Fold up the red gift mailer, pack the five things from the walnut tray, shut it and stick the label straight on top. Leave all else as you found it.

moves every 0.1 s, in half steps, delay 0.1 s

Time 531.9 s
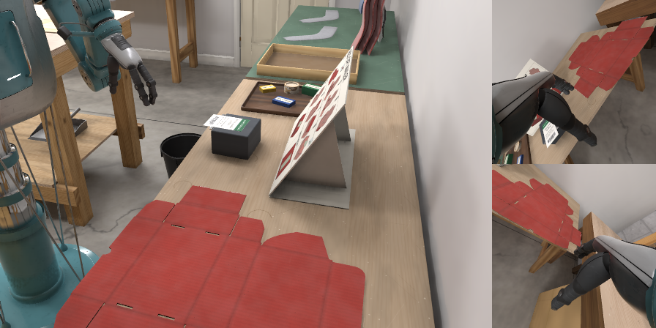C532 R372614398500600500583500445096t515488623i521606624m504606625e293606420 L428601488500600500417500556096t515512623i521394624m504394625e393608546

hold
B502496505
B507486516
B513474532
B519463546
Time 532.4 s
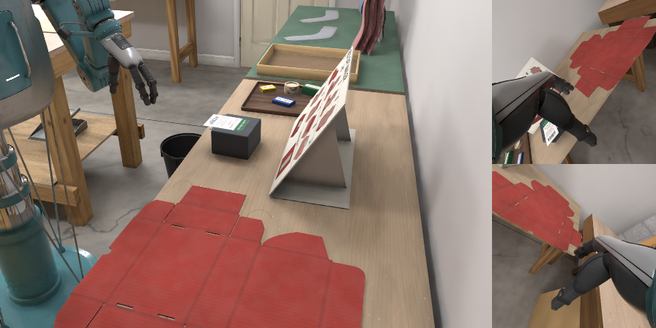C532 R376614396500600500585500447096t515488623i521606624m504606625e294606417 L428601488500600500415500553096t515512623i521394624m504394625e392608544

B524454556
B527449561
B528449563
B526452560
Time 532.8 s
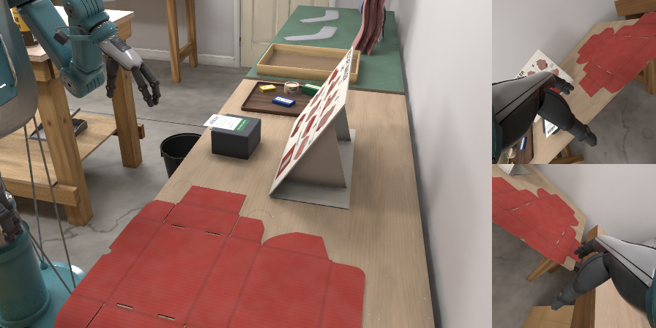C532 R394614384500600500593500463096t515488623i521606624m504606625e309606393 L430601484500600500407500537096t515512623i521394624m504394625e384608535

B522458553
B517467541
B511478527
B505491512
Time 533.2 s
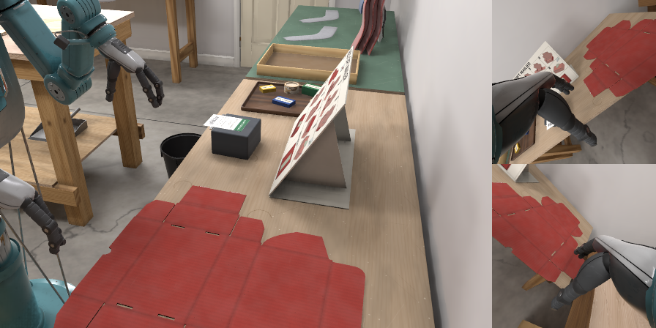C532 R411614377500600500597500477096t515488623i521606624m504606625e327606372 L431601481500600500403500523096t515512623i521394624m504394625e378608524

hold
hold
hold
hold
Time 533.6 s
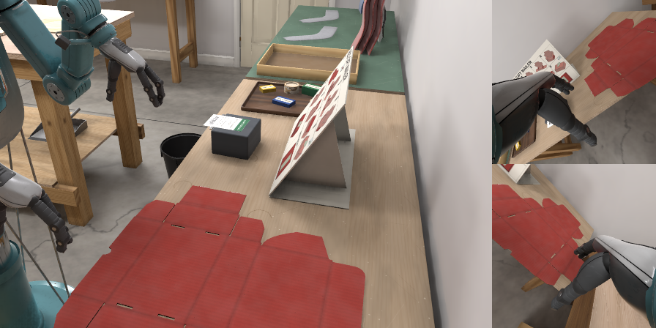C532 R412614378500600500598500478096t515488623i521606624m504606625e330606369 L431601482500600500402500522096t515512623i521394624m504394625e378608522

hold
hold
R534510479500502503500 L542520476502502501500e532482518
R568522456502504504500 L585540449502504504500e560466523
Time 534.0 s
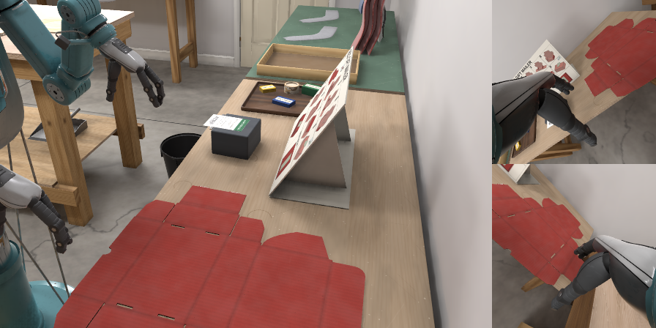C532 R412614377500600500598500478096t515488623i521606624m504606625e330606369 L432602481500600500402500522096t515512623i521394624m504394625e378608522

R584526446502504504500 L605550441500504506500e566458513
R582526447500504503500 L605550441499504504500e562456496
R580524448500504503500 L601548442499504502500e557456481
R583524448500504503500 L602548441499504502500e562446475
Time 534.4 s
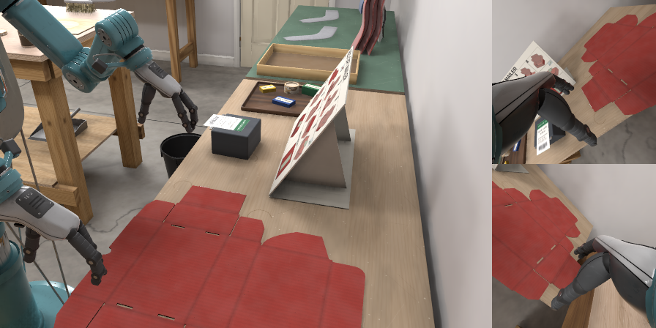C532 R429620366496600501597504475096t515488623i521606624m504606625e341603368 L454612468496600502403495525096t515512623i521394624m504394625e391599524

R584526446500504503500 L604550439500504503500e564436466
R580524448500504503500 L603548444500502503500e553436446
R567520457502504501500 L585538452499502502500e536446435
R553516467500504500500 L567530460497504500500
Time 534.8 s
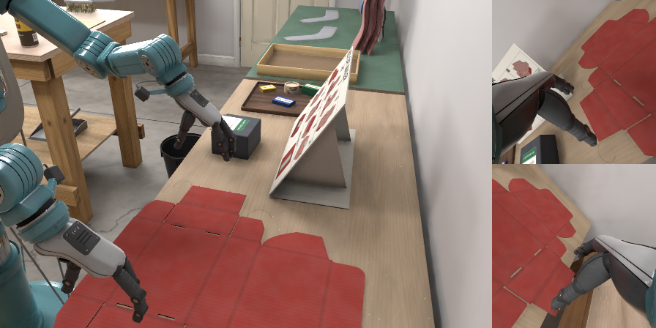C532 R447625355492600502596508473096t515488623i521606624m504606625e356595368 L475623456492600503404492527096t515512623i521394624m504394625e404586515

R548514470 L560528465497504500500
R537510476500502500500 L547522474
R518506489 L522510484
R504500498 L504502495
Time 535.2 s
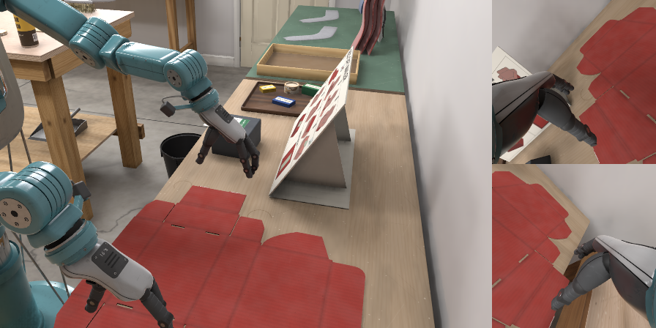C532 R455628349491600503595509471096t515488623i521606624m504606625e366588368 L486628450491600502405491529096t515512623i521394624m504394625e409575501

hold
hold
L501502498
R500502500
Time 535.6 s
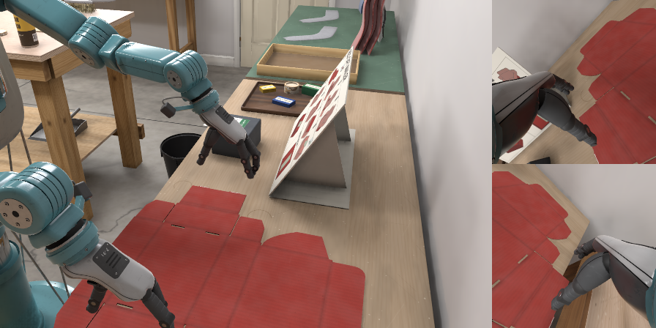C532 R455628349492600503595509471096t515488623i521606624m504606625e366587369 L486628450492600502405492529096t515512623i521394624m504394625e409574500

R500512500e502512501 L500512500e498512493
R500530500e502532501 L500530500502500501500e497538492
R500546500499500502500e503550500 L500548500e498558493
R500554500e503556500 L501552498e498566496
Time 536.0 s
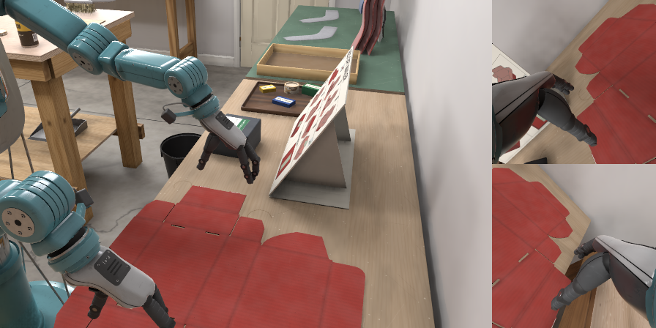C532 R455632349492600503595509471096t515488623i521606624m504606625e366590369 L486632450491600503405491529096t515512623i521394624m504394625e409578499

R500552500e501554498 L500550500e497564495
R500542500e501550498 L500544500e497562495
R500528500e501548496 L500528500e497560497
R500512500e501532496 Le497544497
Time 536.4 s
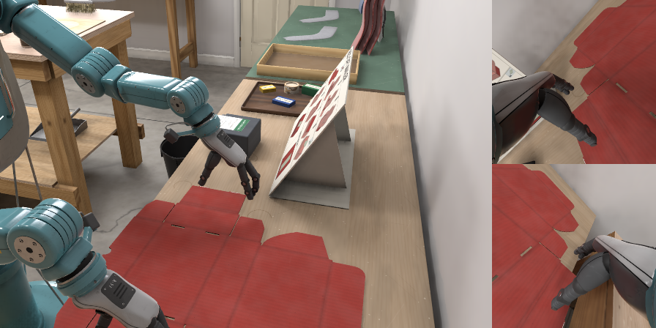C532 R455642349491600502595509471096t515488623i521606624m504606625e366602369 L486642450491600503405491529096t515512623i521394624m504394625e408591498

Re501512498
hold
L500500500
R500502500
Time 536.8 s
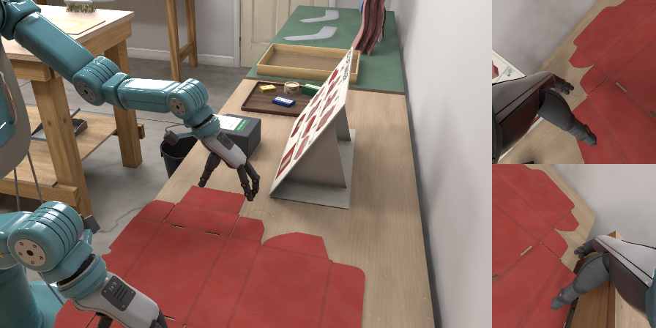C532 R455643349491600502595509471096t515488623i521606624m504606625e367606368 L486643450492600503405491529096t515512623i521394624m504394625e408597498

R500504500 L500504500
R499528502501500498500 L499528502e499504507
R497554503 L497554500e499502510
R496554505 L497554500498500499500e501504508
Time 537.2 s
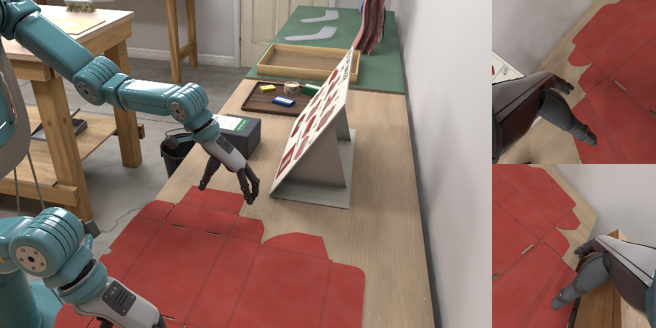C532 R455647350492600503595509471096t515488623i521606624m504606625e366607368 L486647450491600503405491529096t515512623i521394624m504394625e408597498

R496536505 L496534499e499504507
R497518503 L496518499e499504504
hold
hold
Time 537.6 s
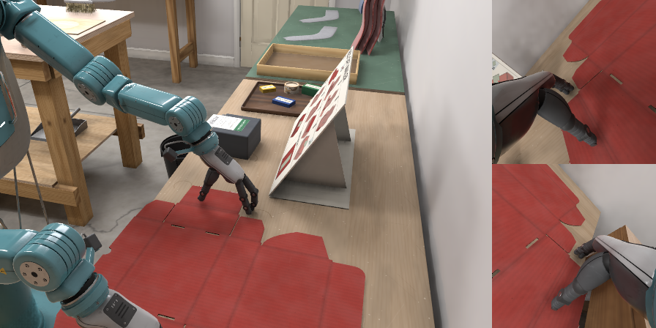C532 R455652350493600502595507471096t515488623i521606624m504607625e365609370 L485652450493600502405493529096t515512623i521394624m503393625e408597500

R497512500502498504500
hold
Rm501500501 Lm501500501
R497510503 L497508500
R491508511 L486506498502500504500
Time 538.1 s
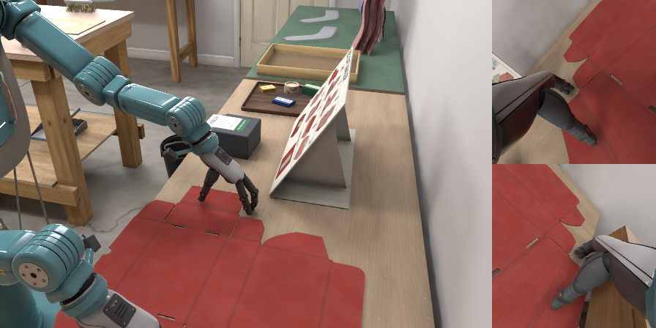C532 R455652350494600502596506471096t515488623i521606624m504606625e364609370 L485652449494600502405494529096t515512623i521394624m503394625e408598500

R483506520 L476504497m502500501e496514520
R475506534502498504500m502498501 L466504515m502502501e490528542
R470506546502496504500m502496501 L460504539500498503500m501504501e481540558
R471506551 L457504552500496503500
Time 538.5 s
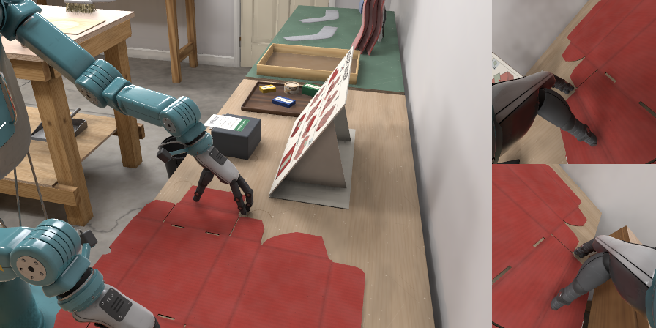C532 R452652354494600502596507471096t515488623i521606624m504610625e361612371 L481652450494600502405493529096t515512623i521394624m505391625e406602505

R471506551502496504500m501495501 L458504557502496504500m500504500
R471506551502496504500 L460504555502496504500m499504500
R469506553502496504500m500495501 L460504555
R469506553502496504500 L458504557500496503500
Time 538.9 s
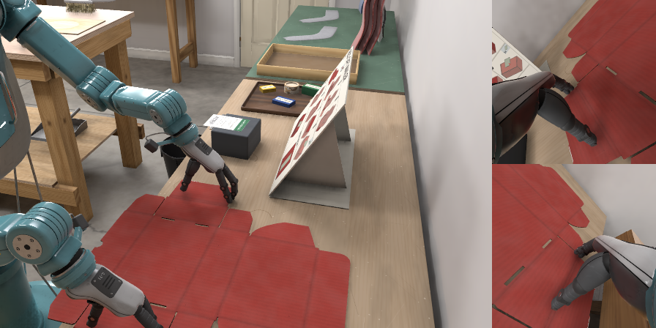C532 R446652364494600502596507474096t515488623i521606624m505608625e355617374 L473652461493600502404493527096t515512623i521394624m505394625e401610518

R469506553502496504500m500495501 L458504557500496503500
R469506550502494504500 L460504555502496504500
R471506549 L461504554502496504500
R478508534m501497501 L471504536
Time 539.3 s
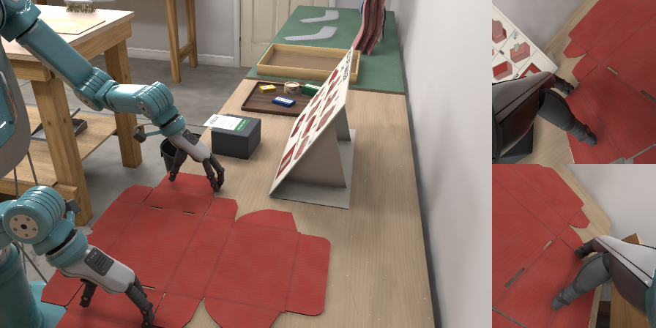C532 R440652375493600502597507476096t515488623i521606624m504606625e350621377 L464652473493600502403493524096t515512623i521394624m505394625e394615529

R488504516502498504500m501498501 L485500517m499501501
R497484503 L498470506500498503500
R506460500502496504500 L503434503496494505500
R518452510500486500500m501500500 L491422508482480508500m500499500
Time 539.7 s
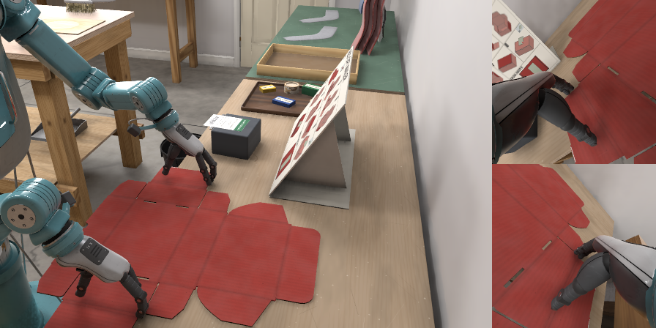C532 R437651379493600502597508478096t515488623i521606624m504604626e348622378 L460650477492600502403492523096t515512623i521394624m504395626e391616534

R527460524497472497500m500502499 L470436513466466515500
R531478535495460496500m499503499 L454460516457456518500
R531490541495456493500 L449474516455454521500
R528498544495454493500 L446482516453452520500
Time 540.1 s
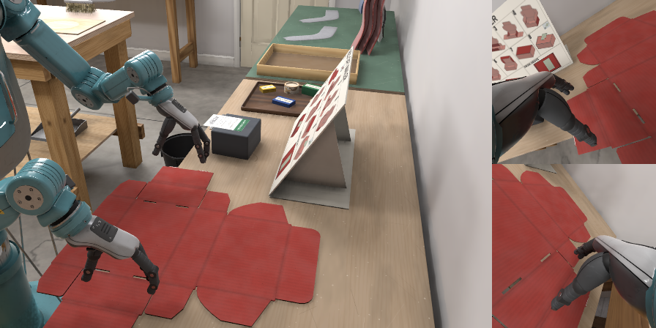C532 R443643383494600499600506496096t515488623i521606624m505605626e354619376 L455636479486596477401486503096t515512623i521394624m504394626e388618535

R530498545495454493500 L446484516453452520500
R531498543495454493500 L444486515453454520500
R531498543497454495500 L443486514453454520500
R528498544497454495500 L441488512453454523500e413524498
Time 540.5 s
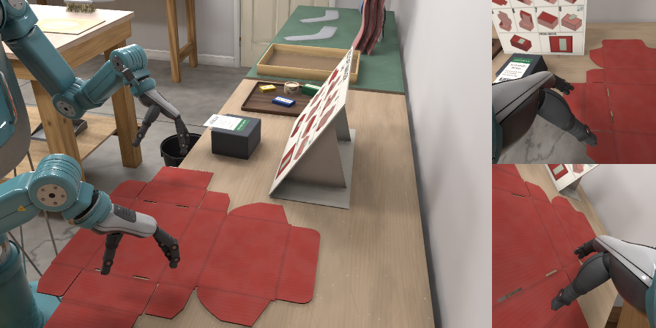C532 R449642392500600494595502530096t515488623i521606624m504606625e360615376 L443632481487579441408468477096t515512623i521394624m504394626e373625535

R530498542495454493500 L440492511453456523500e410516511
R531500543495454493500 L437500506450458523500e402508523
R531500543495454493500 L432508499448462526500e391498530
R528498544497454495500 L427520489447468528500e380488525
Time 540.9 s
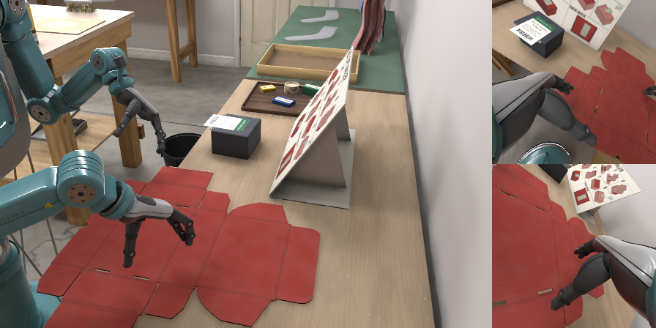C532 R456642402507599491579500561096t515488623i521606624m504606625e367611377 L430629482501552414426443465096t515512623i521394624m504394626e353629536

R528498544497454495500e542462507 L422532482442474529500e376476529
R530498542495454493500e545460510 L419544474440482529500e379466529
R531500538495456493500 L416554469438486531500e393456531
R526516537497460495500 L413558466438488531500e408456517
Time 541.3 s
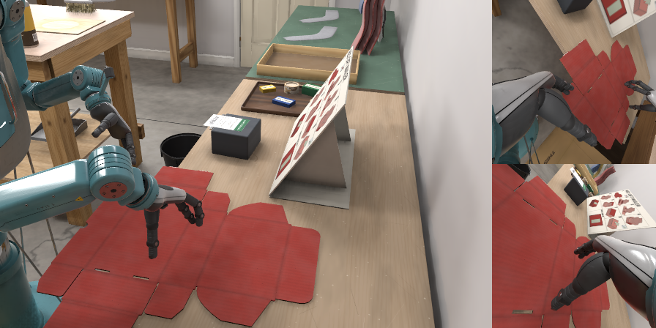C532 R463642411514599491554500584096t515488623i521606624m504606625e377603380 L414634478512514402447417482096t515512623i521394624m504394626e327624542

R520534531497468495500 L419556468442488529500e428462509
R511528518498480496500 L448538481463490518500e461476505
R506510505 L480516493486496507500
hold
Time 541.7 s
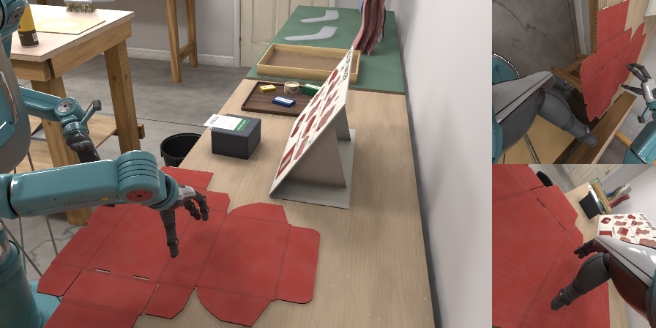C532 R467646417519598493533500594096t515488623i521606624m504606625e383597386 L399643472522479405464407513096t515512623i521394624m504394626e312617545

hold
R499520483 L507512480e515510495
R498540469 L513524461e531518495
R500544476 L518528452e536524486
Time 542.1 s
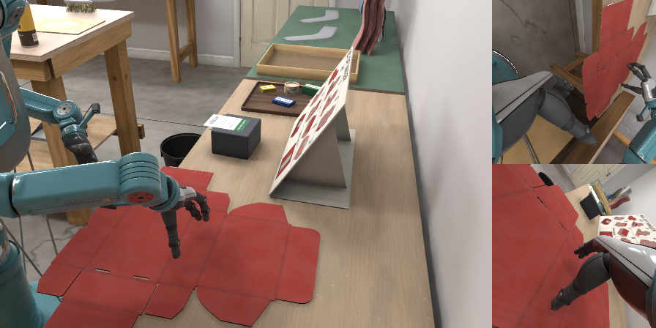C532 R468648416520598493532500595096t515488623i521606624m504606625e384597387 L399644470522478405465407514096t515512623i521394624m504394626e313617545

R501534493 L524524457e535526478
R500520500 L538514469e548524491
L548500481500502503500e557522502
L543466490502508504500e550516507
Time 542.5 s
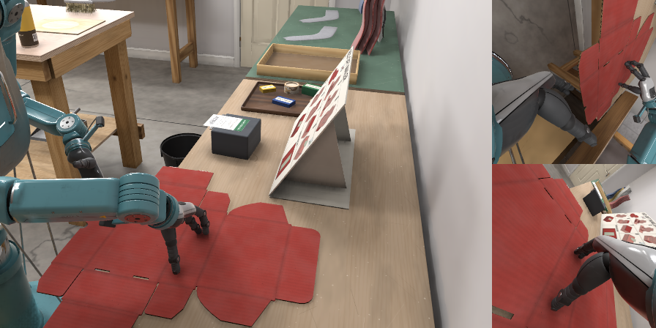C532 R468653413521598495532498595096t515487623i521606624m504606625e384597387 L404649461521478405464408514096t515512623i521394624m504394626e321622542

L530434497505512507500
Rt500502501m500502501 L524416500508516509500
L524410500506520511500
Rt501502501m501502501 L531408498506522511500
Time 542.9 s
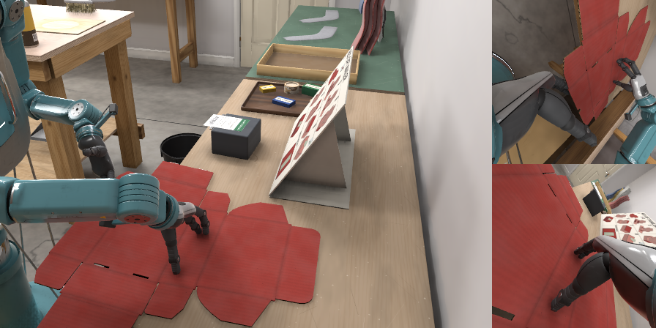C532 R468653413521598495532498595096t515487623i521606624m504606625e384597387 L411637460514481403470406514096t515512623i521394624m504394626e332625544

L538410493509522508500
L543412487514514505500
L547414483518508500500
L554418478521504497500i501501501
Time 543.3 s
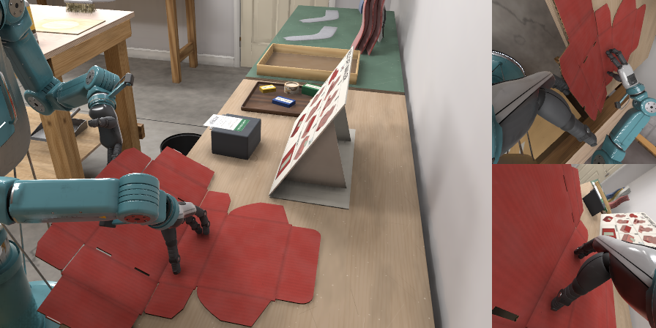C532 R468653413521598495532498595096t515487623i521606624m504606625e384597387 L417619459502489401478403510096t515512623i521393624m504394626e354626546

Rt500502501 L558426476520502496500i501502501
Rm501502500 L559436475520502496500
Rt500503501 L550452480517502496500
Rm501503500 L507500498500500500500
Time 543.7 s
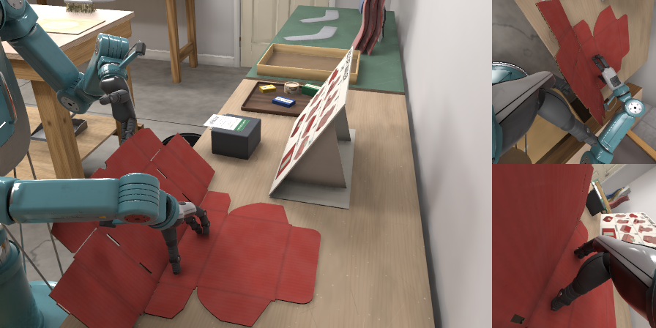C532 R468653413521598495532498595096t515487623i521606624m504606625e384597387 L429603454500505400476403496096t515512623i521394624m504394626e380621539

R496518499 L460548515483498501500
L438574525477498501500
L441582525477498501500
L449586522480496501500
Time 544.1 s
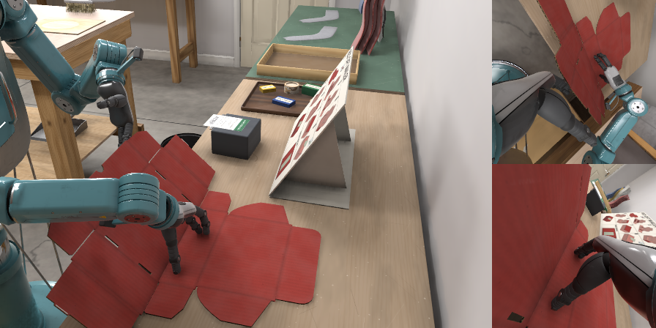C532 R468653413521598494533498595096t515488623i521606624m504606625e384597387 L423609456501498400477403502096t515512623i521395625m504394626e369625542

R496512499 L456588517482492500500
R494486500 L467582511487488497500
R491458508498504506500 L478574504492486493500i500499500
R470450537502514513500t501500500m500499500 L482568500494484492500
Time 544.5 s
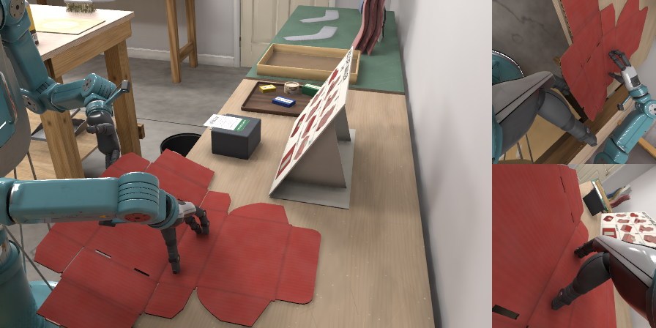C532 R467652413520598494533499595096t515489623i521606624m505608625e383598386 L414627460506485401476404513096t515512623i522395625m504394626e343626547

R442468566507526522500t500499500m499498500 L482566500494482492500
R429492578507532528500t500498499 L483568501494482492500
R434508575507530525500 L486564501497484492500
R458530548507518517500 L492540501498488496500
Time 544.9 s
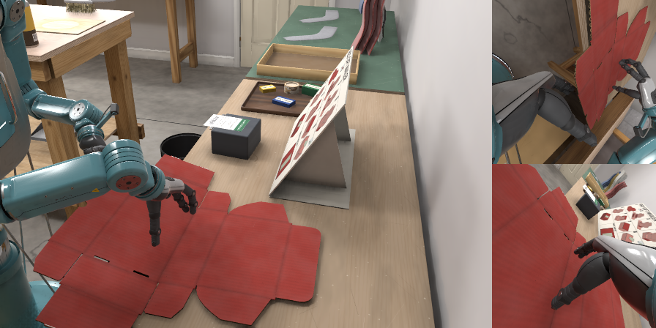C532 R457645425506600495548502588096t515488623i521606624m504607625e378604385 L411641460517479404468407515096t515512623i522396625m504394626e330625545

R483546520 L496514499
R497546503 L498502499
R500536500500500500500
R498536499
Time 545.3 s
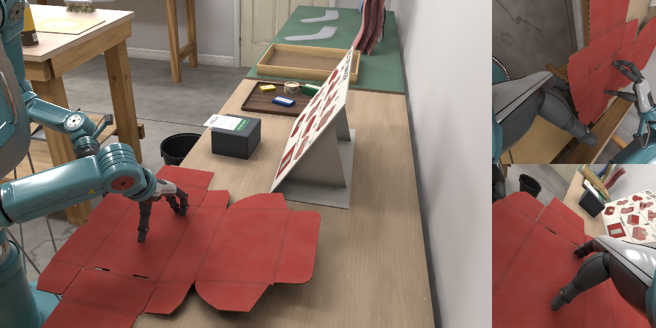C532 R451652431499600498554502584096t515487623i521606624m505606625e374609388 L410646460522478405465407513096t515512623i522396625m504394626e326624543

R497542497
R497542495m499503501 Li499498499
Rm498504502
R504502501500500500500t500504502i500497501m498502503
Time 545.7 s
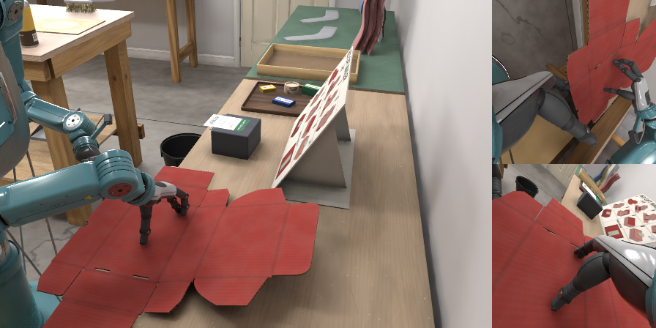C532 R452653432502600501555498584096t515487622i521606624m505603623e373610388 L409646460522478405465407514096t515512623i521395625m504394626e326624543

Rt500505502
R504504501497500503500t500505502
Rt500507502m500498500 Li501496499
hold
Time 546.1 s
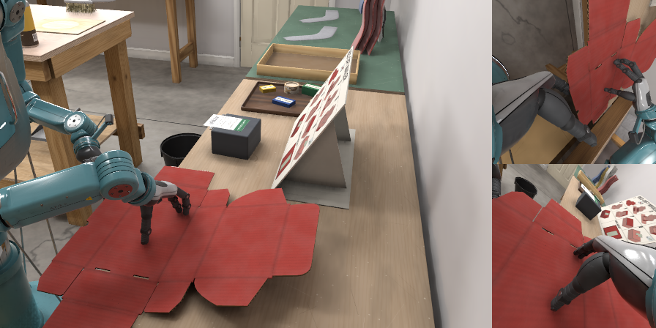C532 R452653432503600502555497584096t515488623i521603625m503606626e373610388 L410646460522478405465407513096t515512623i520396625m504394626e326624543

R501508498t500505501m501497499 Li501496499
R498514499496500505500i500498501m501497500 Li501500500
R496520499495502506500t500506502i500497501m500496500 L502498501502502501500i500501501
R493526496493502508500t500504502 L509482502505514507500
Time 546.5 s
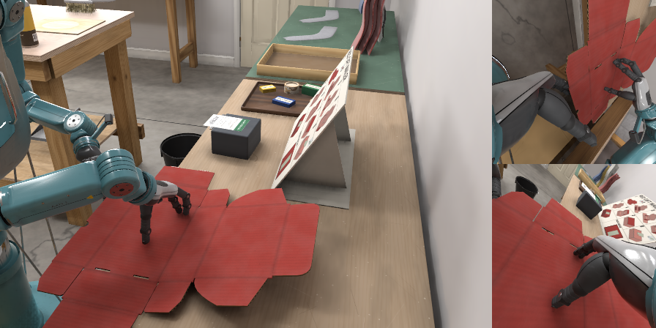C532 R452653432502600501555498584096t515490624i521603625m504606625e373610389 L410646460522478405465407514096t515512623i521393624m504394626e326624543

R491534495491500511500t500503501i500499500 L517462505508526512500
Rt501501501m501496502 L524452503514528512500
Ri500501500 L528450495518524510500i500502501
Rt501501500 L532452488523516504500i501503501
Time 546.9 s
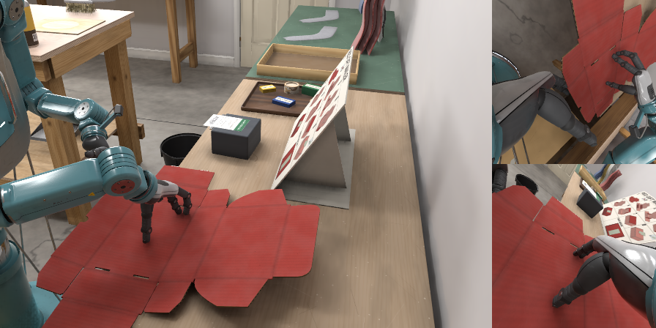C532 R452653433501600500555500583096t514491624i521601626m503606623e374609389 L411640460509485402474404513096t515512623i520392623m504394626e337625547

R491536492492500509500 L536454484527512500500i502504502
Rm501497502 L538460478531506495500i503504502
L541466475532500491500i503504502
L544474472533496487500i504505502
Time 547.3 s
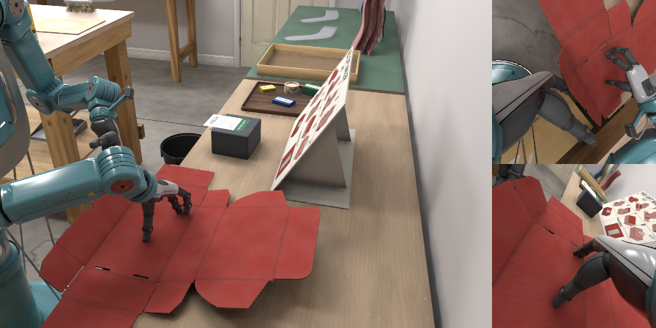C532 R452653433501600500556500583096t514491624i521602626m504606624e374609389 L417632457500504400477403496096t515512623i519392623m504394626e354626546

L546482469533494484500
Rm500497502 L547492467533494484500
L546502469532494485500
Rt501500500 L542508473527496487500i505503501
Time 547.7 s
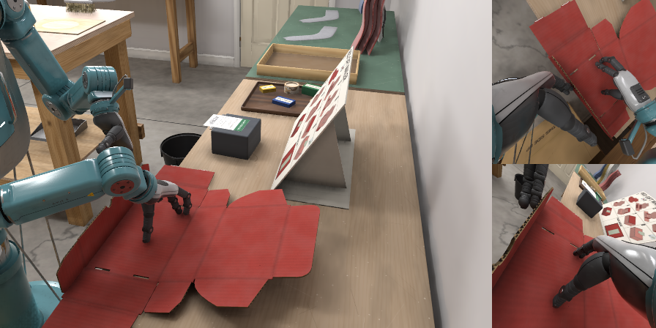C532 R452653432501600500556499583096t515492624i521602626m504607623e374609389 L425630452505528404469409472096t515512623i519395624m504394626e369626536

L535512478523496489500
L529514485515498492500i505499500
L515512495504500498500i504497499
L484496515479504506500i503496499
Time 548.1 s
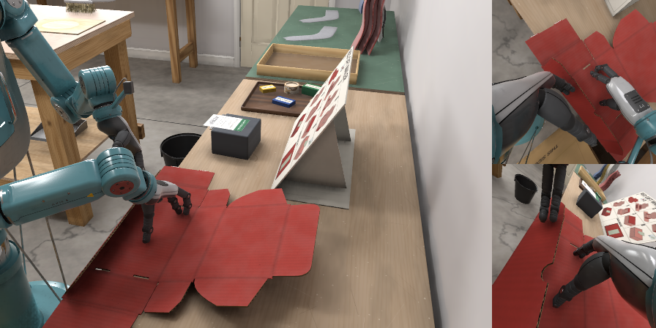C532 R452653432502600500556499583096t515492624i521602625m504607623e373610389 L431632447510544411465418456096t515512623i522400626m504394626e377625529

L453484536458508514500i502495498
L435496547446510519500i501493497e403508586
L438508552446510519500i500493497
L463486563464506514500i500493497
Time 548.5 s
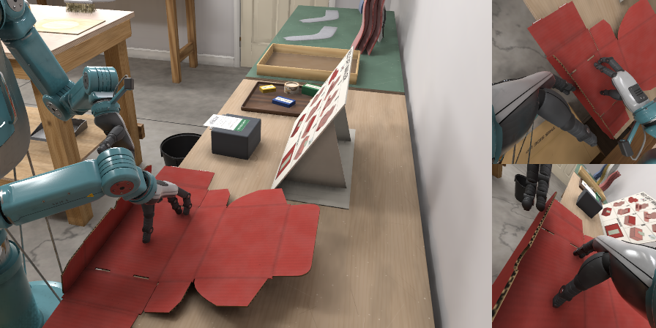C532 R452653432501600500556499583096t515492624i521602625m504607623e374610389 L422630453503521402471407479096t515512623i524399626m504394626e365627540

R491528495 L490456571488502505500i498496498
R493506496 L519444572506496500500i497497499
R493474496 L541442571515492498500
R497432497 L565442562525486496500
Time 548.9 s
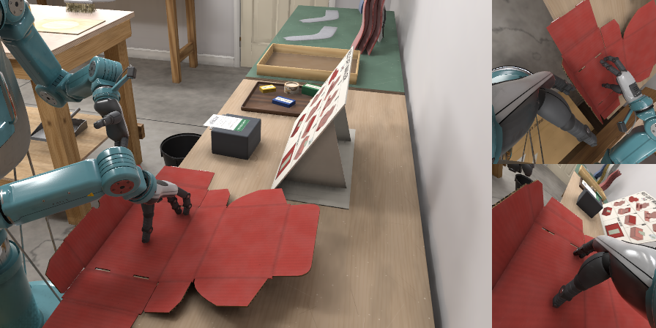C532 R452652432500600499556501583096t515492624i521602625m503608624e374609389 L419622468501508400476403492096t515512623i522397625m504394626e358622554

R498396499496502502500t500499500i500502499 L584446553534482495500
R486396501498522499500e509476465 L599458539534480495500
R472410502501542498500e495484448 L606474521528480495500
R458436506503556497500e481504462 L610494499518482497500
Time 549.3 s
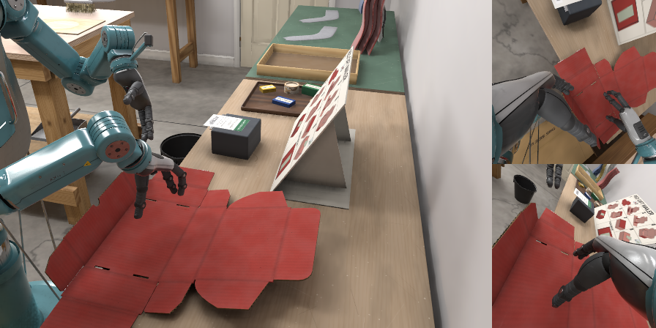C532 R450634432499600497561504579095t515491624i521600626m504604626e376605384 L436612479514528405475408469096t515512623i521394624m504394626e378615557

R454458507503564497500 L611512480510484498500
R452474509504570495500 L610522472504486495500
R450484509504570495500e479522506 L610528466502486494500
R448494510502570494500e485516508 L605536462501486496500
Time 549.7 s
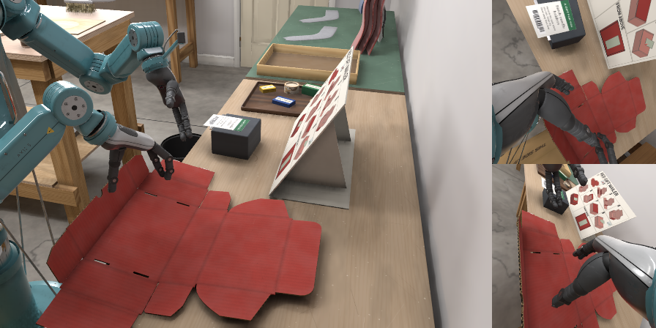C532 R441624433501600499590500544096t515491624i521599626m504604626e371609380 L461613477525537410478412458096t515512623i521394624m504394626e393610547

R450504509501568496500e492512512 L602542459498486493500
R450520509503566497500e494510516 L599548457497486492500
R455536509503562497500e490514518 L595552456494486492500
R473560506500540497500e479520511 L581558454495488493500
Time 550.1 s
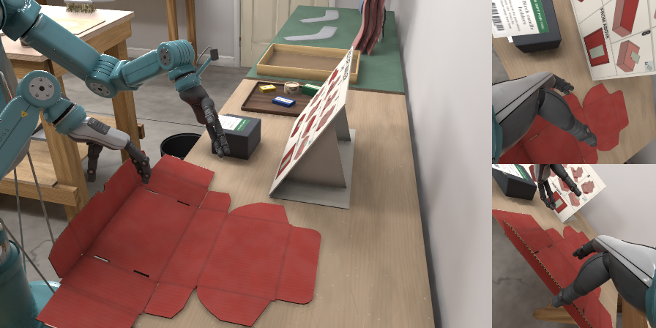C532 R430624435505600499600495494096t515491624i521599626m504604626e368612382 L483621469535535413478413457096t515512623i521394624m504394626e402607533

R490582502500516500500e469522499 L560564456497492495500
R501594498e457528497 L536568459498494496500
R501592498 L515566465
R498580499 L503544479
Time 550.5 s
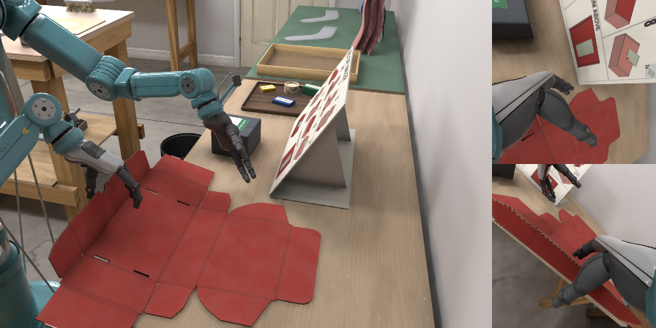C532 R427640436505600499597494476096t515491624i521599626m504604626e362617383 L497634460541531414478412458096t515512623i521394624m504394626e406604521

R496566499 L499518492
R491554498
R490542496
R490536496 L500504500
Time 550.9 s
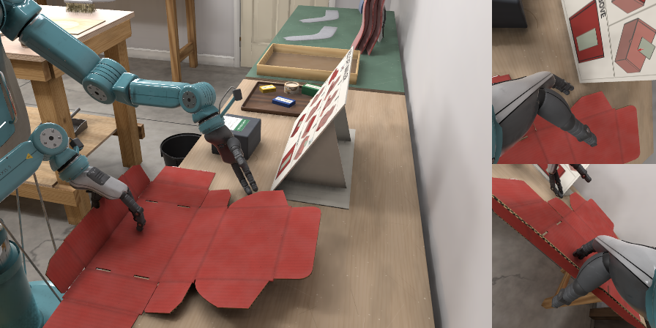C532 R426653436507600499597493476096t515490624i521599626m504604625e356620383 L498639457542531414478412458096t515512623i521394624m504394626e406604518

Ri501504499
R495530496i501504499m500496502
Rm500496503
Rm500495503
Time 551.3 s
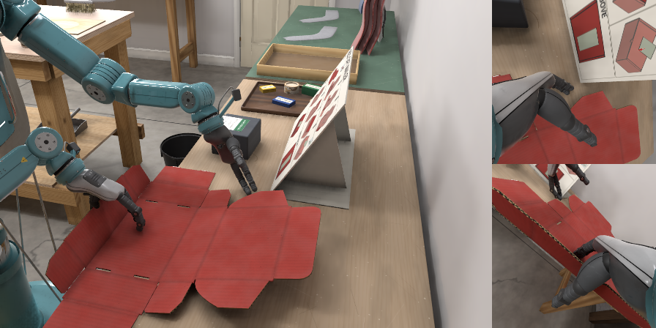C532 R425654436511599498597489476096t515491624i521603625m504607623e354621383 L497639457542531414478412458096t515512623i521394624m504394626e406605517

Rm500494503
Rm500494504 L504504498
Rm500493504 L507504498
Ri500499500
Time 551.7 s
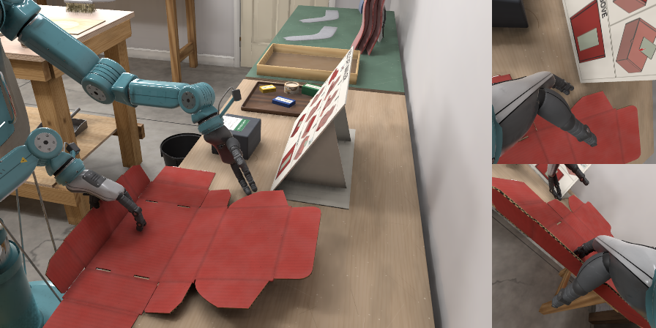C532 R425654436512599498596488476096t515491624i522605624m504606624e354621383 L497639457542531414478412458096t515512623i521394624m504394626e406605517

Rm500492504
hold
Ri500499500m500492504
Rm500491504 L503502484
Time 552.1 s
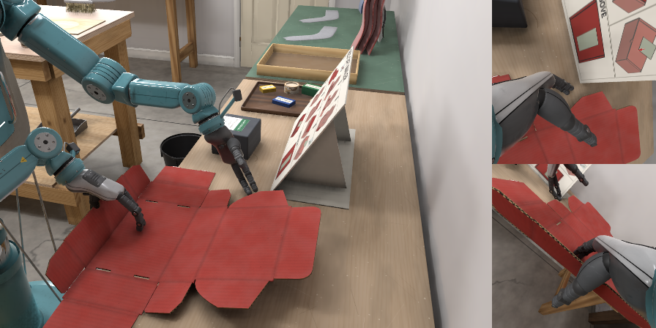C532 R426654436512599498596488476096t515491624i522604625m504606625e354621383 L498639457542531414478412458096t515512623i521394624m504394626e406604517

L504504456
Rm501491503 L506506433
Rm501491503 L505506427500498503500
Rm501490503 L499496441500504497500
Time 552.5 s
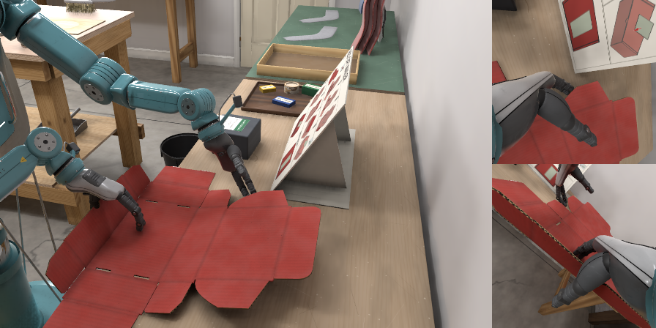C532 R426654435512599498596487476096t515491624i522603625m504605625e354621383 L498640447541531414478412458096t515512623i521394624m504394626e407602511

L482476469498520487500
L468466491494534479500i500502501
Rm500489502 L459468501491542476500
L453472502490546472500i500503501e480530562
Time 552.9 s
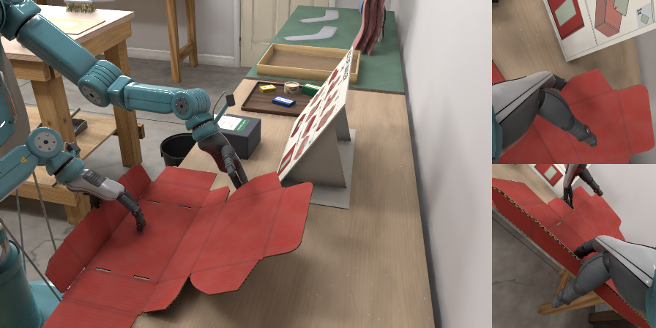C532 R426654435512599497596487476096t515491624i522603625m504606625e354621383 L493635442530525408463414465096t515512623i521392623m504394626e406604510

Rm501488502 L451478505490546469500i500504501
L448484508488546468500
Rm501487503 L447490512488546468500i500504501
L446494513489544467500
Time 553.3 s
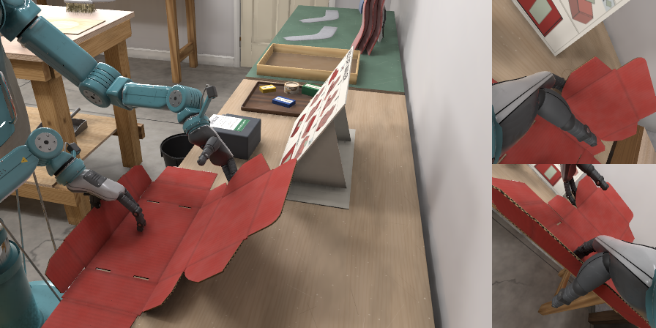C532 R426654435512599498596488476096t515491624i522603625m504606625e354621383 L481630444502514401436424487096t515512623i522394624m504394626e401609523

Rm500486503 L447498512492538461500i499504502
L444500509494532458500i499502501
L440504508496526456500i499503501m500501500
Rm501486503 L440508508497520458500
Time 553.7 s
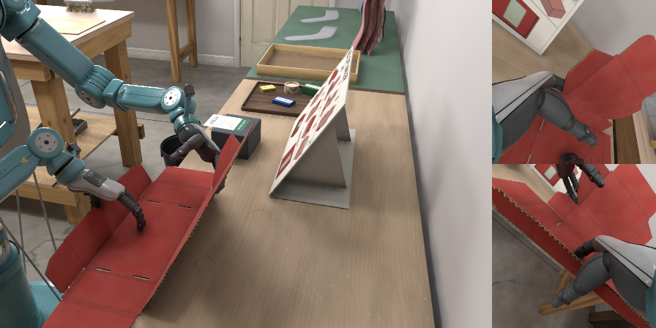C532 R426654435512599498596488476096t515491624i522603625m504605625e354621383 L468629447481512403416446510096t515512623i521394624m504392625e395614531

Rm501485503 L441512509497514460500m500502500
L440514511499510470500
L440512514502508486500
Rm500484503 L444512515501508498500m499503500
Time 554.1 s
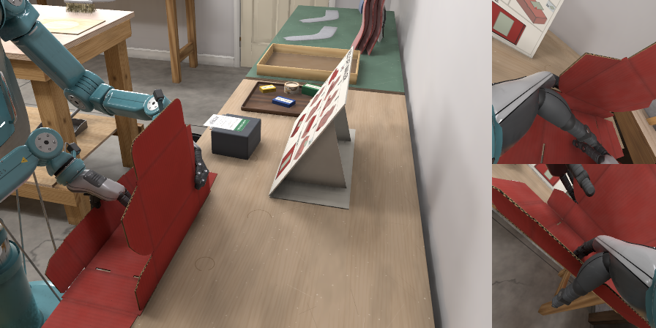C532 R426654435512599498596488476096t515491624i522603625m504605625e354621383 L455631450476517405406470518096t515512623i521396625m505391625e384620537

Rm500484504 L450516515500506506500m499504500
L460516510501504508500i500498500m499506501
Rm500483504 L476512506m499507501
L498508499502500501500m499507501
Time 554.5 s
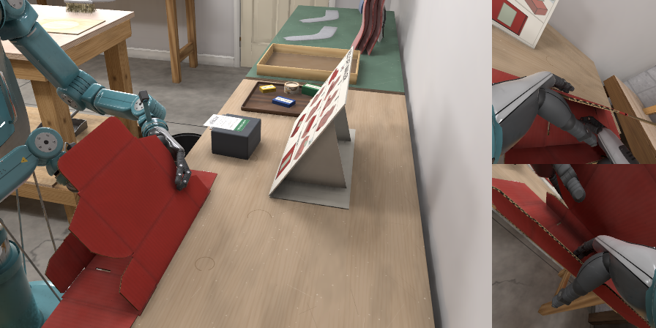C532 R426654435512599498596487476096t515491624i522603625m504605625e354621383 L445633452472517405408467521096t515512623i521396625m505390624e377621543

Rm501483503 L526498491500498500500i500499500m498508502
L547490486500496497500m498508502
Rm501483502 L557488484500496497500
L566490491499494507500
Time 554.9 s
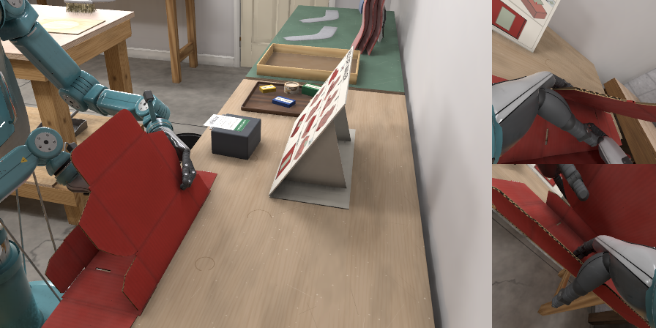C532 R426654435513599497596487476096t515491624i522603625m504605626e354621383 L451632450474517405407469519096t515512623i521395624m504397626e379621541

Rm500482502 L580492509500492527500m499500500
L577508525503490530500m500499500
L552536535509490511500m500497500
L525560541512490489500m501497500
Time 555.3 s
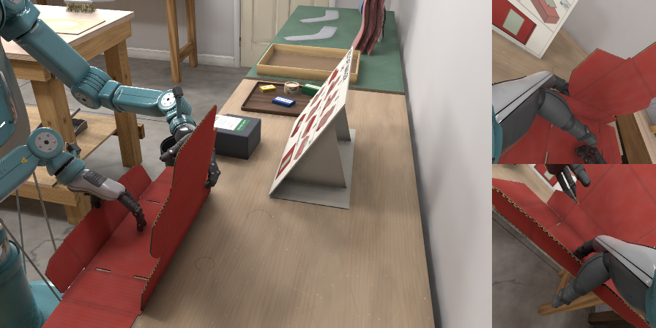C532 R426654435513599497596487476096t515491624i522603625m504604625e354621383 L466632453477515404411456514096t515512623i521395624m503397626e390617536

L511570545514490478500m501497499
L505562537513492479500
R490532499502500515500 L503532518
hold
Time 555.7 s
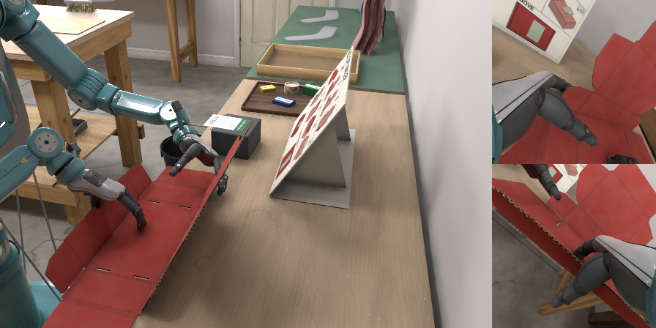C532 R426654435513599497596487476096t515491624i522603625m504604625e354621383 L469645461486526404406467505096t515512623i521395624m504394625e387618537

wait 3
L501502498
Rm501482501
Li501499499
hold
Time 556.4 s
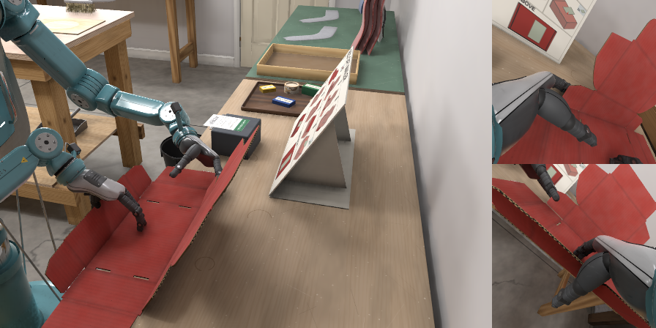C532 R426654435513599497596487476096t515491624i522603625m504604625e354621383 L469645461486526404406467505096t515512623i521395624m504394625e386619537

Li501498499
hold
Rm500482503
L487494499500502500500i500495498
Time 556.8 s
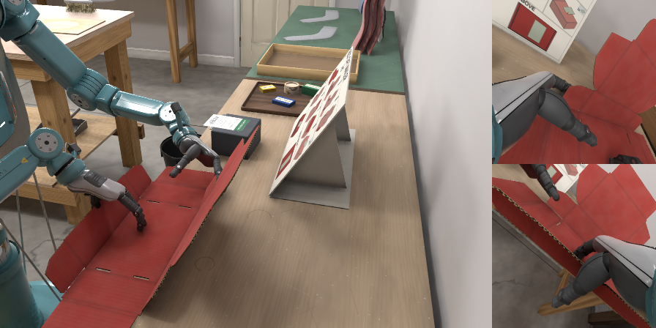C532 R426654435513599497596487476096t515491624i522603625m504604624e354621383 L469645461486526404406467505096t515512623i522397625m504394625e386619537

L466484502i500494498
L450478499500502500500
Rm501481503 L447474493
L452476482
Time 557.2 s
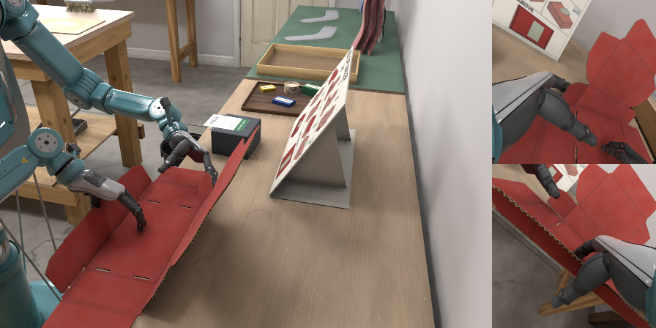C532 R426654435513599497596487476096t515491624i522603625m504604625e354621383 L461641461485526405406467506096t515512623i522391623m504394625e382620542

L457480470
L465486456i500502501
L475494446
L488502444i500504501
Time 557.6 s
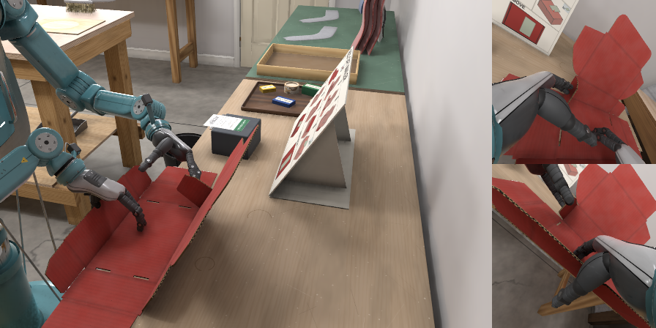C532 R426654435513599497596487476096t515491624i522603625m504604625e354621383 L452637454485526405406467506096t515512623i521391623m504393625e376622543

Rm500480503 L498506451
L504506490m500502501
L505502552
L506500599501498498500
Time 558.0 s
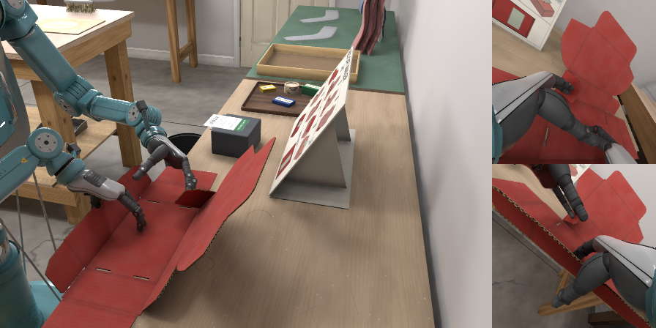C532 R426654435513599497596487476096t515491624i522603625m504604625e354621383 L451638449485526405406467506096t515512623i521394624m504394625e376623537

L506506614504492493500
R490530496 L503512615505482486500m500499500
L503520615504474480500
L487528600509468471500
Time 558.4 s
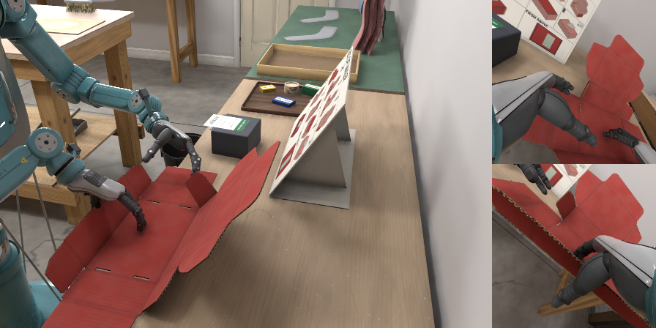C532 R426654435513599497596487477096t515491624i522603625m504604625e354621383 L452639473496529404403475496096t515512623i521394624m504394626e369620553

L459532573516464461500
L447530528517468462500
L455530479514478472500
L484520449509488484500
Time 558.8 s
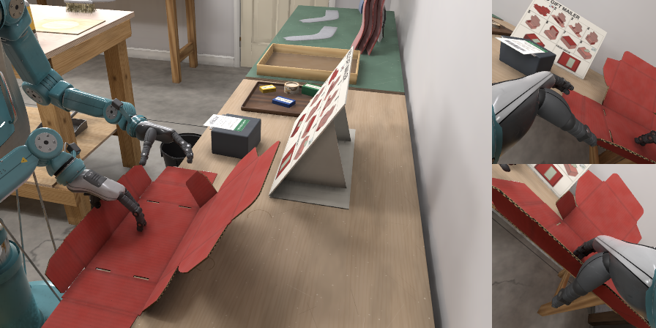C532 R426654435513599497596487477096t515491624i522603625m504604625e354621383 L445646486526536410404501473096t515512623i521394624m504394626e347622555

L516504445
Rm500480502 L538488451501498498500
L544480456
L539478452500502500500
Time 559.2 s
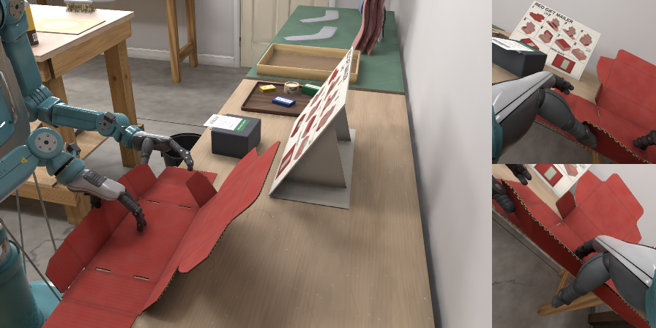C532 R426654435513599497596487477096t515491624i522603625m504604625e354621383 L448646475531537413405507469096t514513623i521394624m504394626e343628539

L529482446499506502500
L516488439499508502500
L503494436500508500500t503499501
L491502441500510500500
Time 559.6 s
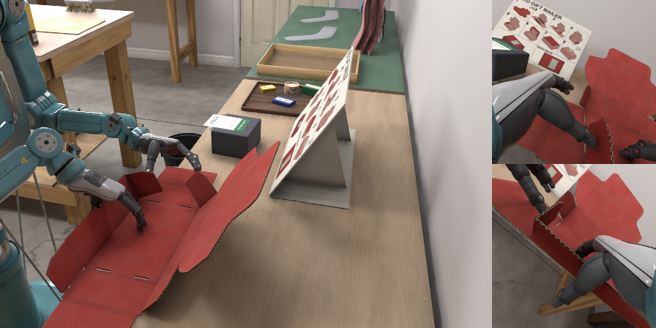C532 R426654435513599497596487477096t515491624i522603625m504603625e354621383 L453642463527537411404507474096t514513623i521394624m504394626e350630529

L483508453502508501500
L490514494498506506500e506498521
L508522552489502512500i500500501e524488579
L508522587480498523500e519480602
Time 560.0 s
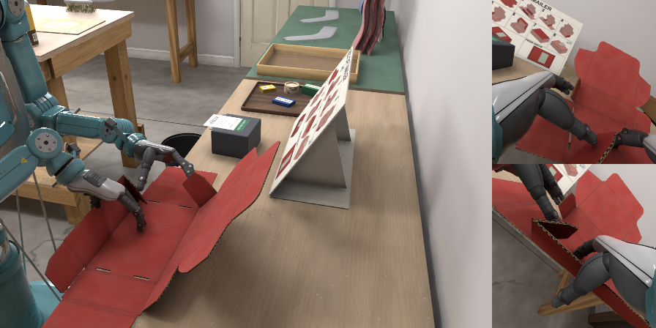C532 R426654435513599497596487477096t515491624i522603625m505604625e354621383 L450644458521536409402504479096t517511623i521394624m504394626e352630527

L490512584472494534500e492482581
L461498556467492543500t499501500
L438488531462490549500
L426482515459488552500
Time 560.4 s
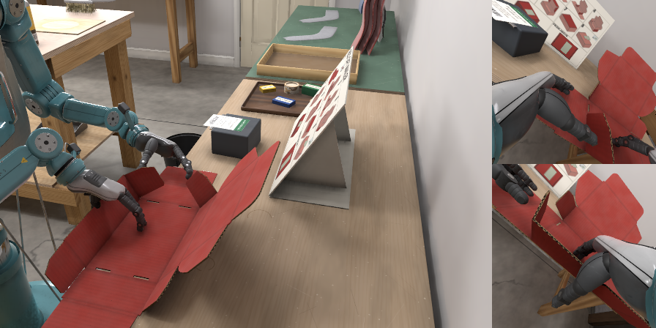C532 R426654435513599497596487477096t515491624i522603625m504603625e354621382 L445644473518521404407473477096t516512623i521394624m504394626e350627544

L420480509458488554500
L415494505463490548500
L408516499470494537500
Rm500481501 L427540495482496524500
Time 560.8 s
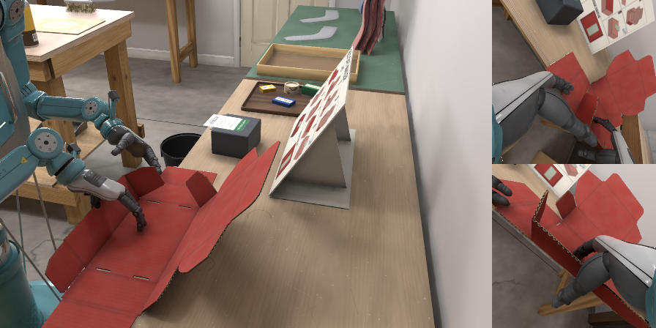C532 R426654435513599497596487477096t515491624i522603625m504603625e354621382 L427641475522501402425436483096t516512623i521394624m504394626e332626541

L470562492
Rt500499499 L500560494499500502500
R490530499 L507532498
hold
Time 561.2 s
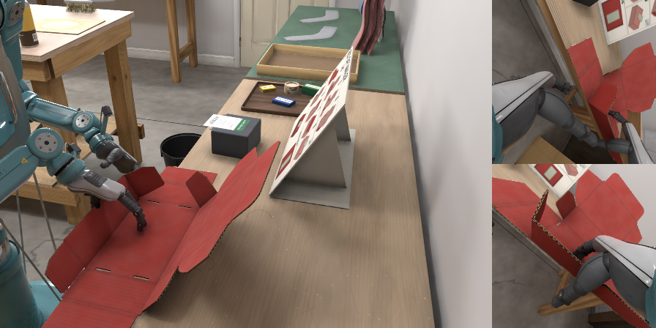C532 R427654435513599497596487477096t515490623i522603625m504603625e354621382 L421652474524497403431430486096t516512623i521394624m504394626e325624542

Rm500481502 L501502498
Rt500500501
Rm499481503
Rt500501501
L507500498
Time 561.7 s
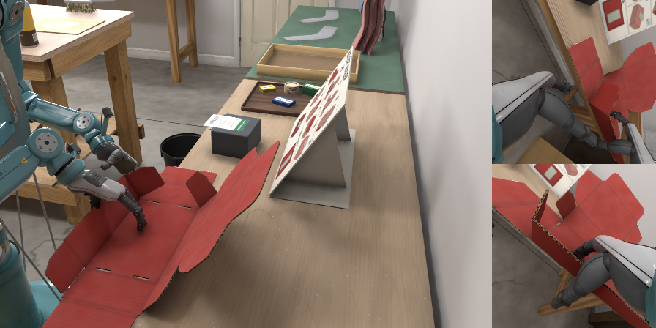C532 R426654435513599497596487477096t515489623i522603625m504603625e354621383 L421652474523497403430430486096t516512623i521394624m504394626e326624542

Rm500480503 L524498494
L536496492
Rt500501500 L536488492
L527478494503502500500
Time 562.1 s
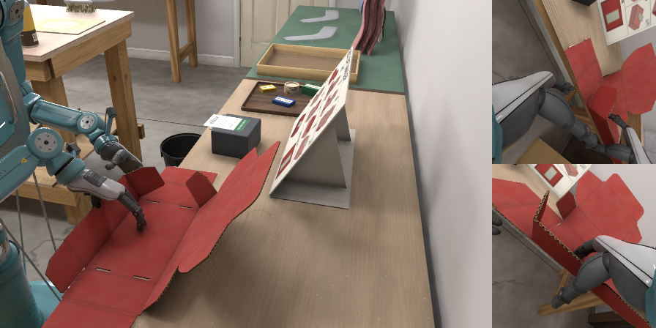C532 R426654435513599497596487477096t515490624i522603625m504604625e354621383 L425651473523497403430430486096t516512623i521394624m504394626e329625541

L512468495511508494500
Rt500499500 L502462494520516483500
L500468494524528470500
L504476493523540459500
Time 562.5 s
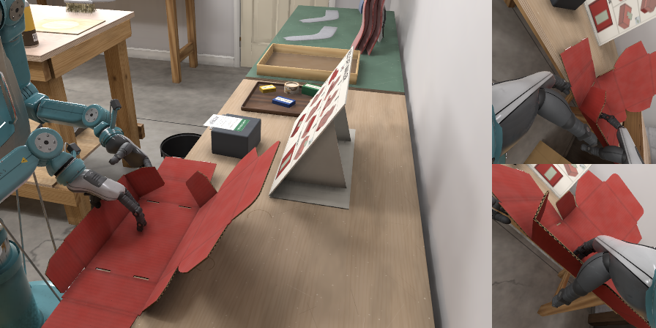C532 R426654435513599497596487477096t515491624i522603625m504604625e354621383 L428646472517503402426435485096t516512623i520394624m504394626e333626541

Rm500480502 L515484492518546455500
L527492494510548455500e596478558
L539502495504550456500i502502501e596488521
L556504494500548457500e598500480
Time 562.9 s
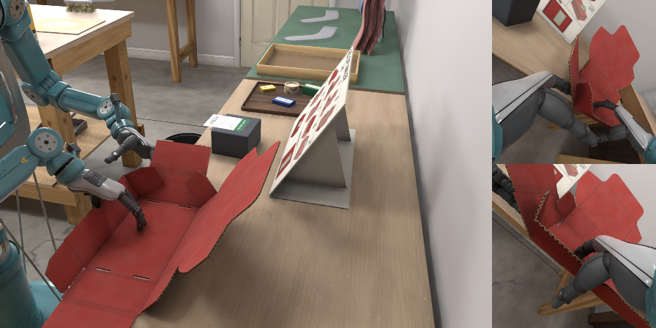C532 R426654435513599497596487477096t515490624i522603625m504604625e354621383 L429642471489515402408462505096t516512623i520393624m504394626e349622555

L581506489496542465500
Rm501480502 L598506482494532471500
Rt500501500 L602504478494522476500i502500500
L600498471499512483500i503499500
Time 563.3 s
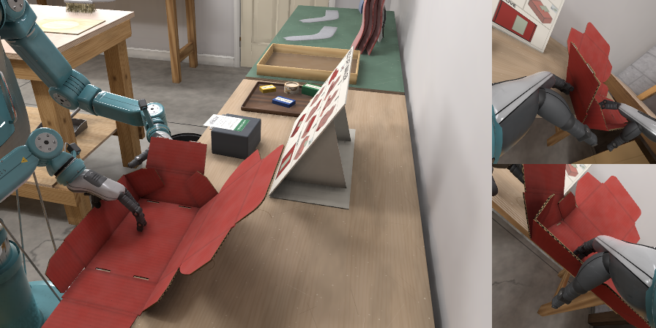C532 R426654435513599497596487477096t515490624i522603625m504604625e354621383 L444644469465519409407488534096t516512623i520396625m504394626e372622546

L593488464505496491500
L584480468509480502500
L565468490513464522500i501499499
L547460507512456537500i499499499
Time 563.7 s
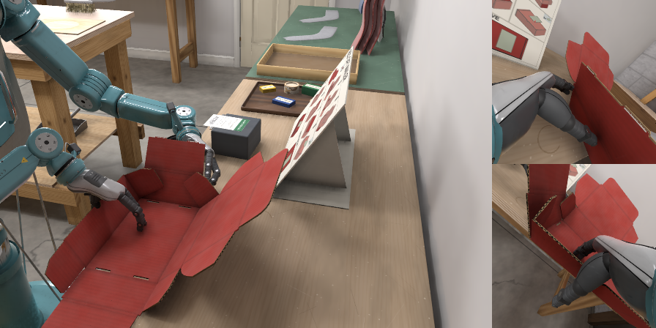C532 R426654435513599497596487476096t515491624i522603625m504603625e354621383 L464641463467523409406493533096t515513623i523395624m504394626e389617534

Rt500499500 L536464502509460548500
L530478484504470556500i499497499
Rm500480502 L526500461499484565500t502499501
L519518448496496565500
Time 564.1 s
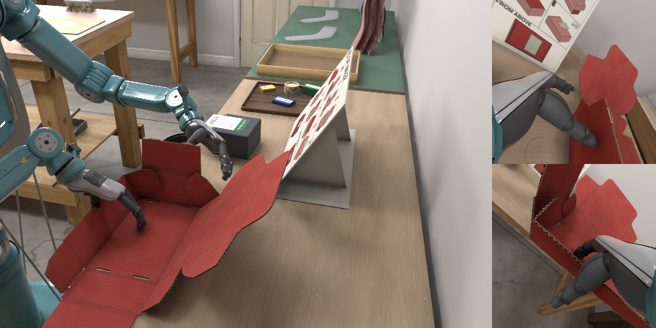C532 R426654435513599497596487476096t515490624i522603625m504603625e354621383 L473634462484521404408460506096t514513623i522398625m504394626e392614540

Rt500501500 L512520441494500556500t502498501
R490530496505498518500 L505516440494500543500
R492526491513486519500 L499512441496498523500
R496522483518476521500 L491506447497498503500t501498501
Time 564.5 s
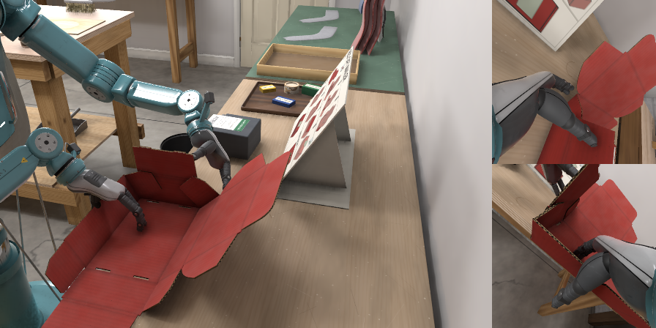C532 R426654435512599498596487477096t515491624i522603625m504603625e354621382 L475637450479509403432427508096t515513623i522394624m504394626e401609529

R496522480517472523500m501482502 L480500469498506487500
R496522480516470524500 L470494492500512479500
R495524482514468523500m501487502 L466494502500514476500i499501500
R493524481514468523500m501490502e506472454 L465494501499514477500t498500500
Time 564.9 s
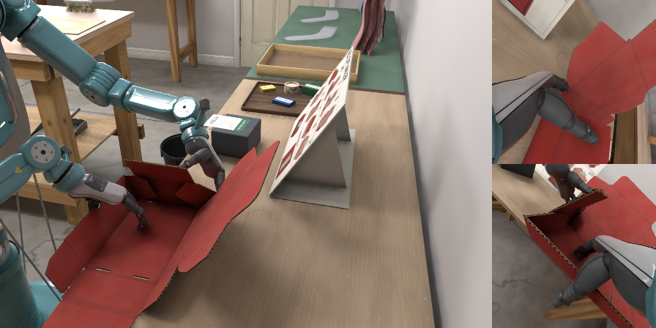C532 R427653432506599509600494495094t515490624i522603625m504597625e353617373 L471636444476508403429431512096t518511624i522393624m504394626e400611526

R494524479514468523500m502492502e510470455 L469496499499510483500
R496524478514468523500t497501500m502494503 L472500499499506489500t497500500
R494524479514468523500m501496503 L473502500498504490500t496500500
R495524482511470521500m500499503 L472504499496500486500
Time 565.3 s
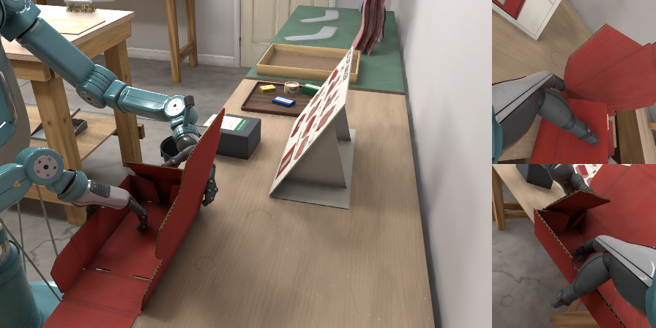C532 R428652429497599517598500518093t516490623i522603625m505594625e355612364 L464635445470511405421441518096t518512623i521396625m504394626e395614531

R492526488507482517500m499501503 L473518495494490471500t496499500i500497499e453528517
R491526495502492515500m499504503 L478532491491482455500t496499500
Rt499501500m499506503 L483538493490484454500i500496499
R493524499m498507502 L487540494492488464500t495499500
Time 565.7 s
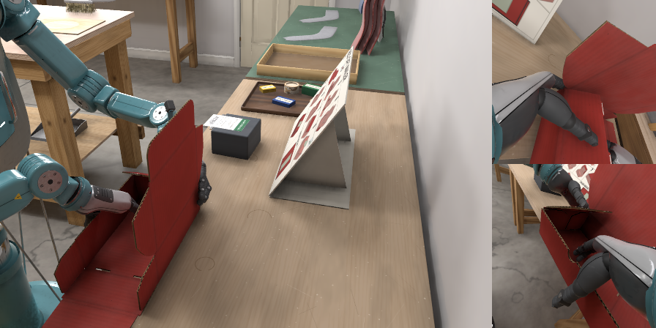C532 R428651427491597521595502531093t515490623i522603625m506594626e355608360 L460637444479512403410459515096t517513623i522394624m504394626e386619533

R497506500m498509502 L491532495496492480500t494500500
R503480500t500501500m498510501 Li499503501
R507446498500490506500t501500500m498511499 L494512498501500498500
R507414495504484498500t501499500m499504498 Lt492498500i498504501
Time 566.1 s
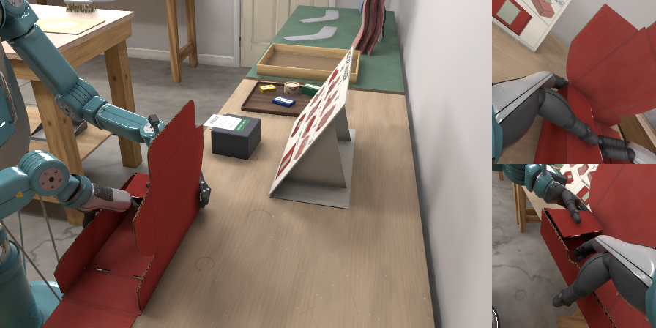C532 R427649427487597521595506531095t514491623i522603625m504601628e357607360 L459641444487511401404475510096t518513623i522391623m504394626e380623530

R504404490504482495500m500500498 Li498503501
R502414491502482494500 Lt492498500
R501450496501488496500m501499499 Li499502501
R501484498 Lt491498500i500503501
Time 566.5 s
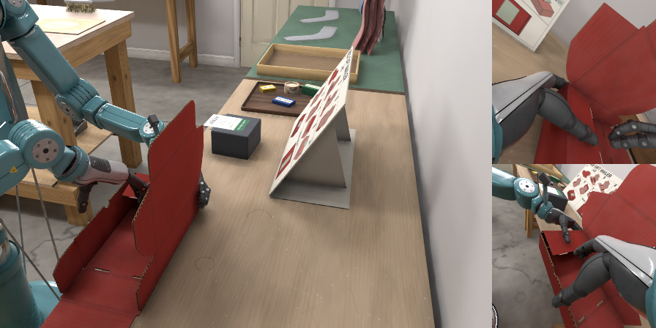C532 R428631425488597521590502543096t515490623i522603625m503604626e361600355 L459641443487512402404475510096t517513623i520393624m504394626e380623530

hold
Lt491497500
Lt491496500i500503501
hold
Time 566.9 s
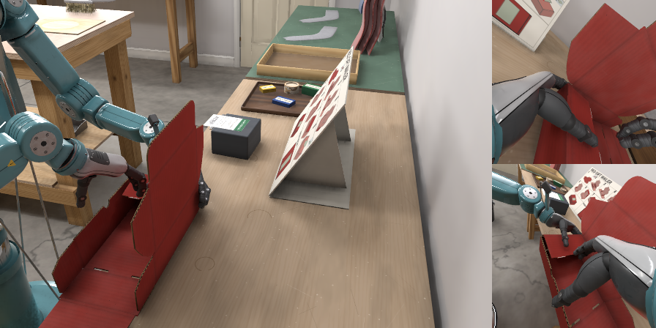C532 R428629425488597521590501544096t515490623i522603625m504604625e361599355 L459641443487512402404475510096t516513623i521394624m504394626e380623531

hold
Lt492498500
Lt491499500
Li500502500
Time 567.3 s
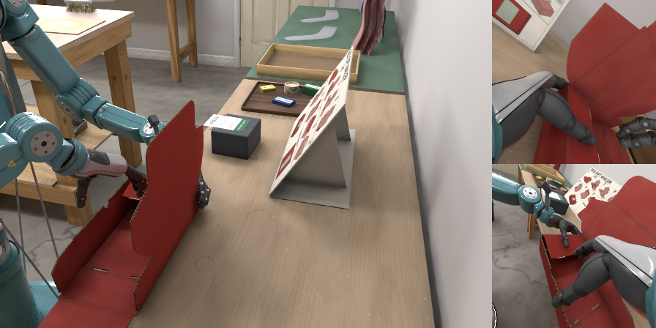C532 R428629425488597521590501544096t515490623i522603625m504604625e361599355 L459641443487512402404475510096t515512623i521395624m504394626e380623530

Lt492498500
Li500503501
Li500503501
Li500504502
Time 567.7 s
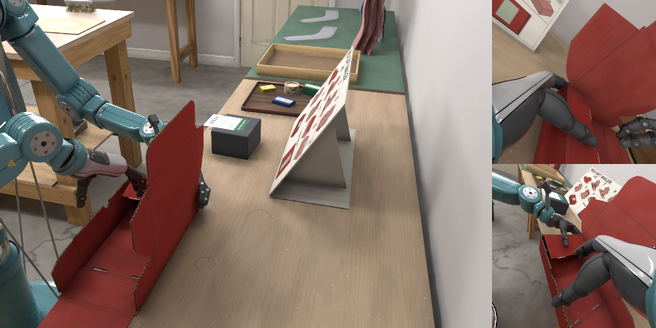C532 R428629425488597521590501544096t515490623i522603625m504604625e361599355 L459641443487512402404475510096t515513623i521396624m504394626e380623531

R507500514500488497500t500509501i500492501m500495500 Li500507502
R516494543494460492500t500514501i500487501m500489500 Lt492496500
R523488568488440487500t500515500i500486500m500488500
R525488575488434484500t500512500i500489500m500488500 Li500506501
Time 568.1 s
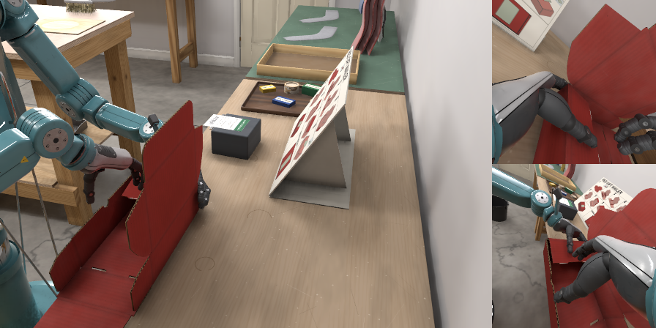C532 R431628431489598516580499561080t515500625i521593626m504597625e365598357 L459641443487512402404475510096t515513622i521399625m504394626e380623530

R525488575488432484500t500512500i500489500m500488500 Lt491496500i500506501
R523488574488432484500t500514500i500488500m500488500 Lt493496500i499506501
R523498568489440485500t500513500i500488500m500488500 Li499506502
R518516556491458489500t500510500i500490500m500488500 Li499506502
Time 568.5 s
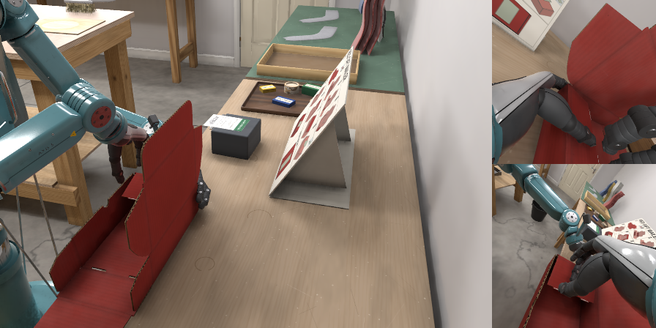C532 R436626446496600502541500591050t515515624i521579625m504582625e380593371 L459641443487512402404475510096t514512623i521402626m504394626e380623530

R511532542495478493500t500502500i500495500m500495500
R509542529500492497500t500502500i500497500m500495500 Lt493495500i499504500
R505538518i500498500m500499500 Lt492494501i499503500
R502520510500500500500t500507499i499494499m500497499 Li499501500
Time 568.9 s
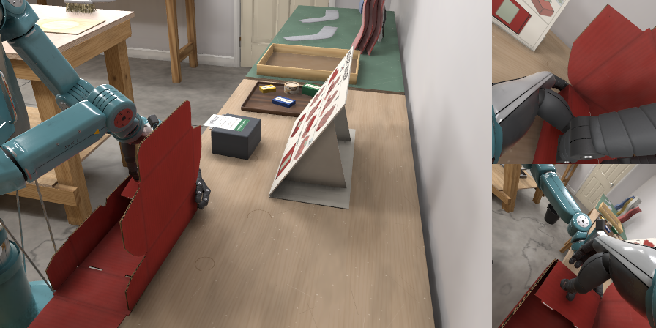C532 R439633454499600499526501596037t515521624i521572625m504574625e385593381 L459641443487512402404475510096t514511622i521404627m504394626e380623530

Rt500499500i500499500m500499500 Lt493494501i500502501
Rt500505499i500496499m500497499 Lt495494501
Rt500498500i500503500m500499500 Lt496494500i500503500
R501502498i500502500 L497510503t496495500i500502500
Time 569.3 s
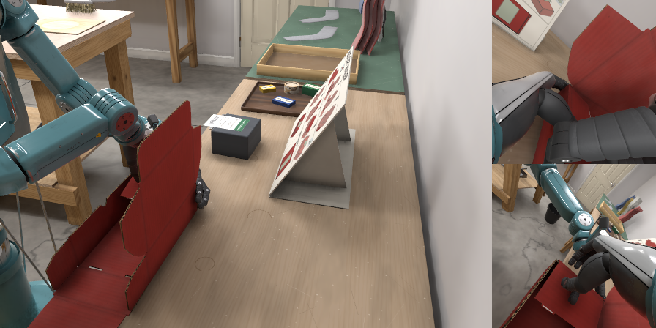C532 R439634455499600499526501596030t515524624i521568625m504571625e384593382 L458641443487512402404475510096t515511623i521402626m504394626e380623530

Rm500500501
Li499502501
Lt495499500
Lt496499499
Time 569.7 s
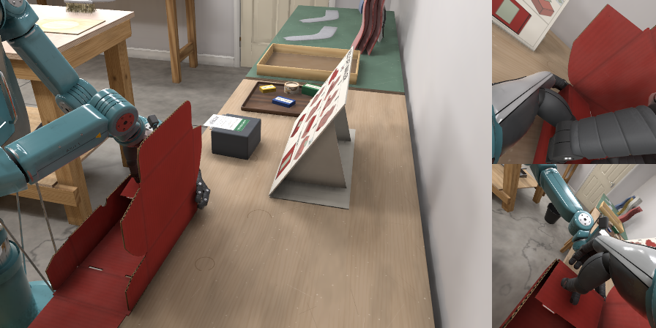C532 R439634455499600499526501596033t515523624i521571625m504571625e384594382 L458641443487512402404475510095t517508623i521402626m504394626e380623530

Lt495499499i500501500
hold
Li500500499
hold
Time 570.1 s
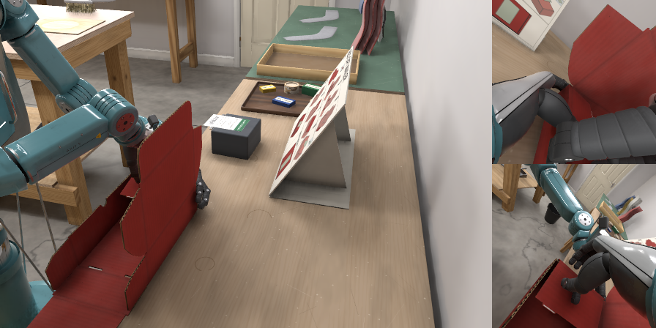C532 R439634455499600499526501596033t515523624i521571625m504571625e384594382 L459641443487512402404475510095t518508622i521402626m504394626e380623530

Li500501501
Li500502501
Li500504501
Li500502500
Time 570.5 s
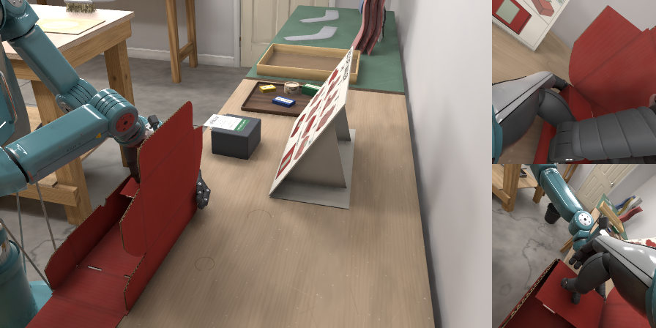C532 R439634455499600499526501596033t515523624i521571625m504571625e384594382 L459641443487512402404475510095t518508622i521402626m504394626e380623530

hold
Li500501500
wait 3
Li499501501
hold
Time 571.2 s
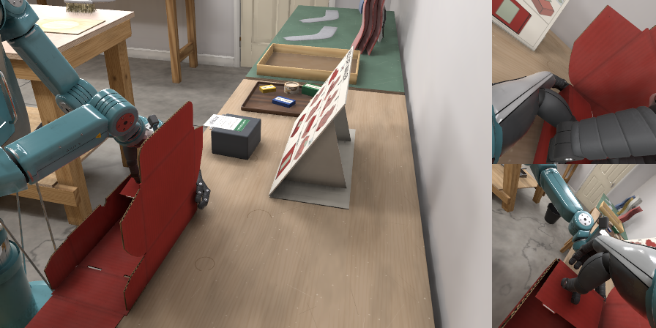C532 R439634455499600499526501596033t515523624i521571625m504571625e384594382 L458641443487512402404475510094t519508622i521404626m504394626e380623530

Li499501500
Li500501499
Li500499499
Li500499499
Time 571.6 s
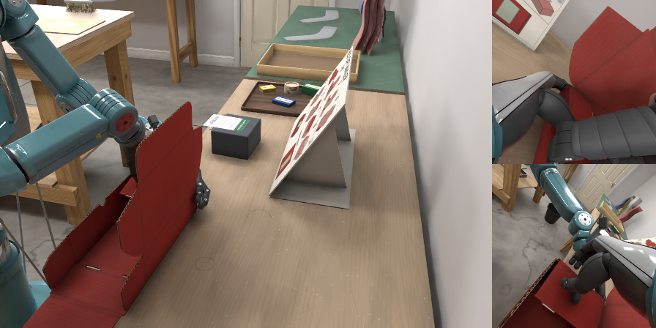C532 R439634455499600499526501596033t515523624i521571625m504571625e384594382 L458641443487512402404475510095t518508622i520403626m504394626e380623530

Li500501501
Li500503501
Li500503501
Li500502500
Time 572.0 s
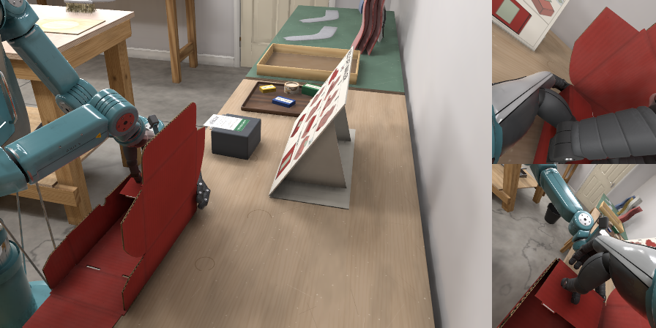C532 R439634455499600499526501596033t515523624i521571625m504571625e384594382 L459641443487512402404475510096t518508622i520401626m504394626e380623530

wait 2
Li501501500
hold
Li501502501
Li500502501
Li500503501
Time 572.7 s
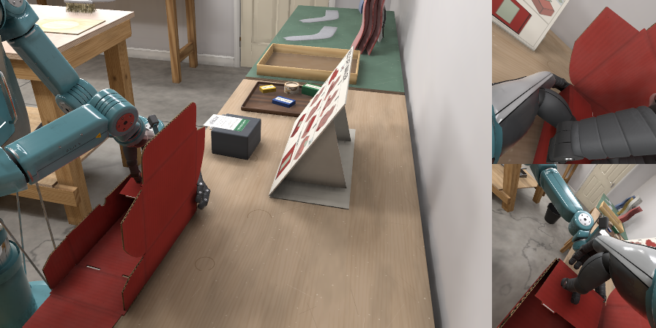C532 R439634455499600499526501596033t515523624i521571625m504571625e384594382 L458641443487512402404475510095t519508622i521402626m504394626e380623530

hold
hold
Li499503500
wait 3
Li500502501
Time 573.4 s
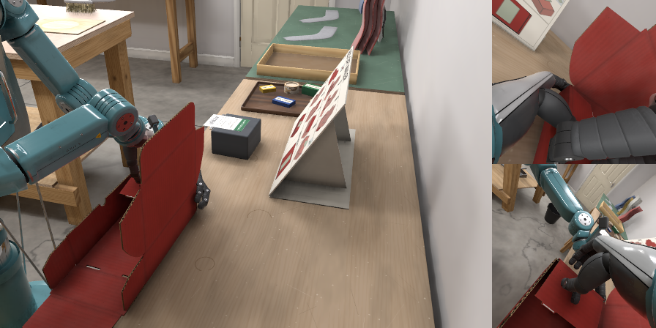C532 R439634455499600499526501596033t515523624i521571625m504571625e384594382 L458641443487512402404475510094t518508622i521405626m504394626e380623530

hold
Li500503501
Lt493499500
hold
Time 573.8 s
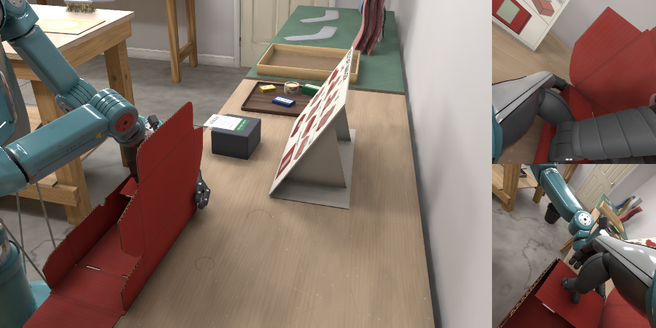C532 R439634455499600499526501596033t515523624i521571625m504571625e384594382 L459641443487512402404475510094t519508622i521405627m504394626e380623530

Li500502500
hold
Lt493498500i500501500
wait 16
Lt492498500
hold
hold
hold
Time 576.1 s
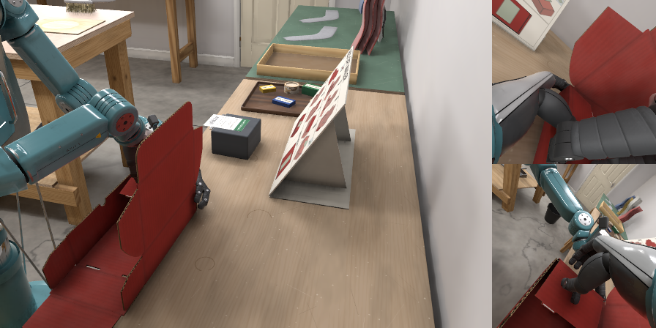C532 R439634455499600499526501596033t515523624i521571625m504571625e384594382 L458641443487512402404475510094t518508622i521406626m504394626e380623530

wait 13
Lt493499500
hold
hold
Lt493498500
hold
hold
hold
hold
hold
R500500500
R496500502500506500500
R492502503500510500500
R495508503500508500500
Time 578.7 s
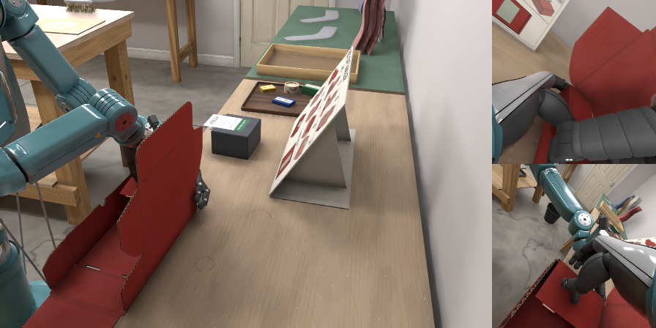C532 R438634455499600499528501596033t515523624i521571625m504571625e384594382 L458641443487512402404475510094t518509623i521405626m504394626e380623531

R499516502
R500522500
R500526500
R500532500
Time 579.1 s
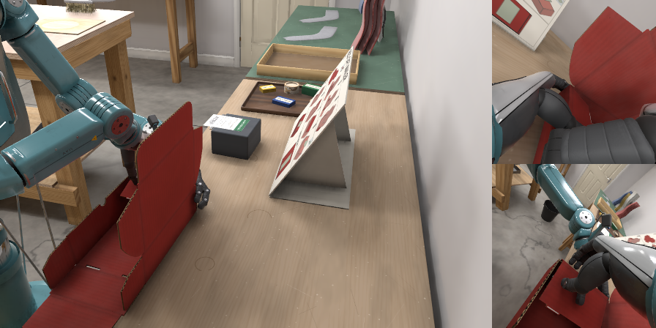C532 R437637456499600499531501595033t515523624i521571625m504571625e383595382 L458641443487512402404475510094t517508623i521405626m504394626e380623530

R501540498t500499501 Lt494499500
R500542497
R498540499 Lt495499500
R500526500
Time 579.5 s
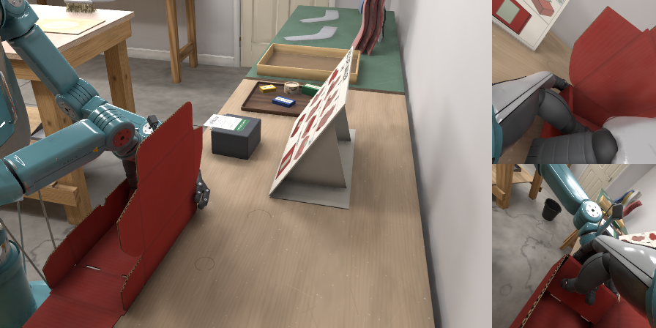C532 R437643455499600499531501595034t515521624i521571625m504571625e381598383 L458641443487512402404475510094t517508623i521405626m504394626e380623530

Rt500502500
Rt500503500
hold
Rt500503500
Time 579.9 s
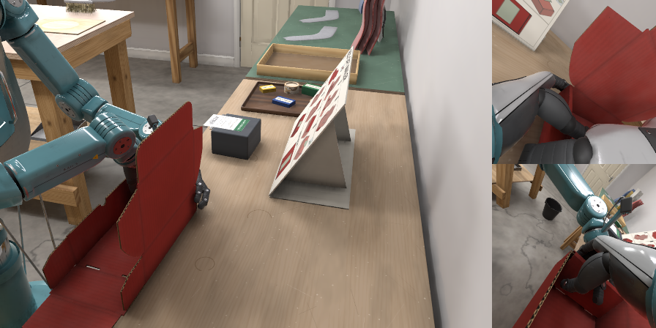C532 R437646455499600499531501595035t515521625i521571625m504571625e381599383 L458641443487512402404475510094t517508623i521405626m504394626e380623530

Rt500503500
Rt500503499
Rt500504499
hold
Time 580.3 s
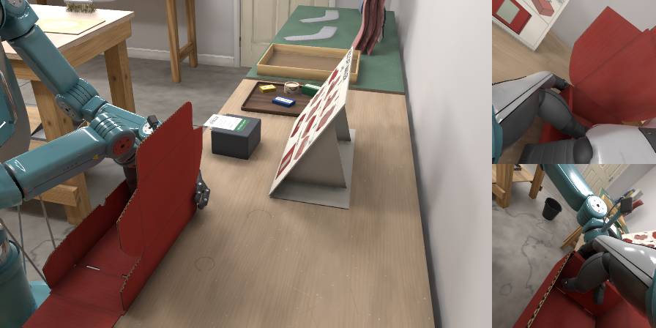C532 R437646455499600499531501595034t515522625i521571625m504571625e381599383 L458641443487512402404475510094t517508623i521405626m504394626e380623530

R502502501t500503500i500499501m500497500
Rt500501500i500496500m500495500
R502504504i500495500m500495500
R502504507i500494500m500499500 L502498501
R500506506i500495500 L504488501
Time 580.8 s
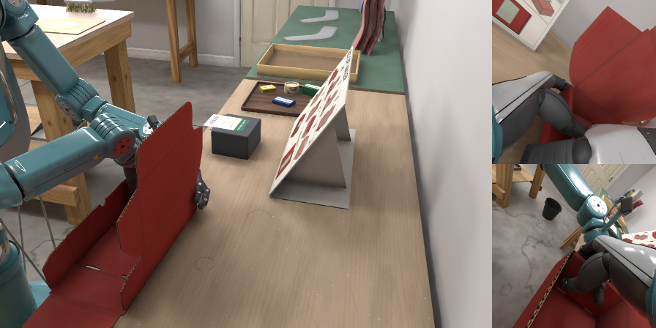C532 R437647456499600499531501595031t515522625i521568625m504568626e381599383 L458641443487512402404475510094t517508623i521405626m504394626e380623530

R502506504i500495500 L504488501
R502504504t501511498i500494498m500496499
R500504506t502523494i499488496m500491497 L500498500t502503501i501493499
R500504506t503533489i499482493m500488496 Lt503504500i501490498
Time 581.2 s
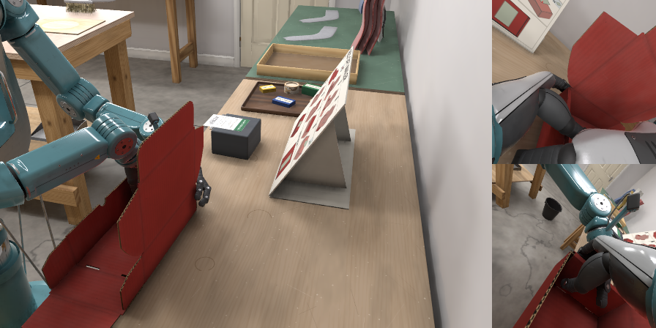C532 R438647457499600499531501595028t515522625i521563626m504567626e381599384 L459640443487512402404476510093t512507623i521406627m504394626e380623531

Rt503528490i499483493 Lt503504500i501489497
R500502500t503527490i499481492m500491497
Li500497499
hold
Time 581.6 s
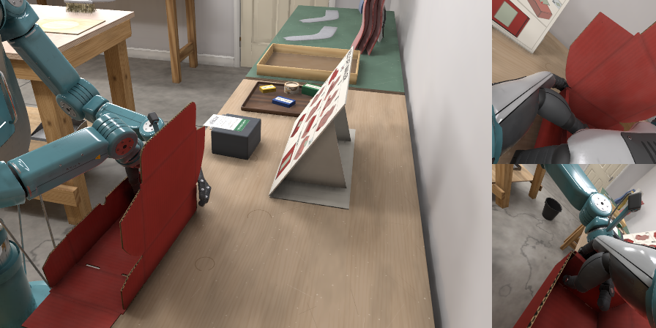C532 R438648457499600499531501595017t515529623i521561625m504562624e381600385 L459639443487512402404476510096t515512623i522395624m504394626e380623531

hold
hold
hold
hold
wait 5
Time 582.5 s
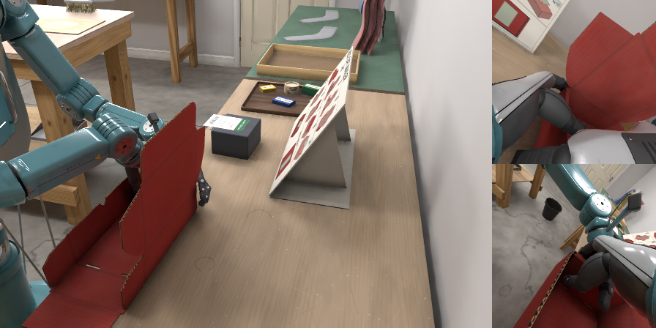C532 R437648457499600499531501595017t515530623i520561624m504562624e381600385 L459639443487512402404476510096t515512623i522394624m504394626e380623531

Rt502526490m501491496
hold
hold
hold
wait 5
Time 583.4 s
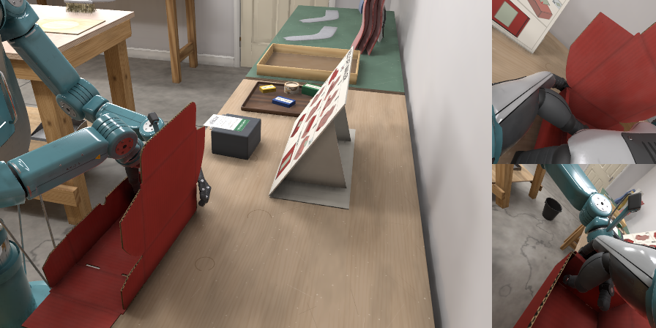C532 R438648457499600499531501595017t515530623i520561624m504562624e381600385 L459639443487512402404476510096t515512623i522394624m504394626e380623531

hold
hold
hold
hold
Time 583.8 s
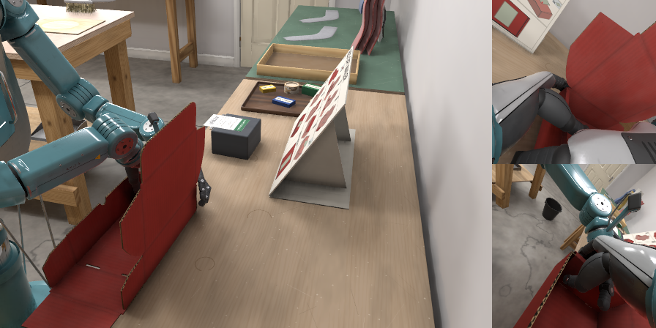C532 R438648457499600499531501595017t515530623i520561624m504562624e381600385 L459639443487512402404476510096t515512623i522394624m504394626e380623531

hold
hold
hold
hold
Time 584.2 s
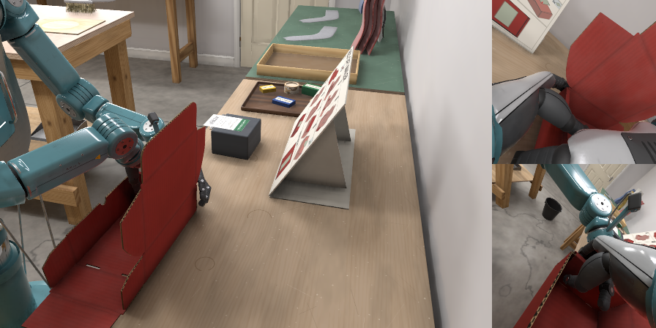C532 R438648457499600499531501595015t515531623i520561624m504561624e381600385 L459639443487512402404476510096t515512623i522394624m504394626e380623531

Rt502523491m500490496
hold
hold
hold
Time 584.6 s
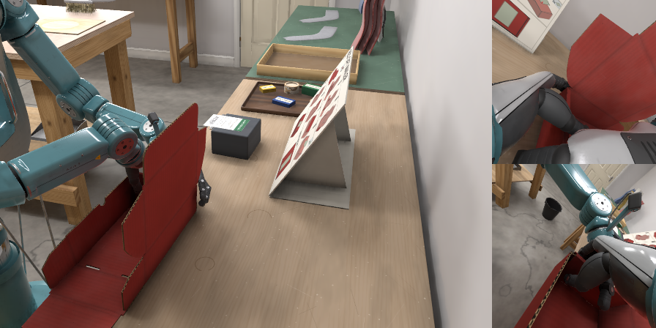C532 R438648457499600499531501595012t514532622i520559624m504560624e381600385 L459640443487512402404476510096t515512623i522394624m504394626e380623531

Rt502524491i500482493m501490496
hold
hold
Rt502519493i501485494m500492497
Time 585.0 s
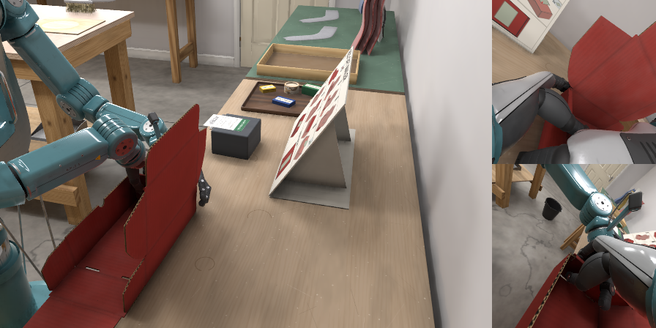C532 R438648457499600499531501595003t514537621i519555623m504556623e381600385 L459639443487512402404476510096t515512623i522394624m504394626e380623531

hold
Rt502521492
Rt502523491i498484494m501491496
hold
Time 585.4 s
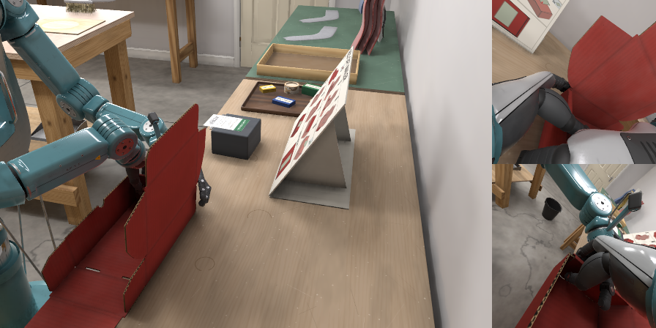C532 R438648457499600499531501595004t515536622i522554623m504555623e381600385 L459639443487512402404476510096t515512623i522394624m504394626e380623531

hold
Ri501483492
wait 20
Rt503524490i502482491m500491495
hold
hold
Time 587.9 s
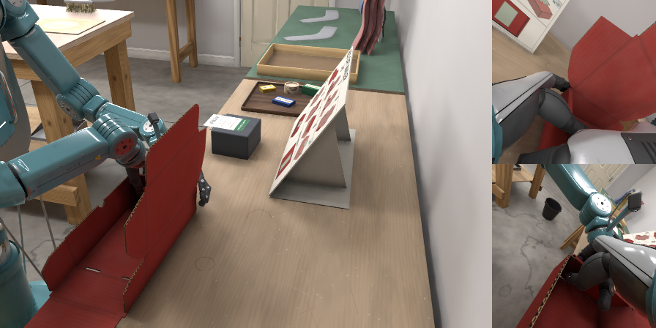C532 R438648457499600499531501595003t514535623i518554624m505554623e381600385 L459639443487512402404476510096t515512623i522394624m504394626e380623531

Ri500485493
hold
R499502502500498500500
hold
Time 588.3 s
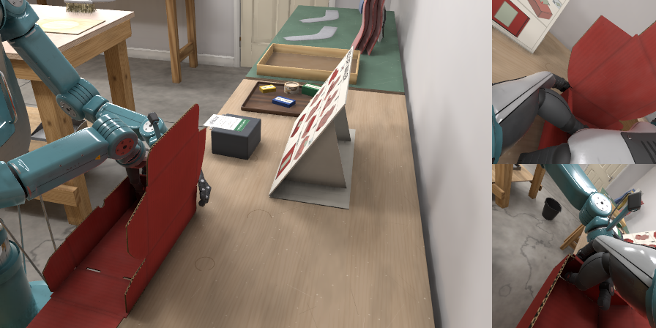C532 R438648457499600499531501595003t514535623i521553624m505554623e381600385 L459640443487512402404476510096t515512623i522394624m504394626e380623531

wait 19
Rt504524490
hold
hold
hold
hold
hold
hold
hold
hold
hold
hold
hold
hold
hold
hold
hold
R500504500 L500504500
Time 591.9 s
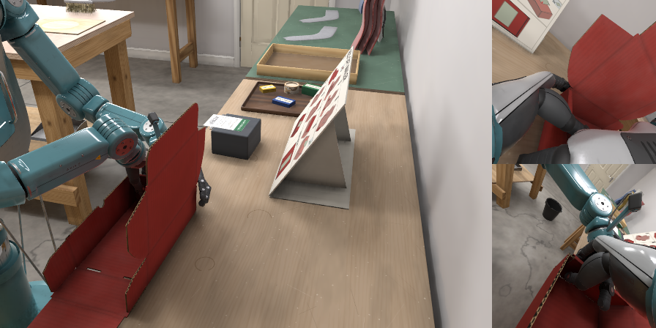C532 R438648457499600499531501595003t515535623i521553624m505554623e381600385 L459640443487512402404476510096t515512623i522394624m504394626e380623531

R500508500 L500510500
R500512500 L500516500
R500516500 L500518500
L500516500t496499500
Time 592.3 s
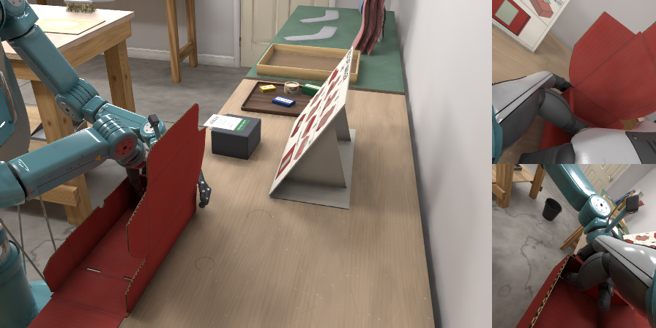C532 R438648457500600499531501595003t515535623i521553624m505554623e381600385 L459641443487511402404476510096t520513623i522394624m504394626e380623530

L502512501t493499500
L506494502t491498500
L517478507t490497500
L541472523t491496500
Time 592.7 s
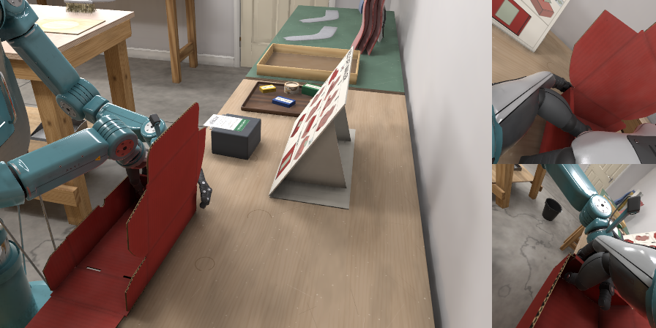C532 R438648457500600500531501595003t515535623i521553624m505554622e381600385 L460640444487512402404475510096t517514623i522394624m504394626e381623530

L557474542t496498500
L554472572t502501500
Rt503525490i499486494m499493497 L539464598505502497500
L505458606523510486500t504501500
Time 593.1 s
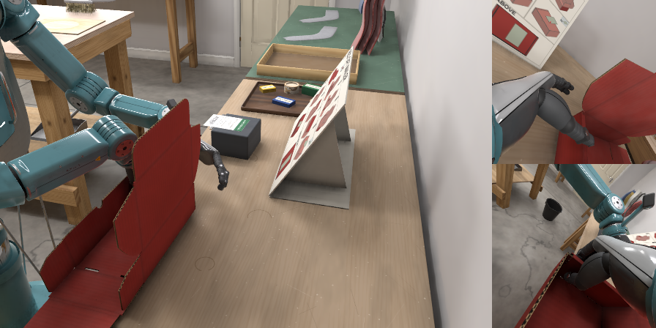C532 R437648457499600500531501595003t515535623i521553624m505553622e381600385 L470634455487512402404476510096t512512623i522394624m504394626e387619533

L472456595540518476500
Ri500485493m500495498 L451458582548522470500
L441460573552524468500
Ri499486494 L435462568556526467500
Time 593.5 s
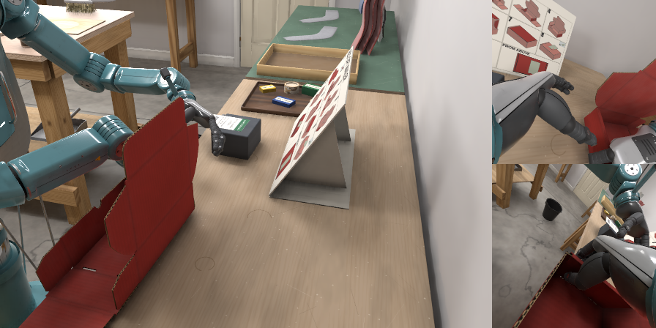C532 R438648457500600500531501595003t517535623i524553624m503553622e381600385 L464626476480543412402490517096t515512623i522394624m504394626e386612553

Rt500525489i495492496 L439464561552524468500
L461480538533516481500
Rt500525490i496489495m501495498
R501510498i498485493 L500502500
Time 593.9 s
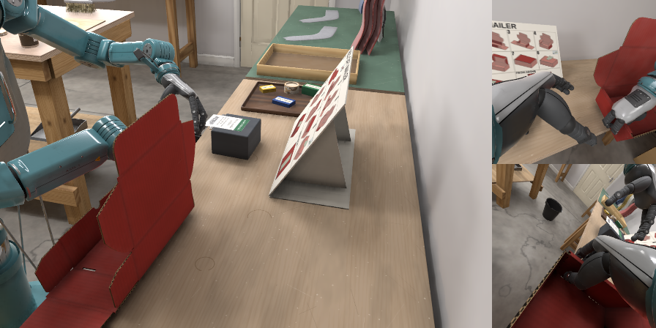C532 R437649457499600499531501595003t517536623i522555624m503554623e381600385 L453621487480571432404501529096t515512623i522394624m504394626e383601570

hold
hold
Rt499523491i496486494
hold
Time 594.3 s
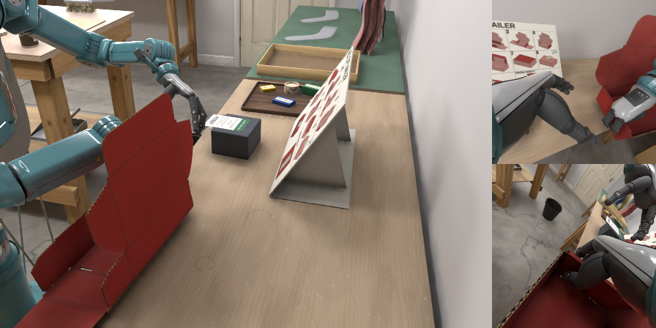C532 R437649457500600500531501595003t518536623i524555624m504554623e381600385 L453621487480570432404500529096t515512623i522394624m504394626e383600570

hold
Rt499523490i498483492m501494497
hold
Ri500481491
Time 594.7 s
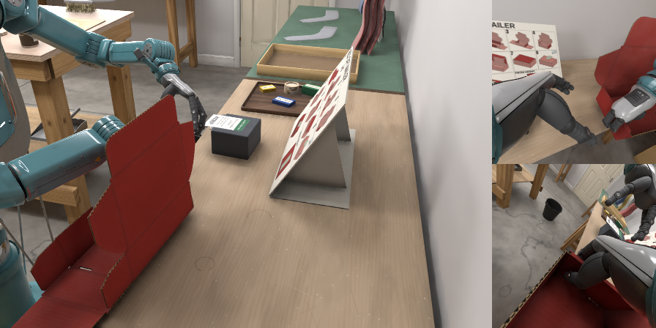C532 R437649457499600500531501595003t516536623i517555624m504554623e381600385 L453621487479570432404500529096t515512623i522394624m504394626e383600570

Ri503479490m501493497
hold
Rt498523490i498484493m500493497
hold
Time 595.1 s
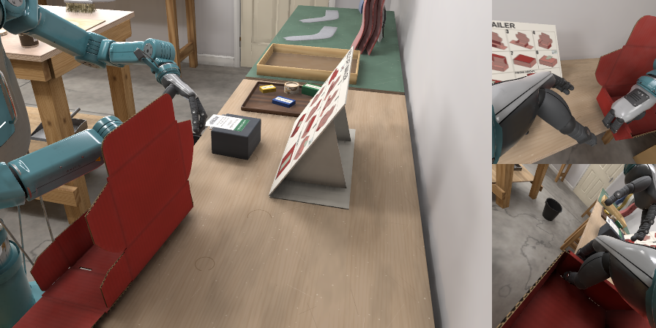C532 R437649458499600499531501595003t517536623i522554624m505554623e381600385 L453621487479570432404500529096t515512623i522394624m504394626e383600570

hold
hold
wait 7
Rt497523490i497485493
hold
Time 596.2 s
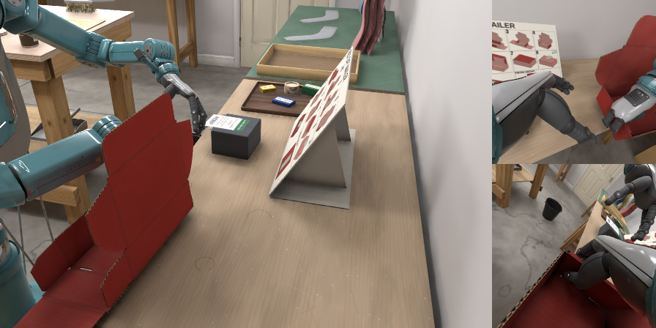C532 R437649457500600499531501595003t517536623i523555625m504554623e381600385 L453621487479570432404500529096t515512623i522394624m504394626e383600570

hold
Ri499482492
hold
hold
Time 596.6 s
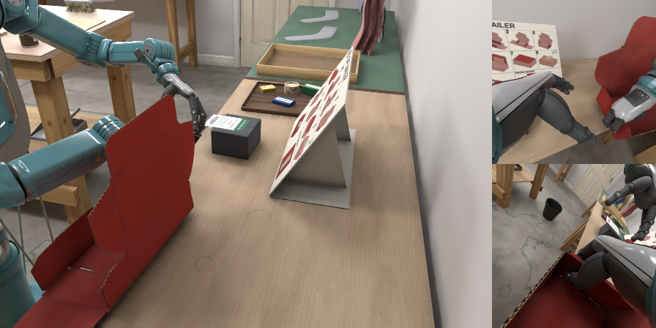C532 R437649457499600499531501595003t516536623i521555625m504554623e381600385 L453621487479570432404500529096t515512623i522394624m504394626e383600570

Rt496523490i496487494
Rt497524490i495490495
hold
Ri497487493
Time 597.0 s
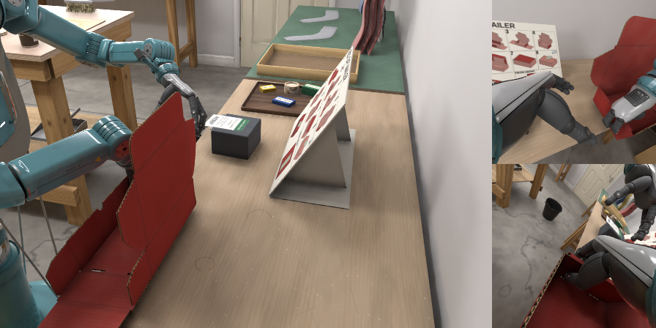C532 R437649457499600499531501595003t515535623i523553624m504555624e381600385 L453621487479570432404500529096t515512623i522394624m504394626e383600570

Ri498485493
hold
hold
hold
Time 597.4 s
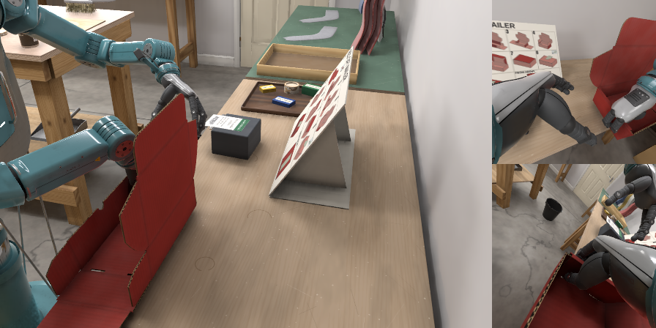C532 R437649457499600499531501595003t514535623i521553624m504555624e381600385 L453621487479570432404500529096t515512623i522394624m504394626e383600570

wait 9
Rt501523491m501492496
hold
hold
hold
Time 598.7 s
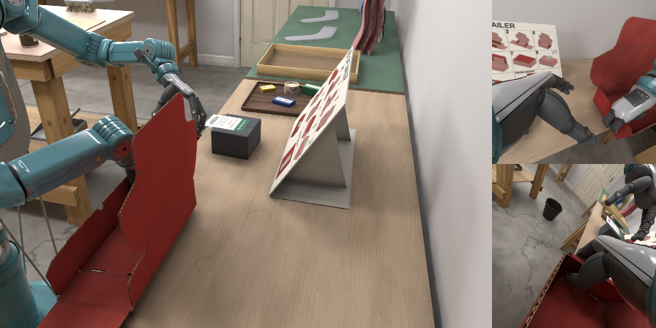C532 R437649457499600499531501595004t514535623i521553624m504555624e381600385 L453621487479570432404500529096t515512623i522394624m504394626e383600570

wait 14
Rm501491495
hold
hold
hold
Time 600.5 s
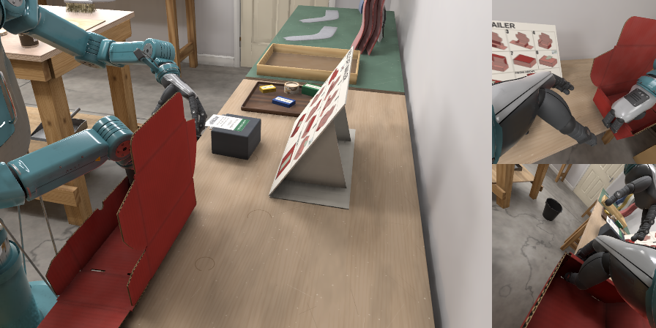C532 R437649457499600499531501595003t514535623i521553624m504554623e381600385 L453621487479570432404500529096t515512623i522394624m504394626e383600570

hold
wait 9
Rt502524491
hold
hold
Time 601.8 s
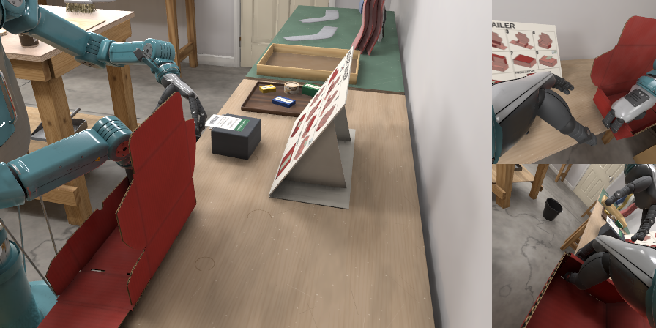C532 R437649457499600499531501595003t515535623i521553624m504554623e381600385 L453621487479570432404500529096t515512623i522394624m504394626e383600570

hold
hold
hold
hold
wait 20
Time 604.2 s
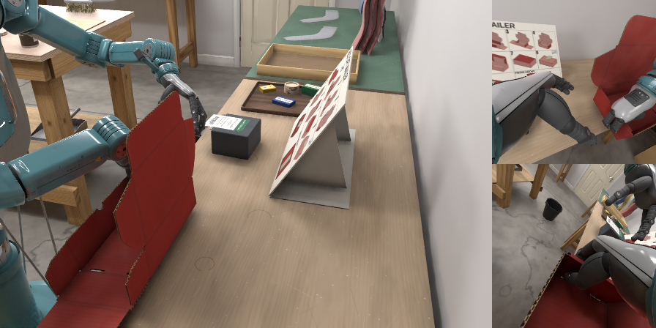C532 R437649457499600499531501595003t515535623i521554624m504555623e381600385 L453621487479570432404500529096t515512623i522394624m504394626e383600570

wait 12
R504508498502500504500
R505506497502500510500
R505504497502500510500
R505504497502500510500
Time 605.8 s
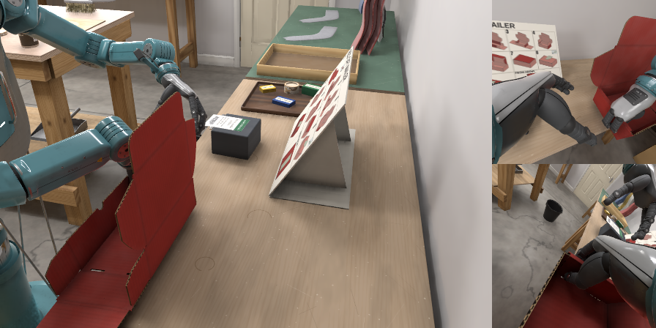C532 R438649457496600500530501595003t515536623i521554624m504555623e381600386 L453621487479570432404500529096t515512623i522394624m504394626e383600570

R505504497502500510500
R505504497502502510500
R504504498502500507500
hold
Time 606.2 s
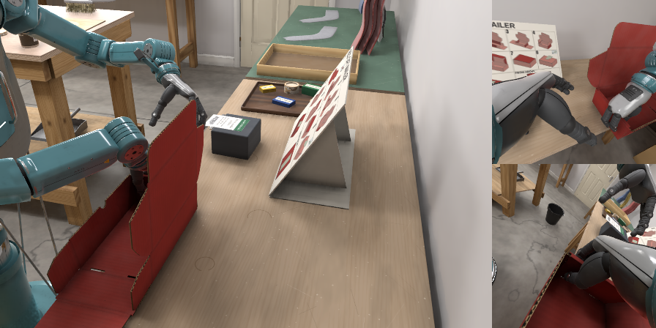C532 R438648457489599502531501595003t515536623i521554624m504555623e383598388 L453621487479570432404500529096t515512623i522394624m504394626e383600570

hold
hold
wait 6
B500505500
B501517500
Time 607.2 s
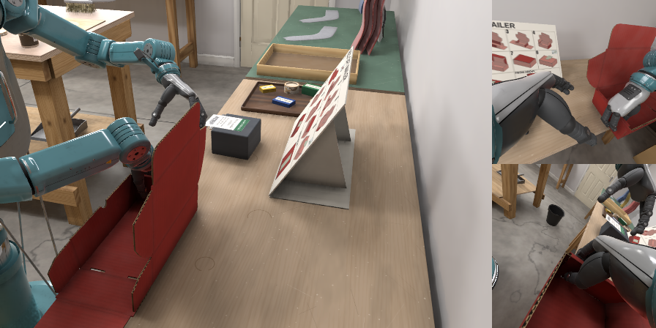C532 R438648457488599502530501595003t515536623i521554624m504555623e383598389 L453621487479570432404500529096t515512623i522394624m504394626e383600570

B502533500
B502546500
R500504506 B502552500
B503550500
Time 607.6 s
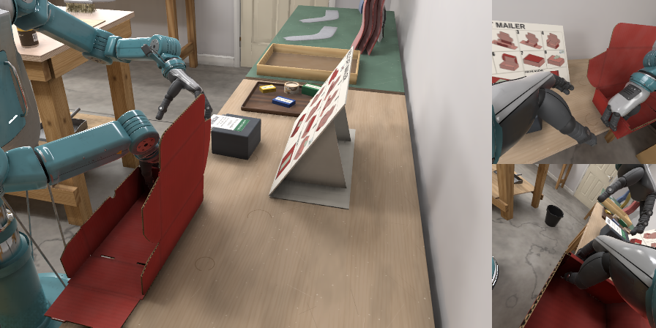C532 R442649469488599502530501595003t515536623i521554624m504555623e387598401 L457621499479571432404500529096t515512623i522394624m504394626e386600582

B503541500
B502528500
B500512500
Rt503524490
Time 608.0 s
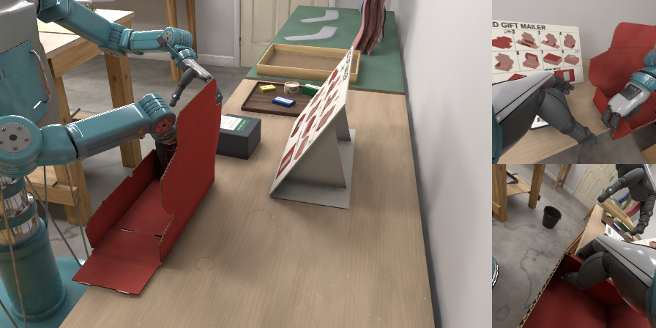C532 R447648488488599502530502595003t515535624i521554624m504554623e392598419 L462621518479570432404500529096t515512623i522394624m504394626e391600600

hold
hold
hold
hold
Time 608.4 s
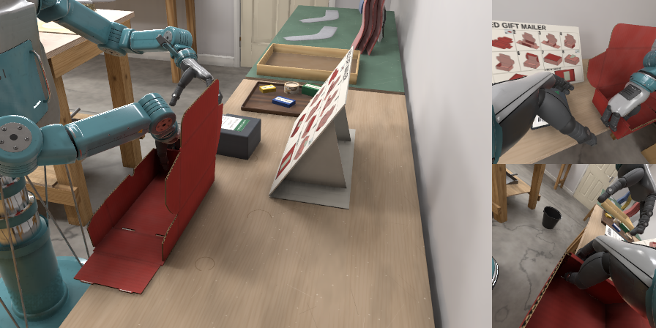C532 R447648488488599502530501595003t515535623i521554624m504555623e392598419 L462621517479570432404500529096t515512623i522394624m504394626e391600600

hold
R500500500
hold
hold
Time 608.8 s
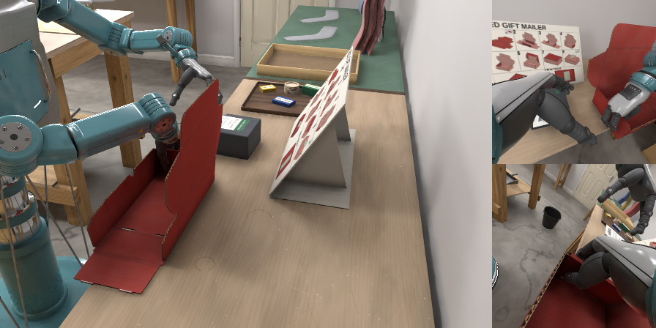C532 R447648488488599502530502595003t515535624i521554624m504555623e392598419 L462621517479570432404500529096t515512623i522394624m504394626e391600601

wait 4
Rt502517493i499489495m500493496
Rt501505499i500497499m500498499
Rt500499500i500501500m500501500
Rt500499500i500502500m500502500
Rt500499500i500502500m500502500
Rt500498500i500502500m500502500
Rt500494500i500508500m500506500
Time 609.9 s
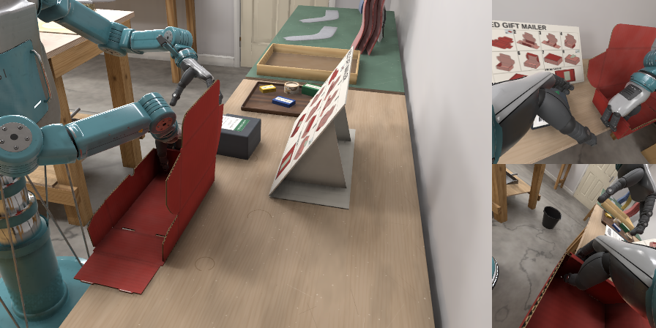C532 R447648488488599502530502595008t515533624i522556624m504557623e392598419 L462621517479570432404500529096t515512623i522394624m504394626e391600601

Rt500487500i500514501m500513501
Rt500489500i500513500m500513501
Rt500494501i500509501
Rm500504501
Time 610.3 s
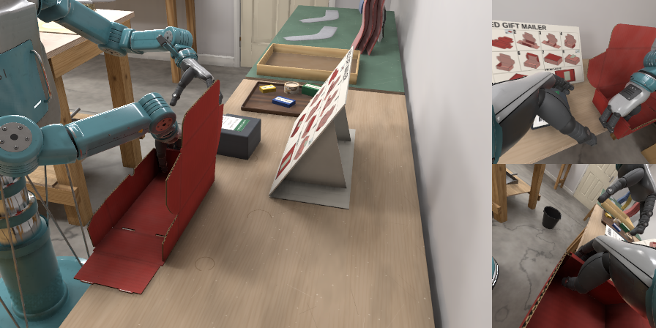C532 R447648488488599502530501595029t515523624i522568625m504568624e392598419 L462621517479570432404500529096t515512623i522394624m504394626e391600601

hold
Rt501500500i499501500
hold
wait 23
R498456499500498494500t500499500i500501500m500502500
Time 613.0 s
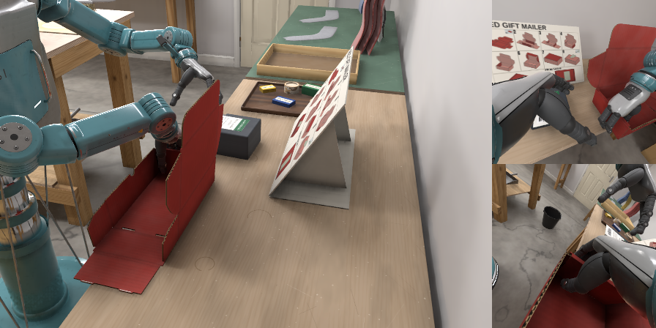C532 R447648488488599502530501595035t515521625i521572625m504572625e392598419 L462621517479570432404500529096t515512623i522394624m504394626e391600601

R498414496499498489500t500493500i500507500m500507500
R500396494496496486500t500488500i500512500m500513500
R498402490496500489500t500484500i500516500m500516500
R493418462503516497500t500482500i500518500m500518500
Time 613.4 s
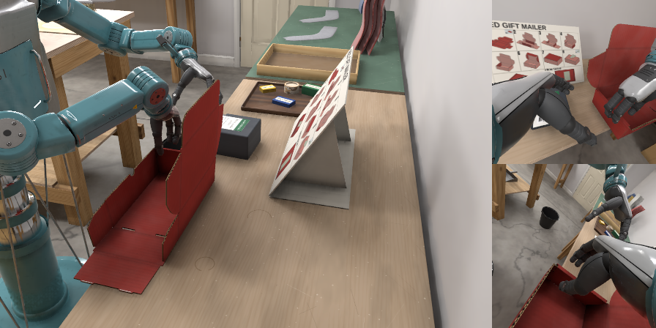C532 R447631487496600501529501596052t515514625i521580626m504581625e393594415 L462621517479570432404500529096t515512623i522394624m504394626e391600601

R490440427508536507500t500483500i500518500m500518500
R488464399511552515500t500483499i500514500m500518500
R486482386514560518500t500488498 L497500492503500500500
R481490382518562519500i500505498 L483498450514504496500
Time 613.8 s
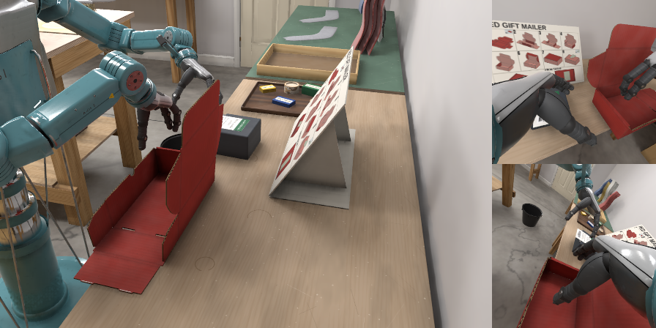C532 R444620470492599508556498583095t515492624i521602625m504603626e388592401 L462621517479570432404500529096t515512623i522394624m504394626e391600601

R478492385521562518500e416506410 L468494403526508491500
R473496391526560512500 L462492379535510488500
R469502399532558506500 L464494378536512486500
R466506409537556500500 L469498377533524484500
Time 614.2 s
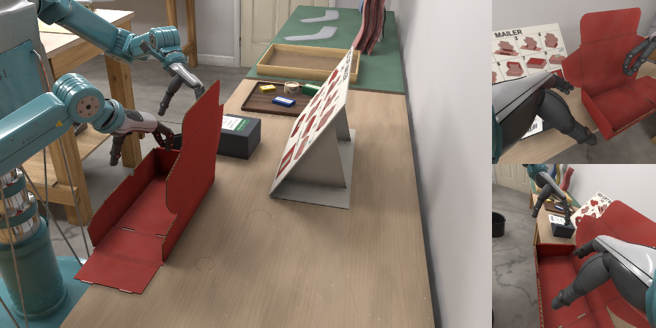C532 R439618447491595530587493549096t515488623i521602626m504606625e370594382 L455621498481584449406500535096t515512623i522394624m504394626e399603591

R463508415540554497500 L476502375534538482500
R462512419541554496500 L484506376536548481500
R462514419542554494500 L487510382533552481500
R462512422542554494500 L490530396527548484500
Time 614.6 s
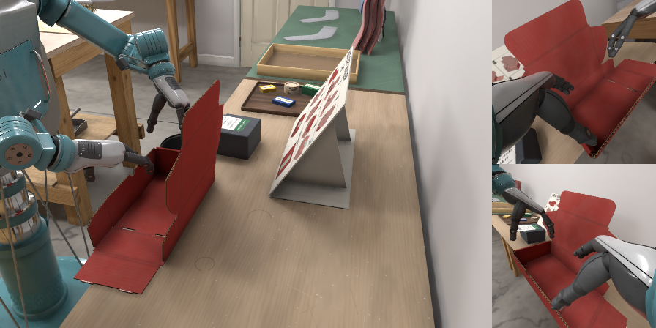C532 R432619430511581557598483506096t515488623i521601626m504607625e342594369 L451622472482596477421500561096t515512623i522394624m504394626e414602566

R463514427541552493500 L495552415522540487500
R466524441539550492500 L500572452512524492500
R470534452536550489500 L505586483
R475556465532552485500e406606607 L506592500500500500500
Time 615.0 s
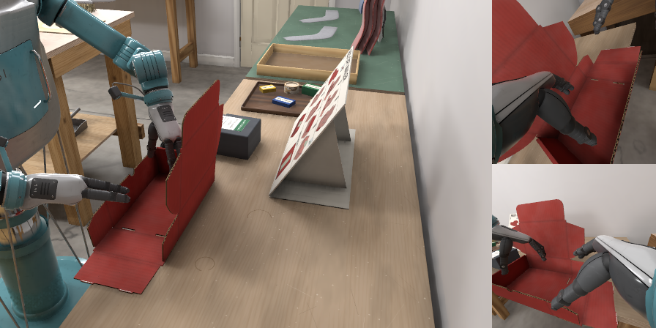C532 R426622416539561569591481464096t515488623i521601626m504607625e318591368 L450634458486599495438495578096t515512623i522394624m504394626e419599547

R480578477527554481500e419624650 L504590501
R487592491520544483500e448602644 L502572501
R493598499511526491500e482562596 L499550504
R497574503505512497500 L498534506
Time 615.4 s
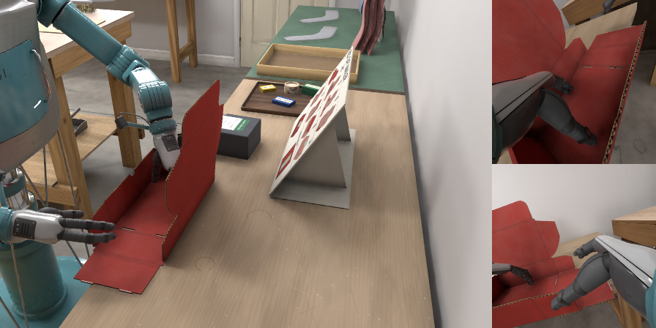C532 R423637411568542560572481433096t515488623i521601626m504607625e302612393 L450651458486599495438495578096t515512623i522394624m504394626e414604546

R502536501 L493536508
L492538509m499499500
hold
Lm499500502
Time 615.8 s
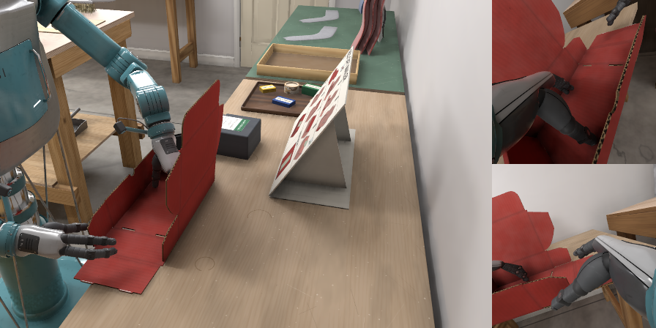C532 R423644412570541559569481431096t515488623i521601626m504607625e302616399 L450653458490599491437501578096t515512623i522394624m505393623e412606548

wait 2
L496530507m499500503
hold
R505502497 Lm499501503
Lm499501503
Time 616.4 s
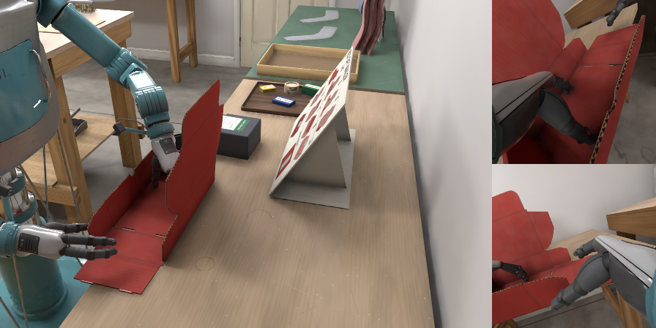C532 R423644412570541559569481430096t515488623i521601626m504607625e302616399 L450653458491599490437502578096t515512623i522394624m504393624e412607549

Lm499501503
hold
Lm499500503
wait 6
R530496497494498498500
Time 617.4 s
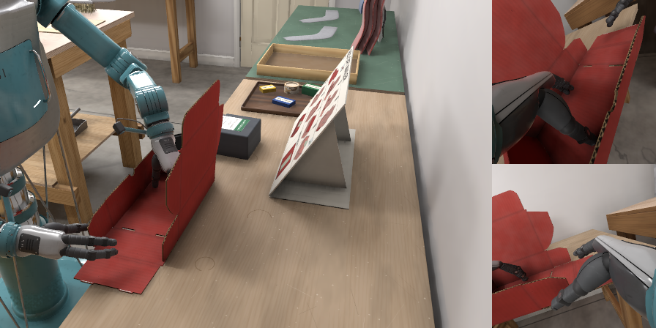C532 R423644411570541559569481430096t515488623i521601626m504607625e302616399 L450652458492599490437503578096t515512623i522394624m504394626e412607549

R555490495490494494500
R565486499482486490500
R563486507478480489500
R559484520477476487500 Lm499500501
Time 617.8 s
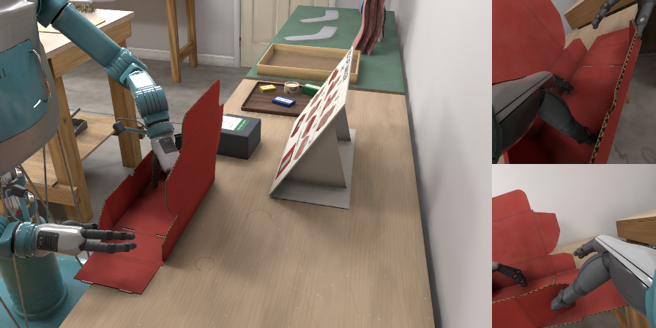C532 R433642411568543560573470438096t515487623i521601626m504607625e311617394 L450652458492599490437503578096t515512623i522394624m504394626e412607549

R554486532477474487500
R547488541479472487500
R538488547481472486500t501502501
R529490555481470486500t501503501
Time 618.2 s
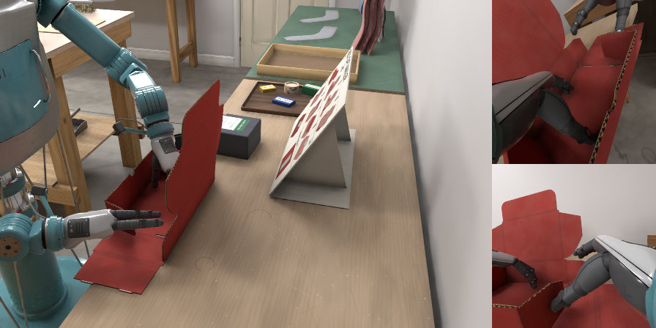C532 R443638419560546565579454460096t515486622i521601626m504607625e326612384 L450653458492599490437502578096t515512623i522394624m504394625e412607549

R519494560482468487500
R508498558487468491500
R498500557492470493500t501502501
R489502549495474496500
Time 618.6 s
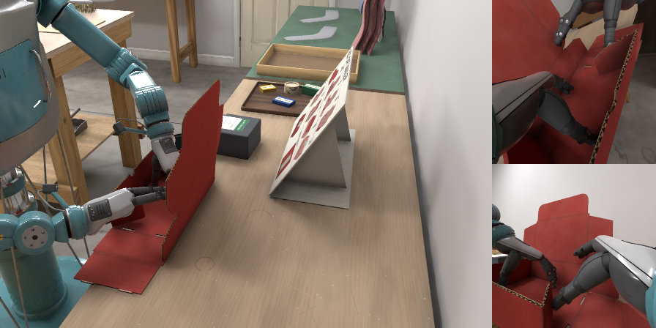C532 R445637432549550572581443485096t515489623i521601626m504607625e339606378 L450653458492599490437502578096t515512623i522394624m504394625e412607549

R483504541498480499500
R486504525t502499500 Lm498500501
R492502506
R495500469t502498500
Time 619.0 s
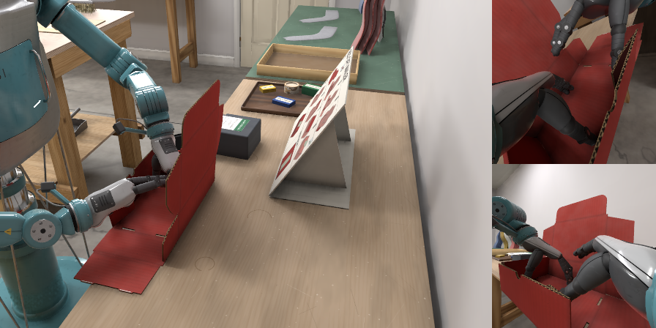C532 R442637440541550576581442495096t515490624i521601626m504607625e343603376 L450653458491599490437502578096t515512623i522394624m504393625e412607549

R497498434
R497498415t501498499 Lm499500502
R499498416502500504500
R500500433516508522500t499499500
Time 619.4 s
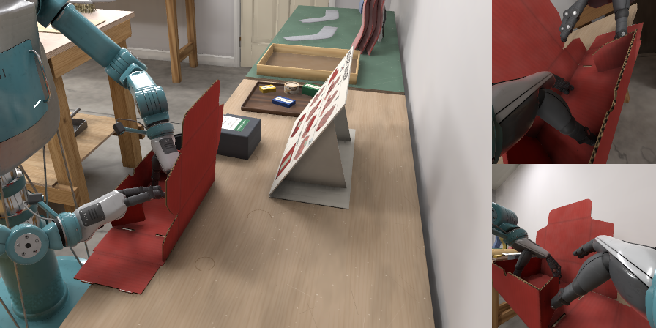C532 R440637426541550576581442494096t517489623i521601626m504607625e342598372 L450653458491599490437502578096t515512623i522394624m504393624e412607549

R500504452530516542500 Lm499501502
R497508460537520551500 Lm499501503
R499506462539520553500
R499506462539520553500
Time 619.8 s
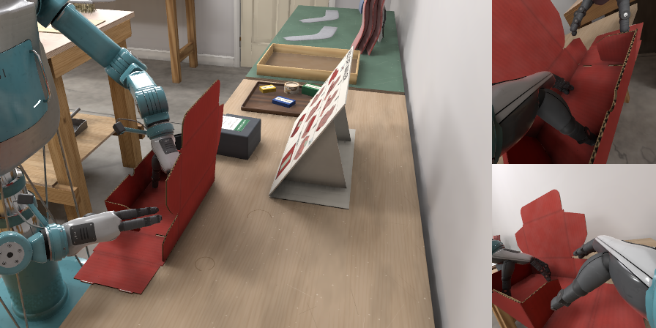C532 R439637416536544582593472475096t516488623i521601626m504607625e340591367 L450653458491599490437502578096t515512623i522394624m504393625e412607549

R499506462537520551500
R499508462536520553500
R502508462536520553500
R516508461534518549500
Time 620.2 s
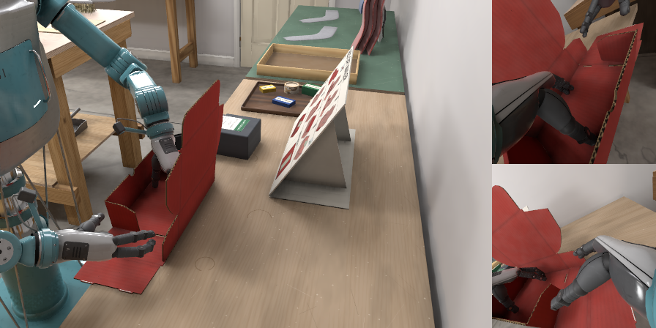C532 R438637409533533588590517460096t516488623i521601626m504607625e342581363 L450652458492599490437502578096t515512623i522394624m504394625e412607549

R533508462530516542500
R555508479517510526500
R565508504
R551506542
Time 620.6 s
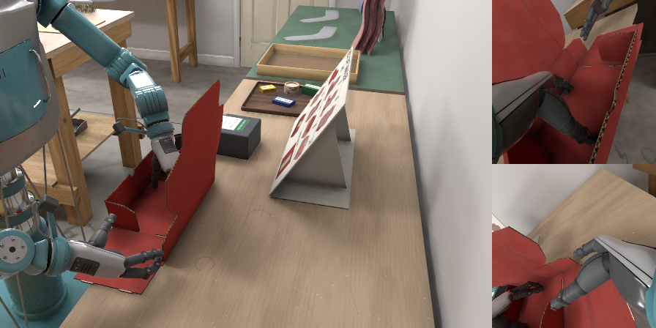C532 R446638403534526590578545457096t516488623i521601626m504607625e352572363 L450652458492599490437502578096t515512623i522394624m504394625e412607549

R524506566
R488506559
R461504535
R451502526
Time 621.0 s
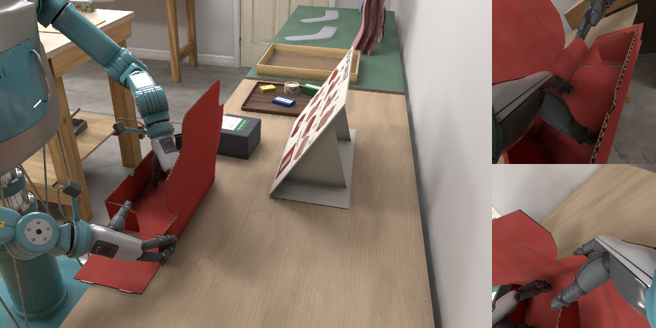C532 R448639415534526590578545457096t516488623i521602625m504607625e356576365 L450652458492599490437503578096t515512623i522394624m504394626e412607549

R454502531i500505498
R466500542i500506498
R478500550m500499500 Lm499500501
R494500556i500505498
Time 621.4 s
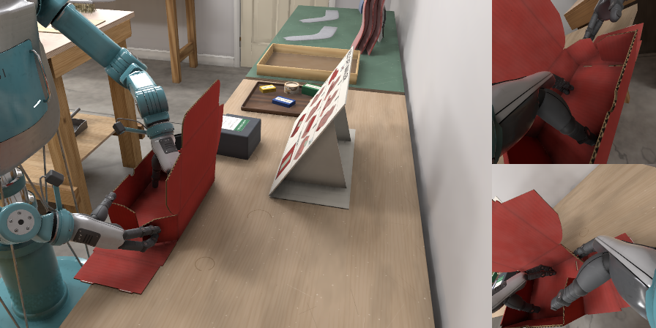C532 R439638422535526590578545457096t516488623i521605624m504607625e347580364 L450652458492599490437502578096t515512623i522394624m504394626e412607549

R508502558
R525504554
R535504544i500501500
R543504533i501500500
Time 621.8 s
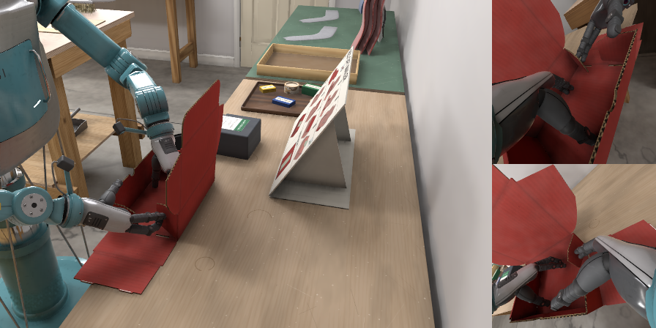C532 R441638434535526590578545457096t516488623i521607624m504606625e347588367 L450653458491599490437502578096t515512623i522394624m504393625e412607549

R542504521
R530504511
R517504496 Lm500501502
R490500460i501500500
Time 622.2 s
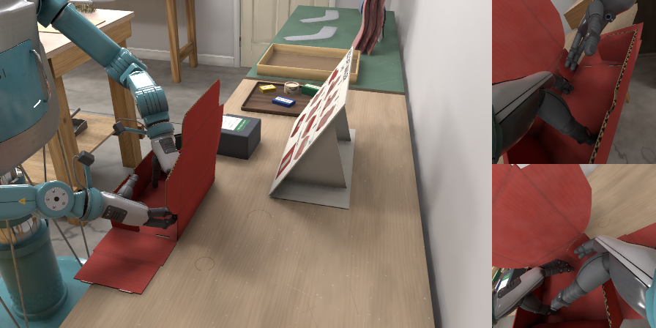C532 R448639438534526590578545457096t515488623i521607624m504606625e354590371 L450653458491599490437502578096t515512623i522394624m504393625e412607549

R465498421i500501500
R445496409504506501500
R437496420511510502500i499500500
R442500457516514503500i500499501
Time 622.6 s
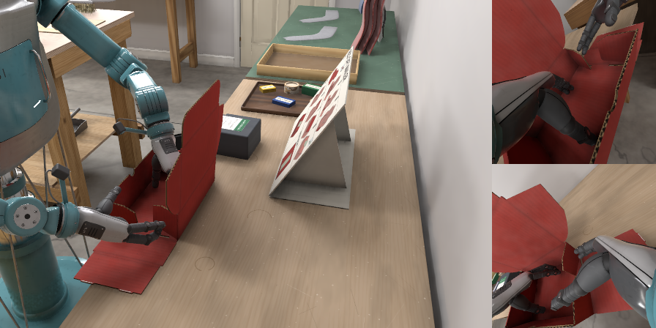C532 R439638423537524590577546456096t515488623i522607624m504606625e347583365 L450653458491599490437502578096t515512623i522394624m505393625e412607549

R452502487517516505500 Lm499501502
R456504501519518506500i500499500 Lm498501503
R458504503520520504500
R455504503520520504500
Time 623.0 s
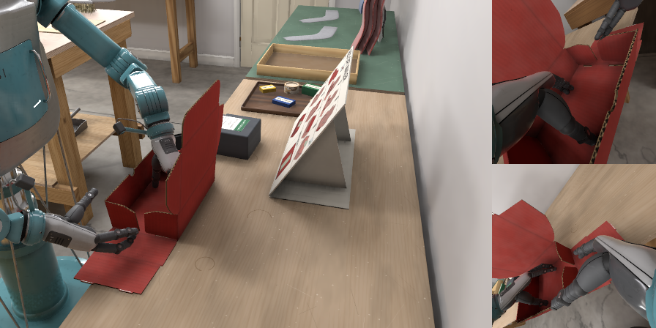C532 R428637420547514587569555453096t515488623i521604625m504606625e330587365 L450653458491599490437502578096t515512623i522394624m504393625e412607549

R449504503523522504500i500503499
R444504504524526506500
R439506505526528507500
R433522513522522506500
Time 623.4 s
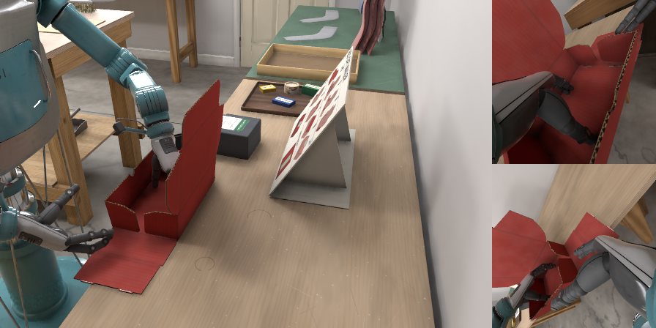C532 R417637421562502579559565452096t515488623i521604625m504606625e311596372 L450652458492599490437503578096t515512623i522394624m504394626e412607549

R424548526514516502500
R448566523507508501500 Lm499501501
R486572509
R510554498
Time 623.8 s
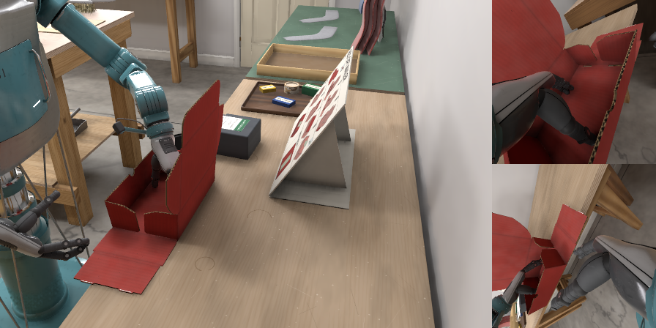C532 R405646425569497572553570452096t515488623i521604625m504606625e294602386 L450652458492599490437502578096t515512623i522394624m504393625e412607549

R508524497502500501500
hold
hold
hold
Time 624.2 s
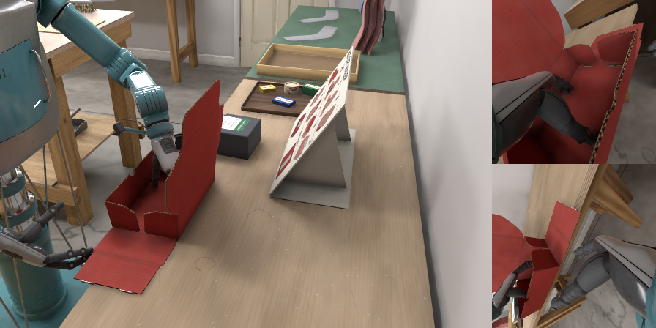C532 R405651425569496572553571453096t515488623i521604625m504606625e297605387 L450653458491599490437502578096t515512623i522394624m504393625e412607549

hold
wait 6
R521502494
R537498488
R539490486
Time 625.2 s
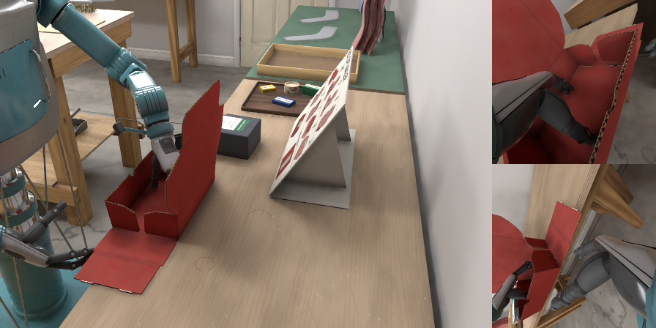C532 R408651424569496572553571453096t515488623i521604625m504606625e298605387 L450653458491599490437502578096t515512623i522394624m504393625e412607549

R529482491497498500500 Lm500502503
R517470496489494498500
R507462501479486497500e511472467
R505466504467474489500i501502499e524458452
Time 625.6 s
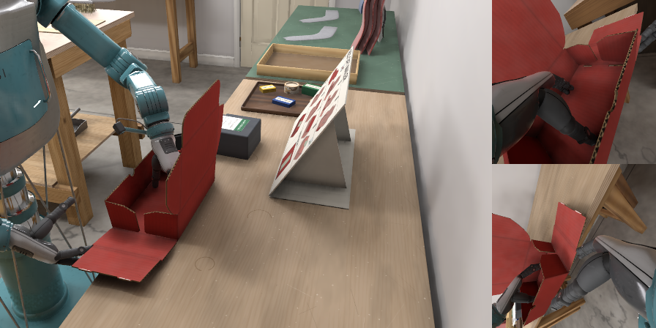C532 R412646423567500574555567450096t515488623i520605624m504606625e302604383 L450652458492599490437502578096t515512623i522394624m504393625e412607549

R509476502460462478500
R517484499461456471500
R525490493465454467500
R536498486474452463500
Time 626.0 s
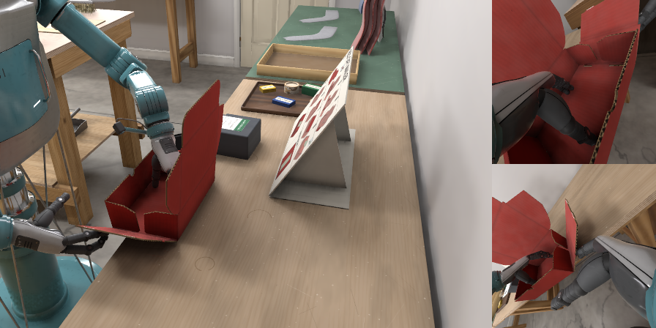C532 R414642424545514588577543453096t515488623i520603625m504606625e311595373 L450652458492599490437502578096t515512623i522394624m505394626e412607549

R541504480478452465500i502504499
R529504485487468478500i502505498
R512500495495488493500i502506498 Lm499501501
Ri502505498
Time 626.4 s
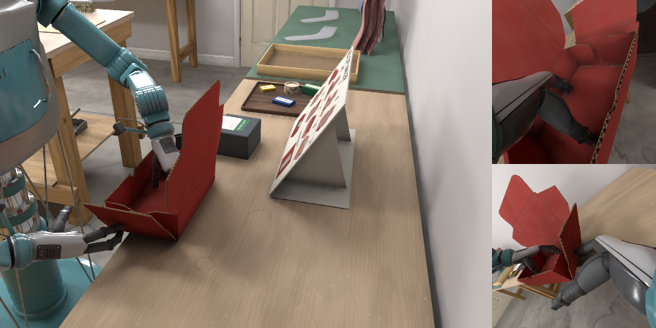C532 R419642421524519595594520473096t515488623i521604625m504606625e326592367 L450652458492599490437503578096t515512623i522394624m505394626e412607549

Lm498501501
Ri502503499
hold
Rt500505501i502501500m500499500
R514498493489504485500t500511502i500492502m500493500
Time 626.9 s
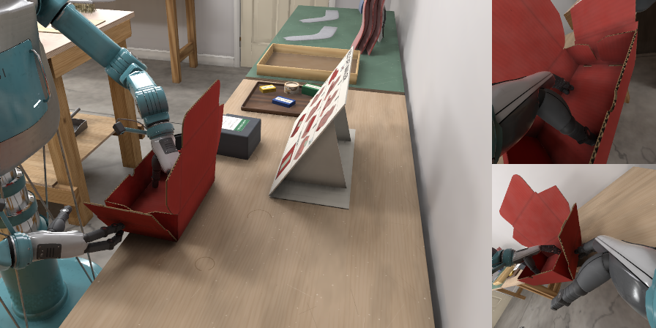C532 R419642421524519595594520473096t515488623i521608623m504606625e326591367 L450653458491599490437502578096t515512623i522394624m504393625e412607549

R527492487474510466500t500516501i500486502m500488500
R536490484463514454500t499513500i500487501m500488500
R537490482461516450500t499510500i500488500m500488500e468566552
R536490484460516452500i500488500m500488500e471570560
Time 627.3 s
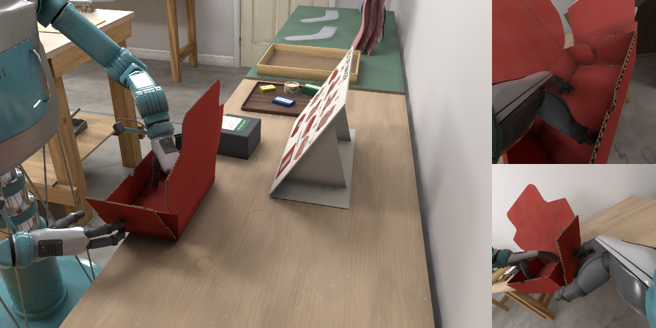C532 R423641419534529589594496465078t516503625i521595625m504596625e322597371 L450653458491599490437502578096t515512623i522394624m504393625e412607549

R533492487460516454500t500504500i500499500m500499500
R527490497455516460500t501513500i500495501m500499500 Lm499502502
R518488510450518466500t501524497i500490500m500496499 Lm499502503
R513486519447520469500t502530495i500482499m500491499
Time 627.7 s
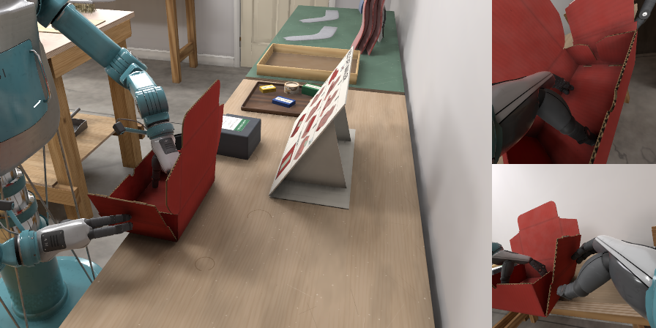C532 R430639416555539573581454463064t515510625i520588626m504589625e318611384 L450653458491599490437502578096t515512623i522394624m504393625e412607549

R509488524446520471500t500494500i501498499m500496500 Lm500502503
R509490524446518474500i501505500m500499501
R510490525446518474500i502511500
R514490526445516475500i501508500
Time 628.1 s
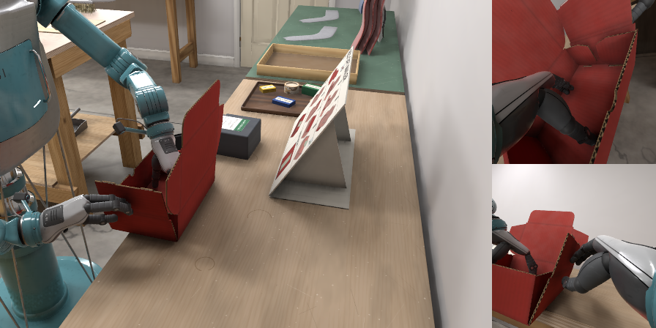C532 R433636419574550545564426477046t516520624i520578625m504583625e313620398 L450652458492599490437502578096t515512623i522394624m504393626e412607549

R516492530445512478500i501505500 Lm499502502
R518496531445504487500i501503500
R519498530446496498500t500499500
R519498527448486510500i501501500
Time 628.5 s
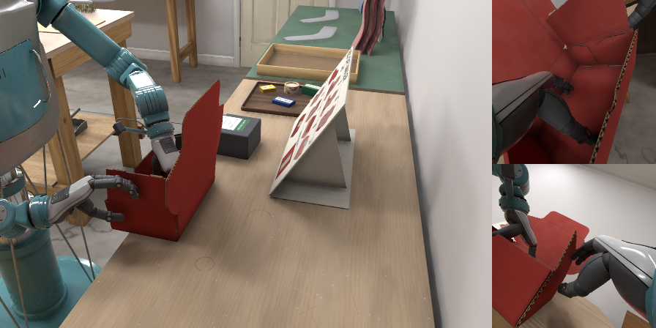C532 R436634425585550517550414506058t515511624i521585625m504583626e313625411 L450652458492599490437502578096t515512623i522394624m504393626e412607549

R519498524453480520500i501500500
R517504517461478529500
R513508509470480537500i501499500e604378354
R510512504476482543500e601384397
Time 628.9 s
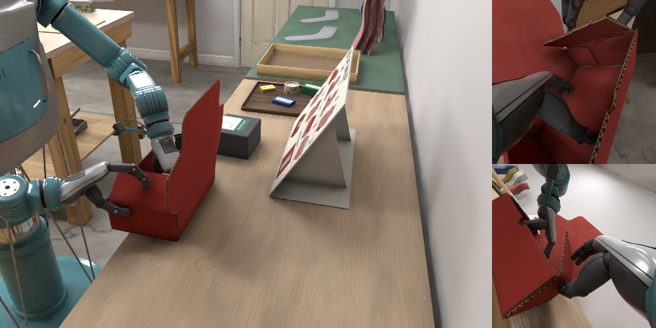C532 R439633430576564508556428541059t515510624i521585625m504583626e325612384 L450652458492599490437502578096t515512623i522394624m504393626e412607549

R510516504482482545500i500498501e595398434 Lm499502501
R511516502483482546500i500497501e590412462
R514514502488486550500i500496501e589420480
R516516503491492556500i500495500 Lm499503502
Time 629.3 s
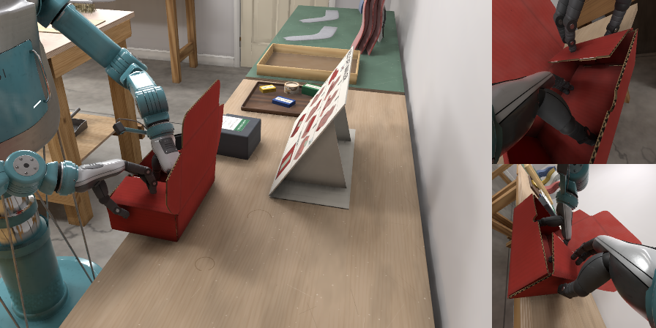C532 R440636431552585504568456558059t515510624i522586626m504583626e345590368 L450653458492599490437502578096t515512623i522394624m504393625e412607549

R514520502494496556500
R511524502496496553500
R509526502499502544500i499500500
R509528502499510534500m500499500
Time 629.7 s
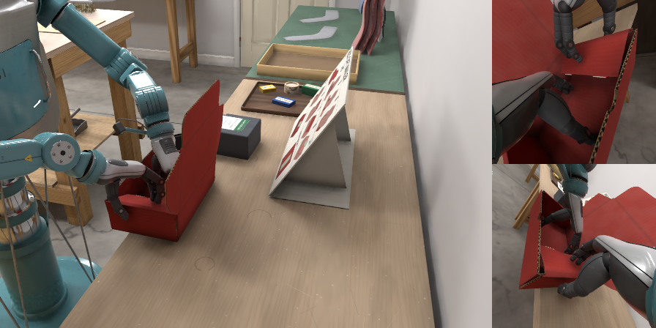C532 R441640431516599500576487563057t515510624i522581626m504584625e363578369 L450653458491599490437502578096t515512623i522394624m504393625e412607549

R508526497501522520500i499501500 Lm499503503
R509524489502534510500
R509518487500540503500m499498500 Lm499504503
R508510488500538500500
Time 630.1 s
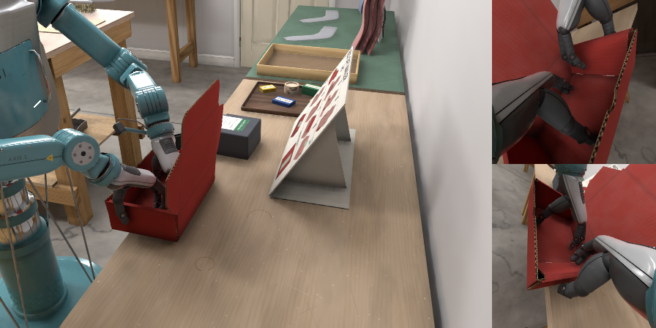C532 R441645430500600500586500551057t515511624i521582626m505584625e368579372 L450653458491599490437502578096t515512623i522394624m504393625e412607549

R508506488500536500500
R508506488500536500500m499498500
R508506485500534500500
R505504483500530500500m498497500
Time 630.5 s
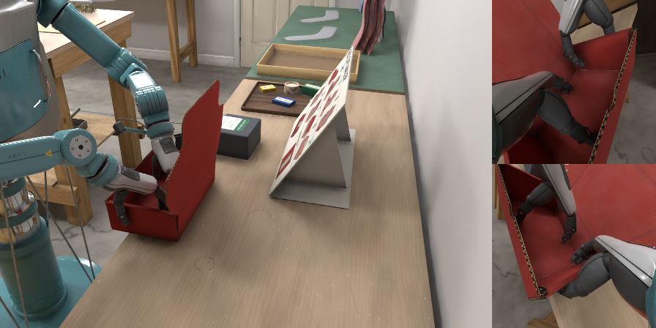C532 R442646429500600500596500526058t514510624i521582626m506584625e367583373 L450653458491599490437502578096t515512623i522394624m505392625e412607549

R505504483499528502500 Lm498507502
R503504484497528500500t505502501m497496500 Lm498509503
R505504483497528500500m496496500
R505502486499528502500t505502500m496496499 Lm498510503
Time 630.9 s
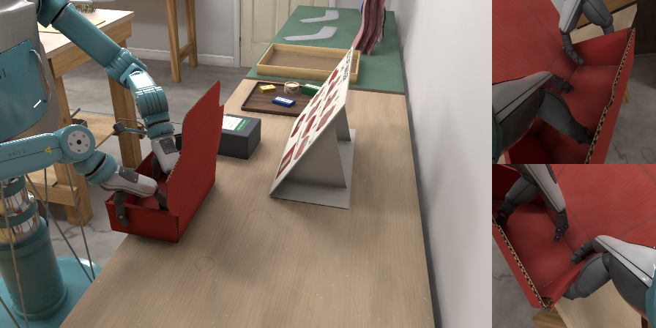C532 R443646427500600501600499508058t512510624i521582626m507584626e366585374 L450653458491599490438502578096t515512623i522394624m505390625e412607549

R505506486496522502500t506500500m495497499e506502505 Lm498511503
R503510487t506504500i500498499m496497499 Lm497514503
R503512487t506509500i500495499m496496499 Lm497516503
R503516487t506510500i500495499 Lm497518503
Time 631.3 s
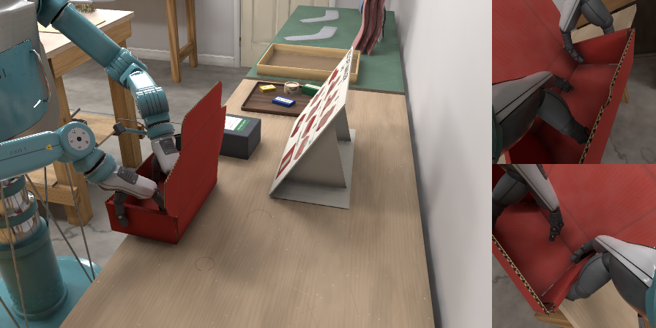C532 R443646427501600501600499499059t509509624i521582626m508584625e367586374 L450653458491599490438502578096t515512623i522394624m505387624e412607548

Rt506508500i500498500m496496500 Lm497519503
Rt506505501i500501501m496497501 Lm497520503
Rt506503501i500503501 Lm497522503
R502514489497508503500t506502501m495498500 Lm497523503
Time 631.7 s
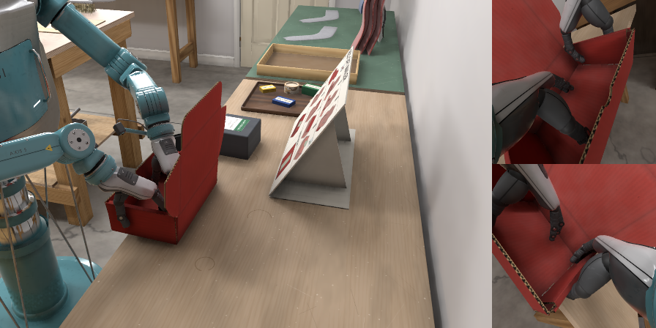C532 R443646426501600501600499499054t509512623i521578625m509584625e367586375 L450653458491599490438502579096t515512622i522394624m505387624e412607548

Rt506502501i500502500 Lm497524503
Rt506502501i500502500 Lm498525503
Rt506502501 Lm498525503
Rt506502501 Lm498526503
Lm498526503
Ri500501500m495499501 Lm498526503
Lm498526503
Lm498526503
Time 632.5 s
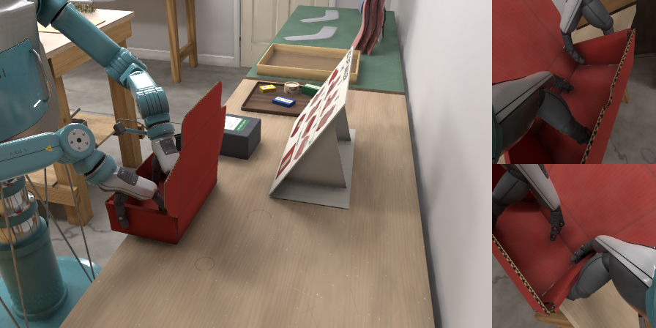C532 R443646427501600501600499499058t509510624i521581626m509584625e367586375 L450653457491599490438502579096t515512623i522394624m504392625e412607548

hold
Rt506503500m495498500 Lm499525502
Lm499525502
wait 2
Rt506502501
Lm500522502
Lm500521502
Rt506502501 Lm500520502
Ri500501500
Lm499519502
hold
Lm499518502
Rt506503501
Lm499517502
Lm499516503
Rt506504501i500499500
Rt506505501
Lm499515502
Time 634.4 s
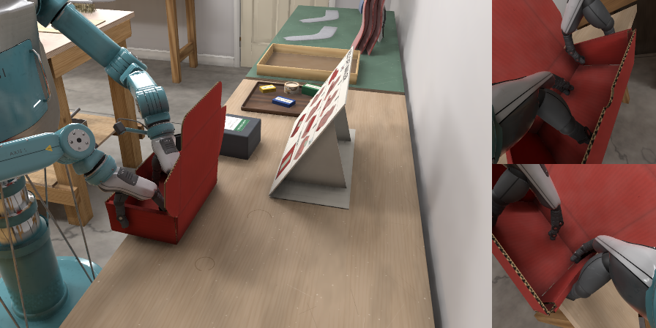C532 R443646427501600501600499499057t509510624i521581626m509584625e367586375 L450652458491599490438503578096t515512623i522394624m504396626e412607548

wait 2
Lm499514502
hold
Rt506503501
Lm499513502
Lm499513502
Rt506504500 Lm499512503
Rt506507500i500498499m495497500
Rm495496500
Ri500499500 Lm499512503
Rt506503501i500501501m495497501
Rt506502501i500502501
Rt506501501i500502500m495498501
Lm499511502
R502514489497498503500t506500501i500503500m498499500 L498520509t500495502i500506502m500507501
R501514490497482503500t506494502i500509501m498505501 L500496506m500505500
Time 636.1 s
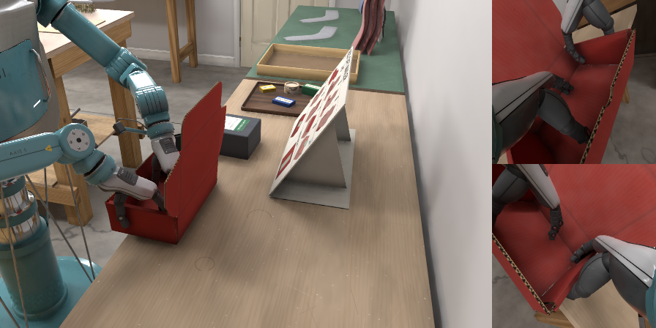C532 R443646426501600501600499499057t509510624i521581626m509585625e367586374 L450652458491599490438502578096t515512623i522394624m504395626e412607548

R501512493496470502500t505486501i500516501m499513501 L502472501509500511500m500505500
R498506499497462500500t502485500i500515500m499514500 L504448495m499505500
R496498505500458500500t501488499i500511499m496512499 L504438493t500496501i500502500m500499500
R496494505500458500500t501495499m497505499 L504438493502502501500t500492501i499504500m500499500
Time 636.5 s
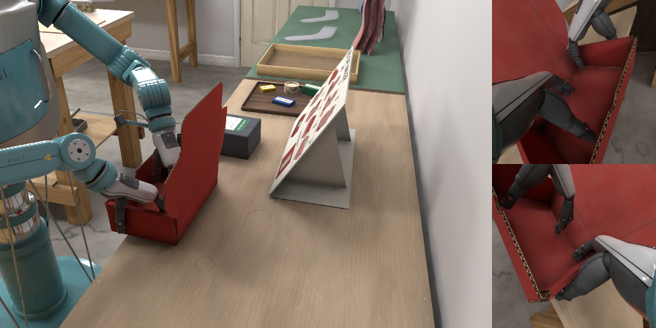C532 R443648425500600500598500520082t515499625i521596627m507595626e365584372 L451647458487599494438497578093t515507625i521400626m504399625e414604547

R497476503500468500500 L507442495502500501500t500499500i500499500m500501500
R502446501500484500500e503462487 L508442499500496500500t500497501i500501501m500503500
R500426500502500501500 L512448513503486497500t500505499i500498500m500501500
R501422498502512501500 L519460536505472494500t500503499i500500499e513484519
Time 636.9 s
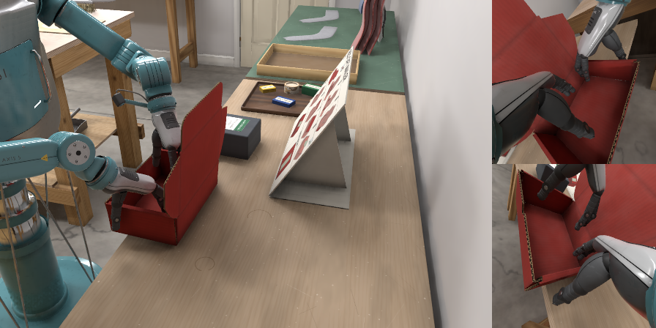C532 R442642426501600500591500542091t515494624i521600626m504600625e366578370 L452634457487599495437496578089t515504625i521400626m504400625e418599546

R504438498500526500500 L523472550505460494500
R507466498500546500500 L523486555505456494500
R508486497500560500500 L525494556507456492500
R510494495500564500500 L525496556508456491500i500499500
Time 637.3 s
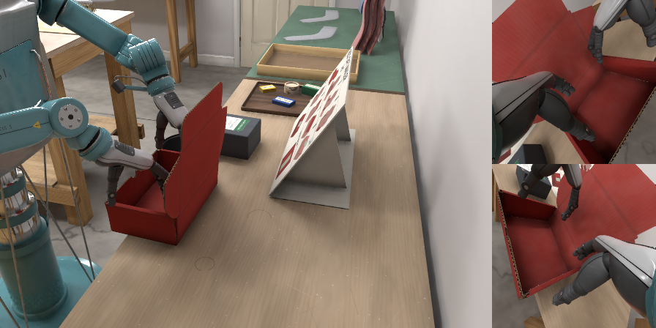C532 R443629425500600500597500523091t515494624i521600626m504600625e366574369 L456627466493600495419497559091t515506624i521401625m504400626e419598550

R511496494500564500500 L522500554507458492500
R511496496500564500500e539512529 L520508550505460494500
R507500498500550500500e533506526 L515512537505470497500
R504500498499524502500 L507508519504486498500
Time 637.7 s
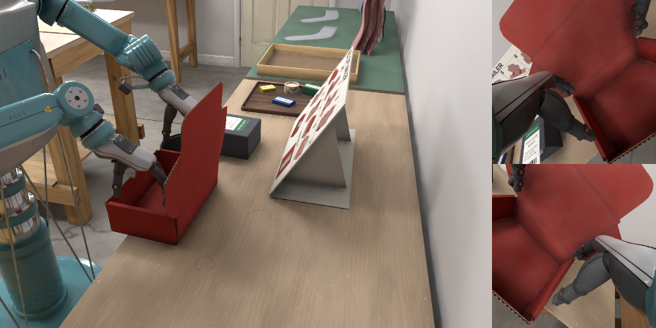C532 R445628424500600500597500476091t515494624i521600626m504600625e372577374 L462627478499600498405500530092t515506624i521400625m504400626e418599554

hold
R500502500500500500500 L498502499
hold
hold
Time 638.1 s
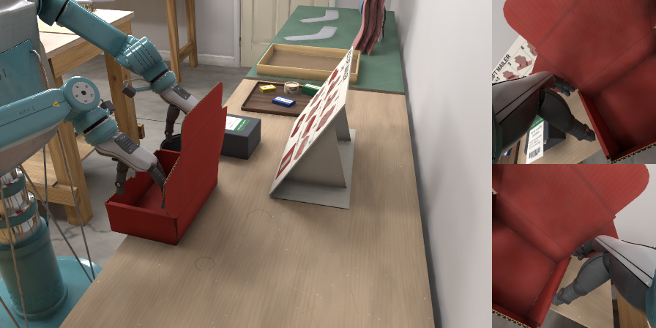C532 R445628424500600500594500465091t515494624i521600626m504600625e375578376 L462628480500600500403500524092t515506624i521400625m504400626e418599554

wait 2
R497500500
hold
R499500502
hold
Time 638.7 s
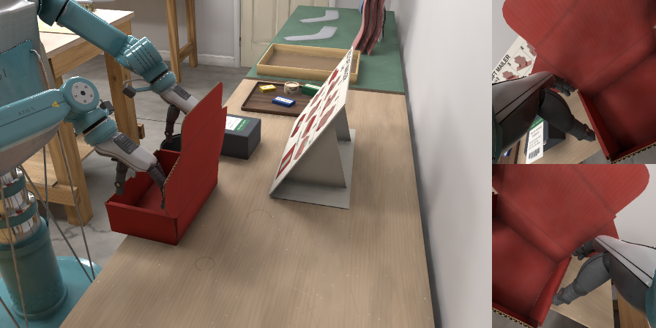C532 R445628424500600500594500465091t515494624i521600626m504600625e374578376 L462628480500600500403500525092t515506624i521400625m504400626e418599554

hold
R500522497 L503522497500502500500
R500540494500502500500 L504540493
R500538497 L502538494
R498524499 L501524498
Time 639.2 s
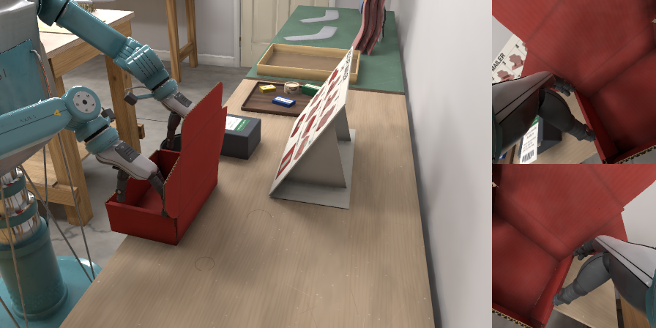C532 R445633424500600500594500465091t515494624i521600626m504600625e374580376 L463633479500600500403500525092t515506624i521400625m504400626e417601554

R500518500 L500518500
R498524499 L499520502
R498530499t500501500 L499528502
R497536497i500500499 L499534502
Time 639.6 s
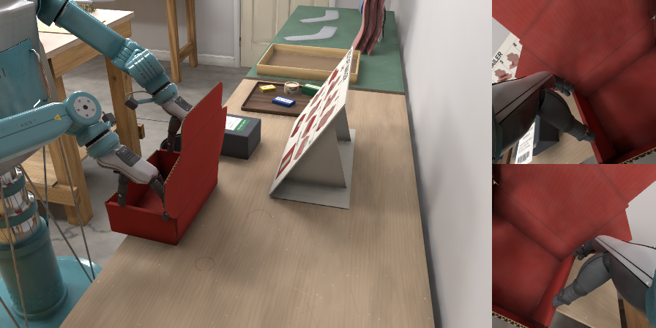C532 R445634424501600501594499465093t515492624i521600626m504600625e373581377 L463635479500600499403500525093t515507624i521400625m504400626e416602554

R497536497 L499534502
R495538496t500503501 L500536503t500498501
Lt501498501
Rt501504501 L499536504
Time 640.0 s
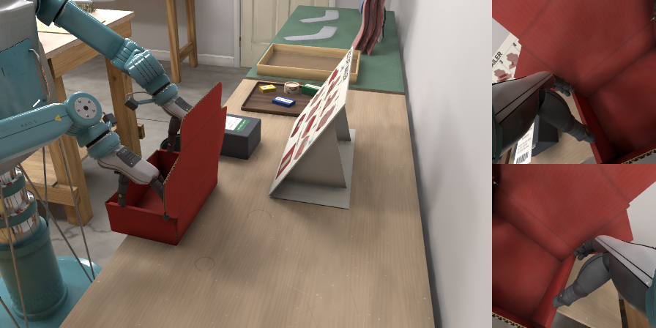C532 R446635424501600501594499465093t514491624i521600625m504600625e374581377 L463635479500600499403501525093t514508624i520401625m504400626e416602553

Rt501504501
Lt501497500
R495532496t501505502i501500501 L499530504i501503500m500502499
R492508493500500503500 L498508506500500503500t501491500i501509500m500508499e502498513
R489486488507500498500 L498484514493500502500t501486501i501513501m500512500
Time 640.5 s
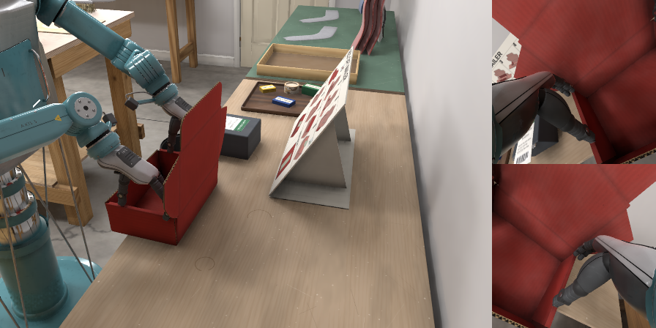C532 R446635424501600501594500465093t515492624i521600625m504600625e374581377 L463635479500600499403500525093t514508624i521400625m504400625e416602553

R478480470529500488500t501503501 L498480536469500508500t500486500i500515501m500513500
R463488454550500480500t500501500 L496488555447502512500i500505500m500502500
R462516459553500480500t499498499e389484445 L494516556446502513500t500489500i499507500m500504500
R476544473541500483500t499497499 L495544536455500511500t500498500i500501500
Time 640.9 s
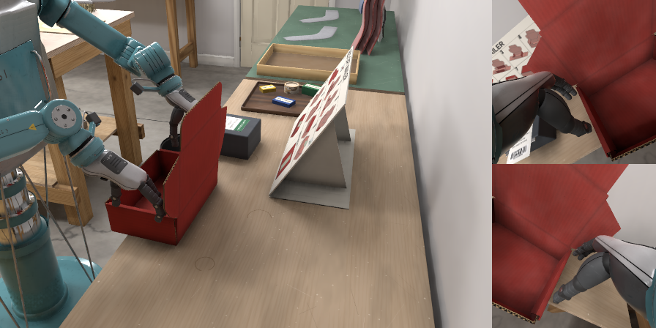C532 R441632419507598521594500465088t516497626i522600626m504600625e360580368 L463632485494598479403500526065t515493624i521413626m504413625e412604567

R491564495525500490500 L495564509475498507500t500495500i500503500m500502500
R502566513 L494566489t501486499i500509500m500505500
R506542524 L491544476t500499500i500501500m500501500
R510516525 L497518476t500503500i500500499m500502500
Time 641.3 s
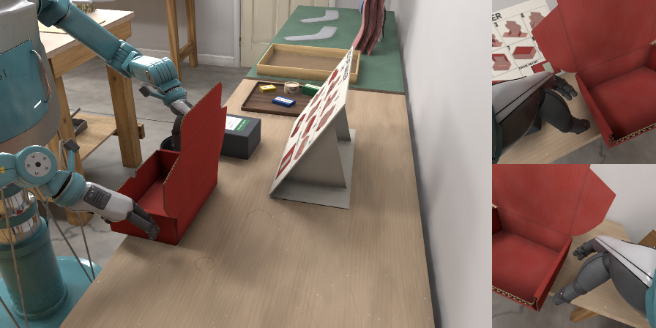C532 R439643418515591540594500465091t515494625i522600626m504600625e351583366 L461643488489591459403500525055t515486624i521417626m504415625e403610575

R524502524500506500500 L526502488500506500500i500496499
R540502522500510500500 L558500501500510500500i500499500m500501500
R550502522500512500500 L573500505500512500500
R550500522500512500500t501500500 L574500507500512500500i501499501
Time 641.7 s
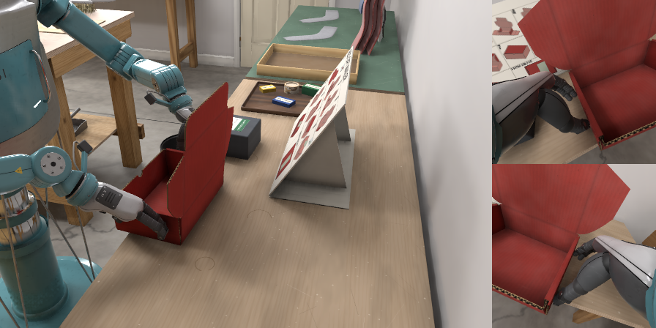C532 R444645423517591539592500461091t514494625i521600626m504600625e356587369 L466646485488591460404500529056t515488624i520417625m504416625e406609571

R547500522500512500500 L571500507498514499500t500501500
R544500520500512500500t502500500 L569496510498512499500
R524498506 L551480524500508500500
R504494490 L532456536i501501500
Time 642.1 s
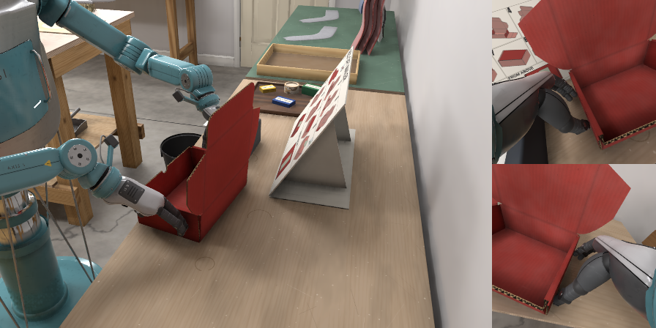C532 R454645427520591537588500453092t514493624i521600626m504600625e364591376 L482645487484591461407500537058t515489624i521416626m504417625e414602566

R492492479 L518422537e516464533
R490488481 L509400532501498498500
R493476483t499500500e493478483 L495420557503494500500
R495464488 L482452590504488498500
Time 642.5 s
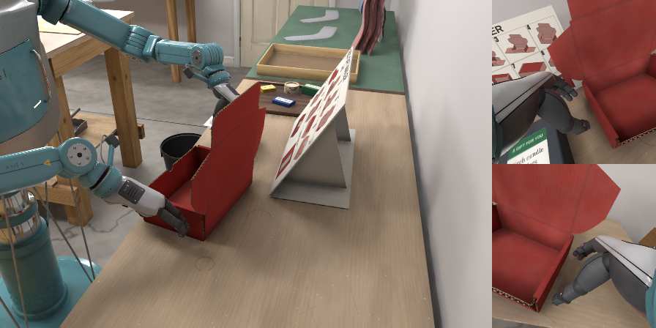C532 R453644424520591537588500452091t516494624i521600626m504600625e363590374 L487630494484591461408500538057t515489624i522417626m504417625e418595571

R495458493 L472480614507484498500
R497458495 L468492618507484498500
R497458495 L464498617508484499500
R498456493 L461500617508484499500
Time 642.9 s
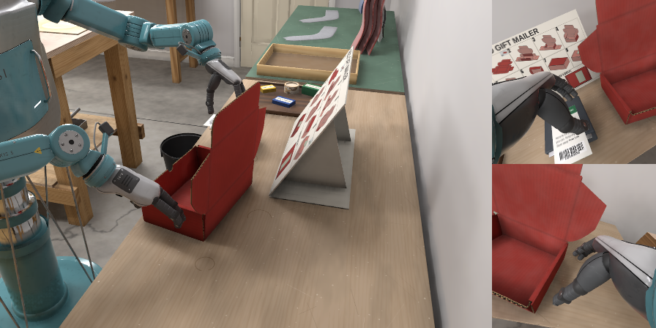C532 R452635422520591537588500452091t515494624i521600626m504600625e362585371 L482623516490593464404501528057t515489624i522417626m504417625e410592590

R495458493 L458498618508482499500
R494460489499498502500 L455498615510480501500e430446585
R490470481493492505500 L453498614511480499500e431430578
R484480473488486505500 L452498612511480499500e429416571
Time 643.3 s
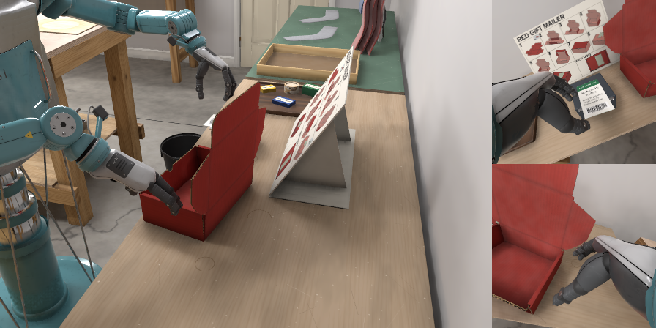C532 R451626420520591537588500453091t515494624i521600626m504600625e361581369 L473623542496595469401500515057t515489624i522417626m504417625e396584609

R481488470486484507500 L449496610510480501500
R480492469486484507500 L449496610511478502500
R480494469483482507500 L446496610511478502500
R478494470483482507500 L446496610513476501500
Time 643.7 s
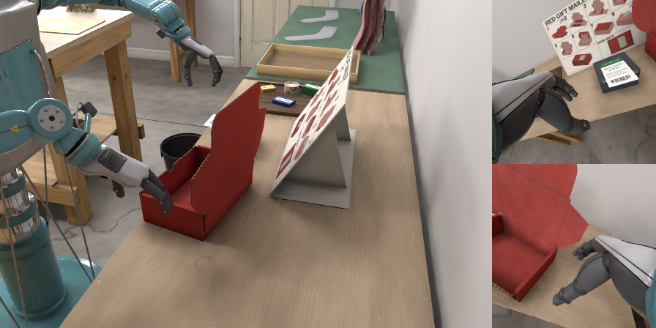C532 R447623414512595530593500463091t515494624i521600626m504600625e358576366 L463622566500597477400500499057t515489624i522417626m504417625e382562622

R478494470485482505500 L446496610513476501500
R477496472485482505500 L448496611513476503500e453410493
R476494473483482504500 L448496611512474505500e451430492
R476494473483484504500 L448496611513474503500
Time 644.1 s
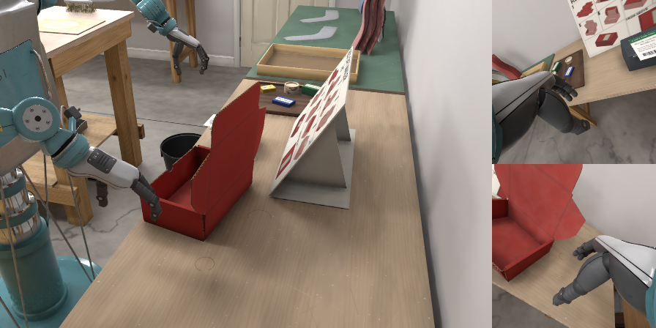C532 R442622407505598519597500476091t515494624i521600626m504600625e354572363 L451622590503599486402500482057t515489624i522417626m504417625e371536623

R476494473483484504500 L448496611513474503500
R476494473485482502500 L448496611512476505500
R476496476485482502500 L449496610512476505500
R476496479485484502500 L453498599512478505500
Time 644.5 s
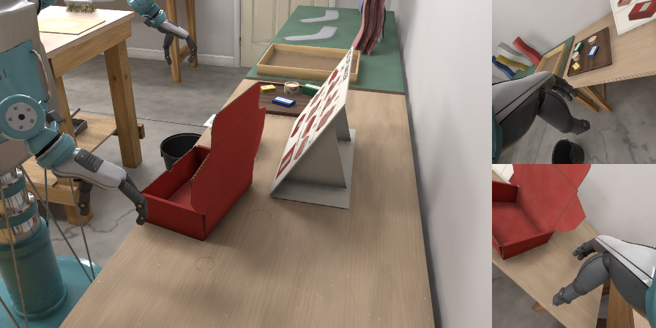C532 R436621401501600508599500488091t515494624i522600626m504600625e349569361 L440621614502600495407500463057t515489624i522417626m504417625e362525620

R485498487489490501500 L471498563507486504500
L490500523
hold
R500500500
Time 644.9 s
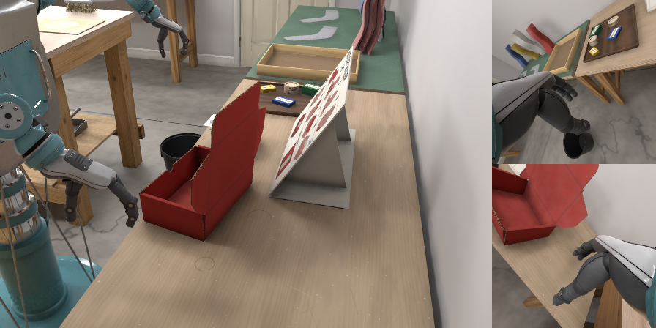C532 R433620397500600500600500496091t515494624i521600626m504600625e346567360 L433620629501600500411500454057t515489624i522417626m504417625e359522619

hold
hold
hold
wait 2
B501503496
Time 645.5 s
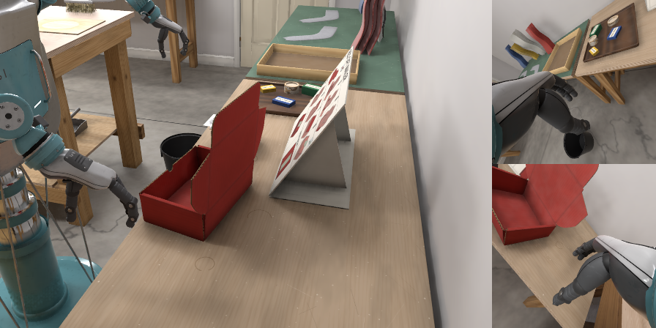C532 R433620397500600500600500496091t515494624i521600626m504600625e346567360 L433620629500600500411500454057t515489624i522417626m504417625e359522619

B504512485
B508524470
R503498503 B512537455
B516546444
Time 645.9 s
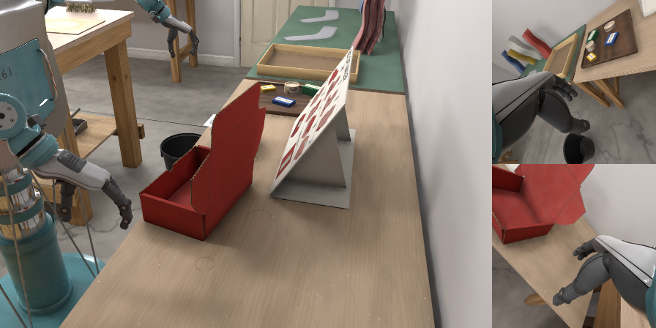C532 R430620397500600500599500490091t515494624i521600626m504600625e342567364 L446620628500600500409501460057t515489624i522417626m504417625e368522622

B519552436
B520555432
B520554433
B519550438
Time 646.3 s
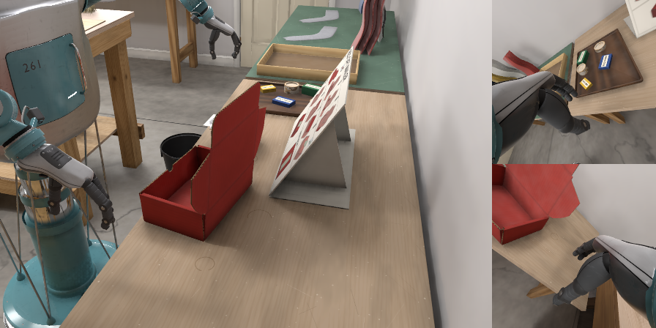C532 R423620399500600500595500470091t515494624i521600626m504600625e330567383 L484620622500600500402500479057t515489624i522417626m504417625e404522632

B516543447
B511533458
B507521473
B503509488
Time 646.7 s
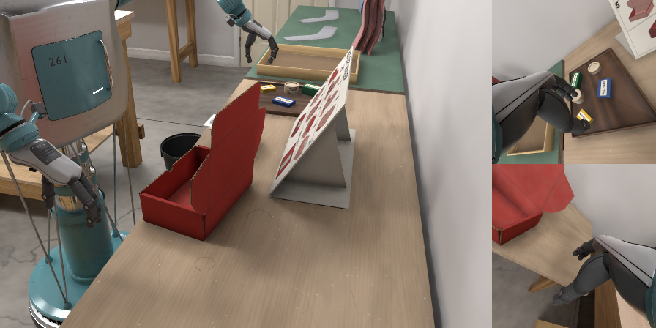C532 R418620402500600500590500456091t515494624i521600626m504600625e323567402 L512621613500600500400500494057t515489624i522417626m504417625e438522634

hold
hold
hold
L502500501
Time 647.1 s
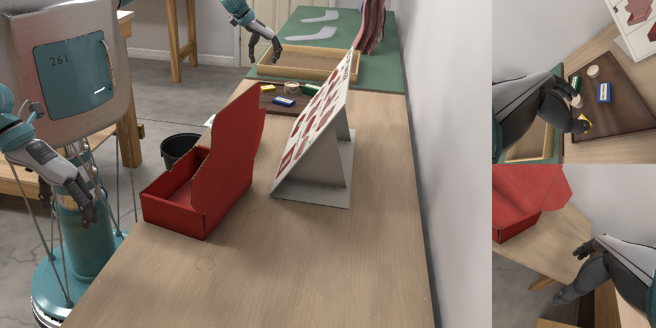C532 R417620401500600500589500455091t515494624i521600626m504600625e323567404 L513620612500600500400500495057t515489624i522417626m504417625e442522634

hold
hold
hold
hold
L512518535500476500500
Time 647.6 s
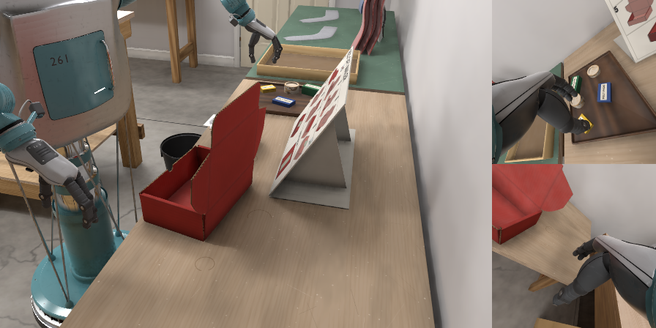C532 R417620402500600500589500455091t515494624i521600626m504600625e323567404 L513620612500600500400500495057t515489624i522417626m504417625e442522634

L524536566500454500500
L524554569500454500500
L516560554500464500500
L508540531500480500500
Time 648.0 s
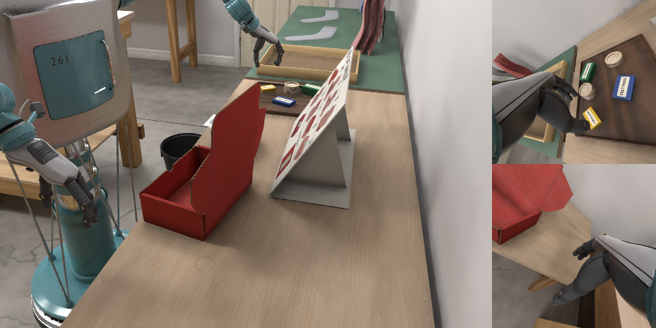C532 R417620402500600500589500455091t515494624i521600626m504600625e323567404 L518629624500600500405500468057t515489624i522417626m504417625e445529636

L502514510
L499500502503498500500
L500500500
L501502498500500500500
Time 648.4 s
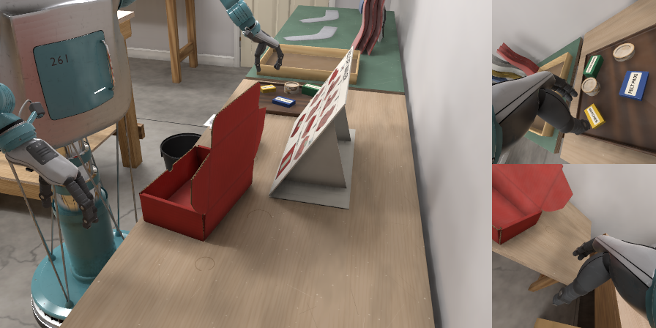C532 R417620402500600500589500455091t515494624i521600626m504600625e323567404 L518632626500600500408500462057t515489624i522417626m504417625e447533636

L500506500t500503500i500497500m500497500
L500534503500504500500t500505500i500495500m500495500
L500562506500506500500m500496500
L502568504
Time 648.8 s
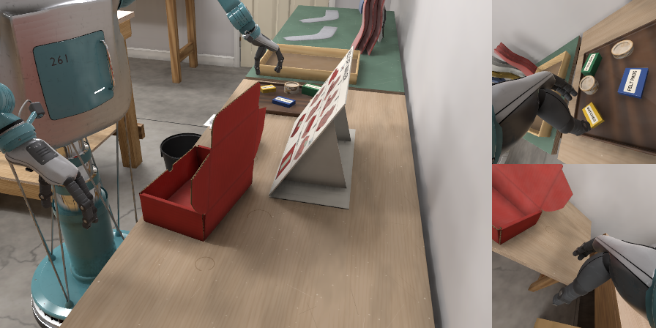C532 R417620401500600500589500455091t515494624i521600626m504600625e323567404 L518637627500600500407500463064t515492624i522414626m504414625e448535636

L500558503500502500500
L499546502
L500538500
L502524501
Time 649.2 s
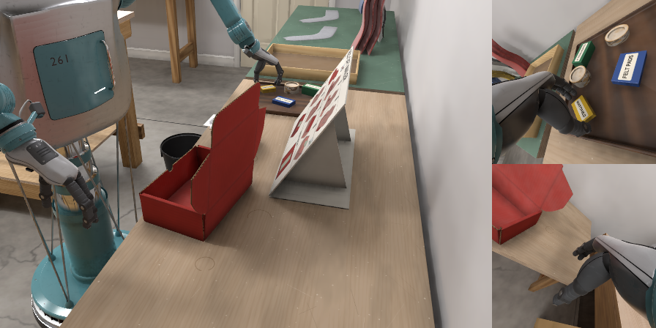C532 R417620402500600500589500455091t515494624i521600626m504600625e323567404 L518649627500600500406500465066t515494624i522412626m504413625e452544636

hold
L500500500
hold
Lt500496500i500501500m500503500
Lt500494500i500503500m500505500
hold
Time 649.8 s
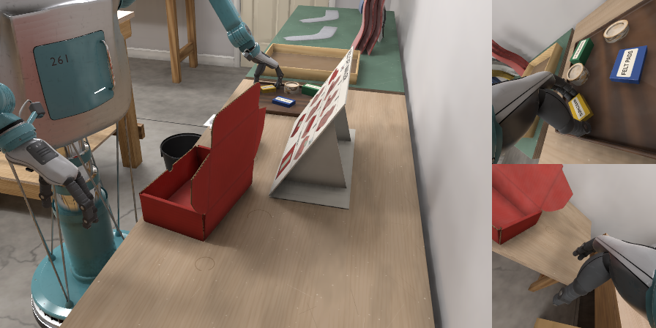C532 R417620402500600500589500455091t515494624i521600626m504600625e323567404 L518651627500600500406500465066t515494624i522412626m504413625e453546636

Lt500495500i500504500m500505500
Lt500496500i500504500m500505500
Lt500496500i500504500m500505500
Lt500496500i500505500m500505500
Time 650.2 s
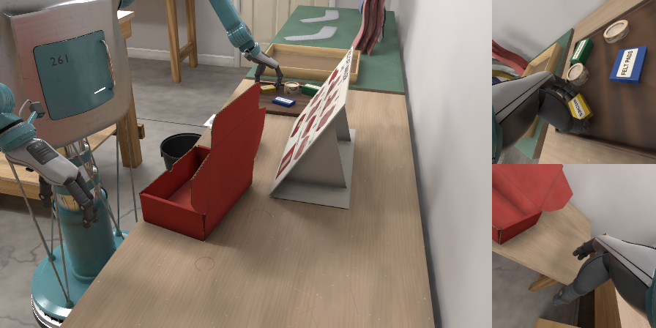C532 R417620402500600500589500455091t515494624i521600626m504600625e323567404 L518651627500600500406500465054t515487624i522417626m504419625e453546636

Lt500501500i500504500m500499500
L500498500i500505500m500499500
L500484500i500502500
L500466500t501493499i499503499m500503499
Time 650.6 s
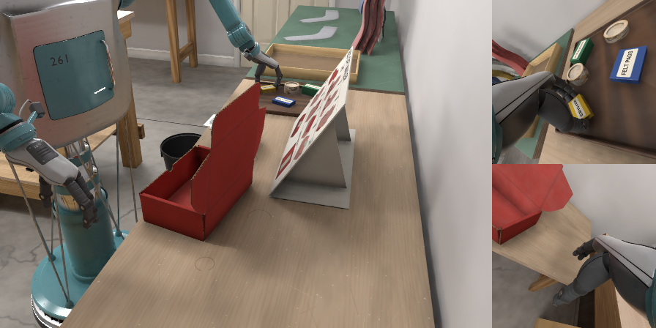C532 R417620402500600500589500455091t515494624i521600626m504600625e323567404 L518651627500600500406500465052t515488624i522421626m504420625e453546636

L500448500t501486499i499506499m500505499
L498438499t501481498i499509499m500507499
L500434500t501484498i500510499
L500438500t501484498i500512498m500507499
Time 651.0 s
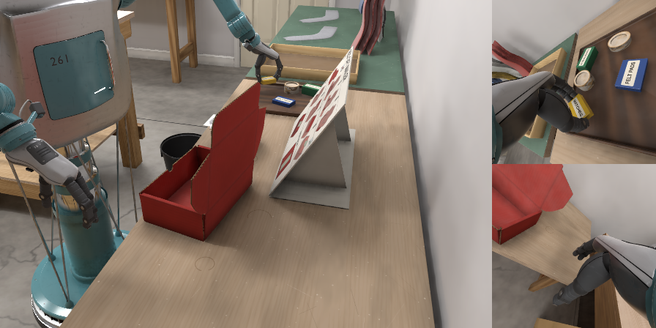C532 R417620402500600500589500455091t515494624i521600626m504600625e323567404 L518641627500600500406500465048t515485624i521422625m504422625e449539636

L500462500
L500486500
Li500510499
hold
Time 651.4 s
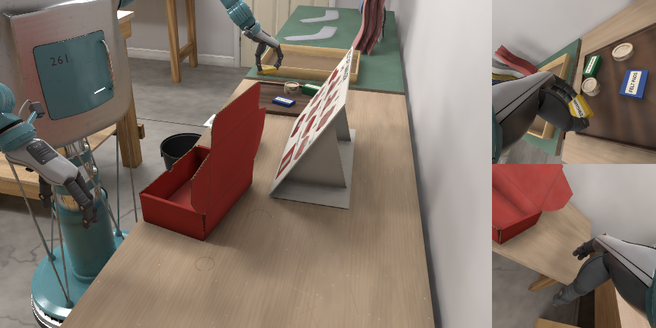C532 R417620402500600500589500455091t515494624i521600626m504600625e323567404 L518632627500600500406500465047t515485624i521423625m504423625e447533636

hold
hold
L499500502
hold
L499500502
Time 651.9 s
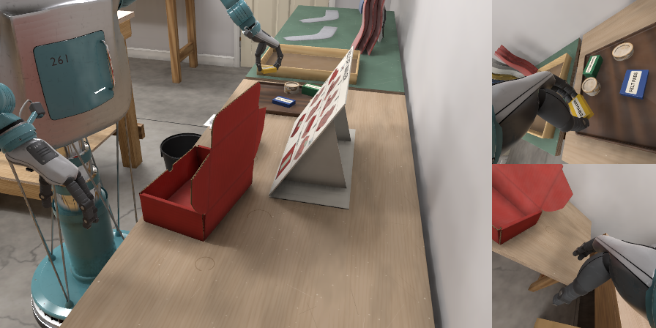C532 R417620402500600500589500455091t515494624i521600626m504600625e323567404 L518632627500600500406500465047t515485624i521423626m504423625e447533636

hold
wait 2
L499490446500520500500
L496482393500538500500
L492478370500546500500
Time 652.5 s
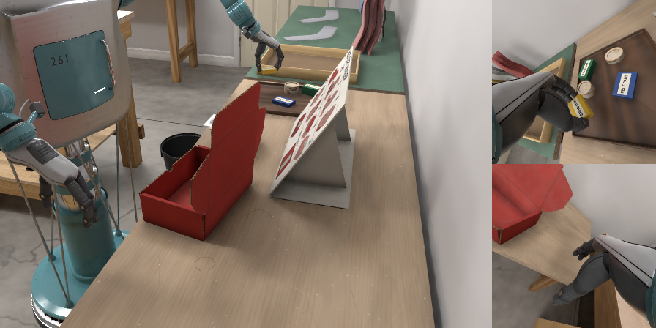C532 R417620402500600500589500455091t515494624i521600626m504600625e323567404 L518631620500600500403500474047t515485624i521423626m504423625e447532636

L489478370500548500500t500484497
L486478373500550500500
L482480372499552502500
L478486371499554502500
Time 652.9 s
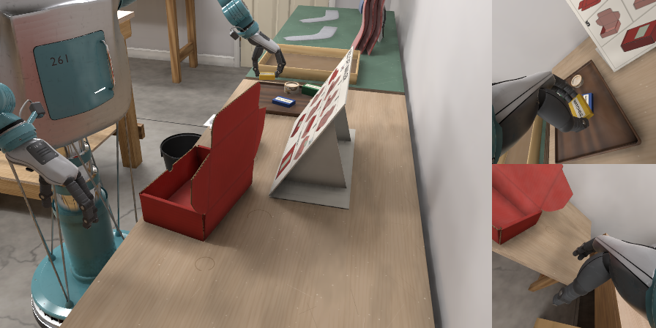C532 R417620402500600500589500455091t515494624i521600626m504600625e323567404 L515626592500600501400500510047t515485624i521423626m504423625e449532635

L475492371498556499500
L472498374498556499500
L468500376499558502500
L464500375499560502500
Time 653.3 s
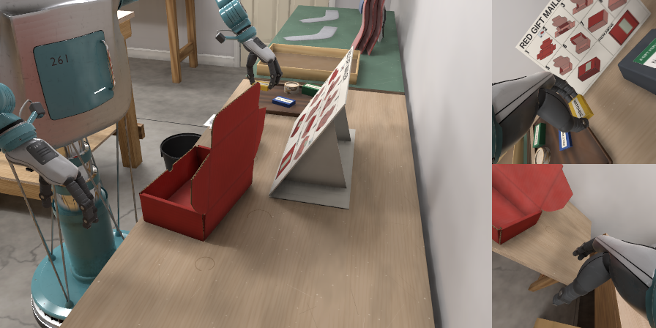C532 R417620402500600500589500455091t515494624i521600626m504600625e323567404 L509625565500600501413500549047t515485624i521423626m504423625e455539632

L461500375500560500500
L458500378500560500500
L457500379499560502500
L455500378497560500500
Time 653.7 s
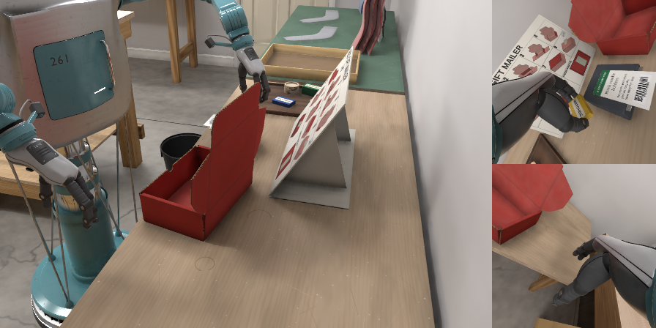C532 R417620402500600500589500455091t515494624i521600626m504600625e323567404 L500625538500600501443499582047t515485624i521423626m504423625e463562628

L451500377498560499500
L447500379498560499500
L444502382498560499500
L443504383500558500500
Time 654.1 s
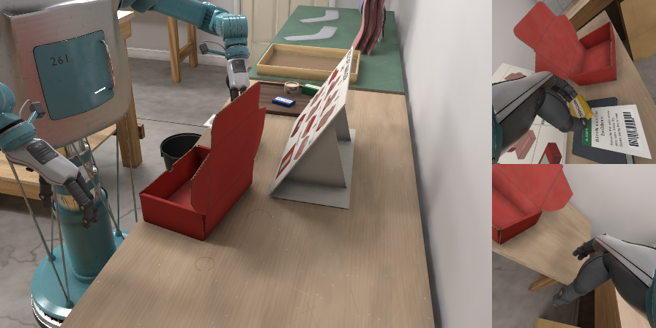C532 R417620402500600500589500455091t515494624i521600626m504600625e323567404 L490625512500600500484500599047t515485624i521423626m504423625e471586608

L439504385500554500500
L438504392498550499500
L438504401498546499500
L440512407500542500500
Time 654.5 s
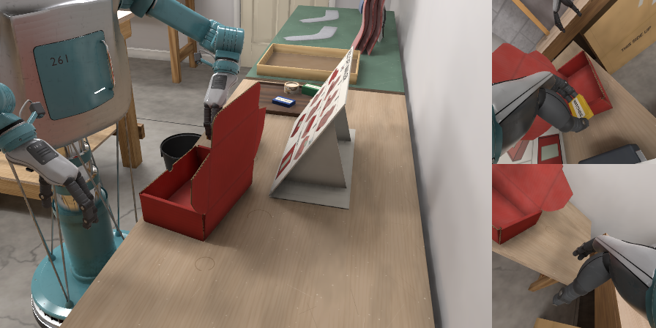C532 R417620401500600500589500455091t515494624i521600626m504600625e323567404 L476626488500600500523500597047t515485624i521423626m504423625e475595583

L447526418500538500500
L468554451500524500500
L489578482
L500588500
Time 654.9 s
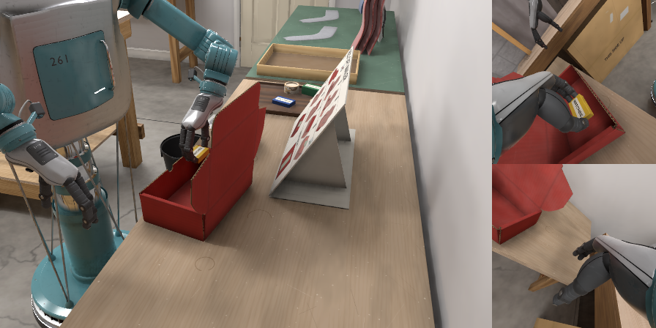C532 R417620401500600500589500455091t515494624i521600626m504600625e323567404 L467634474500600501545499589047t515485624i521423626m504423625e474597564

L502582501
L500562500
L500542500
L500522503
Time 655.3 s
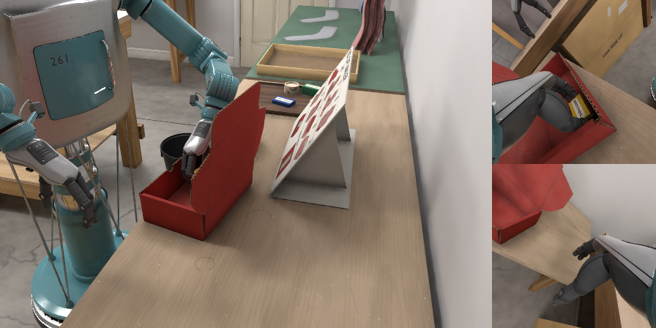C532 R417620402500600500589500455091t515494624i521600626m504600625e323567404 L467650474500600500545500590047t515485624i521423626m504423625e469603564

hold
L500500500
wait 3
L501500498
hold
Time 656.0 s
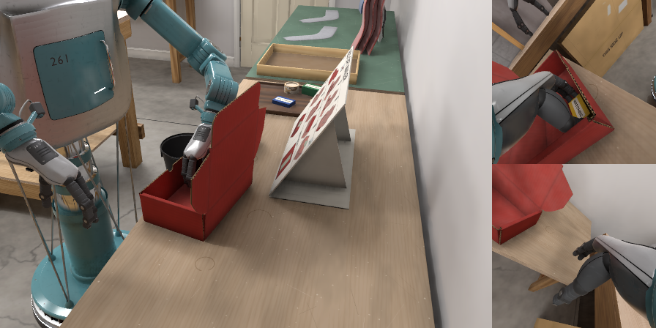C532 R417620402500600500589500455091t515494624i521600626m504600625e323567404 L467651475500600500544500590047t515485624i521423626m504423625e468604565

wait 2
Lt501492499i500505499m500503499
Lt500501500i500501500m500501500
Li500499500m500499500
Lt500501500i500498500m500498500
Lt500501500i500497500m500497500
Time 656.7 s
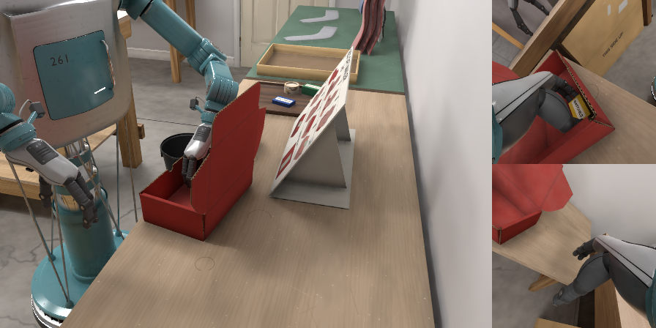C532 R417620402500600500589500455091t515494624i521600626m504600625e323567404 L468651474500600500544500590051t515487624i522422626m504422625e468604565

Lt500502500i500497500m500497500
Lt500503500i500497500m500497500
Lt500503500i500498500
L500482500
L500450500t500501500
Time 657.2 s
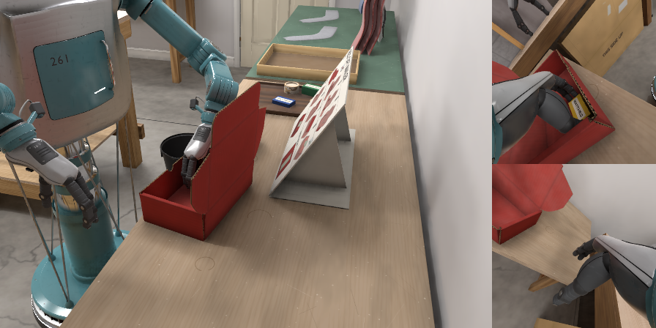C532 R417620402500600500589500455091t515494624i521600626m504600625e323567404 L467651474500600500544500590057t515490624i522418626m504418625e468604565

L500420500t500499500
L500402500
L513408519500488500500
L535432554500466500500e524472564
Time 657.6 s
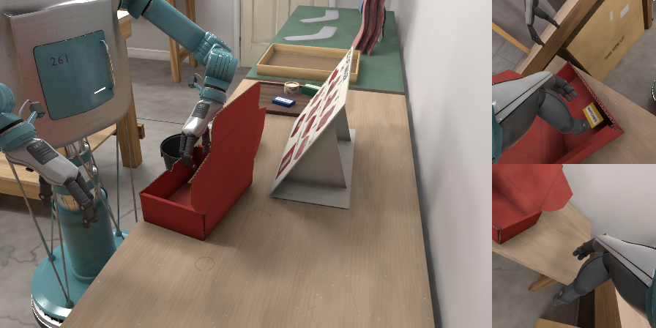C532 R417620402500600500589500455091t515494624i521600626m504600625e323567404 L468633475501600500544500590057t515490624i522418626m504417625e472599564

L554462584500448500500
L560482598500438503500
L562490599500434503500
L562492599500432500500
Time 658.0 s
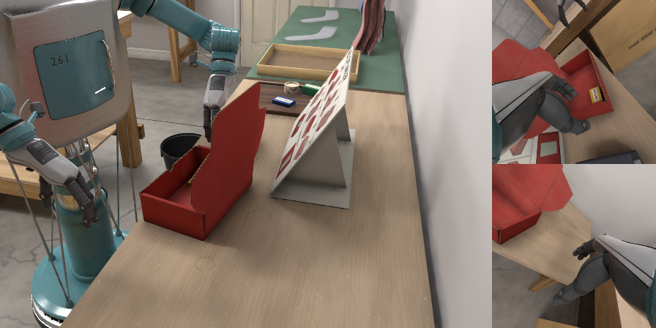C532 R417620402500600500589500455091t515494624i521600626m504600625e323567404 L479626493500600500505500600057t515490624i522418626m504417625e475595583

L562494597500432500500
L561496594500432500500
L562498590500432500500
L562500590502434501500
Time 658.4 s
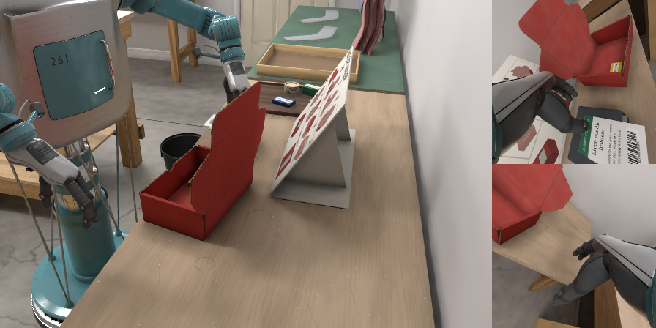C532 R417620402500600500589500455091t515494624i521600626m504600625e323567404 L493624513500600499456501590057t515490624i522418626m504417625e471590604

L565500589502434501500
L567500591501432498500
L570500590501432498500
L573500593500432500500
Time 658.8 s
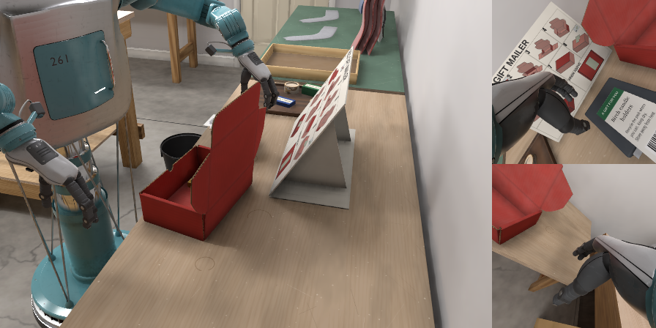C532 R417620402500600500589500455091t515494624i521600626m504600625e323567404 L507624533500600500418500558057t515490624i522418626m504417625e467582616

L574502597500432500500
L574502600500434500500
L574500600500436500500
L573500602503440500500
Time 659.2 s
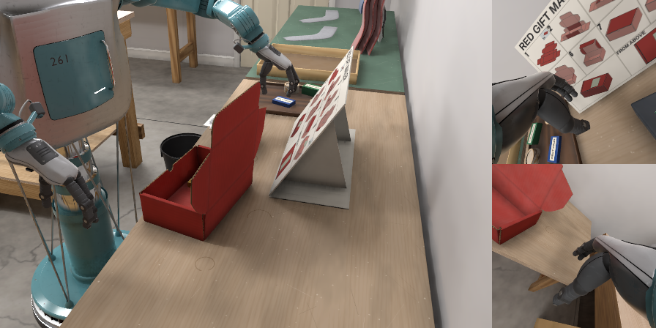C532 R417620402500600500589500455091t515494624i521600626m504600625e323567404 L523624554500600499401500512057t515490624i522418626m504417625e465576622

L572504603503442500500
L568508605501444498500
L565512605501448498500
L564516606500450500500e505508491
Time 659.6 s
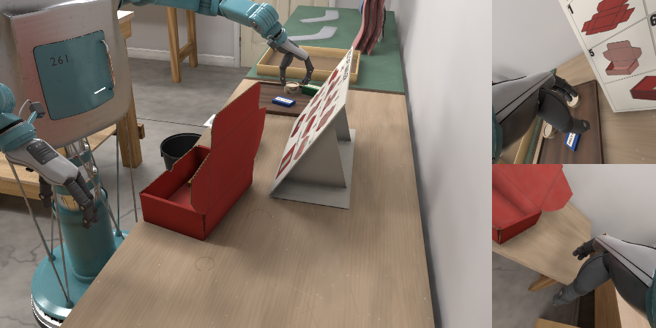C532 R417620402500600500589500455091t515494624i521600626m504600625e323567404 L538625576500600500405500469057t515490624i522418626m504417625e465574623

L561516604500452500500e510510485
L553516597503458500500
L546514591503462500500
L541514589501464498500
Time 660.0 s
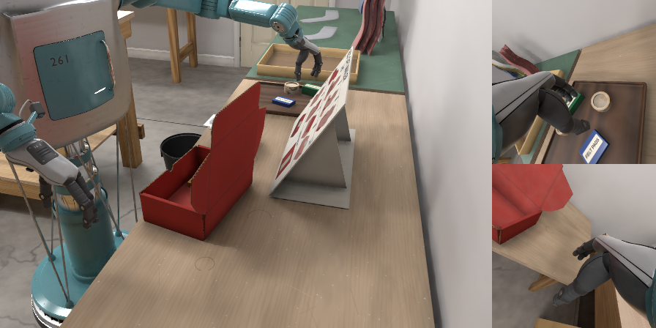C532 R417620402500600500589500455091t515494624i521600626m504600625e323567404 L550629598500600500421500439057t515490624i522418626m504417625e467576620

L543514591501466498500
L544514589500466500500
L533512566500474500500
L515508529
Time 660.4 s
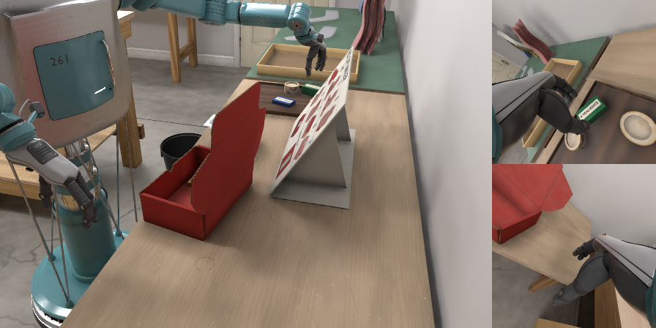C532 R417620402500600500589500455091t515494624i521600626m504600625e323567404 L559631617499600499439499420057t515490624i522418626m504417625e471580613

hold
hold
hold
hold
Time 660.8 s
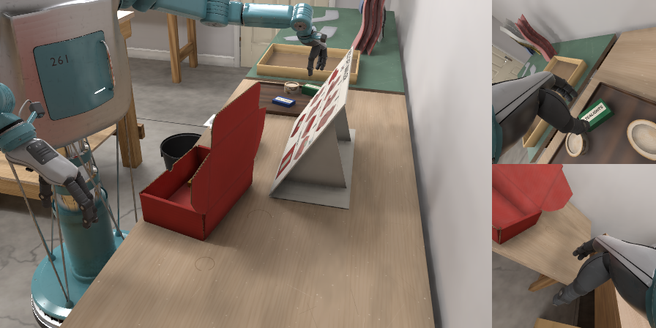C532 R417620402500600500589500455091t515494624i521600626m504600625e323567404 L560632619500600500441500419057t515490624i522418626m504417625e473580610

L500532500t501502500i500497500m500497500
L501560498t501503500i500496500m500496500
L503564497
L501550498
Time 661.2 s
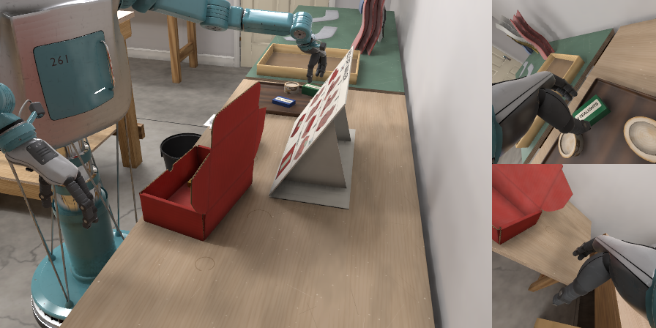C532 R417620402500600500589500455091t515494624i521600626m504600625e323567404 L560640619500600500441500419062t515491624i522415626m504415625e473582608

L500540500
L500536500t500501500
L500522500
hold
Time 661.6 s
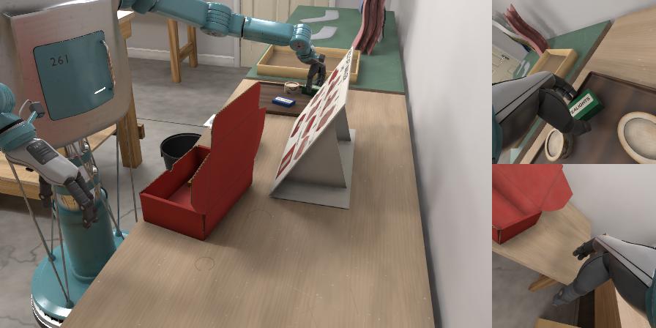C532 R417620402500600500589500455091t515494624i521600626m504600625e323567404 L560648619500600500441500419064t515492624i522414626m504414625e474586604

hold
hold
Lt500494500i499504500m500505500
hold
Li500504500m500505500
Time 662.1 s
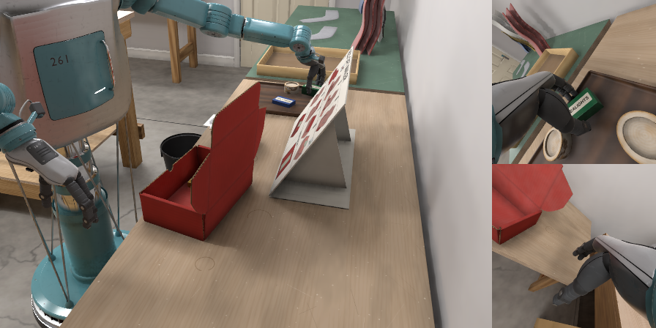C532 R417620402500600500589500455091t515494624i521600626m504600625e323567404 L560648619500600500441500419060t515491624i521415626m504416625e473586604

Lt500495500i500505500m500505500
Li500505500m500505500
Lt500496500i500505500m500505500
Lt500496500i500505500m500505500
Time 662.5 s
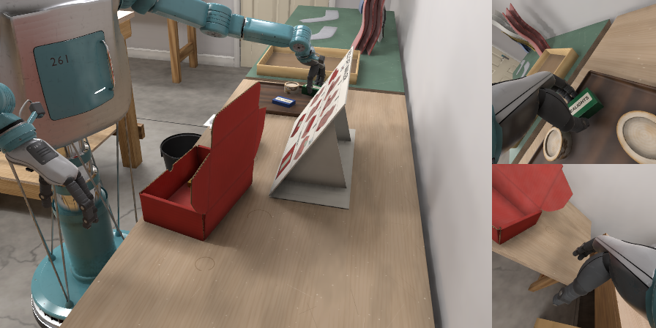C532 R417620402500600500589500455091t515494624i521600626m504600625e323567404 L560648619500600500441500419049t516485624i521421626m504422625e473586604

Li500506500m500505500
Lt500496500i500506500m500505500
Lt500496500i500506500m500505500
Lt499500500i500501500m500501500
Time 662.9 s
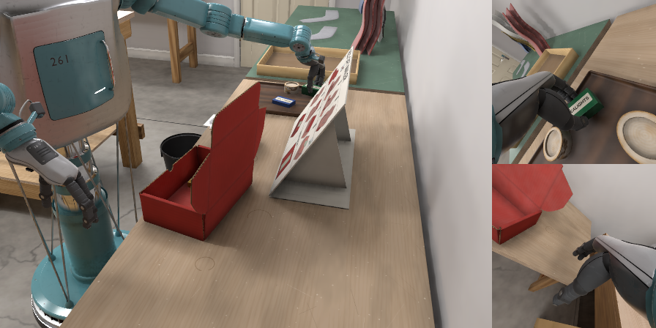C532 R417620402500600500589500455091t515494624i521600626m504600625e323567404 L560648619500600500441500419040t516482624i521428626m504428626e473586604

Lt500492499i500505499m500502499
Lt501484497i500510497m500504498
Lt502478495i500513497m500506498
L500492500m500506498
L500476500t502478495i499514497m500508498
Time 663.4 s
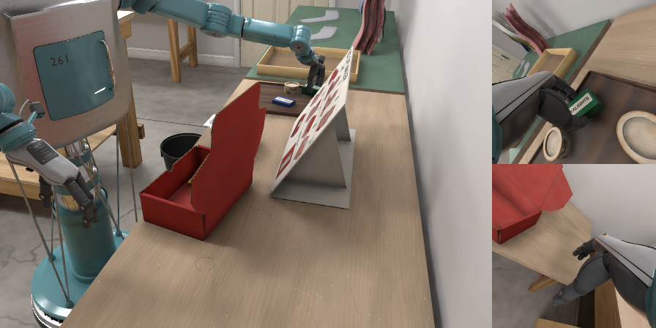C532 R417620402500600500589500455091t515494624i521600626m504600625e323567404 L560648619500600500441500419037t515481624i521429625m504428625e473586604

L500456500
L500442500t501479495
L500434500
L500432500
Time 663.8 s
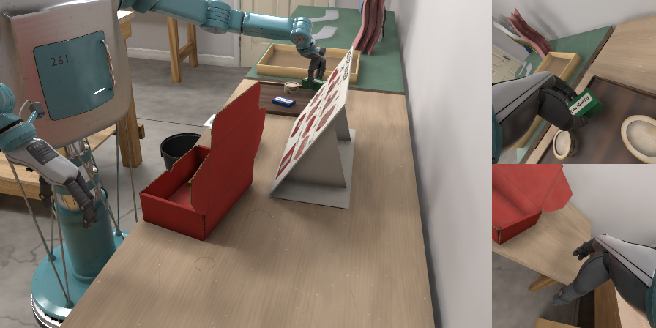C532 R417620402500600500589500455091t515494624i521600626m504600625e323567404 L560640619500600500441500419037t516480624i521429625m504429625e473583607

L500446500
hold
L500496500
L500500500
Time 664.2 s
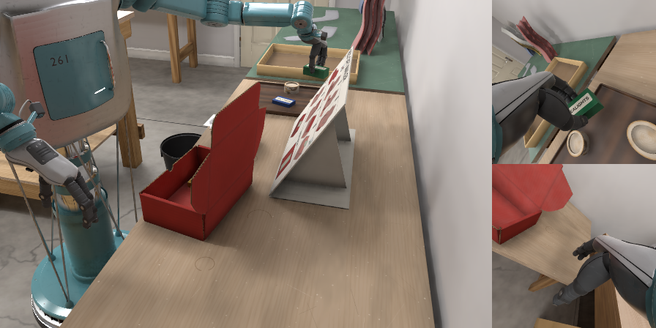C532 R417620402500600500589500455091t515494624i521600626m504600625e323567404 L560630619500600500441500419037t515480624i521429625m504429625e473580610

hold
L487496478500508500500e489492522
L465492437500524500500
L446490407500538500500
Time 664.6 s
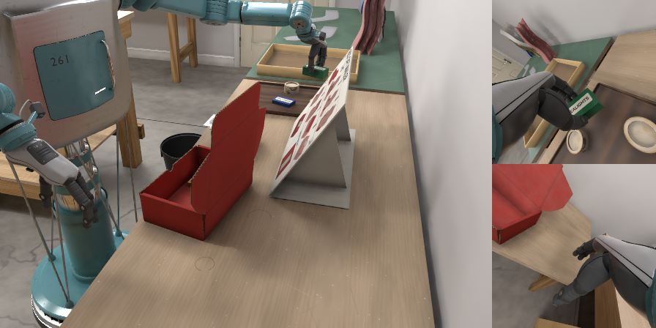C532 R417620402500600500589500455091t515494624i521600626m504600625e323567404 L559629615500600500437500422037t515480624i521429625m504429625e472579612

L436488391500544500500
L432488387499546502500
L429490387499548502500
L428490388499552502500
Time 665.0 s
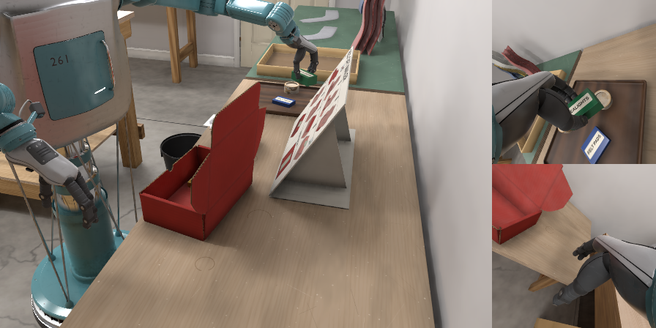C532 R417620402500600500589500455091t515494624i521600626m504600625e323567404 L545627593501600501416501446037t515480624i521429625m504429625e465574623

L426488390499554502500
L423490390499558502500
L422494392499562502500
L422498394500564503500
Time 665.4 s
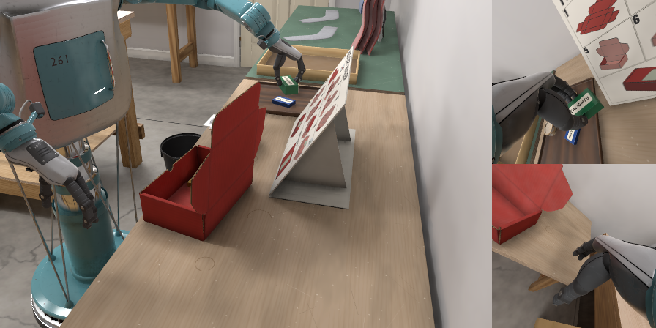C532 R417620402500600500589500455091t515494624i521600626m504600625e323567404 L529625570501600501401501484037t515480624i521429625m504429625e463569626

L424498396500568503500
L427498396499570502500e505520488
L430500398499570502500e507528483
L435500401499572502500
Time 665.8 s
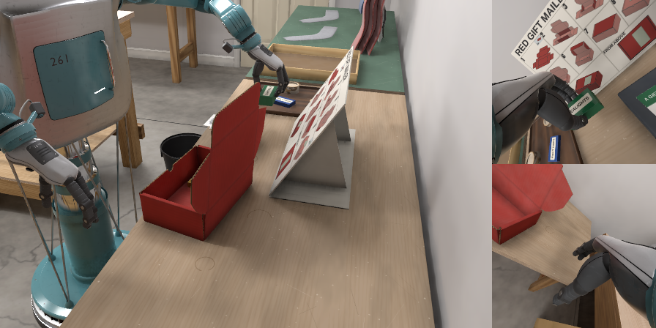C532 R417620402500600500589500455091t515494624i521600626m504600625e323567404 L513624548501600501406500533037t515480624i521429625m504429625e464572625

L443500402499572502500
L448500401499572502500
L455498399499570502500
L459498398497570500500
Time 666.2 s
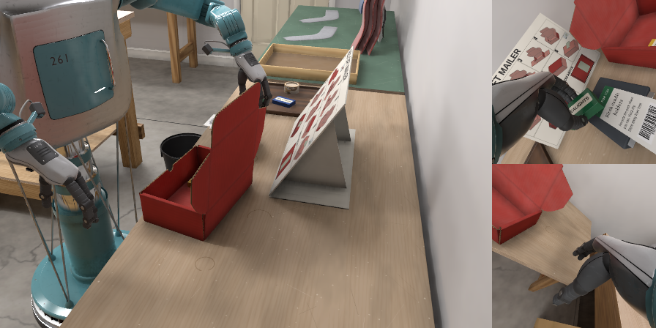C532 R417620402500600500589500455091t515494624i521600626m504600625e323567404 L501625527500600501436499577037t515480624i521429625m504429625e467582617

L462500395497570500500
L464502389499570502500
L467502383500570500500
L468504379500568500500
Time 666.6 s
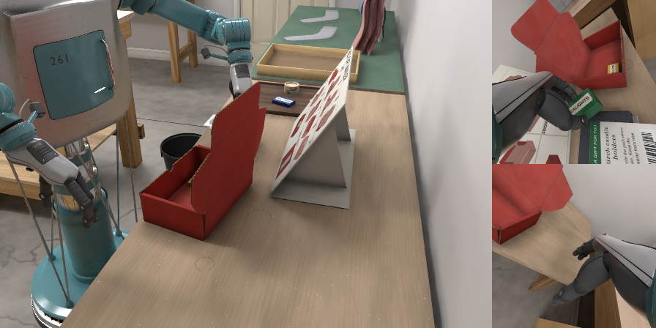C532 R417620402500600500589500455091t515494624i521600626m504600625e323567404 L493625503500600500482500598037t515480624i521429625m504429625e473591599

L468504382500564500500
L468502384498558499500
L470504389498554499500
L474520405498546499500
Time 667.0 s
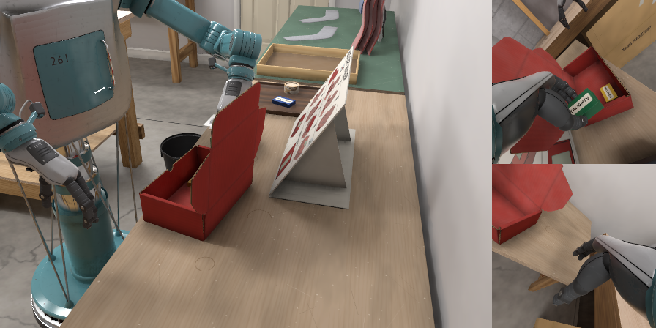C532 R417620402500600500589500455091t515494624i521600626m504600625e323567404 L486626478500600500528500596037t515480624i521429625m504429625e477593570

L485552441498526499500
L496580478498510499500
L500588497
L500576500
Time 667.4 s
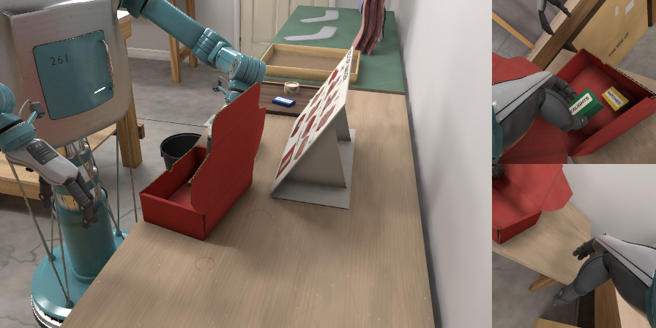C532 R417620402500600500589500455091t515494624i521600626m504600625e323567404 L483638467500600500545500589037t515480624i521429625m504429625e473594554

L502556501
L502536501500500500500
hold
hold
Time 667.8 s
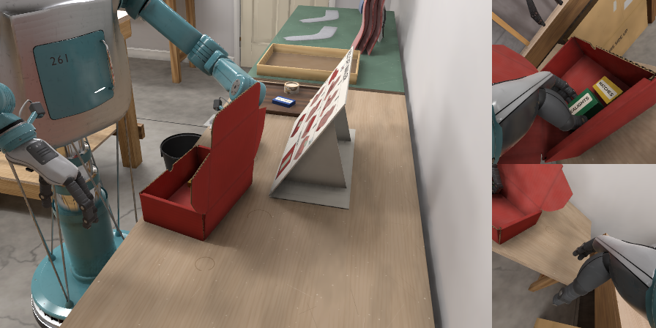C532 R417620402500600500589500455091t515494624i521600626m504600625e323567404 L483649467500600500545500589037t515480624i521429625m504429625e470598553

hold
L500500500
Lt501487498i500509498m500504499
Lt500498500i500501500m500501500
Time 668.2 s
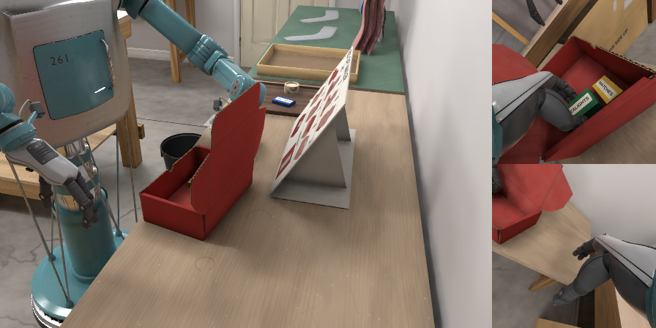C532 R417620402500600500589500455091t515494624i521600626m504600625e323567404 L483649467500600500545500589037t515480624i521429625m504429625e470598553

Lt500501500i500499500m500499500
Lt500501500i500498500m500498500
Lt500501500i500498500m500498500
Lt500502500i500497500m500497500
Lt500504500i500496500m500496500
Li500497500
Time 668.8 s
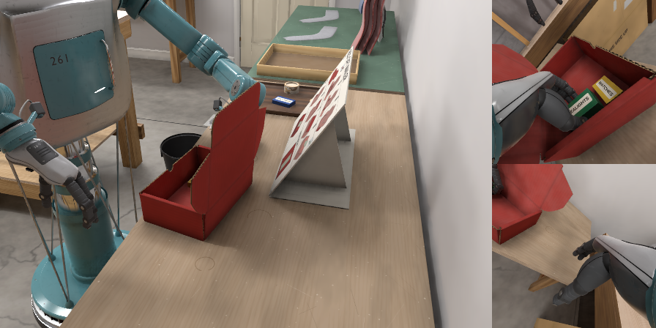C532 R417620402500600500589500455091t515494624i521600626m504600625e323567404 L483649467500600500545500589043t515483624i521425626m504425625e470599553

Lt500501500i500497500
hold
L500488500
L500458500t500499500
L502426501
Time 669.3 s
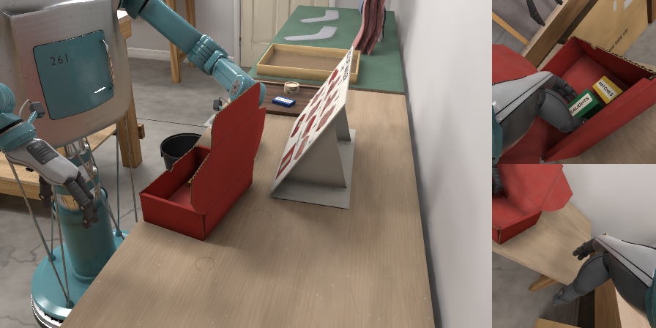C532 R417620402500600500589500455091t515494624i521600626m504600625e323567404 L483648467500600500545500589048t515485624i521422626m504423625e470598553

L500404506500498500500m500499500
L504406525500488500500
L514440569500466500500
L523472608500448500500e514504629
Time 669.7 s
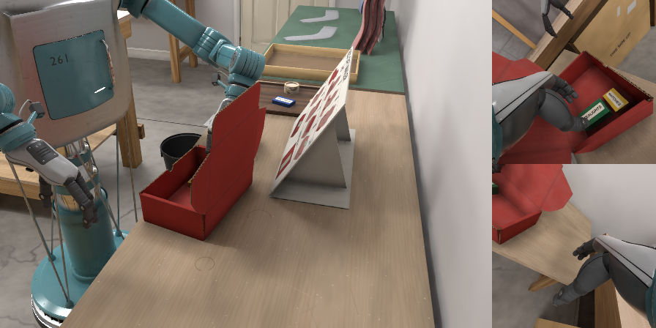C532 R417620401500600500589500455091t515494624i521600626m504600625e323567404 L483630469501600500541500591048t515485624i521422626m504422625e475593557

L526490624500440503500
L529494621500436503500
L531494613502432501500
L535492605500432500500
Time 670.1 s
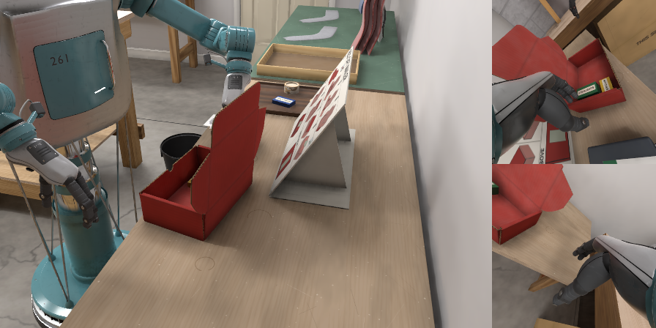C532 R417620402500600500589500455091t515494624i521600626m504600625e323567404 L489626494500600500500500600048t515485624i521422626m504422625e475594586

L540494599500432500500
L543498594502432501500
L545500588502432501500
L548500585500430500500
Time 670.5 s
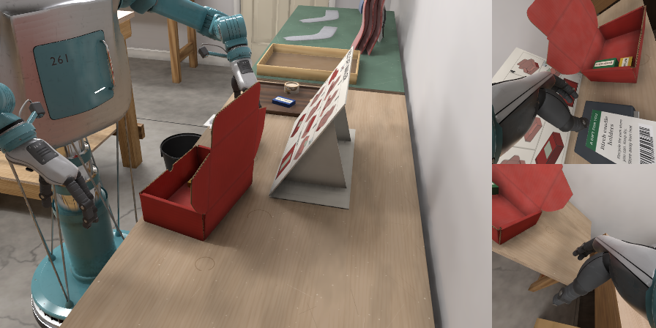C532 R417620402500600500589500455091t515494624i521600626m504600625e323567404 L497624516500600500451500587048t515485624i521422626m504422625e470588607

L551500585500430500500
L555500586500432500500
L555500586500432500500
L555502589500430500500
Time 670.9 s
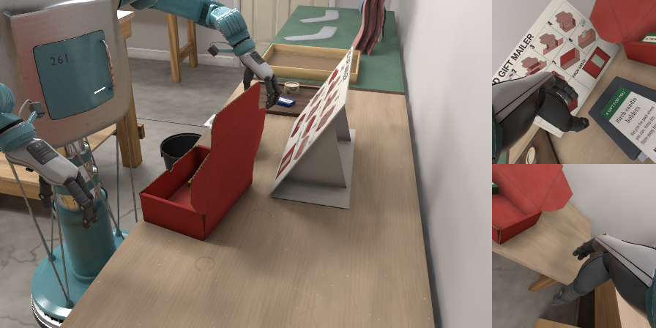C532 R417620402500600500589500455091t515494624i521600626m504600625e323567404 L508624534500600500414500552048t515485624i521422626m504422625e467582617

L554502590500430500500
L553502594502432501500
L549502599502432501500
L545506601501432498500e498480511
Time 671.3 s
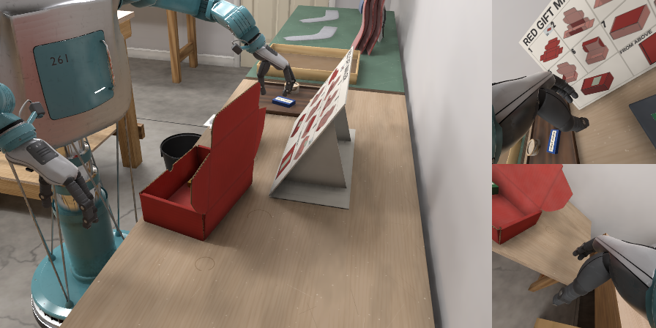C532 R417620402500600500589500455091t515494624i521600626m504600625e323567404 L520625554500600500400500503048t515485624i521422626m504422625e465578622

L538514605501430498500
L531520607502432501500
L521522606502434501500
L514522603501436498500
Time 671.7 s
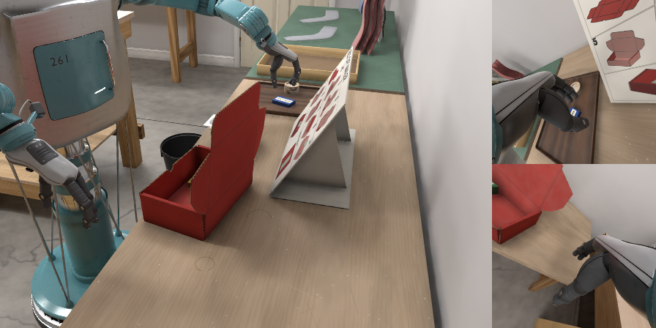C532 R417620402500600500589500455091t515494624i521600626m504600625e323567404 L529627576500600500411499453048t515485624i521422626m504422625e464574624

L507522602501440498500
L503520585500450500500
L500512545502472501500
hold
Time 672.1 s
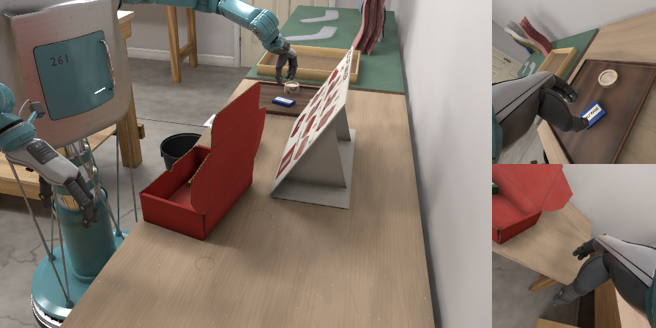C532 R417620402500600500589500455091t515494624i521600626m504600625e323567404 L531632597500600499440499420048t515485624i521422626m504422625e462572627

hold
hold
L501534498t500504500i500496500m501496500
L501566498t500510500i500490500m501490500
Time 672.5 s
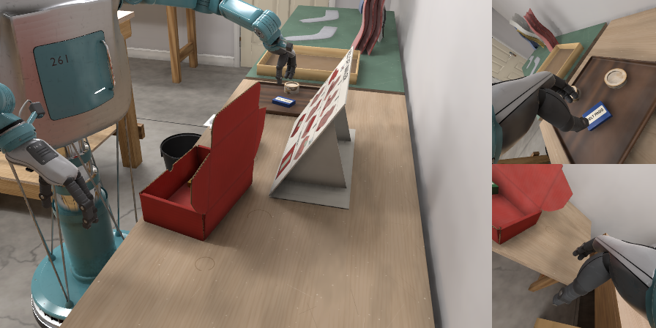C532 R417620402500600500589500455091t515494624i521600626m504600625e323567404 L531632598500600500443500418048t515485624i521422626m504422625e462572626

L501572498
L501558498m500494500
L500548500
L500538500
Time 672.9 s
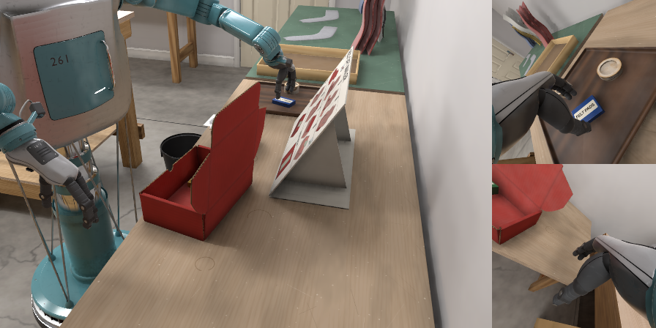C532 R417620402500600500589500455091t515494624i521600626m504600625e323567404 L531646598499600500443500418066t515494624i521413626m504412625e462581623

L500524500
hold
hold
hold
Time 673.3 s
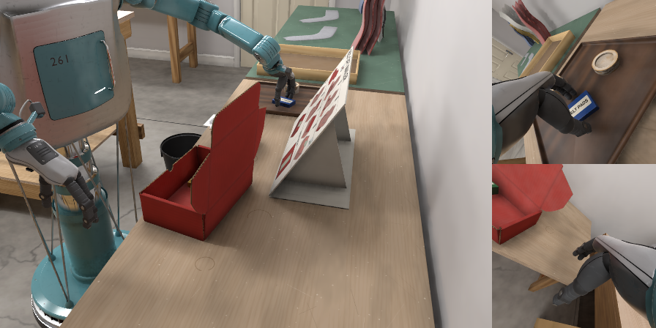C532 R417620402500600500589500455091t515494624i521600626m504600625e323567404 L531651598500600500443500418067t515494624i521412626m504412625e461585622

Lt500494500i500504500m500505500
hold
Lm500505500
Lt500496500i500504500m500505500
Lt500496500i500504500m500505500
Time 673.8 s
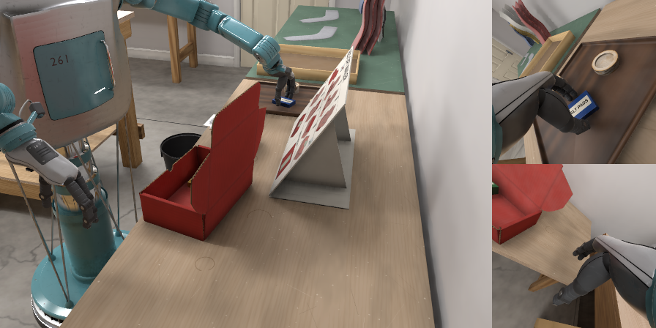C532 R417620402500600500589500455091t515494624i521600626m504600625e323567404 L531651598500600500442500418058t515489624i521416626m504417625e461584622

Lt500496500i500504500m500505500
Lt500496500i500505500m500505500
Lt500496500i500505500m500505500
Lt500496500i500505500m500505500
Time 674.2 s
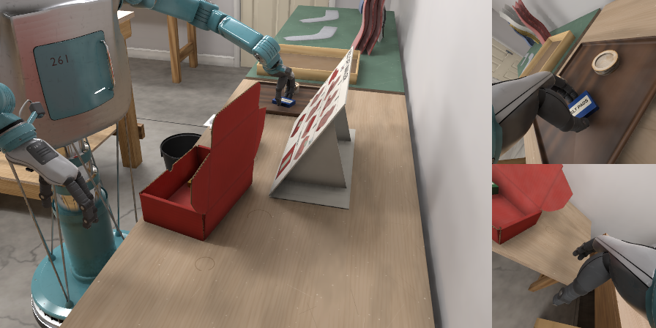C532 R417620402500600500589500455091t515494624i521600626m504600625e323567404 L531651598500600500442500418048t515485624i521421626m504423625e461584622

Lt500496500i500506500m500505500
Lt500501500i500506500m500501500
Li500506500
L500492500t500495499i500502499m500502499
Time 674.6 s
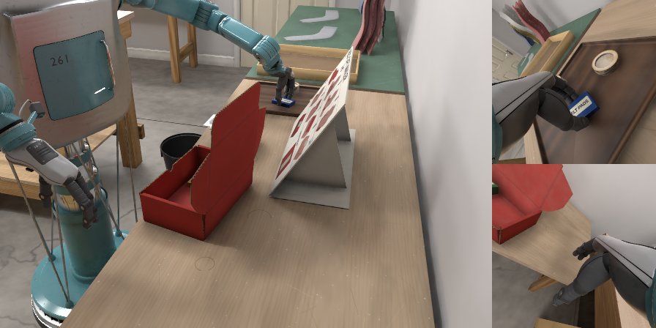C532 R417620402500600500589500455091t515494624i521600626m504600625e323567404 L531651598500600500442500418043t515484625i521427626m504426626e461584622

L500476500t501487498i500504499m500504499
L500456500t501481497i500508498m500506499
L500442500e505458515
L500436500i500511498m500507498
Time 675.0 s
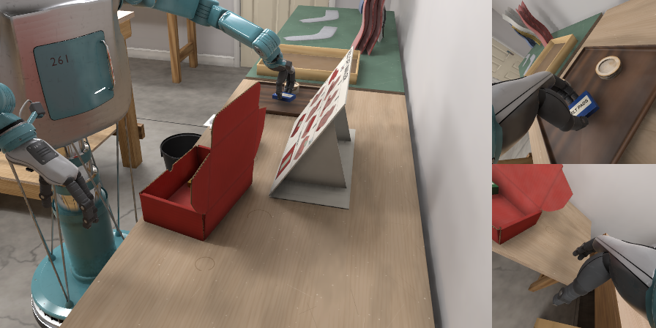C532 R417620402500600500589500455091t515494624i521600626m504600625e323567404 L531644598500600500442500418040t515482624i521427625m504427626e461582623

L500432500t501484497
L500448500
L500474500
hold
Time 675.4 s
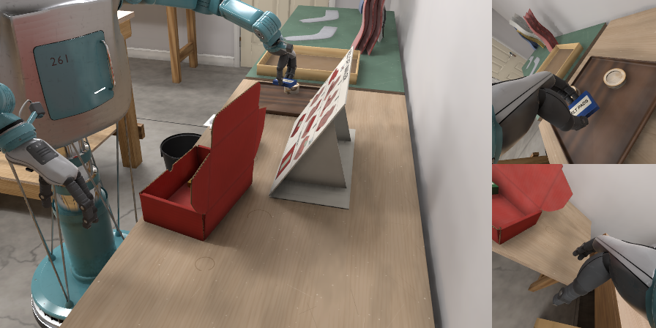C532 R417620402500600500589500455091t515494624i521600626m504600625e323567404 L531632598500600500442500418040t515482624i521428625m504427625e463573626

hold
hold
L497490449500528500500
L493480396500558500500
L485474375500568500500
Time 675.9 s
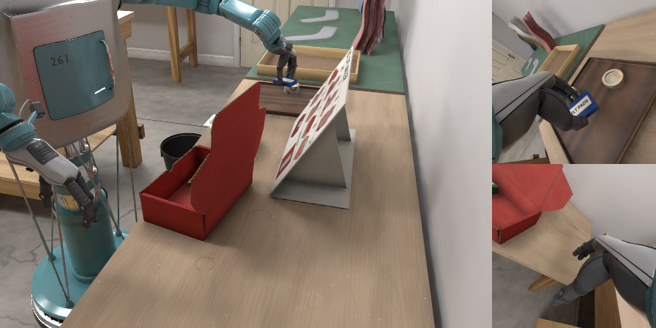C532 R417620402500600500589500455091t515494624i521600626m504600625e323567404 L531631594500600500436500423040t515482624i521428625m504427625e463573626

L477476378500568500500
L465478382498570499500
L456484384499570502500
L448488390499568502500
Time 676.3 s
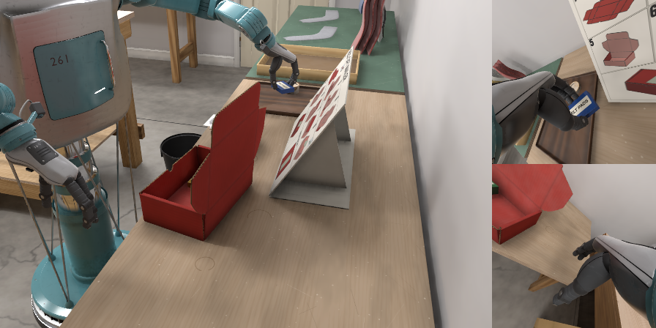C532 R417620402500600500589500455091t515494624i521600626m504600625e323567404 L526626568500600501407500464039t515482624i521428625m504427625e465577622

L441496395499568502500
L434498402499568502500
L432500405499568502500
L430500410499570502500e507514483
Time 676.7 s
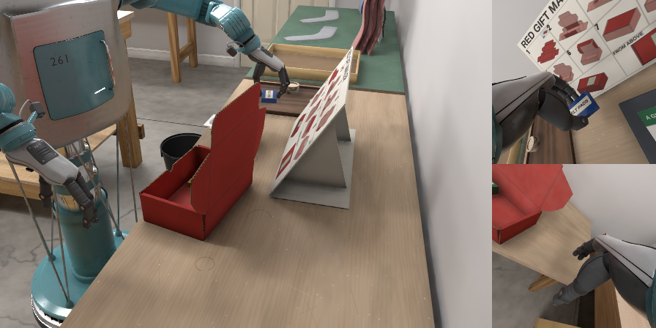C532 R417620402500600500589500455091t515494624i521600626m504600625e323567404 L513624545500600501401500514039t515482624i522428625m504427625e466582618

L433502412499570502500e510514477
L436502415499568502500
L439500415497568500500
L445500411499568502500
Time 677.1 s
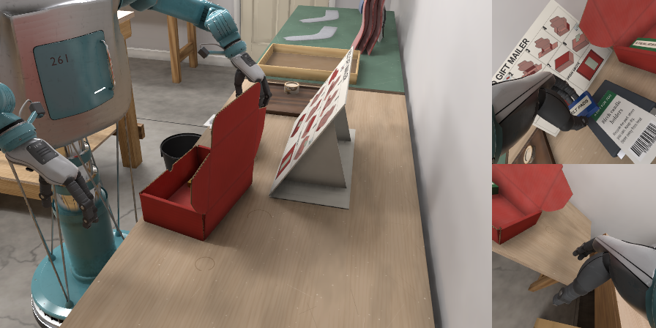C532 R417620402500600500589500455091t515494624i521600626m504600625e323567404 L499625526500600501421499561039t515482624i522428625m504427625e468586613

L450500408500568500500
L455500402500568500500
L459502395499568502500
L466504385499566502500
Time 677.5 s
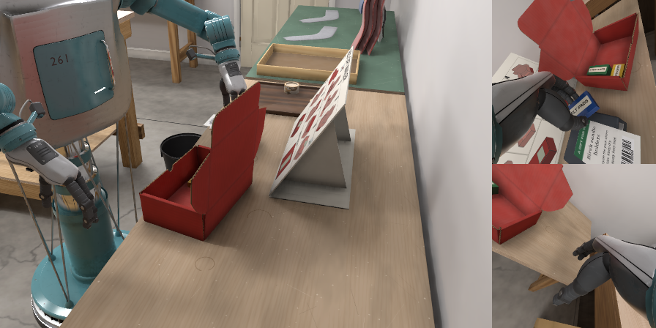C532 R417620402500600500589500455091t515494624i522600626m504600625e323567404 L488625506500600501461499592039t515482624i522428625m504427625e472592599

L471504379500564500500
L475504380500558500500
L480502384498550499500
L480502387497544500500
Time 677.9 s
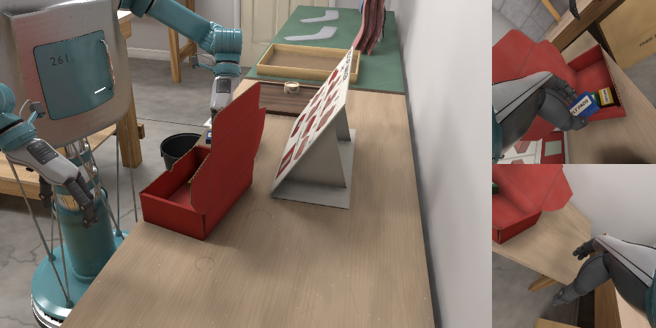C532 R417620402500600500589500455091t515494624i521600626m504600625e323567404 L481625481500600501507499600039t515482624i522428625m504427625e476595573

L483502389497540500500
L485514399498536499500
L487532414498530499500
L494558449498518499500
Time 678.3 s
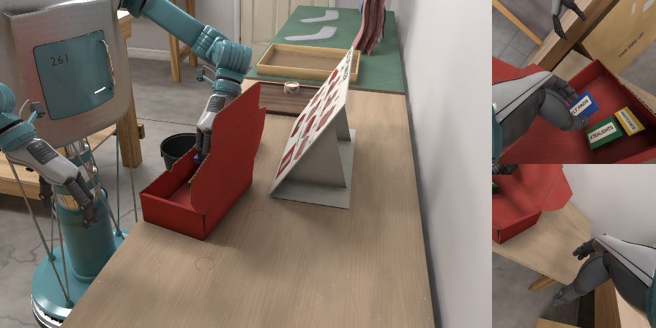C532 R417620401500600500589500455091t515494624i521600626m504600625e323567404 L477627457500600500537500593039t515482624i522428625m504427625e473590546

L499580483
L502588501
L502580501
L502560501
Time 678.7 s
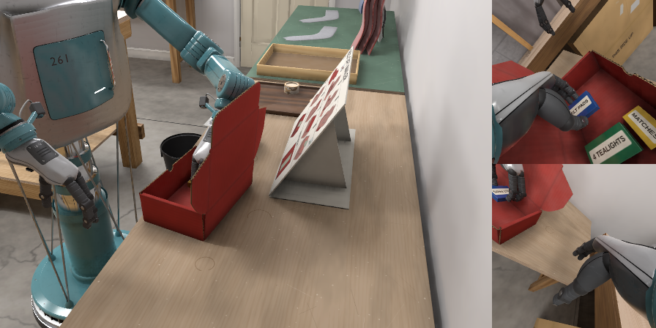C532 R417620402500600500589500455091t515494624i521600626m504600625e323567404 L476642450500600500545500589039t515482624i522428625m504427625e467593538

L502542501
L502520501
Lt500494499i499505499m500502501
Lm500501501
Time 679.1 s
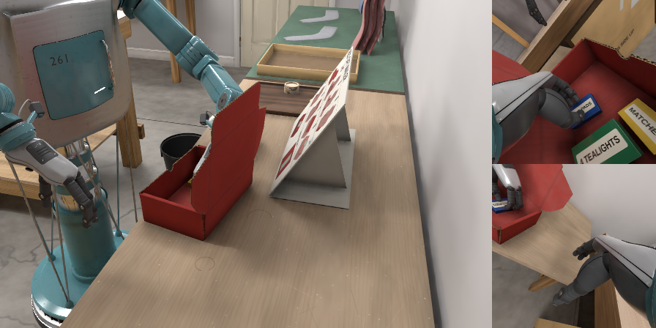C532 R417620402500600500589500455091t515494624i521600626m504600625e323567404 L476650450500600499545501589018t516467622i521435624m504434623e464595536

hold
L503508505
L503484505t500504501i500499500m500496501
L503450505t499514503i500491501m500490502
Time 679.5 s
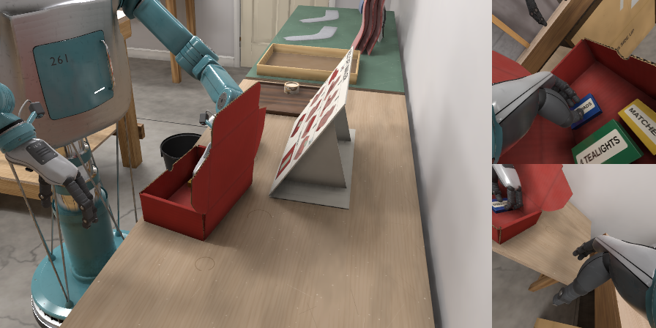C532 R417620402500600500589500455091t515494624i521600626m504600625e323567404 L476650450500600499545501589015t516465621i521436624m504435623e464595536

L502410504t499520503i501484502m500486502
L502396510502496501500t499517502m500489501e535464518
L516416543502488501500i500492500e540480551
L531446580500480500500
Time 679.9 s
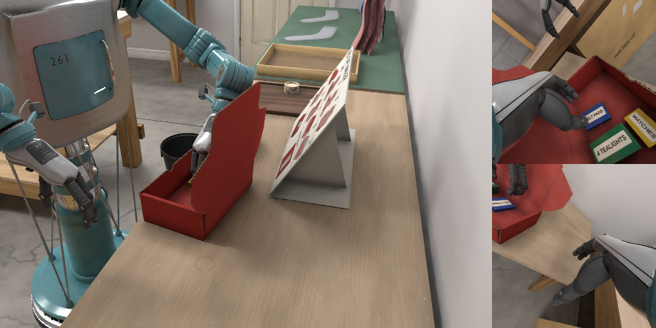C532 R417620401500600500589500455091t515494624i521600626m504600625e323567404 L476631452500600500543500590047t515483625i521422626m504422625e469591540

L541474608500476500500
L543490621502472501500
L541496624502468501500
L539496625502468501500
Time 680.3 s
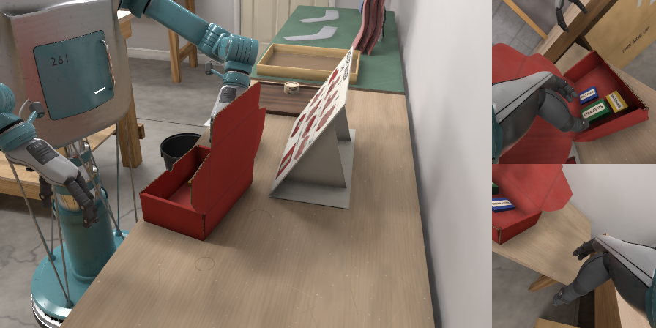C532 R417620402500600500589500455091t515494624i521600626m504600625e323567404 L485626475501600500525500597050t515486624i521421625m504421625e476592562

L538494627500466503500
L537494628500464503500
L534496628500462500500
L532498627501460498500
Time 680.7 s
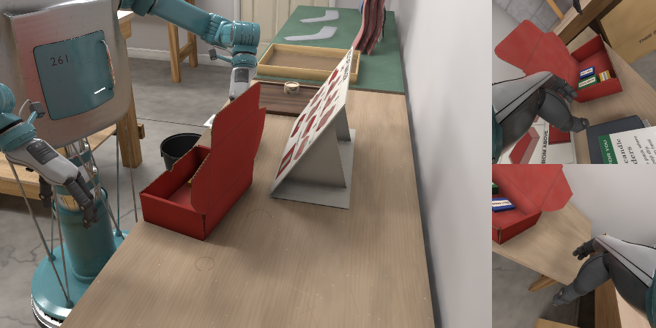C532 R417620402500600500589500455091t515494624i521600626m504600625e323567404 L493625502500600499498501600050t515486624i521421625m504421625e476591590

L534500625502458501500e468436621
L536502625502458501500
L539502625502456501500
L542500622500454500500
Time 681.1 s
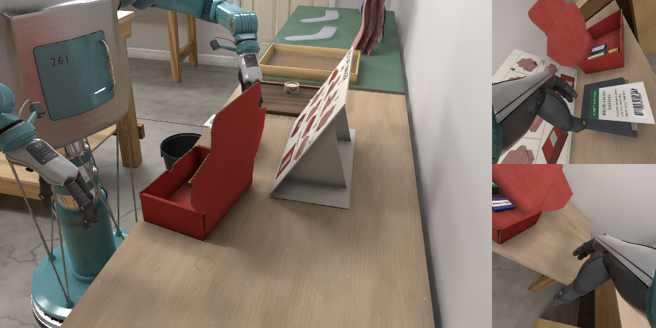C532 R417620402500600500589500455091t515494624i521600626m504600625e323567404 L501625530500600500467500595050t515486624i521421625m504421625e469578617

L546500620500454500500
L549500620502454501500
L553500621502456501500
L554500620500458500500
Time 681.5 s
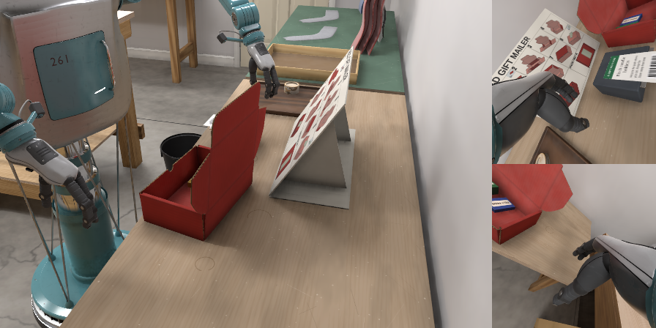C532 R417620402500600500589500455091t515494624i521600626m504600625e323567404 L511625555500600500437500578050t515486624i521421625m504421625e461551630

L556502618500460500500
L556506618501460498500
L556512618501462498500e488486505
L554514617500466500500
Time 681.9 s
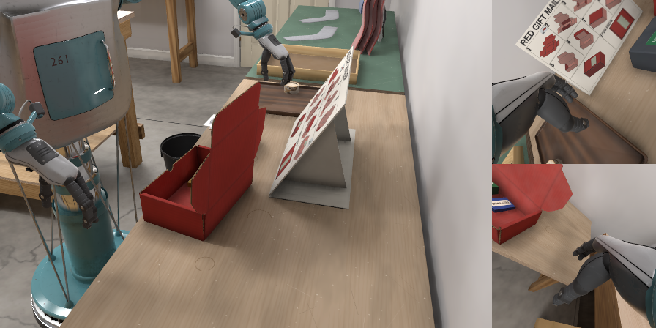C532 R417620402500600500589500455091t515494624i521600626m504600625e323567404 L523626581500600500417500556050t515486624i521421625m504421625e457536631

L550516613502468501500
L545516609503472500500
L539516604501474498500
L536514601501476498500
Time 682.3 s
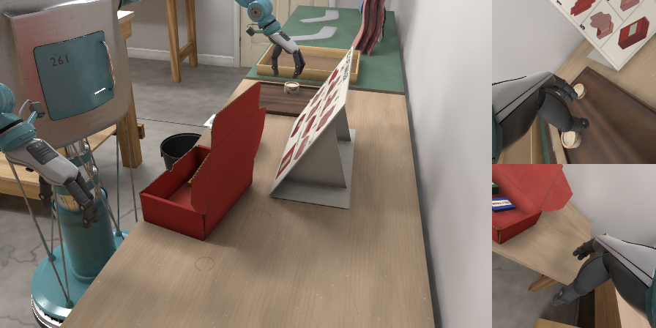C532 R417620402500600500589500455091t515494624i521600626m504600625e323567404 L533629605500600500407500536050t515486624i521421625m504421625e455539633

L535514600500478500500
L531512592500478500500
L519508557
L507504519503496500500
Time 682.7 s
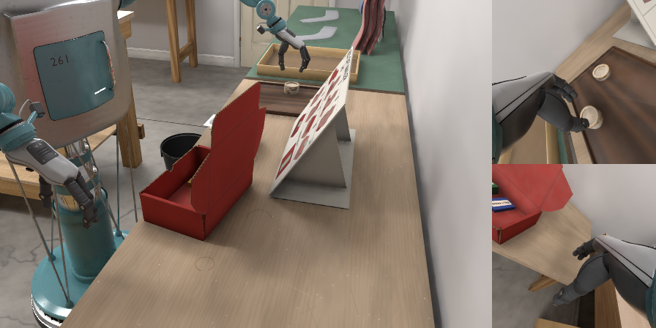C532 R417620402500600500589500455091t515494624i521600626m504600625e323567404 L540632624500600499402500520050t515486624i521421625m504421625e455546634

hold
L500500500
L500506500t500502500i500498500m500498500
L502534501t500508500i500492500m500492500
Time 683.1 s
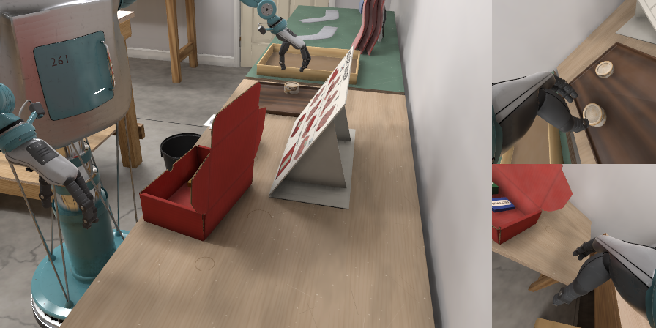C532 R417620402500600500589500455091t515494624i521600626m504600625e323567404 L540632625500600500402500520050t515486624i521420625m504420625e456547634

L500562500t500513500i500487500m500487500
L500568500
L500558500m500493500
L500548500
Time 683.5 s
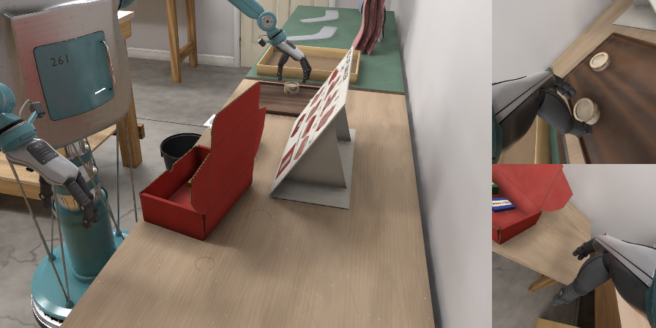C532 R417620402500600500589500455091t515494624i521600626m504600625e323567404 L540644626500600500402500520074t515497625i521408625m504408625e458553633

L502540501
L500524500
hold
hold
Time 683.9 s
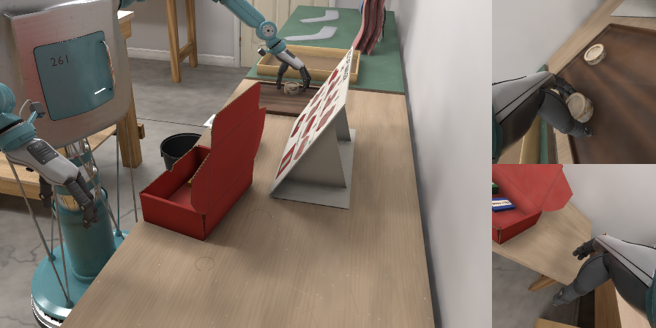C532 R417620402500600500589500455091t515494624i521600626m504600625e323567404 L541651625500600500402500520077t515499624i521407625m504407625e460559631

hold
Lt500498500i500504500m500503500
Lt500495500i500506500m500505500
Li500506500
Lt500495500i500506500m500505500
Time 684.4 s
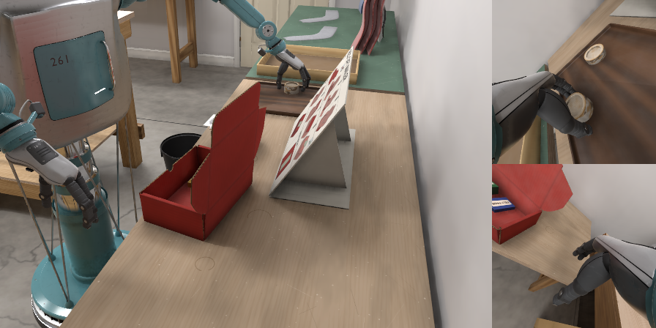C532 R417620402500600500589500455091t515494624i521600626m504600625e323567404 L540650625500600500402500520071t515496624i521412625m504410625e460559631

Lt500496500i500506500m500505500
Lt500496500i500506500m500505500
Lt500496500i500505500m500505500
Lt500496500i500505500m500505500
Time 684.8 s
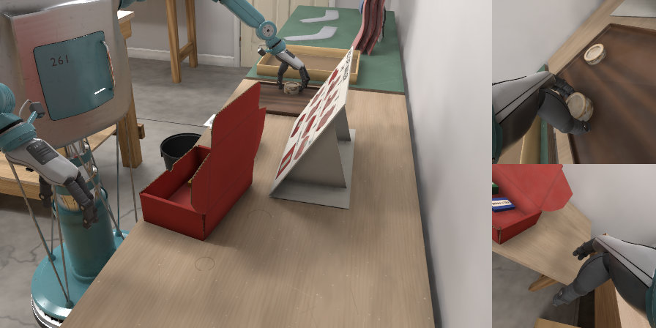C532 R417620402500600500589500455091t515494624i521600626m504600625e323567404 L540650625500600500402500520060t515492624i521419625m504416626e460559631

Lt500496500i500505500m500505500
Lt500496500i500505500m500505500
Lt500496500i501500500m500505500
Lt500501500i500499500m500505500
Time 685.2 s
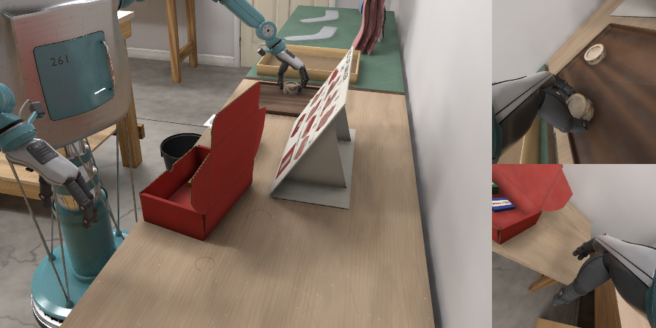C532 R417620402500600500589500455091t515494624i521600626m504600625e323567404 L540650625500600500402500520051t515489624i521423625m504422626e460559631

L500498500m500505500
L502484501t500497500i500502500m500501500
L502466501t501489499i500506499m500501499
L500448500t501482498i500509499m500503499
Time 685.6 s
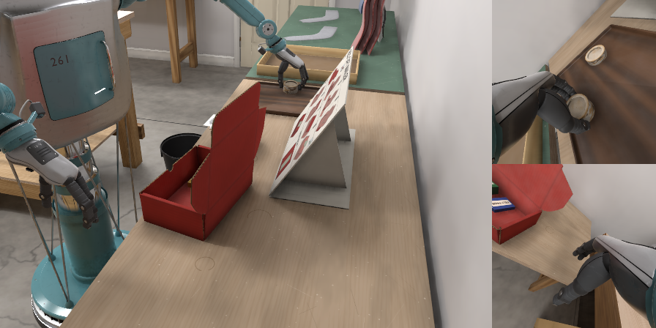C532 R417620402500600500589500455091t515494624i521600626m504600625e323567404 L541648626500600501402500520051t515489625i521422625m504425626e460558631

L498438499t501482498i500510499m500505499
L498434499i499511499m500507499
L500438500i499512498m500507498
L500460500
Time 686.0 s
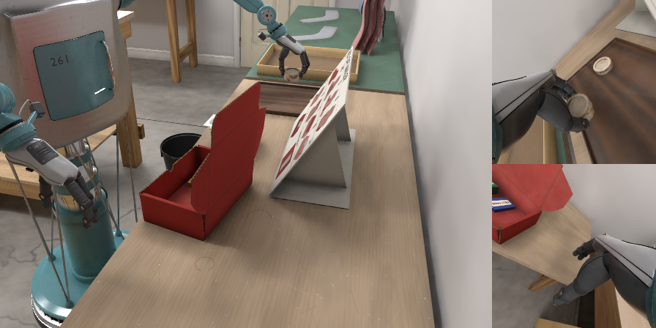C532 R417620402500600500589500455091t515494624i521600626m504600625e323567404 L541635626500600501402500520048t515486624i521423625m504425626e457550633

Lt501483498
hold
hold
hold
L483492450500510500500
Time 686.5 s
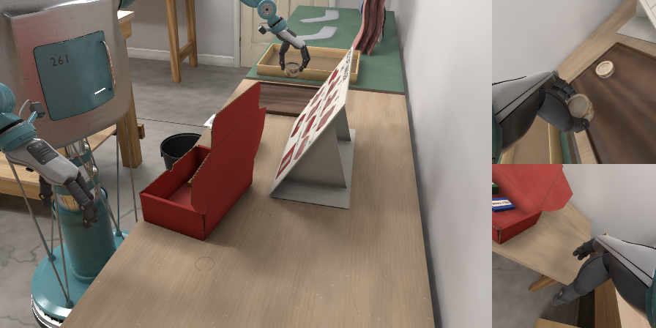C532 R417620402500600500589500455091t515494624i521600626m504600625e323567404 L541632626500600500402500520047t515487625i521424625m504425625e456547634

L462486400500522500500
L454482380500526500500
L454484380500526500500
L450484381499528502500
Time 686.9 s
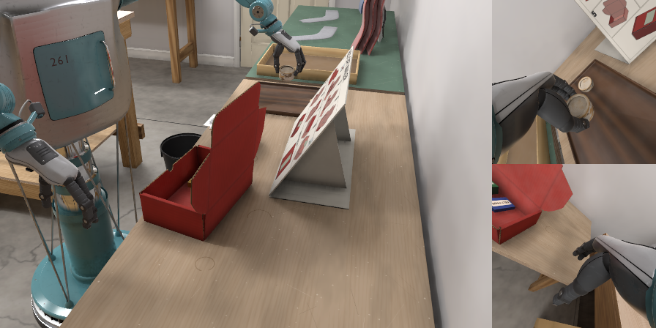C532 R417620401500600500589500455091t515494624i521600626m504600625e323567404 L533629606500600501406500534047t515487625i521424625m504425625e455541633

L446484383499530502500
L443484383500532500500
L442486385499534502500
L439490388497534500500
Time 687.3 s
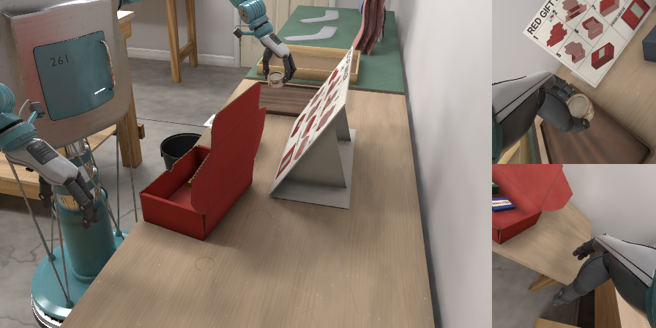C532 R417620402500600500589500455091t515494624i521600626m504600625e323567404 L521626581500600501416500554047t515487625i521424625m504425625e455536632

L436494388497536500500
L436498388500538500500
L436500388500542500500
L436500388499544502500
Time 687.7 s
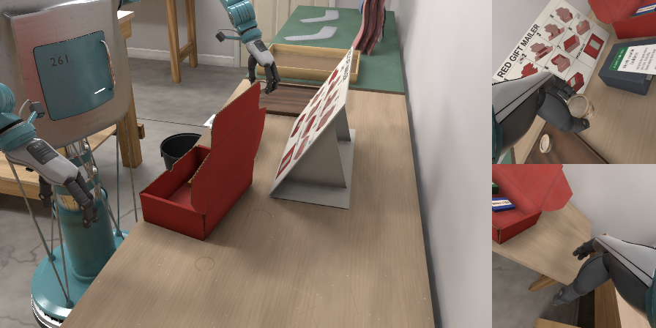C532 R417620402500600500589500455091t515494624i521600626m504600625e323567404 L508624557500600501434500575047t515487625i521424625m504425625e458543631

L438500389499544502500
L440500386500544500500
L444500385500546500500
L446500383499546502500
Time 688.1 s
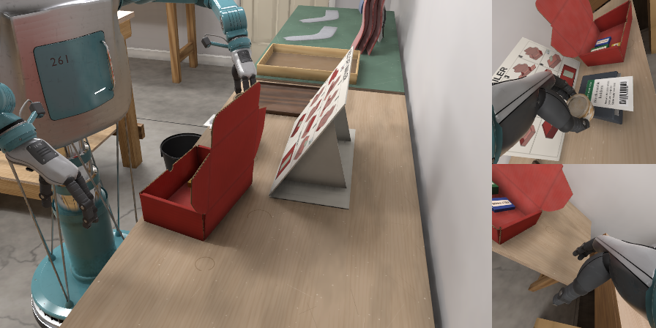C532 R417620402500600500589500455091t515494624i521600626m504600625e323567404 L494624532500600500462500593047t515487625i521424625m504425625e464567626

L449500383499544502500
L450500381498542499500t500483497
L451500380498542499500
L451502380500540500500
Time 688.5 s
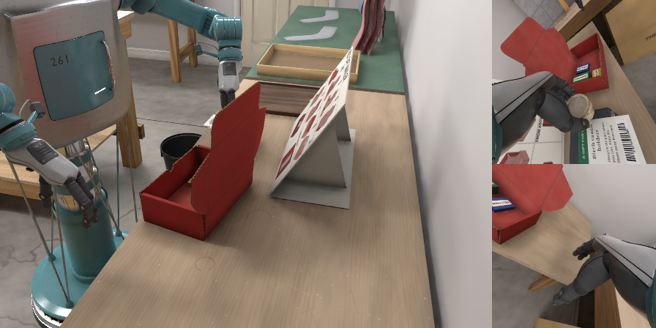C532 R417620402500600500589500455091t515494624i521600626m504600625e323567404 L483625507500600500494500600047t515487624i521424625m504425625e472589604

L451504383500538500500
L450504384500534500500
L450502387499532502500
L449502391497530500500
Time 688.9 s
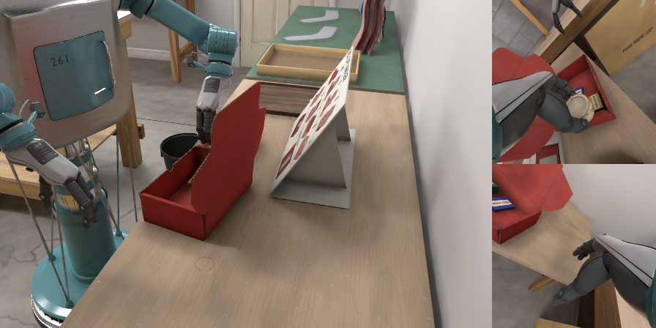C532 R417620402500600500589500455091t515494624i521600626m504600625e323567404 L473625482500600501522499598047t514487624i521424625m504425625e475596576

L448504398498528499500
L451512407498524499500
L458526418498522499500
L475554449499514502500
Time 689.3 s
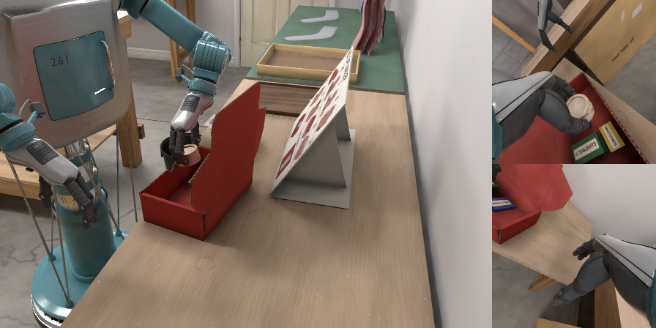C532 R417620402500600500589500455091t515494624i521600626m504600625e323567404 L462627461500600500541500591047t514487624i521424625m504425625e472596553

L492578482
L500586500
L502580501498498499500
L502562501
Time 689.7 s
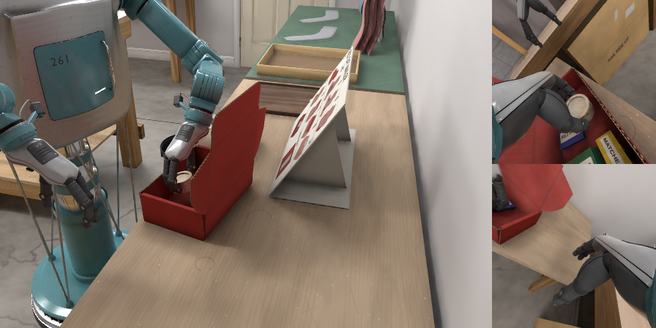C532 R417620402500600500589500455091t515494624i522600626m504600625e323567404 L460643456499600500545500589047t514487624i521424625m504425625e467600547

L502542501e493506502
L502520501
hold
hold
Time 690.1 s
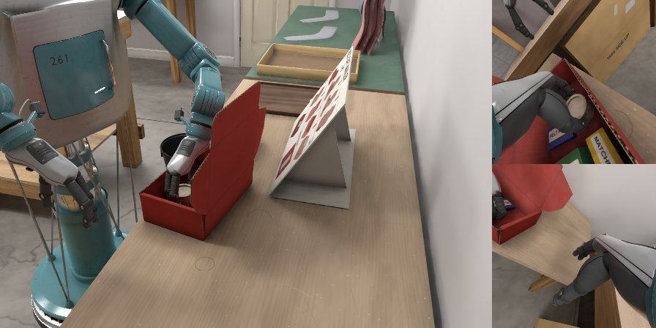C532 R417620402500600500589500455091t515494624i521600626m504600625e323567404 L460651456500600500544500590047t514487624i521424625m504425625e465602547

hold
Lt501487499i500507499m500504499
Lt500496500i500502500m500501500
Lt500501500i500499500m500499500
Lt500501500i500499500m500499500
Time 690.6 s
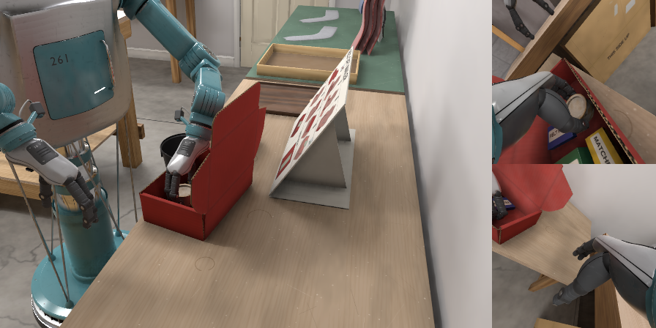C532 R417620402500600500589500455091t515494624i521600626m504600625e323567404 L460651456500600500544500590050t514488624i521423625m504424625e465602547

Lt500502500i500498500m500498500
Lt500502500i500498500m500498500
Lt500505500i500494500m500492500
Lt501503500i500494500
Lt501501500
hold
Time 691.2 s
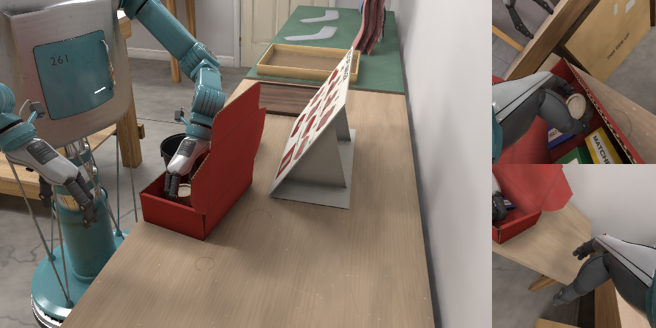C532 R417620402500600500589500455091t515494624i521600626m504600625e323567404 L460651456500600500544500590060t514492624i521417625m504418625e465602547

L500494500
L500466500t500499500
L500434500
L500406500
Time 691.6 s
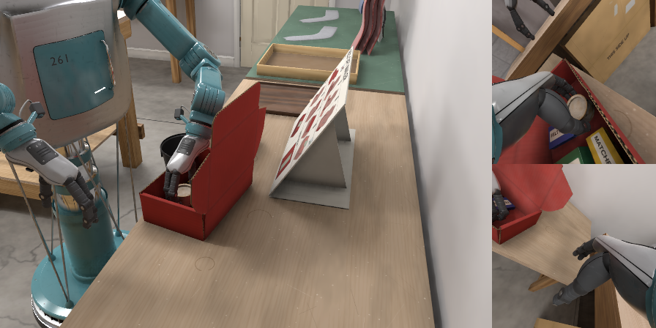C532 R417620402500600500589500455091t515494624i521600626m504600625e323567404 L460648456500600500544500590061t515492624i521416625m504416625e465602548

L505398507500498500500
L528420538502484501500
L554452574502468501500
L567476599500460500500
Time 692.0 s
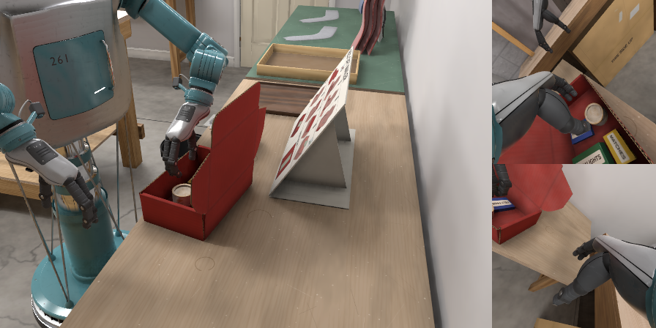C532 R417620401500600500589500455091t515494624i521600626m504600625e323567404 L462629459500600500540500592061t515491624i521416625m504416625e471596550

L569488606500456500500
L568494608502454501500
L567496609502452501500
L565496611502450501500
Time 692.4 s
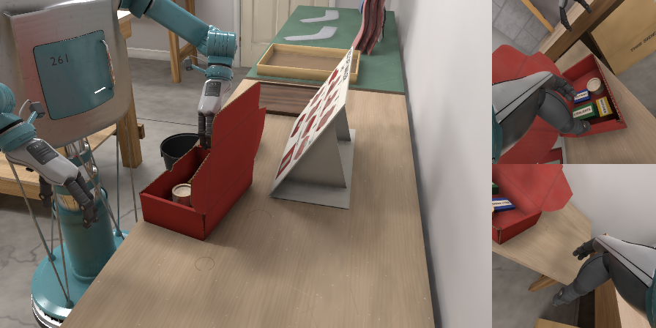C532 R417620402500600500589500455091t515494624i521600626m504600625e323567404 L477625481500600500509500600061t515491624i521416625m504416625e475596574

L563498614500448500500
L560500614500446500500
L557500614502446501500
L556500615503444500500
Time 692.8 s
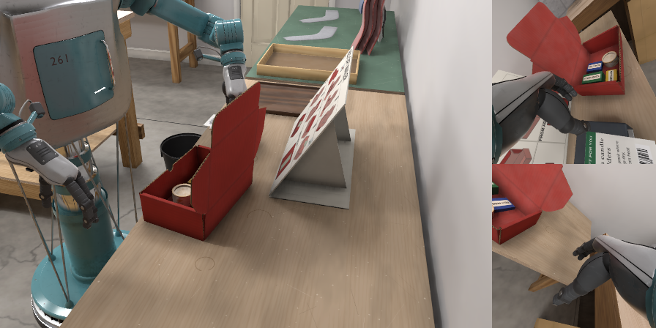C532 R417620402500600500589500455091t515494624i521600626m504600625e323567404 L491624506500600499470501595061t515491624i521416625m504416625e472592599

L556500615501442498500
L554498617500442500500e473420588
L553496618500442500500
L551496617500442500500
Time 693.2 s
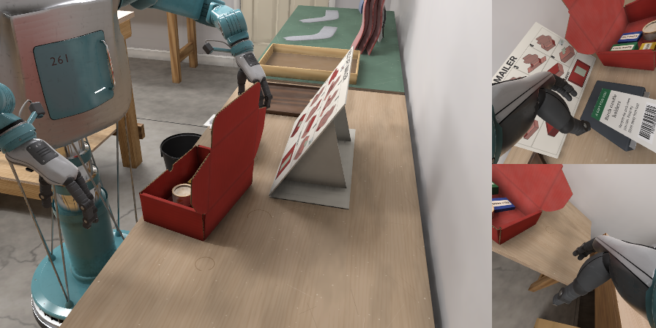C532 R417620402500600500589500455091t515494624i521600626m504600625e323567404 L503624531500600500433500574061t515491624i521416625m504416625e467578619

L551496617502444501500
L547494619502444501500
L545494619500446500500
L543496618500448500500
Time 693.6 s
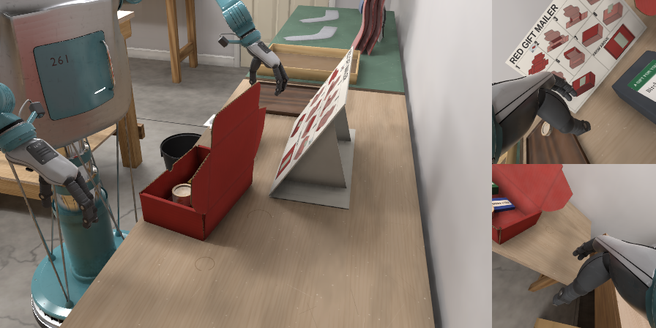C532 R417620402500600500589500455091t515494624i521600626m504600625e323567404 L514623556500600500409500541061t515491624i521416625m504416625e462552630

L545496619500450500500
L553500616501450498500
L563504604501454498500
L577514573502464501500
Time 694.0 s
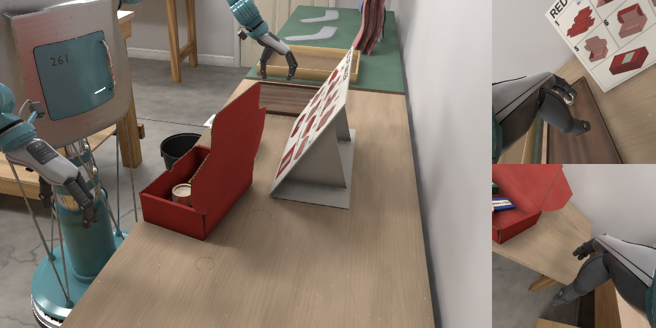C532 R417620402500600500589500455091t515494624i521600626m504600625e323567404 L524623581500600500400500504061t515491624i521416625m504416625e458537630

L591522542502474501500
L596528521501482498500
L597532511501486498500e529666470
L598534506501488498500
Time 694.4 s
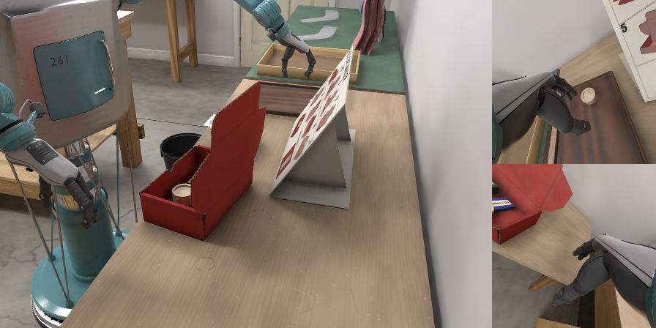C532 R417620402500600500589500455091t515494624i522600626m504600625e323567404 L543626593500600500402500483061t515491624i521416625m504416625e462554629

L591532500501490498500
L556522496503494500500
hold
L503500497
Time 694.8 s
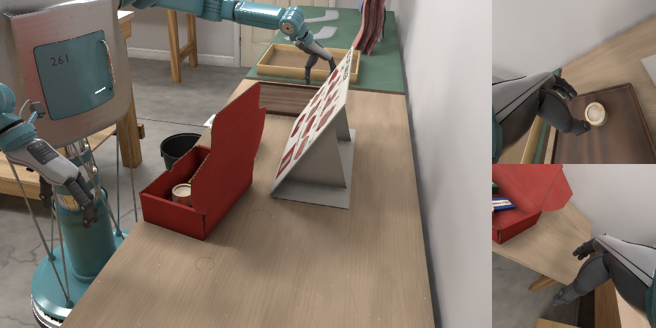C532 R417620401500600500589500455091t515494624i521600626m504600625e323567404 L560632594499600500403499475061t515491624i521416625m504416625e469578616

hold
L500506497t500502500i500497500m500497500
L501534498t500508500i500492500m500492500
L502562501t500509500i500491500m500491500
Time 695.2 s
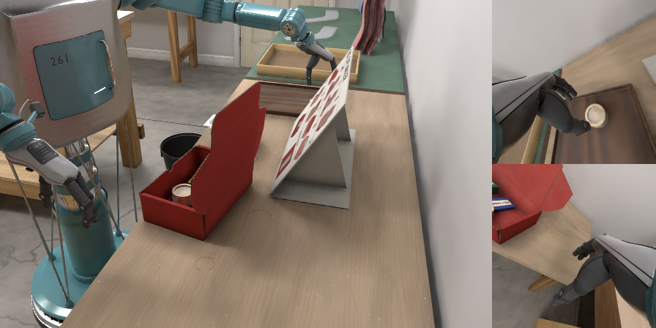C532 R417620402500600500589500455091t515494624i521600626m504600625e323567404 L560633594500600501403500475061t515491624i521415625m504415625e469579616

L502568501i500494500
L502558501
L500548500
L500540500
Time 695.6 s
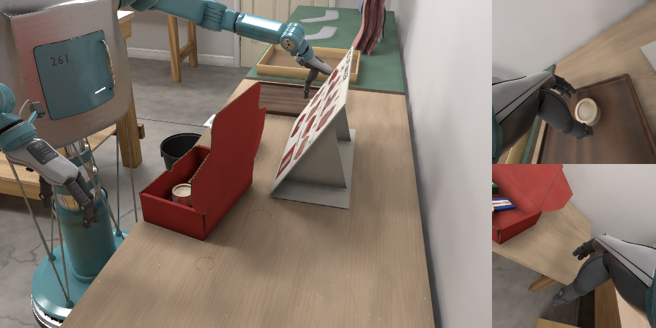C532 R417620402500600500589500455091t515494624i521600626m504600625e323567404 L561646594500600500403500475078t515500624i521407625m504407625e469585612

L500524500
L500508500
hold
hold
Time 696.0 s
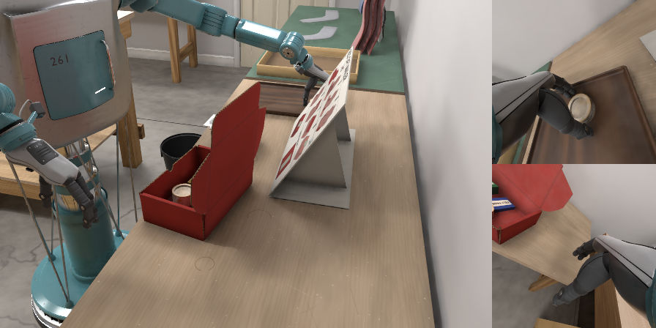C532 R417620402500600500589500455091t515494624i521600626m504600625e323567404 L561651594500600501403500475079t515500624i521407625m504407625e469587610

Lt500494500i500506500m500505500
hold
Li500506500m500505500
Lt500495500i500506500m500505500
Lt500495500i500506500m500505500
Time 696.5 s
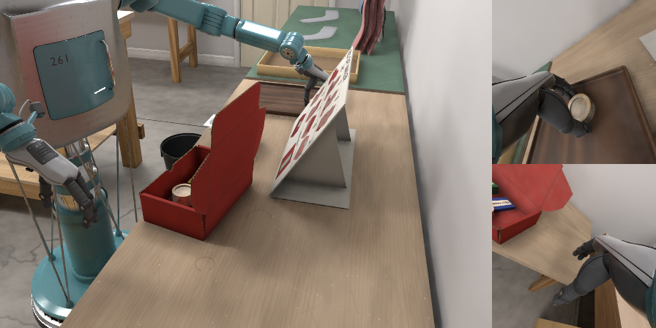C532 R417620402500600500589500455091t515494624i521600626m504600625e323567404 L561651594500600501403500475068t515495624i521413625m504411625e469587610

Lt500495500i500506500m500505500
Lt500495500i500505500m500505500
Lt500495500i500505500m500505500
Lt500501500i500505500m500505500
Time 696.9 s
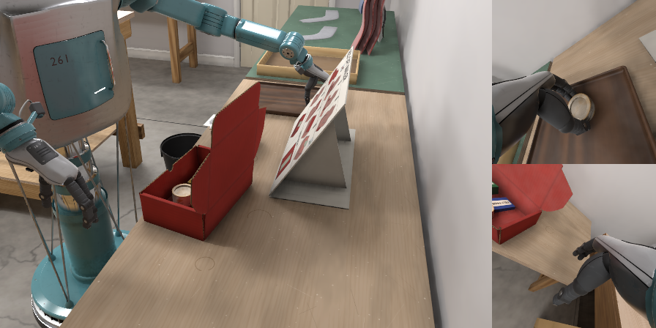C532 R417620402500600500589500455091t515494624i521600626m504600625e323567404 L561651594500600501403500475056t515490624i521419625m504418625e469587610

Lt500501500i500499500m500505500
L500492500i500499500m500505500
L500476500m500505500
L500458500m500505500
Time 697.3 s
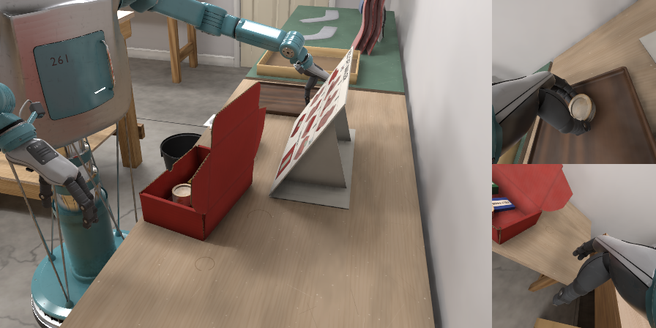C532 R417620402500600500589500455091t515494624i521600626m504600625e323567404 L561650594500600501403500475055t515491624i521419625m504423625e469587611

L500442500m500505500
L500434500m500505500
L500432500m500505500
L500448500m500505500
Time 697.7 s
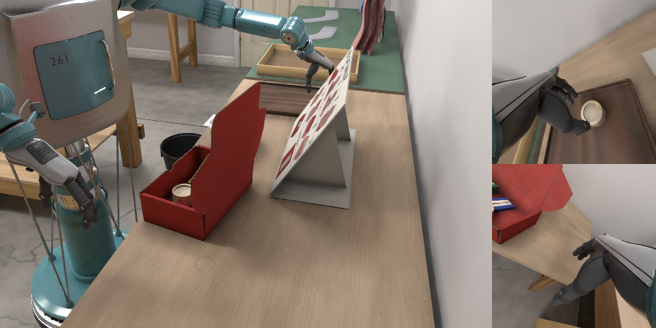C532 R417620402500600500589500455091t515494624i521600626m504600625e323567404 L561637594500600501403500475051t515491624i521419625m504430625e469582614

L500474500m500505500
Lm500505500
Lm500505500
Lm500505500
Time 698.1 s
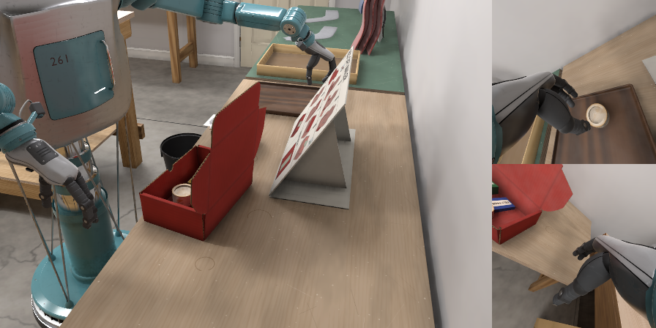C532 R417620402500600500589500455091t515494624i521600626m504600625e323567404 L561632594500600501403500475048t515491624i521419625m504436625e469579616

Lm500505500
Lm500505500
Lm500505500
Lt500497500m500481500
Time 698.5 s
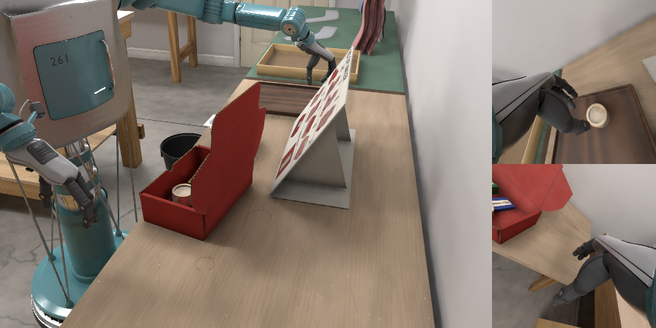C532 R417620402500600500589500455091t515494624i521600626m504600625e323567404 L561632594500600501403500475045t515490624i521419625m504441626e469579616

Lt500502500i500494500m500474500
Lt500508500i500489500m500468499
Lt500511500i500488500m500480499
Lt500508500m500488500
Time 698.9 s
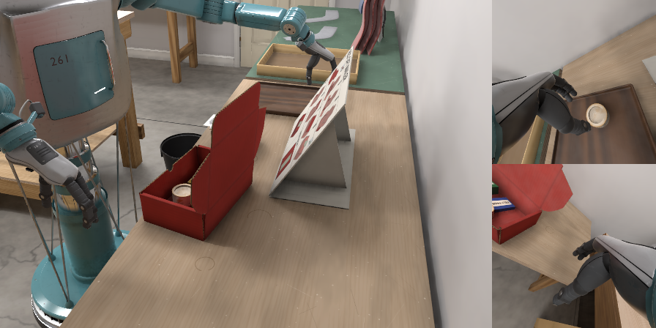C532 R417620402500600500589500455091t515494624i521600626m504600625e323567404 L561632594500600501403500475066t515494624i521412625m504414626e469579616

hold
hold
hold
L500512500
L500544500
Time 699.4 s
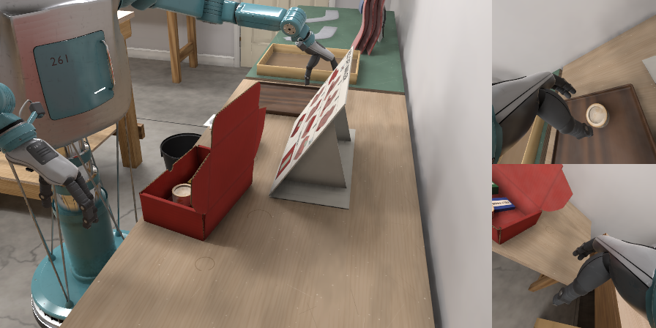C532 R417620402500600500589500455091t515494624i521600626m504600625e323567404 L561632594500600501403500475078t515500624i521407625m504407626e469579616

L500568500
L500568500
L500554500
L500546500
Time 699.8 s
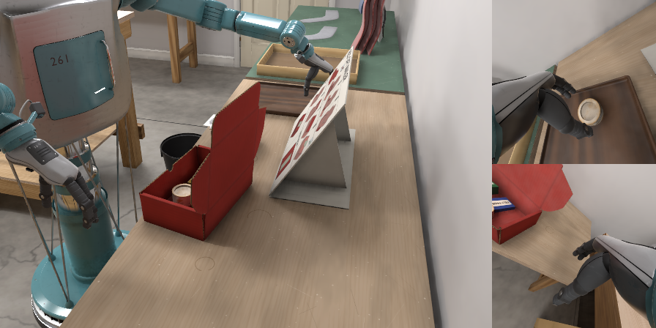C532 R417620402500600500589500455091t515494624i521600626m504600625e323567404 L561644594500600500403500475078t515500624i521407625m504407626e469584613

L500536500
L500518500
hold
hold
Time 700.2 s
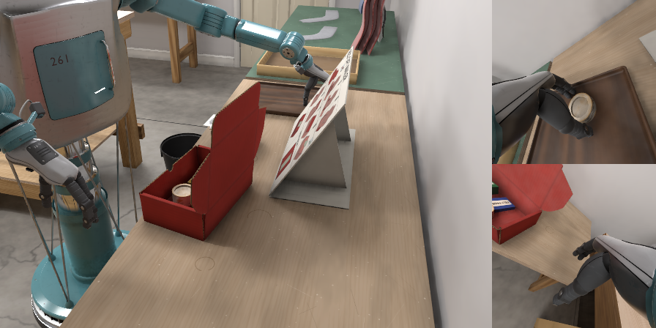C532 R417620402500600500589500455091t515494624i521600626m504600625e323567404 L561651594500600501403500475078t515500624i521407625m504407626e469588610

Lt500498500i500502500m500501499
Lt500495500i500505500m500504499
Li500505500m500505500
Lt500495500i500505500m500505500
Lt500495500i500505500m500505500
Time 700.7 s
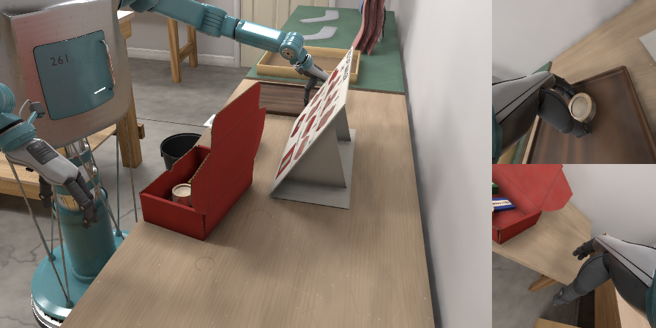C532 R417620402500600500589500455091t515494624i521600626m504600625e323567404 L561651594500600501403500475070t515496624i521411625m504411625e469588610

Lt500495500i500505500m500505500
Lt500495500i500505500m500505500
Lt500496500i500505500m500505500
Lt500496500i500505500m500505500
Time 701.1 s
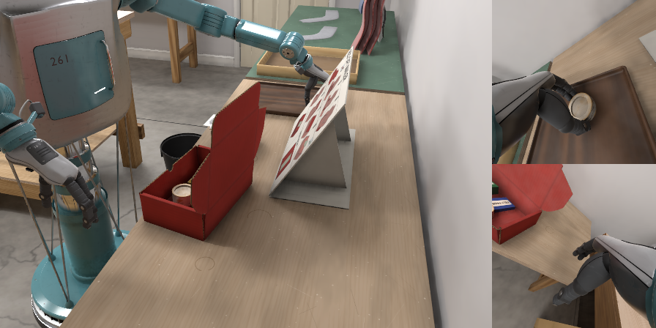C532 R417620402500600500589500455091t515494624i521600626m504600625e323567404 L561651594500600501403500475059t515490624i521417625m504416625e469588610

Lt500496500i500505500m500505500
Lt500501500i499500500m500505500
L500486500i500499500m500505500
L500470500m500505500
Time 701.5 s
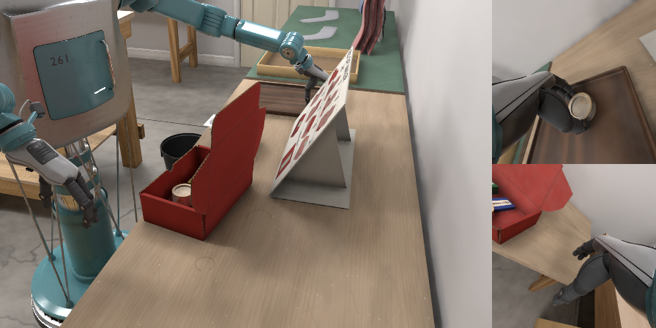C532 R417620402500600500589500455091t515494624i521600626m504600625e323567404 L561651594500600501403500475054t515490624i521419625m504422625e469588610

L500452500m500505500e503472518
L500440500m500505500
L500434500m500505500
L500436500m500505500
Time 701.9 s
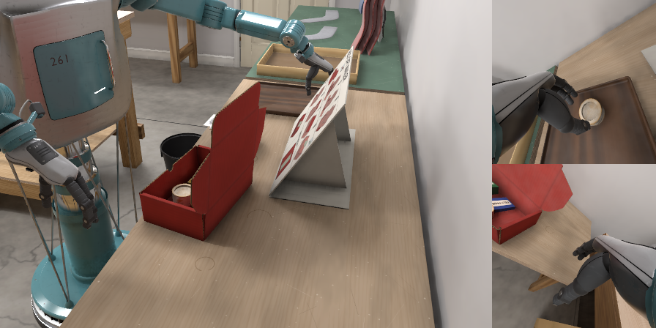C532 R417620402500600500589500455091t515494624i521600626m504600625e323567404 L561640594500600501403500475052t515490624i521418625m504428625e469583614

L500456500m500505500
L500482500m500505500
L500498500m500505500
Lm500505500
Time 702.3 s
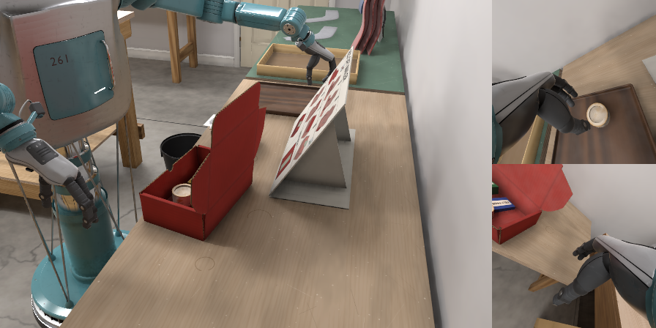C532 R417620402500600500589500455091t515494624i521600626m504600625e323567404 L561632594500600501403500475049t515490624i521418625m504434625e469579616

Lm500505500
L500500500m500505500
Lm500505500
Lt500495500i500503500m500496501
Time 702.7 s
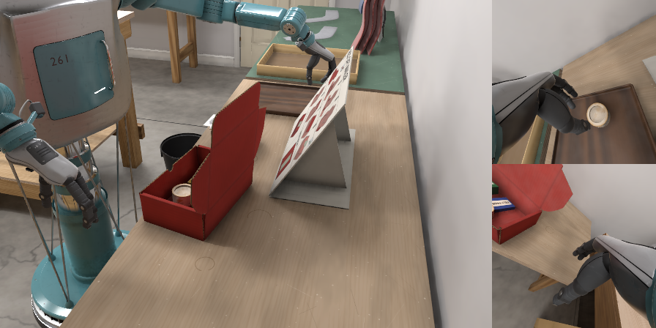C532 R417620402500600500589500455091t515494624i521600626m504600625e323567404 L561632594500600501403500475046t515490624i521418625m504440625e469579616

Lt501500500i500498500m500477500
Lt500506500i500492500m500470500
Lt500512500i500487500
Lm500483499
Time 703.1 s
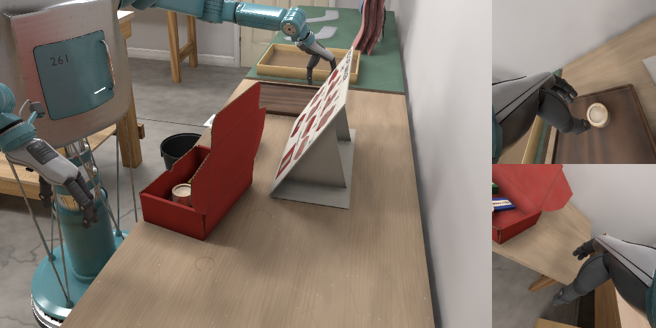C532 R417620402500600500589500455091t515494624i521600626m504600625e323567404 L561632594500600501403500475060t515492624i521414626m504418626e469579616

hold
hold
hold
L500502500
L500528500
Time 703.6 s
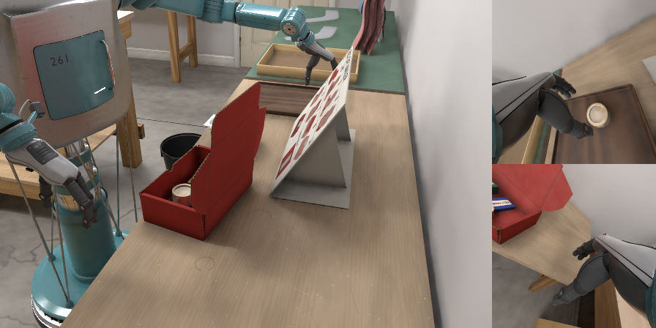C532 R417620402500600500589500455091t515494624i521600626m504600625e323567404 L561632594500600501403500475078t515500624i521407625m504406625e469579616

L500560500
L500570500
L500560500
L500548500
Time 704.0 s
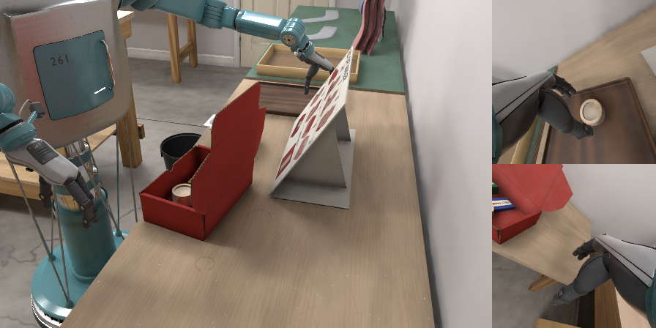C532 R417620402500600500589500455091t515494624i521600626m504600625e323567404 L561642594500600500403500475079t515500624i521407625m504406625e469583613

L500542500
L500528500
hold
hold
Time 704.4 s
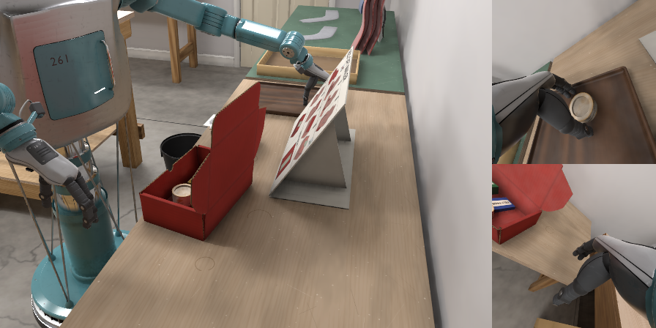C532 R417620402500600500589500455091t515494624i521600626m504600625e323567404 L561651594500600500403500475079t515500624i521407625m504406625e469587610

hold
Lt500495500i500504500m500505500
Li500505500
Lt500495500m500505500
Lt500495500i500505500m500505500
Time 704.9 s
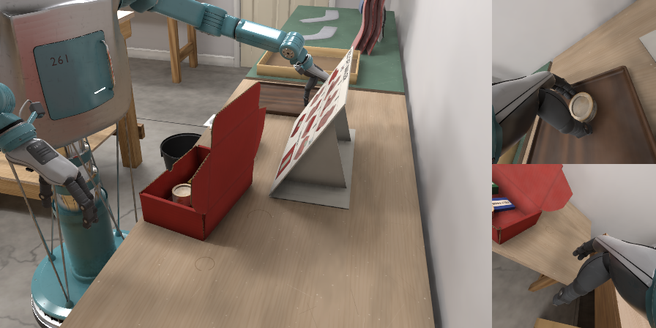C532 R417620402500600500589500455091t515494624i521600626m504600625e323567404 L561651594500600501403500475071t515496624i521411625m504410625e469587610

Lt500495500i500505500m500505500
Lt500495500i500505500m500505500
Lt500496500i500505500m500505500
Lt500496500i500505500m500505500
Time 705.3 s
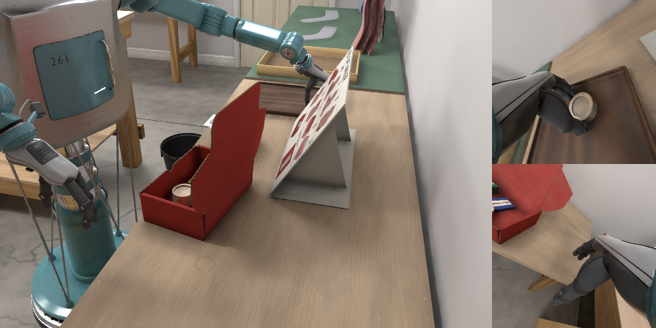C532 R417620402500600500589500455091t515494624i521600626m504600625e323567404 L561651594500600501403500475060t515491624i521416625m504416625e469587610

Lt500496500i500505500m500505500
Lt500496500i500505500m500505500
L500494500t500501500i500499500m500505500
L500480500i500499500m500505500
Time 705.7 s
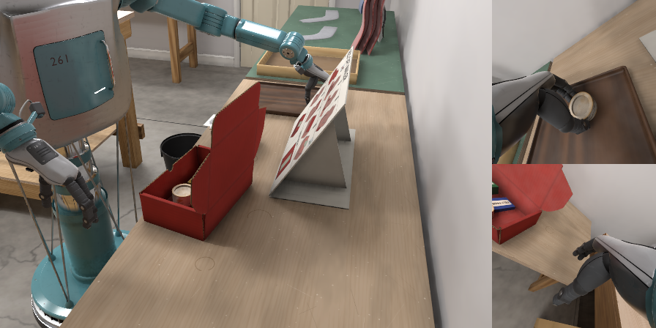C532 R417620402500600500589500455091t515494624i521600626m504600625e323567404 L561651594500600501403500475053t515489624i521420626m504422625e469587610

L500462500m500505500
L500444500m500505500
L500434500m500505500
L500432500m500505500
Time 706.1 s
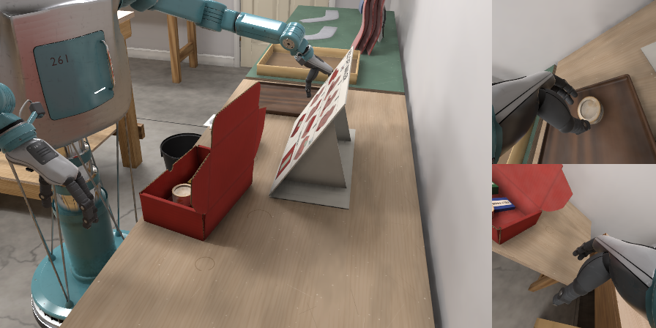C532 R417620402500600500589500455091t515494624i521600626m504600625e323567404 L561642594500600501403500475052t515490624i521419626m504428625e469584613

L500444500m500505500
L500470500m500505500
L500492500m500505500
Lm500505500
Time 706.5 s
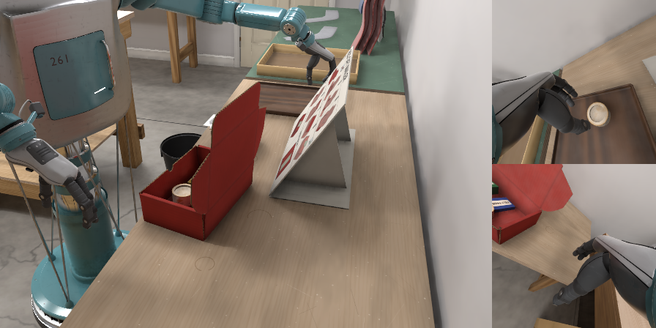C532 R417620402500600500589500455091t515494624i521600626m504600625e323567404 L561632594500600501403500475049t515490624i521419626m504434625e469579616

Lm500505500
Lm500505500
Lm500505500
Lm500505500
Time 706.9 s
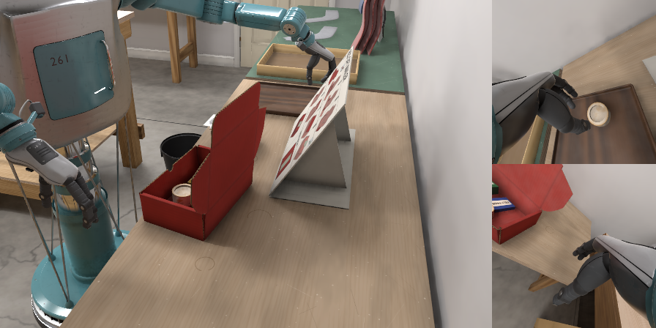C532 R417620402500600500589500455091t515494624i521600626m504600625e323567404 L561632594500600501403500475046t515490624i521419626m504440625e469579616

Lm500505500
Lm500505500
Lm500505500
Lt500496500i500501500m500500499
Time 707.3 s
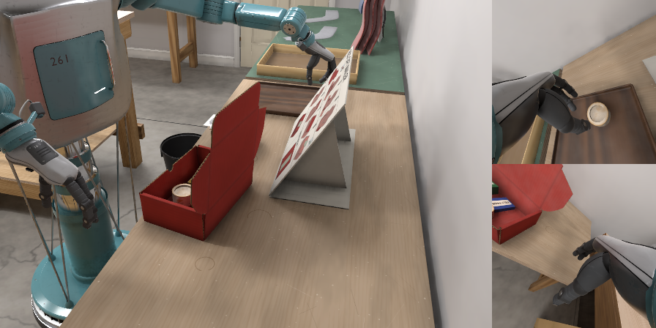C532 R417620402500600500589500455091t515494624i521600626m504600625e323567404 L561632594500600501403500475043t515490624i521419626m504446625e469579616

Lt500490500i500505500m500501499
Lt500495500i500503500m500502500
Lt500493500i500505500
Lt500494500i500505500
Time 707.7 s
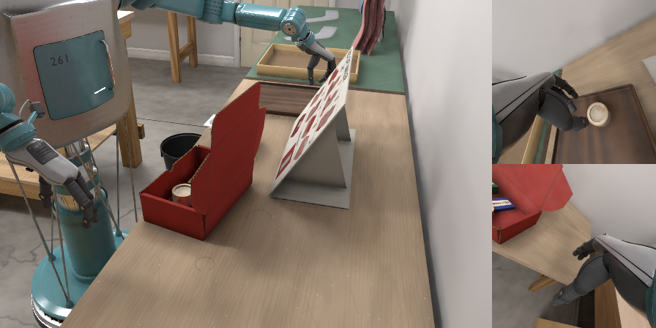C532 R417620402500600500589500455091t515494624i521600626m504600625e323567404 L561632594500600501403500475033t515483624i521422626m504448625e469579616

Lt500494500i500505500
Lt500494500i500506500
Lt500494500i500506500
Lt500494500i500506500
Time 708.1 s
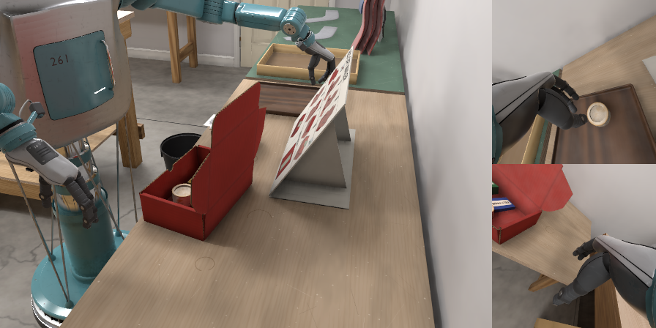C532 R417620402500600500589500455091t515494624i521600626m504600625e323567404 L561632594500600501403500475023t515477625i521428626m504449625e469579616

Lt500494500i500506500
Lt500494500i500506500
Lt500494500i500506500
Lt500494500i500506500
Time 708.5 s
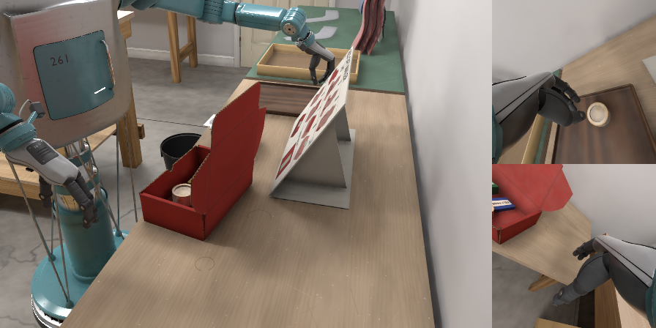C532 R417620402500600500589500455091t515494624i521600626m504600625e323567404 L561632594500600501403500475012t516470625i521436626m504449625e469579616

Lt500494500i500506500
Lt500494500i500506500
Lt499501500i500500499m500491500
Lt499508500i500493500m500488500
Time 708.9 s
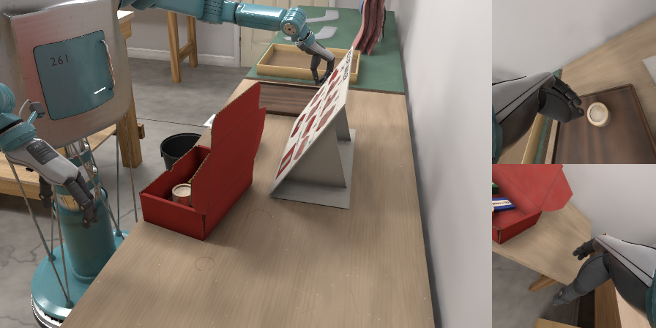C532 R417620402500600500589500455091t515494624i521600626m504600625e323567404 L561632594500600501403500475002t516463625i521443626m504449625e469579616

Lt500515500i500486500m500483501
Lt500518500i500482500m500483500
Lt500519500i500482500m500482500
Lt500519500i500482500m500481500
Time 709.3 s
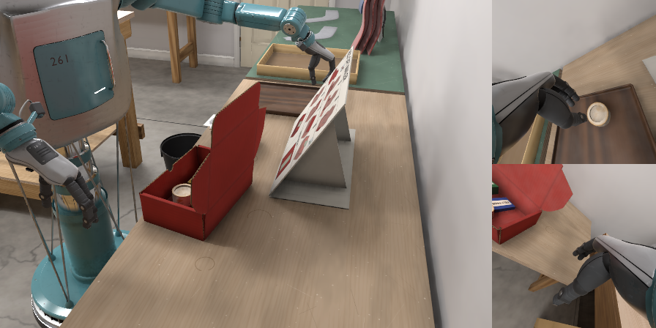C532 R417620402500600500589500455091t515494624i521600626m504600625e323567404 L561632594500600501403500475035t515478625i521428625m504430625e469579616

Lt500519500i500482500m500479500
hold
hold
hold
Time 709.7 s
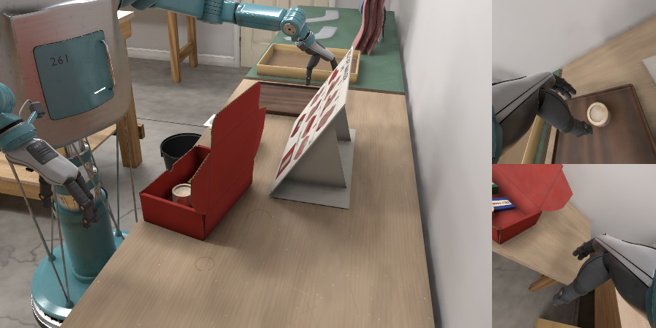C532 R417620402500600500589500455091t515494624i521600626m504600625e323567404 L561632594500600501403500475076t515499625i521408626m504408625e469579616

L501506498500496500500
L501534490500480500500
L502562483500468500500
L503566484500476500500
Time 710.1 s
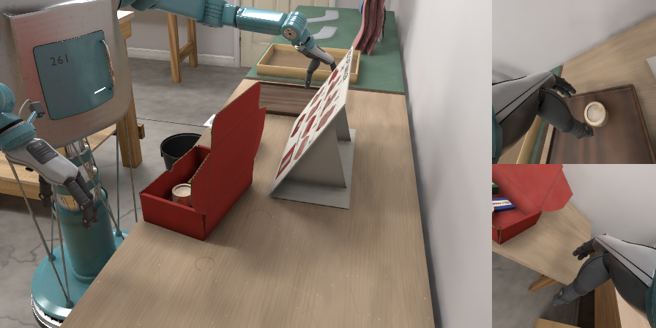C532 R417620402500600500589500455091t515494624i521600626m504600625e323567404 L561637593500600500406500466079t515500625i521407625m504407625e470581613

L501554493500490500500
L498546499
L498544499
L500528500
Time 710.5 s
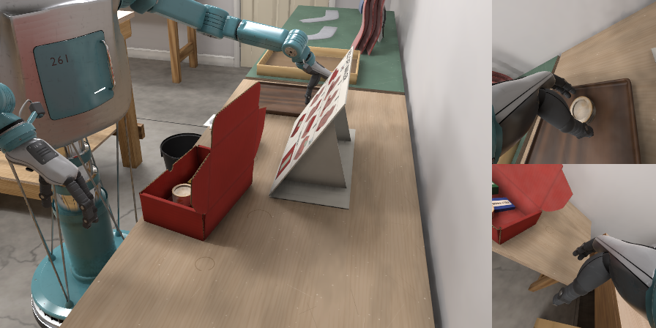C532 R417620402500600500589500455091t515494624i521600626m504600625e323567404 L561649591499600500409500459079t515500625i521407625m504407625e471588607

hold
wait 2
Lt500499500i500502500m500503500
Lt500497500i500505500m500505500
hold
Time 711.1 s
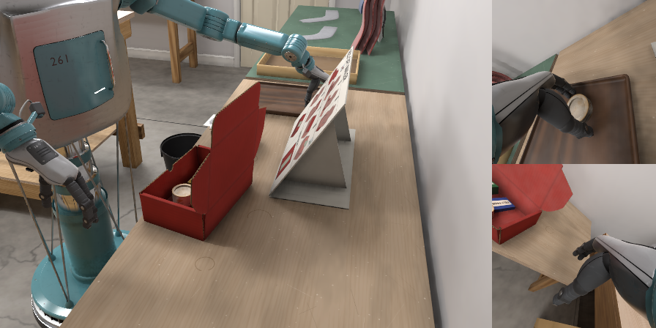C532 R417620402500600500589500455091t515494624i521600626m504600625e323567404 L561651591500600500409500459077t515500625i521408625m504408625e471589606

Lt500497500i500505500m500505500
Lt500497500i500505500m500505500
Li500505500m500505500
Lt500497500i500505500m500505500
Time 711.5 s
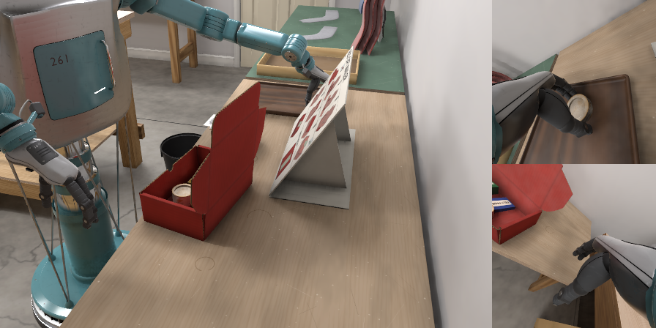C532 R417620402500600500589500455091t515494624i521600626m504600625e323567404 L561651591500600500409500459067t515496625i521414625m504414625e471589606

Li500505500m500505500
Lt500497500i500505500m500505500
Lt500497500i500505500m500505500
Li500505500m500505500
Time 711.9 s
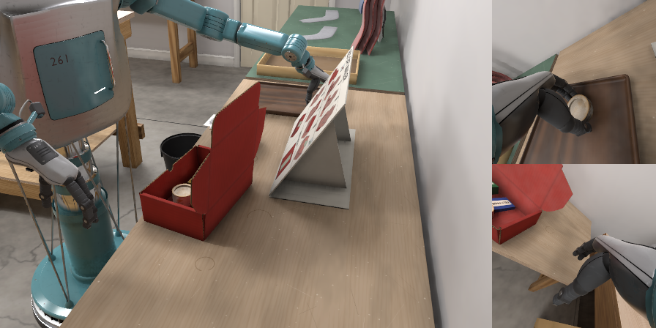C532 R417620402500600500589500455091t515494624i521600626m504600625e323567404 L561651591500600500409500459059t515493625i521420625m504420625e471589606

Lt500497500i500505500m500505500
Lt500501500i500505500m500505500
Lt500500499i500501500m500501500
Lt500493499i500503499m500501499
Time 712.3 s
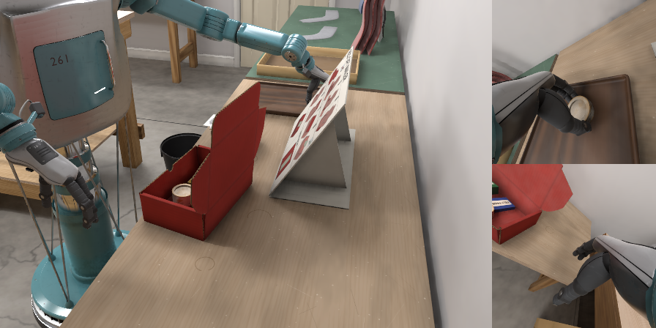C532 R417620402500600500589500455091t515494624i521600626m504600625e323567404 L561651591500600500409500459054t515494625i521424626m504425626e471589606

Lt501485499i500506499m500502499
Lt501482499i500509498m500504498
Lt501484500m500505499
Lt501483499i499512498m500508499
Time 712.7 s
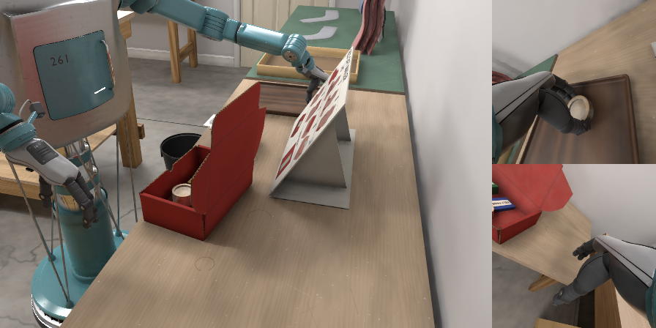C532 R417620402500600500589500455091t515494624i521600626m504600625e323567404 L561651591500600500409500459052t515491624i522424625m504424625e471589606

hold
hold
L500490500t500483498
L500478500e504484511
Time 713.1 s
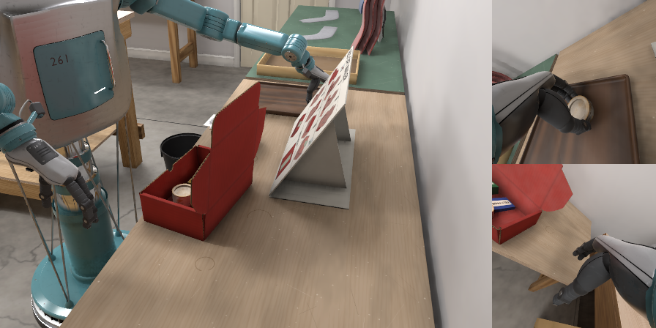C532 R417620402500600500589500455091t515494624i521600626m504600625e323567404 L561651591500600500409500459051t516491625i521425625m504425626e471589606

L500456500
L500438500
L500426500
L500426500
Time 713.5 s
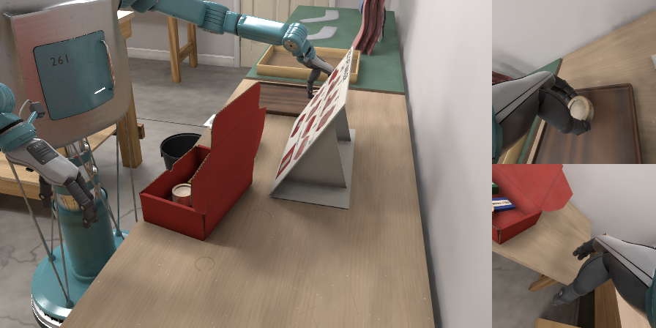C532 R417620402500600500589500455091t515494624i521600626m504600625e323567404 L561641591500600500409500459051t515491624i521425625m504425626e471585609

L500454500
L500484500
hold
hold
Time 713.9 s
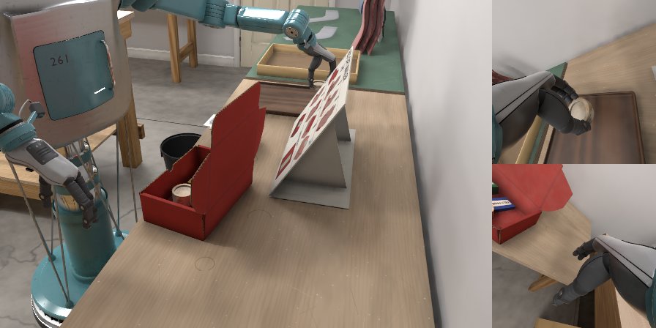C532 R417620402500600500589500455091t515494624i521600626m504600625e323567404 L561632591500600500409500459051t515491624i521426625m503425626e471581611

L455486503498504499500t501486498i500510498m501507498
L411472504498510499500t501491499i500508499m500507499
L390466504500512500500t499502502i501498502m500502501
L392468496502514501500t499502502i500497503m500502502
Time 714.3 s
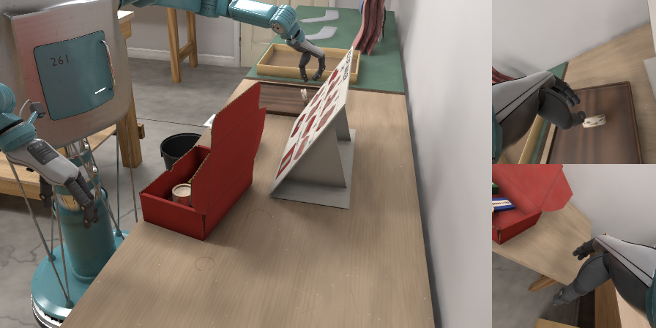C532 R417620402500600500589500455091t515494624i521600626m504600625e323567404 L549628592501600500407501463017t516470622i521441623m504436623e466575621

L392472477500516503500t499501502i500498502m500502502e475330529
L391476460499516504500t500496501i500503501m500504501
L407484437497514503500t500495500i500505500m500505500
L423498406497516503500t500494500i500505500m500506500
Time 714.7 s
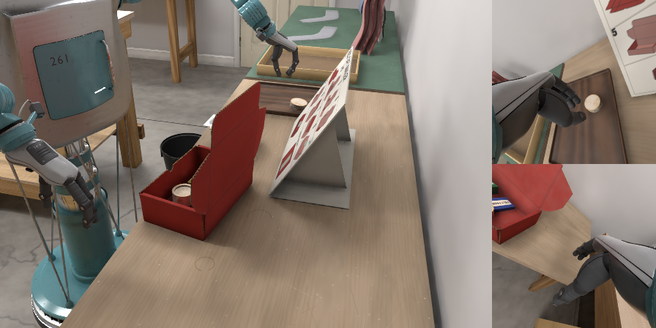C532 R417620401500600500589500455091t515494624i521600626m504600625e323567404 L527622586501600501404501474018t515472625i521438626m504438626e460544630

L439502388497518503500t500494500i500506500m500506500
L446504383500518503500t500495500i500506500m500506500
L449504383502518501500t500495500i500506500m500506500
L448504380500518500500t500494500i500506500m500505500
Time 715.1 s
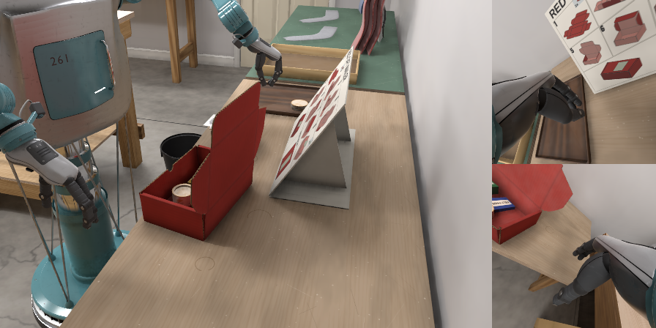C532 R417620402500600500589500455091t515494624i521600626m504600625e323567404 L513623563500600500401500486005t515465625i521445626m504445626e463559629

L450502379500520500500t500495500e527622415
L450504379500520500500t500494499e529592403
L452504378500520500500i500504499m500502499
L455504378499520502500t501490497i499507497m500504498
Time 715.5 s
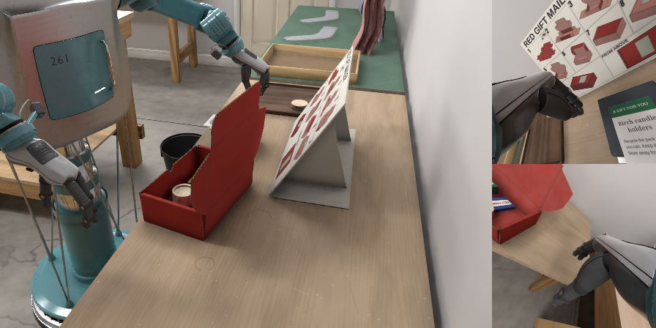C532 R417620402500600500589500455091t515494624i521600626m504600625e323567404 L502624537500600501400500501000t515460625i521449626m504449626e468587611

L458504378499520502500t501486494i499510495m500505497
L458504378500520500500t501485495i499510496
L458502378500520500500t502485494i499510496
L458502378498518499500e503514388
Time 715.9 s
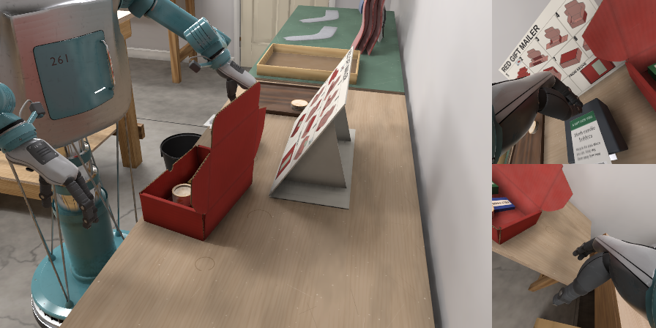C532 R417620402500600500589500455091t515494624i521600626m504600625e323567404 L493624511500600501401500515000t515457624i521449625m504452624e471599587

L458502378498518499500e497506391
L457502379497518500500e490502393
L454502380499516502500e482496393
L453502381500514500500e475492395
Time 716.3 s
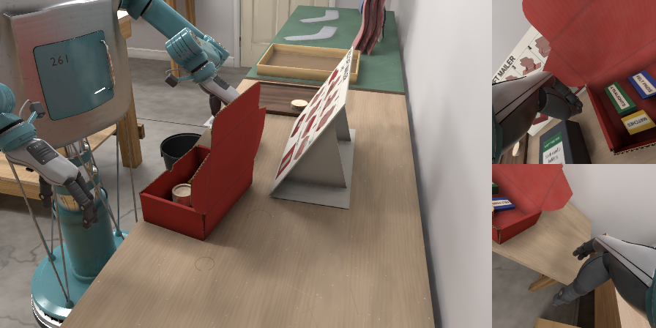C532 R417620402500600500589500455091t515494624i521600626m504600625e323567404 L484625484500600501404500528000t514457624i521449626m504452624e471601562

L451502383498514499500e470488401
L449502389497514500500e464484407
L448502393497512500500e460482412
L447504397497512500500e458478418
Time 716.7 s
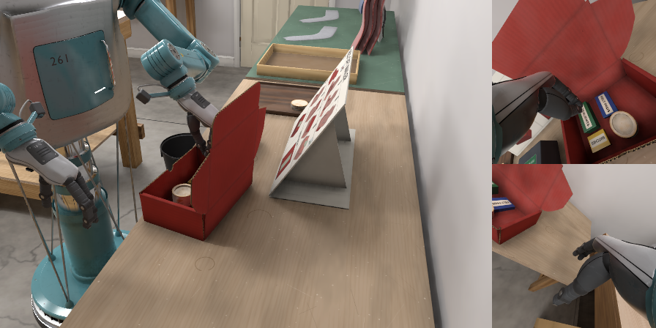C532 R417620402500600500589500455091t515494624i521600626m504600625e323567404 L473625460500600501407500538000t514457624i521449626m504452624e464598540

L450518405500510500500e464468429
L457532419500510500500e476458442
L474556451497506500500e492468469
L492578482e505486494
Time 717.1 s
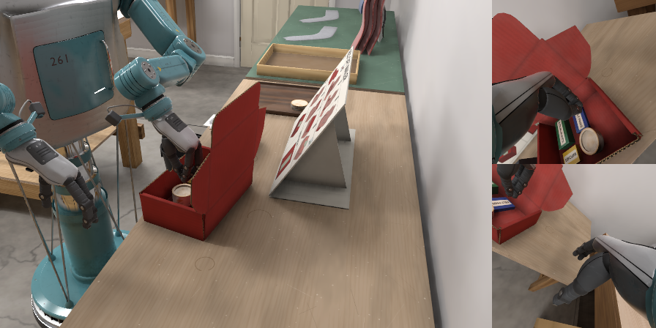C532 R417620401500600500589500455091t515494624i521600626m504600625e323567404 L463630441501600501411500545000t514457623i521449626m504452624e456591524

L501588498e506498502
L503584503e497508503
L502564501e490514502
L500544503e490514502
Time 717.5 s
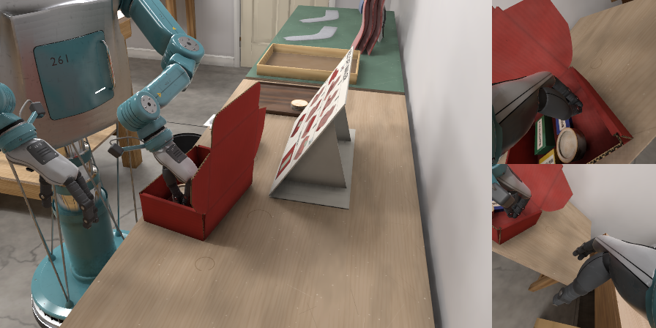C532 R417620402500600500589500455091t515494624i521600626m504600625e323567404 L463647440500600501410500545000t514457623i521449626m504452624e456590522

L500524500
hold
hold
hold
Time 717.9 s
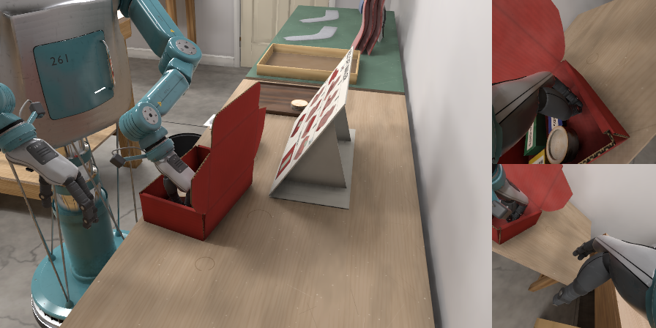C532 R417620402500600500589500455091t515494624i521600626m504600625e323567404 L462652440500600500411500545000t514457623i521449626m504452624e454592522

L502460501t502487495e520478499
L502420501t502497498i500502499m500495501e534452498
L502396501t501517501i501482501m500483502e535442496
L503394508t501533502i501470501m500466503e537434498
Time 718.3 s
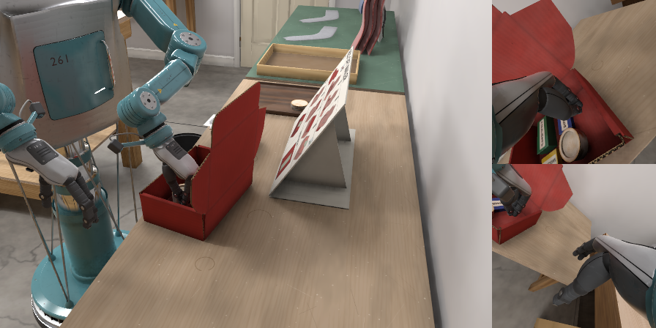C532 R417620402500600500589500455091t515494624i521600626m504600625e323567404 L463641440500600500411500545000t515457623i521448626m504449625e458587522

L517418541502498501500t501530502i501468500m500474501e551450526
L535450579502494501500t500523500i500479499m501484499e564476564
L546476605500492500500m501491498e567496588
L550492616500492500500i499497499e562502599
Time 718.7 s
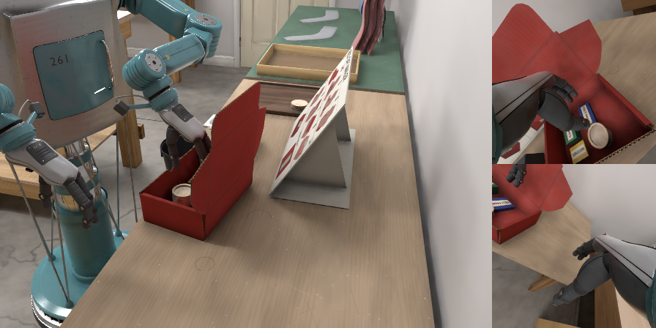C532 R417620402500600500589500455091t515494624i521600626m504600625e323567404 L467625451500600499409500542055t515489625i522417626m504421626e469577529

L550498619502492501500e552502607
L551498617502490501500e542500609
L553500618503490500500e534496613
L553500618503490500500e526492616
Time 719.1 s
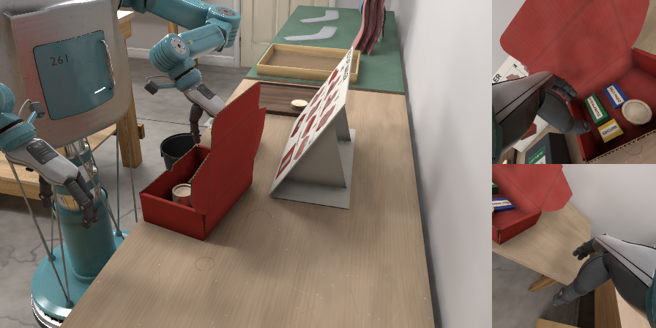C532 R417620402500600500589500455091t515494624i521600626m504600625e323567404 L478624476500600499407501537062t515492625i521415625m505415625e480577551

L554500617502490501500e516488615
L556500615502488501500e506486617
L558500612502488501500e496490616
L560498611502488501500e486486616
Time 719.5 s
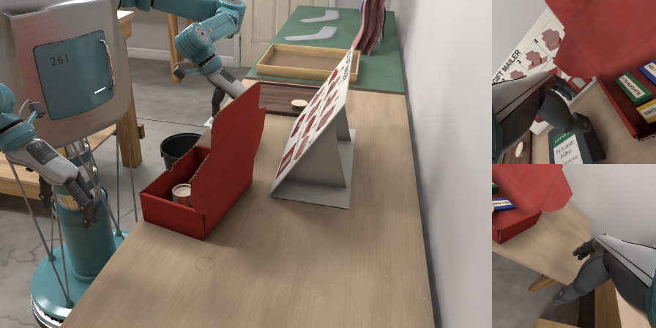C532 R417620402500600500589500455091t515494624i521600626m504600625e323567404 L490624501500600500404500529062t515492625i521415625m505415625e484575577

L560498611502488501500e480476610
L560496611501488498500e473468604
L558498612501486498500
L555496613500486500500
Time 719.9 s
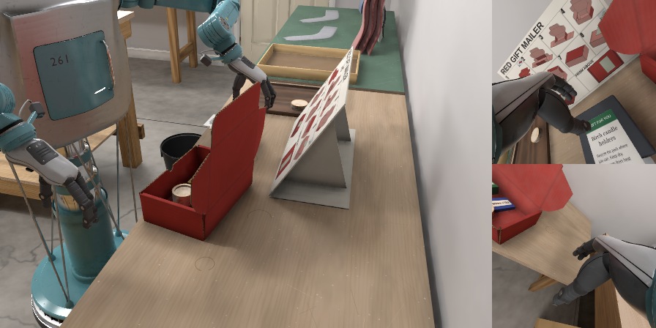C532 R417620402500600500589500455091t515494624i521600626m504600625e323567404 L503624525500600500402500521062t515492625i521415625m505415625e480570601

L553496616500488500500
L546496618500488500500
L532496621500488500500
L521496622500488500500
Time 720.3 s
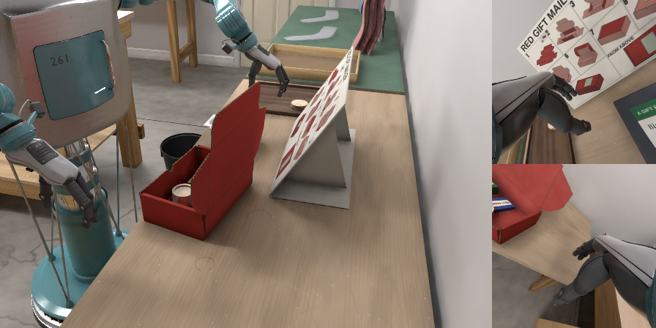C532 R417620402500600500589500455091t515494624i521600626m504600625e323567404 L514623550500600500401500511062t515492625i521415625m505415625e470563620

L512498623500488500500
L513500621500486500500
L531508607502486501500
L555518589502486501500
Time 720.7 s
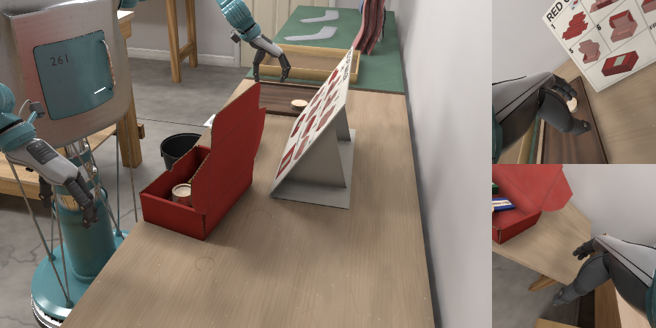C532 R417620402500600500589500455091t515494624i521600626m504600625e323567404 L517623576500600500400500502062t515492625i521415625m505415625e456552634

L576528559500488500500
L589534533501488498500
L593536518501488498500
L586534514501490498500
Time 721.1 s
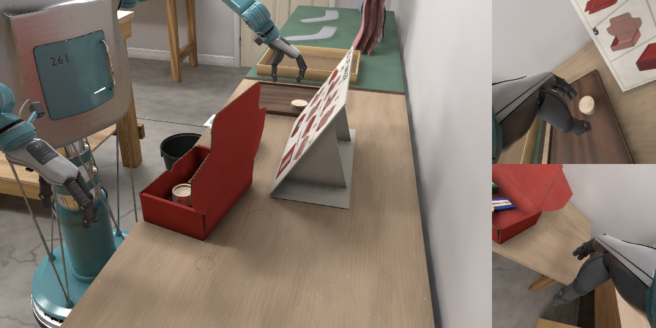C532 R417620402500600500589500455091t515494624i521600626m504600625e323567404 L534629587499600500400499493062t515492625i521415625m505415625e458554633

L554520508
hold
L503500497
L500500497
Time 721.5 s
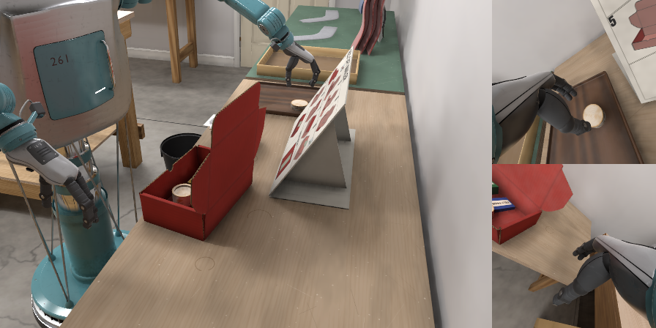C532 R417620402500600500589500455091t515494624i521600626m504600625e323567404 L543632589500600500401500489062t515492625i521415625m505415625e464559628

L501506498t500502500i500497500m500497500
L500536503t500506500i500494500m500493500
L500566506
L502568504
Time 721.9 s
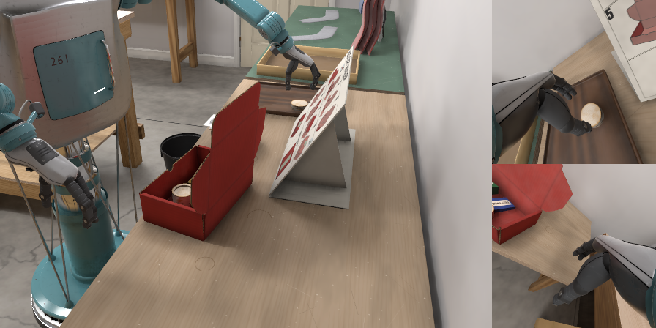C532 R417620402500600500589500455091t515494624i521600626m504600625e323567404 L543637589500600500401500489069t515495625i521411625m504411625e464560627

L502556501
L500546500
L499540502500498500500
L500524500
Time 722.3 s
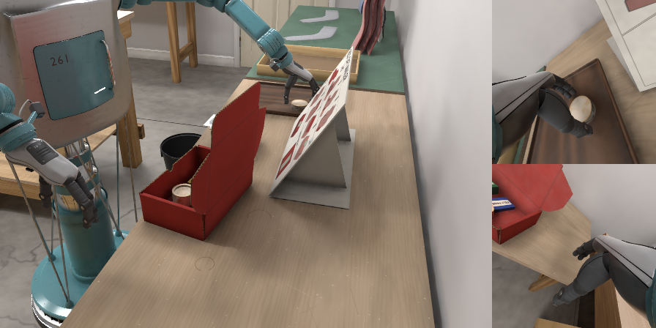C532 R417620402500600500589500455091t515494624i521600626m504600625e323567404 L544649589500600500401500489074t515498625i521409625m504408625e467565624

L500508500500500500500
Le501494498
L500500500
hold
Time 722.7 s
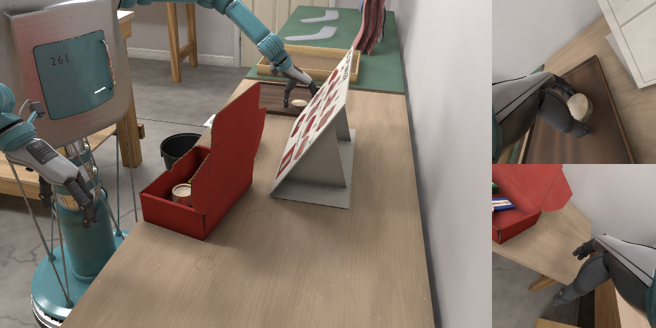C532 R417620402500600500589500455091t515494624i521600626m504600625e323567404 L544651590500600500401500489074t515498625i521409625m504408625e467566623

hold
Lt500498500i500503500m500503500
Lt500496500i500505500m500505500
Li500505500
Lt500496500i500505500m500505500
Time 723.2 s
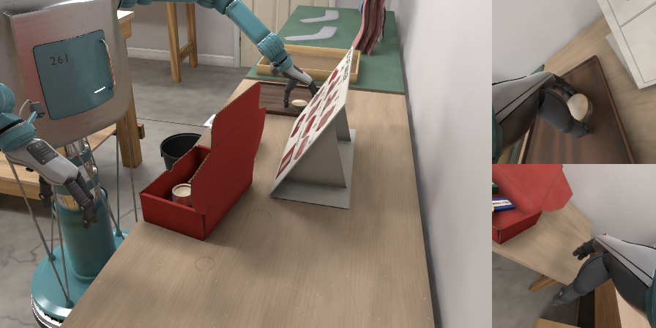C532 R417620402500600500589500455091t515494624i521600626m504600625e323567404 L544651589500600500401500489071t515496625i521411625m504411625e468566623

Lt500496500i500505500m500505500
Li500505500m500505500
Lt500496500i500505500m500505500
Lt500496500i500505500m500505500
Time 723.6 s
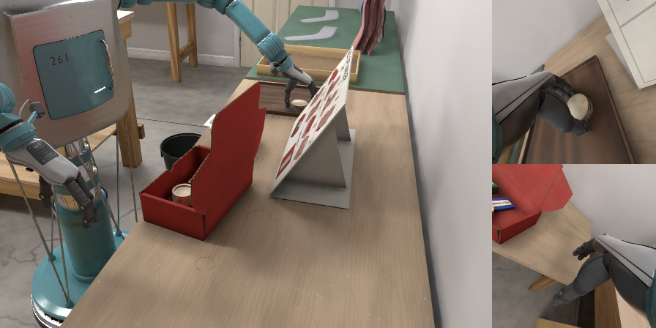C532 R417620402500600500589500455091t515494624i521600626m504600625e323567404 L544651589500600500401500489060t515492625i521417625m505417625e468566623

Lt500496500i500505500m500505500
Lt500501500i501500500m500505500
Li500501500m499500500
Lt500496500i500502500m499500500
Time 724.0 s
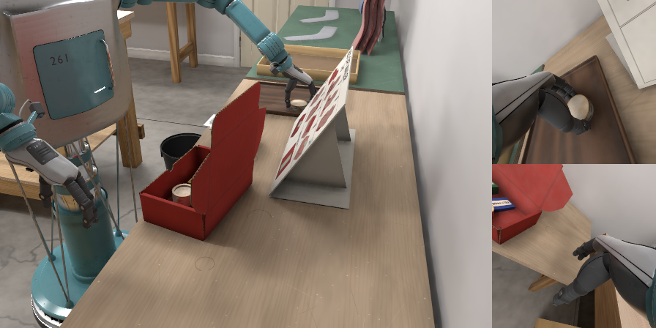C532 R417620402500600500589500455091t515494624i521600626m504600625e323567404 L544651590500600500401500489055t515491625i521421625m505422625e468566623

Lt500490499i499505499m500501499
Li500505499m500502499
Lt500491499i500507499m500504499
L500498500
L500490500
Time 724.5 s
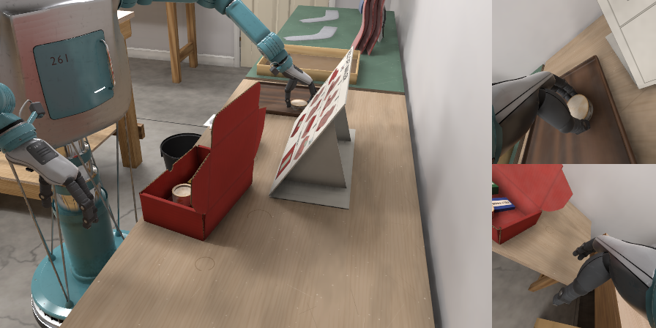C532 R417620402500600500589500455091t515494624i521600626m504600625e323567404 L544651590500600500401500489053t515489624i521421625m504422625e468566623

L500478500t501491500
L500456500
L500438500
L500426500
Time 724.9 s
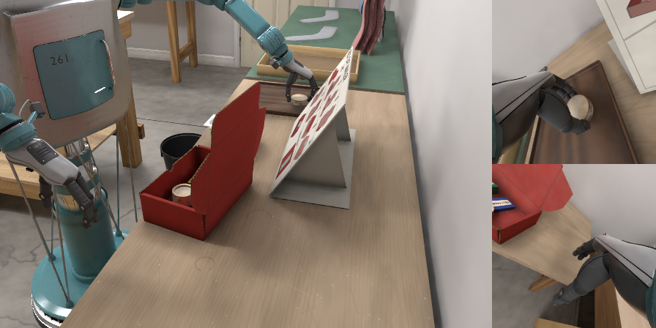C532 R417620402500600500589500455091t515494624i521600626m504600625e323567404 L544645589500600500401500489052t515489624i521422625m504422625e467563624

L500428500
L500454500
hold
L500498500
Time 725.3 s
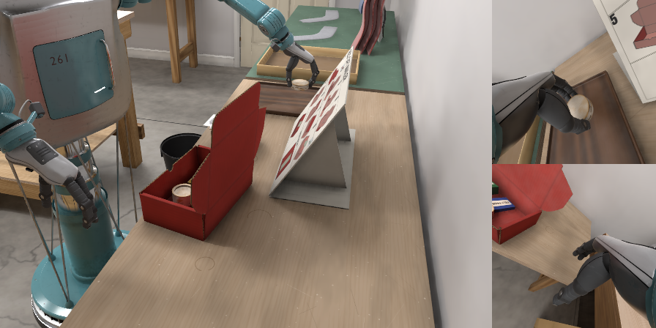C532 R417620402500600500589500455091t515494624i521600626m504600625e323567404 L544633589500600500401500489052t515489625i521422625m504422625e464559628

hold
L493496499
L461484493500504500500
L425472485500508500500
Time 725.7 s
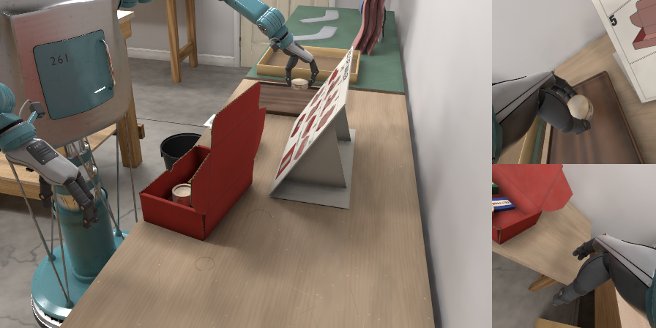C532 R417620402500600500589500455091t515494624i521600626m504600625e323567404 L542632589500600500401500489052t515489625i521422625m504422625e463558628

L407464479500510500500
L406464471500512500500e454472534
L418472451500512503500
L434478426500514503500
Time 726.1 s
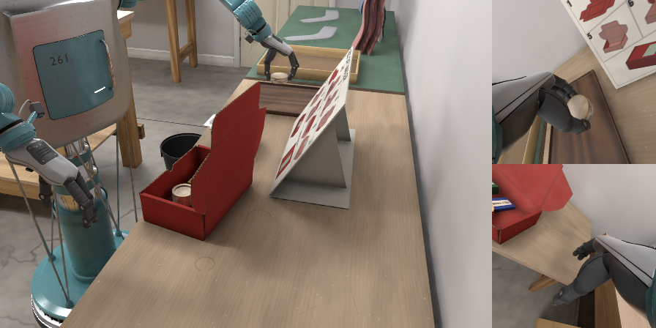C532 R417620402500600500589500455091t515494624i521600626m504600625e323567404 L523624584501600500400501497052t515489625i521422625m504422625e454552635

L457488404499514502500
L479498388499512502500
L488504383500512500500
L488504383500512500500
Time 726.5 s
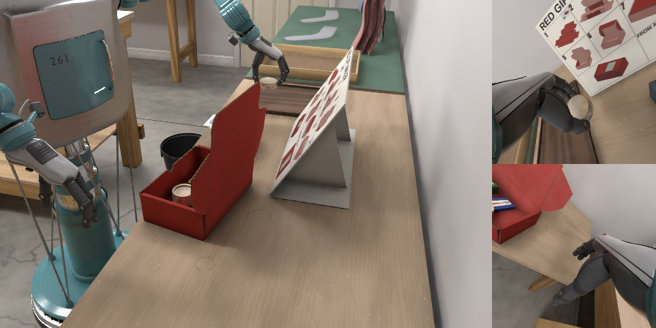C532 R417620402500600500589500455091t515494624i521600626m504600625e323567404 L515623563500600500400500507052t515489625i521422625m504422625e460555631

L477502387500512500500
L467502389500512500500
L459504392500512500500e550534422
L454504395500510500500
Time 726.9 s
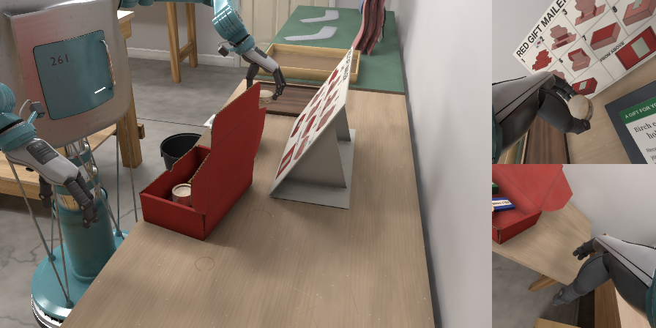C532 R417620402500600500589500455091t515494624i521600626m504600625e323567404 L510623538500600500401500515052t515489625i521422625m504422625e472565617

L448502396500510500500
L447502397499512502500
L445502399499512502500
L445504399500512500500e520524398
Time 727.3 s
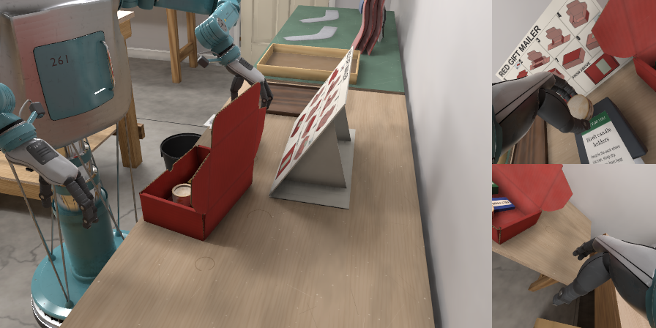C532 R417620402500600500589500455091t515494624i521600626m504600625e323567404 L499624516500600500403500523052t515489625i521422625m504422625e481572598

L447502397500512500500e513518394
L447500397498510499500e506518393
L447502397498510499500e497518391
L449502397500510500500e490514393
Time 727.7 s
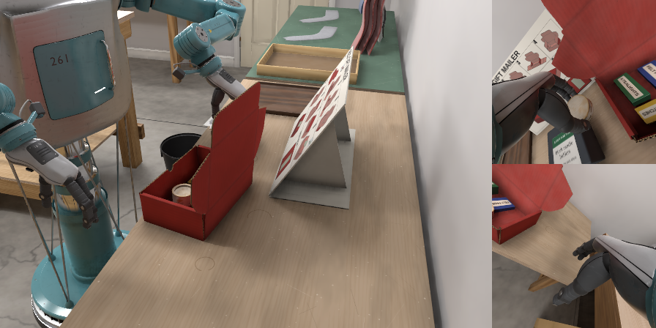C532 R417620402500600500589500455091t515494624i521600626m504600625e323567404 L487624494500600500405500531052t515489625i521422625m504422625e484577575

L452502394500510500500e482508393
L452502394500510500500e475506395
L453502392497510500500e468504397
L455502394497508500500e461500402
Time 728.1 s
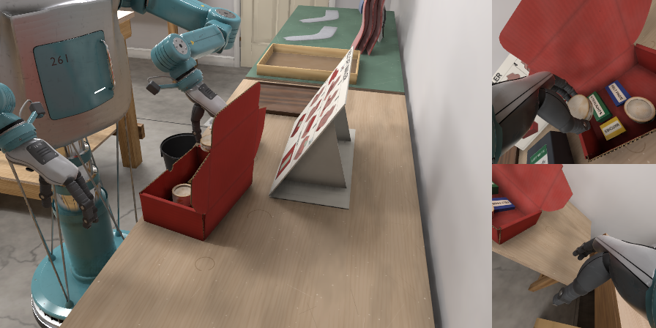C532 R417620402500600500589500455091t515494624i521600626m504600625e323567404 L476625471500600501407500538052t515489625i521422625m504422625e480579552

L455502394498508499500e453496402
L455504397500508500500e444496406
L457516404500506500500e439500417
L463532417497506500500e440506432
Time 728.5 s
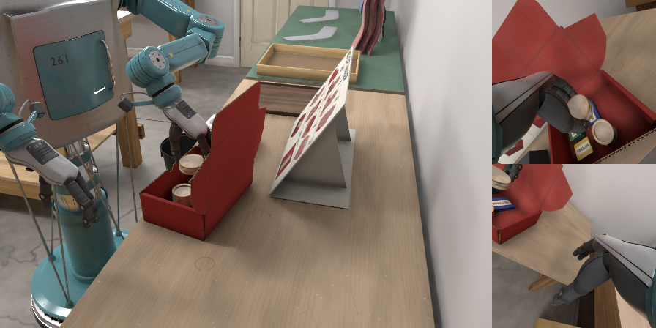C532 R417620402500600500589500455091t515494624i521600626m504600625e323567404 L466626449500600501410499543052t515489625i522422625m504422625e470578531

L480558450e456522462
L496580483e472536489
L503590500e480540501
L500582503
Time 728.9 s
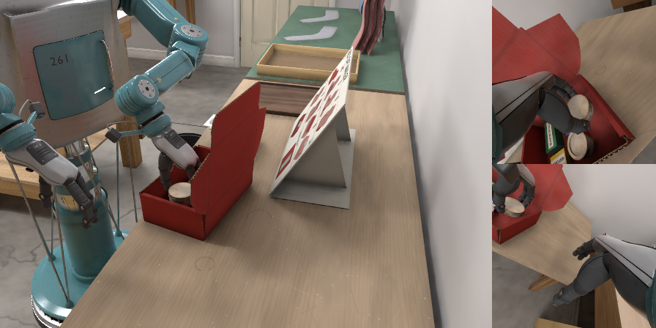C532 R417620402500600500589500455091t515494624i521600626m504600625e323567404 L463639440500600501411500545052t515489625i522422625m504422625e460582522

L499564502
L502544501
L502522501
hold
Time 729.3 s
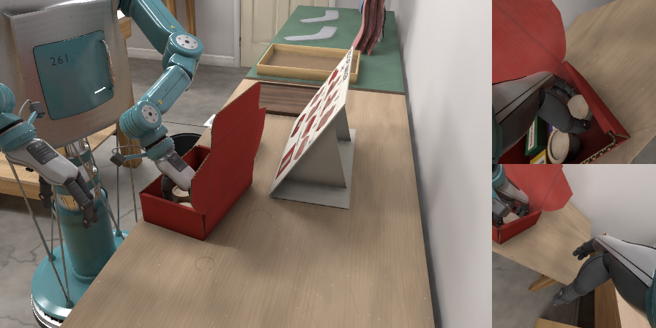C532 R417620402500600500589500455091t515494624i521600626m504600625e323567404 L463652440500600500411500545052t515489625i522422625m504422625e456588522

hold
hold
R508494507500496500500 Lt500495500i500503500m500501500
R516488512500492500500 L501494498t499500500i500501500m500501500
R521486516500490500500 L501468498t500501500i500499500m500499500
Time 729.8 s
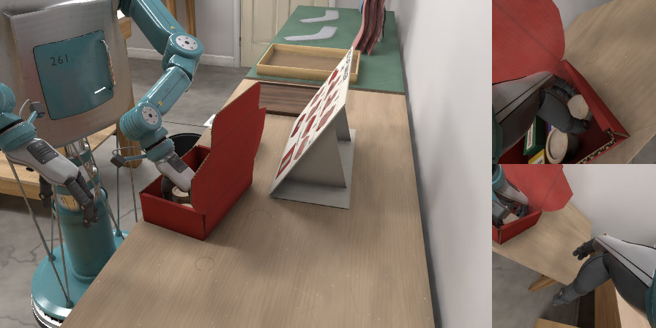C532 R418619402500600500590500456091t515494624i521600626m504600625e323567404 L462652440500600500411500545053t515490625i522422625m504422625e456589522

R521486516500488500500 L500436500t500502500i500498500m500498500
R519484514500488500500 L499410502t500502500i500497500m500497500e527458497
R519486514500490500500 L502396501t500503500i500497500m500497500e528448495
R519486514500490500500 L503388508503502500500i500495500m500494500
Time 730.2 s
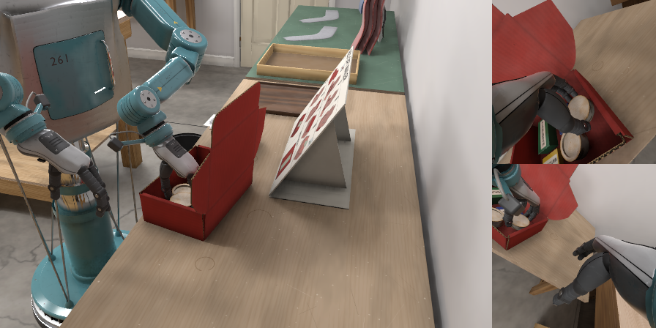C532 R422616405500600500593500464091t515494624i521600626m504600625e327567403 L463640440500600499411500545057t515492625i522420625m504420625e460584522

R518486516500490500500 L508384518503508500500t500501500i500495500
R518486516500490500500 L510382525500512500500t500499500
R520486517500490500500 L512382532500514500500e540442527
R518486516500490500500 L512382535502518501500e537438527
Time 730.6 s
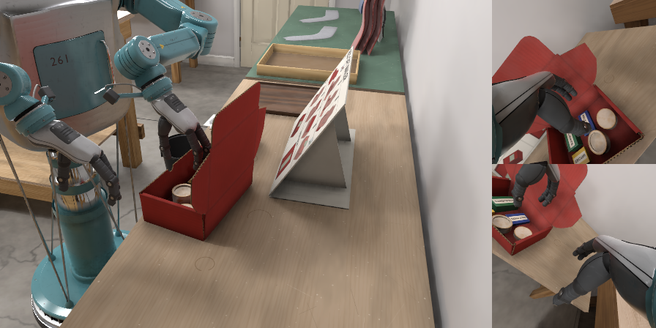C532 R426613409500600500596500471091t515494624i521600626m504600625e331567403 L464615443500600500413501549064t515494625i522415625m503415625e467573525

R518486516500490500500 L515386540502522501500i499500500m501499500e538444536
R518486516500490500500 L520412563502532501500e548462566
R518486519500490500500 L525442586502544501500
R518486519500490500500 L527474606502554501500
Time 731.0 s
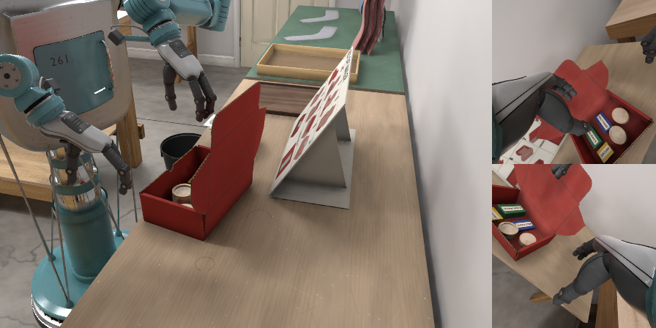C532 R430610412500600500598500478091t515494624i521600626m504600625e335567402 L467592453500600500423500564064t515493625i521414625m504414625e476562534

R517486517500490500500 L523500616502560501500
R517486517500490500500 L519530615500560500500
R515488516500490500500 L512548601502554501500
R511492509 L506538563502532501500
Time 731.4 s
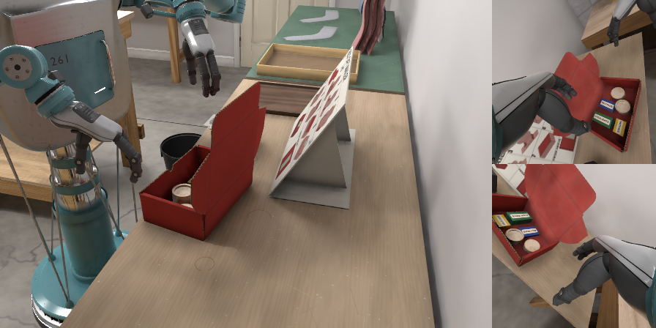C532 R434607416500600500599500485091t515494624i521600626m504600625e339566402 L472591476501600499455501590064t515492625i521414625m504414625e486566564

L501516523502512501500
R498500499
hold
hold
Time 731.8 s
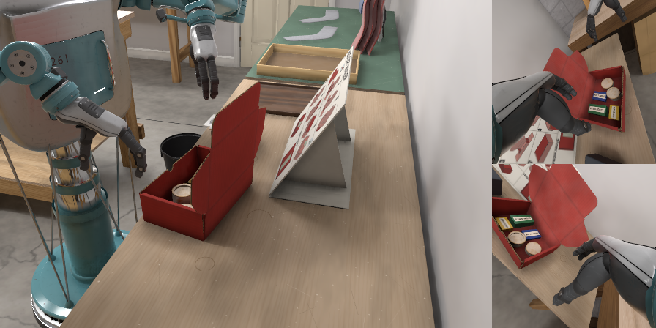C532 R435606417500600500599500488091t515494624i521600626m504600625e341566402 L473595484500600500469500595064t515492625i521414625m504414625e486568574

hold
R500502500
R503502500 L500502500
hold
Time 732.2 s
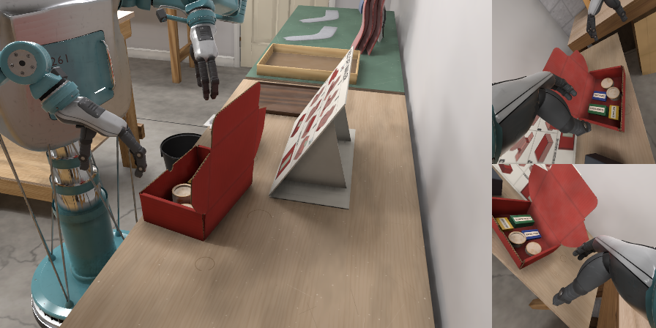C532 R435606417500600500599500488091t515494624i521600626m504600625e341566402 L473595484500600500469500595064t515492625i521414625m504414625e486568574

hold
hold
B500495505
B500483519
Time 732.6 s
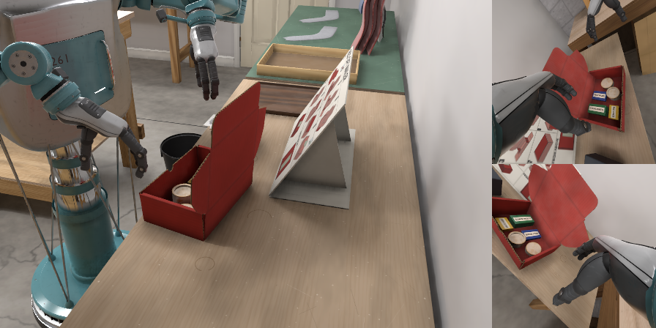C532 R435607417500600500599500488091t515494624i521600626m504600625e341566402 L473595484500600500469500595064t515492625i521414625m504414625e486569574

L500500497 B500469537
B500459549
B501457551
B501464542
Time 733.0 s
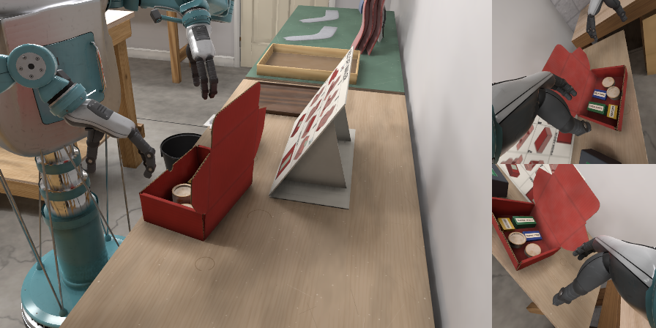C532 R440607415500600499600500498091t515494624i521600626m504600625e347566391 L470595486500600500460500592064t515492625i521414625m504414625e474569577

R502500501 B500478525
hold
hold
hold
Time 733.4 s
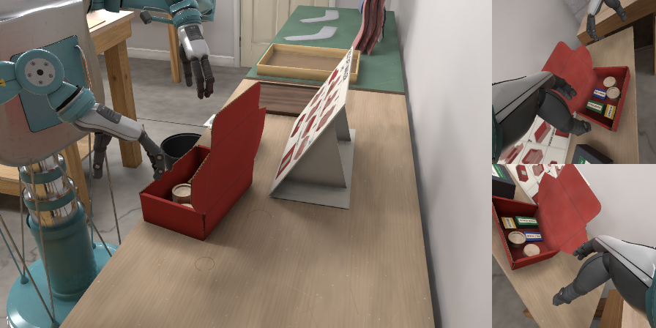C532 R443607413500600500600500506091t515494624i521600626m504600625e353566381 L468595486500600500452500588064t515492625i521414625m504414625e464569577

hold
hold
hold
hold
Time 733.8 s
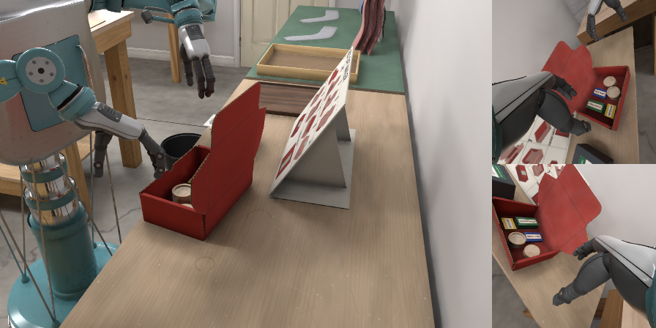C532 R443607414500600500600500506091t515494624i521600626m504600625e353566382 L468595487500600500452500588064t515492625i521414625m504414625e465569578

R503498497519520509500t500505500i500495500m500495500 L506512500497492503500t500505500i500495500m500495500
R502496494538538517500t500510500i500490500m500489500 L510522498496486505500
R504496493545546521500t500511500i500489500m500488500 L513528501493482505500t500504500
R504498493547546522500t500510499i500490499m500488500 L513528501493482505500
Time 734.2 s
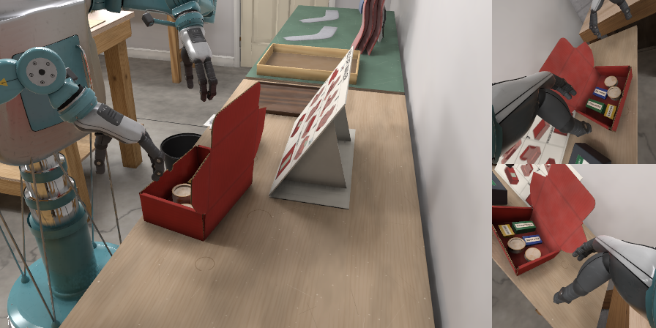C532 R443606414495599514600506493082t515498625i521595626m504596625e354567382 L469598486498600499448500585070t515496625i521411625m504410625e464570578

R501496493547546522500t500510500i500489500m500488500 L513528501493482505500
R501498493545546521500t500502500i499500500m500499500 L513528498495482506500
R502498494545548521500t500509500i500495500m500497500 L511528499495482506500
R504498495547548522500t500501500i500498500m500498500 L511528499493482505500
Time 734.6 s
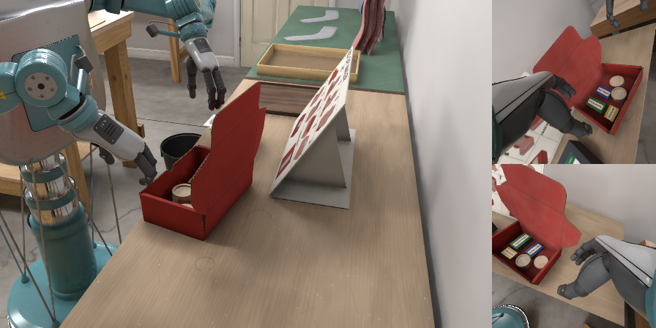C532 R443605413490587549589530466058t515510624i521583626m504582625e355568382 L472604486495600493437502577073t515497625i521409625m504409625e463574580

R507498495545546521500t500504500i500496500m500495500 L513526501493482505500
R510500498545546521500t500503500i500497500m500498500 L511526499493482505500
R511498499545546521500t501515498i500490499m500496499e502504501 L511528499493482505500
R516498500545546521500t500501500i500499500m500499500 L511528499495482506500
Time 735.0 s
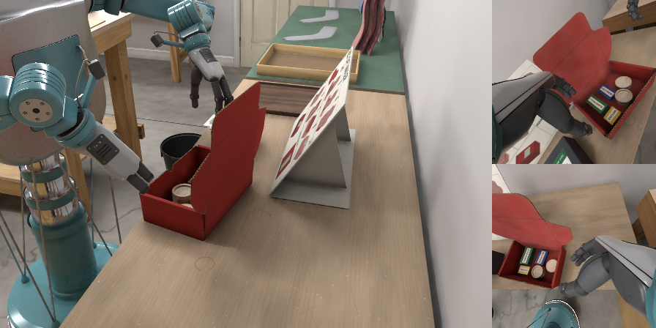C532 R445604414500563577567557453052t515513625i521581626m504580625e356570383 L474610486492599488427503568073t515497625i521409625m504409625e461578581

R518498500545546521500t500509499i500493500m500495500 L513528501495482506500
R520496504547546522500t499494501i500503501m500500501 L514528499493482505500
R523494504545546521500i500502500 L511528499493482505500
R526496507545546521500 L511526499493482505500
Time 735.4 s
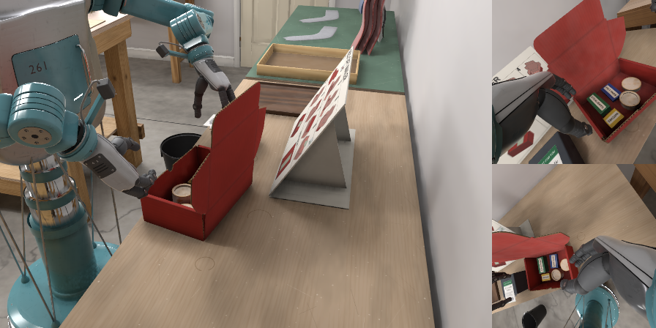C532 R450602415522535591540582459040t515521624i521575626m504577625e356572383 L477616486490598482418502557073t515497625i521409625m504409625e460582581

R530494508545546521500t500497500 L511526499493482505500
R532494509547546522500 L511528499495482506500
R532494509547548522500 L511530499496484505500
R532494512544548523500 L510534501495486503500
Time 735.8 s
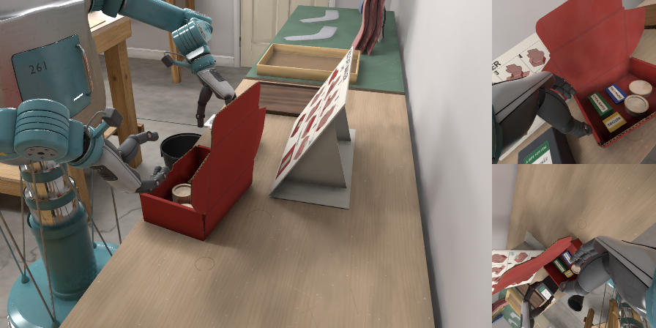C532 R457600416549510587514597481048t515515625i521579625m504578626e357575384 L479621485489596476411501546073t515497625i521409625m504409625e458586581

R533492513545546521500e502502501 L506536500496492502500
R532492512544542520500 L503534500499496502500
R519494506526528512500 L500520500
R506498502509510505500 L500506500
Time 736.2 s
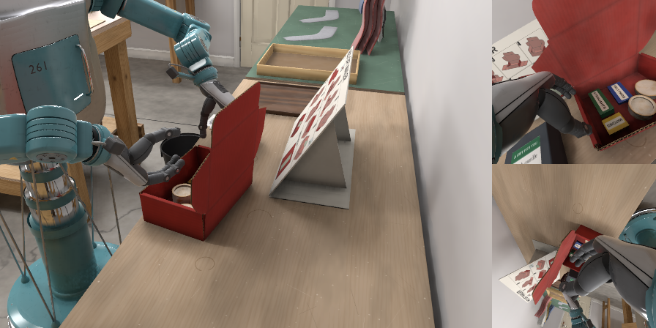C532 R465597418575494566497599512048t515515625i521579625m504578626e357576385 L481629485488596473408500539073t515497625i521409625m504409625e456590581

L500500500
hold
R503500500502500504500 L500502500
R518498497510498522500 L500510500
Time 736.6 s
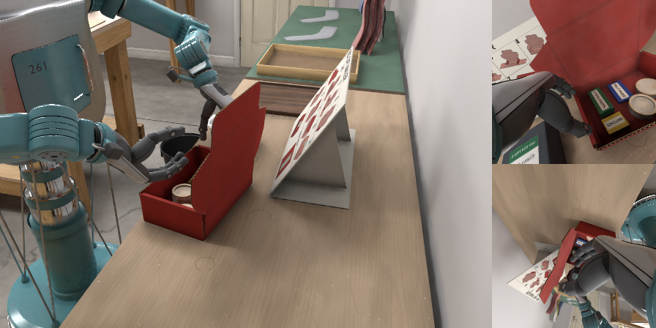C532 R466597418578493562495599517048t515515625i521579625m504578626e357576385 L481630485488596473408500539073t515497625i521409625m504409625e456590581

R535496496522496541500 L502518501e500502503
R545492494527496551500 L502522501e500502503
R545492497526496552500 L503518500
R543492509523496544500 L500516500
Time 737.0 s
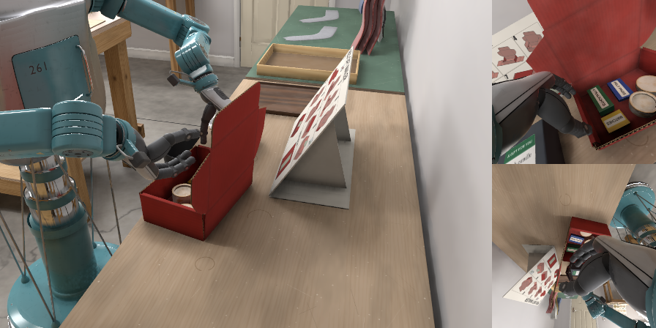C532 R472597417577505563470591529048t515515625i521579625m504578626e371573389 L481633485488596473408500539073t515497625i521409625m504409625e456591581

R541494523518496531500 L500514500
R534498538508498518500 L499514502
R525502544499502502500 L499518502
R505506534489504482500 L497518500
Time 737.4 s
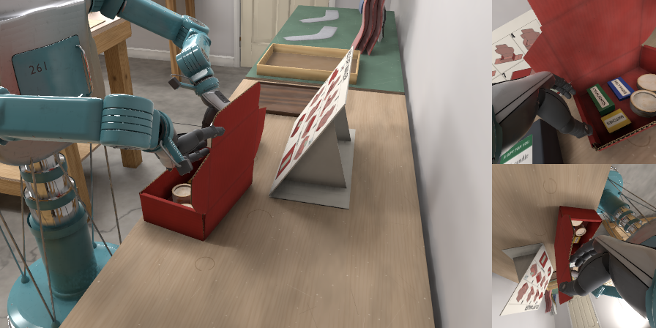C532 R481595422572515567448576539048t515515625i521579625m504578626e390568401 L481634485488596473408500539074t516498624i521409625m504409625e455591581

R484508518482504466500
R471506512477504456500
R466508515474504448500e407526448 Lt498498500
R463510518471502442500
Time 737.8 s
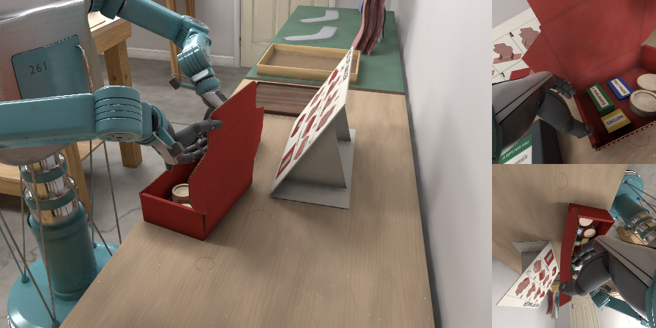C532 R479597428577507564467590530049t515515625i521579625m504578626e378573394 L481635485487596473408499539074t516498624i521409625m504409625e456591581

R466512515471500440500
R474516512471498440500 Lt498498500
R483520507469494438500t497502500 Lt498498500
R489528504468492440500
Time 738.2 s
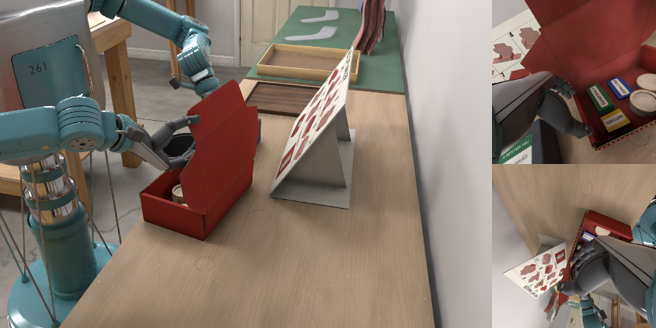C532 R472598431576487564509599510050t518513625i520578625m504578626e361579387 L481635485487596473408499539074t516498624i521409625m504409625e455591581

R494538500469490444500t494503499i502501500
R498548499473492452500t494504499 Lt498497500
R503556497481494470500t494506499i502505501
R504554495492498488500t494507500i502505501 Lt497498500
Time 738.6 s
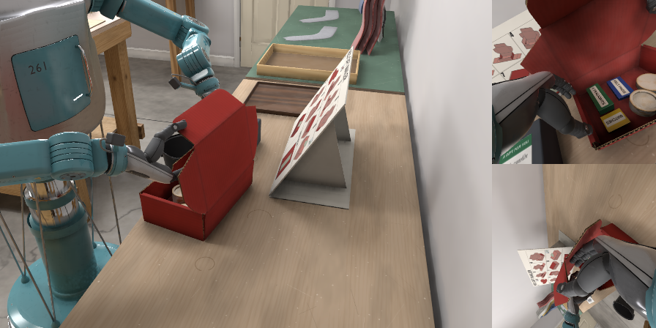C532 R469603433563474574547588491051t517511624i521575625m504578626e355591391 L481635485487596473408499539073t516497624i521409625m504409625e455591581

R507548495502500501500t495508499i502505500 Lt497498501
R502536491505502507500i501504500
R493506483503502503500t496509499 Lt497497501
R484482473498500499500t497509499 L499510502
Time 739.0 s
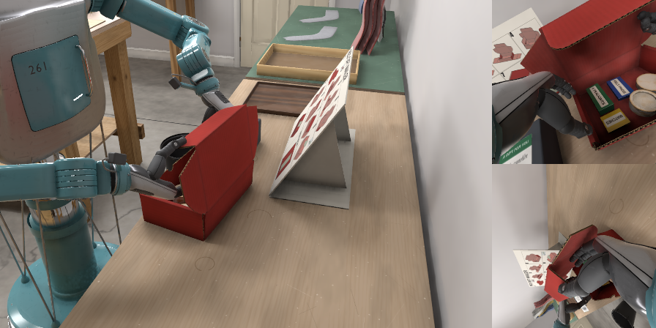C532 R469611432561473574550586490051t514512624i522579625m504578626e355597394 L481634485487596473408499539073t516497624i521409625m504409625e456591581

R478468470497498497500i499499500 L499492502
R472470459497498497500t500506500i499498500 L505470507496498499500
R456490429497498495500t502500500 L524452524485496505500t499500500
R447510408491496492500t503496501 L540450543475492513500t502502499
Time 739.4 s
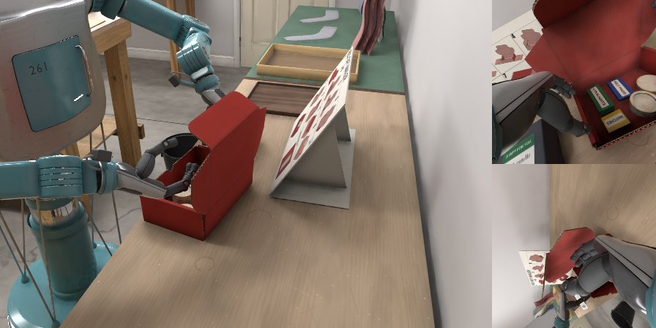C532 R465606426561474575551585488044t511520624i522580626m504578626e350594391 L481632485487595473408499539071t513495625i521409625m504409625e456590582

R465516416472492489500t503495501i500499500e477492493 L550454555470490519500
R493510435451488486500 L558456559467490522500
R516506455439486484500t501498500 L563458558465490522500t501501500
R524504470434486484500 L567460548462490522500
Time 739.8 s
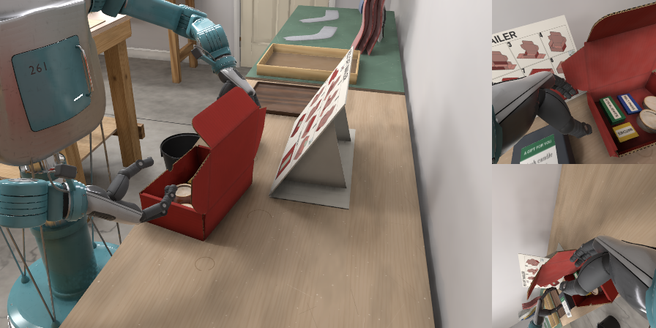C532 R457608409555485582559577475047t514516625i521579626m504578626e344593389 L491621495478585453406494533072t515497624i521409625m504409625e453584595

R527502476434486484500 L576470519462488522500
R528500477434488484500 L580480491463488524500
R528504480434488484500 L570488466467490522500e519518451
R530502487435486486500 L548492454474492517500e518516446
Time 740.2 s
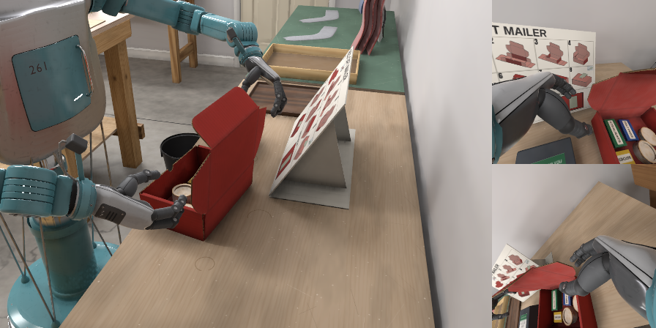C532 R462610403546521586571550450048t515515624i521579626m504578626e351589388 L507614499470565430405486528073t515497624i521409625m504409625e453584597

R535500509442488487500 L511496445485494508500e513514458
R539500534457492489500 L483500440
R539502561478496494500 L472502438
R536500569 L475500446
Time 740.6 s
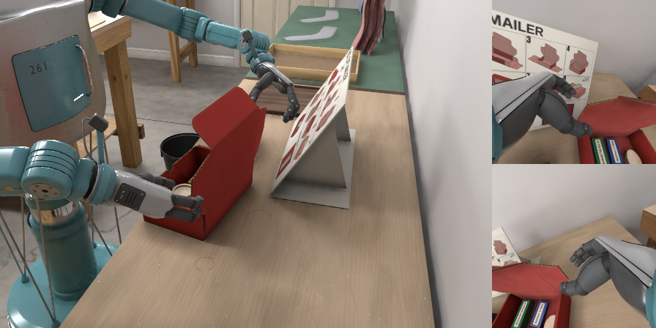C532 R470612404542551575579520442048t515515624i521579626m504578626e357586389 L511612488468553421405482527073t515497624i521409625m504409625e456587588

R521500543 L484500470
R507500514
hold
hold
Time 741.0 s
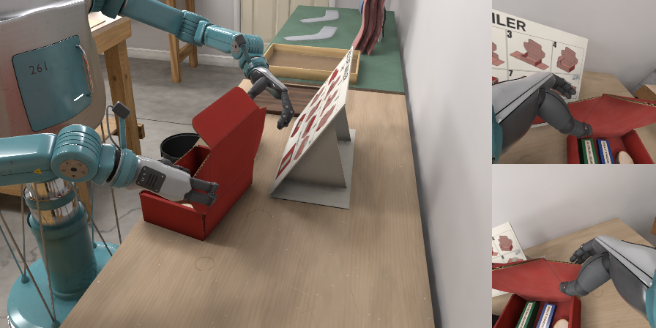C532 R475612414543553573579518441048t515515624i521579626m504578626e361587391 L507612481469553421405483526073t515497624i521409625m504409625e456588584

Rt500504500i500496500m500496500 Lt500495500i500505500m500504500
Rt500505500i500495500m500494500 L500500500t500494500i500506500m500505500
Rt500505500i500494500 Li500506500m500505500
Rt500505500i500494500m500494500 Lt500495500i500506500m500505500
Rt500504500i500494500m500494500 Lt500495500i500506500m500505500
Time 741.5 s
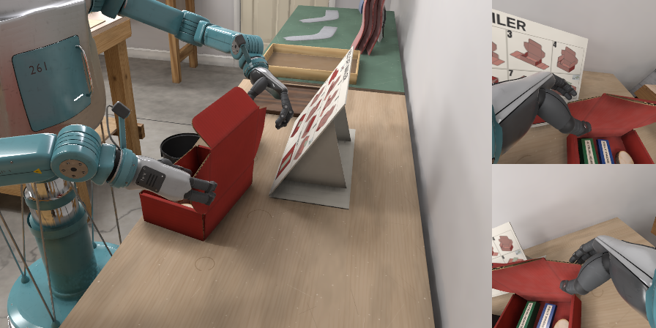C532 R474612414543553574579518442040t515519624i521574626m504573626e361587391 L507612481469553421405483526063t515492624i521415625m504413625e456588584

Rt500504500i500494500m500494500 Lt500495500i500505500m500505500
Rt500504500i500494500m500494500 Lt500496500i500505500m500505500
Rt500504500i500494500m500494500 Lt500496500i500505500m500505500
Rt500505500i500494500m500494500 Lt500496500i500505500m500505500
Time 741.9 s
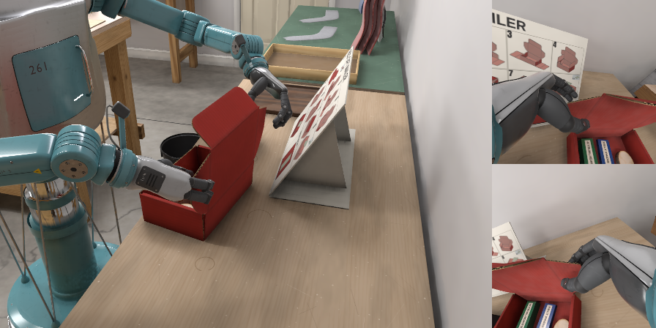C532 R474612414543553574579518442028t515523624i521567626m505566626e361587391 L507612481469553421405483526052t515487624i521421625m505419625e456588584

Rt500505500i500494500m500494500 Lt500496500i500505500m500505500
Rt500505500i500494500m500494500 Lt500496500i500505500m500505500
Rt500505500i500494500m500494500 Lt500496500i500504500m500505500
Rt500505500i500493500m500494500 Lt500496500i500504500m500505500
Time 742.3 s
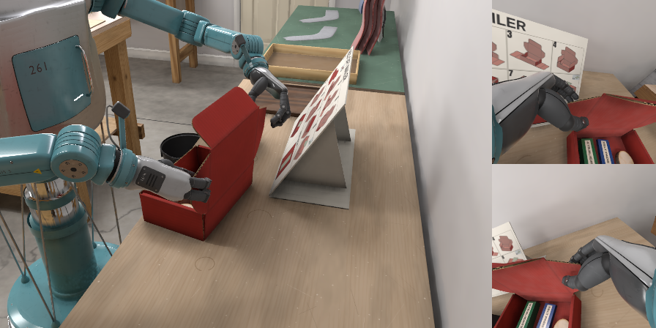C532 R474612414543553574579518442016t515529625i521560626m505559626e361587391 L507612481469553421405483526042t515483624i521427625m505425625e456588584

Rt500505500i500493500m500494500 Lt500496500i500504500m500505500
Rt500505500i500494499m500499499 Lt500496500i500504500m500505500
Rt500505500 Lt500496500i500504500m500505500
Rt500506500 Lt500496500i501504500m499505500
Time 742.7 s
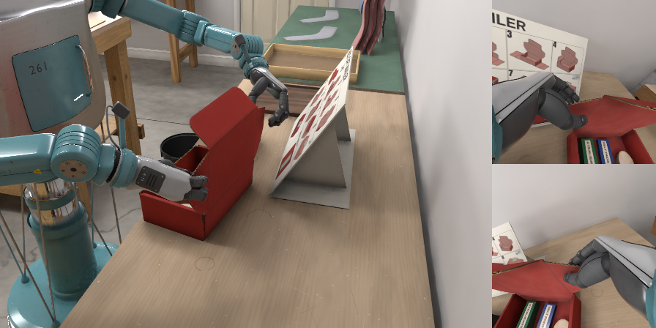C532 R474612413543553574579518442003t515534625i521553626m505554626e361587391 L507612481469553421405483526032t515478624i521432625m505431625e456588584

Rt500504498i499497499m500497499 Lt500496500i501504500m499505500
Rt501509496i499492497m500494498 Lt500496500i500504500m500505500
Rt501514494i499488495m500492497 Lt500496500i500504500m500505500
Lt500495500i500504500m500505500
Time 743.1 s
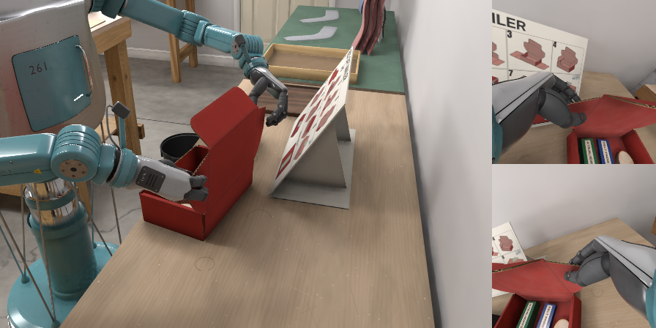C532 R474612414543553574579518442000t515537624i521551625m504554625e361587391 L507612481469553421405483526022t516474624i521437625m504437625e456588584

Ri499491496m500495498 Lt500495500i500505500m500505500
Lt499495500i500505500m500505500
Rt502515495 Lt499495500i500505500m500505500
Lt500495500i500505500m500505500
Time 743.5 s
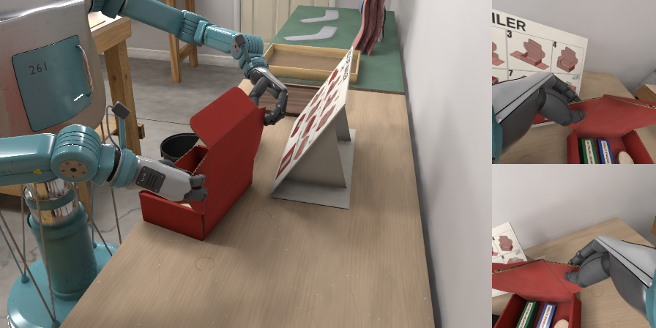C532 R474612414543553574579518442000t515537624i522549625m504553625e361587391 L507612481469553421405483526011t516469624i521442625m504443625e456588584

Lt500495500i500505500m500505500
Lt500495500i500505500
Lt500498499i500501499m500501499
Lt501492497i499504498m500502498
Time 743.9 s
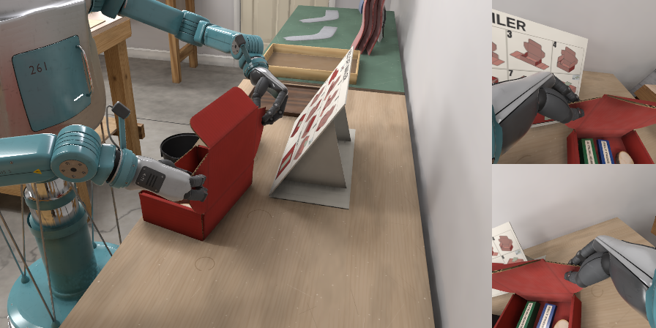C532 R474612414543553574579518442000t515537624i522549625m504553625e361587391 L507612481469553421405483526002t515464625i521447626m504447626e456588584

Lt501487495i499506496m501505497
Lt502485494i499508496
Lm501506497
Lt502487495m500506497
hold
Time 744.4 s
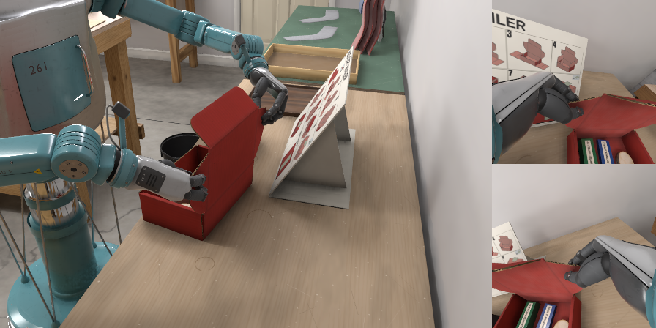C532 R475612414543553574579518442000t515537624i522549625m504553625e361587391 L507612480469553421405483526000t515462623i521449624m504447625e456588584

hold
R485502511499520502500e477512499 L482502505502482501500e487516515
R470502522499538502500e460530503 L465502509502462501500e472534526
R462502534500548500500e463548515 L452502509500450500500e464548516
R467504540500554500500t503514495m500493497 L451502502500444500500
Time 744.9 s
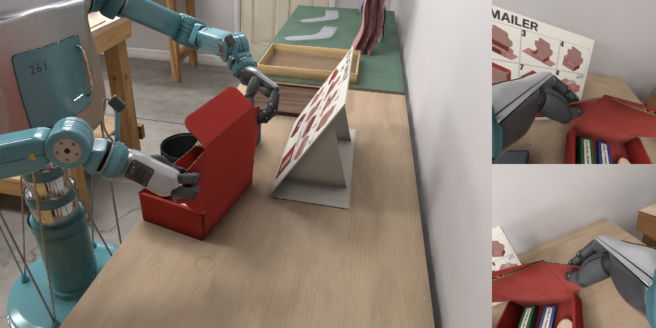C532 R471612416555554564567517428000t515538624i522549625m504553625e357590391 L503612482483554418402482509000t515462623i521450624m504447625e454591587

R476504545501558498500 L450504490499442502500
R482506551503560500500 L451504483497440500500
R491506553503560500500 L456504477497440500500
R502506552501560498500e568550583 L461504471499442502500
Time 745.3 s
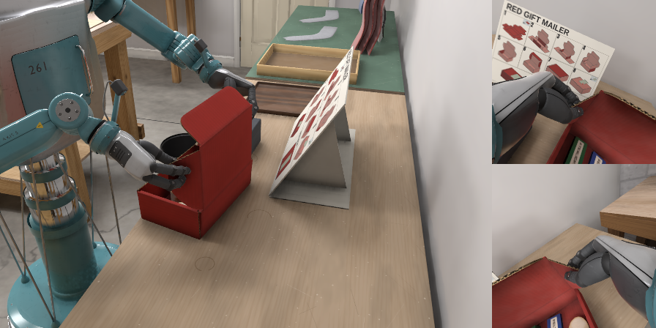C532 R466612422577553535531517406000t515538624i522550625m503552625e356603399 L495612482520553418407483467000t516462623i521449624m504448625e446604582

R510506549500548500500 L466504462499452502500
R520504547502528501500 L473504455499470502500
R520508544502512501500 L476506458499488502500t499488496i500509497
R508512539 L475510470t500487495i499511496e496504478
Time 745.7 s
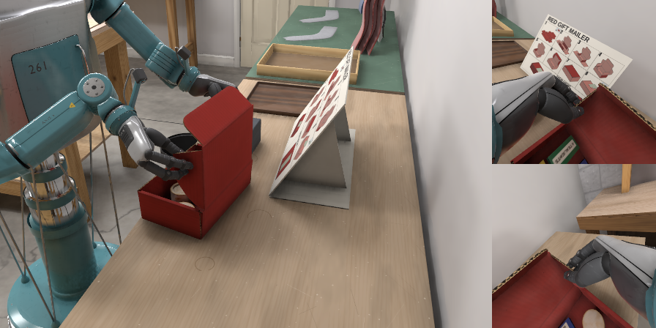C532 R467612428584553508499516401001t517538624i523554626m503554625e369611414 L492612477546553429423484438002t518461623i521444625m504444626e441612563

R494520537503492500500 L469520484499508502500e493508505
R483530538501488498500 L461528493498512499500e484514521
R477538538498486496500 L456540496498514496500e478518531
R475546537495484496500 L457546500498516496500
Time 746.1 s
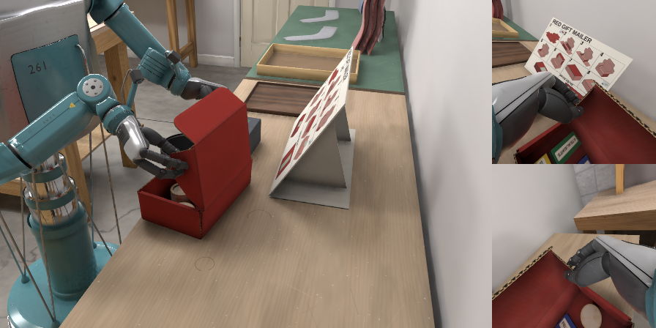C532 R463614431586551506498514401003t518539623i523558627m503556627e368613416 L487614478548551429423487438004t517461623i520441626m504442627e440613562

R475552531494484498500 L460552503500516494500
R475556526493484496500 L465554504499516492500
R477556520494484495500e452508487 L471554506499514492500
R480554517494486495500e458504484 L476552509499514492500
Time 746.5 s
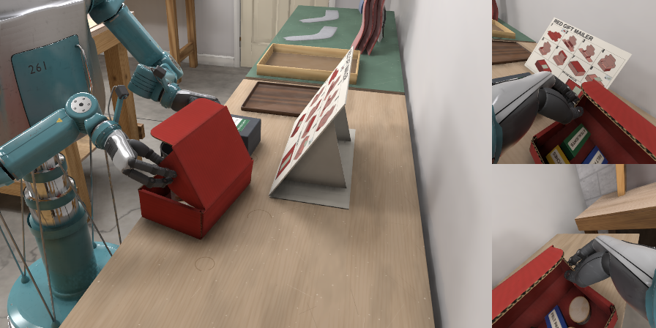C532 R456622434588547507504506400003t517539623i524559627m503556627e358616416 L480622482548547426419494442004t517461623i520441627m504443627e434617571

R487544512496488499500 L483540504500512494500
L491524498
Rt501512496m501492496 L495512493t501487496m501508497
hold
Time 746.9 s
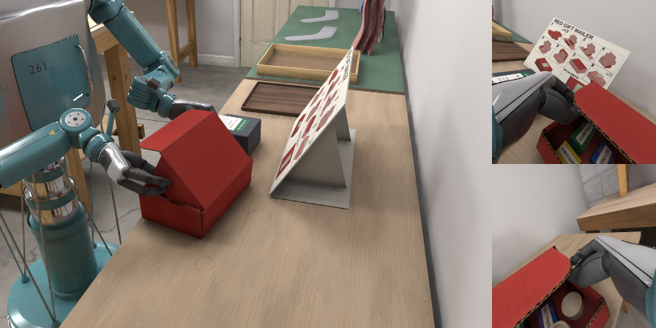C532 R453627435589544508508502400003t516539623i524558627m503555627e352617414 L477627484549544425416498445003t516461623i520442626m504444626e431618577

hold
Rt501507498i498491497m501496498
R505510507503494503500t501500500i500499500m500499500
Rt500499500i500501500m500501500
R505510507t500499500i500501500m500502500
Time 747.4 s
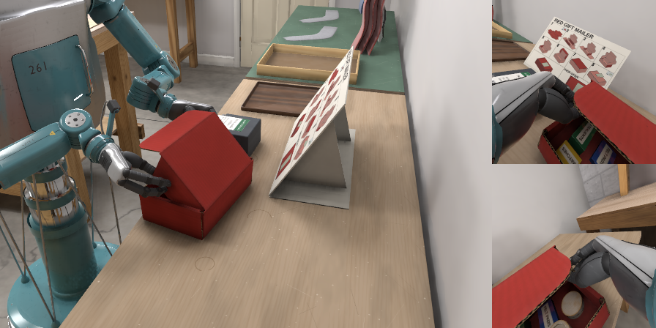C532 R453627435589544508508502400006t516537624i524560628m503556627e352617414 L477628484548545425416498445004t516461623i520442626m505444627e431618577

Rt499499499i500501499m500502499
R502506504t499498500i500501499m500503500
Rt499490500i499508497m500510499
Rt499482500i498514497m500513499
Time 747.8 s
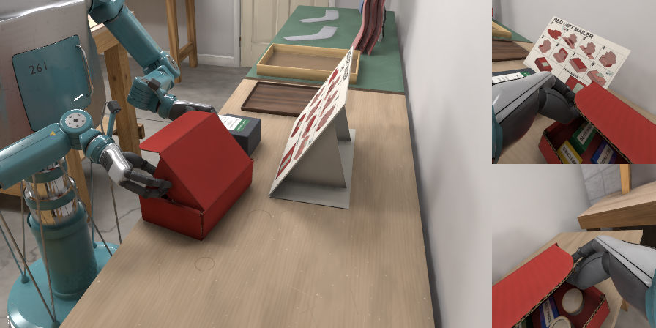C532 R454628436589545510509503400011t516535623i524564627m503559626e352617414 L477628484548545425416498445003t516461623i520442626m505444627e431618577

Rt499480501i498518497m501513499
Rt500480501i498520497m501514500
Rt500486501i498513499m501514500
Rt500492500i499504501m501516499 Lt502486495i500512496
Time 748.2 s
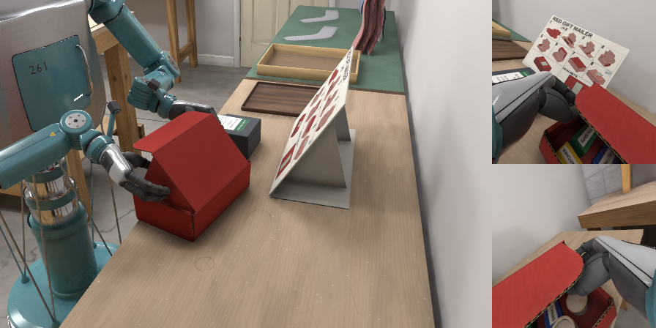C532 R454628436589545510510503401052t515513625i522585624m504576626e352617414 L477628483547545424416497446001t516461623i520444626m505445627e431618577

Rt500498500i499498502m500508500
Rm500502500
R487498502499494502500 L500504500
R466496508496486502500i500499500 L502504501
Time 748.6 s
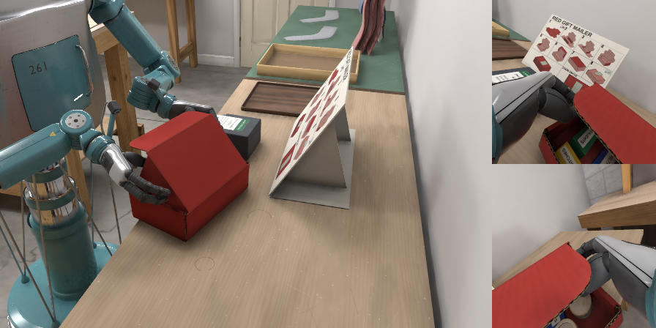C532 R454628436588545511511503401062t515509625i521585625m504586625e352617414 L477628483546545424415497447000t517461623i521445626m505446626e431618577

R453492499492474506500m500499500 L502504504
R453486478488460516500 L503504505i499510496m500504497
R461482460487446523500e444398395
R469476454485440526500e451372395
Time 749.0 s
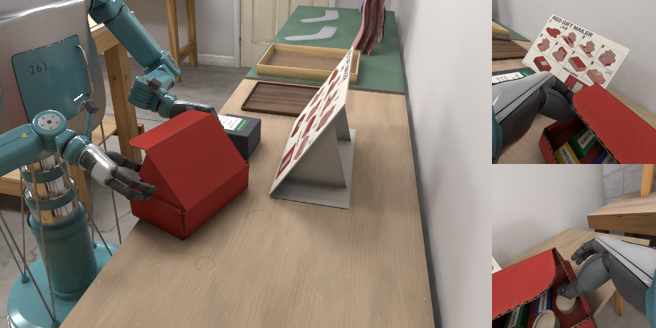C532 R444626435580554527533499406061t515509625i521585625m504585625e342611404 L477628484546545424415497447000t517461623i521446626m505447626e431618578

R479474457482438527500
R491468465480436523500 Lt501485494m500503499
R500466473477436517500
R507462480477434511500
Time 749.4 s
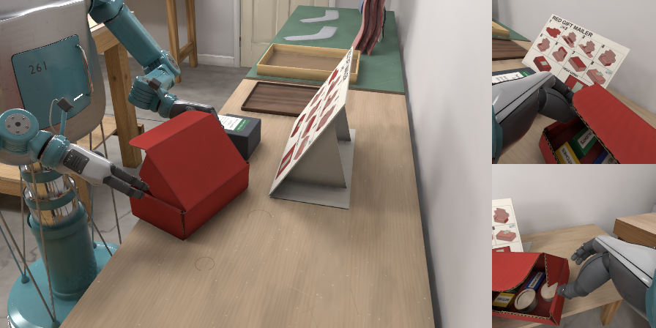C532 R439622428550571549572496431061t515509625i521585625m504585625e334585386 L477628484546545424415497447000t517461623i521446626m505447625e431618578

R513462485475436510500 L502504501
R518462486476438509500
R518464489475438510500
R518462495474438509500
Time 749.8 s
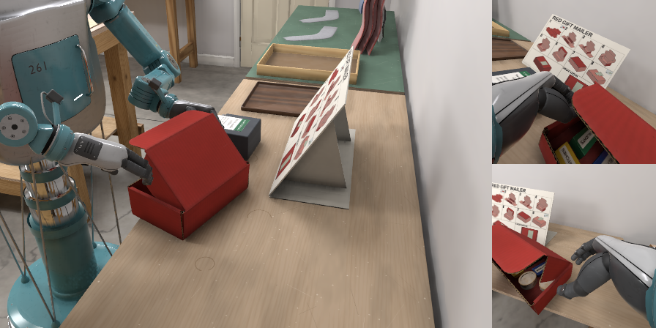C532 R440614425520583551596494472061t515509625i521585625m504585625e338570381 L477628484546545424415497447000t517460623i521445626m505447625e431618578

R522460511469440510500
R531460538463450512500
R541466568457472513500e608464520
R549476596457502510500
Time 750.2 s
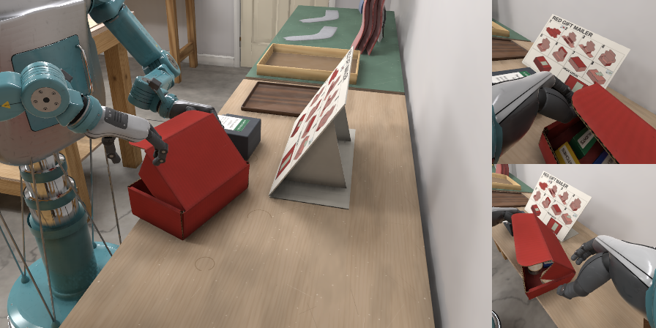C532 R445607429496595532599501512061t515509625i521585625m504585625e353564381 L477628484546545424415497447000t517460623i521445626m505447625e431618578

R554482614456524504500
R557486620457532500500
R554494614466528499500
R546510596479518500500e601484591 Lm499503499
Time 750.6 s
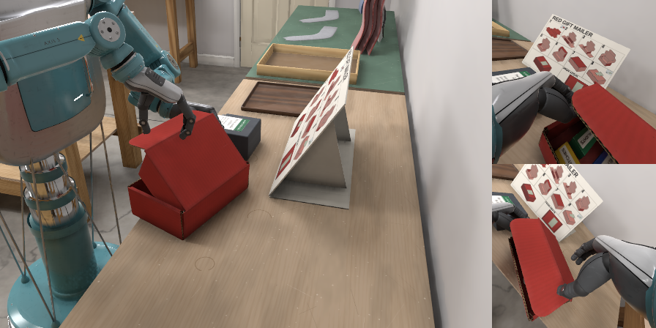C532 R456603451494600502600506495061t515509625i521585625m504585625e382556393 L477628484546545424415497447000t517460623i521445626m505447625e431618578

R536524580490508499500e569498574
R531532570 Lt501484494i500509497m500502500
R525530554
R513516527
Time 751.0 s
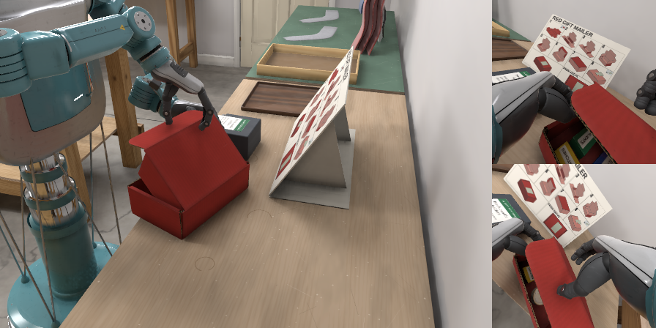C532 R464608468494600496599506489061t515509625i521585625m504585625e399556411 L477628484546545424415497447000t517460623i521445626m504446626e431618578

hold
hold
hold
Rt500501500
Rt500501499 Lt500492497i499506498m500502499
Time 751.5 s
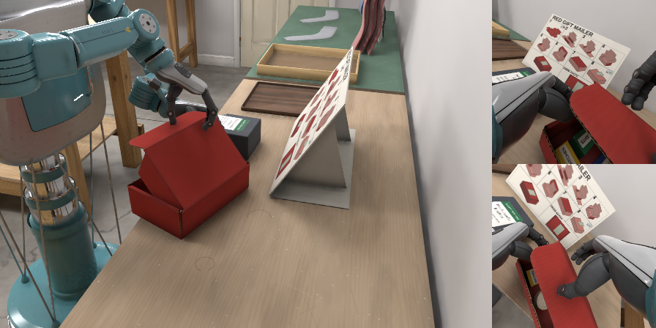C532 R465609470494600496599505489061t515509625i521585625m504585625e401557414 L477628484546545424415497447000t518460623i522445626m504446626e431618578

Lt500499500i500501500m500501500
Lt500501500i500499500m500499500
R500500500 Lt500501500i500498500m500498500
Lt500502500i500498500m500497500
Rt500500501 Lt500502500i500497500m500497500
Lt499509500i500490499m500490499
Lt498515501i499486499m500488499
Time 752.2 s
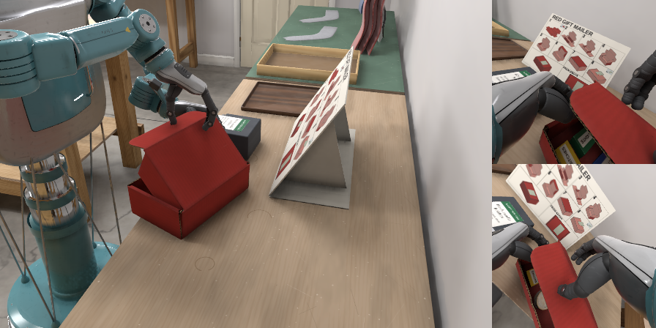C532 R465609470494600496599505489060t515509624i521585625m504585625e401557413 L477629484546545424415497447005t518463624i522442627m504443627e431618578

Lt498519501i499484499m500488499
Lt499521501i500484500m500485500
Rt500499500 Lt499520500i500484500m500484500
Lt500520500i500483500m500482500
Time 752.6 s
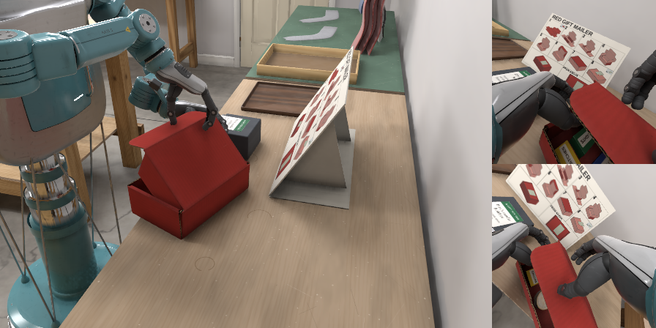C532 R465609470494600496599505489060t515510625i521585625m504585625e401557413 L477629484546545424415497447039t516481625i521425625m504429626e431618578

Lt500518500i500482500m500480500
Lt500518499i500483500m500479500
Lt500513498i500488499m500482499
Lt500508498i500492498m500489499
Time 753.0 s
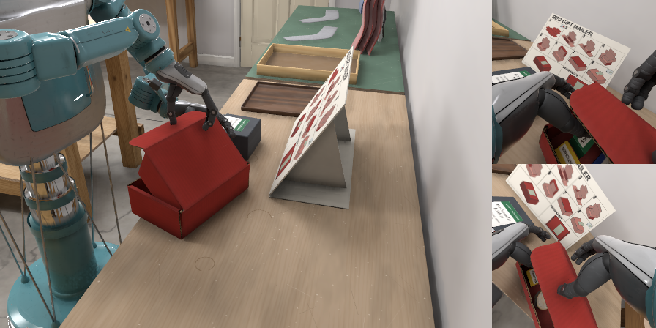C532 R465609470494600496599505489060t515509625i521585625m504585625e401557413 L477629484546545424415497447086t515504625i521403626m504405626e431618578

hold
hold
Rt500499499
hold
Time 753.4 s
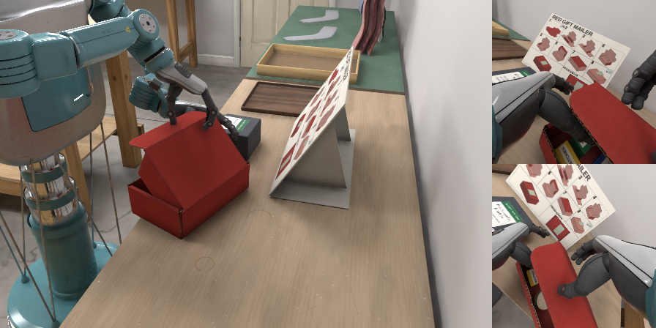C532 R465609470494600496599505489061t515509624i521585625m504585625e401557413 L477629484546545424415497447096t515512623i521395624m504394625e431618578

hold
hold
hold
hold
Rt500500501
hold
hold
hold
hold
hold
Rt501500500
hold
hold
Rt500501500
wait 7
Rt501501499
hold
hold
hold
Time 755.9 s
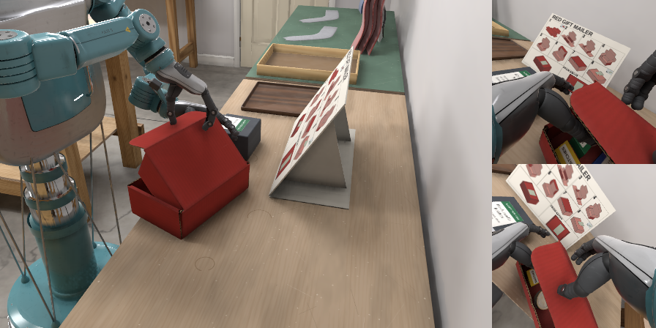C532 R465609470494600496599505489060t515509624i521585625m504585625e401557413 L477629484546545424415497447096t515512623i521395624m504394625e431618578

hold
Rt500500501
hold
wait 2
R497502500498504499500 L493500508501510498500
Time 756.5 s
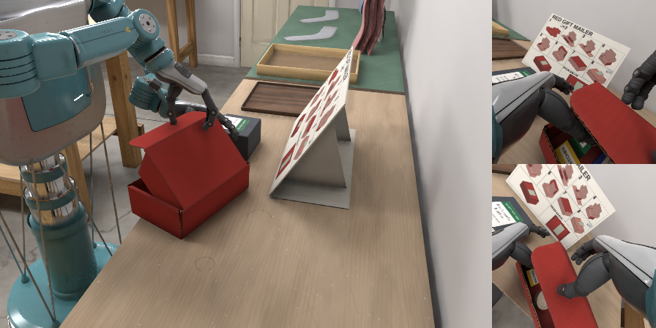C532 R465609470494600496599505489060t515510624i521585625m504585625e401557413 L477629484546545424415497447096t515512623i521395624m504394625e431618578

R492506503497512497500 L485498524503532497500e518462574
R486510507498518496500 L483494541508552497500e531430610
R485512508498522496500 L495486549517560499500e540402615
R489512506500518497500t500499500 L507484549523560501500e543384602
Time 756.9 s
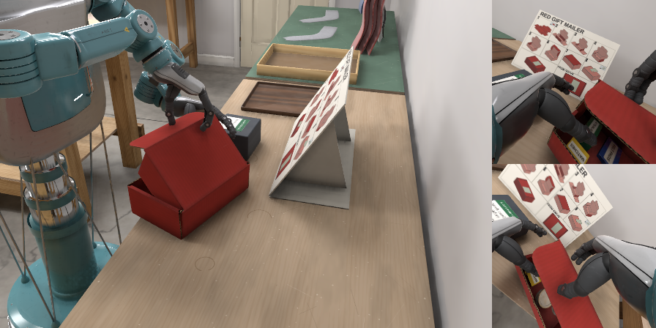C532 R464610470496600495598503481060t515510625i521585625m504585625e402557414 L474628488530547417406500466096t515512623i521395624m504394625e435610591

L522480548528560501500
R497504500i500498500 L531480543530558499500
L539480529528556495500
L542482516525552493500
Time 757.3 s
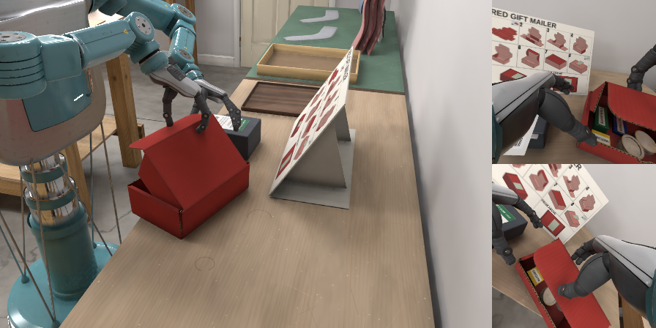C532 R462611471497600496596502473061t515509625i521586625m504585625e403558416 L477626498494563423400502509096t515512623i521395624m504394625e443586609

Ri500497500 L543484503519546490500
L542486494515542489500
L540490490515538489500
L539490489515536489500
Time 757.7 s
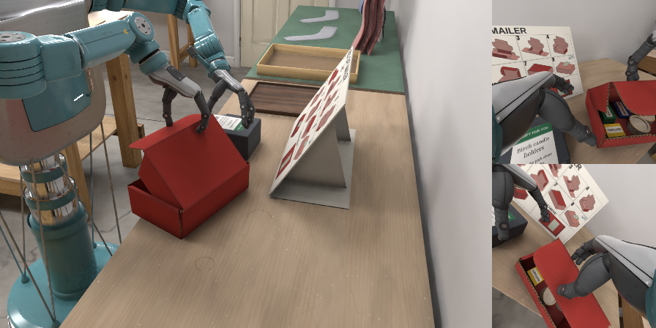C532 R462612471497600495596502473061t515509625i521586625m504585625e403558416 L484623500474575439410504543096t515512623i521395624m504394625e451571607

Ri500497501 L536490489515536489500
L536492486515536489500
Ri500496501 L532494472516544488500
Ri500499500 L530498454519554485500
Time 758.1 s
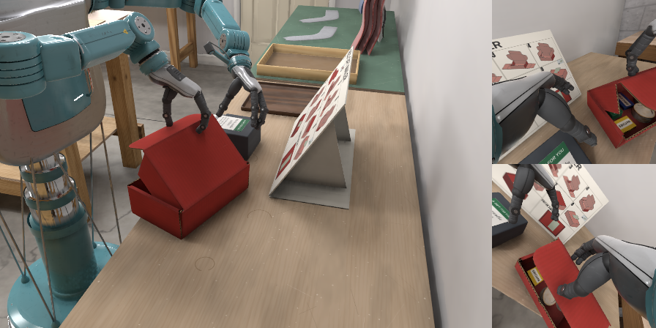C532 R462611471497600495596502473061t515509625i521585626m504585625e403558416 L493621498467583455424505565096t515512623i521395624m504394625e458565598

R500502500500500500500t500504500i500498500m500498500 L521504428520560483500
Rt500507500i500497500 L508512406521560482500
L499516395521558482500
Rm500498500 L496520395521554482500
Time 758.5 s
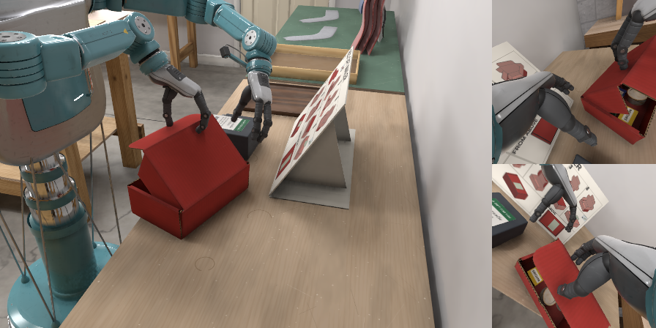C532 R462612471497600495596502473059t515510625i521585626m504583625e403558416 L497623485463591483458501591096t515512623i521395624m504394625e465569574

L488538420516542485500
Rt500501500 L483562453509526489500
R495512503495498485500 L482572484505510494500
R488528508491496465500t500499500i500499500 L483566498
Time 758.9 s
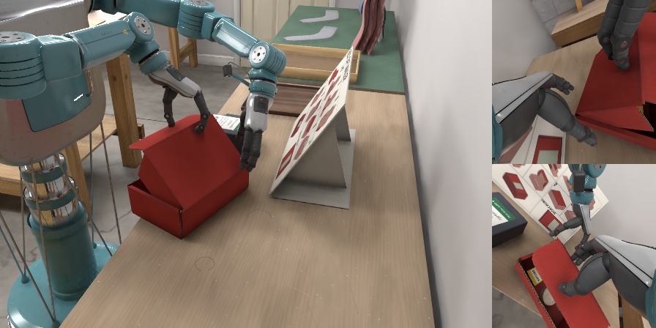C532 R462612471497600495596502473054t515514625i521584626m504582625e403558416 L494631469471595504489492599096t515512623i521395624m504394625e463572544

R486536507487486454500t500499500 L479544503e498516514
R492536506487474451500 L478518504
R500532506490460457500m500499500e477520469 L485502505500500500500
R505528504493450465500t500498500m500503500e468512458 L492500503
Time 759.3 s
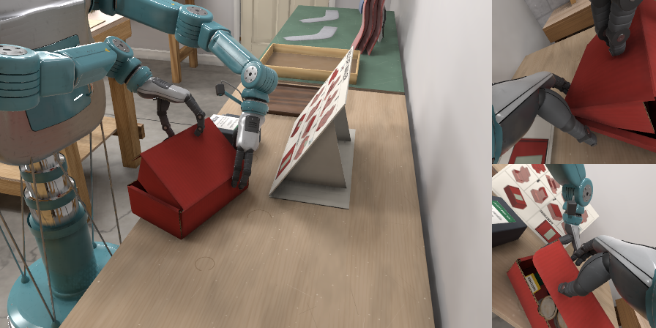C532 R461617472527596488594471484055t515512625i521583626m504582625e400564413 L490641469472596505489491599096t515512623i521394624m504394625e462576546

R507522501496446475500t500502500m500499500e463504454
R504520501495448485500
R503518503495458493500 Li502502501
R500518506496470502500 Li503502501
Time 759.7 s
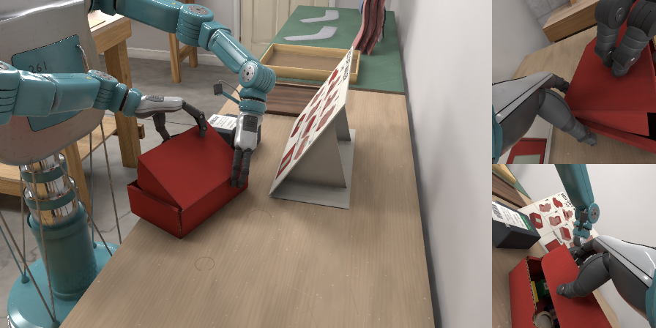C532 R463622473547588499587454520059t517509625i521584626m504581626e394565405 L489640469472596505489491599096t515512623i520393623m504394625e463576547

R501520508495478506500t497504500 Li503503501
R499520510495480509500
R498518509494484513500 Li503504501
R499516507493490517500 Li502505502
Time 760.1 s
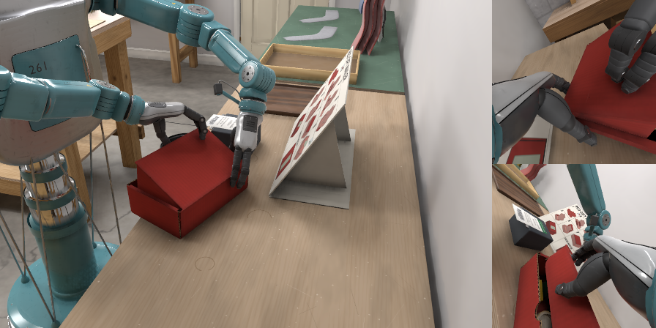C532 R462626475544590504583457536059t519508625i520585626m504581626e392563403 L489640469472596505489491599096t515512623i521394624m504394625e463576547

R499516510490494520500 Li502507502
R499516510490496520500t496502500m500504500e531456535 Li502509503
R500512506492498515500t496503500m500503500
R502506501 Li502509502
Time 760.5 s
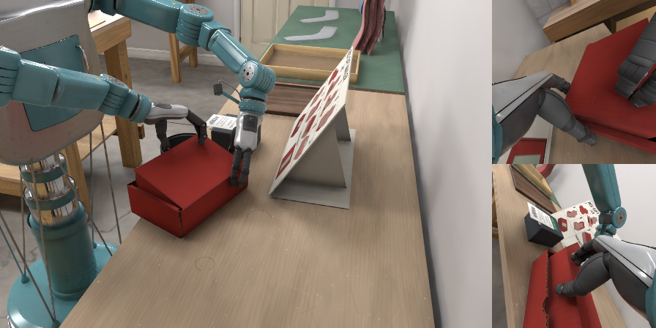C532 R461629477532595501586471542060t519508625i520585626m504581626e397556407 L489640469472596505489491599096t515512623i521397625m504394625e463576547

Rt496508499i501495499m500499499
Rt496512499i501493499m500498499 L496502502
Rt496513499i500492499 Li502507502
R504500498497498500500t496510499i500495500
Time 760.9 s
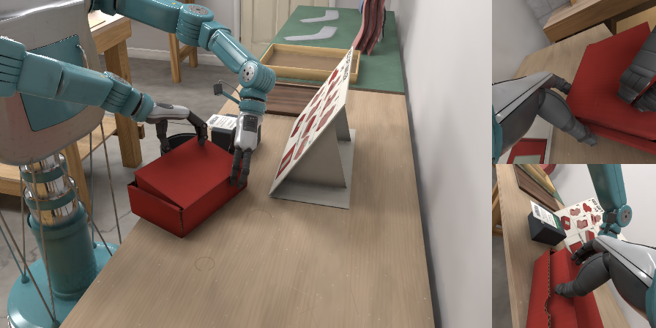C532 R461629477529596500587474542060t520508625i521584625m504582625e398555409 L489640469472596505489492599096t515512623i521401625m504394625e463576547

Rt495506499i500497500m500501500 Li502508502
Rt495504500
Rt495503500i501499500 Li502508502
R504502495t495503500i501500500
Rt495502500m500501500 Li501508501
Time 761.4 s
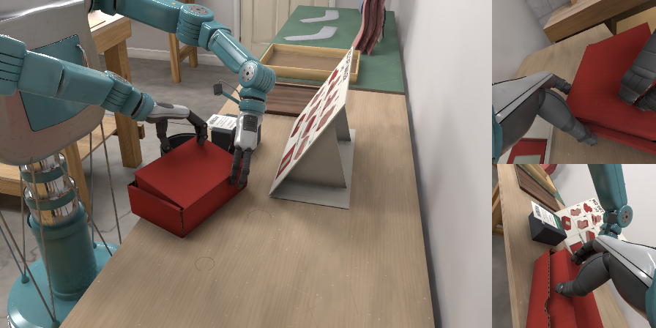C532 R461629478529596500587474542058t520509624i521582625m504582625e398554409 L489640469472596505488492599096t515512623i521401626m504394625e463576547

Rm500501501
Rt495501500
Ri500501500 Li502506501
hold
Rm500501500 Li502507502
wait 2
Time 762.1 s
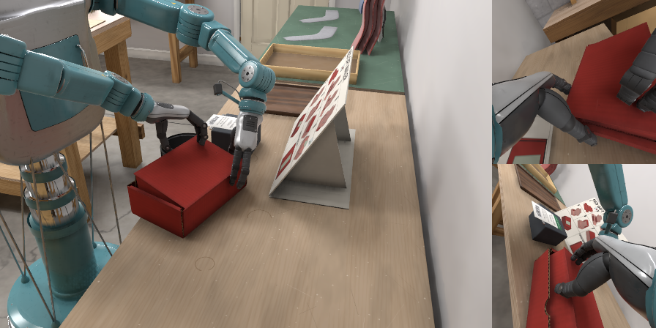C532 R461630477528596500587474543060t521509624i521583625m504584625e398554409 L489640469472596505488492599096t515512623i521403626m504394625e463576547

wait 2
Rt494501500i500501500 Li502506501
Rt493501500 Li502505501
Rt492502500
Rt491502500 Li502504501
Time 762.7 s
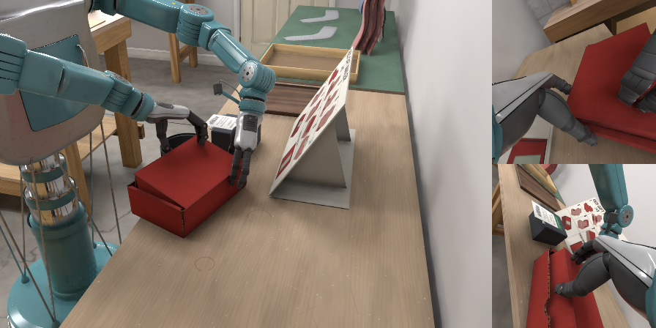C532 R461630478528596500587475543061t520508624i521584625m504584625e398554409 L489640469472596505488492599096t515512623i521404627m504394625e463576547

Rt490503500
Rt490504500 Li502504500
Rt490505499 Li502504500
Rt490506499 Li502503500
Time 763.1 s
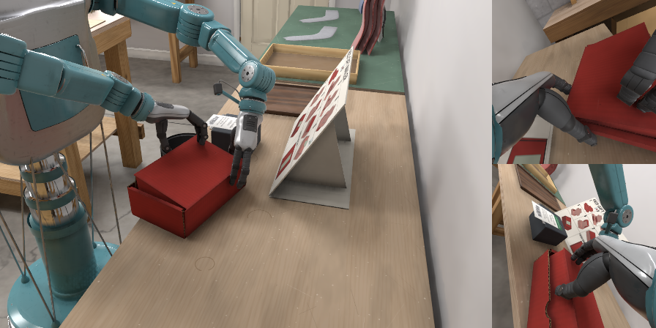C532 R461630478528596500587475543063t518506625i521584625m504584625e398554409 L489640469472596505488492599096t515512623i521403626m504394625e463576547

hold
Rt492507499 Li502505501
Rt492508499 Li502506502
Rt492509499i500500501 Li502507502
hold
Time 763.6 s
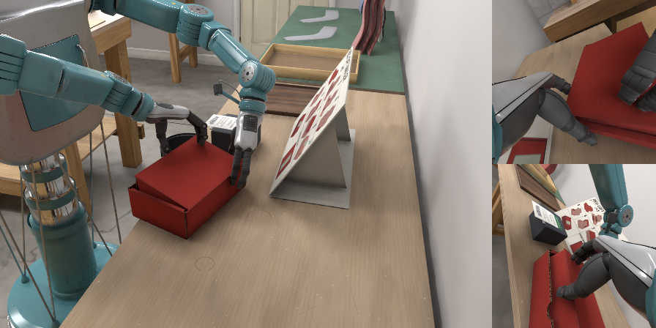C532 R460630477528596500587475542063t515506624i521585625m504584625e398554409 L490640469472596505488492599096t515512623i521402626m504394625e463576547

Rt493510499 Li502508502
hold
Rt493510499
Rt493511500 Li503507501
Li503506501
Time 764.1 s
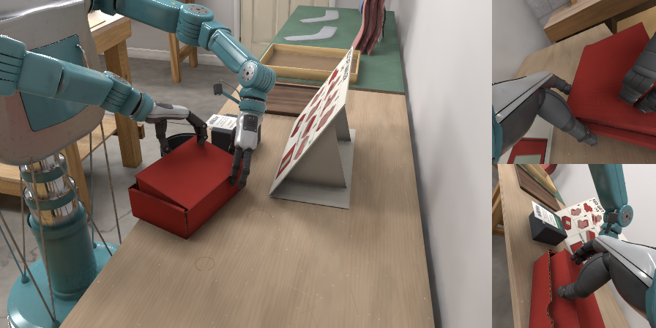C532 R460630477528596500587474542063t514507624i521585626m504584625e398554409 L490640469472596505488492599096t515512623i520403627m504394625e463575547

Li503505501
Rt494511499i501498499
hold
Rt495511499 Li503505501
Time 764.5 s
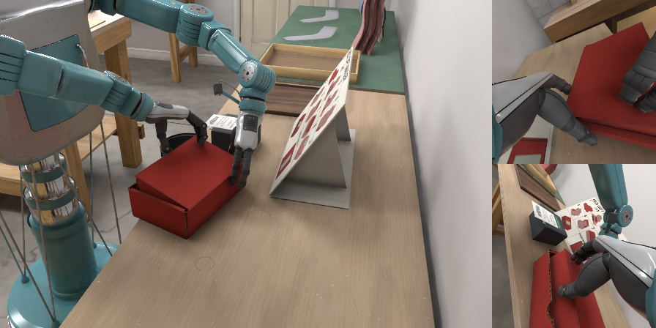C532 R460630477528596500587474542062t514508625i521585626m504584625e398554409 L490640469472596505488492599096t515512623i521403626m504394625e463575547

Rt495512499
Li503504501
hold
Ri500497501
hold
R505500497498500499500t496512499
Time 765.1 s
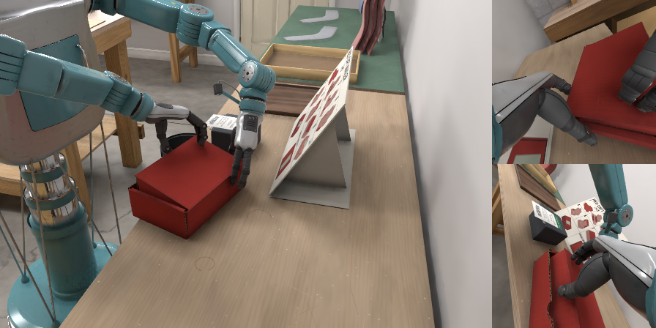C532 R460630477528596500587474542061t514508625i521585625m504584625e398554409 L490640469472596505488492599096t515512623i521402626m504394625e463575547

R501502498496504505500t496512498i500497500
R497506500494508513500i500496500
R494508500493510517500e514482520
R490508499493510520500e513492519 Li503504501
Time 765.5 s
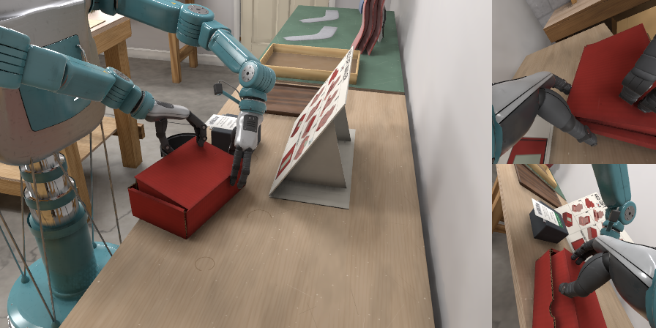C532 R459630478523597497590480539056t514514624i521586626m504584625e399553411 L490640469472596505488492599096t515512623i521402626m504394625e463575547

R489508501493510520500t497504500i499495500e509502514
R490510502493510520500t498501501e509508514
R495510503493508520500t499498501e509512514 Li500502500
R495508503493508520500t503493501e511514518
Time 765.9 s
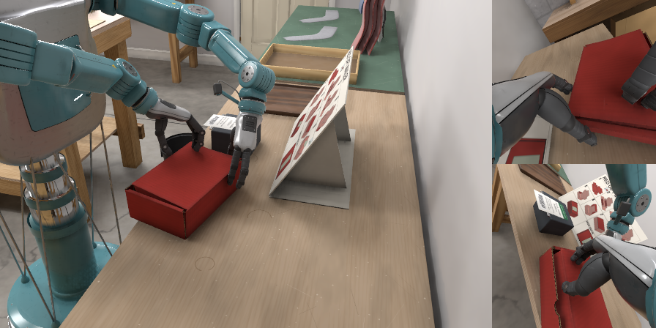C532 R457632478508599491594495532050t511518624i521583626m504584625e401553414 L489641469472596505489491599096t515512623i524405627m504394625e463576547

R495510503495508517500t504492501e510510516 Li499500500
R496512505497506513500i500499500 Li499501500
R497514503498504509500t502496500 Li498501500
R499514502i501500500 Li499494499
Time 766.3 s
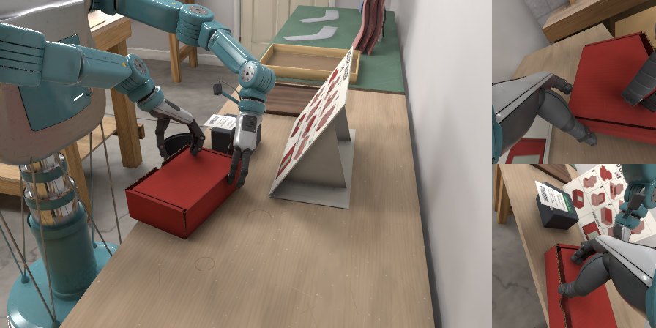C532 R456634478496599488596507528058t515511625i520582626m504584625e403554417 L489641469472596505489491599096t515512623i522405627m504394625e463576547

R498510499 Li499491498
Ri502502500 Li500491498
R497510500
Ri501502500 Li500496499
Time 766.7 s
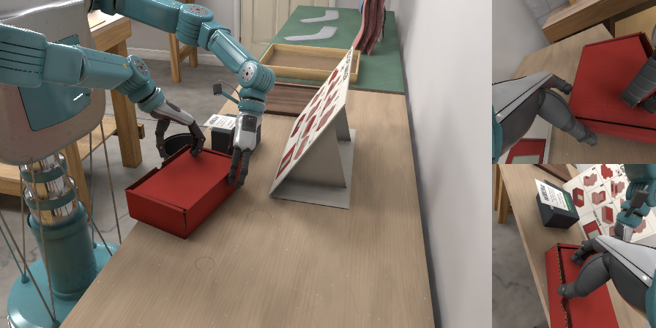C532 R456634478496599488596507527059t515509624i521582625m504584625e403555417 L489641469472596505489491599096t515512623i521397625m504394625e463576547

Ri501503500
hold
Ri502503500
Ri502504501
hold
hold
Ri502505500
hold
Ri502506500
hold
hold
Ri502506501
hold
Ri502507501
hold
hold
Ri502508500
hold
hold
Ri502509499
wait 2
Ri502509500
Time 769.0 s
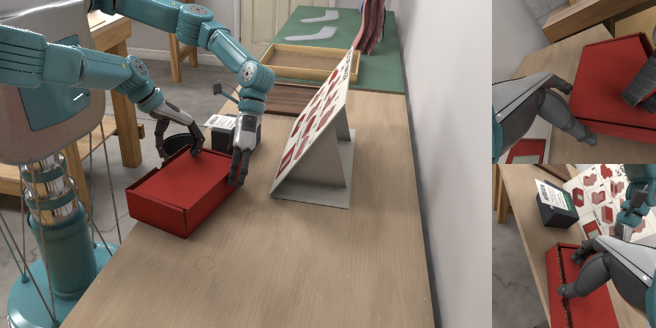C532 R455634478497599488596507527060t515509624i521584625m504584625e403555417 L489640469472596505489491599096t515512623i521395625m504394625e463576547

hold
hold
hold
hold
hold
hold
hold
Ri501508500
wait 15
Ri502507501
hold
hold
Ri502508500
hold
Ri502508499
hold
hold
hold
hold
hold
hold
hold
hold
R487484497500492503500 L505498510497488513500t500494501i500502500m500502500
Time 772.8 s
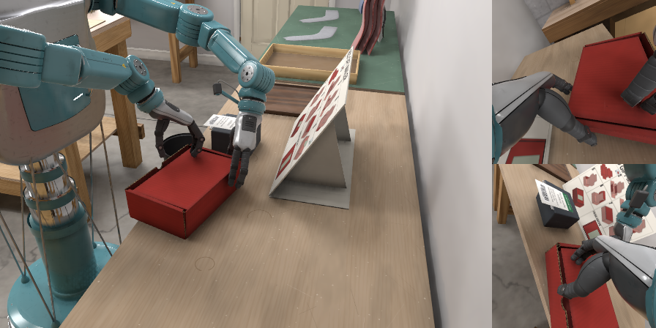C532 R455634478497599488596507527060t515509624i521585625m504584625e403555417 L489640469472596505489491599096t515512623i521395625m504394625e463576547

R474462490500480503500 L508490521494478524500t500488501i500508500m500508500
R465456480503460503500i499499500 L510464522497480521500t500484501i500511500m500513500
R454470468506444502500i498494500e454454443 L511438515499490510500t500486500i500509499m500513500
R449480461509434502500i498493500e448454444 L512424511499494502500t500487500i500510499m500513500
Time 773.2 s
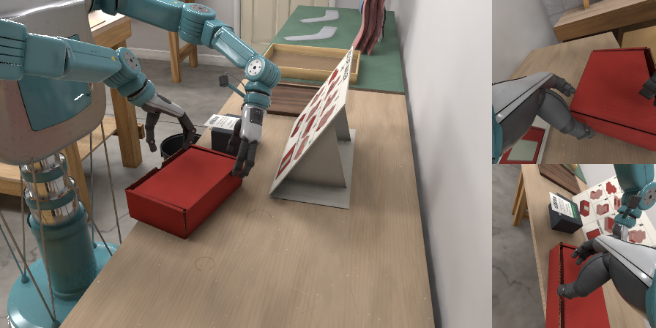C532 R449628475497599489588508547063t515509624i522590625m504584625e399550411 L490635473459591499479492597080t516499624i521406625m504403625e463576551

R449486461510434504500 L514426515494494498500t500486500i500512500m500512500
R455496466509438502500i500498500 L509450524489488491500t500486500i500514500m500512500
R460506470509444502500e462514461 L502474531485480484500t500489500i500513500m500512500e502482592
R460518470509446502500e459562453 L494490537480476480500t500497500i500505500m500511500e494486604
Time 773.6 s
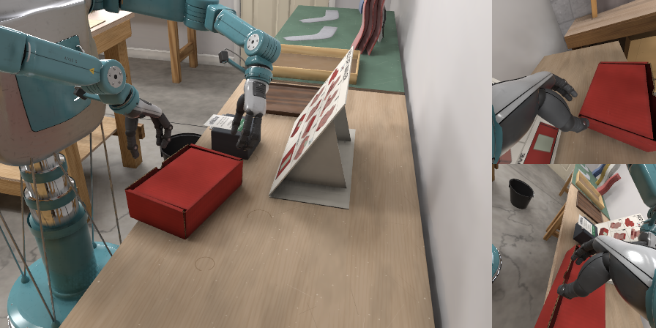C532 R439626468500600494557505582060t515509624i521585625m504584625e389541401 L492622476464593491471498596050t515483624i521420625m504418625e466569561

R457534467509442502500 L493494539480472477500t500498500i500505500m500505500
R467548474507452501500 L493496539480472477500t500502500i500501500m500501500
R485562487503476500500 L492496536480474477500t500495499i500505500m500501500
R500566494 L489498533483476480500t499500500i500501500m500502500
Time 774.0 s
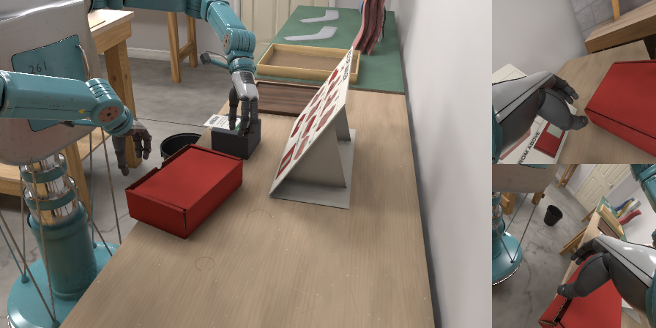C532 R431634462500600500525500597060t515509624i521585625m504584625e381556393 L492621484485595472454518587041t516481624i521425625m504425625e464566582

R512550492500498500500 L486498528486478480500t500496500i500502500m500502500e474526557
R524530484 L488500526486478480500t501489498i500507499m500504499e465556555
R531518482 L492500530486476477500t500498500i500501500m500501500e455572551
R534508482 L494498534485474471500t500502500e449574546
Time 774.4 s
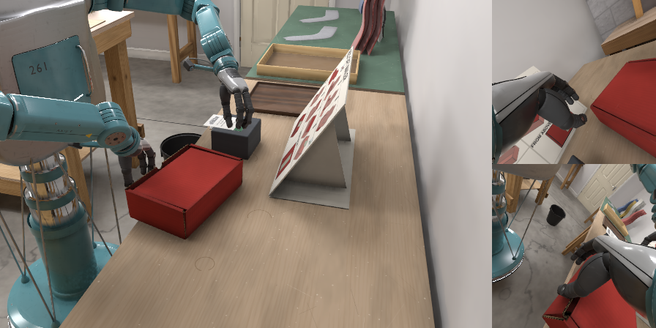C532 R435643460500600501524500597060t515509624i521585625m504584625e382565394 L490620490505592461444535575030t516474623i521430625m504428625e458571595

R536502481 L491498537485470468500t499506501i500496501e449568540
R535500478 L490498536487470467500
R522490487t499500500 L489498533488470468500
R493466505e500470494 L488498532489468467500
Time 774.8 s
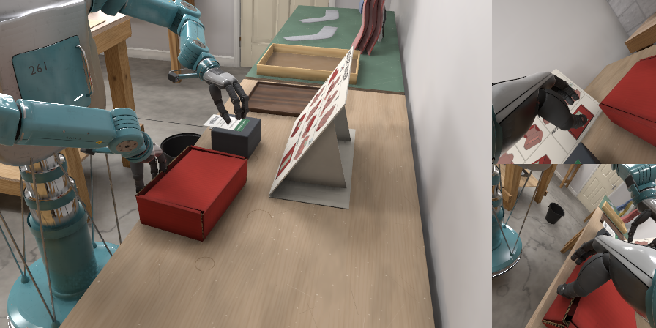C532 R442644456500600500524500597060t516509624i521585625m504584625e384568396 L489619497534583456441555559036t515478624i521427625m504428625e447585604

R475438513500502500500 L486498531491468465500
R481408507500504500500 L486500531492470466500
R497408479500514500500 L486502531493470465500
R519438436500534500500e461456474 L485502529493470465500
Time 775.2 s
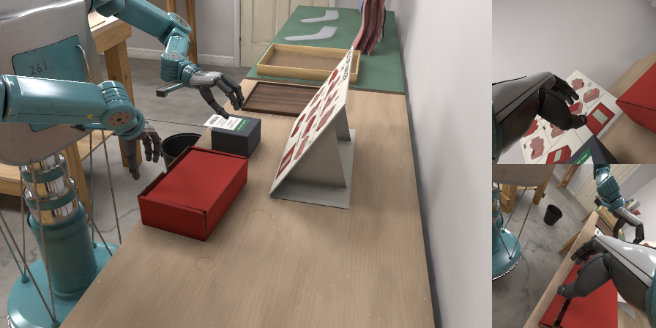C532 R439628457501600500526500596060t515509624i521585625m504584625e382559393 L487618504561569461445573541036t515479624i521427626m504428625e438596606

R531470402500550503500e454470473 L486500522495474472500
R537486389502558501500e453482475 L494502510500486484500
R538490387500560500500e459484480
R538490387500560500500e468484485
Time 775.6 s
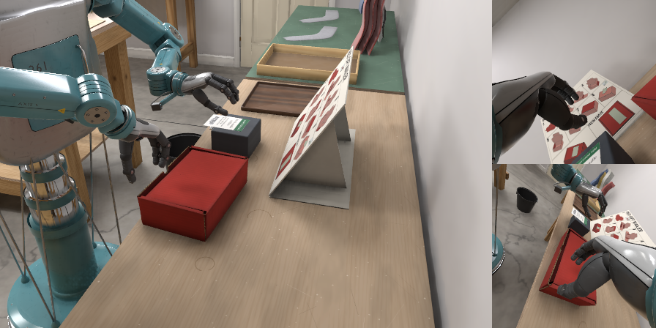C532 R445622437500600501560499580060t515509624i521585625m504584625e372552388 L485618509577556469453582532036t515479624i521427626m504428625e432603605

R538490387500558500500e472484489
R535492387497558500500
R537488389497558500500
R537490389500558500500
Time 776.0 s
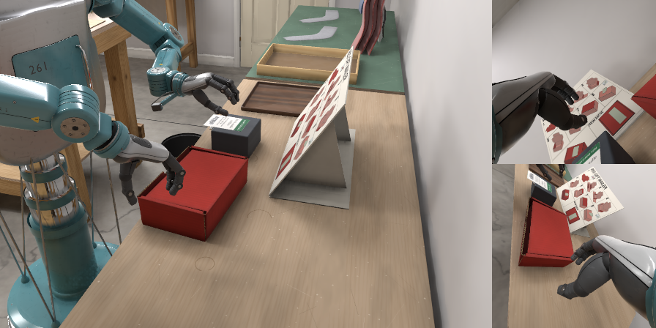C532 R453620412500600500588500547060t515509624i521585625m504584625e367548385 L486618509577556470453582532036t515479624i521427626m504428625e432603604

R532492409498548499500 L500500500
R515496452498526499500
hold
R500500500
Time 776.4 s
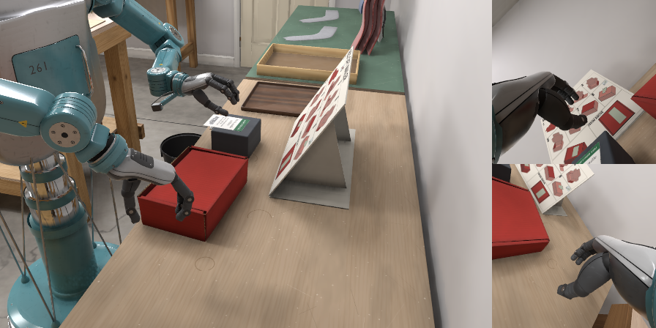C532 R458618397500600501598500521060t515509624i521585625m504584625e367547386 L486618509577556470453582532036t515479624i521427626m504428625e432603604

hold
B498499504
B491492517
B482482534
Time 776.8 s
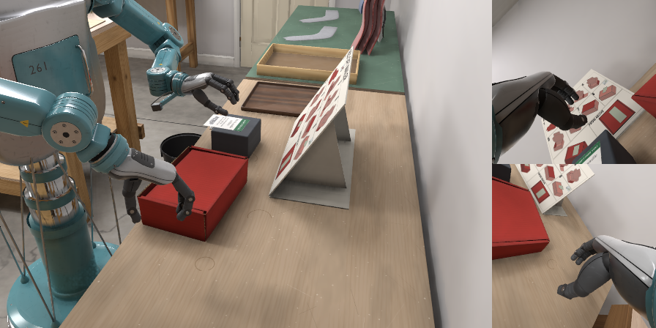C532 R459618398500600500598500522060t515509624i521585625m504584625e367547386 L485618510577556470452582532036t515479624i521427626m504428625e431603605

B474474549
B471471557
B471471556
B476476547
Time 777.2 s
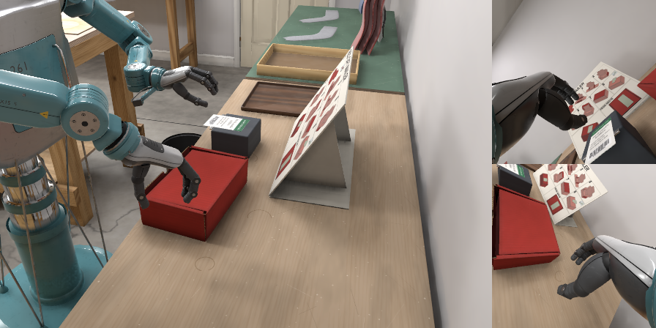C532 R460618411500600500593500537060t515509624i521585625m504584625e371547384 L469617525581556482448582524036t515479624i521427626m504428625e405603610

B484484532
B493494513
hold
hold
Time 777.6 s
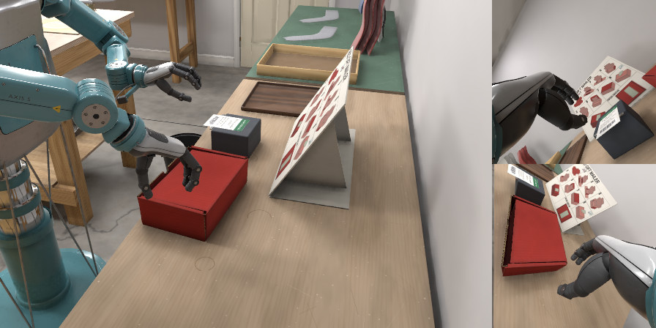C532 R460618417500600500590500544060t515509624i521585625m504584625e374547384 L460618532582556489446582520036t515479624i521427626m504428625e384603612

hold
hold
hold
hold
Rt500505500i500495500m500495500 L493538505
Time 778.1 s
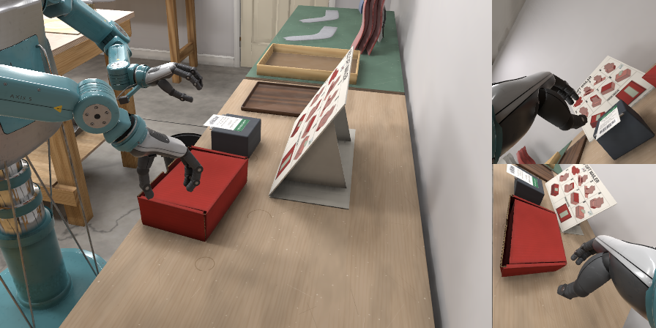C532 R460618417500600500590500544060t515509624i521585625m504584625e374547384 L460618532582556489446582520036t515479624i521427626m504428625e385603612

L489574509500498500500
Ri500495500m500495500 L499586504
Rt500504500i500495500m500495500 L511574496
Rt500504500i500495500m500495500 L511544496
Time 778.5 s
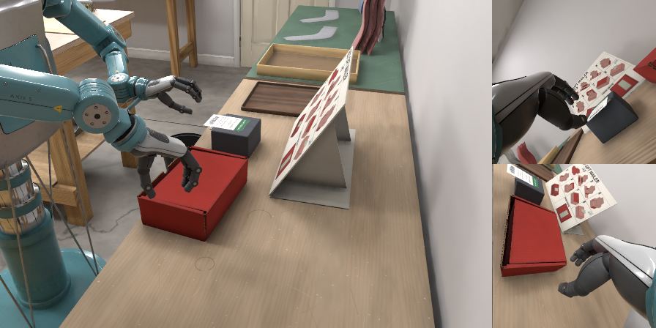C532 R460618417500600500590500544051t515513624i521580625m504580626e374547384 L459630533582556490446582519036t515479624i521427626m504428625e382607610

Rt500504500 L504514498
Rt500502500i500499500m500499500
Rt500507499i500495499m500497499 L500500500
Rt500501500i500499500m500499500 L504500498e508496499
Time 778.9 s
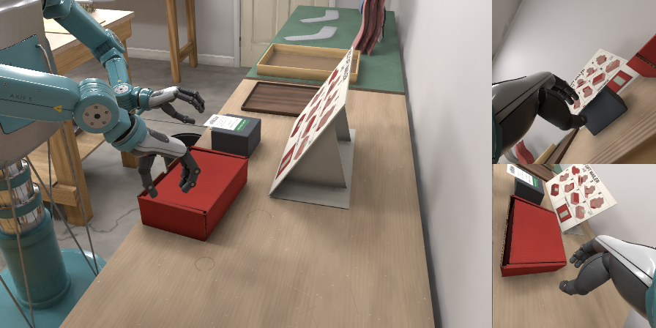C532 R460618417500600500590500544043t515517624i521576625m504575625e374547384 L461635532582556490446582519036t515479624i521427626m504428625e381609608

Rm499500500 L518502495
Rm500501500 L533506489
Ri500501500m500501500 L537506488499502502500
L532502488
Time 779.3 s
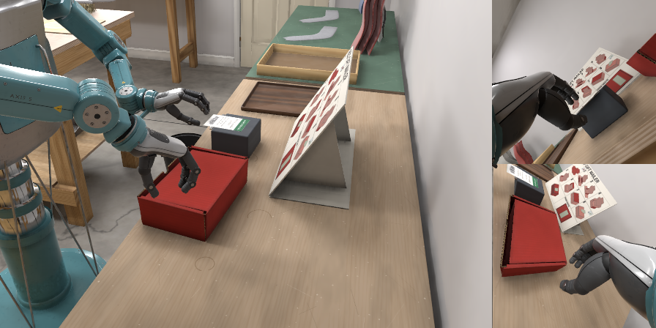C532 R460618417500600500590500544041t515519624i521574625m504575625e374547384 L466636531582556489446582519036t515479624i521427626m504428625e384610606

L528500490
L525500493
L515500495
hold
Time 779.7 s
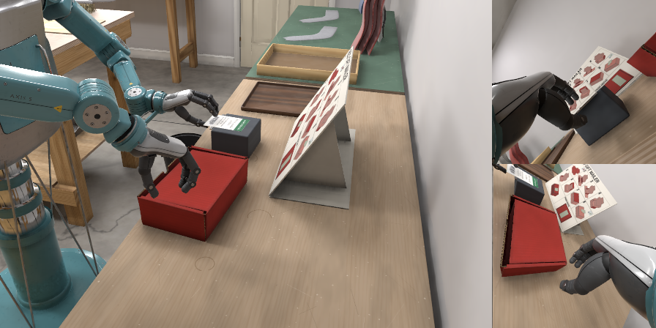C532 R460618417500600500590500544041t515519624i521575625m504575625e374547384 L471637529581557489446582519036t515479624i521427626m504428625e387611603

hold
hold
Lt500495500i500506500m500504500
hold
Li500506500m500505500
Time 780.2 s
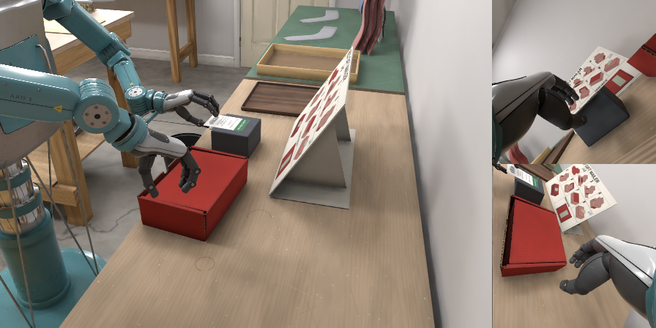C532 R460618417500600500590500544041t515519624i521575625m504575625e374547384 L472636528581557488446582519032t515477624i521430626m504430625e387611602

Lt500496500i500506500m500505500
Lt500497500i500506500m500504500
Lt500497500i500506500m500505500
Lt500497500i500506500m500505500
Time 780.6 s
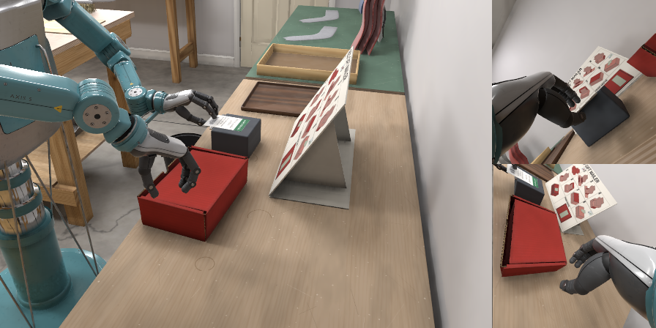C532 R460618417500600500590500544041t515519624i521575625m504575625e374547384 L471636528581557488446582519021t515472624i521437626m504435625e387611602

Lt500496500i500506500m500505500
Lt500496500i500506500m500505500
Lt500496500i500507499m500505500
Lt500496500i500507499m500505500
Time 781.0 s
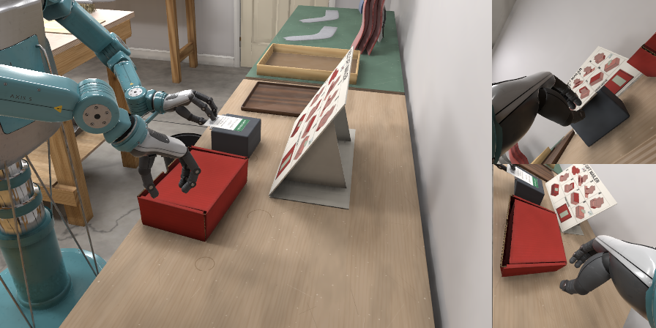C532 R460618417500600500590500544041t515519624i521575625m504575625e374547384 L471636528581557488446582519011t515468624i521444626m504441625e387611602

Lt500496500m500505500
Lt500496500i500501500m500505500
Lt500495500i500499500m500505500
Lt500496499i500503499m500500499
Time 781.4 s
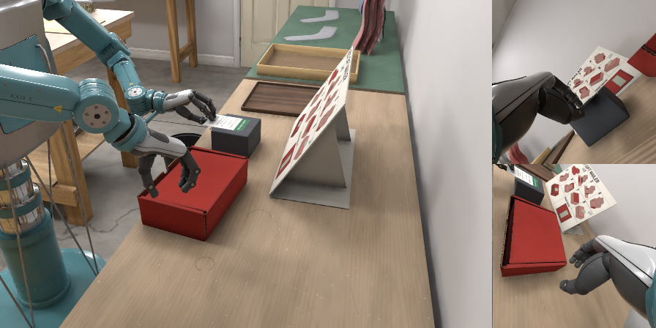C532 R460618417500600500590500544041t515519624i521575625m504575625e374547384 L471636528582557488446582519003t515466625i521447626m504447625e387611602

Lt501490497i499509497m500501499
Lt502484493i499514494m500504497
Lt502482493i498515494
Li498516493m500505497
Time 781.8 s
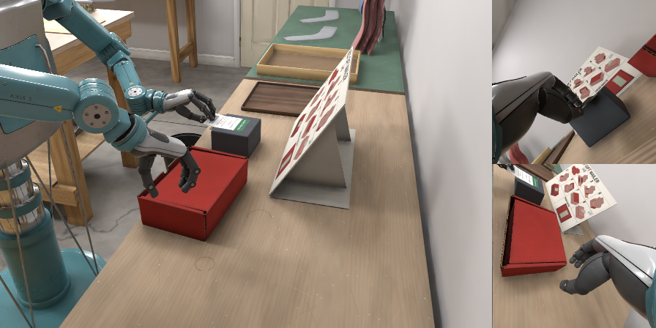C532 R460618417500600500590500544041t515519624i521575625m504575625e374547384 L471636529582556488446582519000t516462624i522448625m504449624e387611602

L496494502501500498500
L490478505500500494500
L481458507498500493500m501504499
L472438510495500490500m501502499e496482526
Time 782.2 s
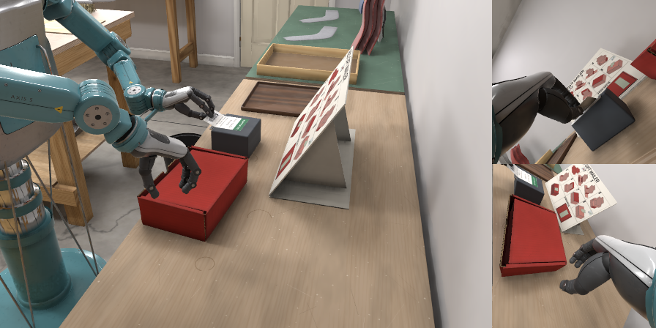C532 R460618417500600500590500544041t515519624i521575625m504575625e374547384 L470633529583554488448584519000t515461623i517451625m504450623e387610603

L472430510496500489500t501485494e497478527
L474426509496500489500e496480526
L476422503495500488500e500484518
L483418495495500488500
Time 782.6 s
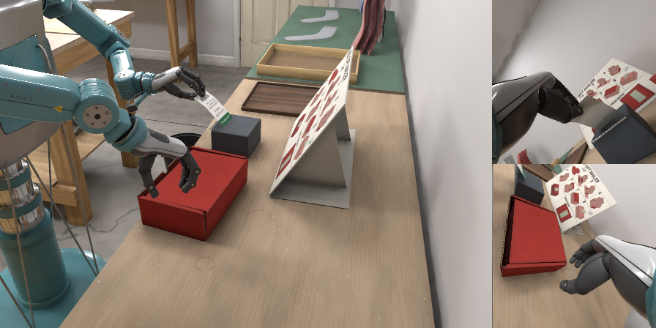C532 R460618417500600500590500544041t515519624i521575625m504575625e374547384 L465617531587547487455588516000t515461623i517451625m505450623e386606609

L496436468496500489500
L512474426497500492500
L523502395498502493500e535552403
L521510385e536544393
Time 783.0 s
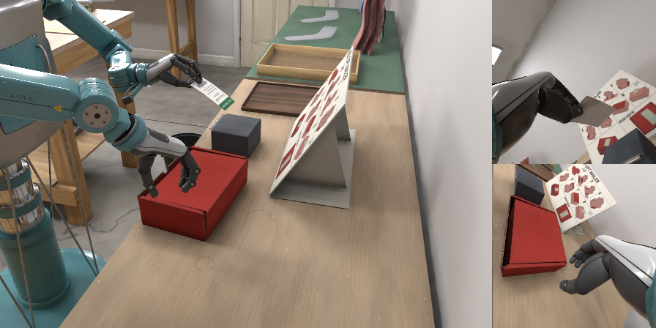C532 R460618417500600500590500544041t515519624i521575625m504575625e374547384 L465607520590541485461591514000t515461623i517451625m505450623e389609604

L514510384498502496500e528536392
L507510383498502496500t500485494e521530391
L501510384498502496500e516522391
L495512384e510514392
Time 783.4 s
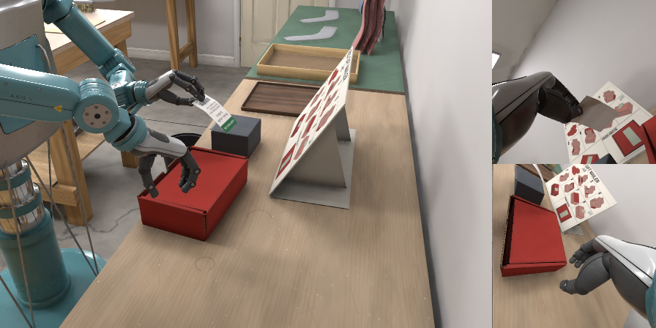C532 R460618417500600500590500544041t515519624i521575625m504575625e374547384 L468609495591537484465593513000t515461623i517451625m505450623e395617580

L490510384498502499500t500485494i502515493e506506393
L483510386498502496500e500500394
L479510391t499485494i501514493m500503499e495494400
L478508401500502497500i499510495e494488410
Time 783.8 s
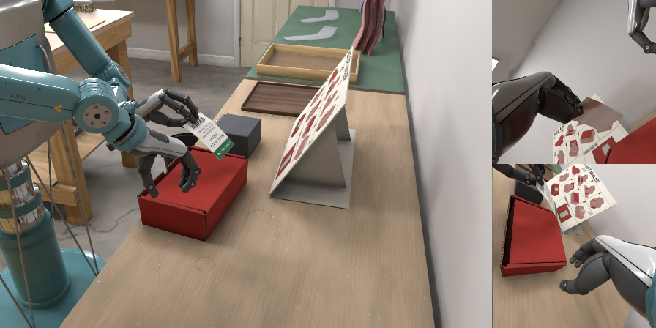C532 R460618417500600500590500544041t515519624i521575625m504575625e374547384 L465611470592535483467594513000t515461623i522452624m505449624e396619556

L483504429i497507497m500505498e500484436
L491502468t501484494i497504498m500506497e503490473
L498500493499502502500i498507497
Li499510495m500506497
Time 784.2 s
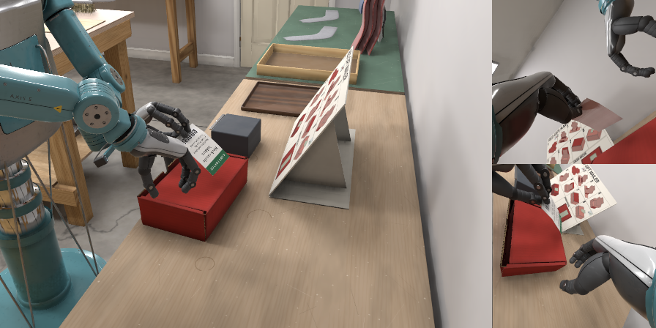C532 R460618417500600500590500544041t515519624i521575625m504575625e374547384 L462612458593534483468594513000t513460623i521451625m504448624e396616542

hold
L500510500496498502500
L498526499490490505500e499494477
L495534496486486507500t503485494i498509496e502488467
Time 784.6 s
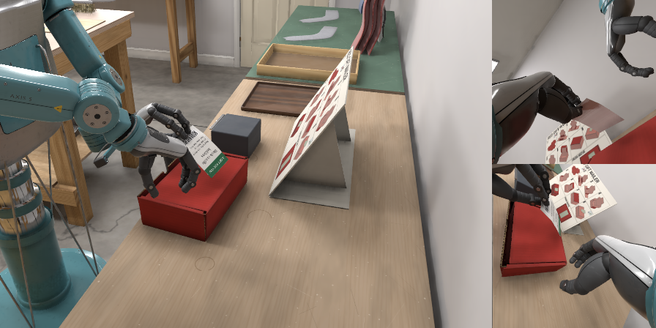C532 R460618417500600500590500544041t515519624i521575625m504575625e374547384 L462613458592534483467594510000t513460623i522452624m504448624e396617542

L497532495488488505500e502486467
R508502515500494500500 L497530497492492503500e501490477
R523508544500482500500 L496526502496496505500e502494489
R534512564500474500500 L495524503500500506500e503498500
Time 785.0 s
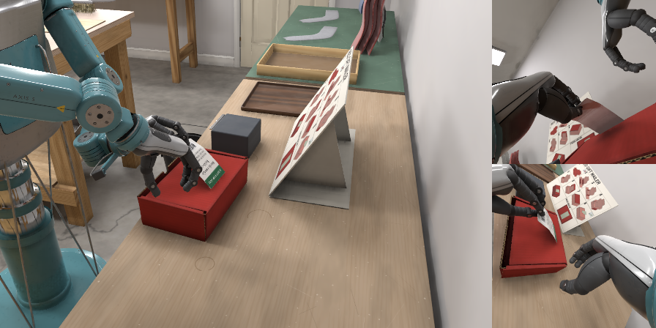C532 R461618419500600500588500547041t515519624i521575625m504575625e375547384 L461620458592536487464593500000t514460623i522451624m504448624e396614536

R539512571500472500500 L493524505503500508500e503500505
R539512571500472500500 L490522505504500511500t504485495i498511496m500507497e502502507
R537512570500472500500 L487522502505500512500e502502507
R533516569500474500500 L489524504505500512500e500502506
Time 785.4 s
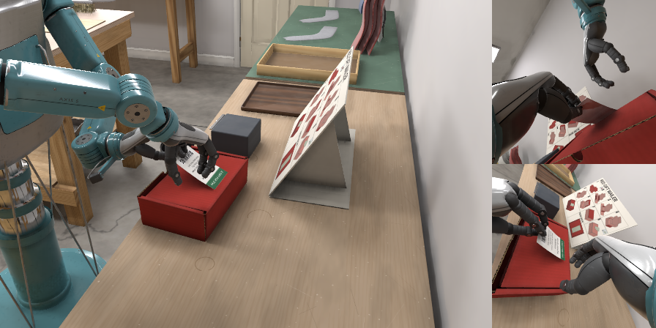C532 R469621434500600500577500564041t515519624i521575625m504575625e386553394 L459625458590542488457590502000t514461623i521451625m504449624e396614536

R528522568498478499500 L493524505505500510500e502500504
R520528563498486499500 L495524503503500508500i500512495m501504498e504498501
R506538556500494500500 L496522502503500508500e507496501
R501540544 L497514500503500508500
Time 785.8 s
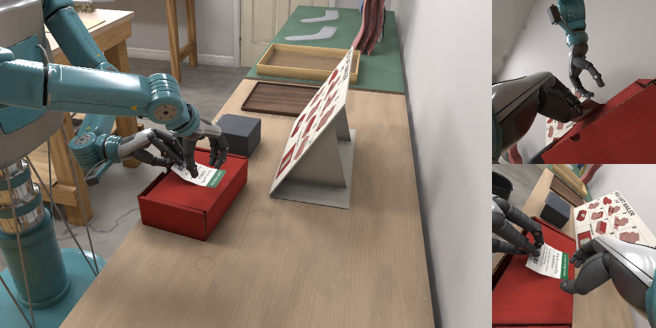C532 R475626448499600500567501574041t515519624i521575625m504575625e395559406 L458631459587549489451587505000t514461624i522452625m504449624e397614537

R499536528 Li497508496m501505497
R497530516
R498526506
R499518502 L500500500
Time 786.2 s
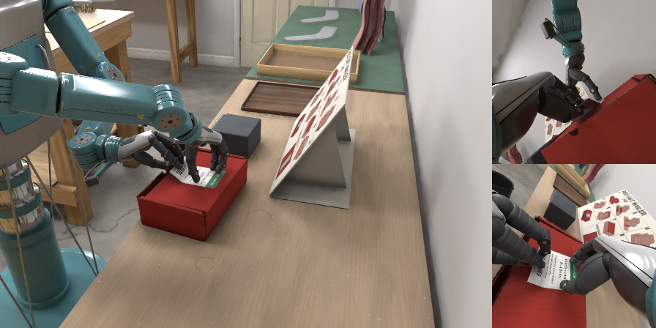C532 R474634454499600500567500574041t515519624i521575625m504575625e397564410 L457632459585552490449586506000t515461624i523452625m505449624e397614537

R498510499 Lt503484494i497510496m500506497
hold
Rt500501500
Ri500501500 L500500500t504484494i498511495
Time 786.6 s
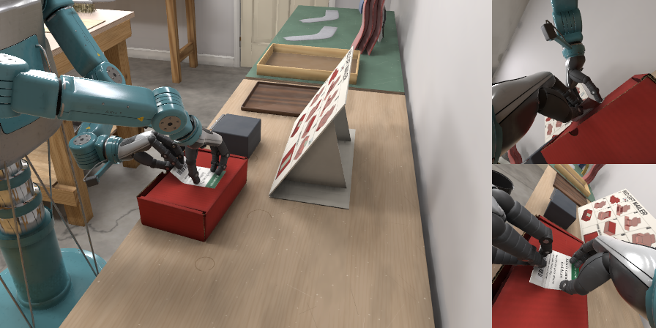C532 R474634454500600500567500574041t515518624i521575625m504574625e397565410 L457632459585551490449586506000t515461624i521452625m504449624e397614537

Rm500501501 Lt502492497i499506497m500503498
Lt501500500i501500500m501500500
Rm500502501 Lt500501500i501499500m500499500
Lt500502500i500498500m500498500
Rt500502500 Lt500502500i500498500m500497500
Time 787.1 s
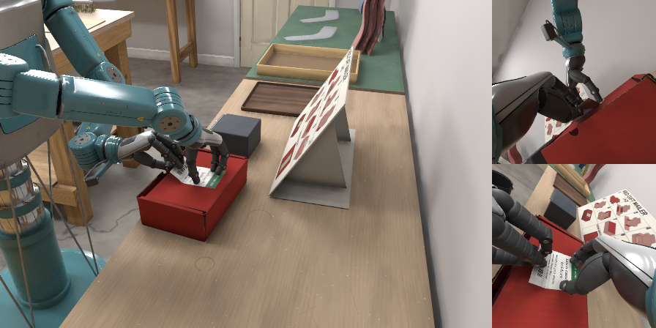C532 R474634454500600500567500574042t515518624i521575625m504574625e397565410 L457632459585551490449586506000t515462624i522451625m505449625e397614537

Ri500500501 Lt500502500i500497500m500497500
Lt500508500i500487501m500491501
Lt500509500
Lt500509500m500493501
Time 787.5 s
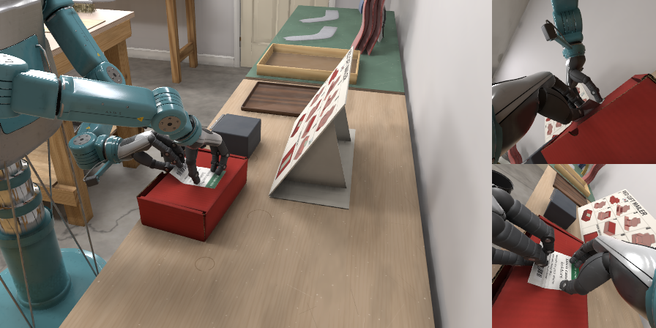C532 R474634454500600500567500574041t515518624i521575626m504574625e397565410 L457632459585551490449586506005t515466624i522447625m505444625e397614537

Rm499503501 Lt500506500
Ri500501500 L497498500t500504500
L490494502e506498505
L482492505e511496509
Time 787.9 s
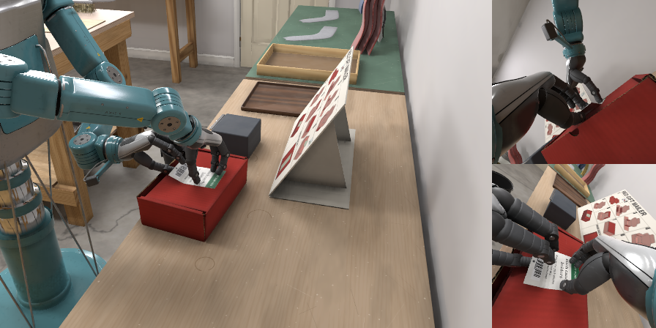C532 R474634454500600501567499574041t515519624i521575626m504575625e396565410 L457632460585551490449586506021t515473624i522437626m505438626e397614538

L478492507t500501500e509498511
Ri500501500m500503501 L475494507e504502511
Rt499501500 L475496507t499497500e499504510
L475496507t499496499
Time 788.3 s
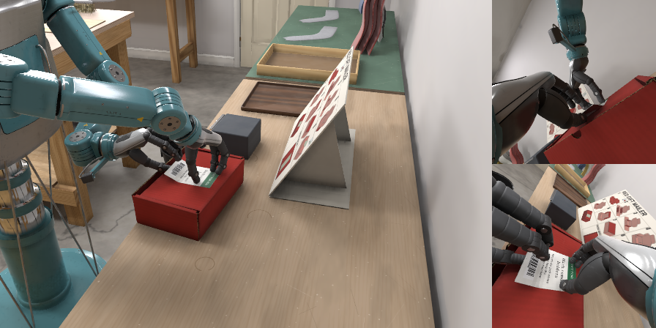C532 R474634454500600501567499574041t516519624i521574626m504575625e396565410 L454631461585551490449586506024t516477625i522437626m505438626e399613540

Ri500502500 L474496509t499496499
Rm500502501 L479496506t499496499
Rt498500500 L487496502t499496499
Ri499501500m500501501 Lt498496499
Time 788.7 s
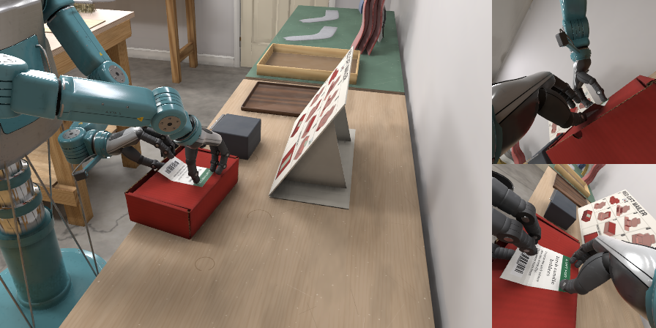C532 R474634454500600501567500574041t516519625i521575625m504576625e397564410 L450630463585551490449586506022t516474625i522437626m505438626e399614542

L500502500t500497500
Rt497500500
hold
hold
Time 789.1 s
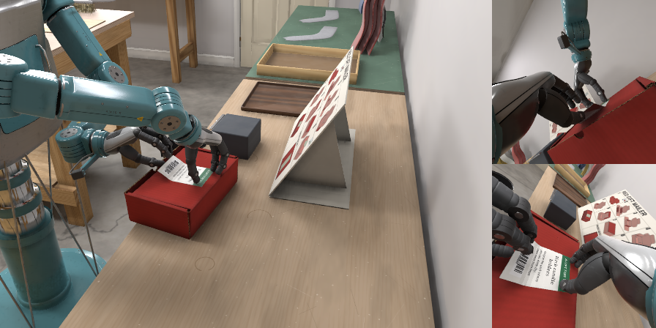C532 R474634454500600500567500574042t516519625i521575625m504576625e397565410 L449630463585551490449586506018t515470624i522437626m505438626e398615542

hold
L504500498
hold
Ri501500500
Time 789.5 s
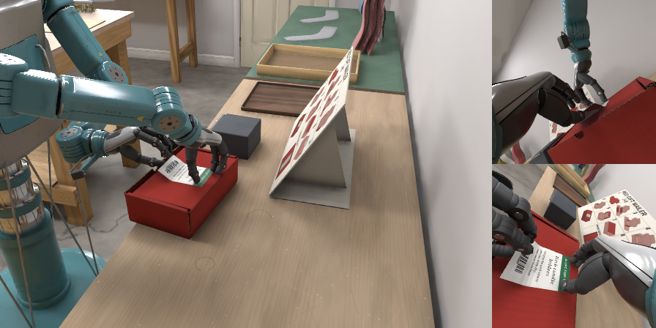C532 R474634454500600500567500574041t515519625i521576625m504576625e397564410 L449630463585551490449586506017t515469624i522437626m505438626e398614542

Rt498499500 L501502498
Rt498499499 L500502500
L493502502
Rm500500501 L486500507
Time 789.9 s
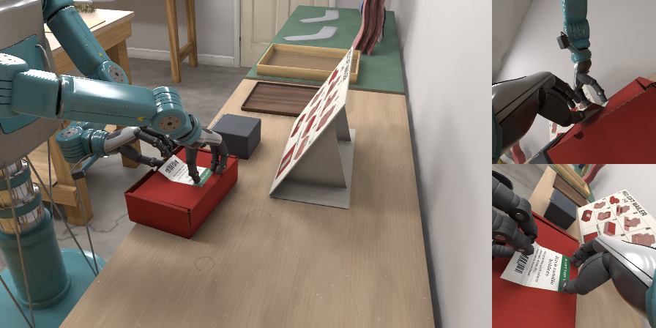C532 R474634454500600500567500574042t515519624i521575625m504575625e397564410 L449630463585551490449586506017t515469624i522437626m505438626e398614541

L482500508
Rt501500501 L482500508
hold
Ri499500500
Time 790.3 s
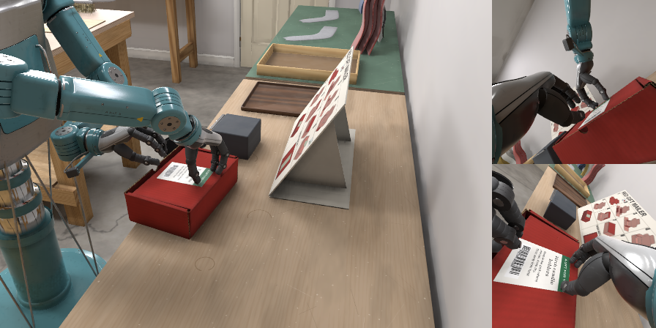C532 R474634454501600501567499574042t514518624i522575625m504575625e396565410 L445630464585552490449586506017t515469624i522437626m505438626e397616543

Rt502500500m500501500
R498512496499500502500t502500500 L500500500
hold
Rt502500500 L496502502t500498500i500505499m500503499
L471504506t500496501i500507500m500506500
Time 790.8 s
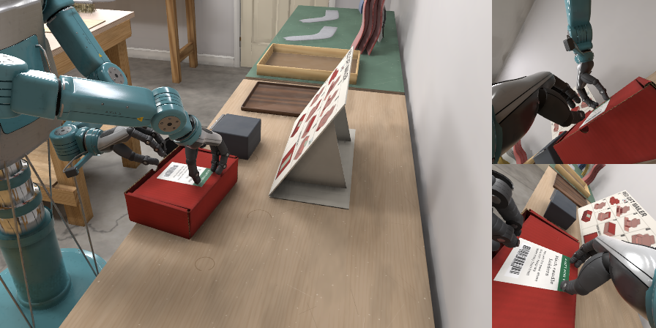C532 R474634454501600500567499575042t514519624i521575625m504575625e397565410 L445629464585551490449586506017t515469624i522437626m505438626e397616543

R497508497t503500500i500499500 L441510509
R491494498499504502500 L437524506t500496500i500506500m500505500
R483478501499506502500 L452536497t500494500i499507500m500505500e457522494
R464474511500506500500t499500500 L470550489t500494500m500505500
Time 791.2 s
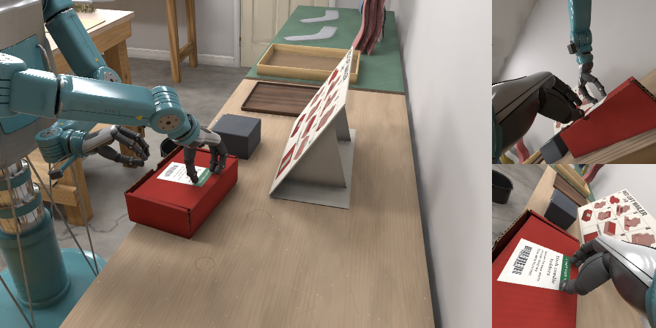C532 R473633454500600500568500573042t517518624i521575625m504576625e396564409 L434633466585551490449586506006t515465625i522445626m505444625e393619544

R442484521m500499500e482448466 L482558481t500495500m500505500
R429494526 L489564479t500496499i500503499m500501499
R431500527 L492560482t501491497i500506498m500503499
R446510522 L496538489t502481492i499513494m500506497
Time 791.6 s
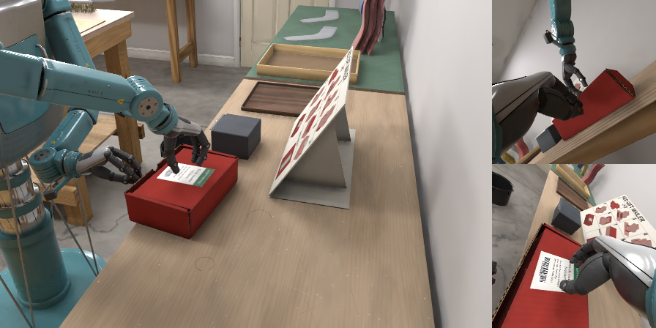C532 R461630459501600500569500572041t515518624i521575625m504575625e393553403 L430646462585551490449586506000t515460625i521449626m505449625e384621539

R468520512 Lt503472486i498519490m500510495
R486526507 L498502499t504471485i498520489
R493526505
R497516500 L500500500t505474487i498519490
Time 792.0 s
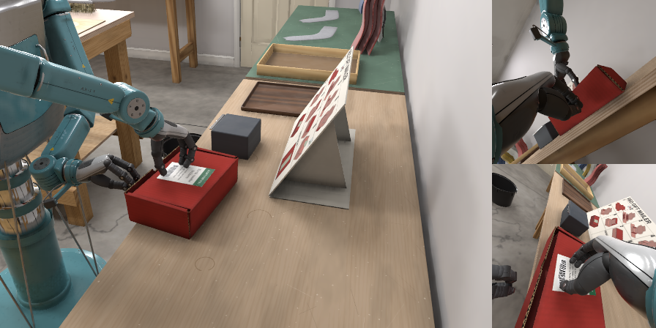C532 R455635461500600500569500572041t515518624i521575625m504575625e392550402 L430649461585551490449586506000t513455623i521451625m504452624e382621536

R498508499
Ri500501500
hold
R498502499t500497500i501504500m500505500
R497474497t499490500i501511500m500512500e497478497
R498448499t500485500i501518499m500518500e492464493
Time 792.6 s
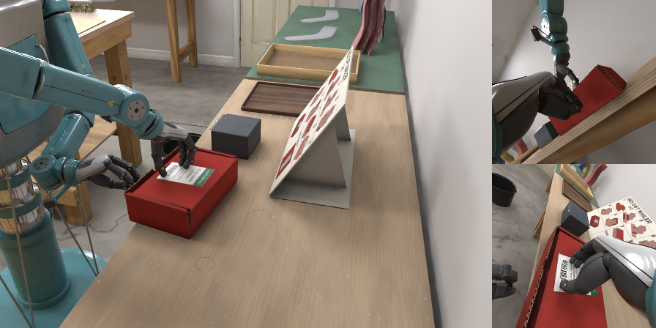C532 R455635461501600500569500572042t515518624i521575625m504575625e392551402 L430649461585551490449586506000t513455622i521450625m503452624e382621536

R501454498500502500500t500483500i500518500m500518500 Le511494496
Rt500483500i499517500m500516500 Le519488493
R497496495t500483498i499514499m500515500 L503500497e519488490
R484478467502510501500m500511500e475486470 L517500493
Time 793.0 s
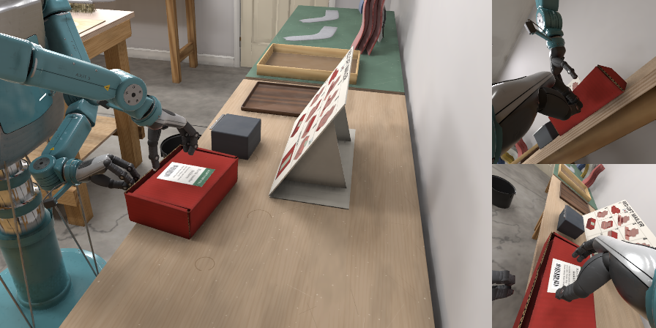C532 R454627461500600500570500572081t515500624i522596625m504596625e391546401 L430649461585551490449586506000t513455622i521450625m503452624e384620536

R470454434500520500500t500493499i500505499e447478440 L529500488
R460448409500526500500e426482424 L527500487
R455458397500528500500e413484423 L525500487
R454460395500530500500e409496431 L525500490
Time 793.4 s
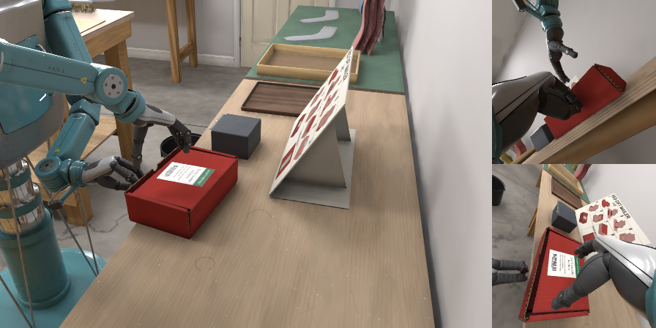C532 R449620449500600500578500562096t515488623i521606624m504606625e381542390 L434649459585551490449586506000t513455622i521450625m503452624e386618533

R452462394500532503500e401510437 L524500491
R451462393500532503500e400510444 L522500490
R455464399499528502500e408506459 L522500490
R472478438499518502500e446502479 L514500493
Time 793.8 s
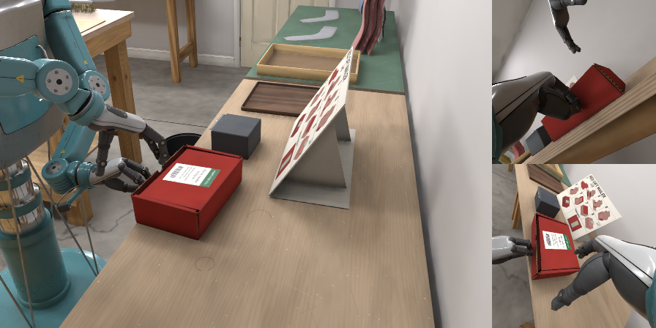C532 R439611426500600500591500543096t515488623i521606624m504606625e359543376 L440649457585551490449586506000t513454622i521450625m503452624e387617531

hold
R501500498
hold
hold
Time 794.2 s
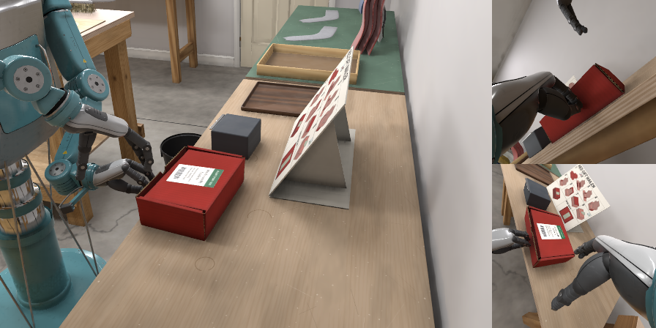C532 R435608418500600500594500535096t515488623i521606624m504606625e352543373 L441649456585552490449586506000t513454622i521450625m503452624e387616529

hold
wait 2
L497500500
hold
L500500500
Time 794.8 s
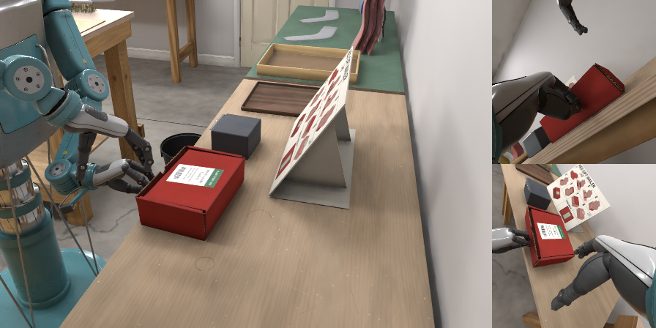C532 R435608418500600500594500535096t515488623i521606624m504606625e352543373 L441649456585552490449586506000t513454622i521450625m503452624e387616529

hold
L484490510t505481492i499513494m501502499
L454468528t502510503i500486503m500480504e496528550
L449444549t500540504i502457503m499454504e494536577
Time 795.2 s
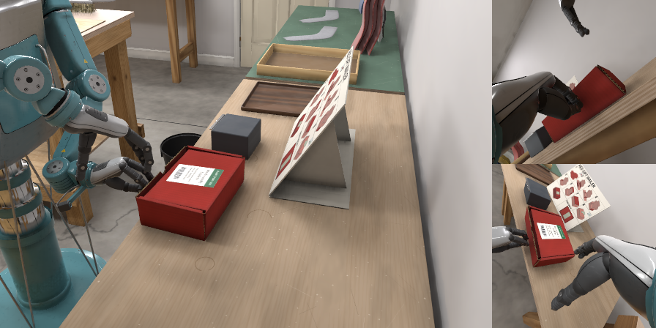C532 R435608418500600500594500535096t515488623i521606624m504606625e352543373 L438647457585552490449586506000t514454623i523451625m504450624e388616531

L474420565t499551502i500452501m499451502e511524587
L498404572t501549498i499459497m501465499
L509400575t501529496i498478495m501481497
R500500500 L512400574m501490498
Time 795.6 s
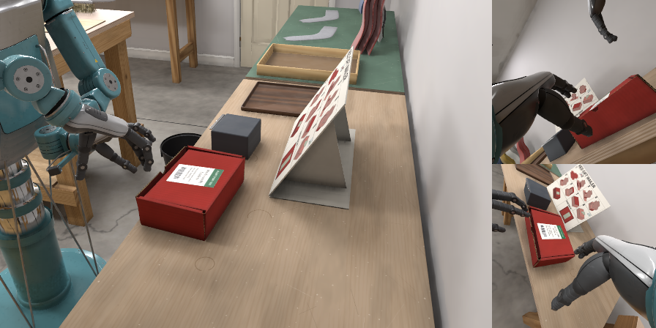C532 R435608418500600500594500535096t515488623i521606624m504606625e352543373 L433629471585552489448585506088t514504625i523401626m503401627e390621548

L512400574
L508422558
L505460528
hold
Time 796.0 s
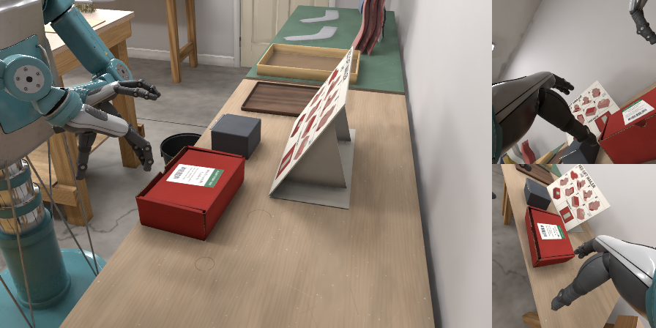C532 R435608418500600500594500535096t515488623i521606624m504606625e352543373 L435611485585552489448585506096t515512623i522394624m504394626e396619562

hold
hold
hold
L500500500
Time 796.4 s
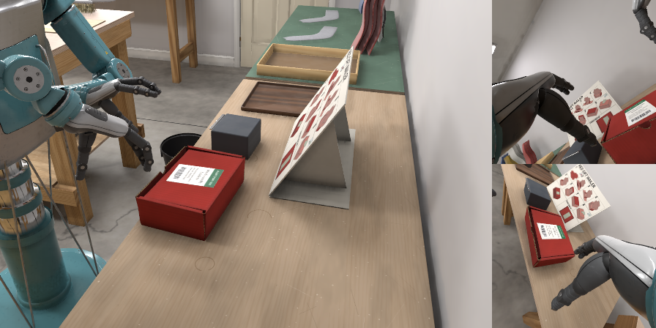C532 R435608418500600500594500535096t515488623i521606624m504606625e352543373 L436611485585552490449586506096t515512623i522394624m504393626e396619562

hold
hold
hold
hold
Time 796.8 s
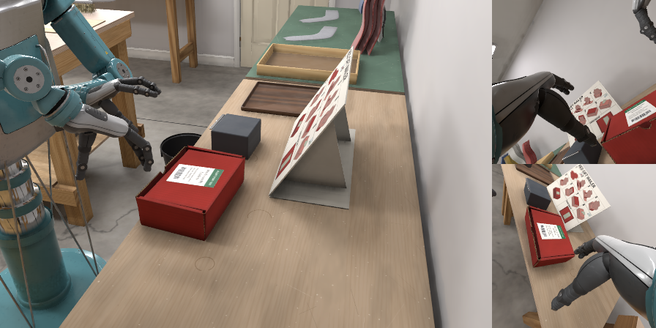C532 R435608418500600500594500535096t515488623i521606624m504606625e352543373 L436611485585551490449586506096t515512623i522394624m504393626e396619562

hold
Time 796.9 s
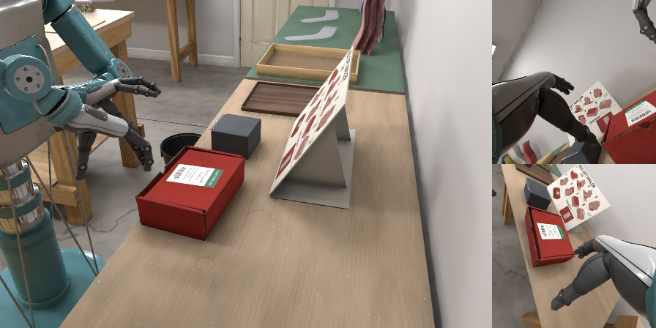C532 R435608418500600500594500535096t515488623i521606624m504606625e352543373 L436611485585551490449586506096t515512623i522394624m504393626e396619562

hold
hold
hold
hold
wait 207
done
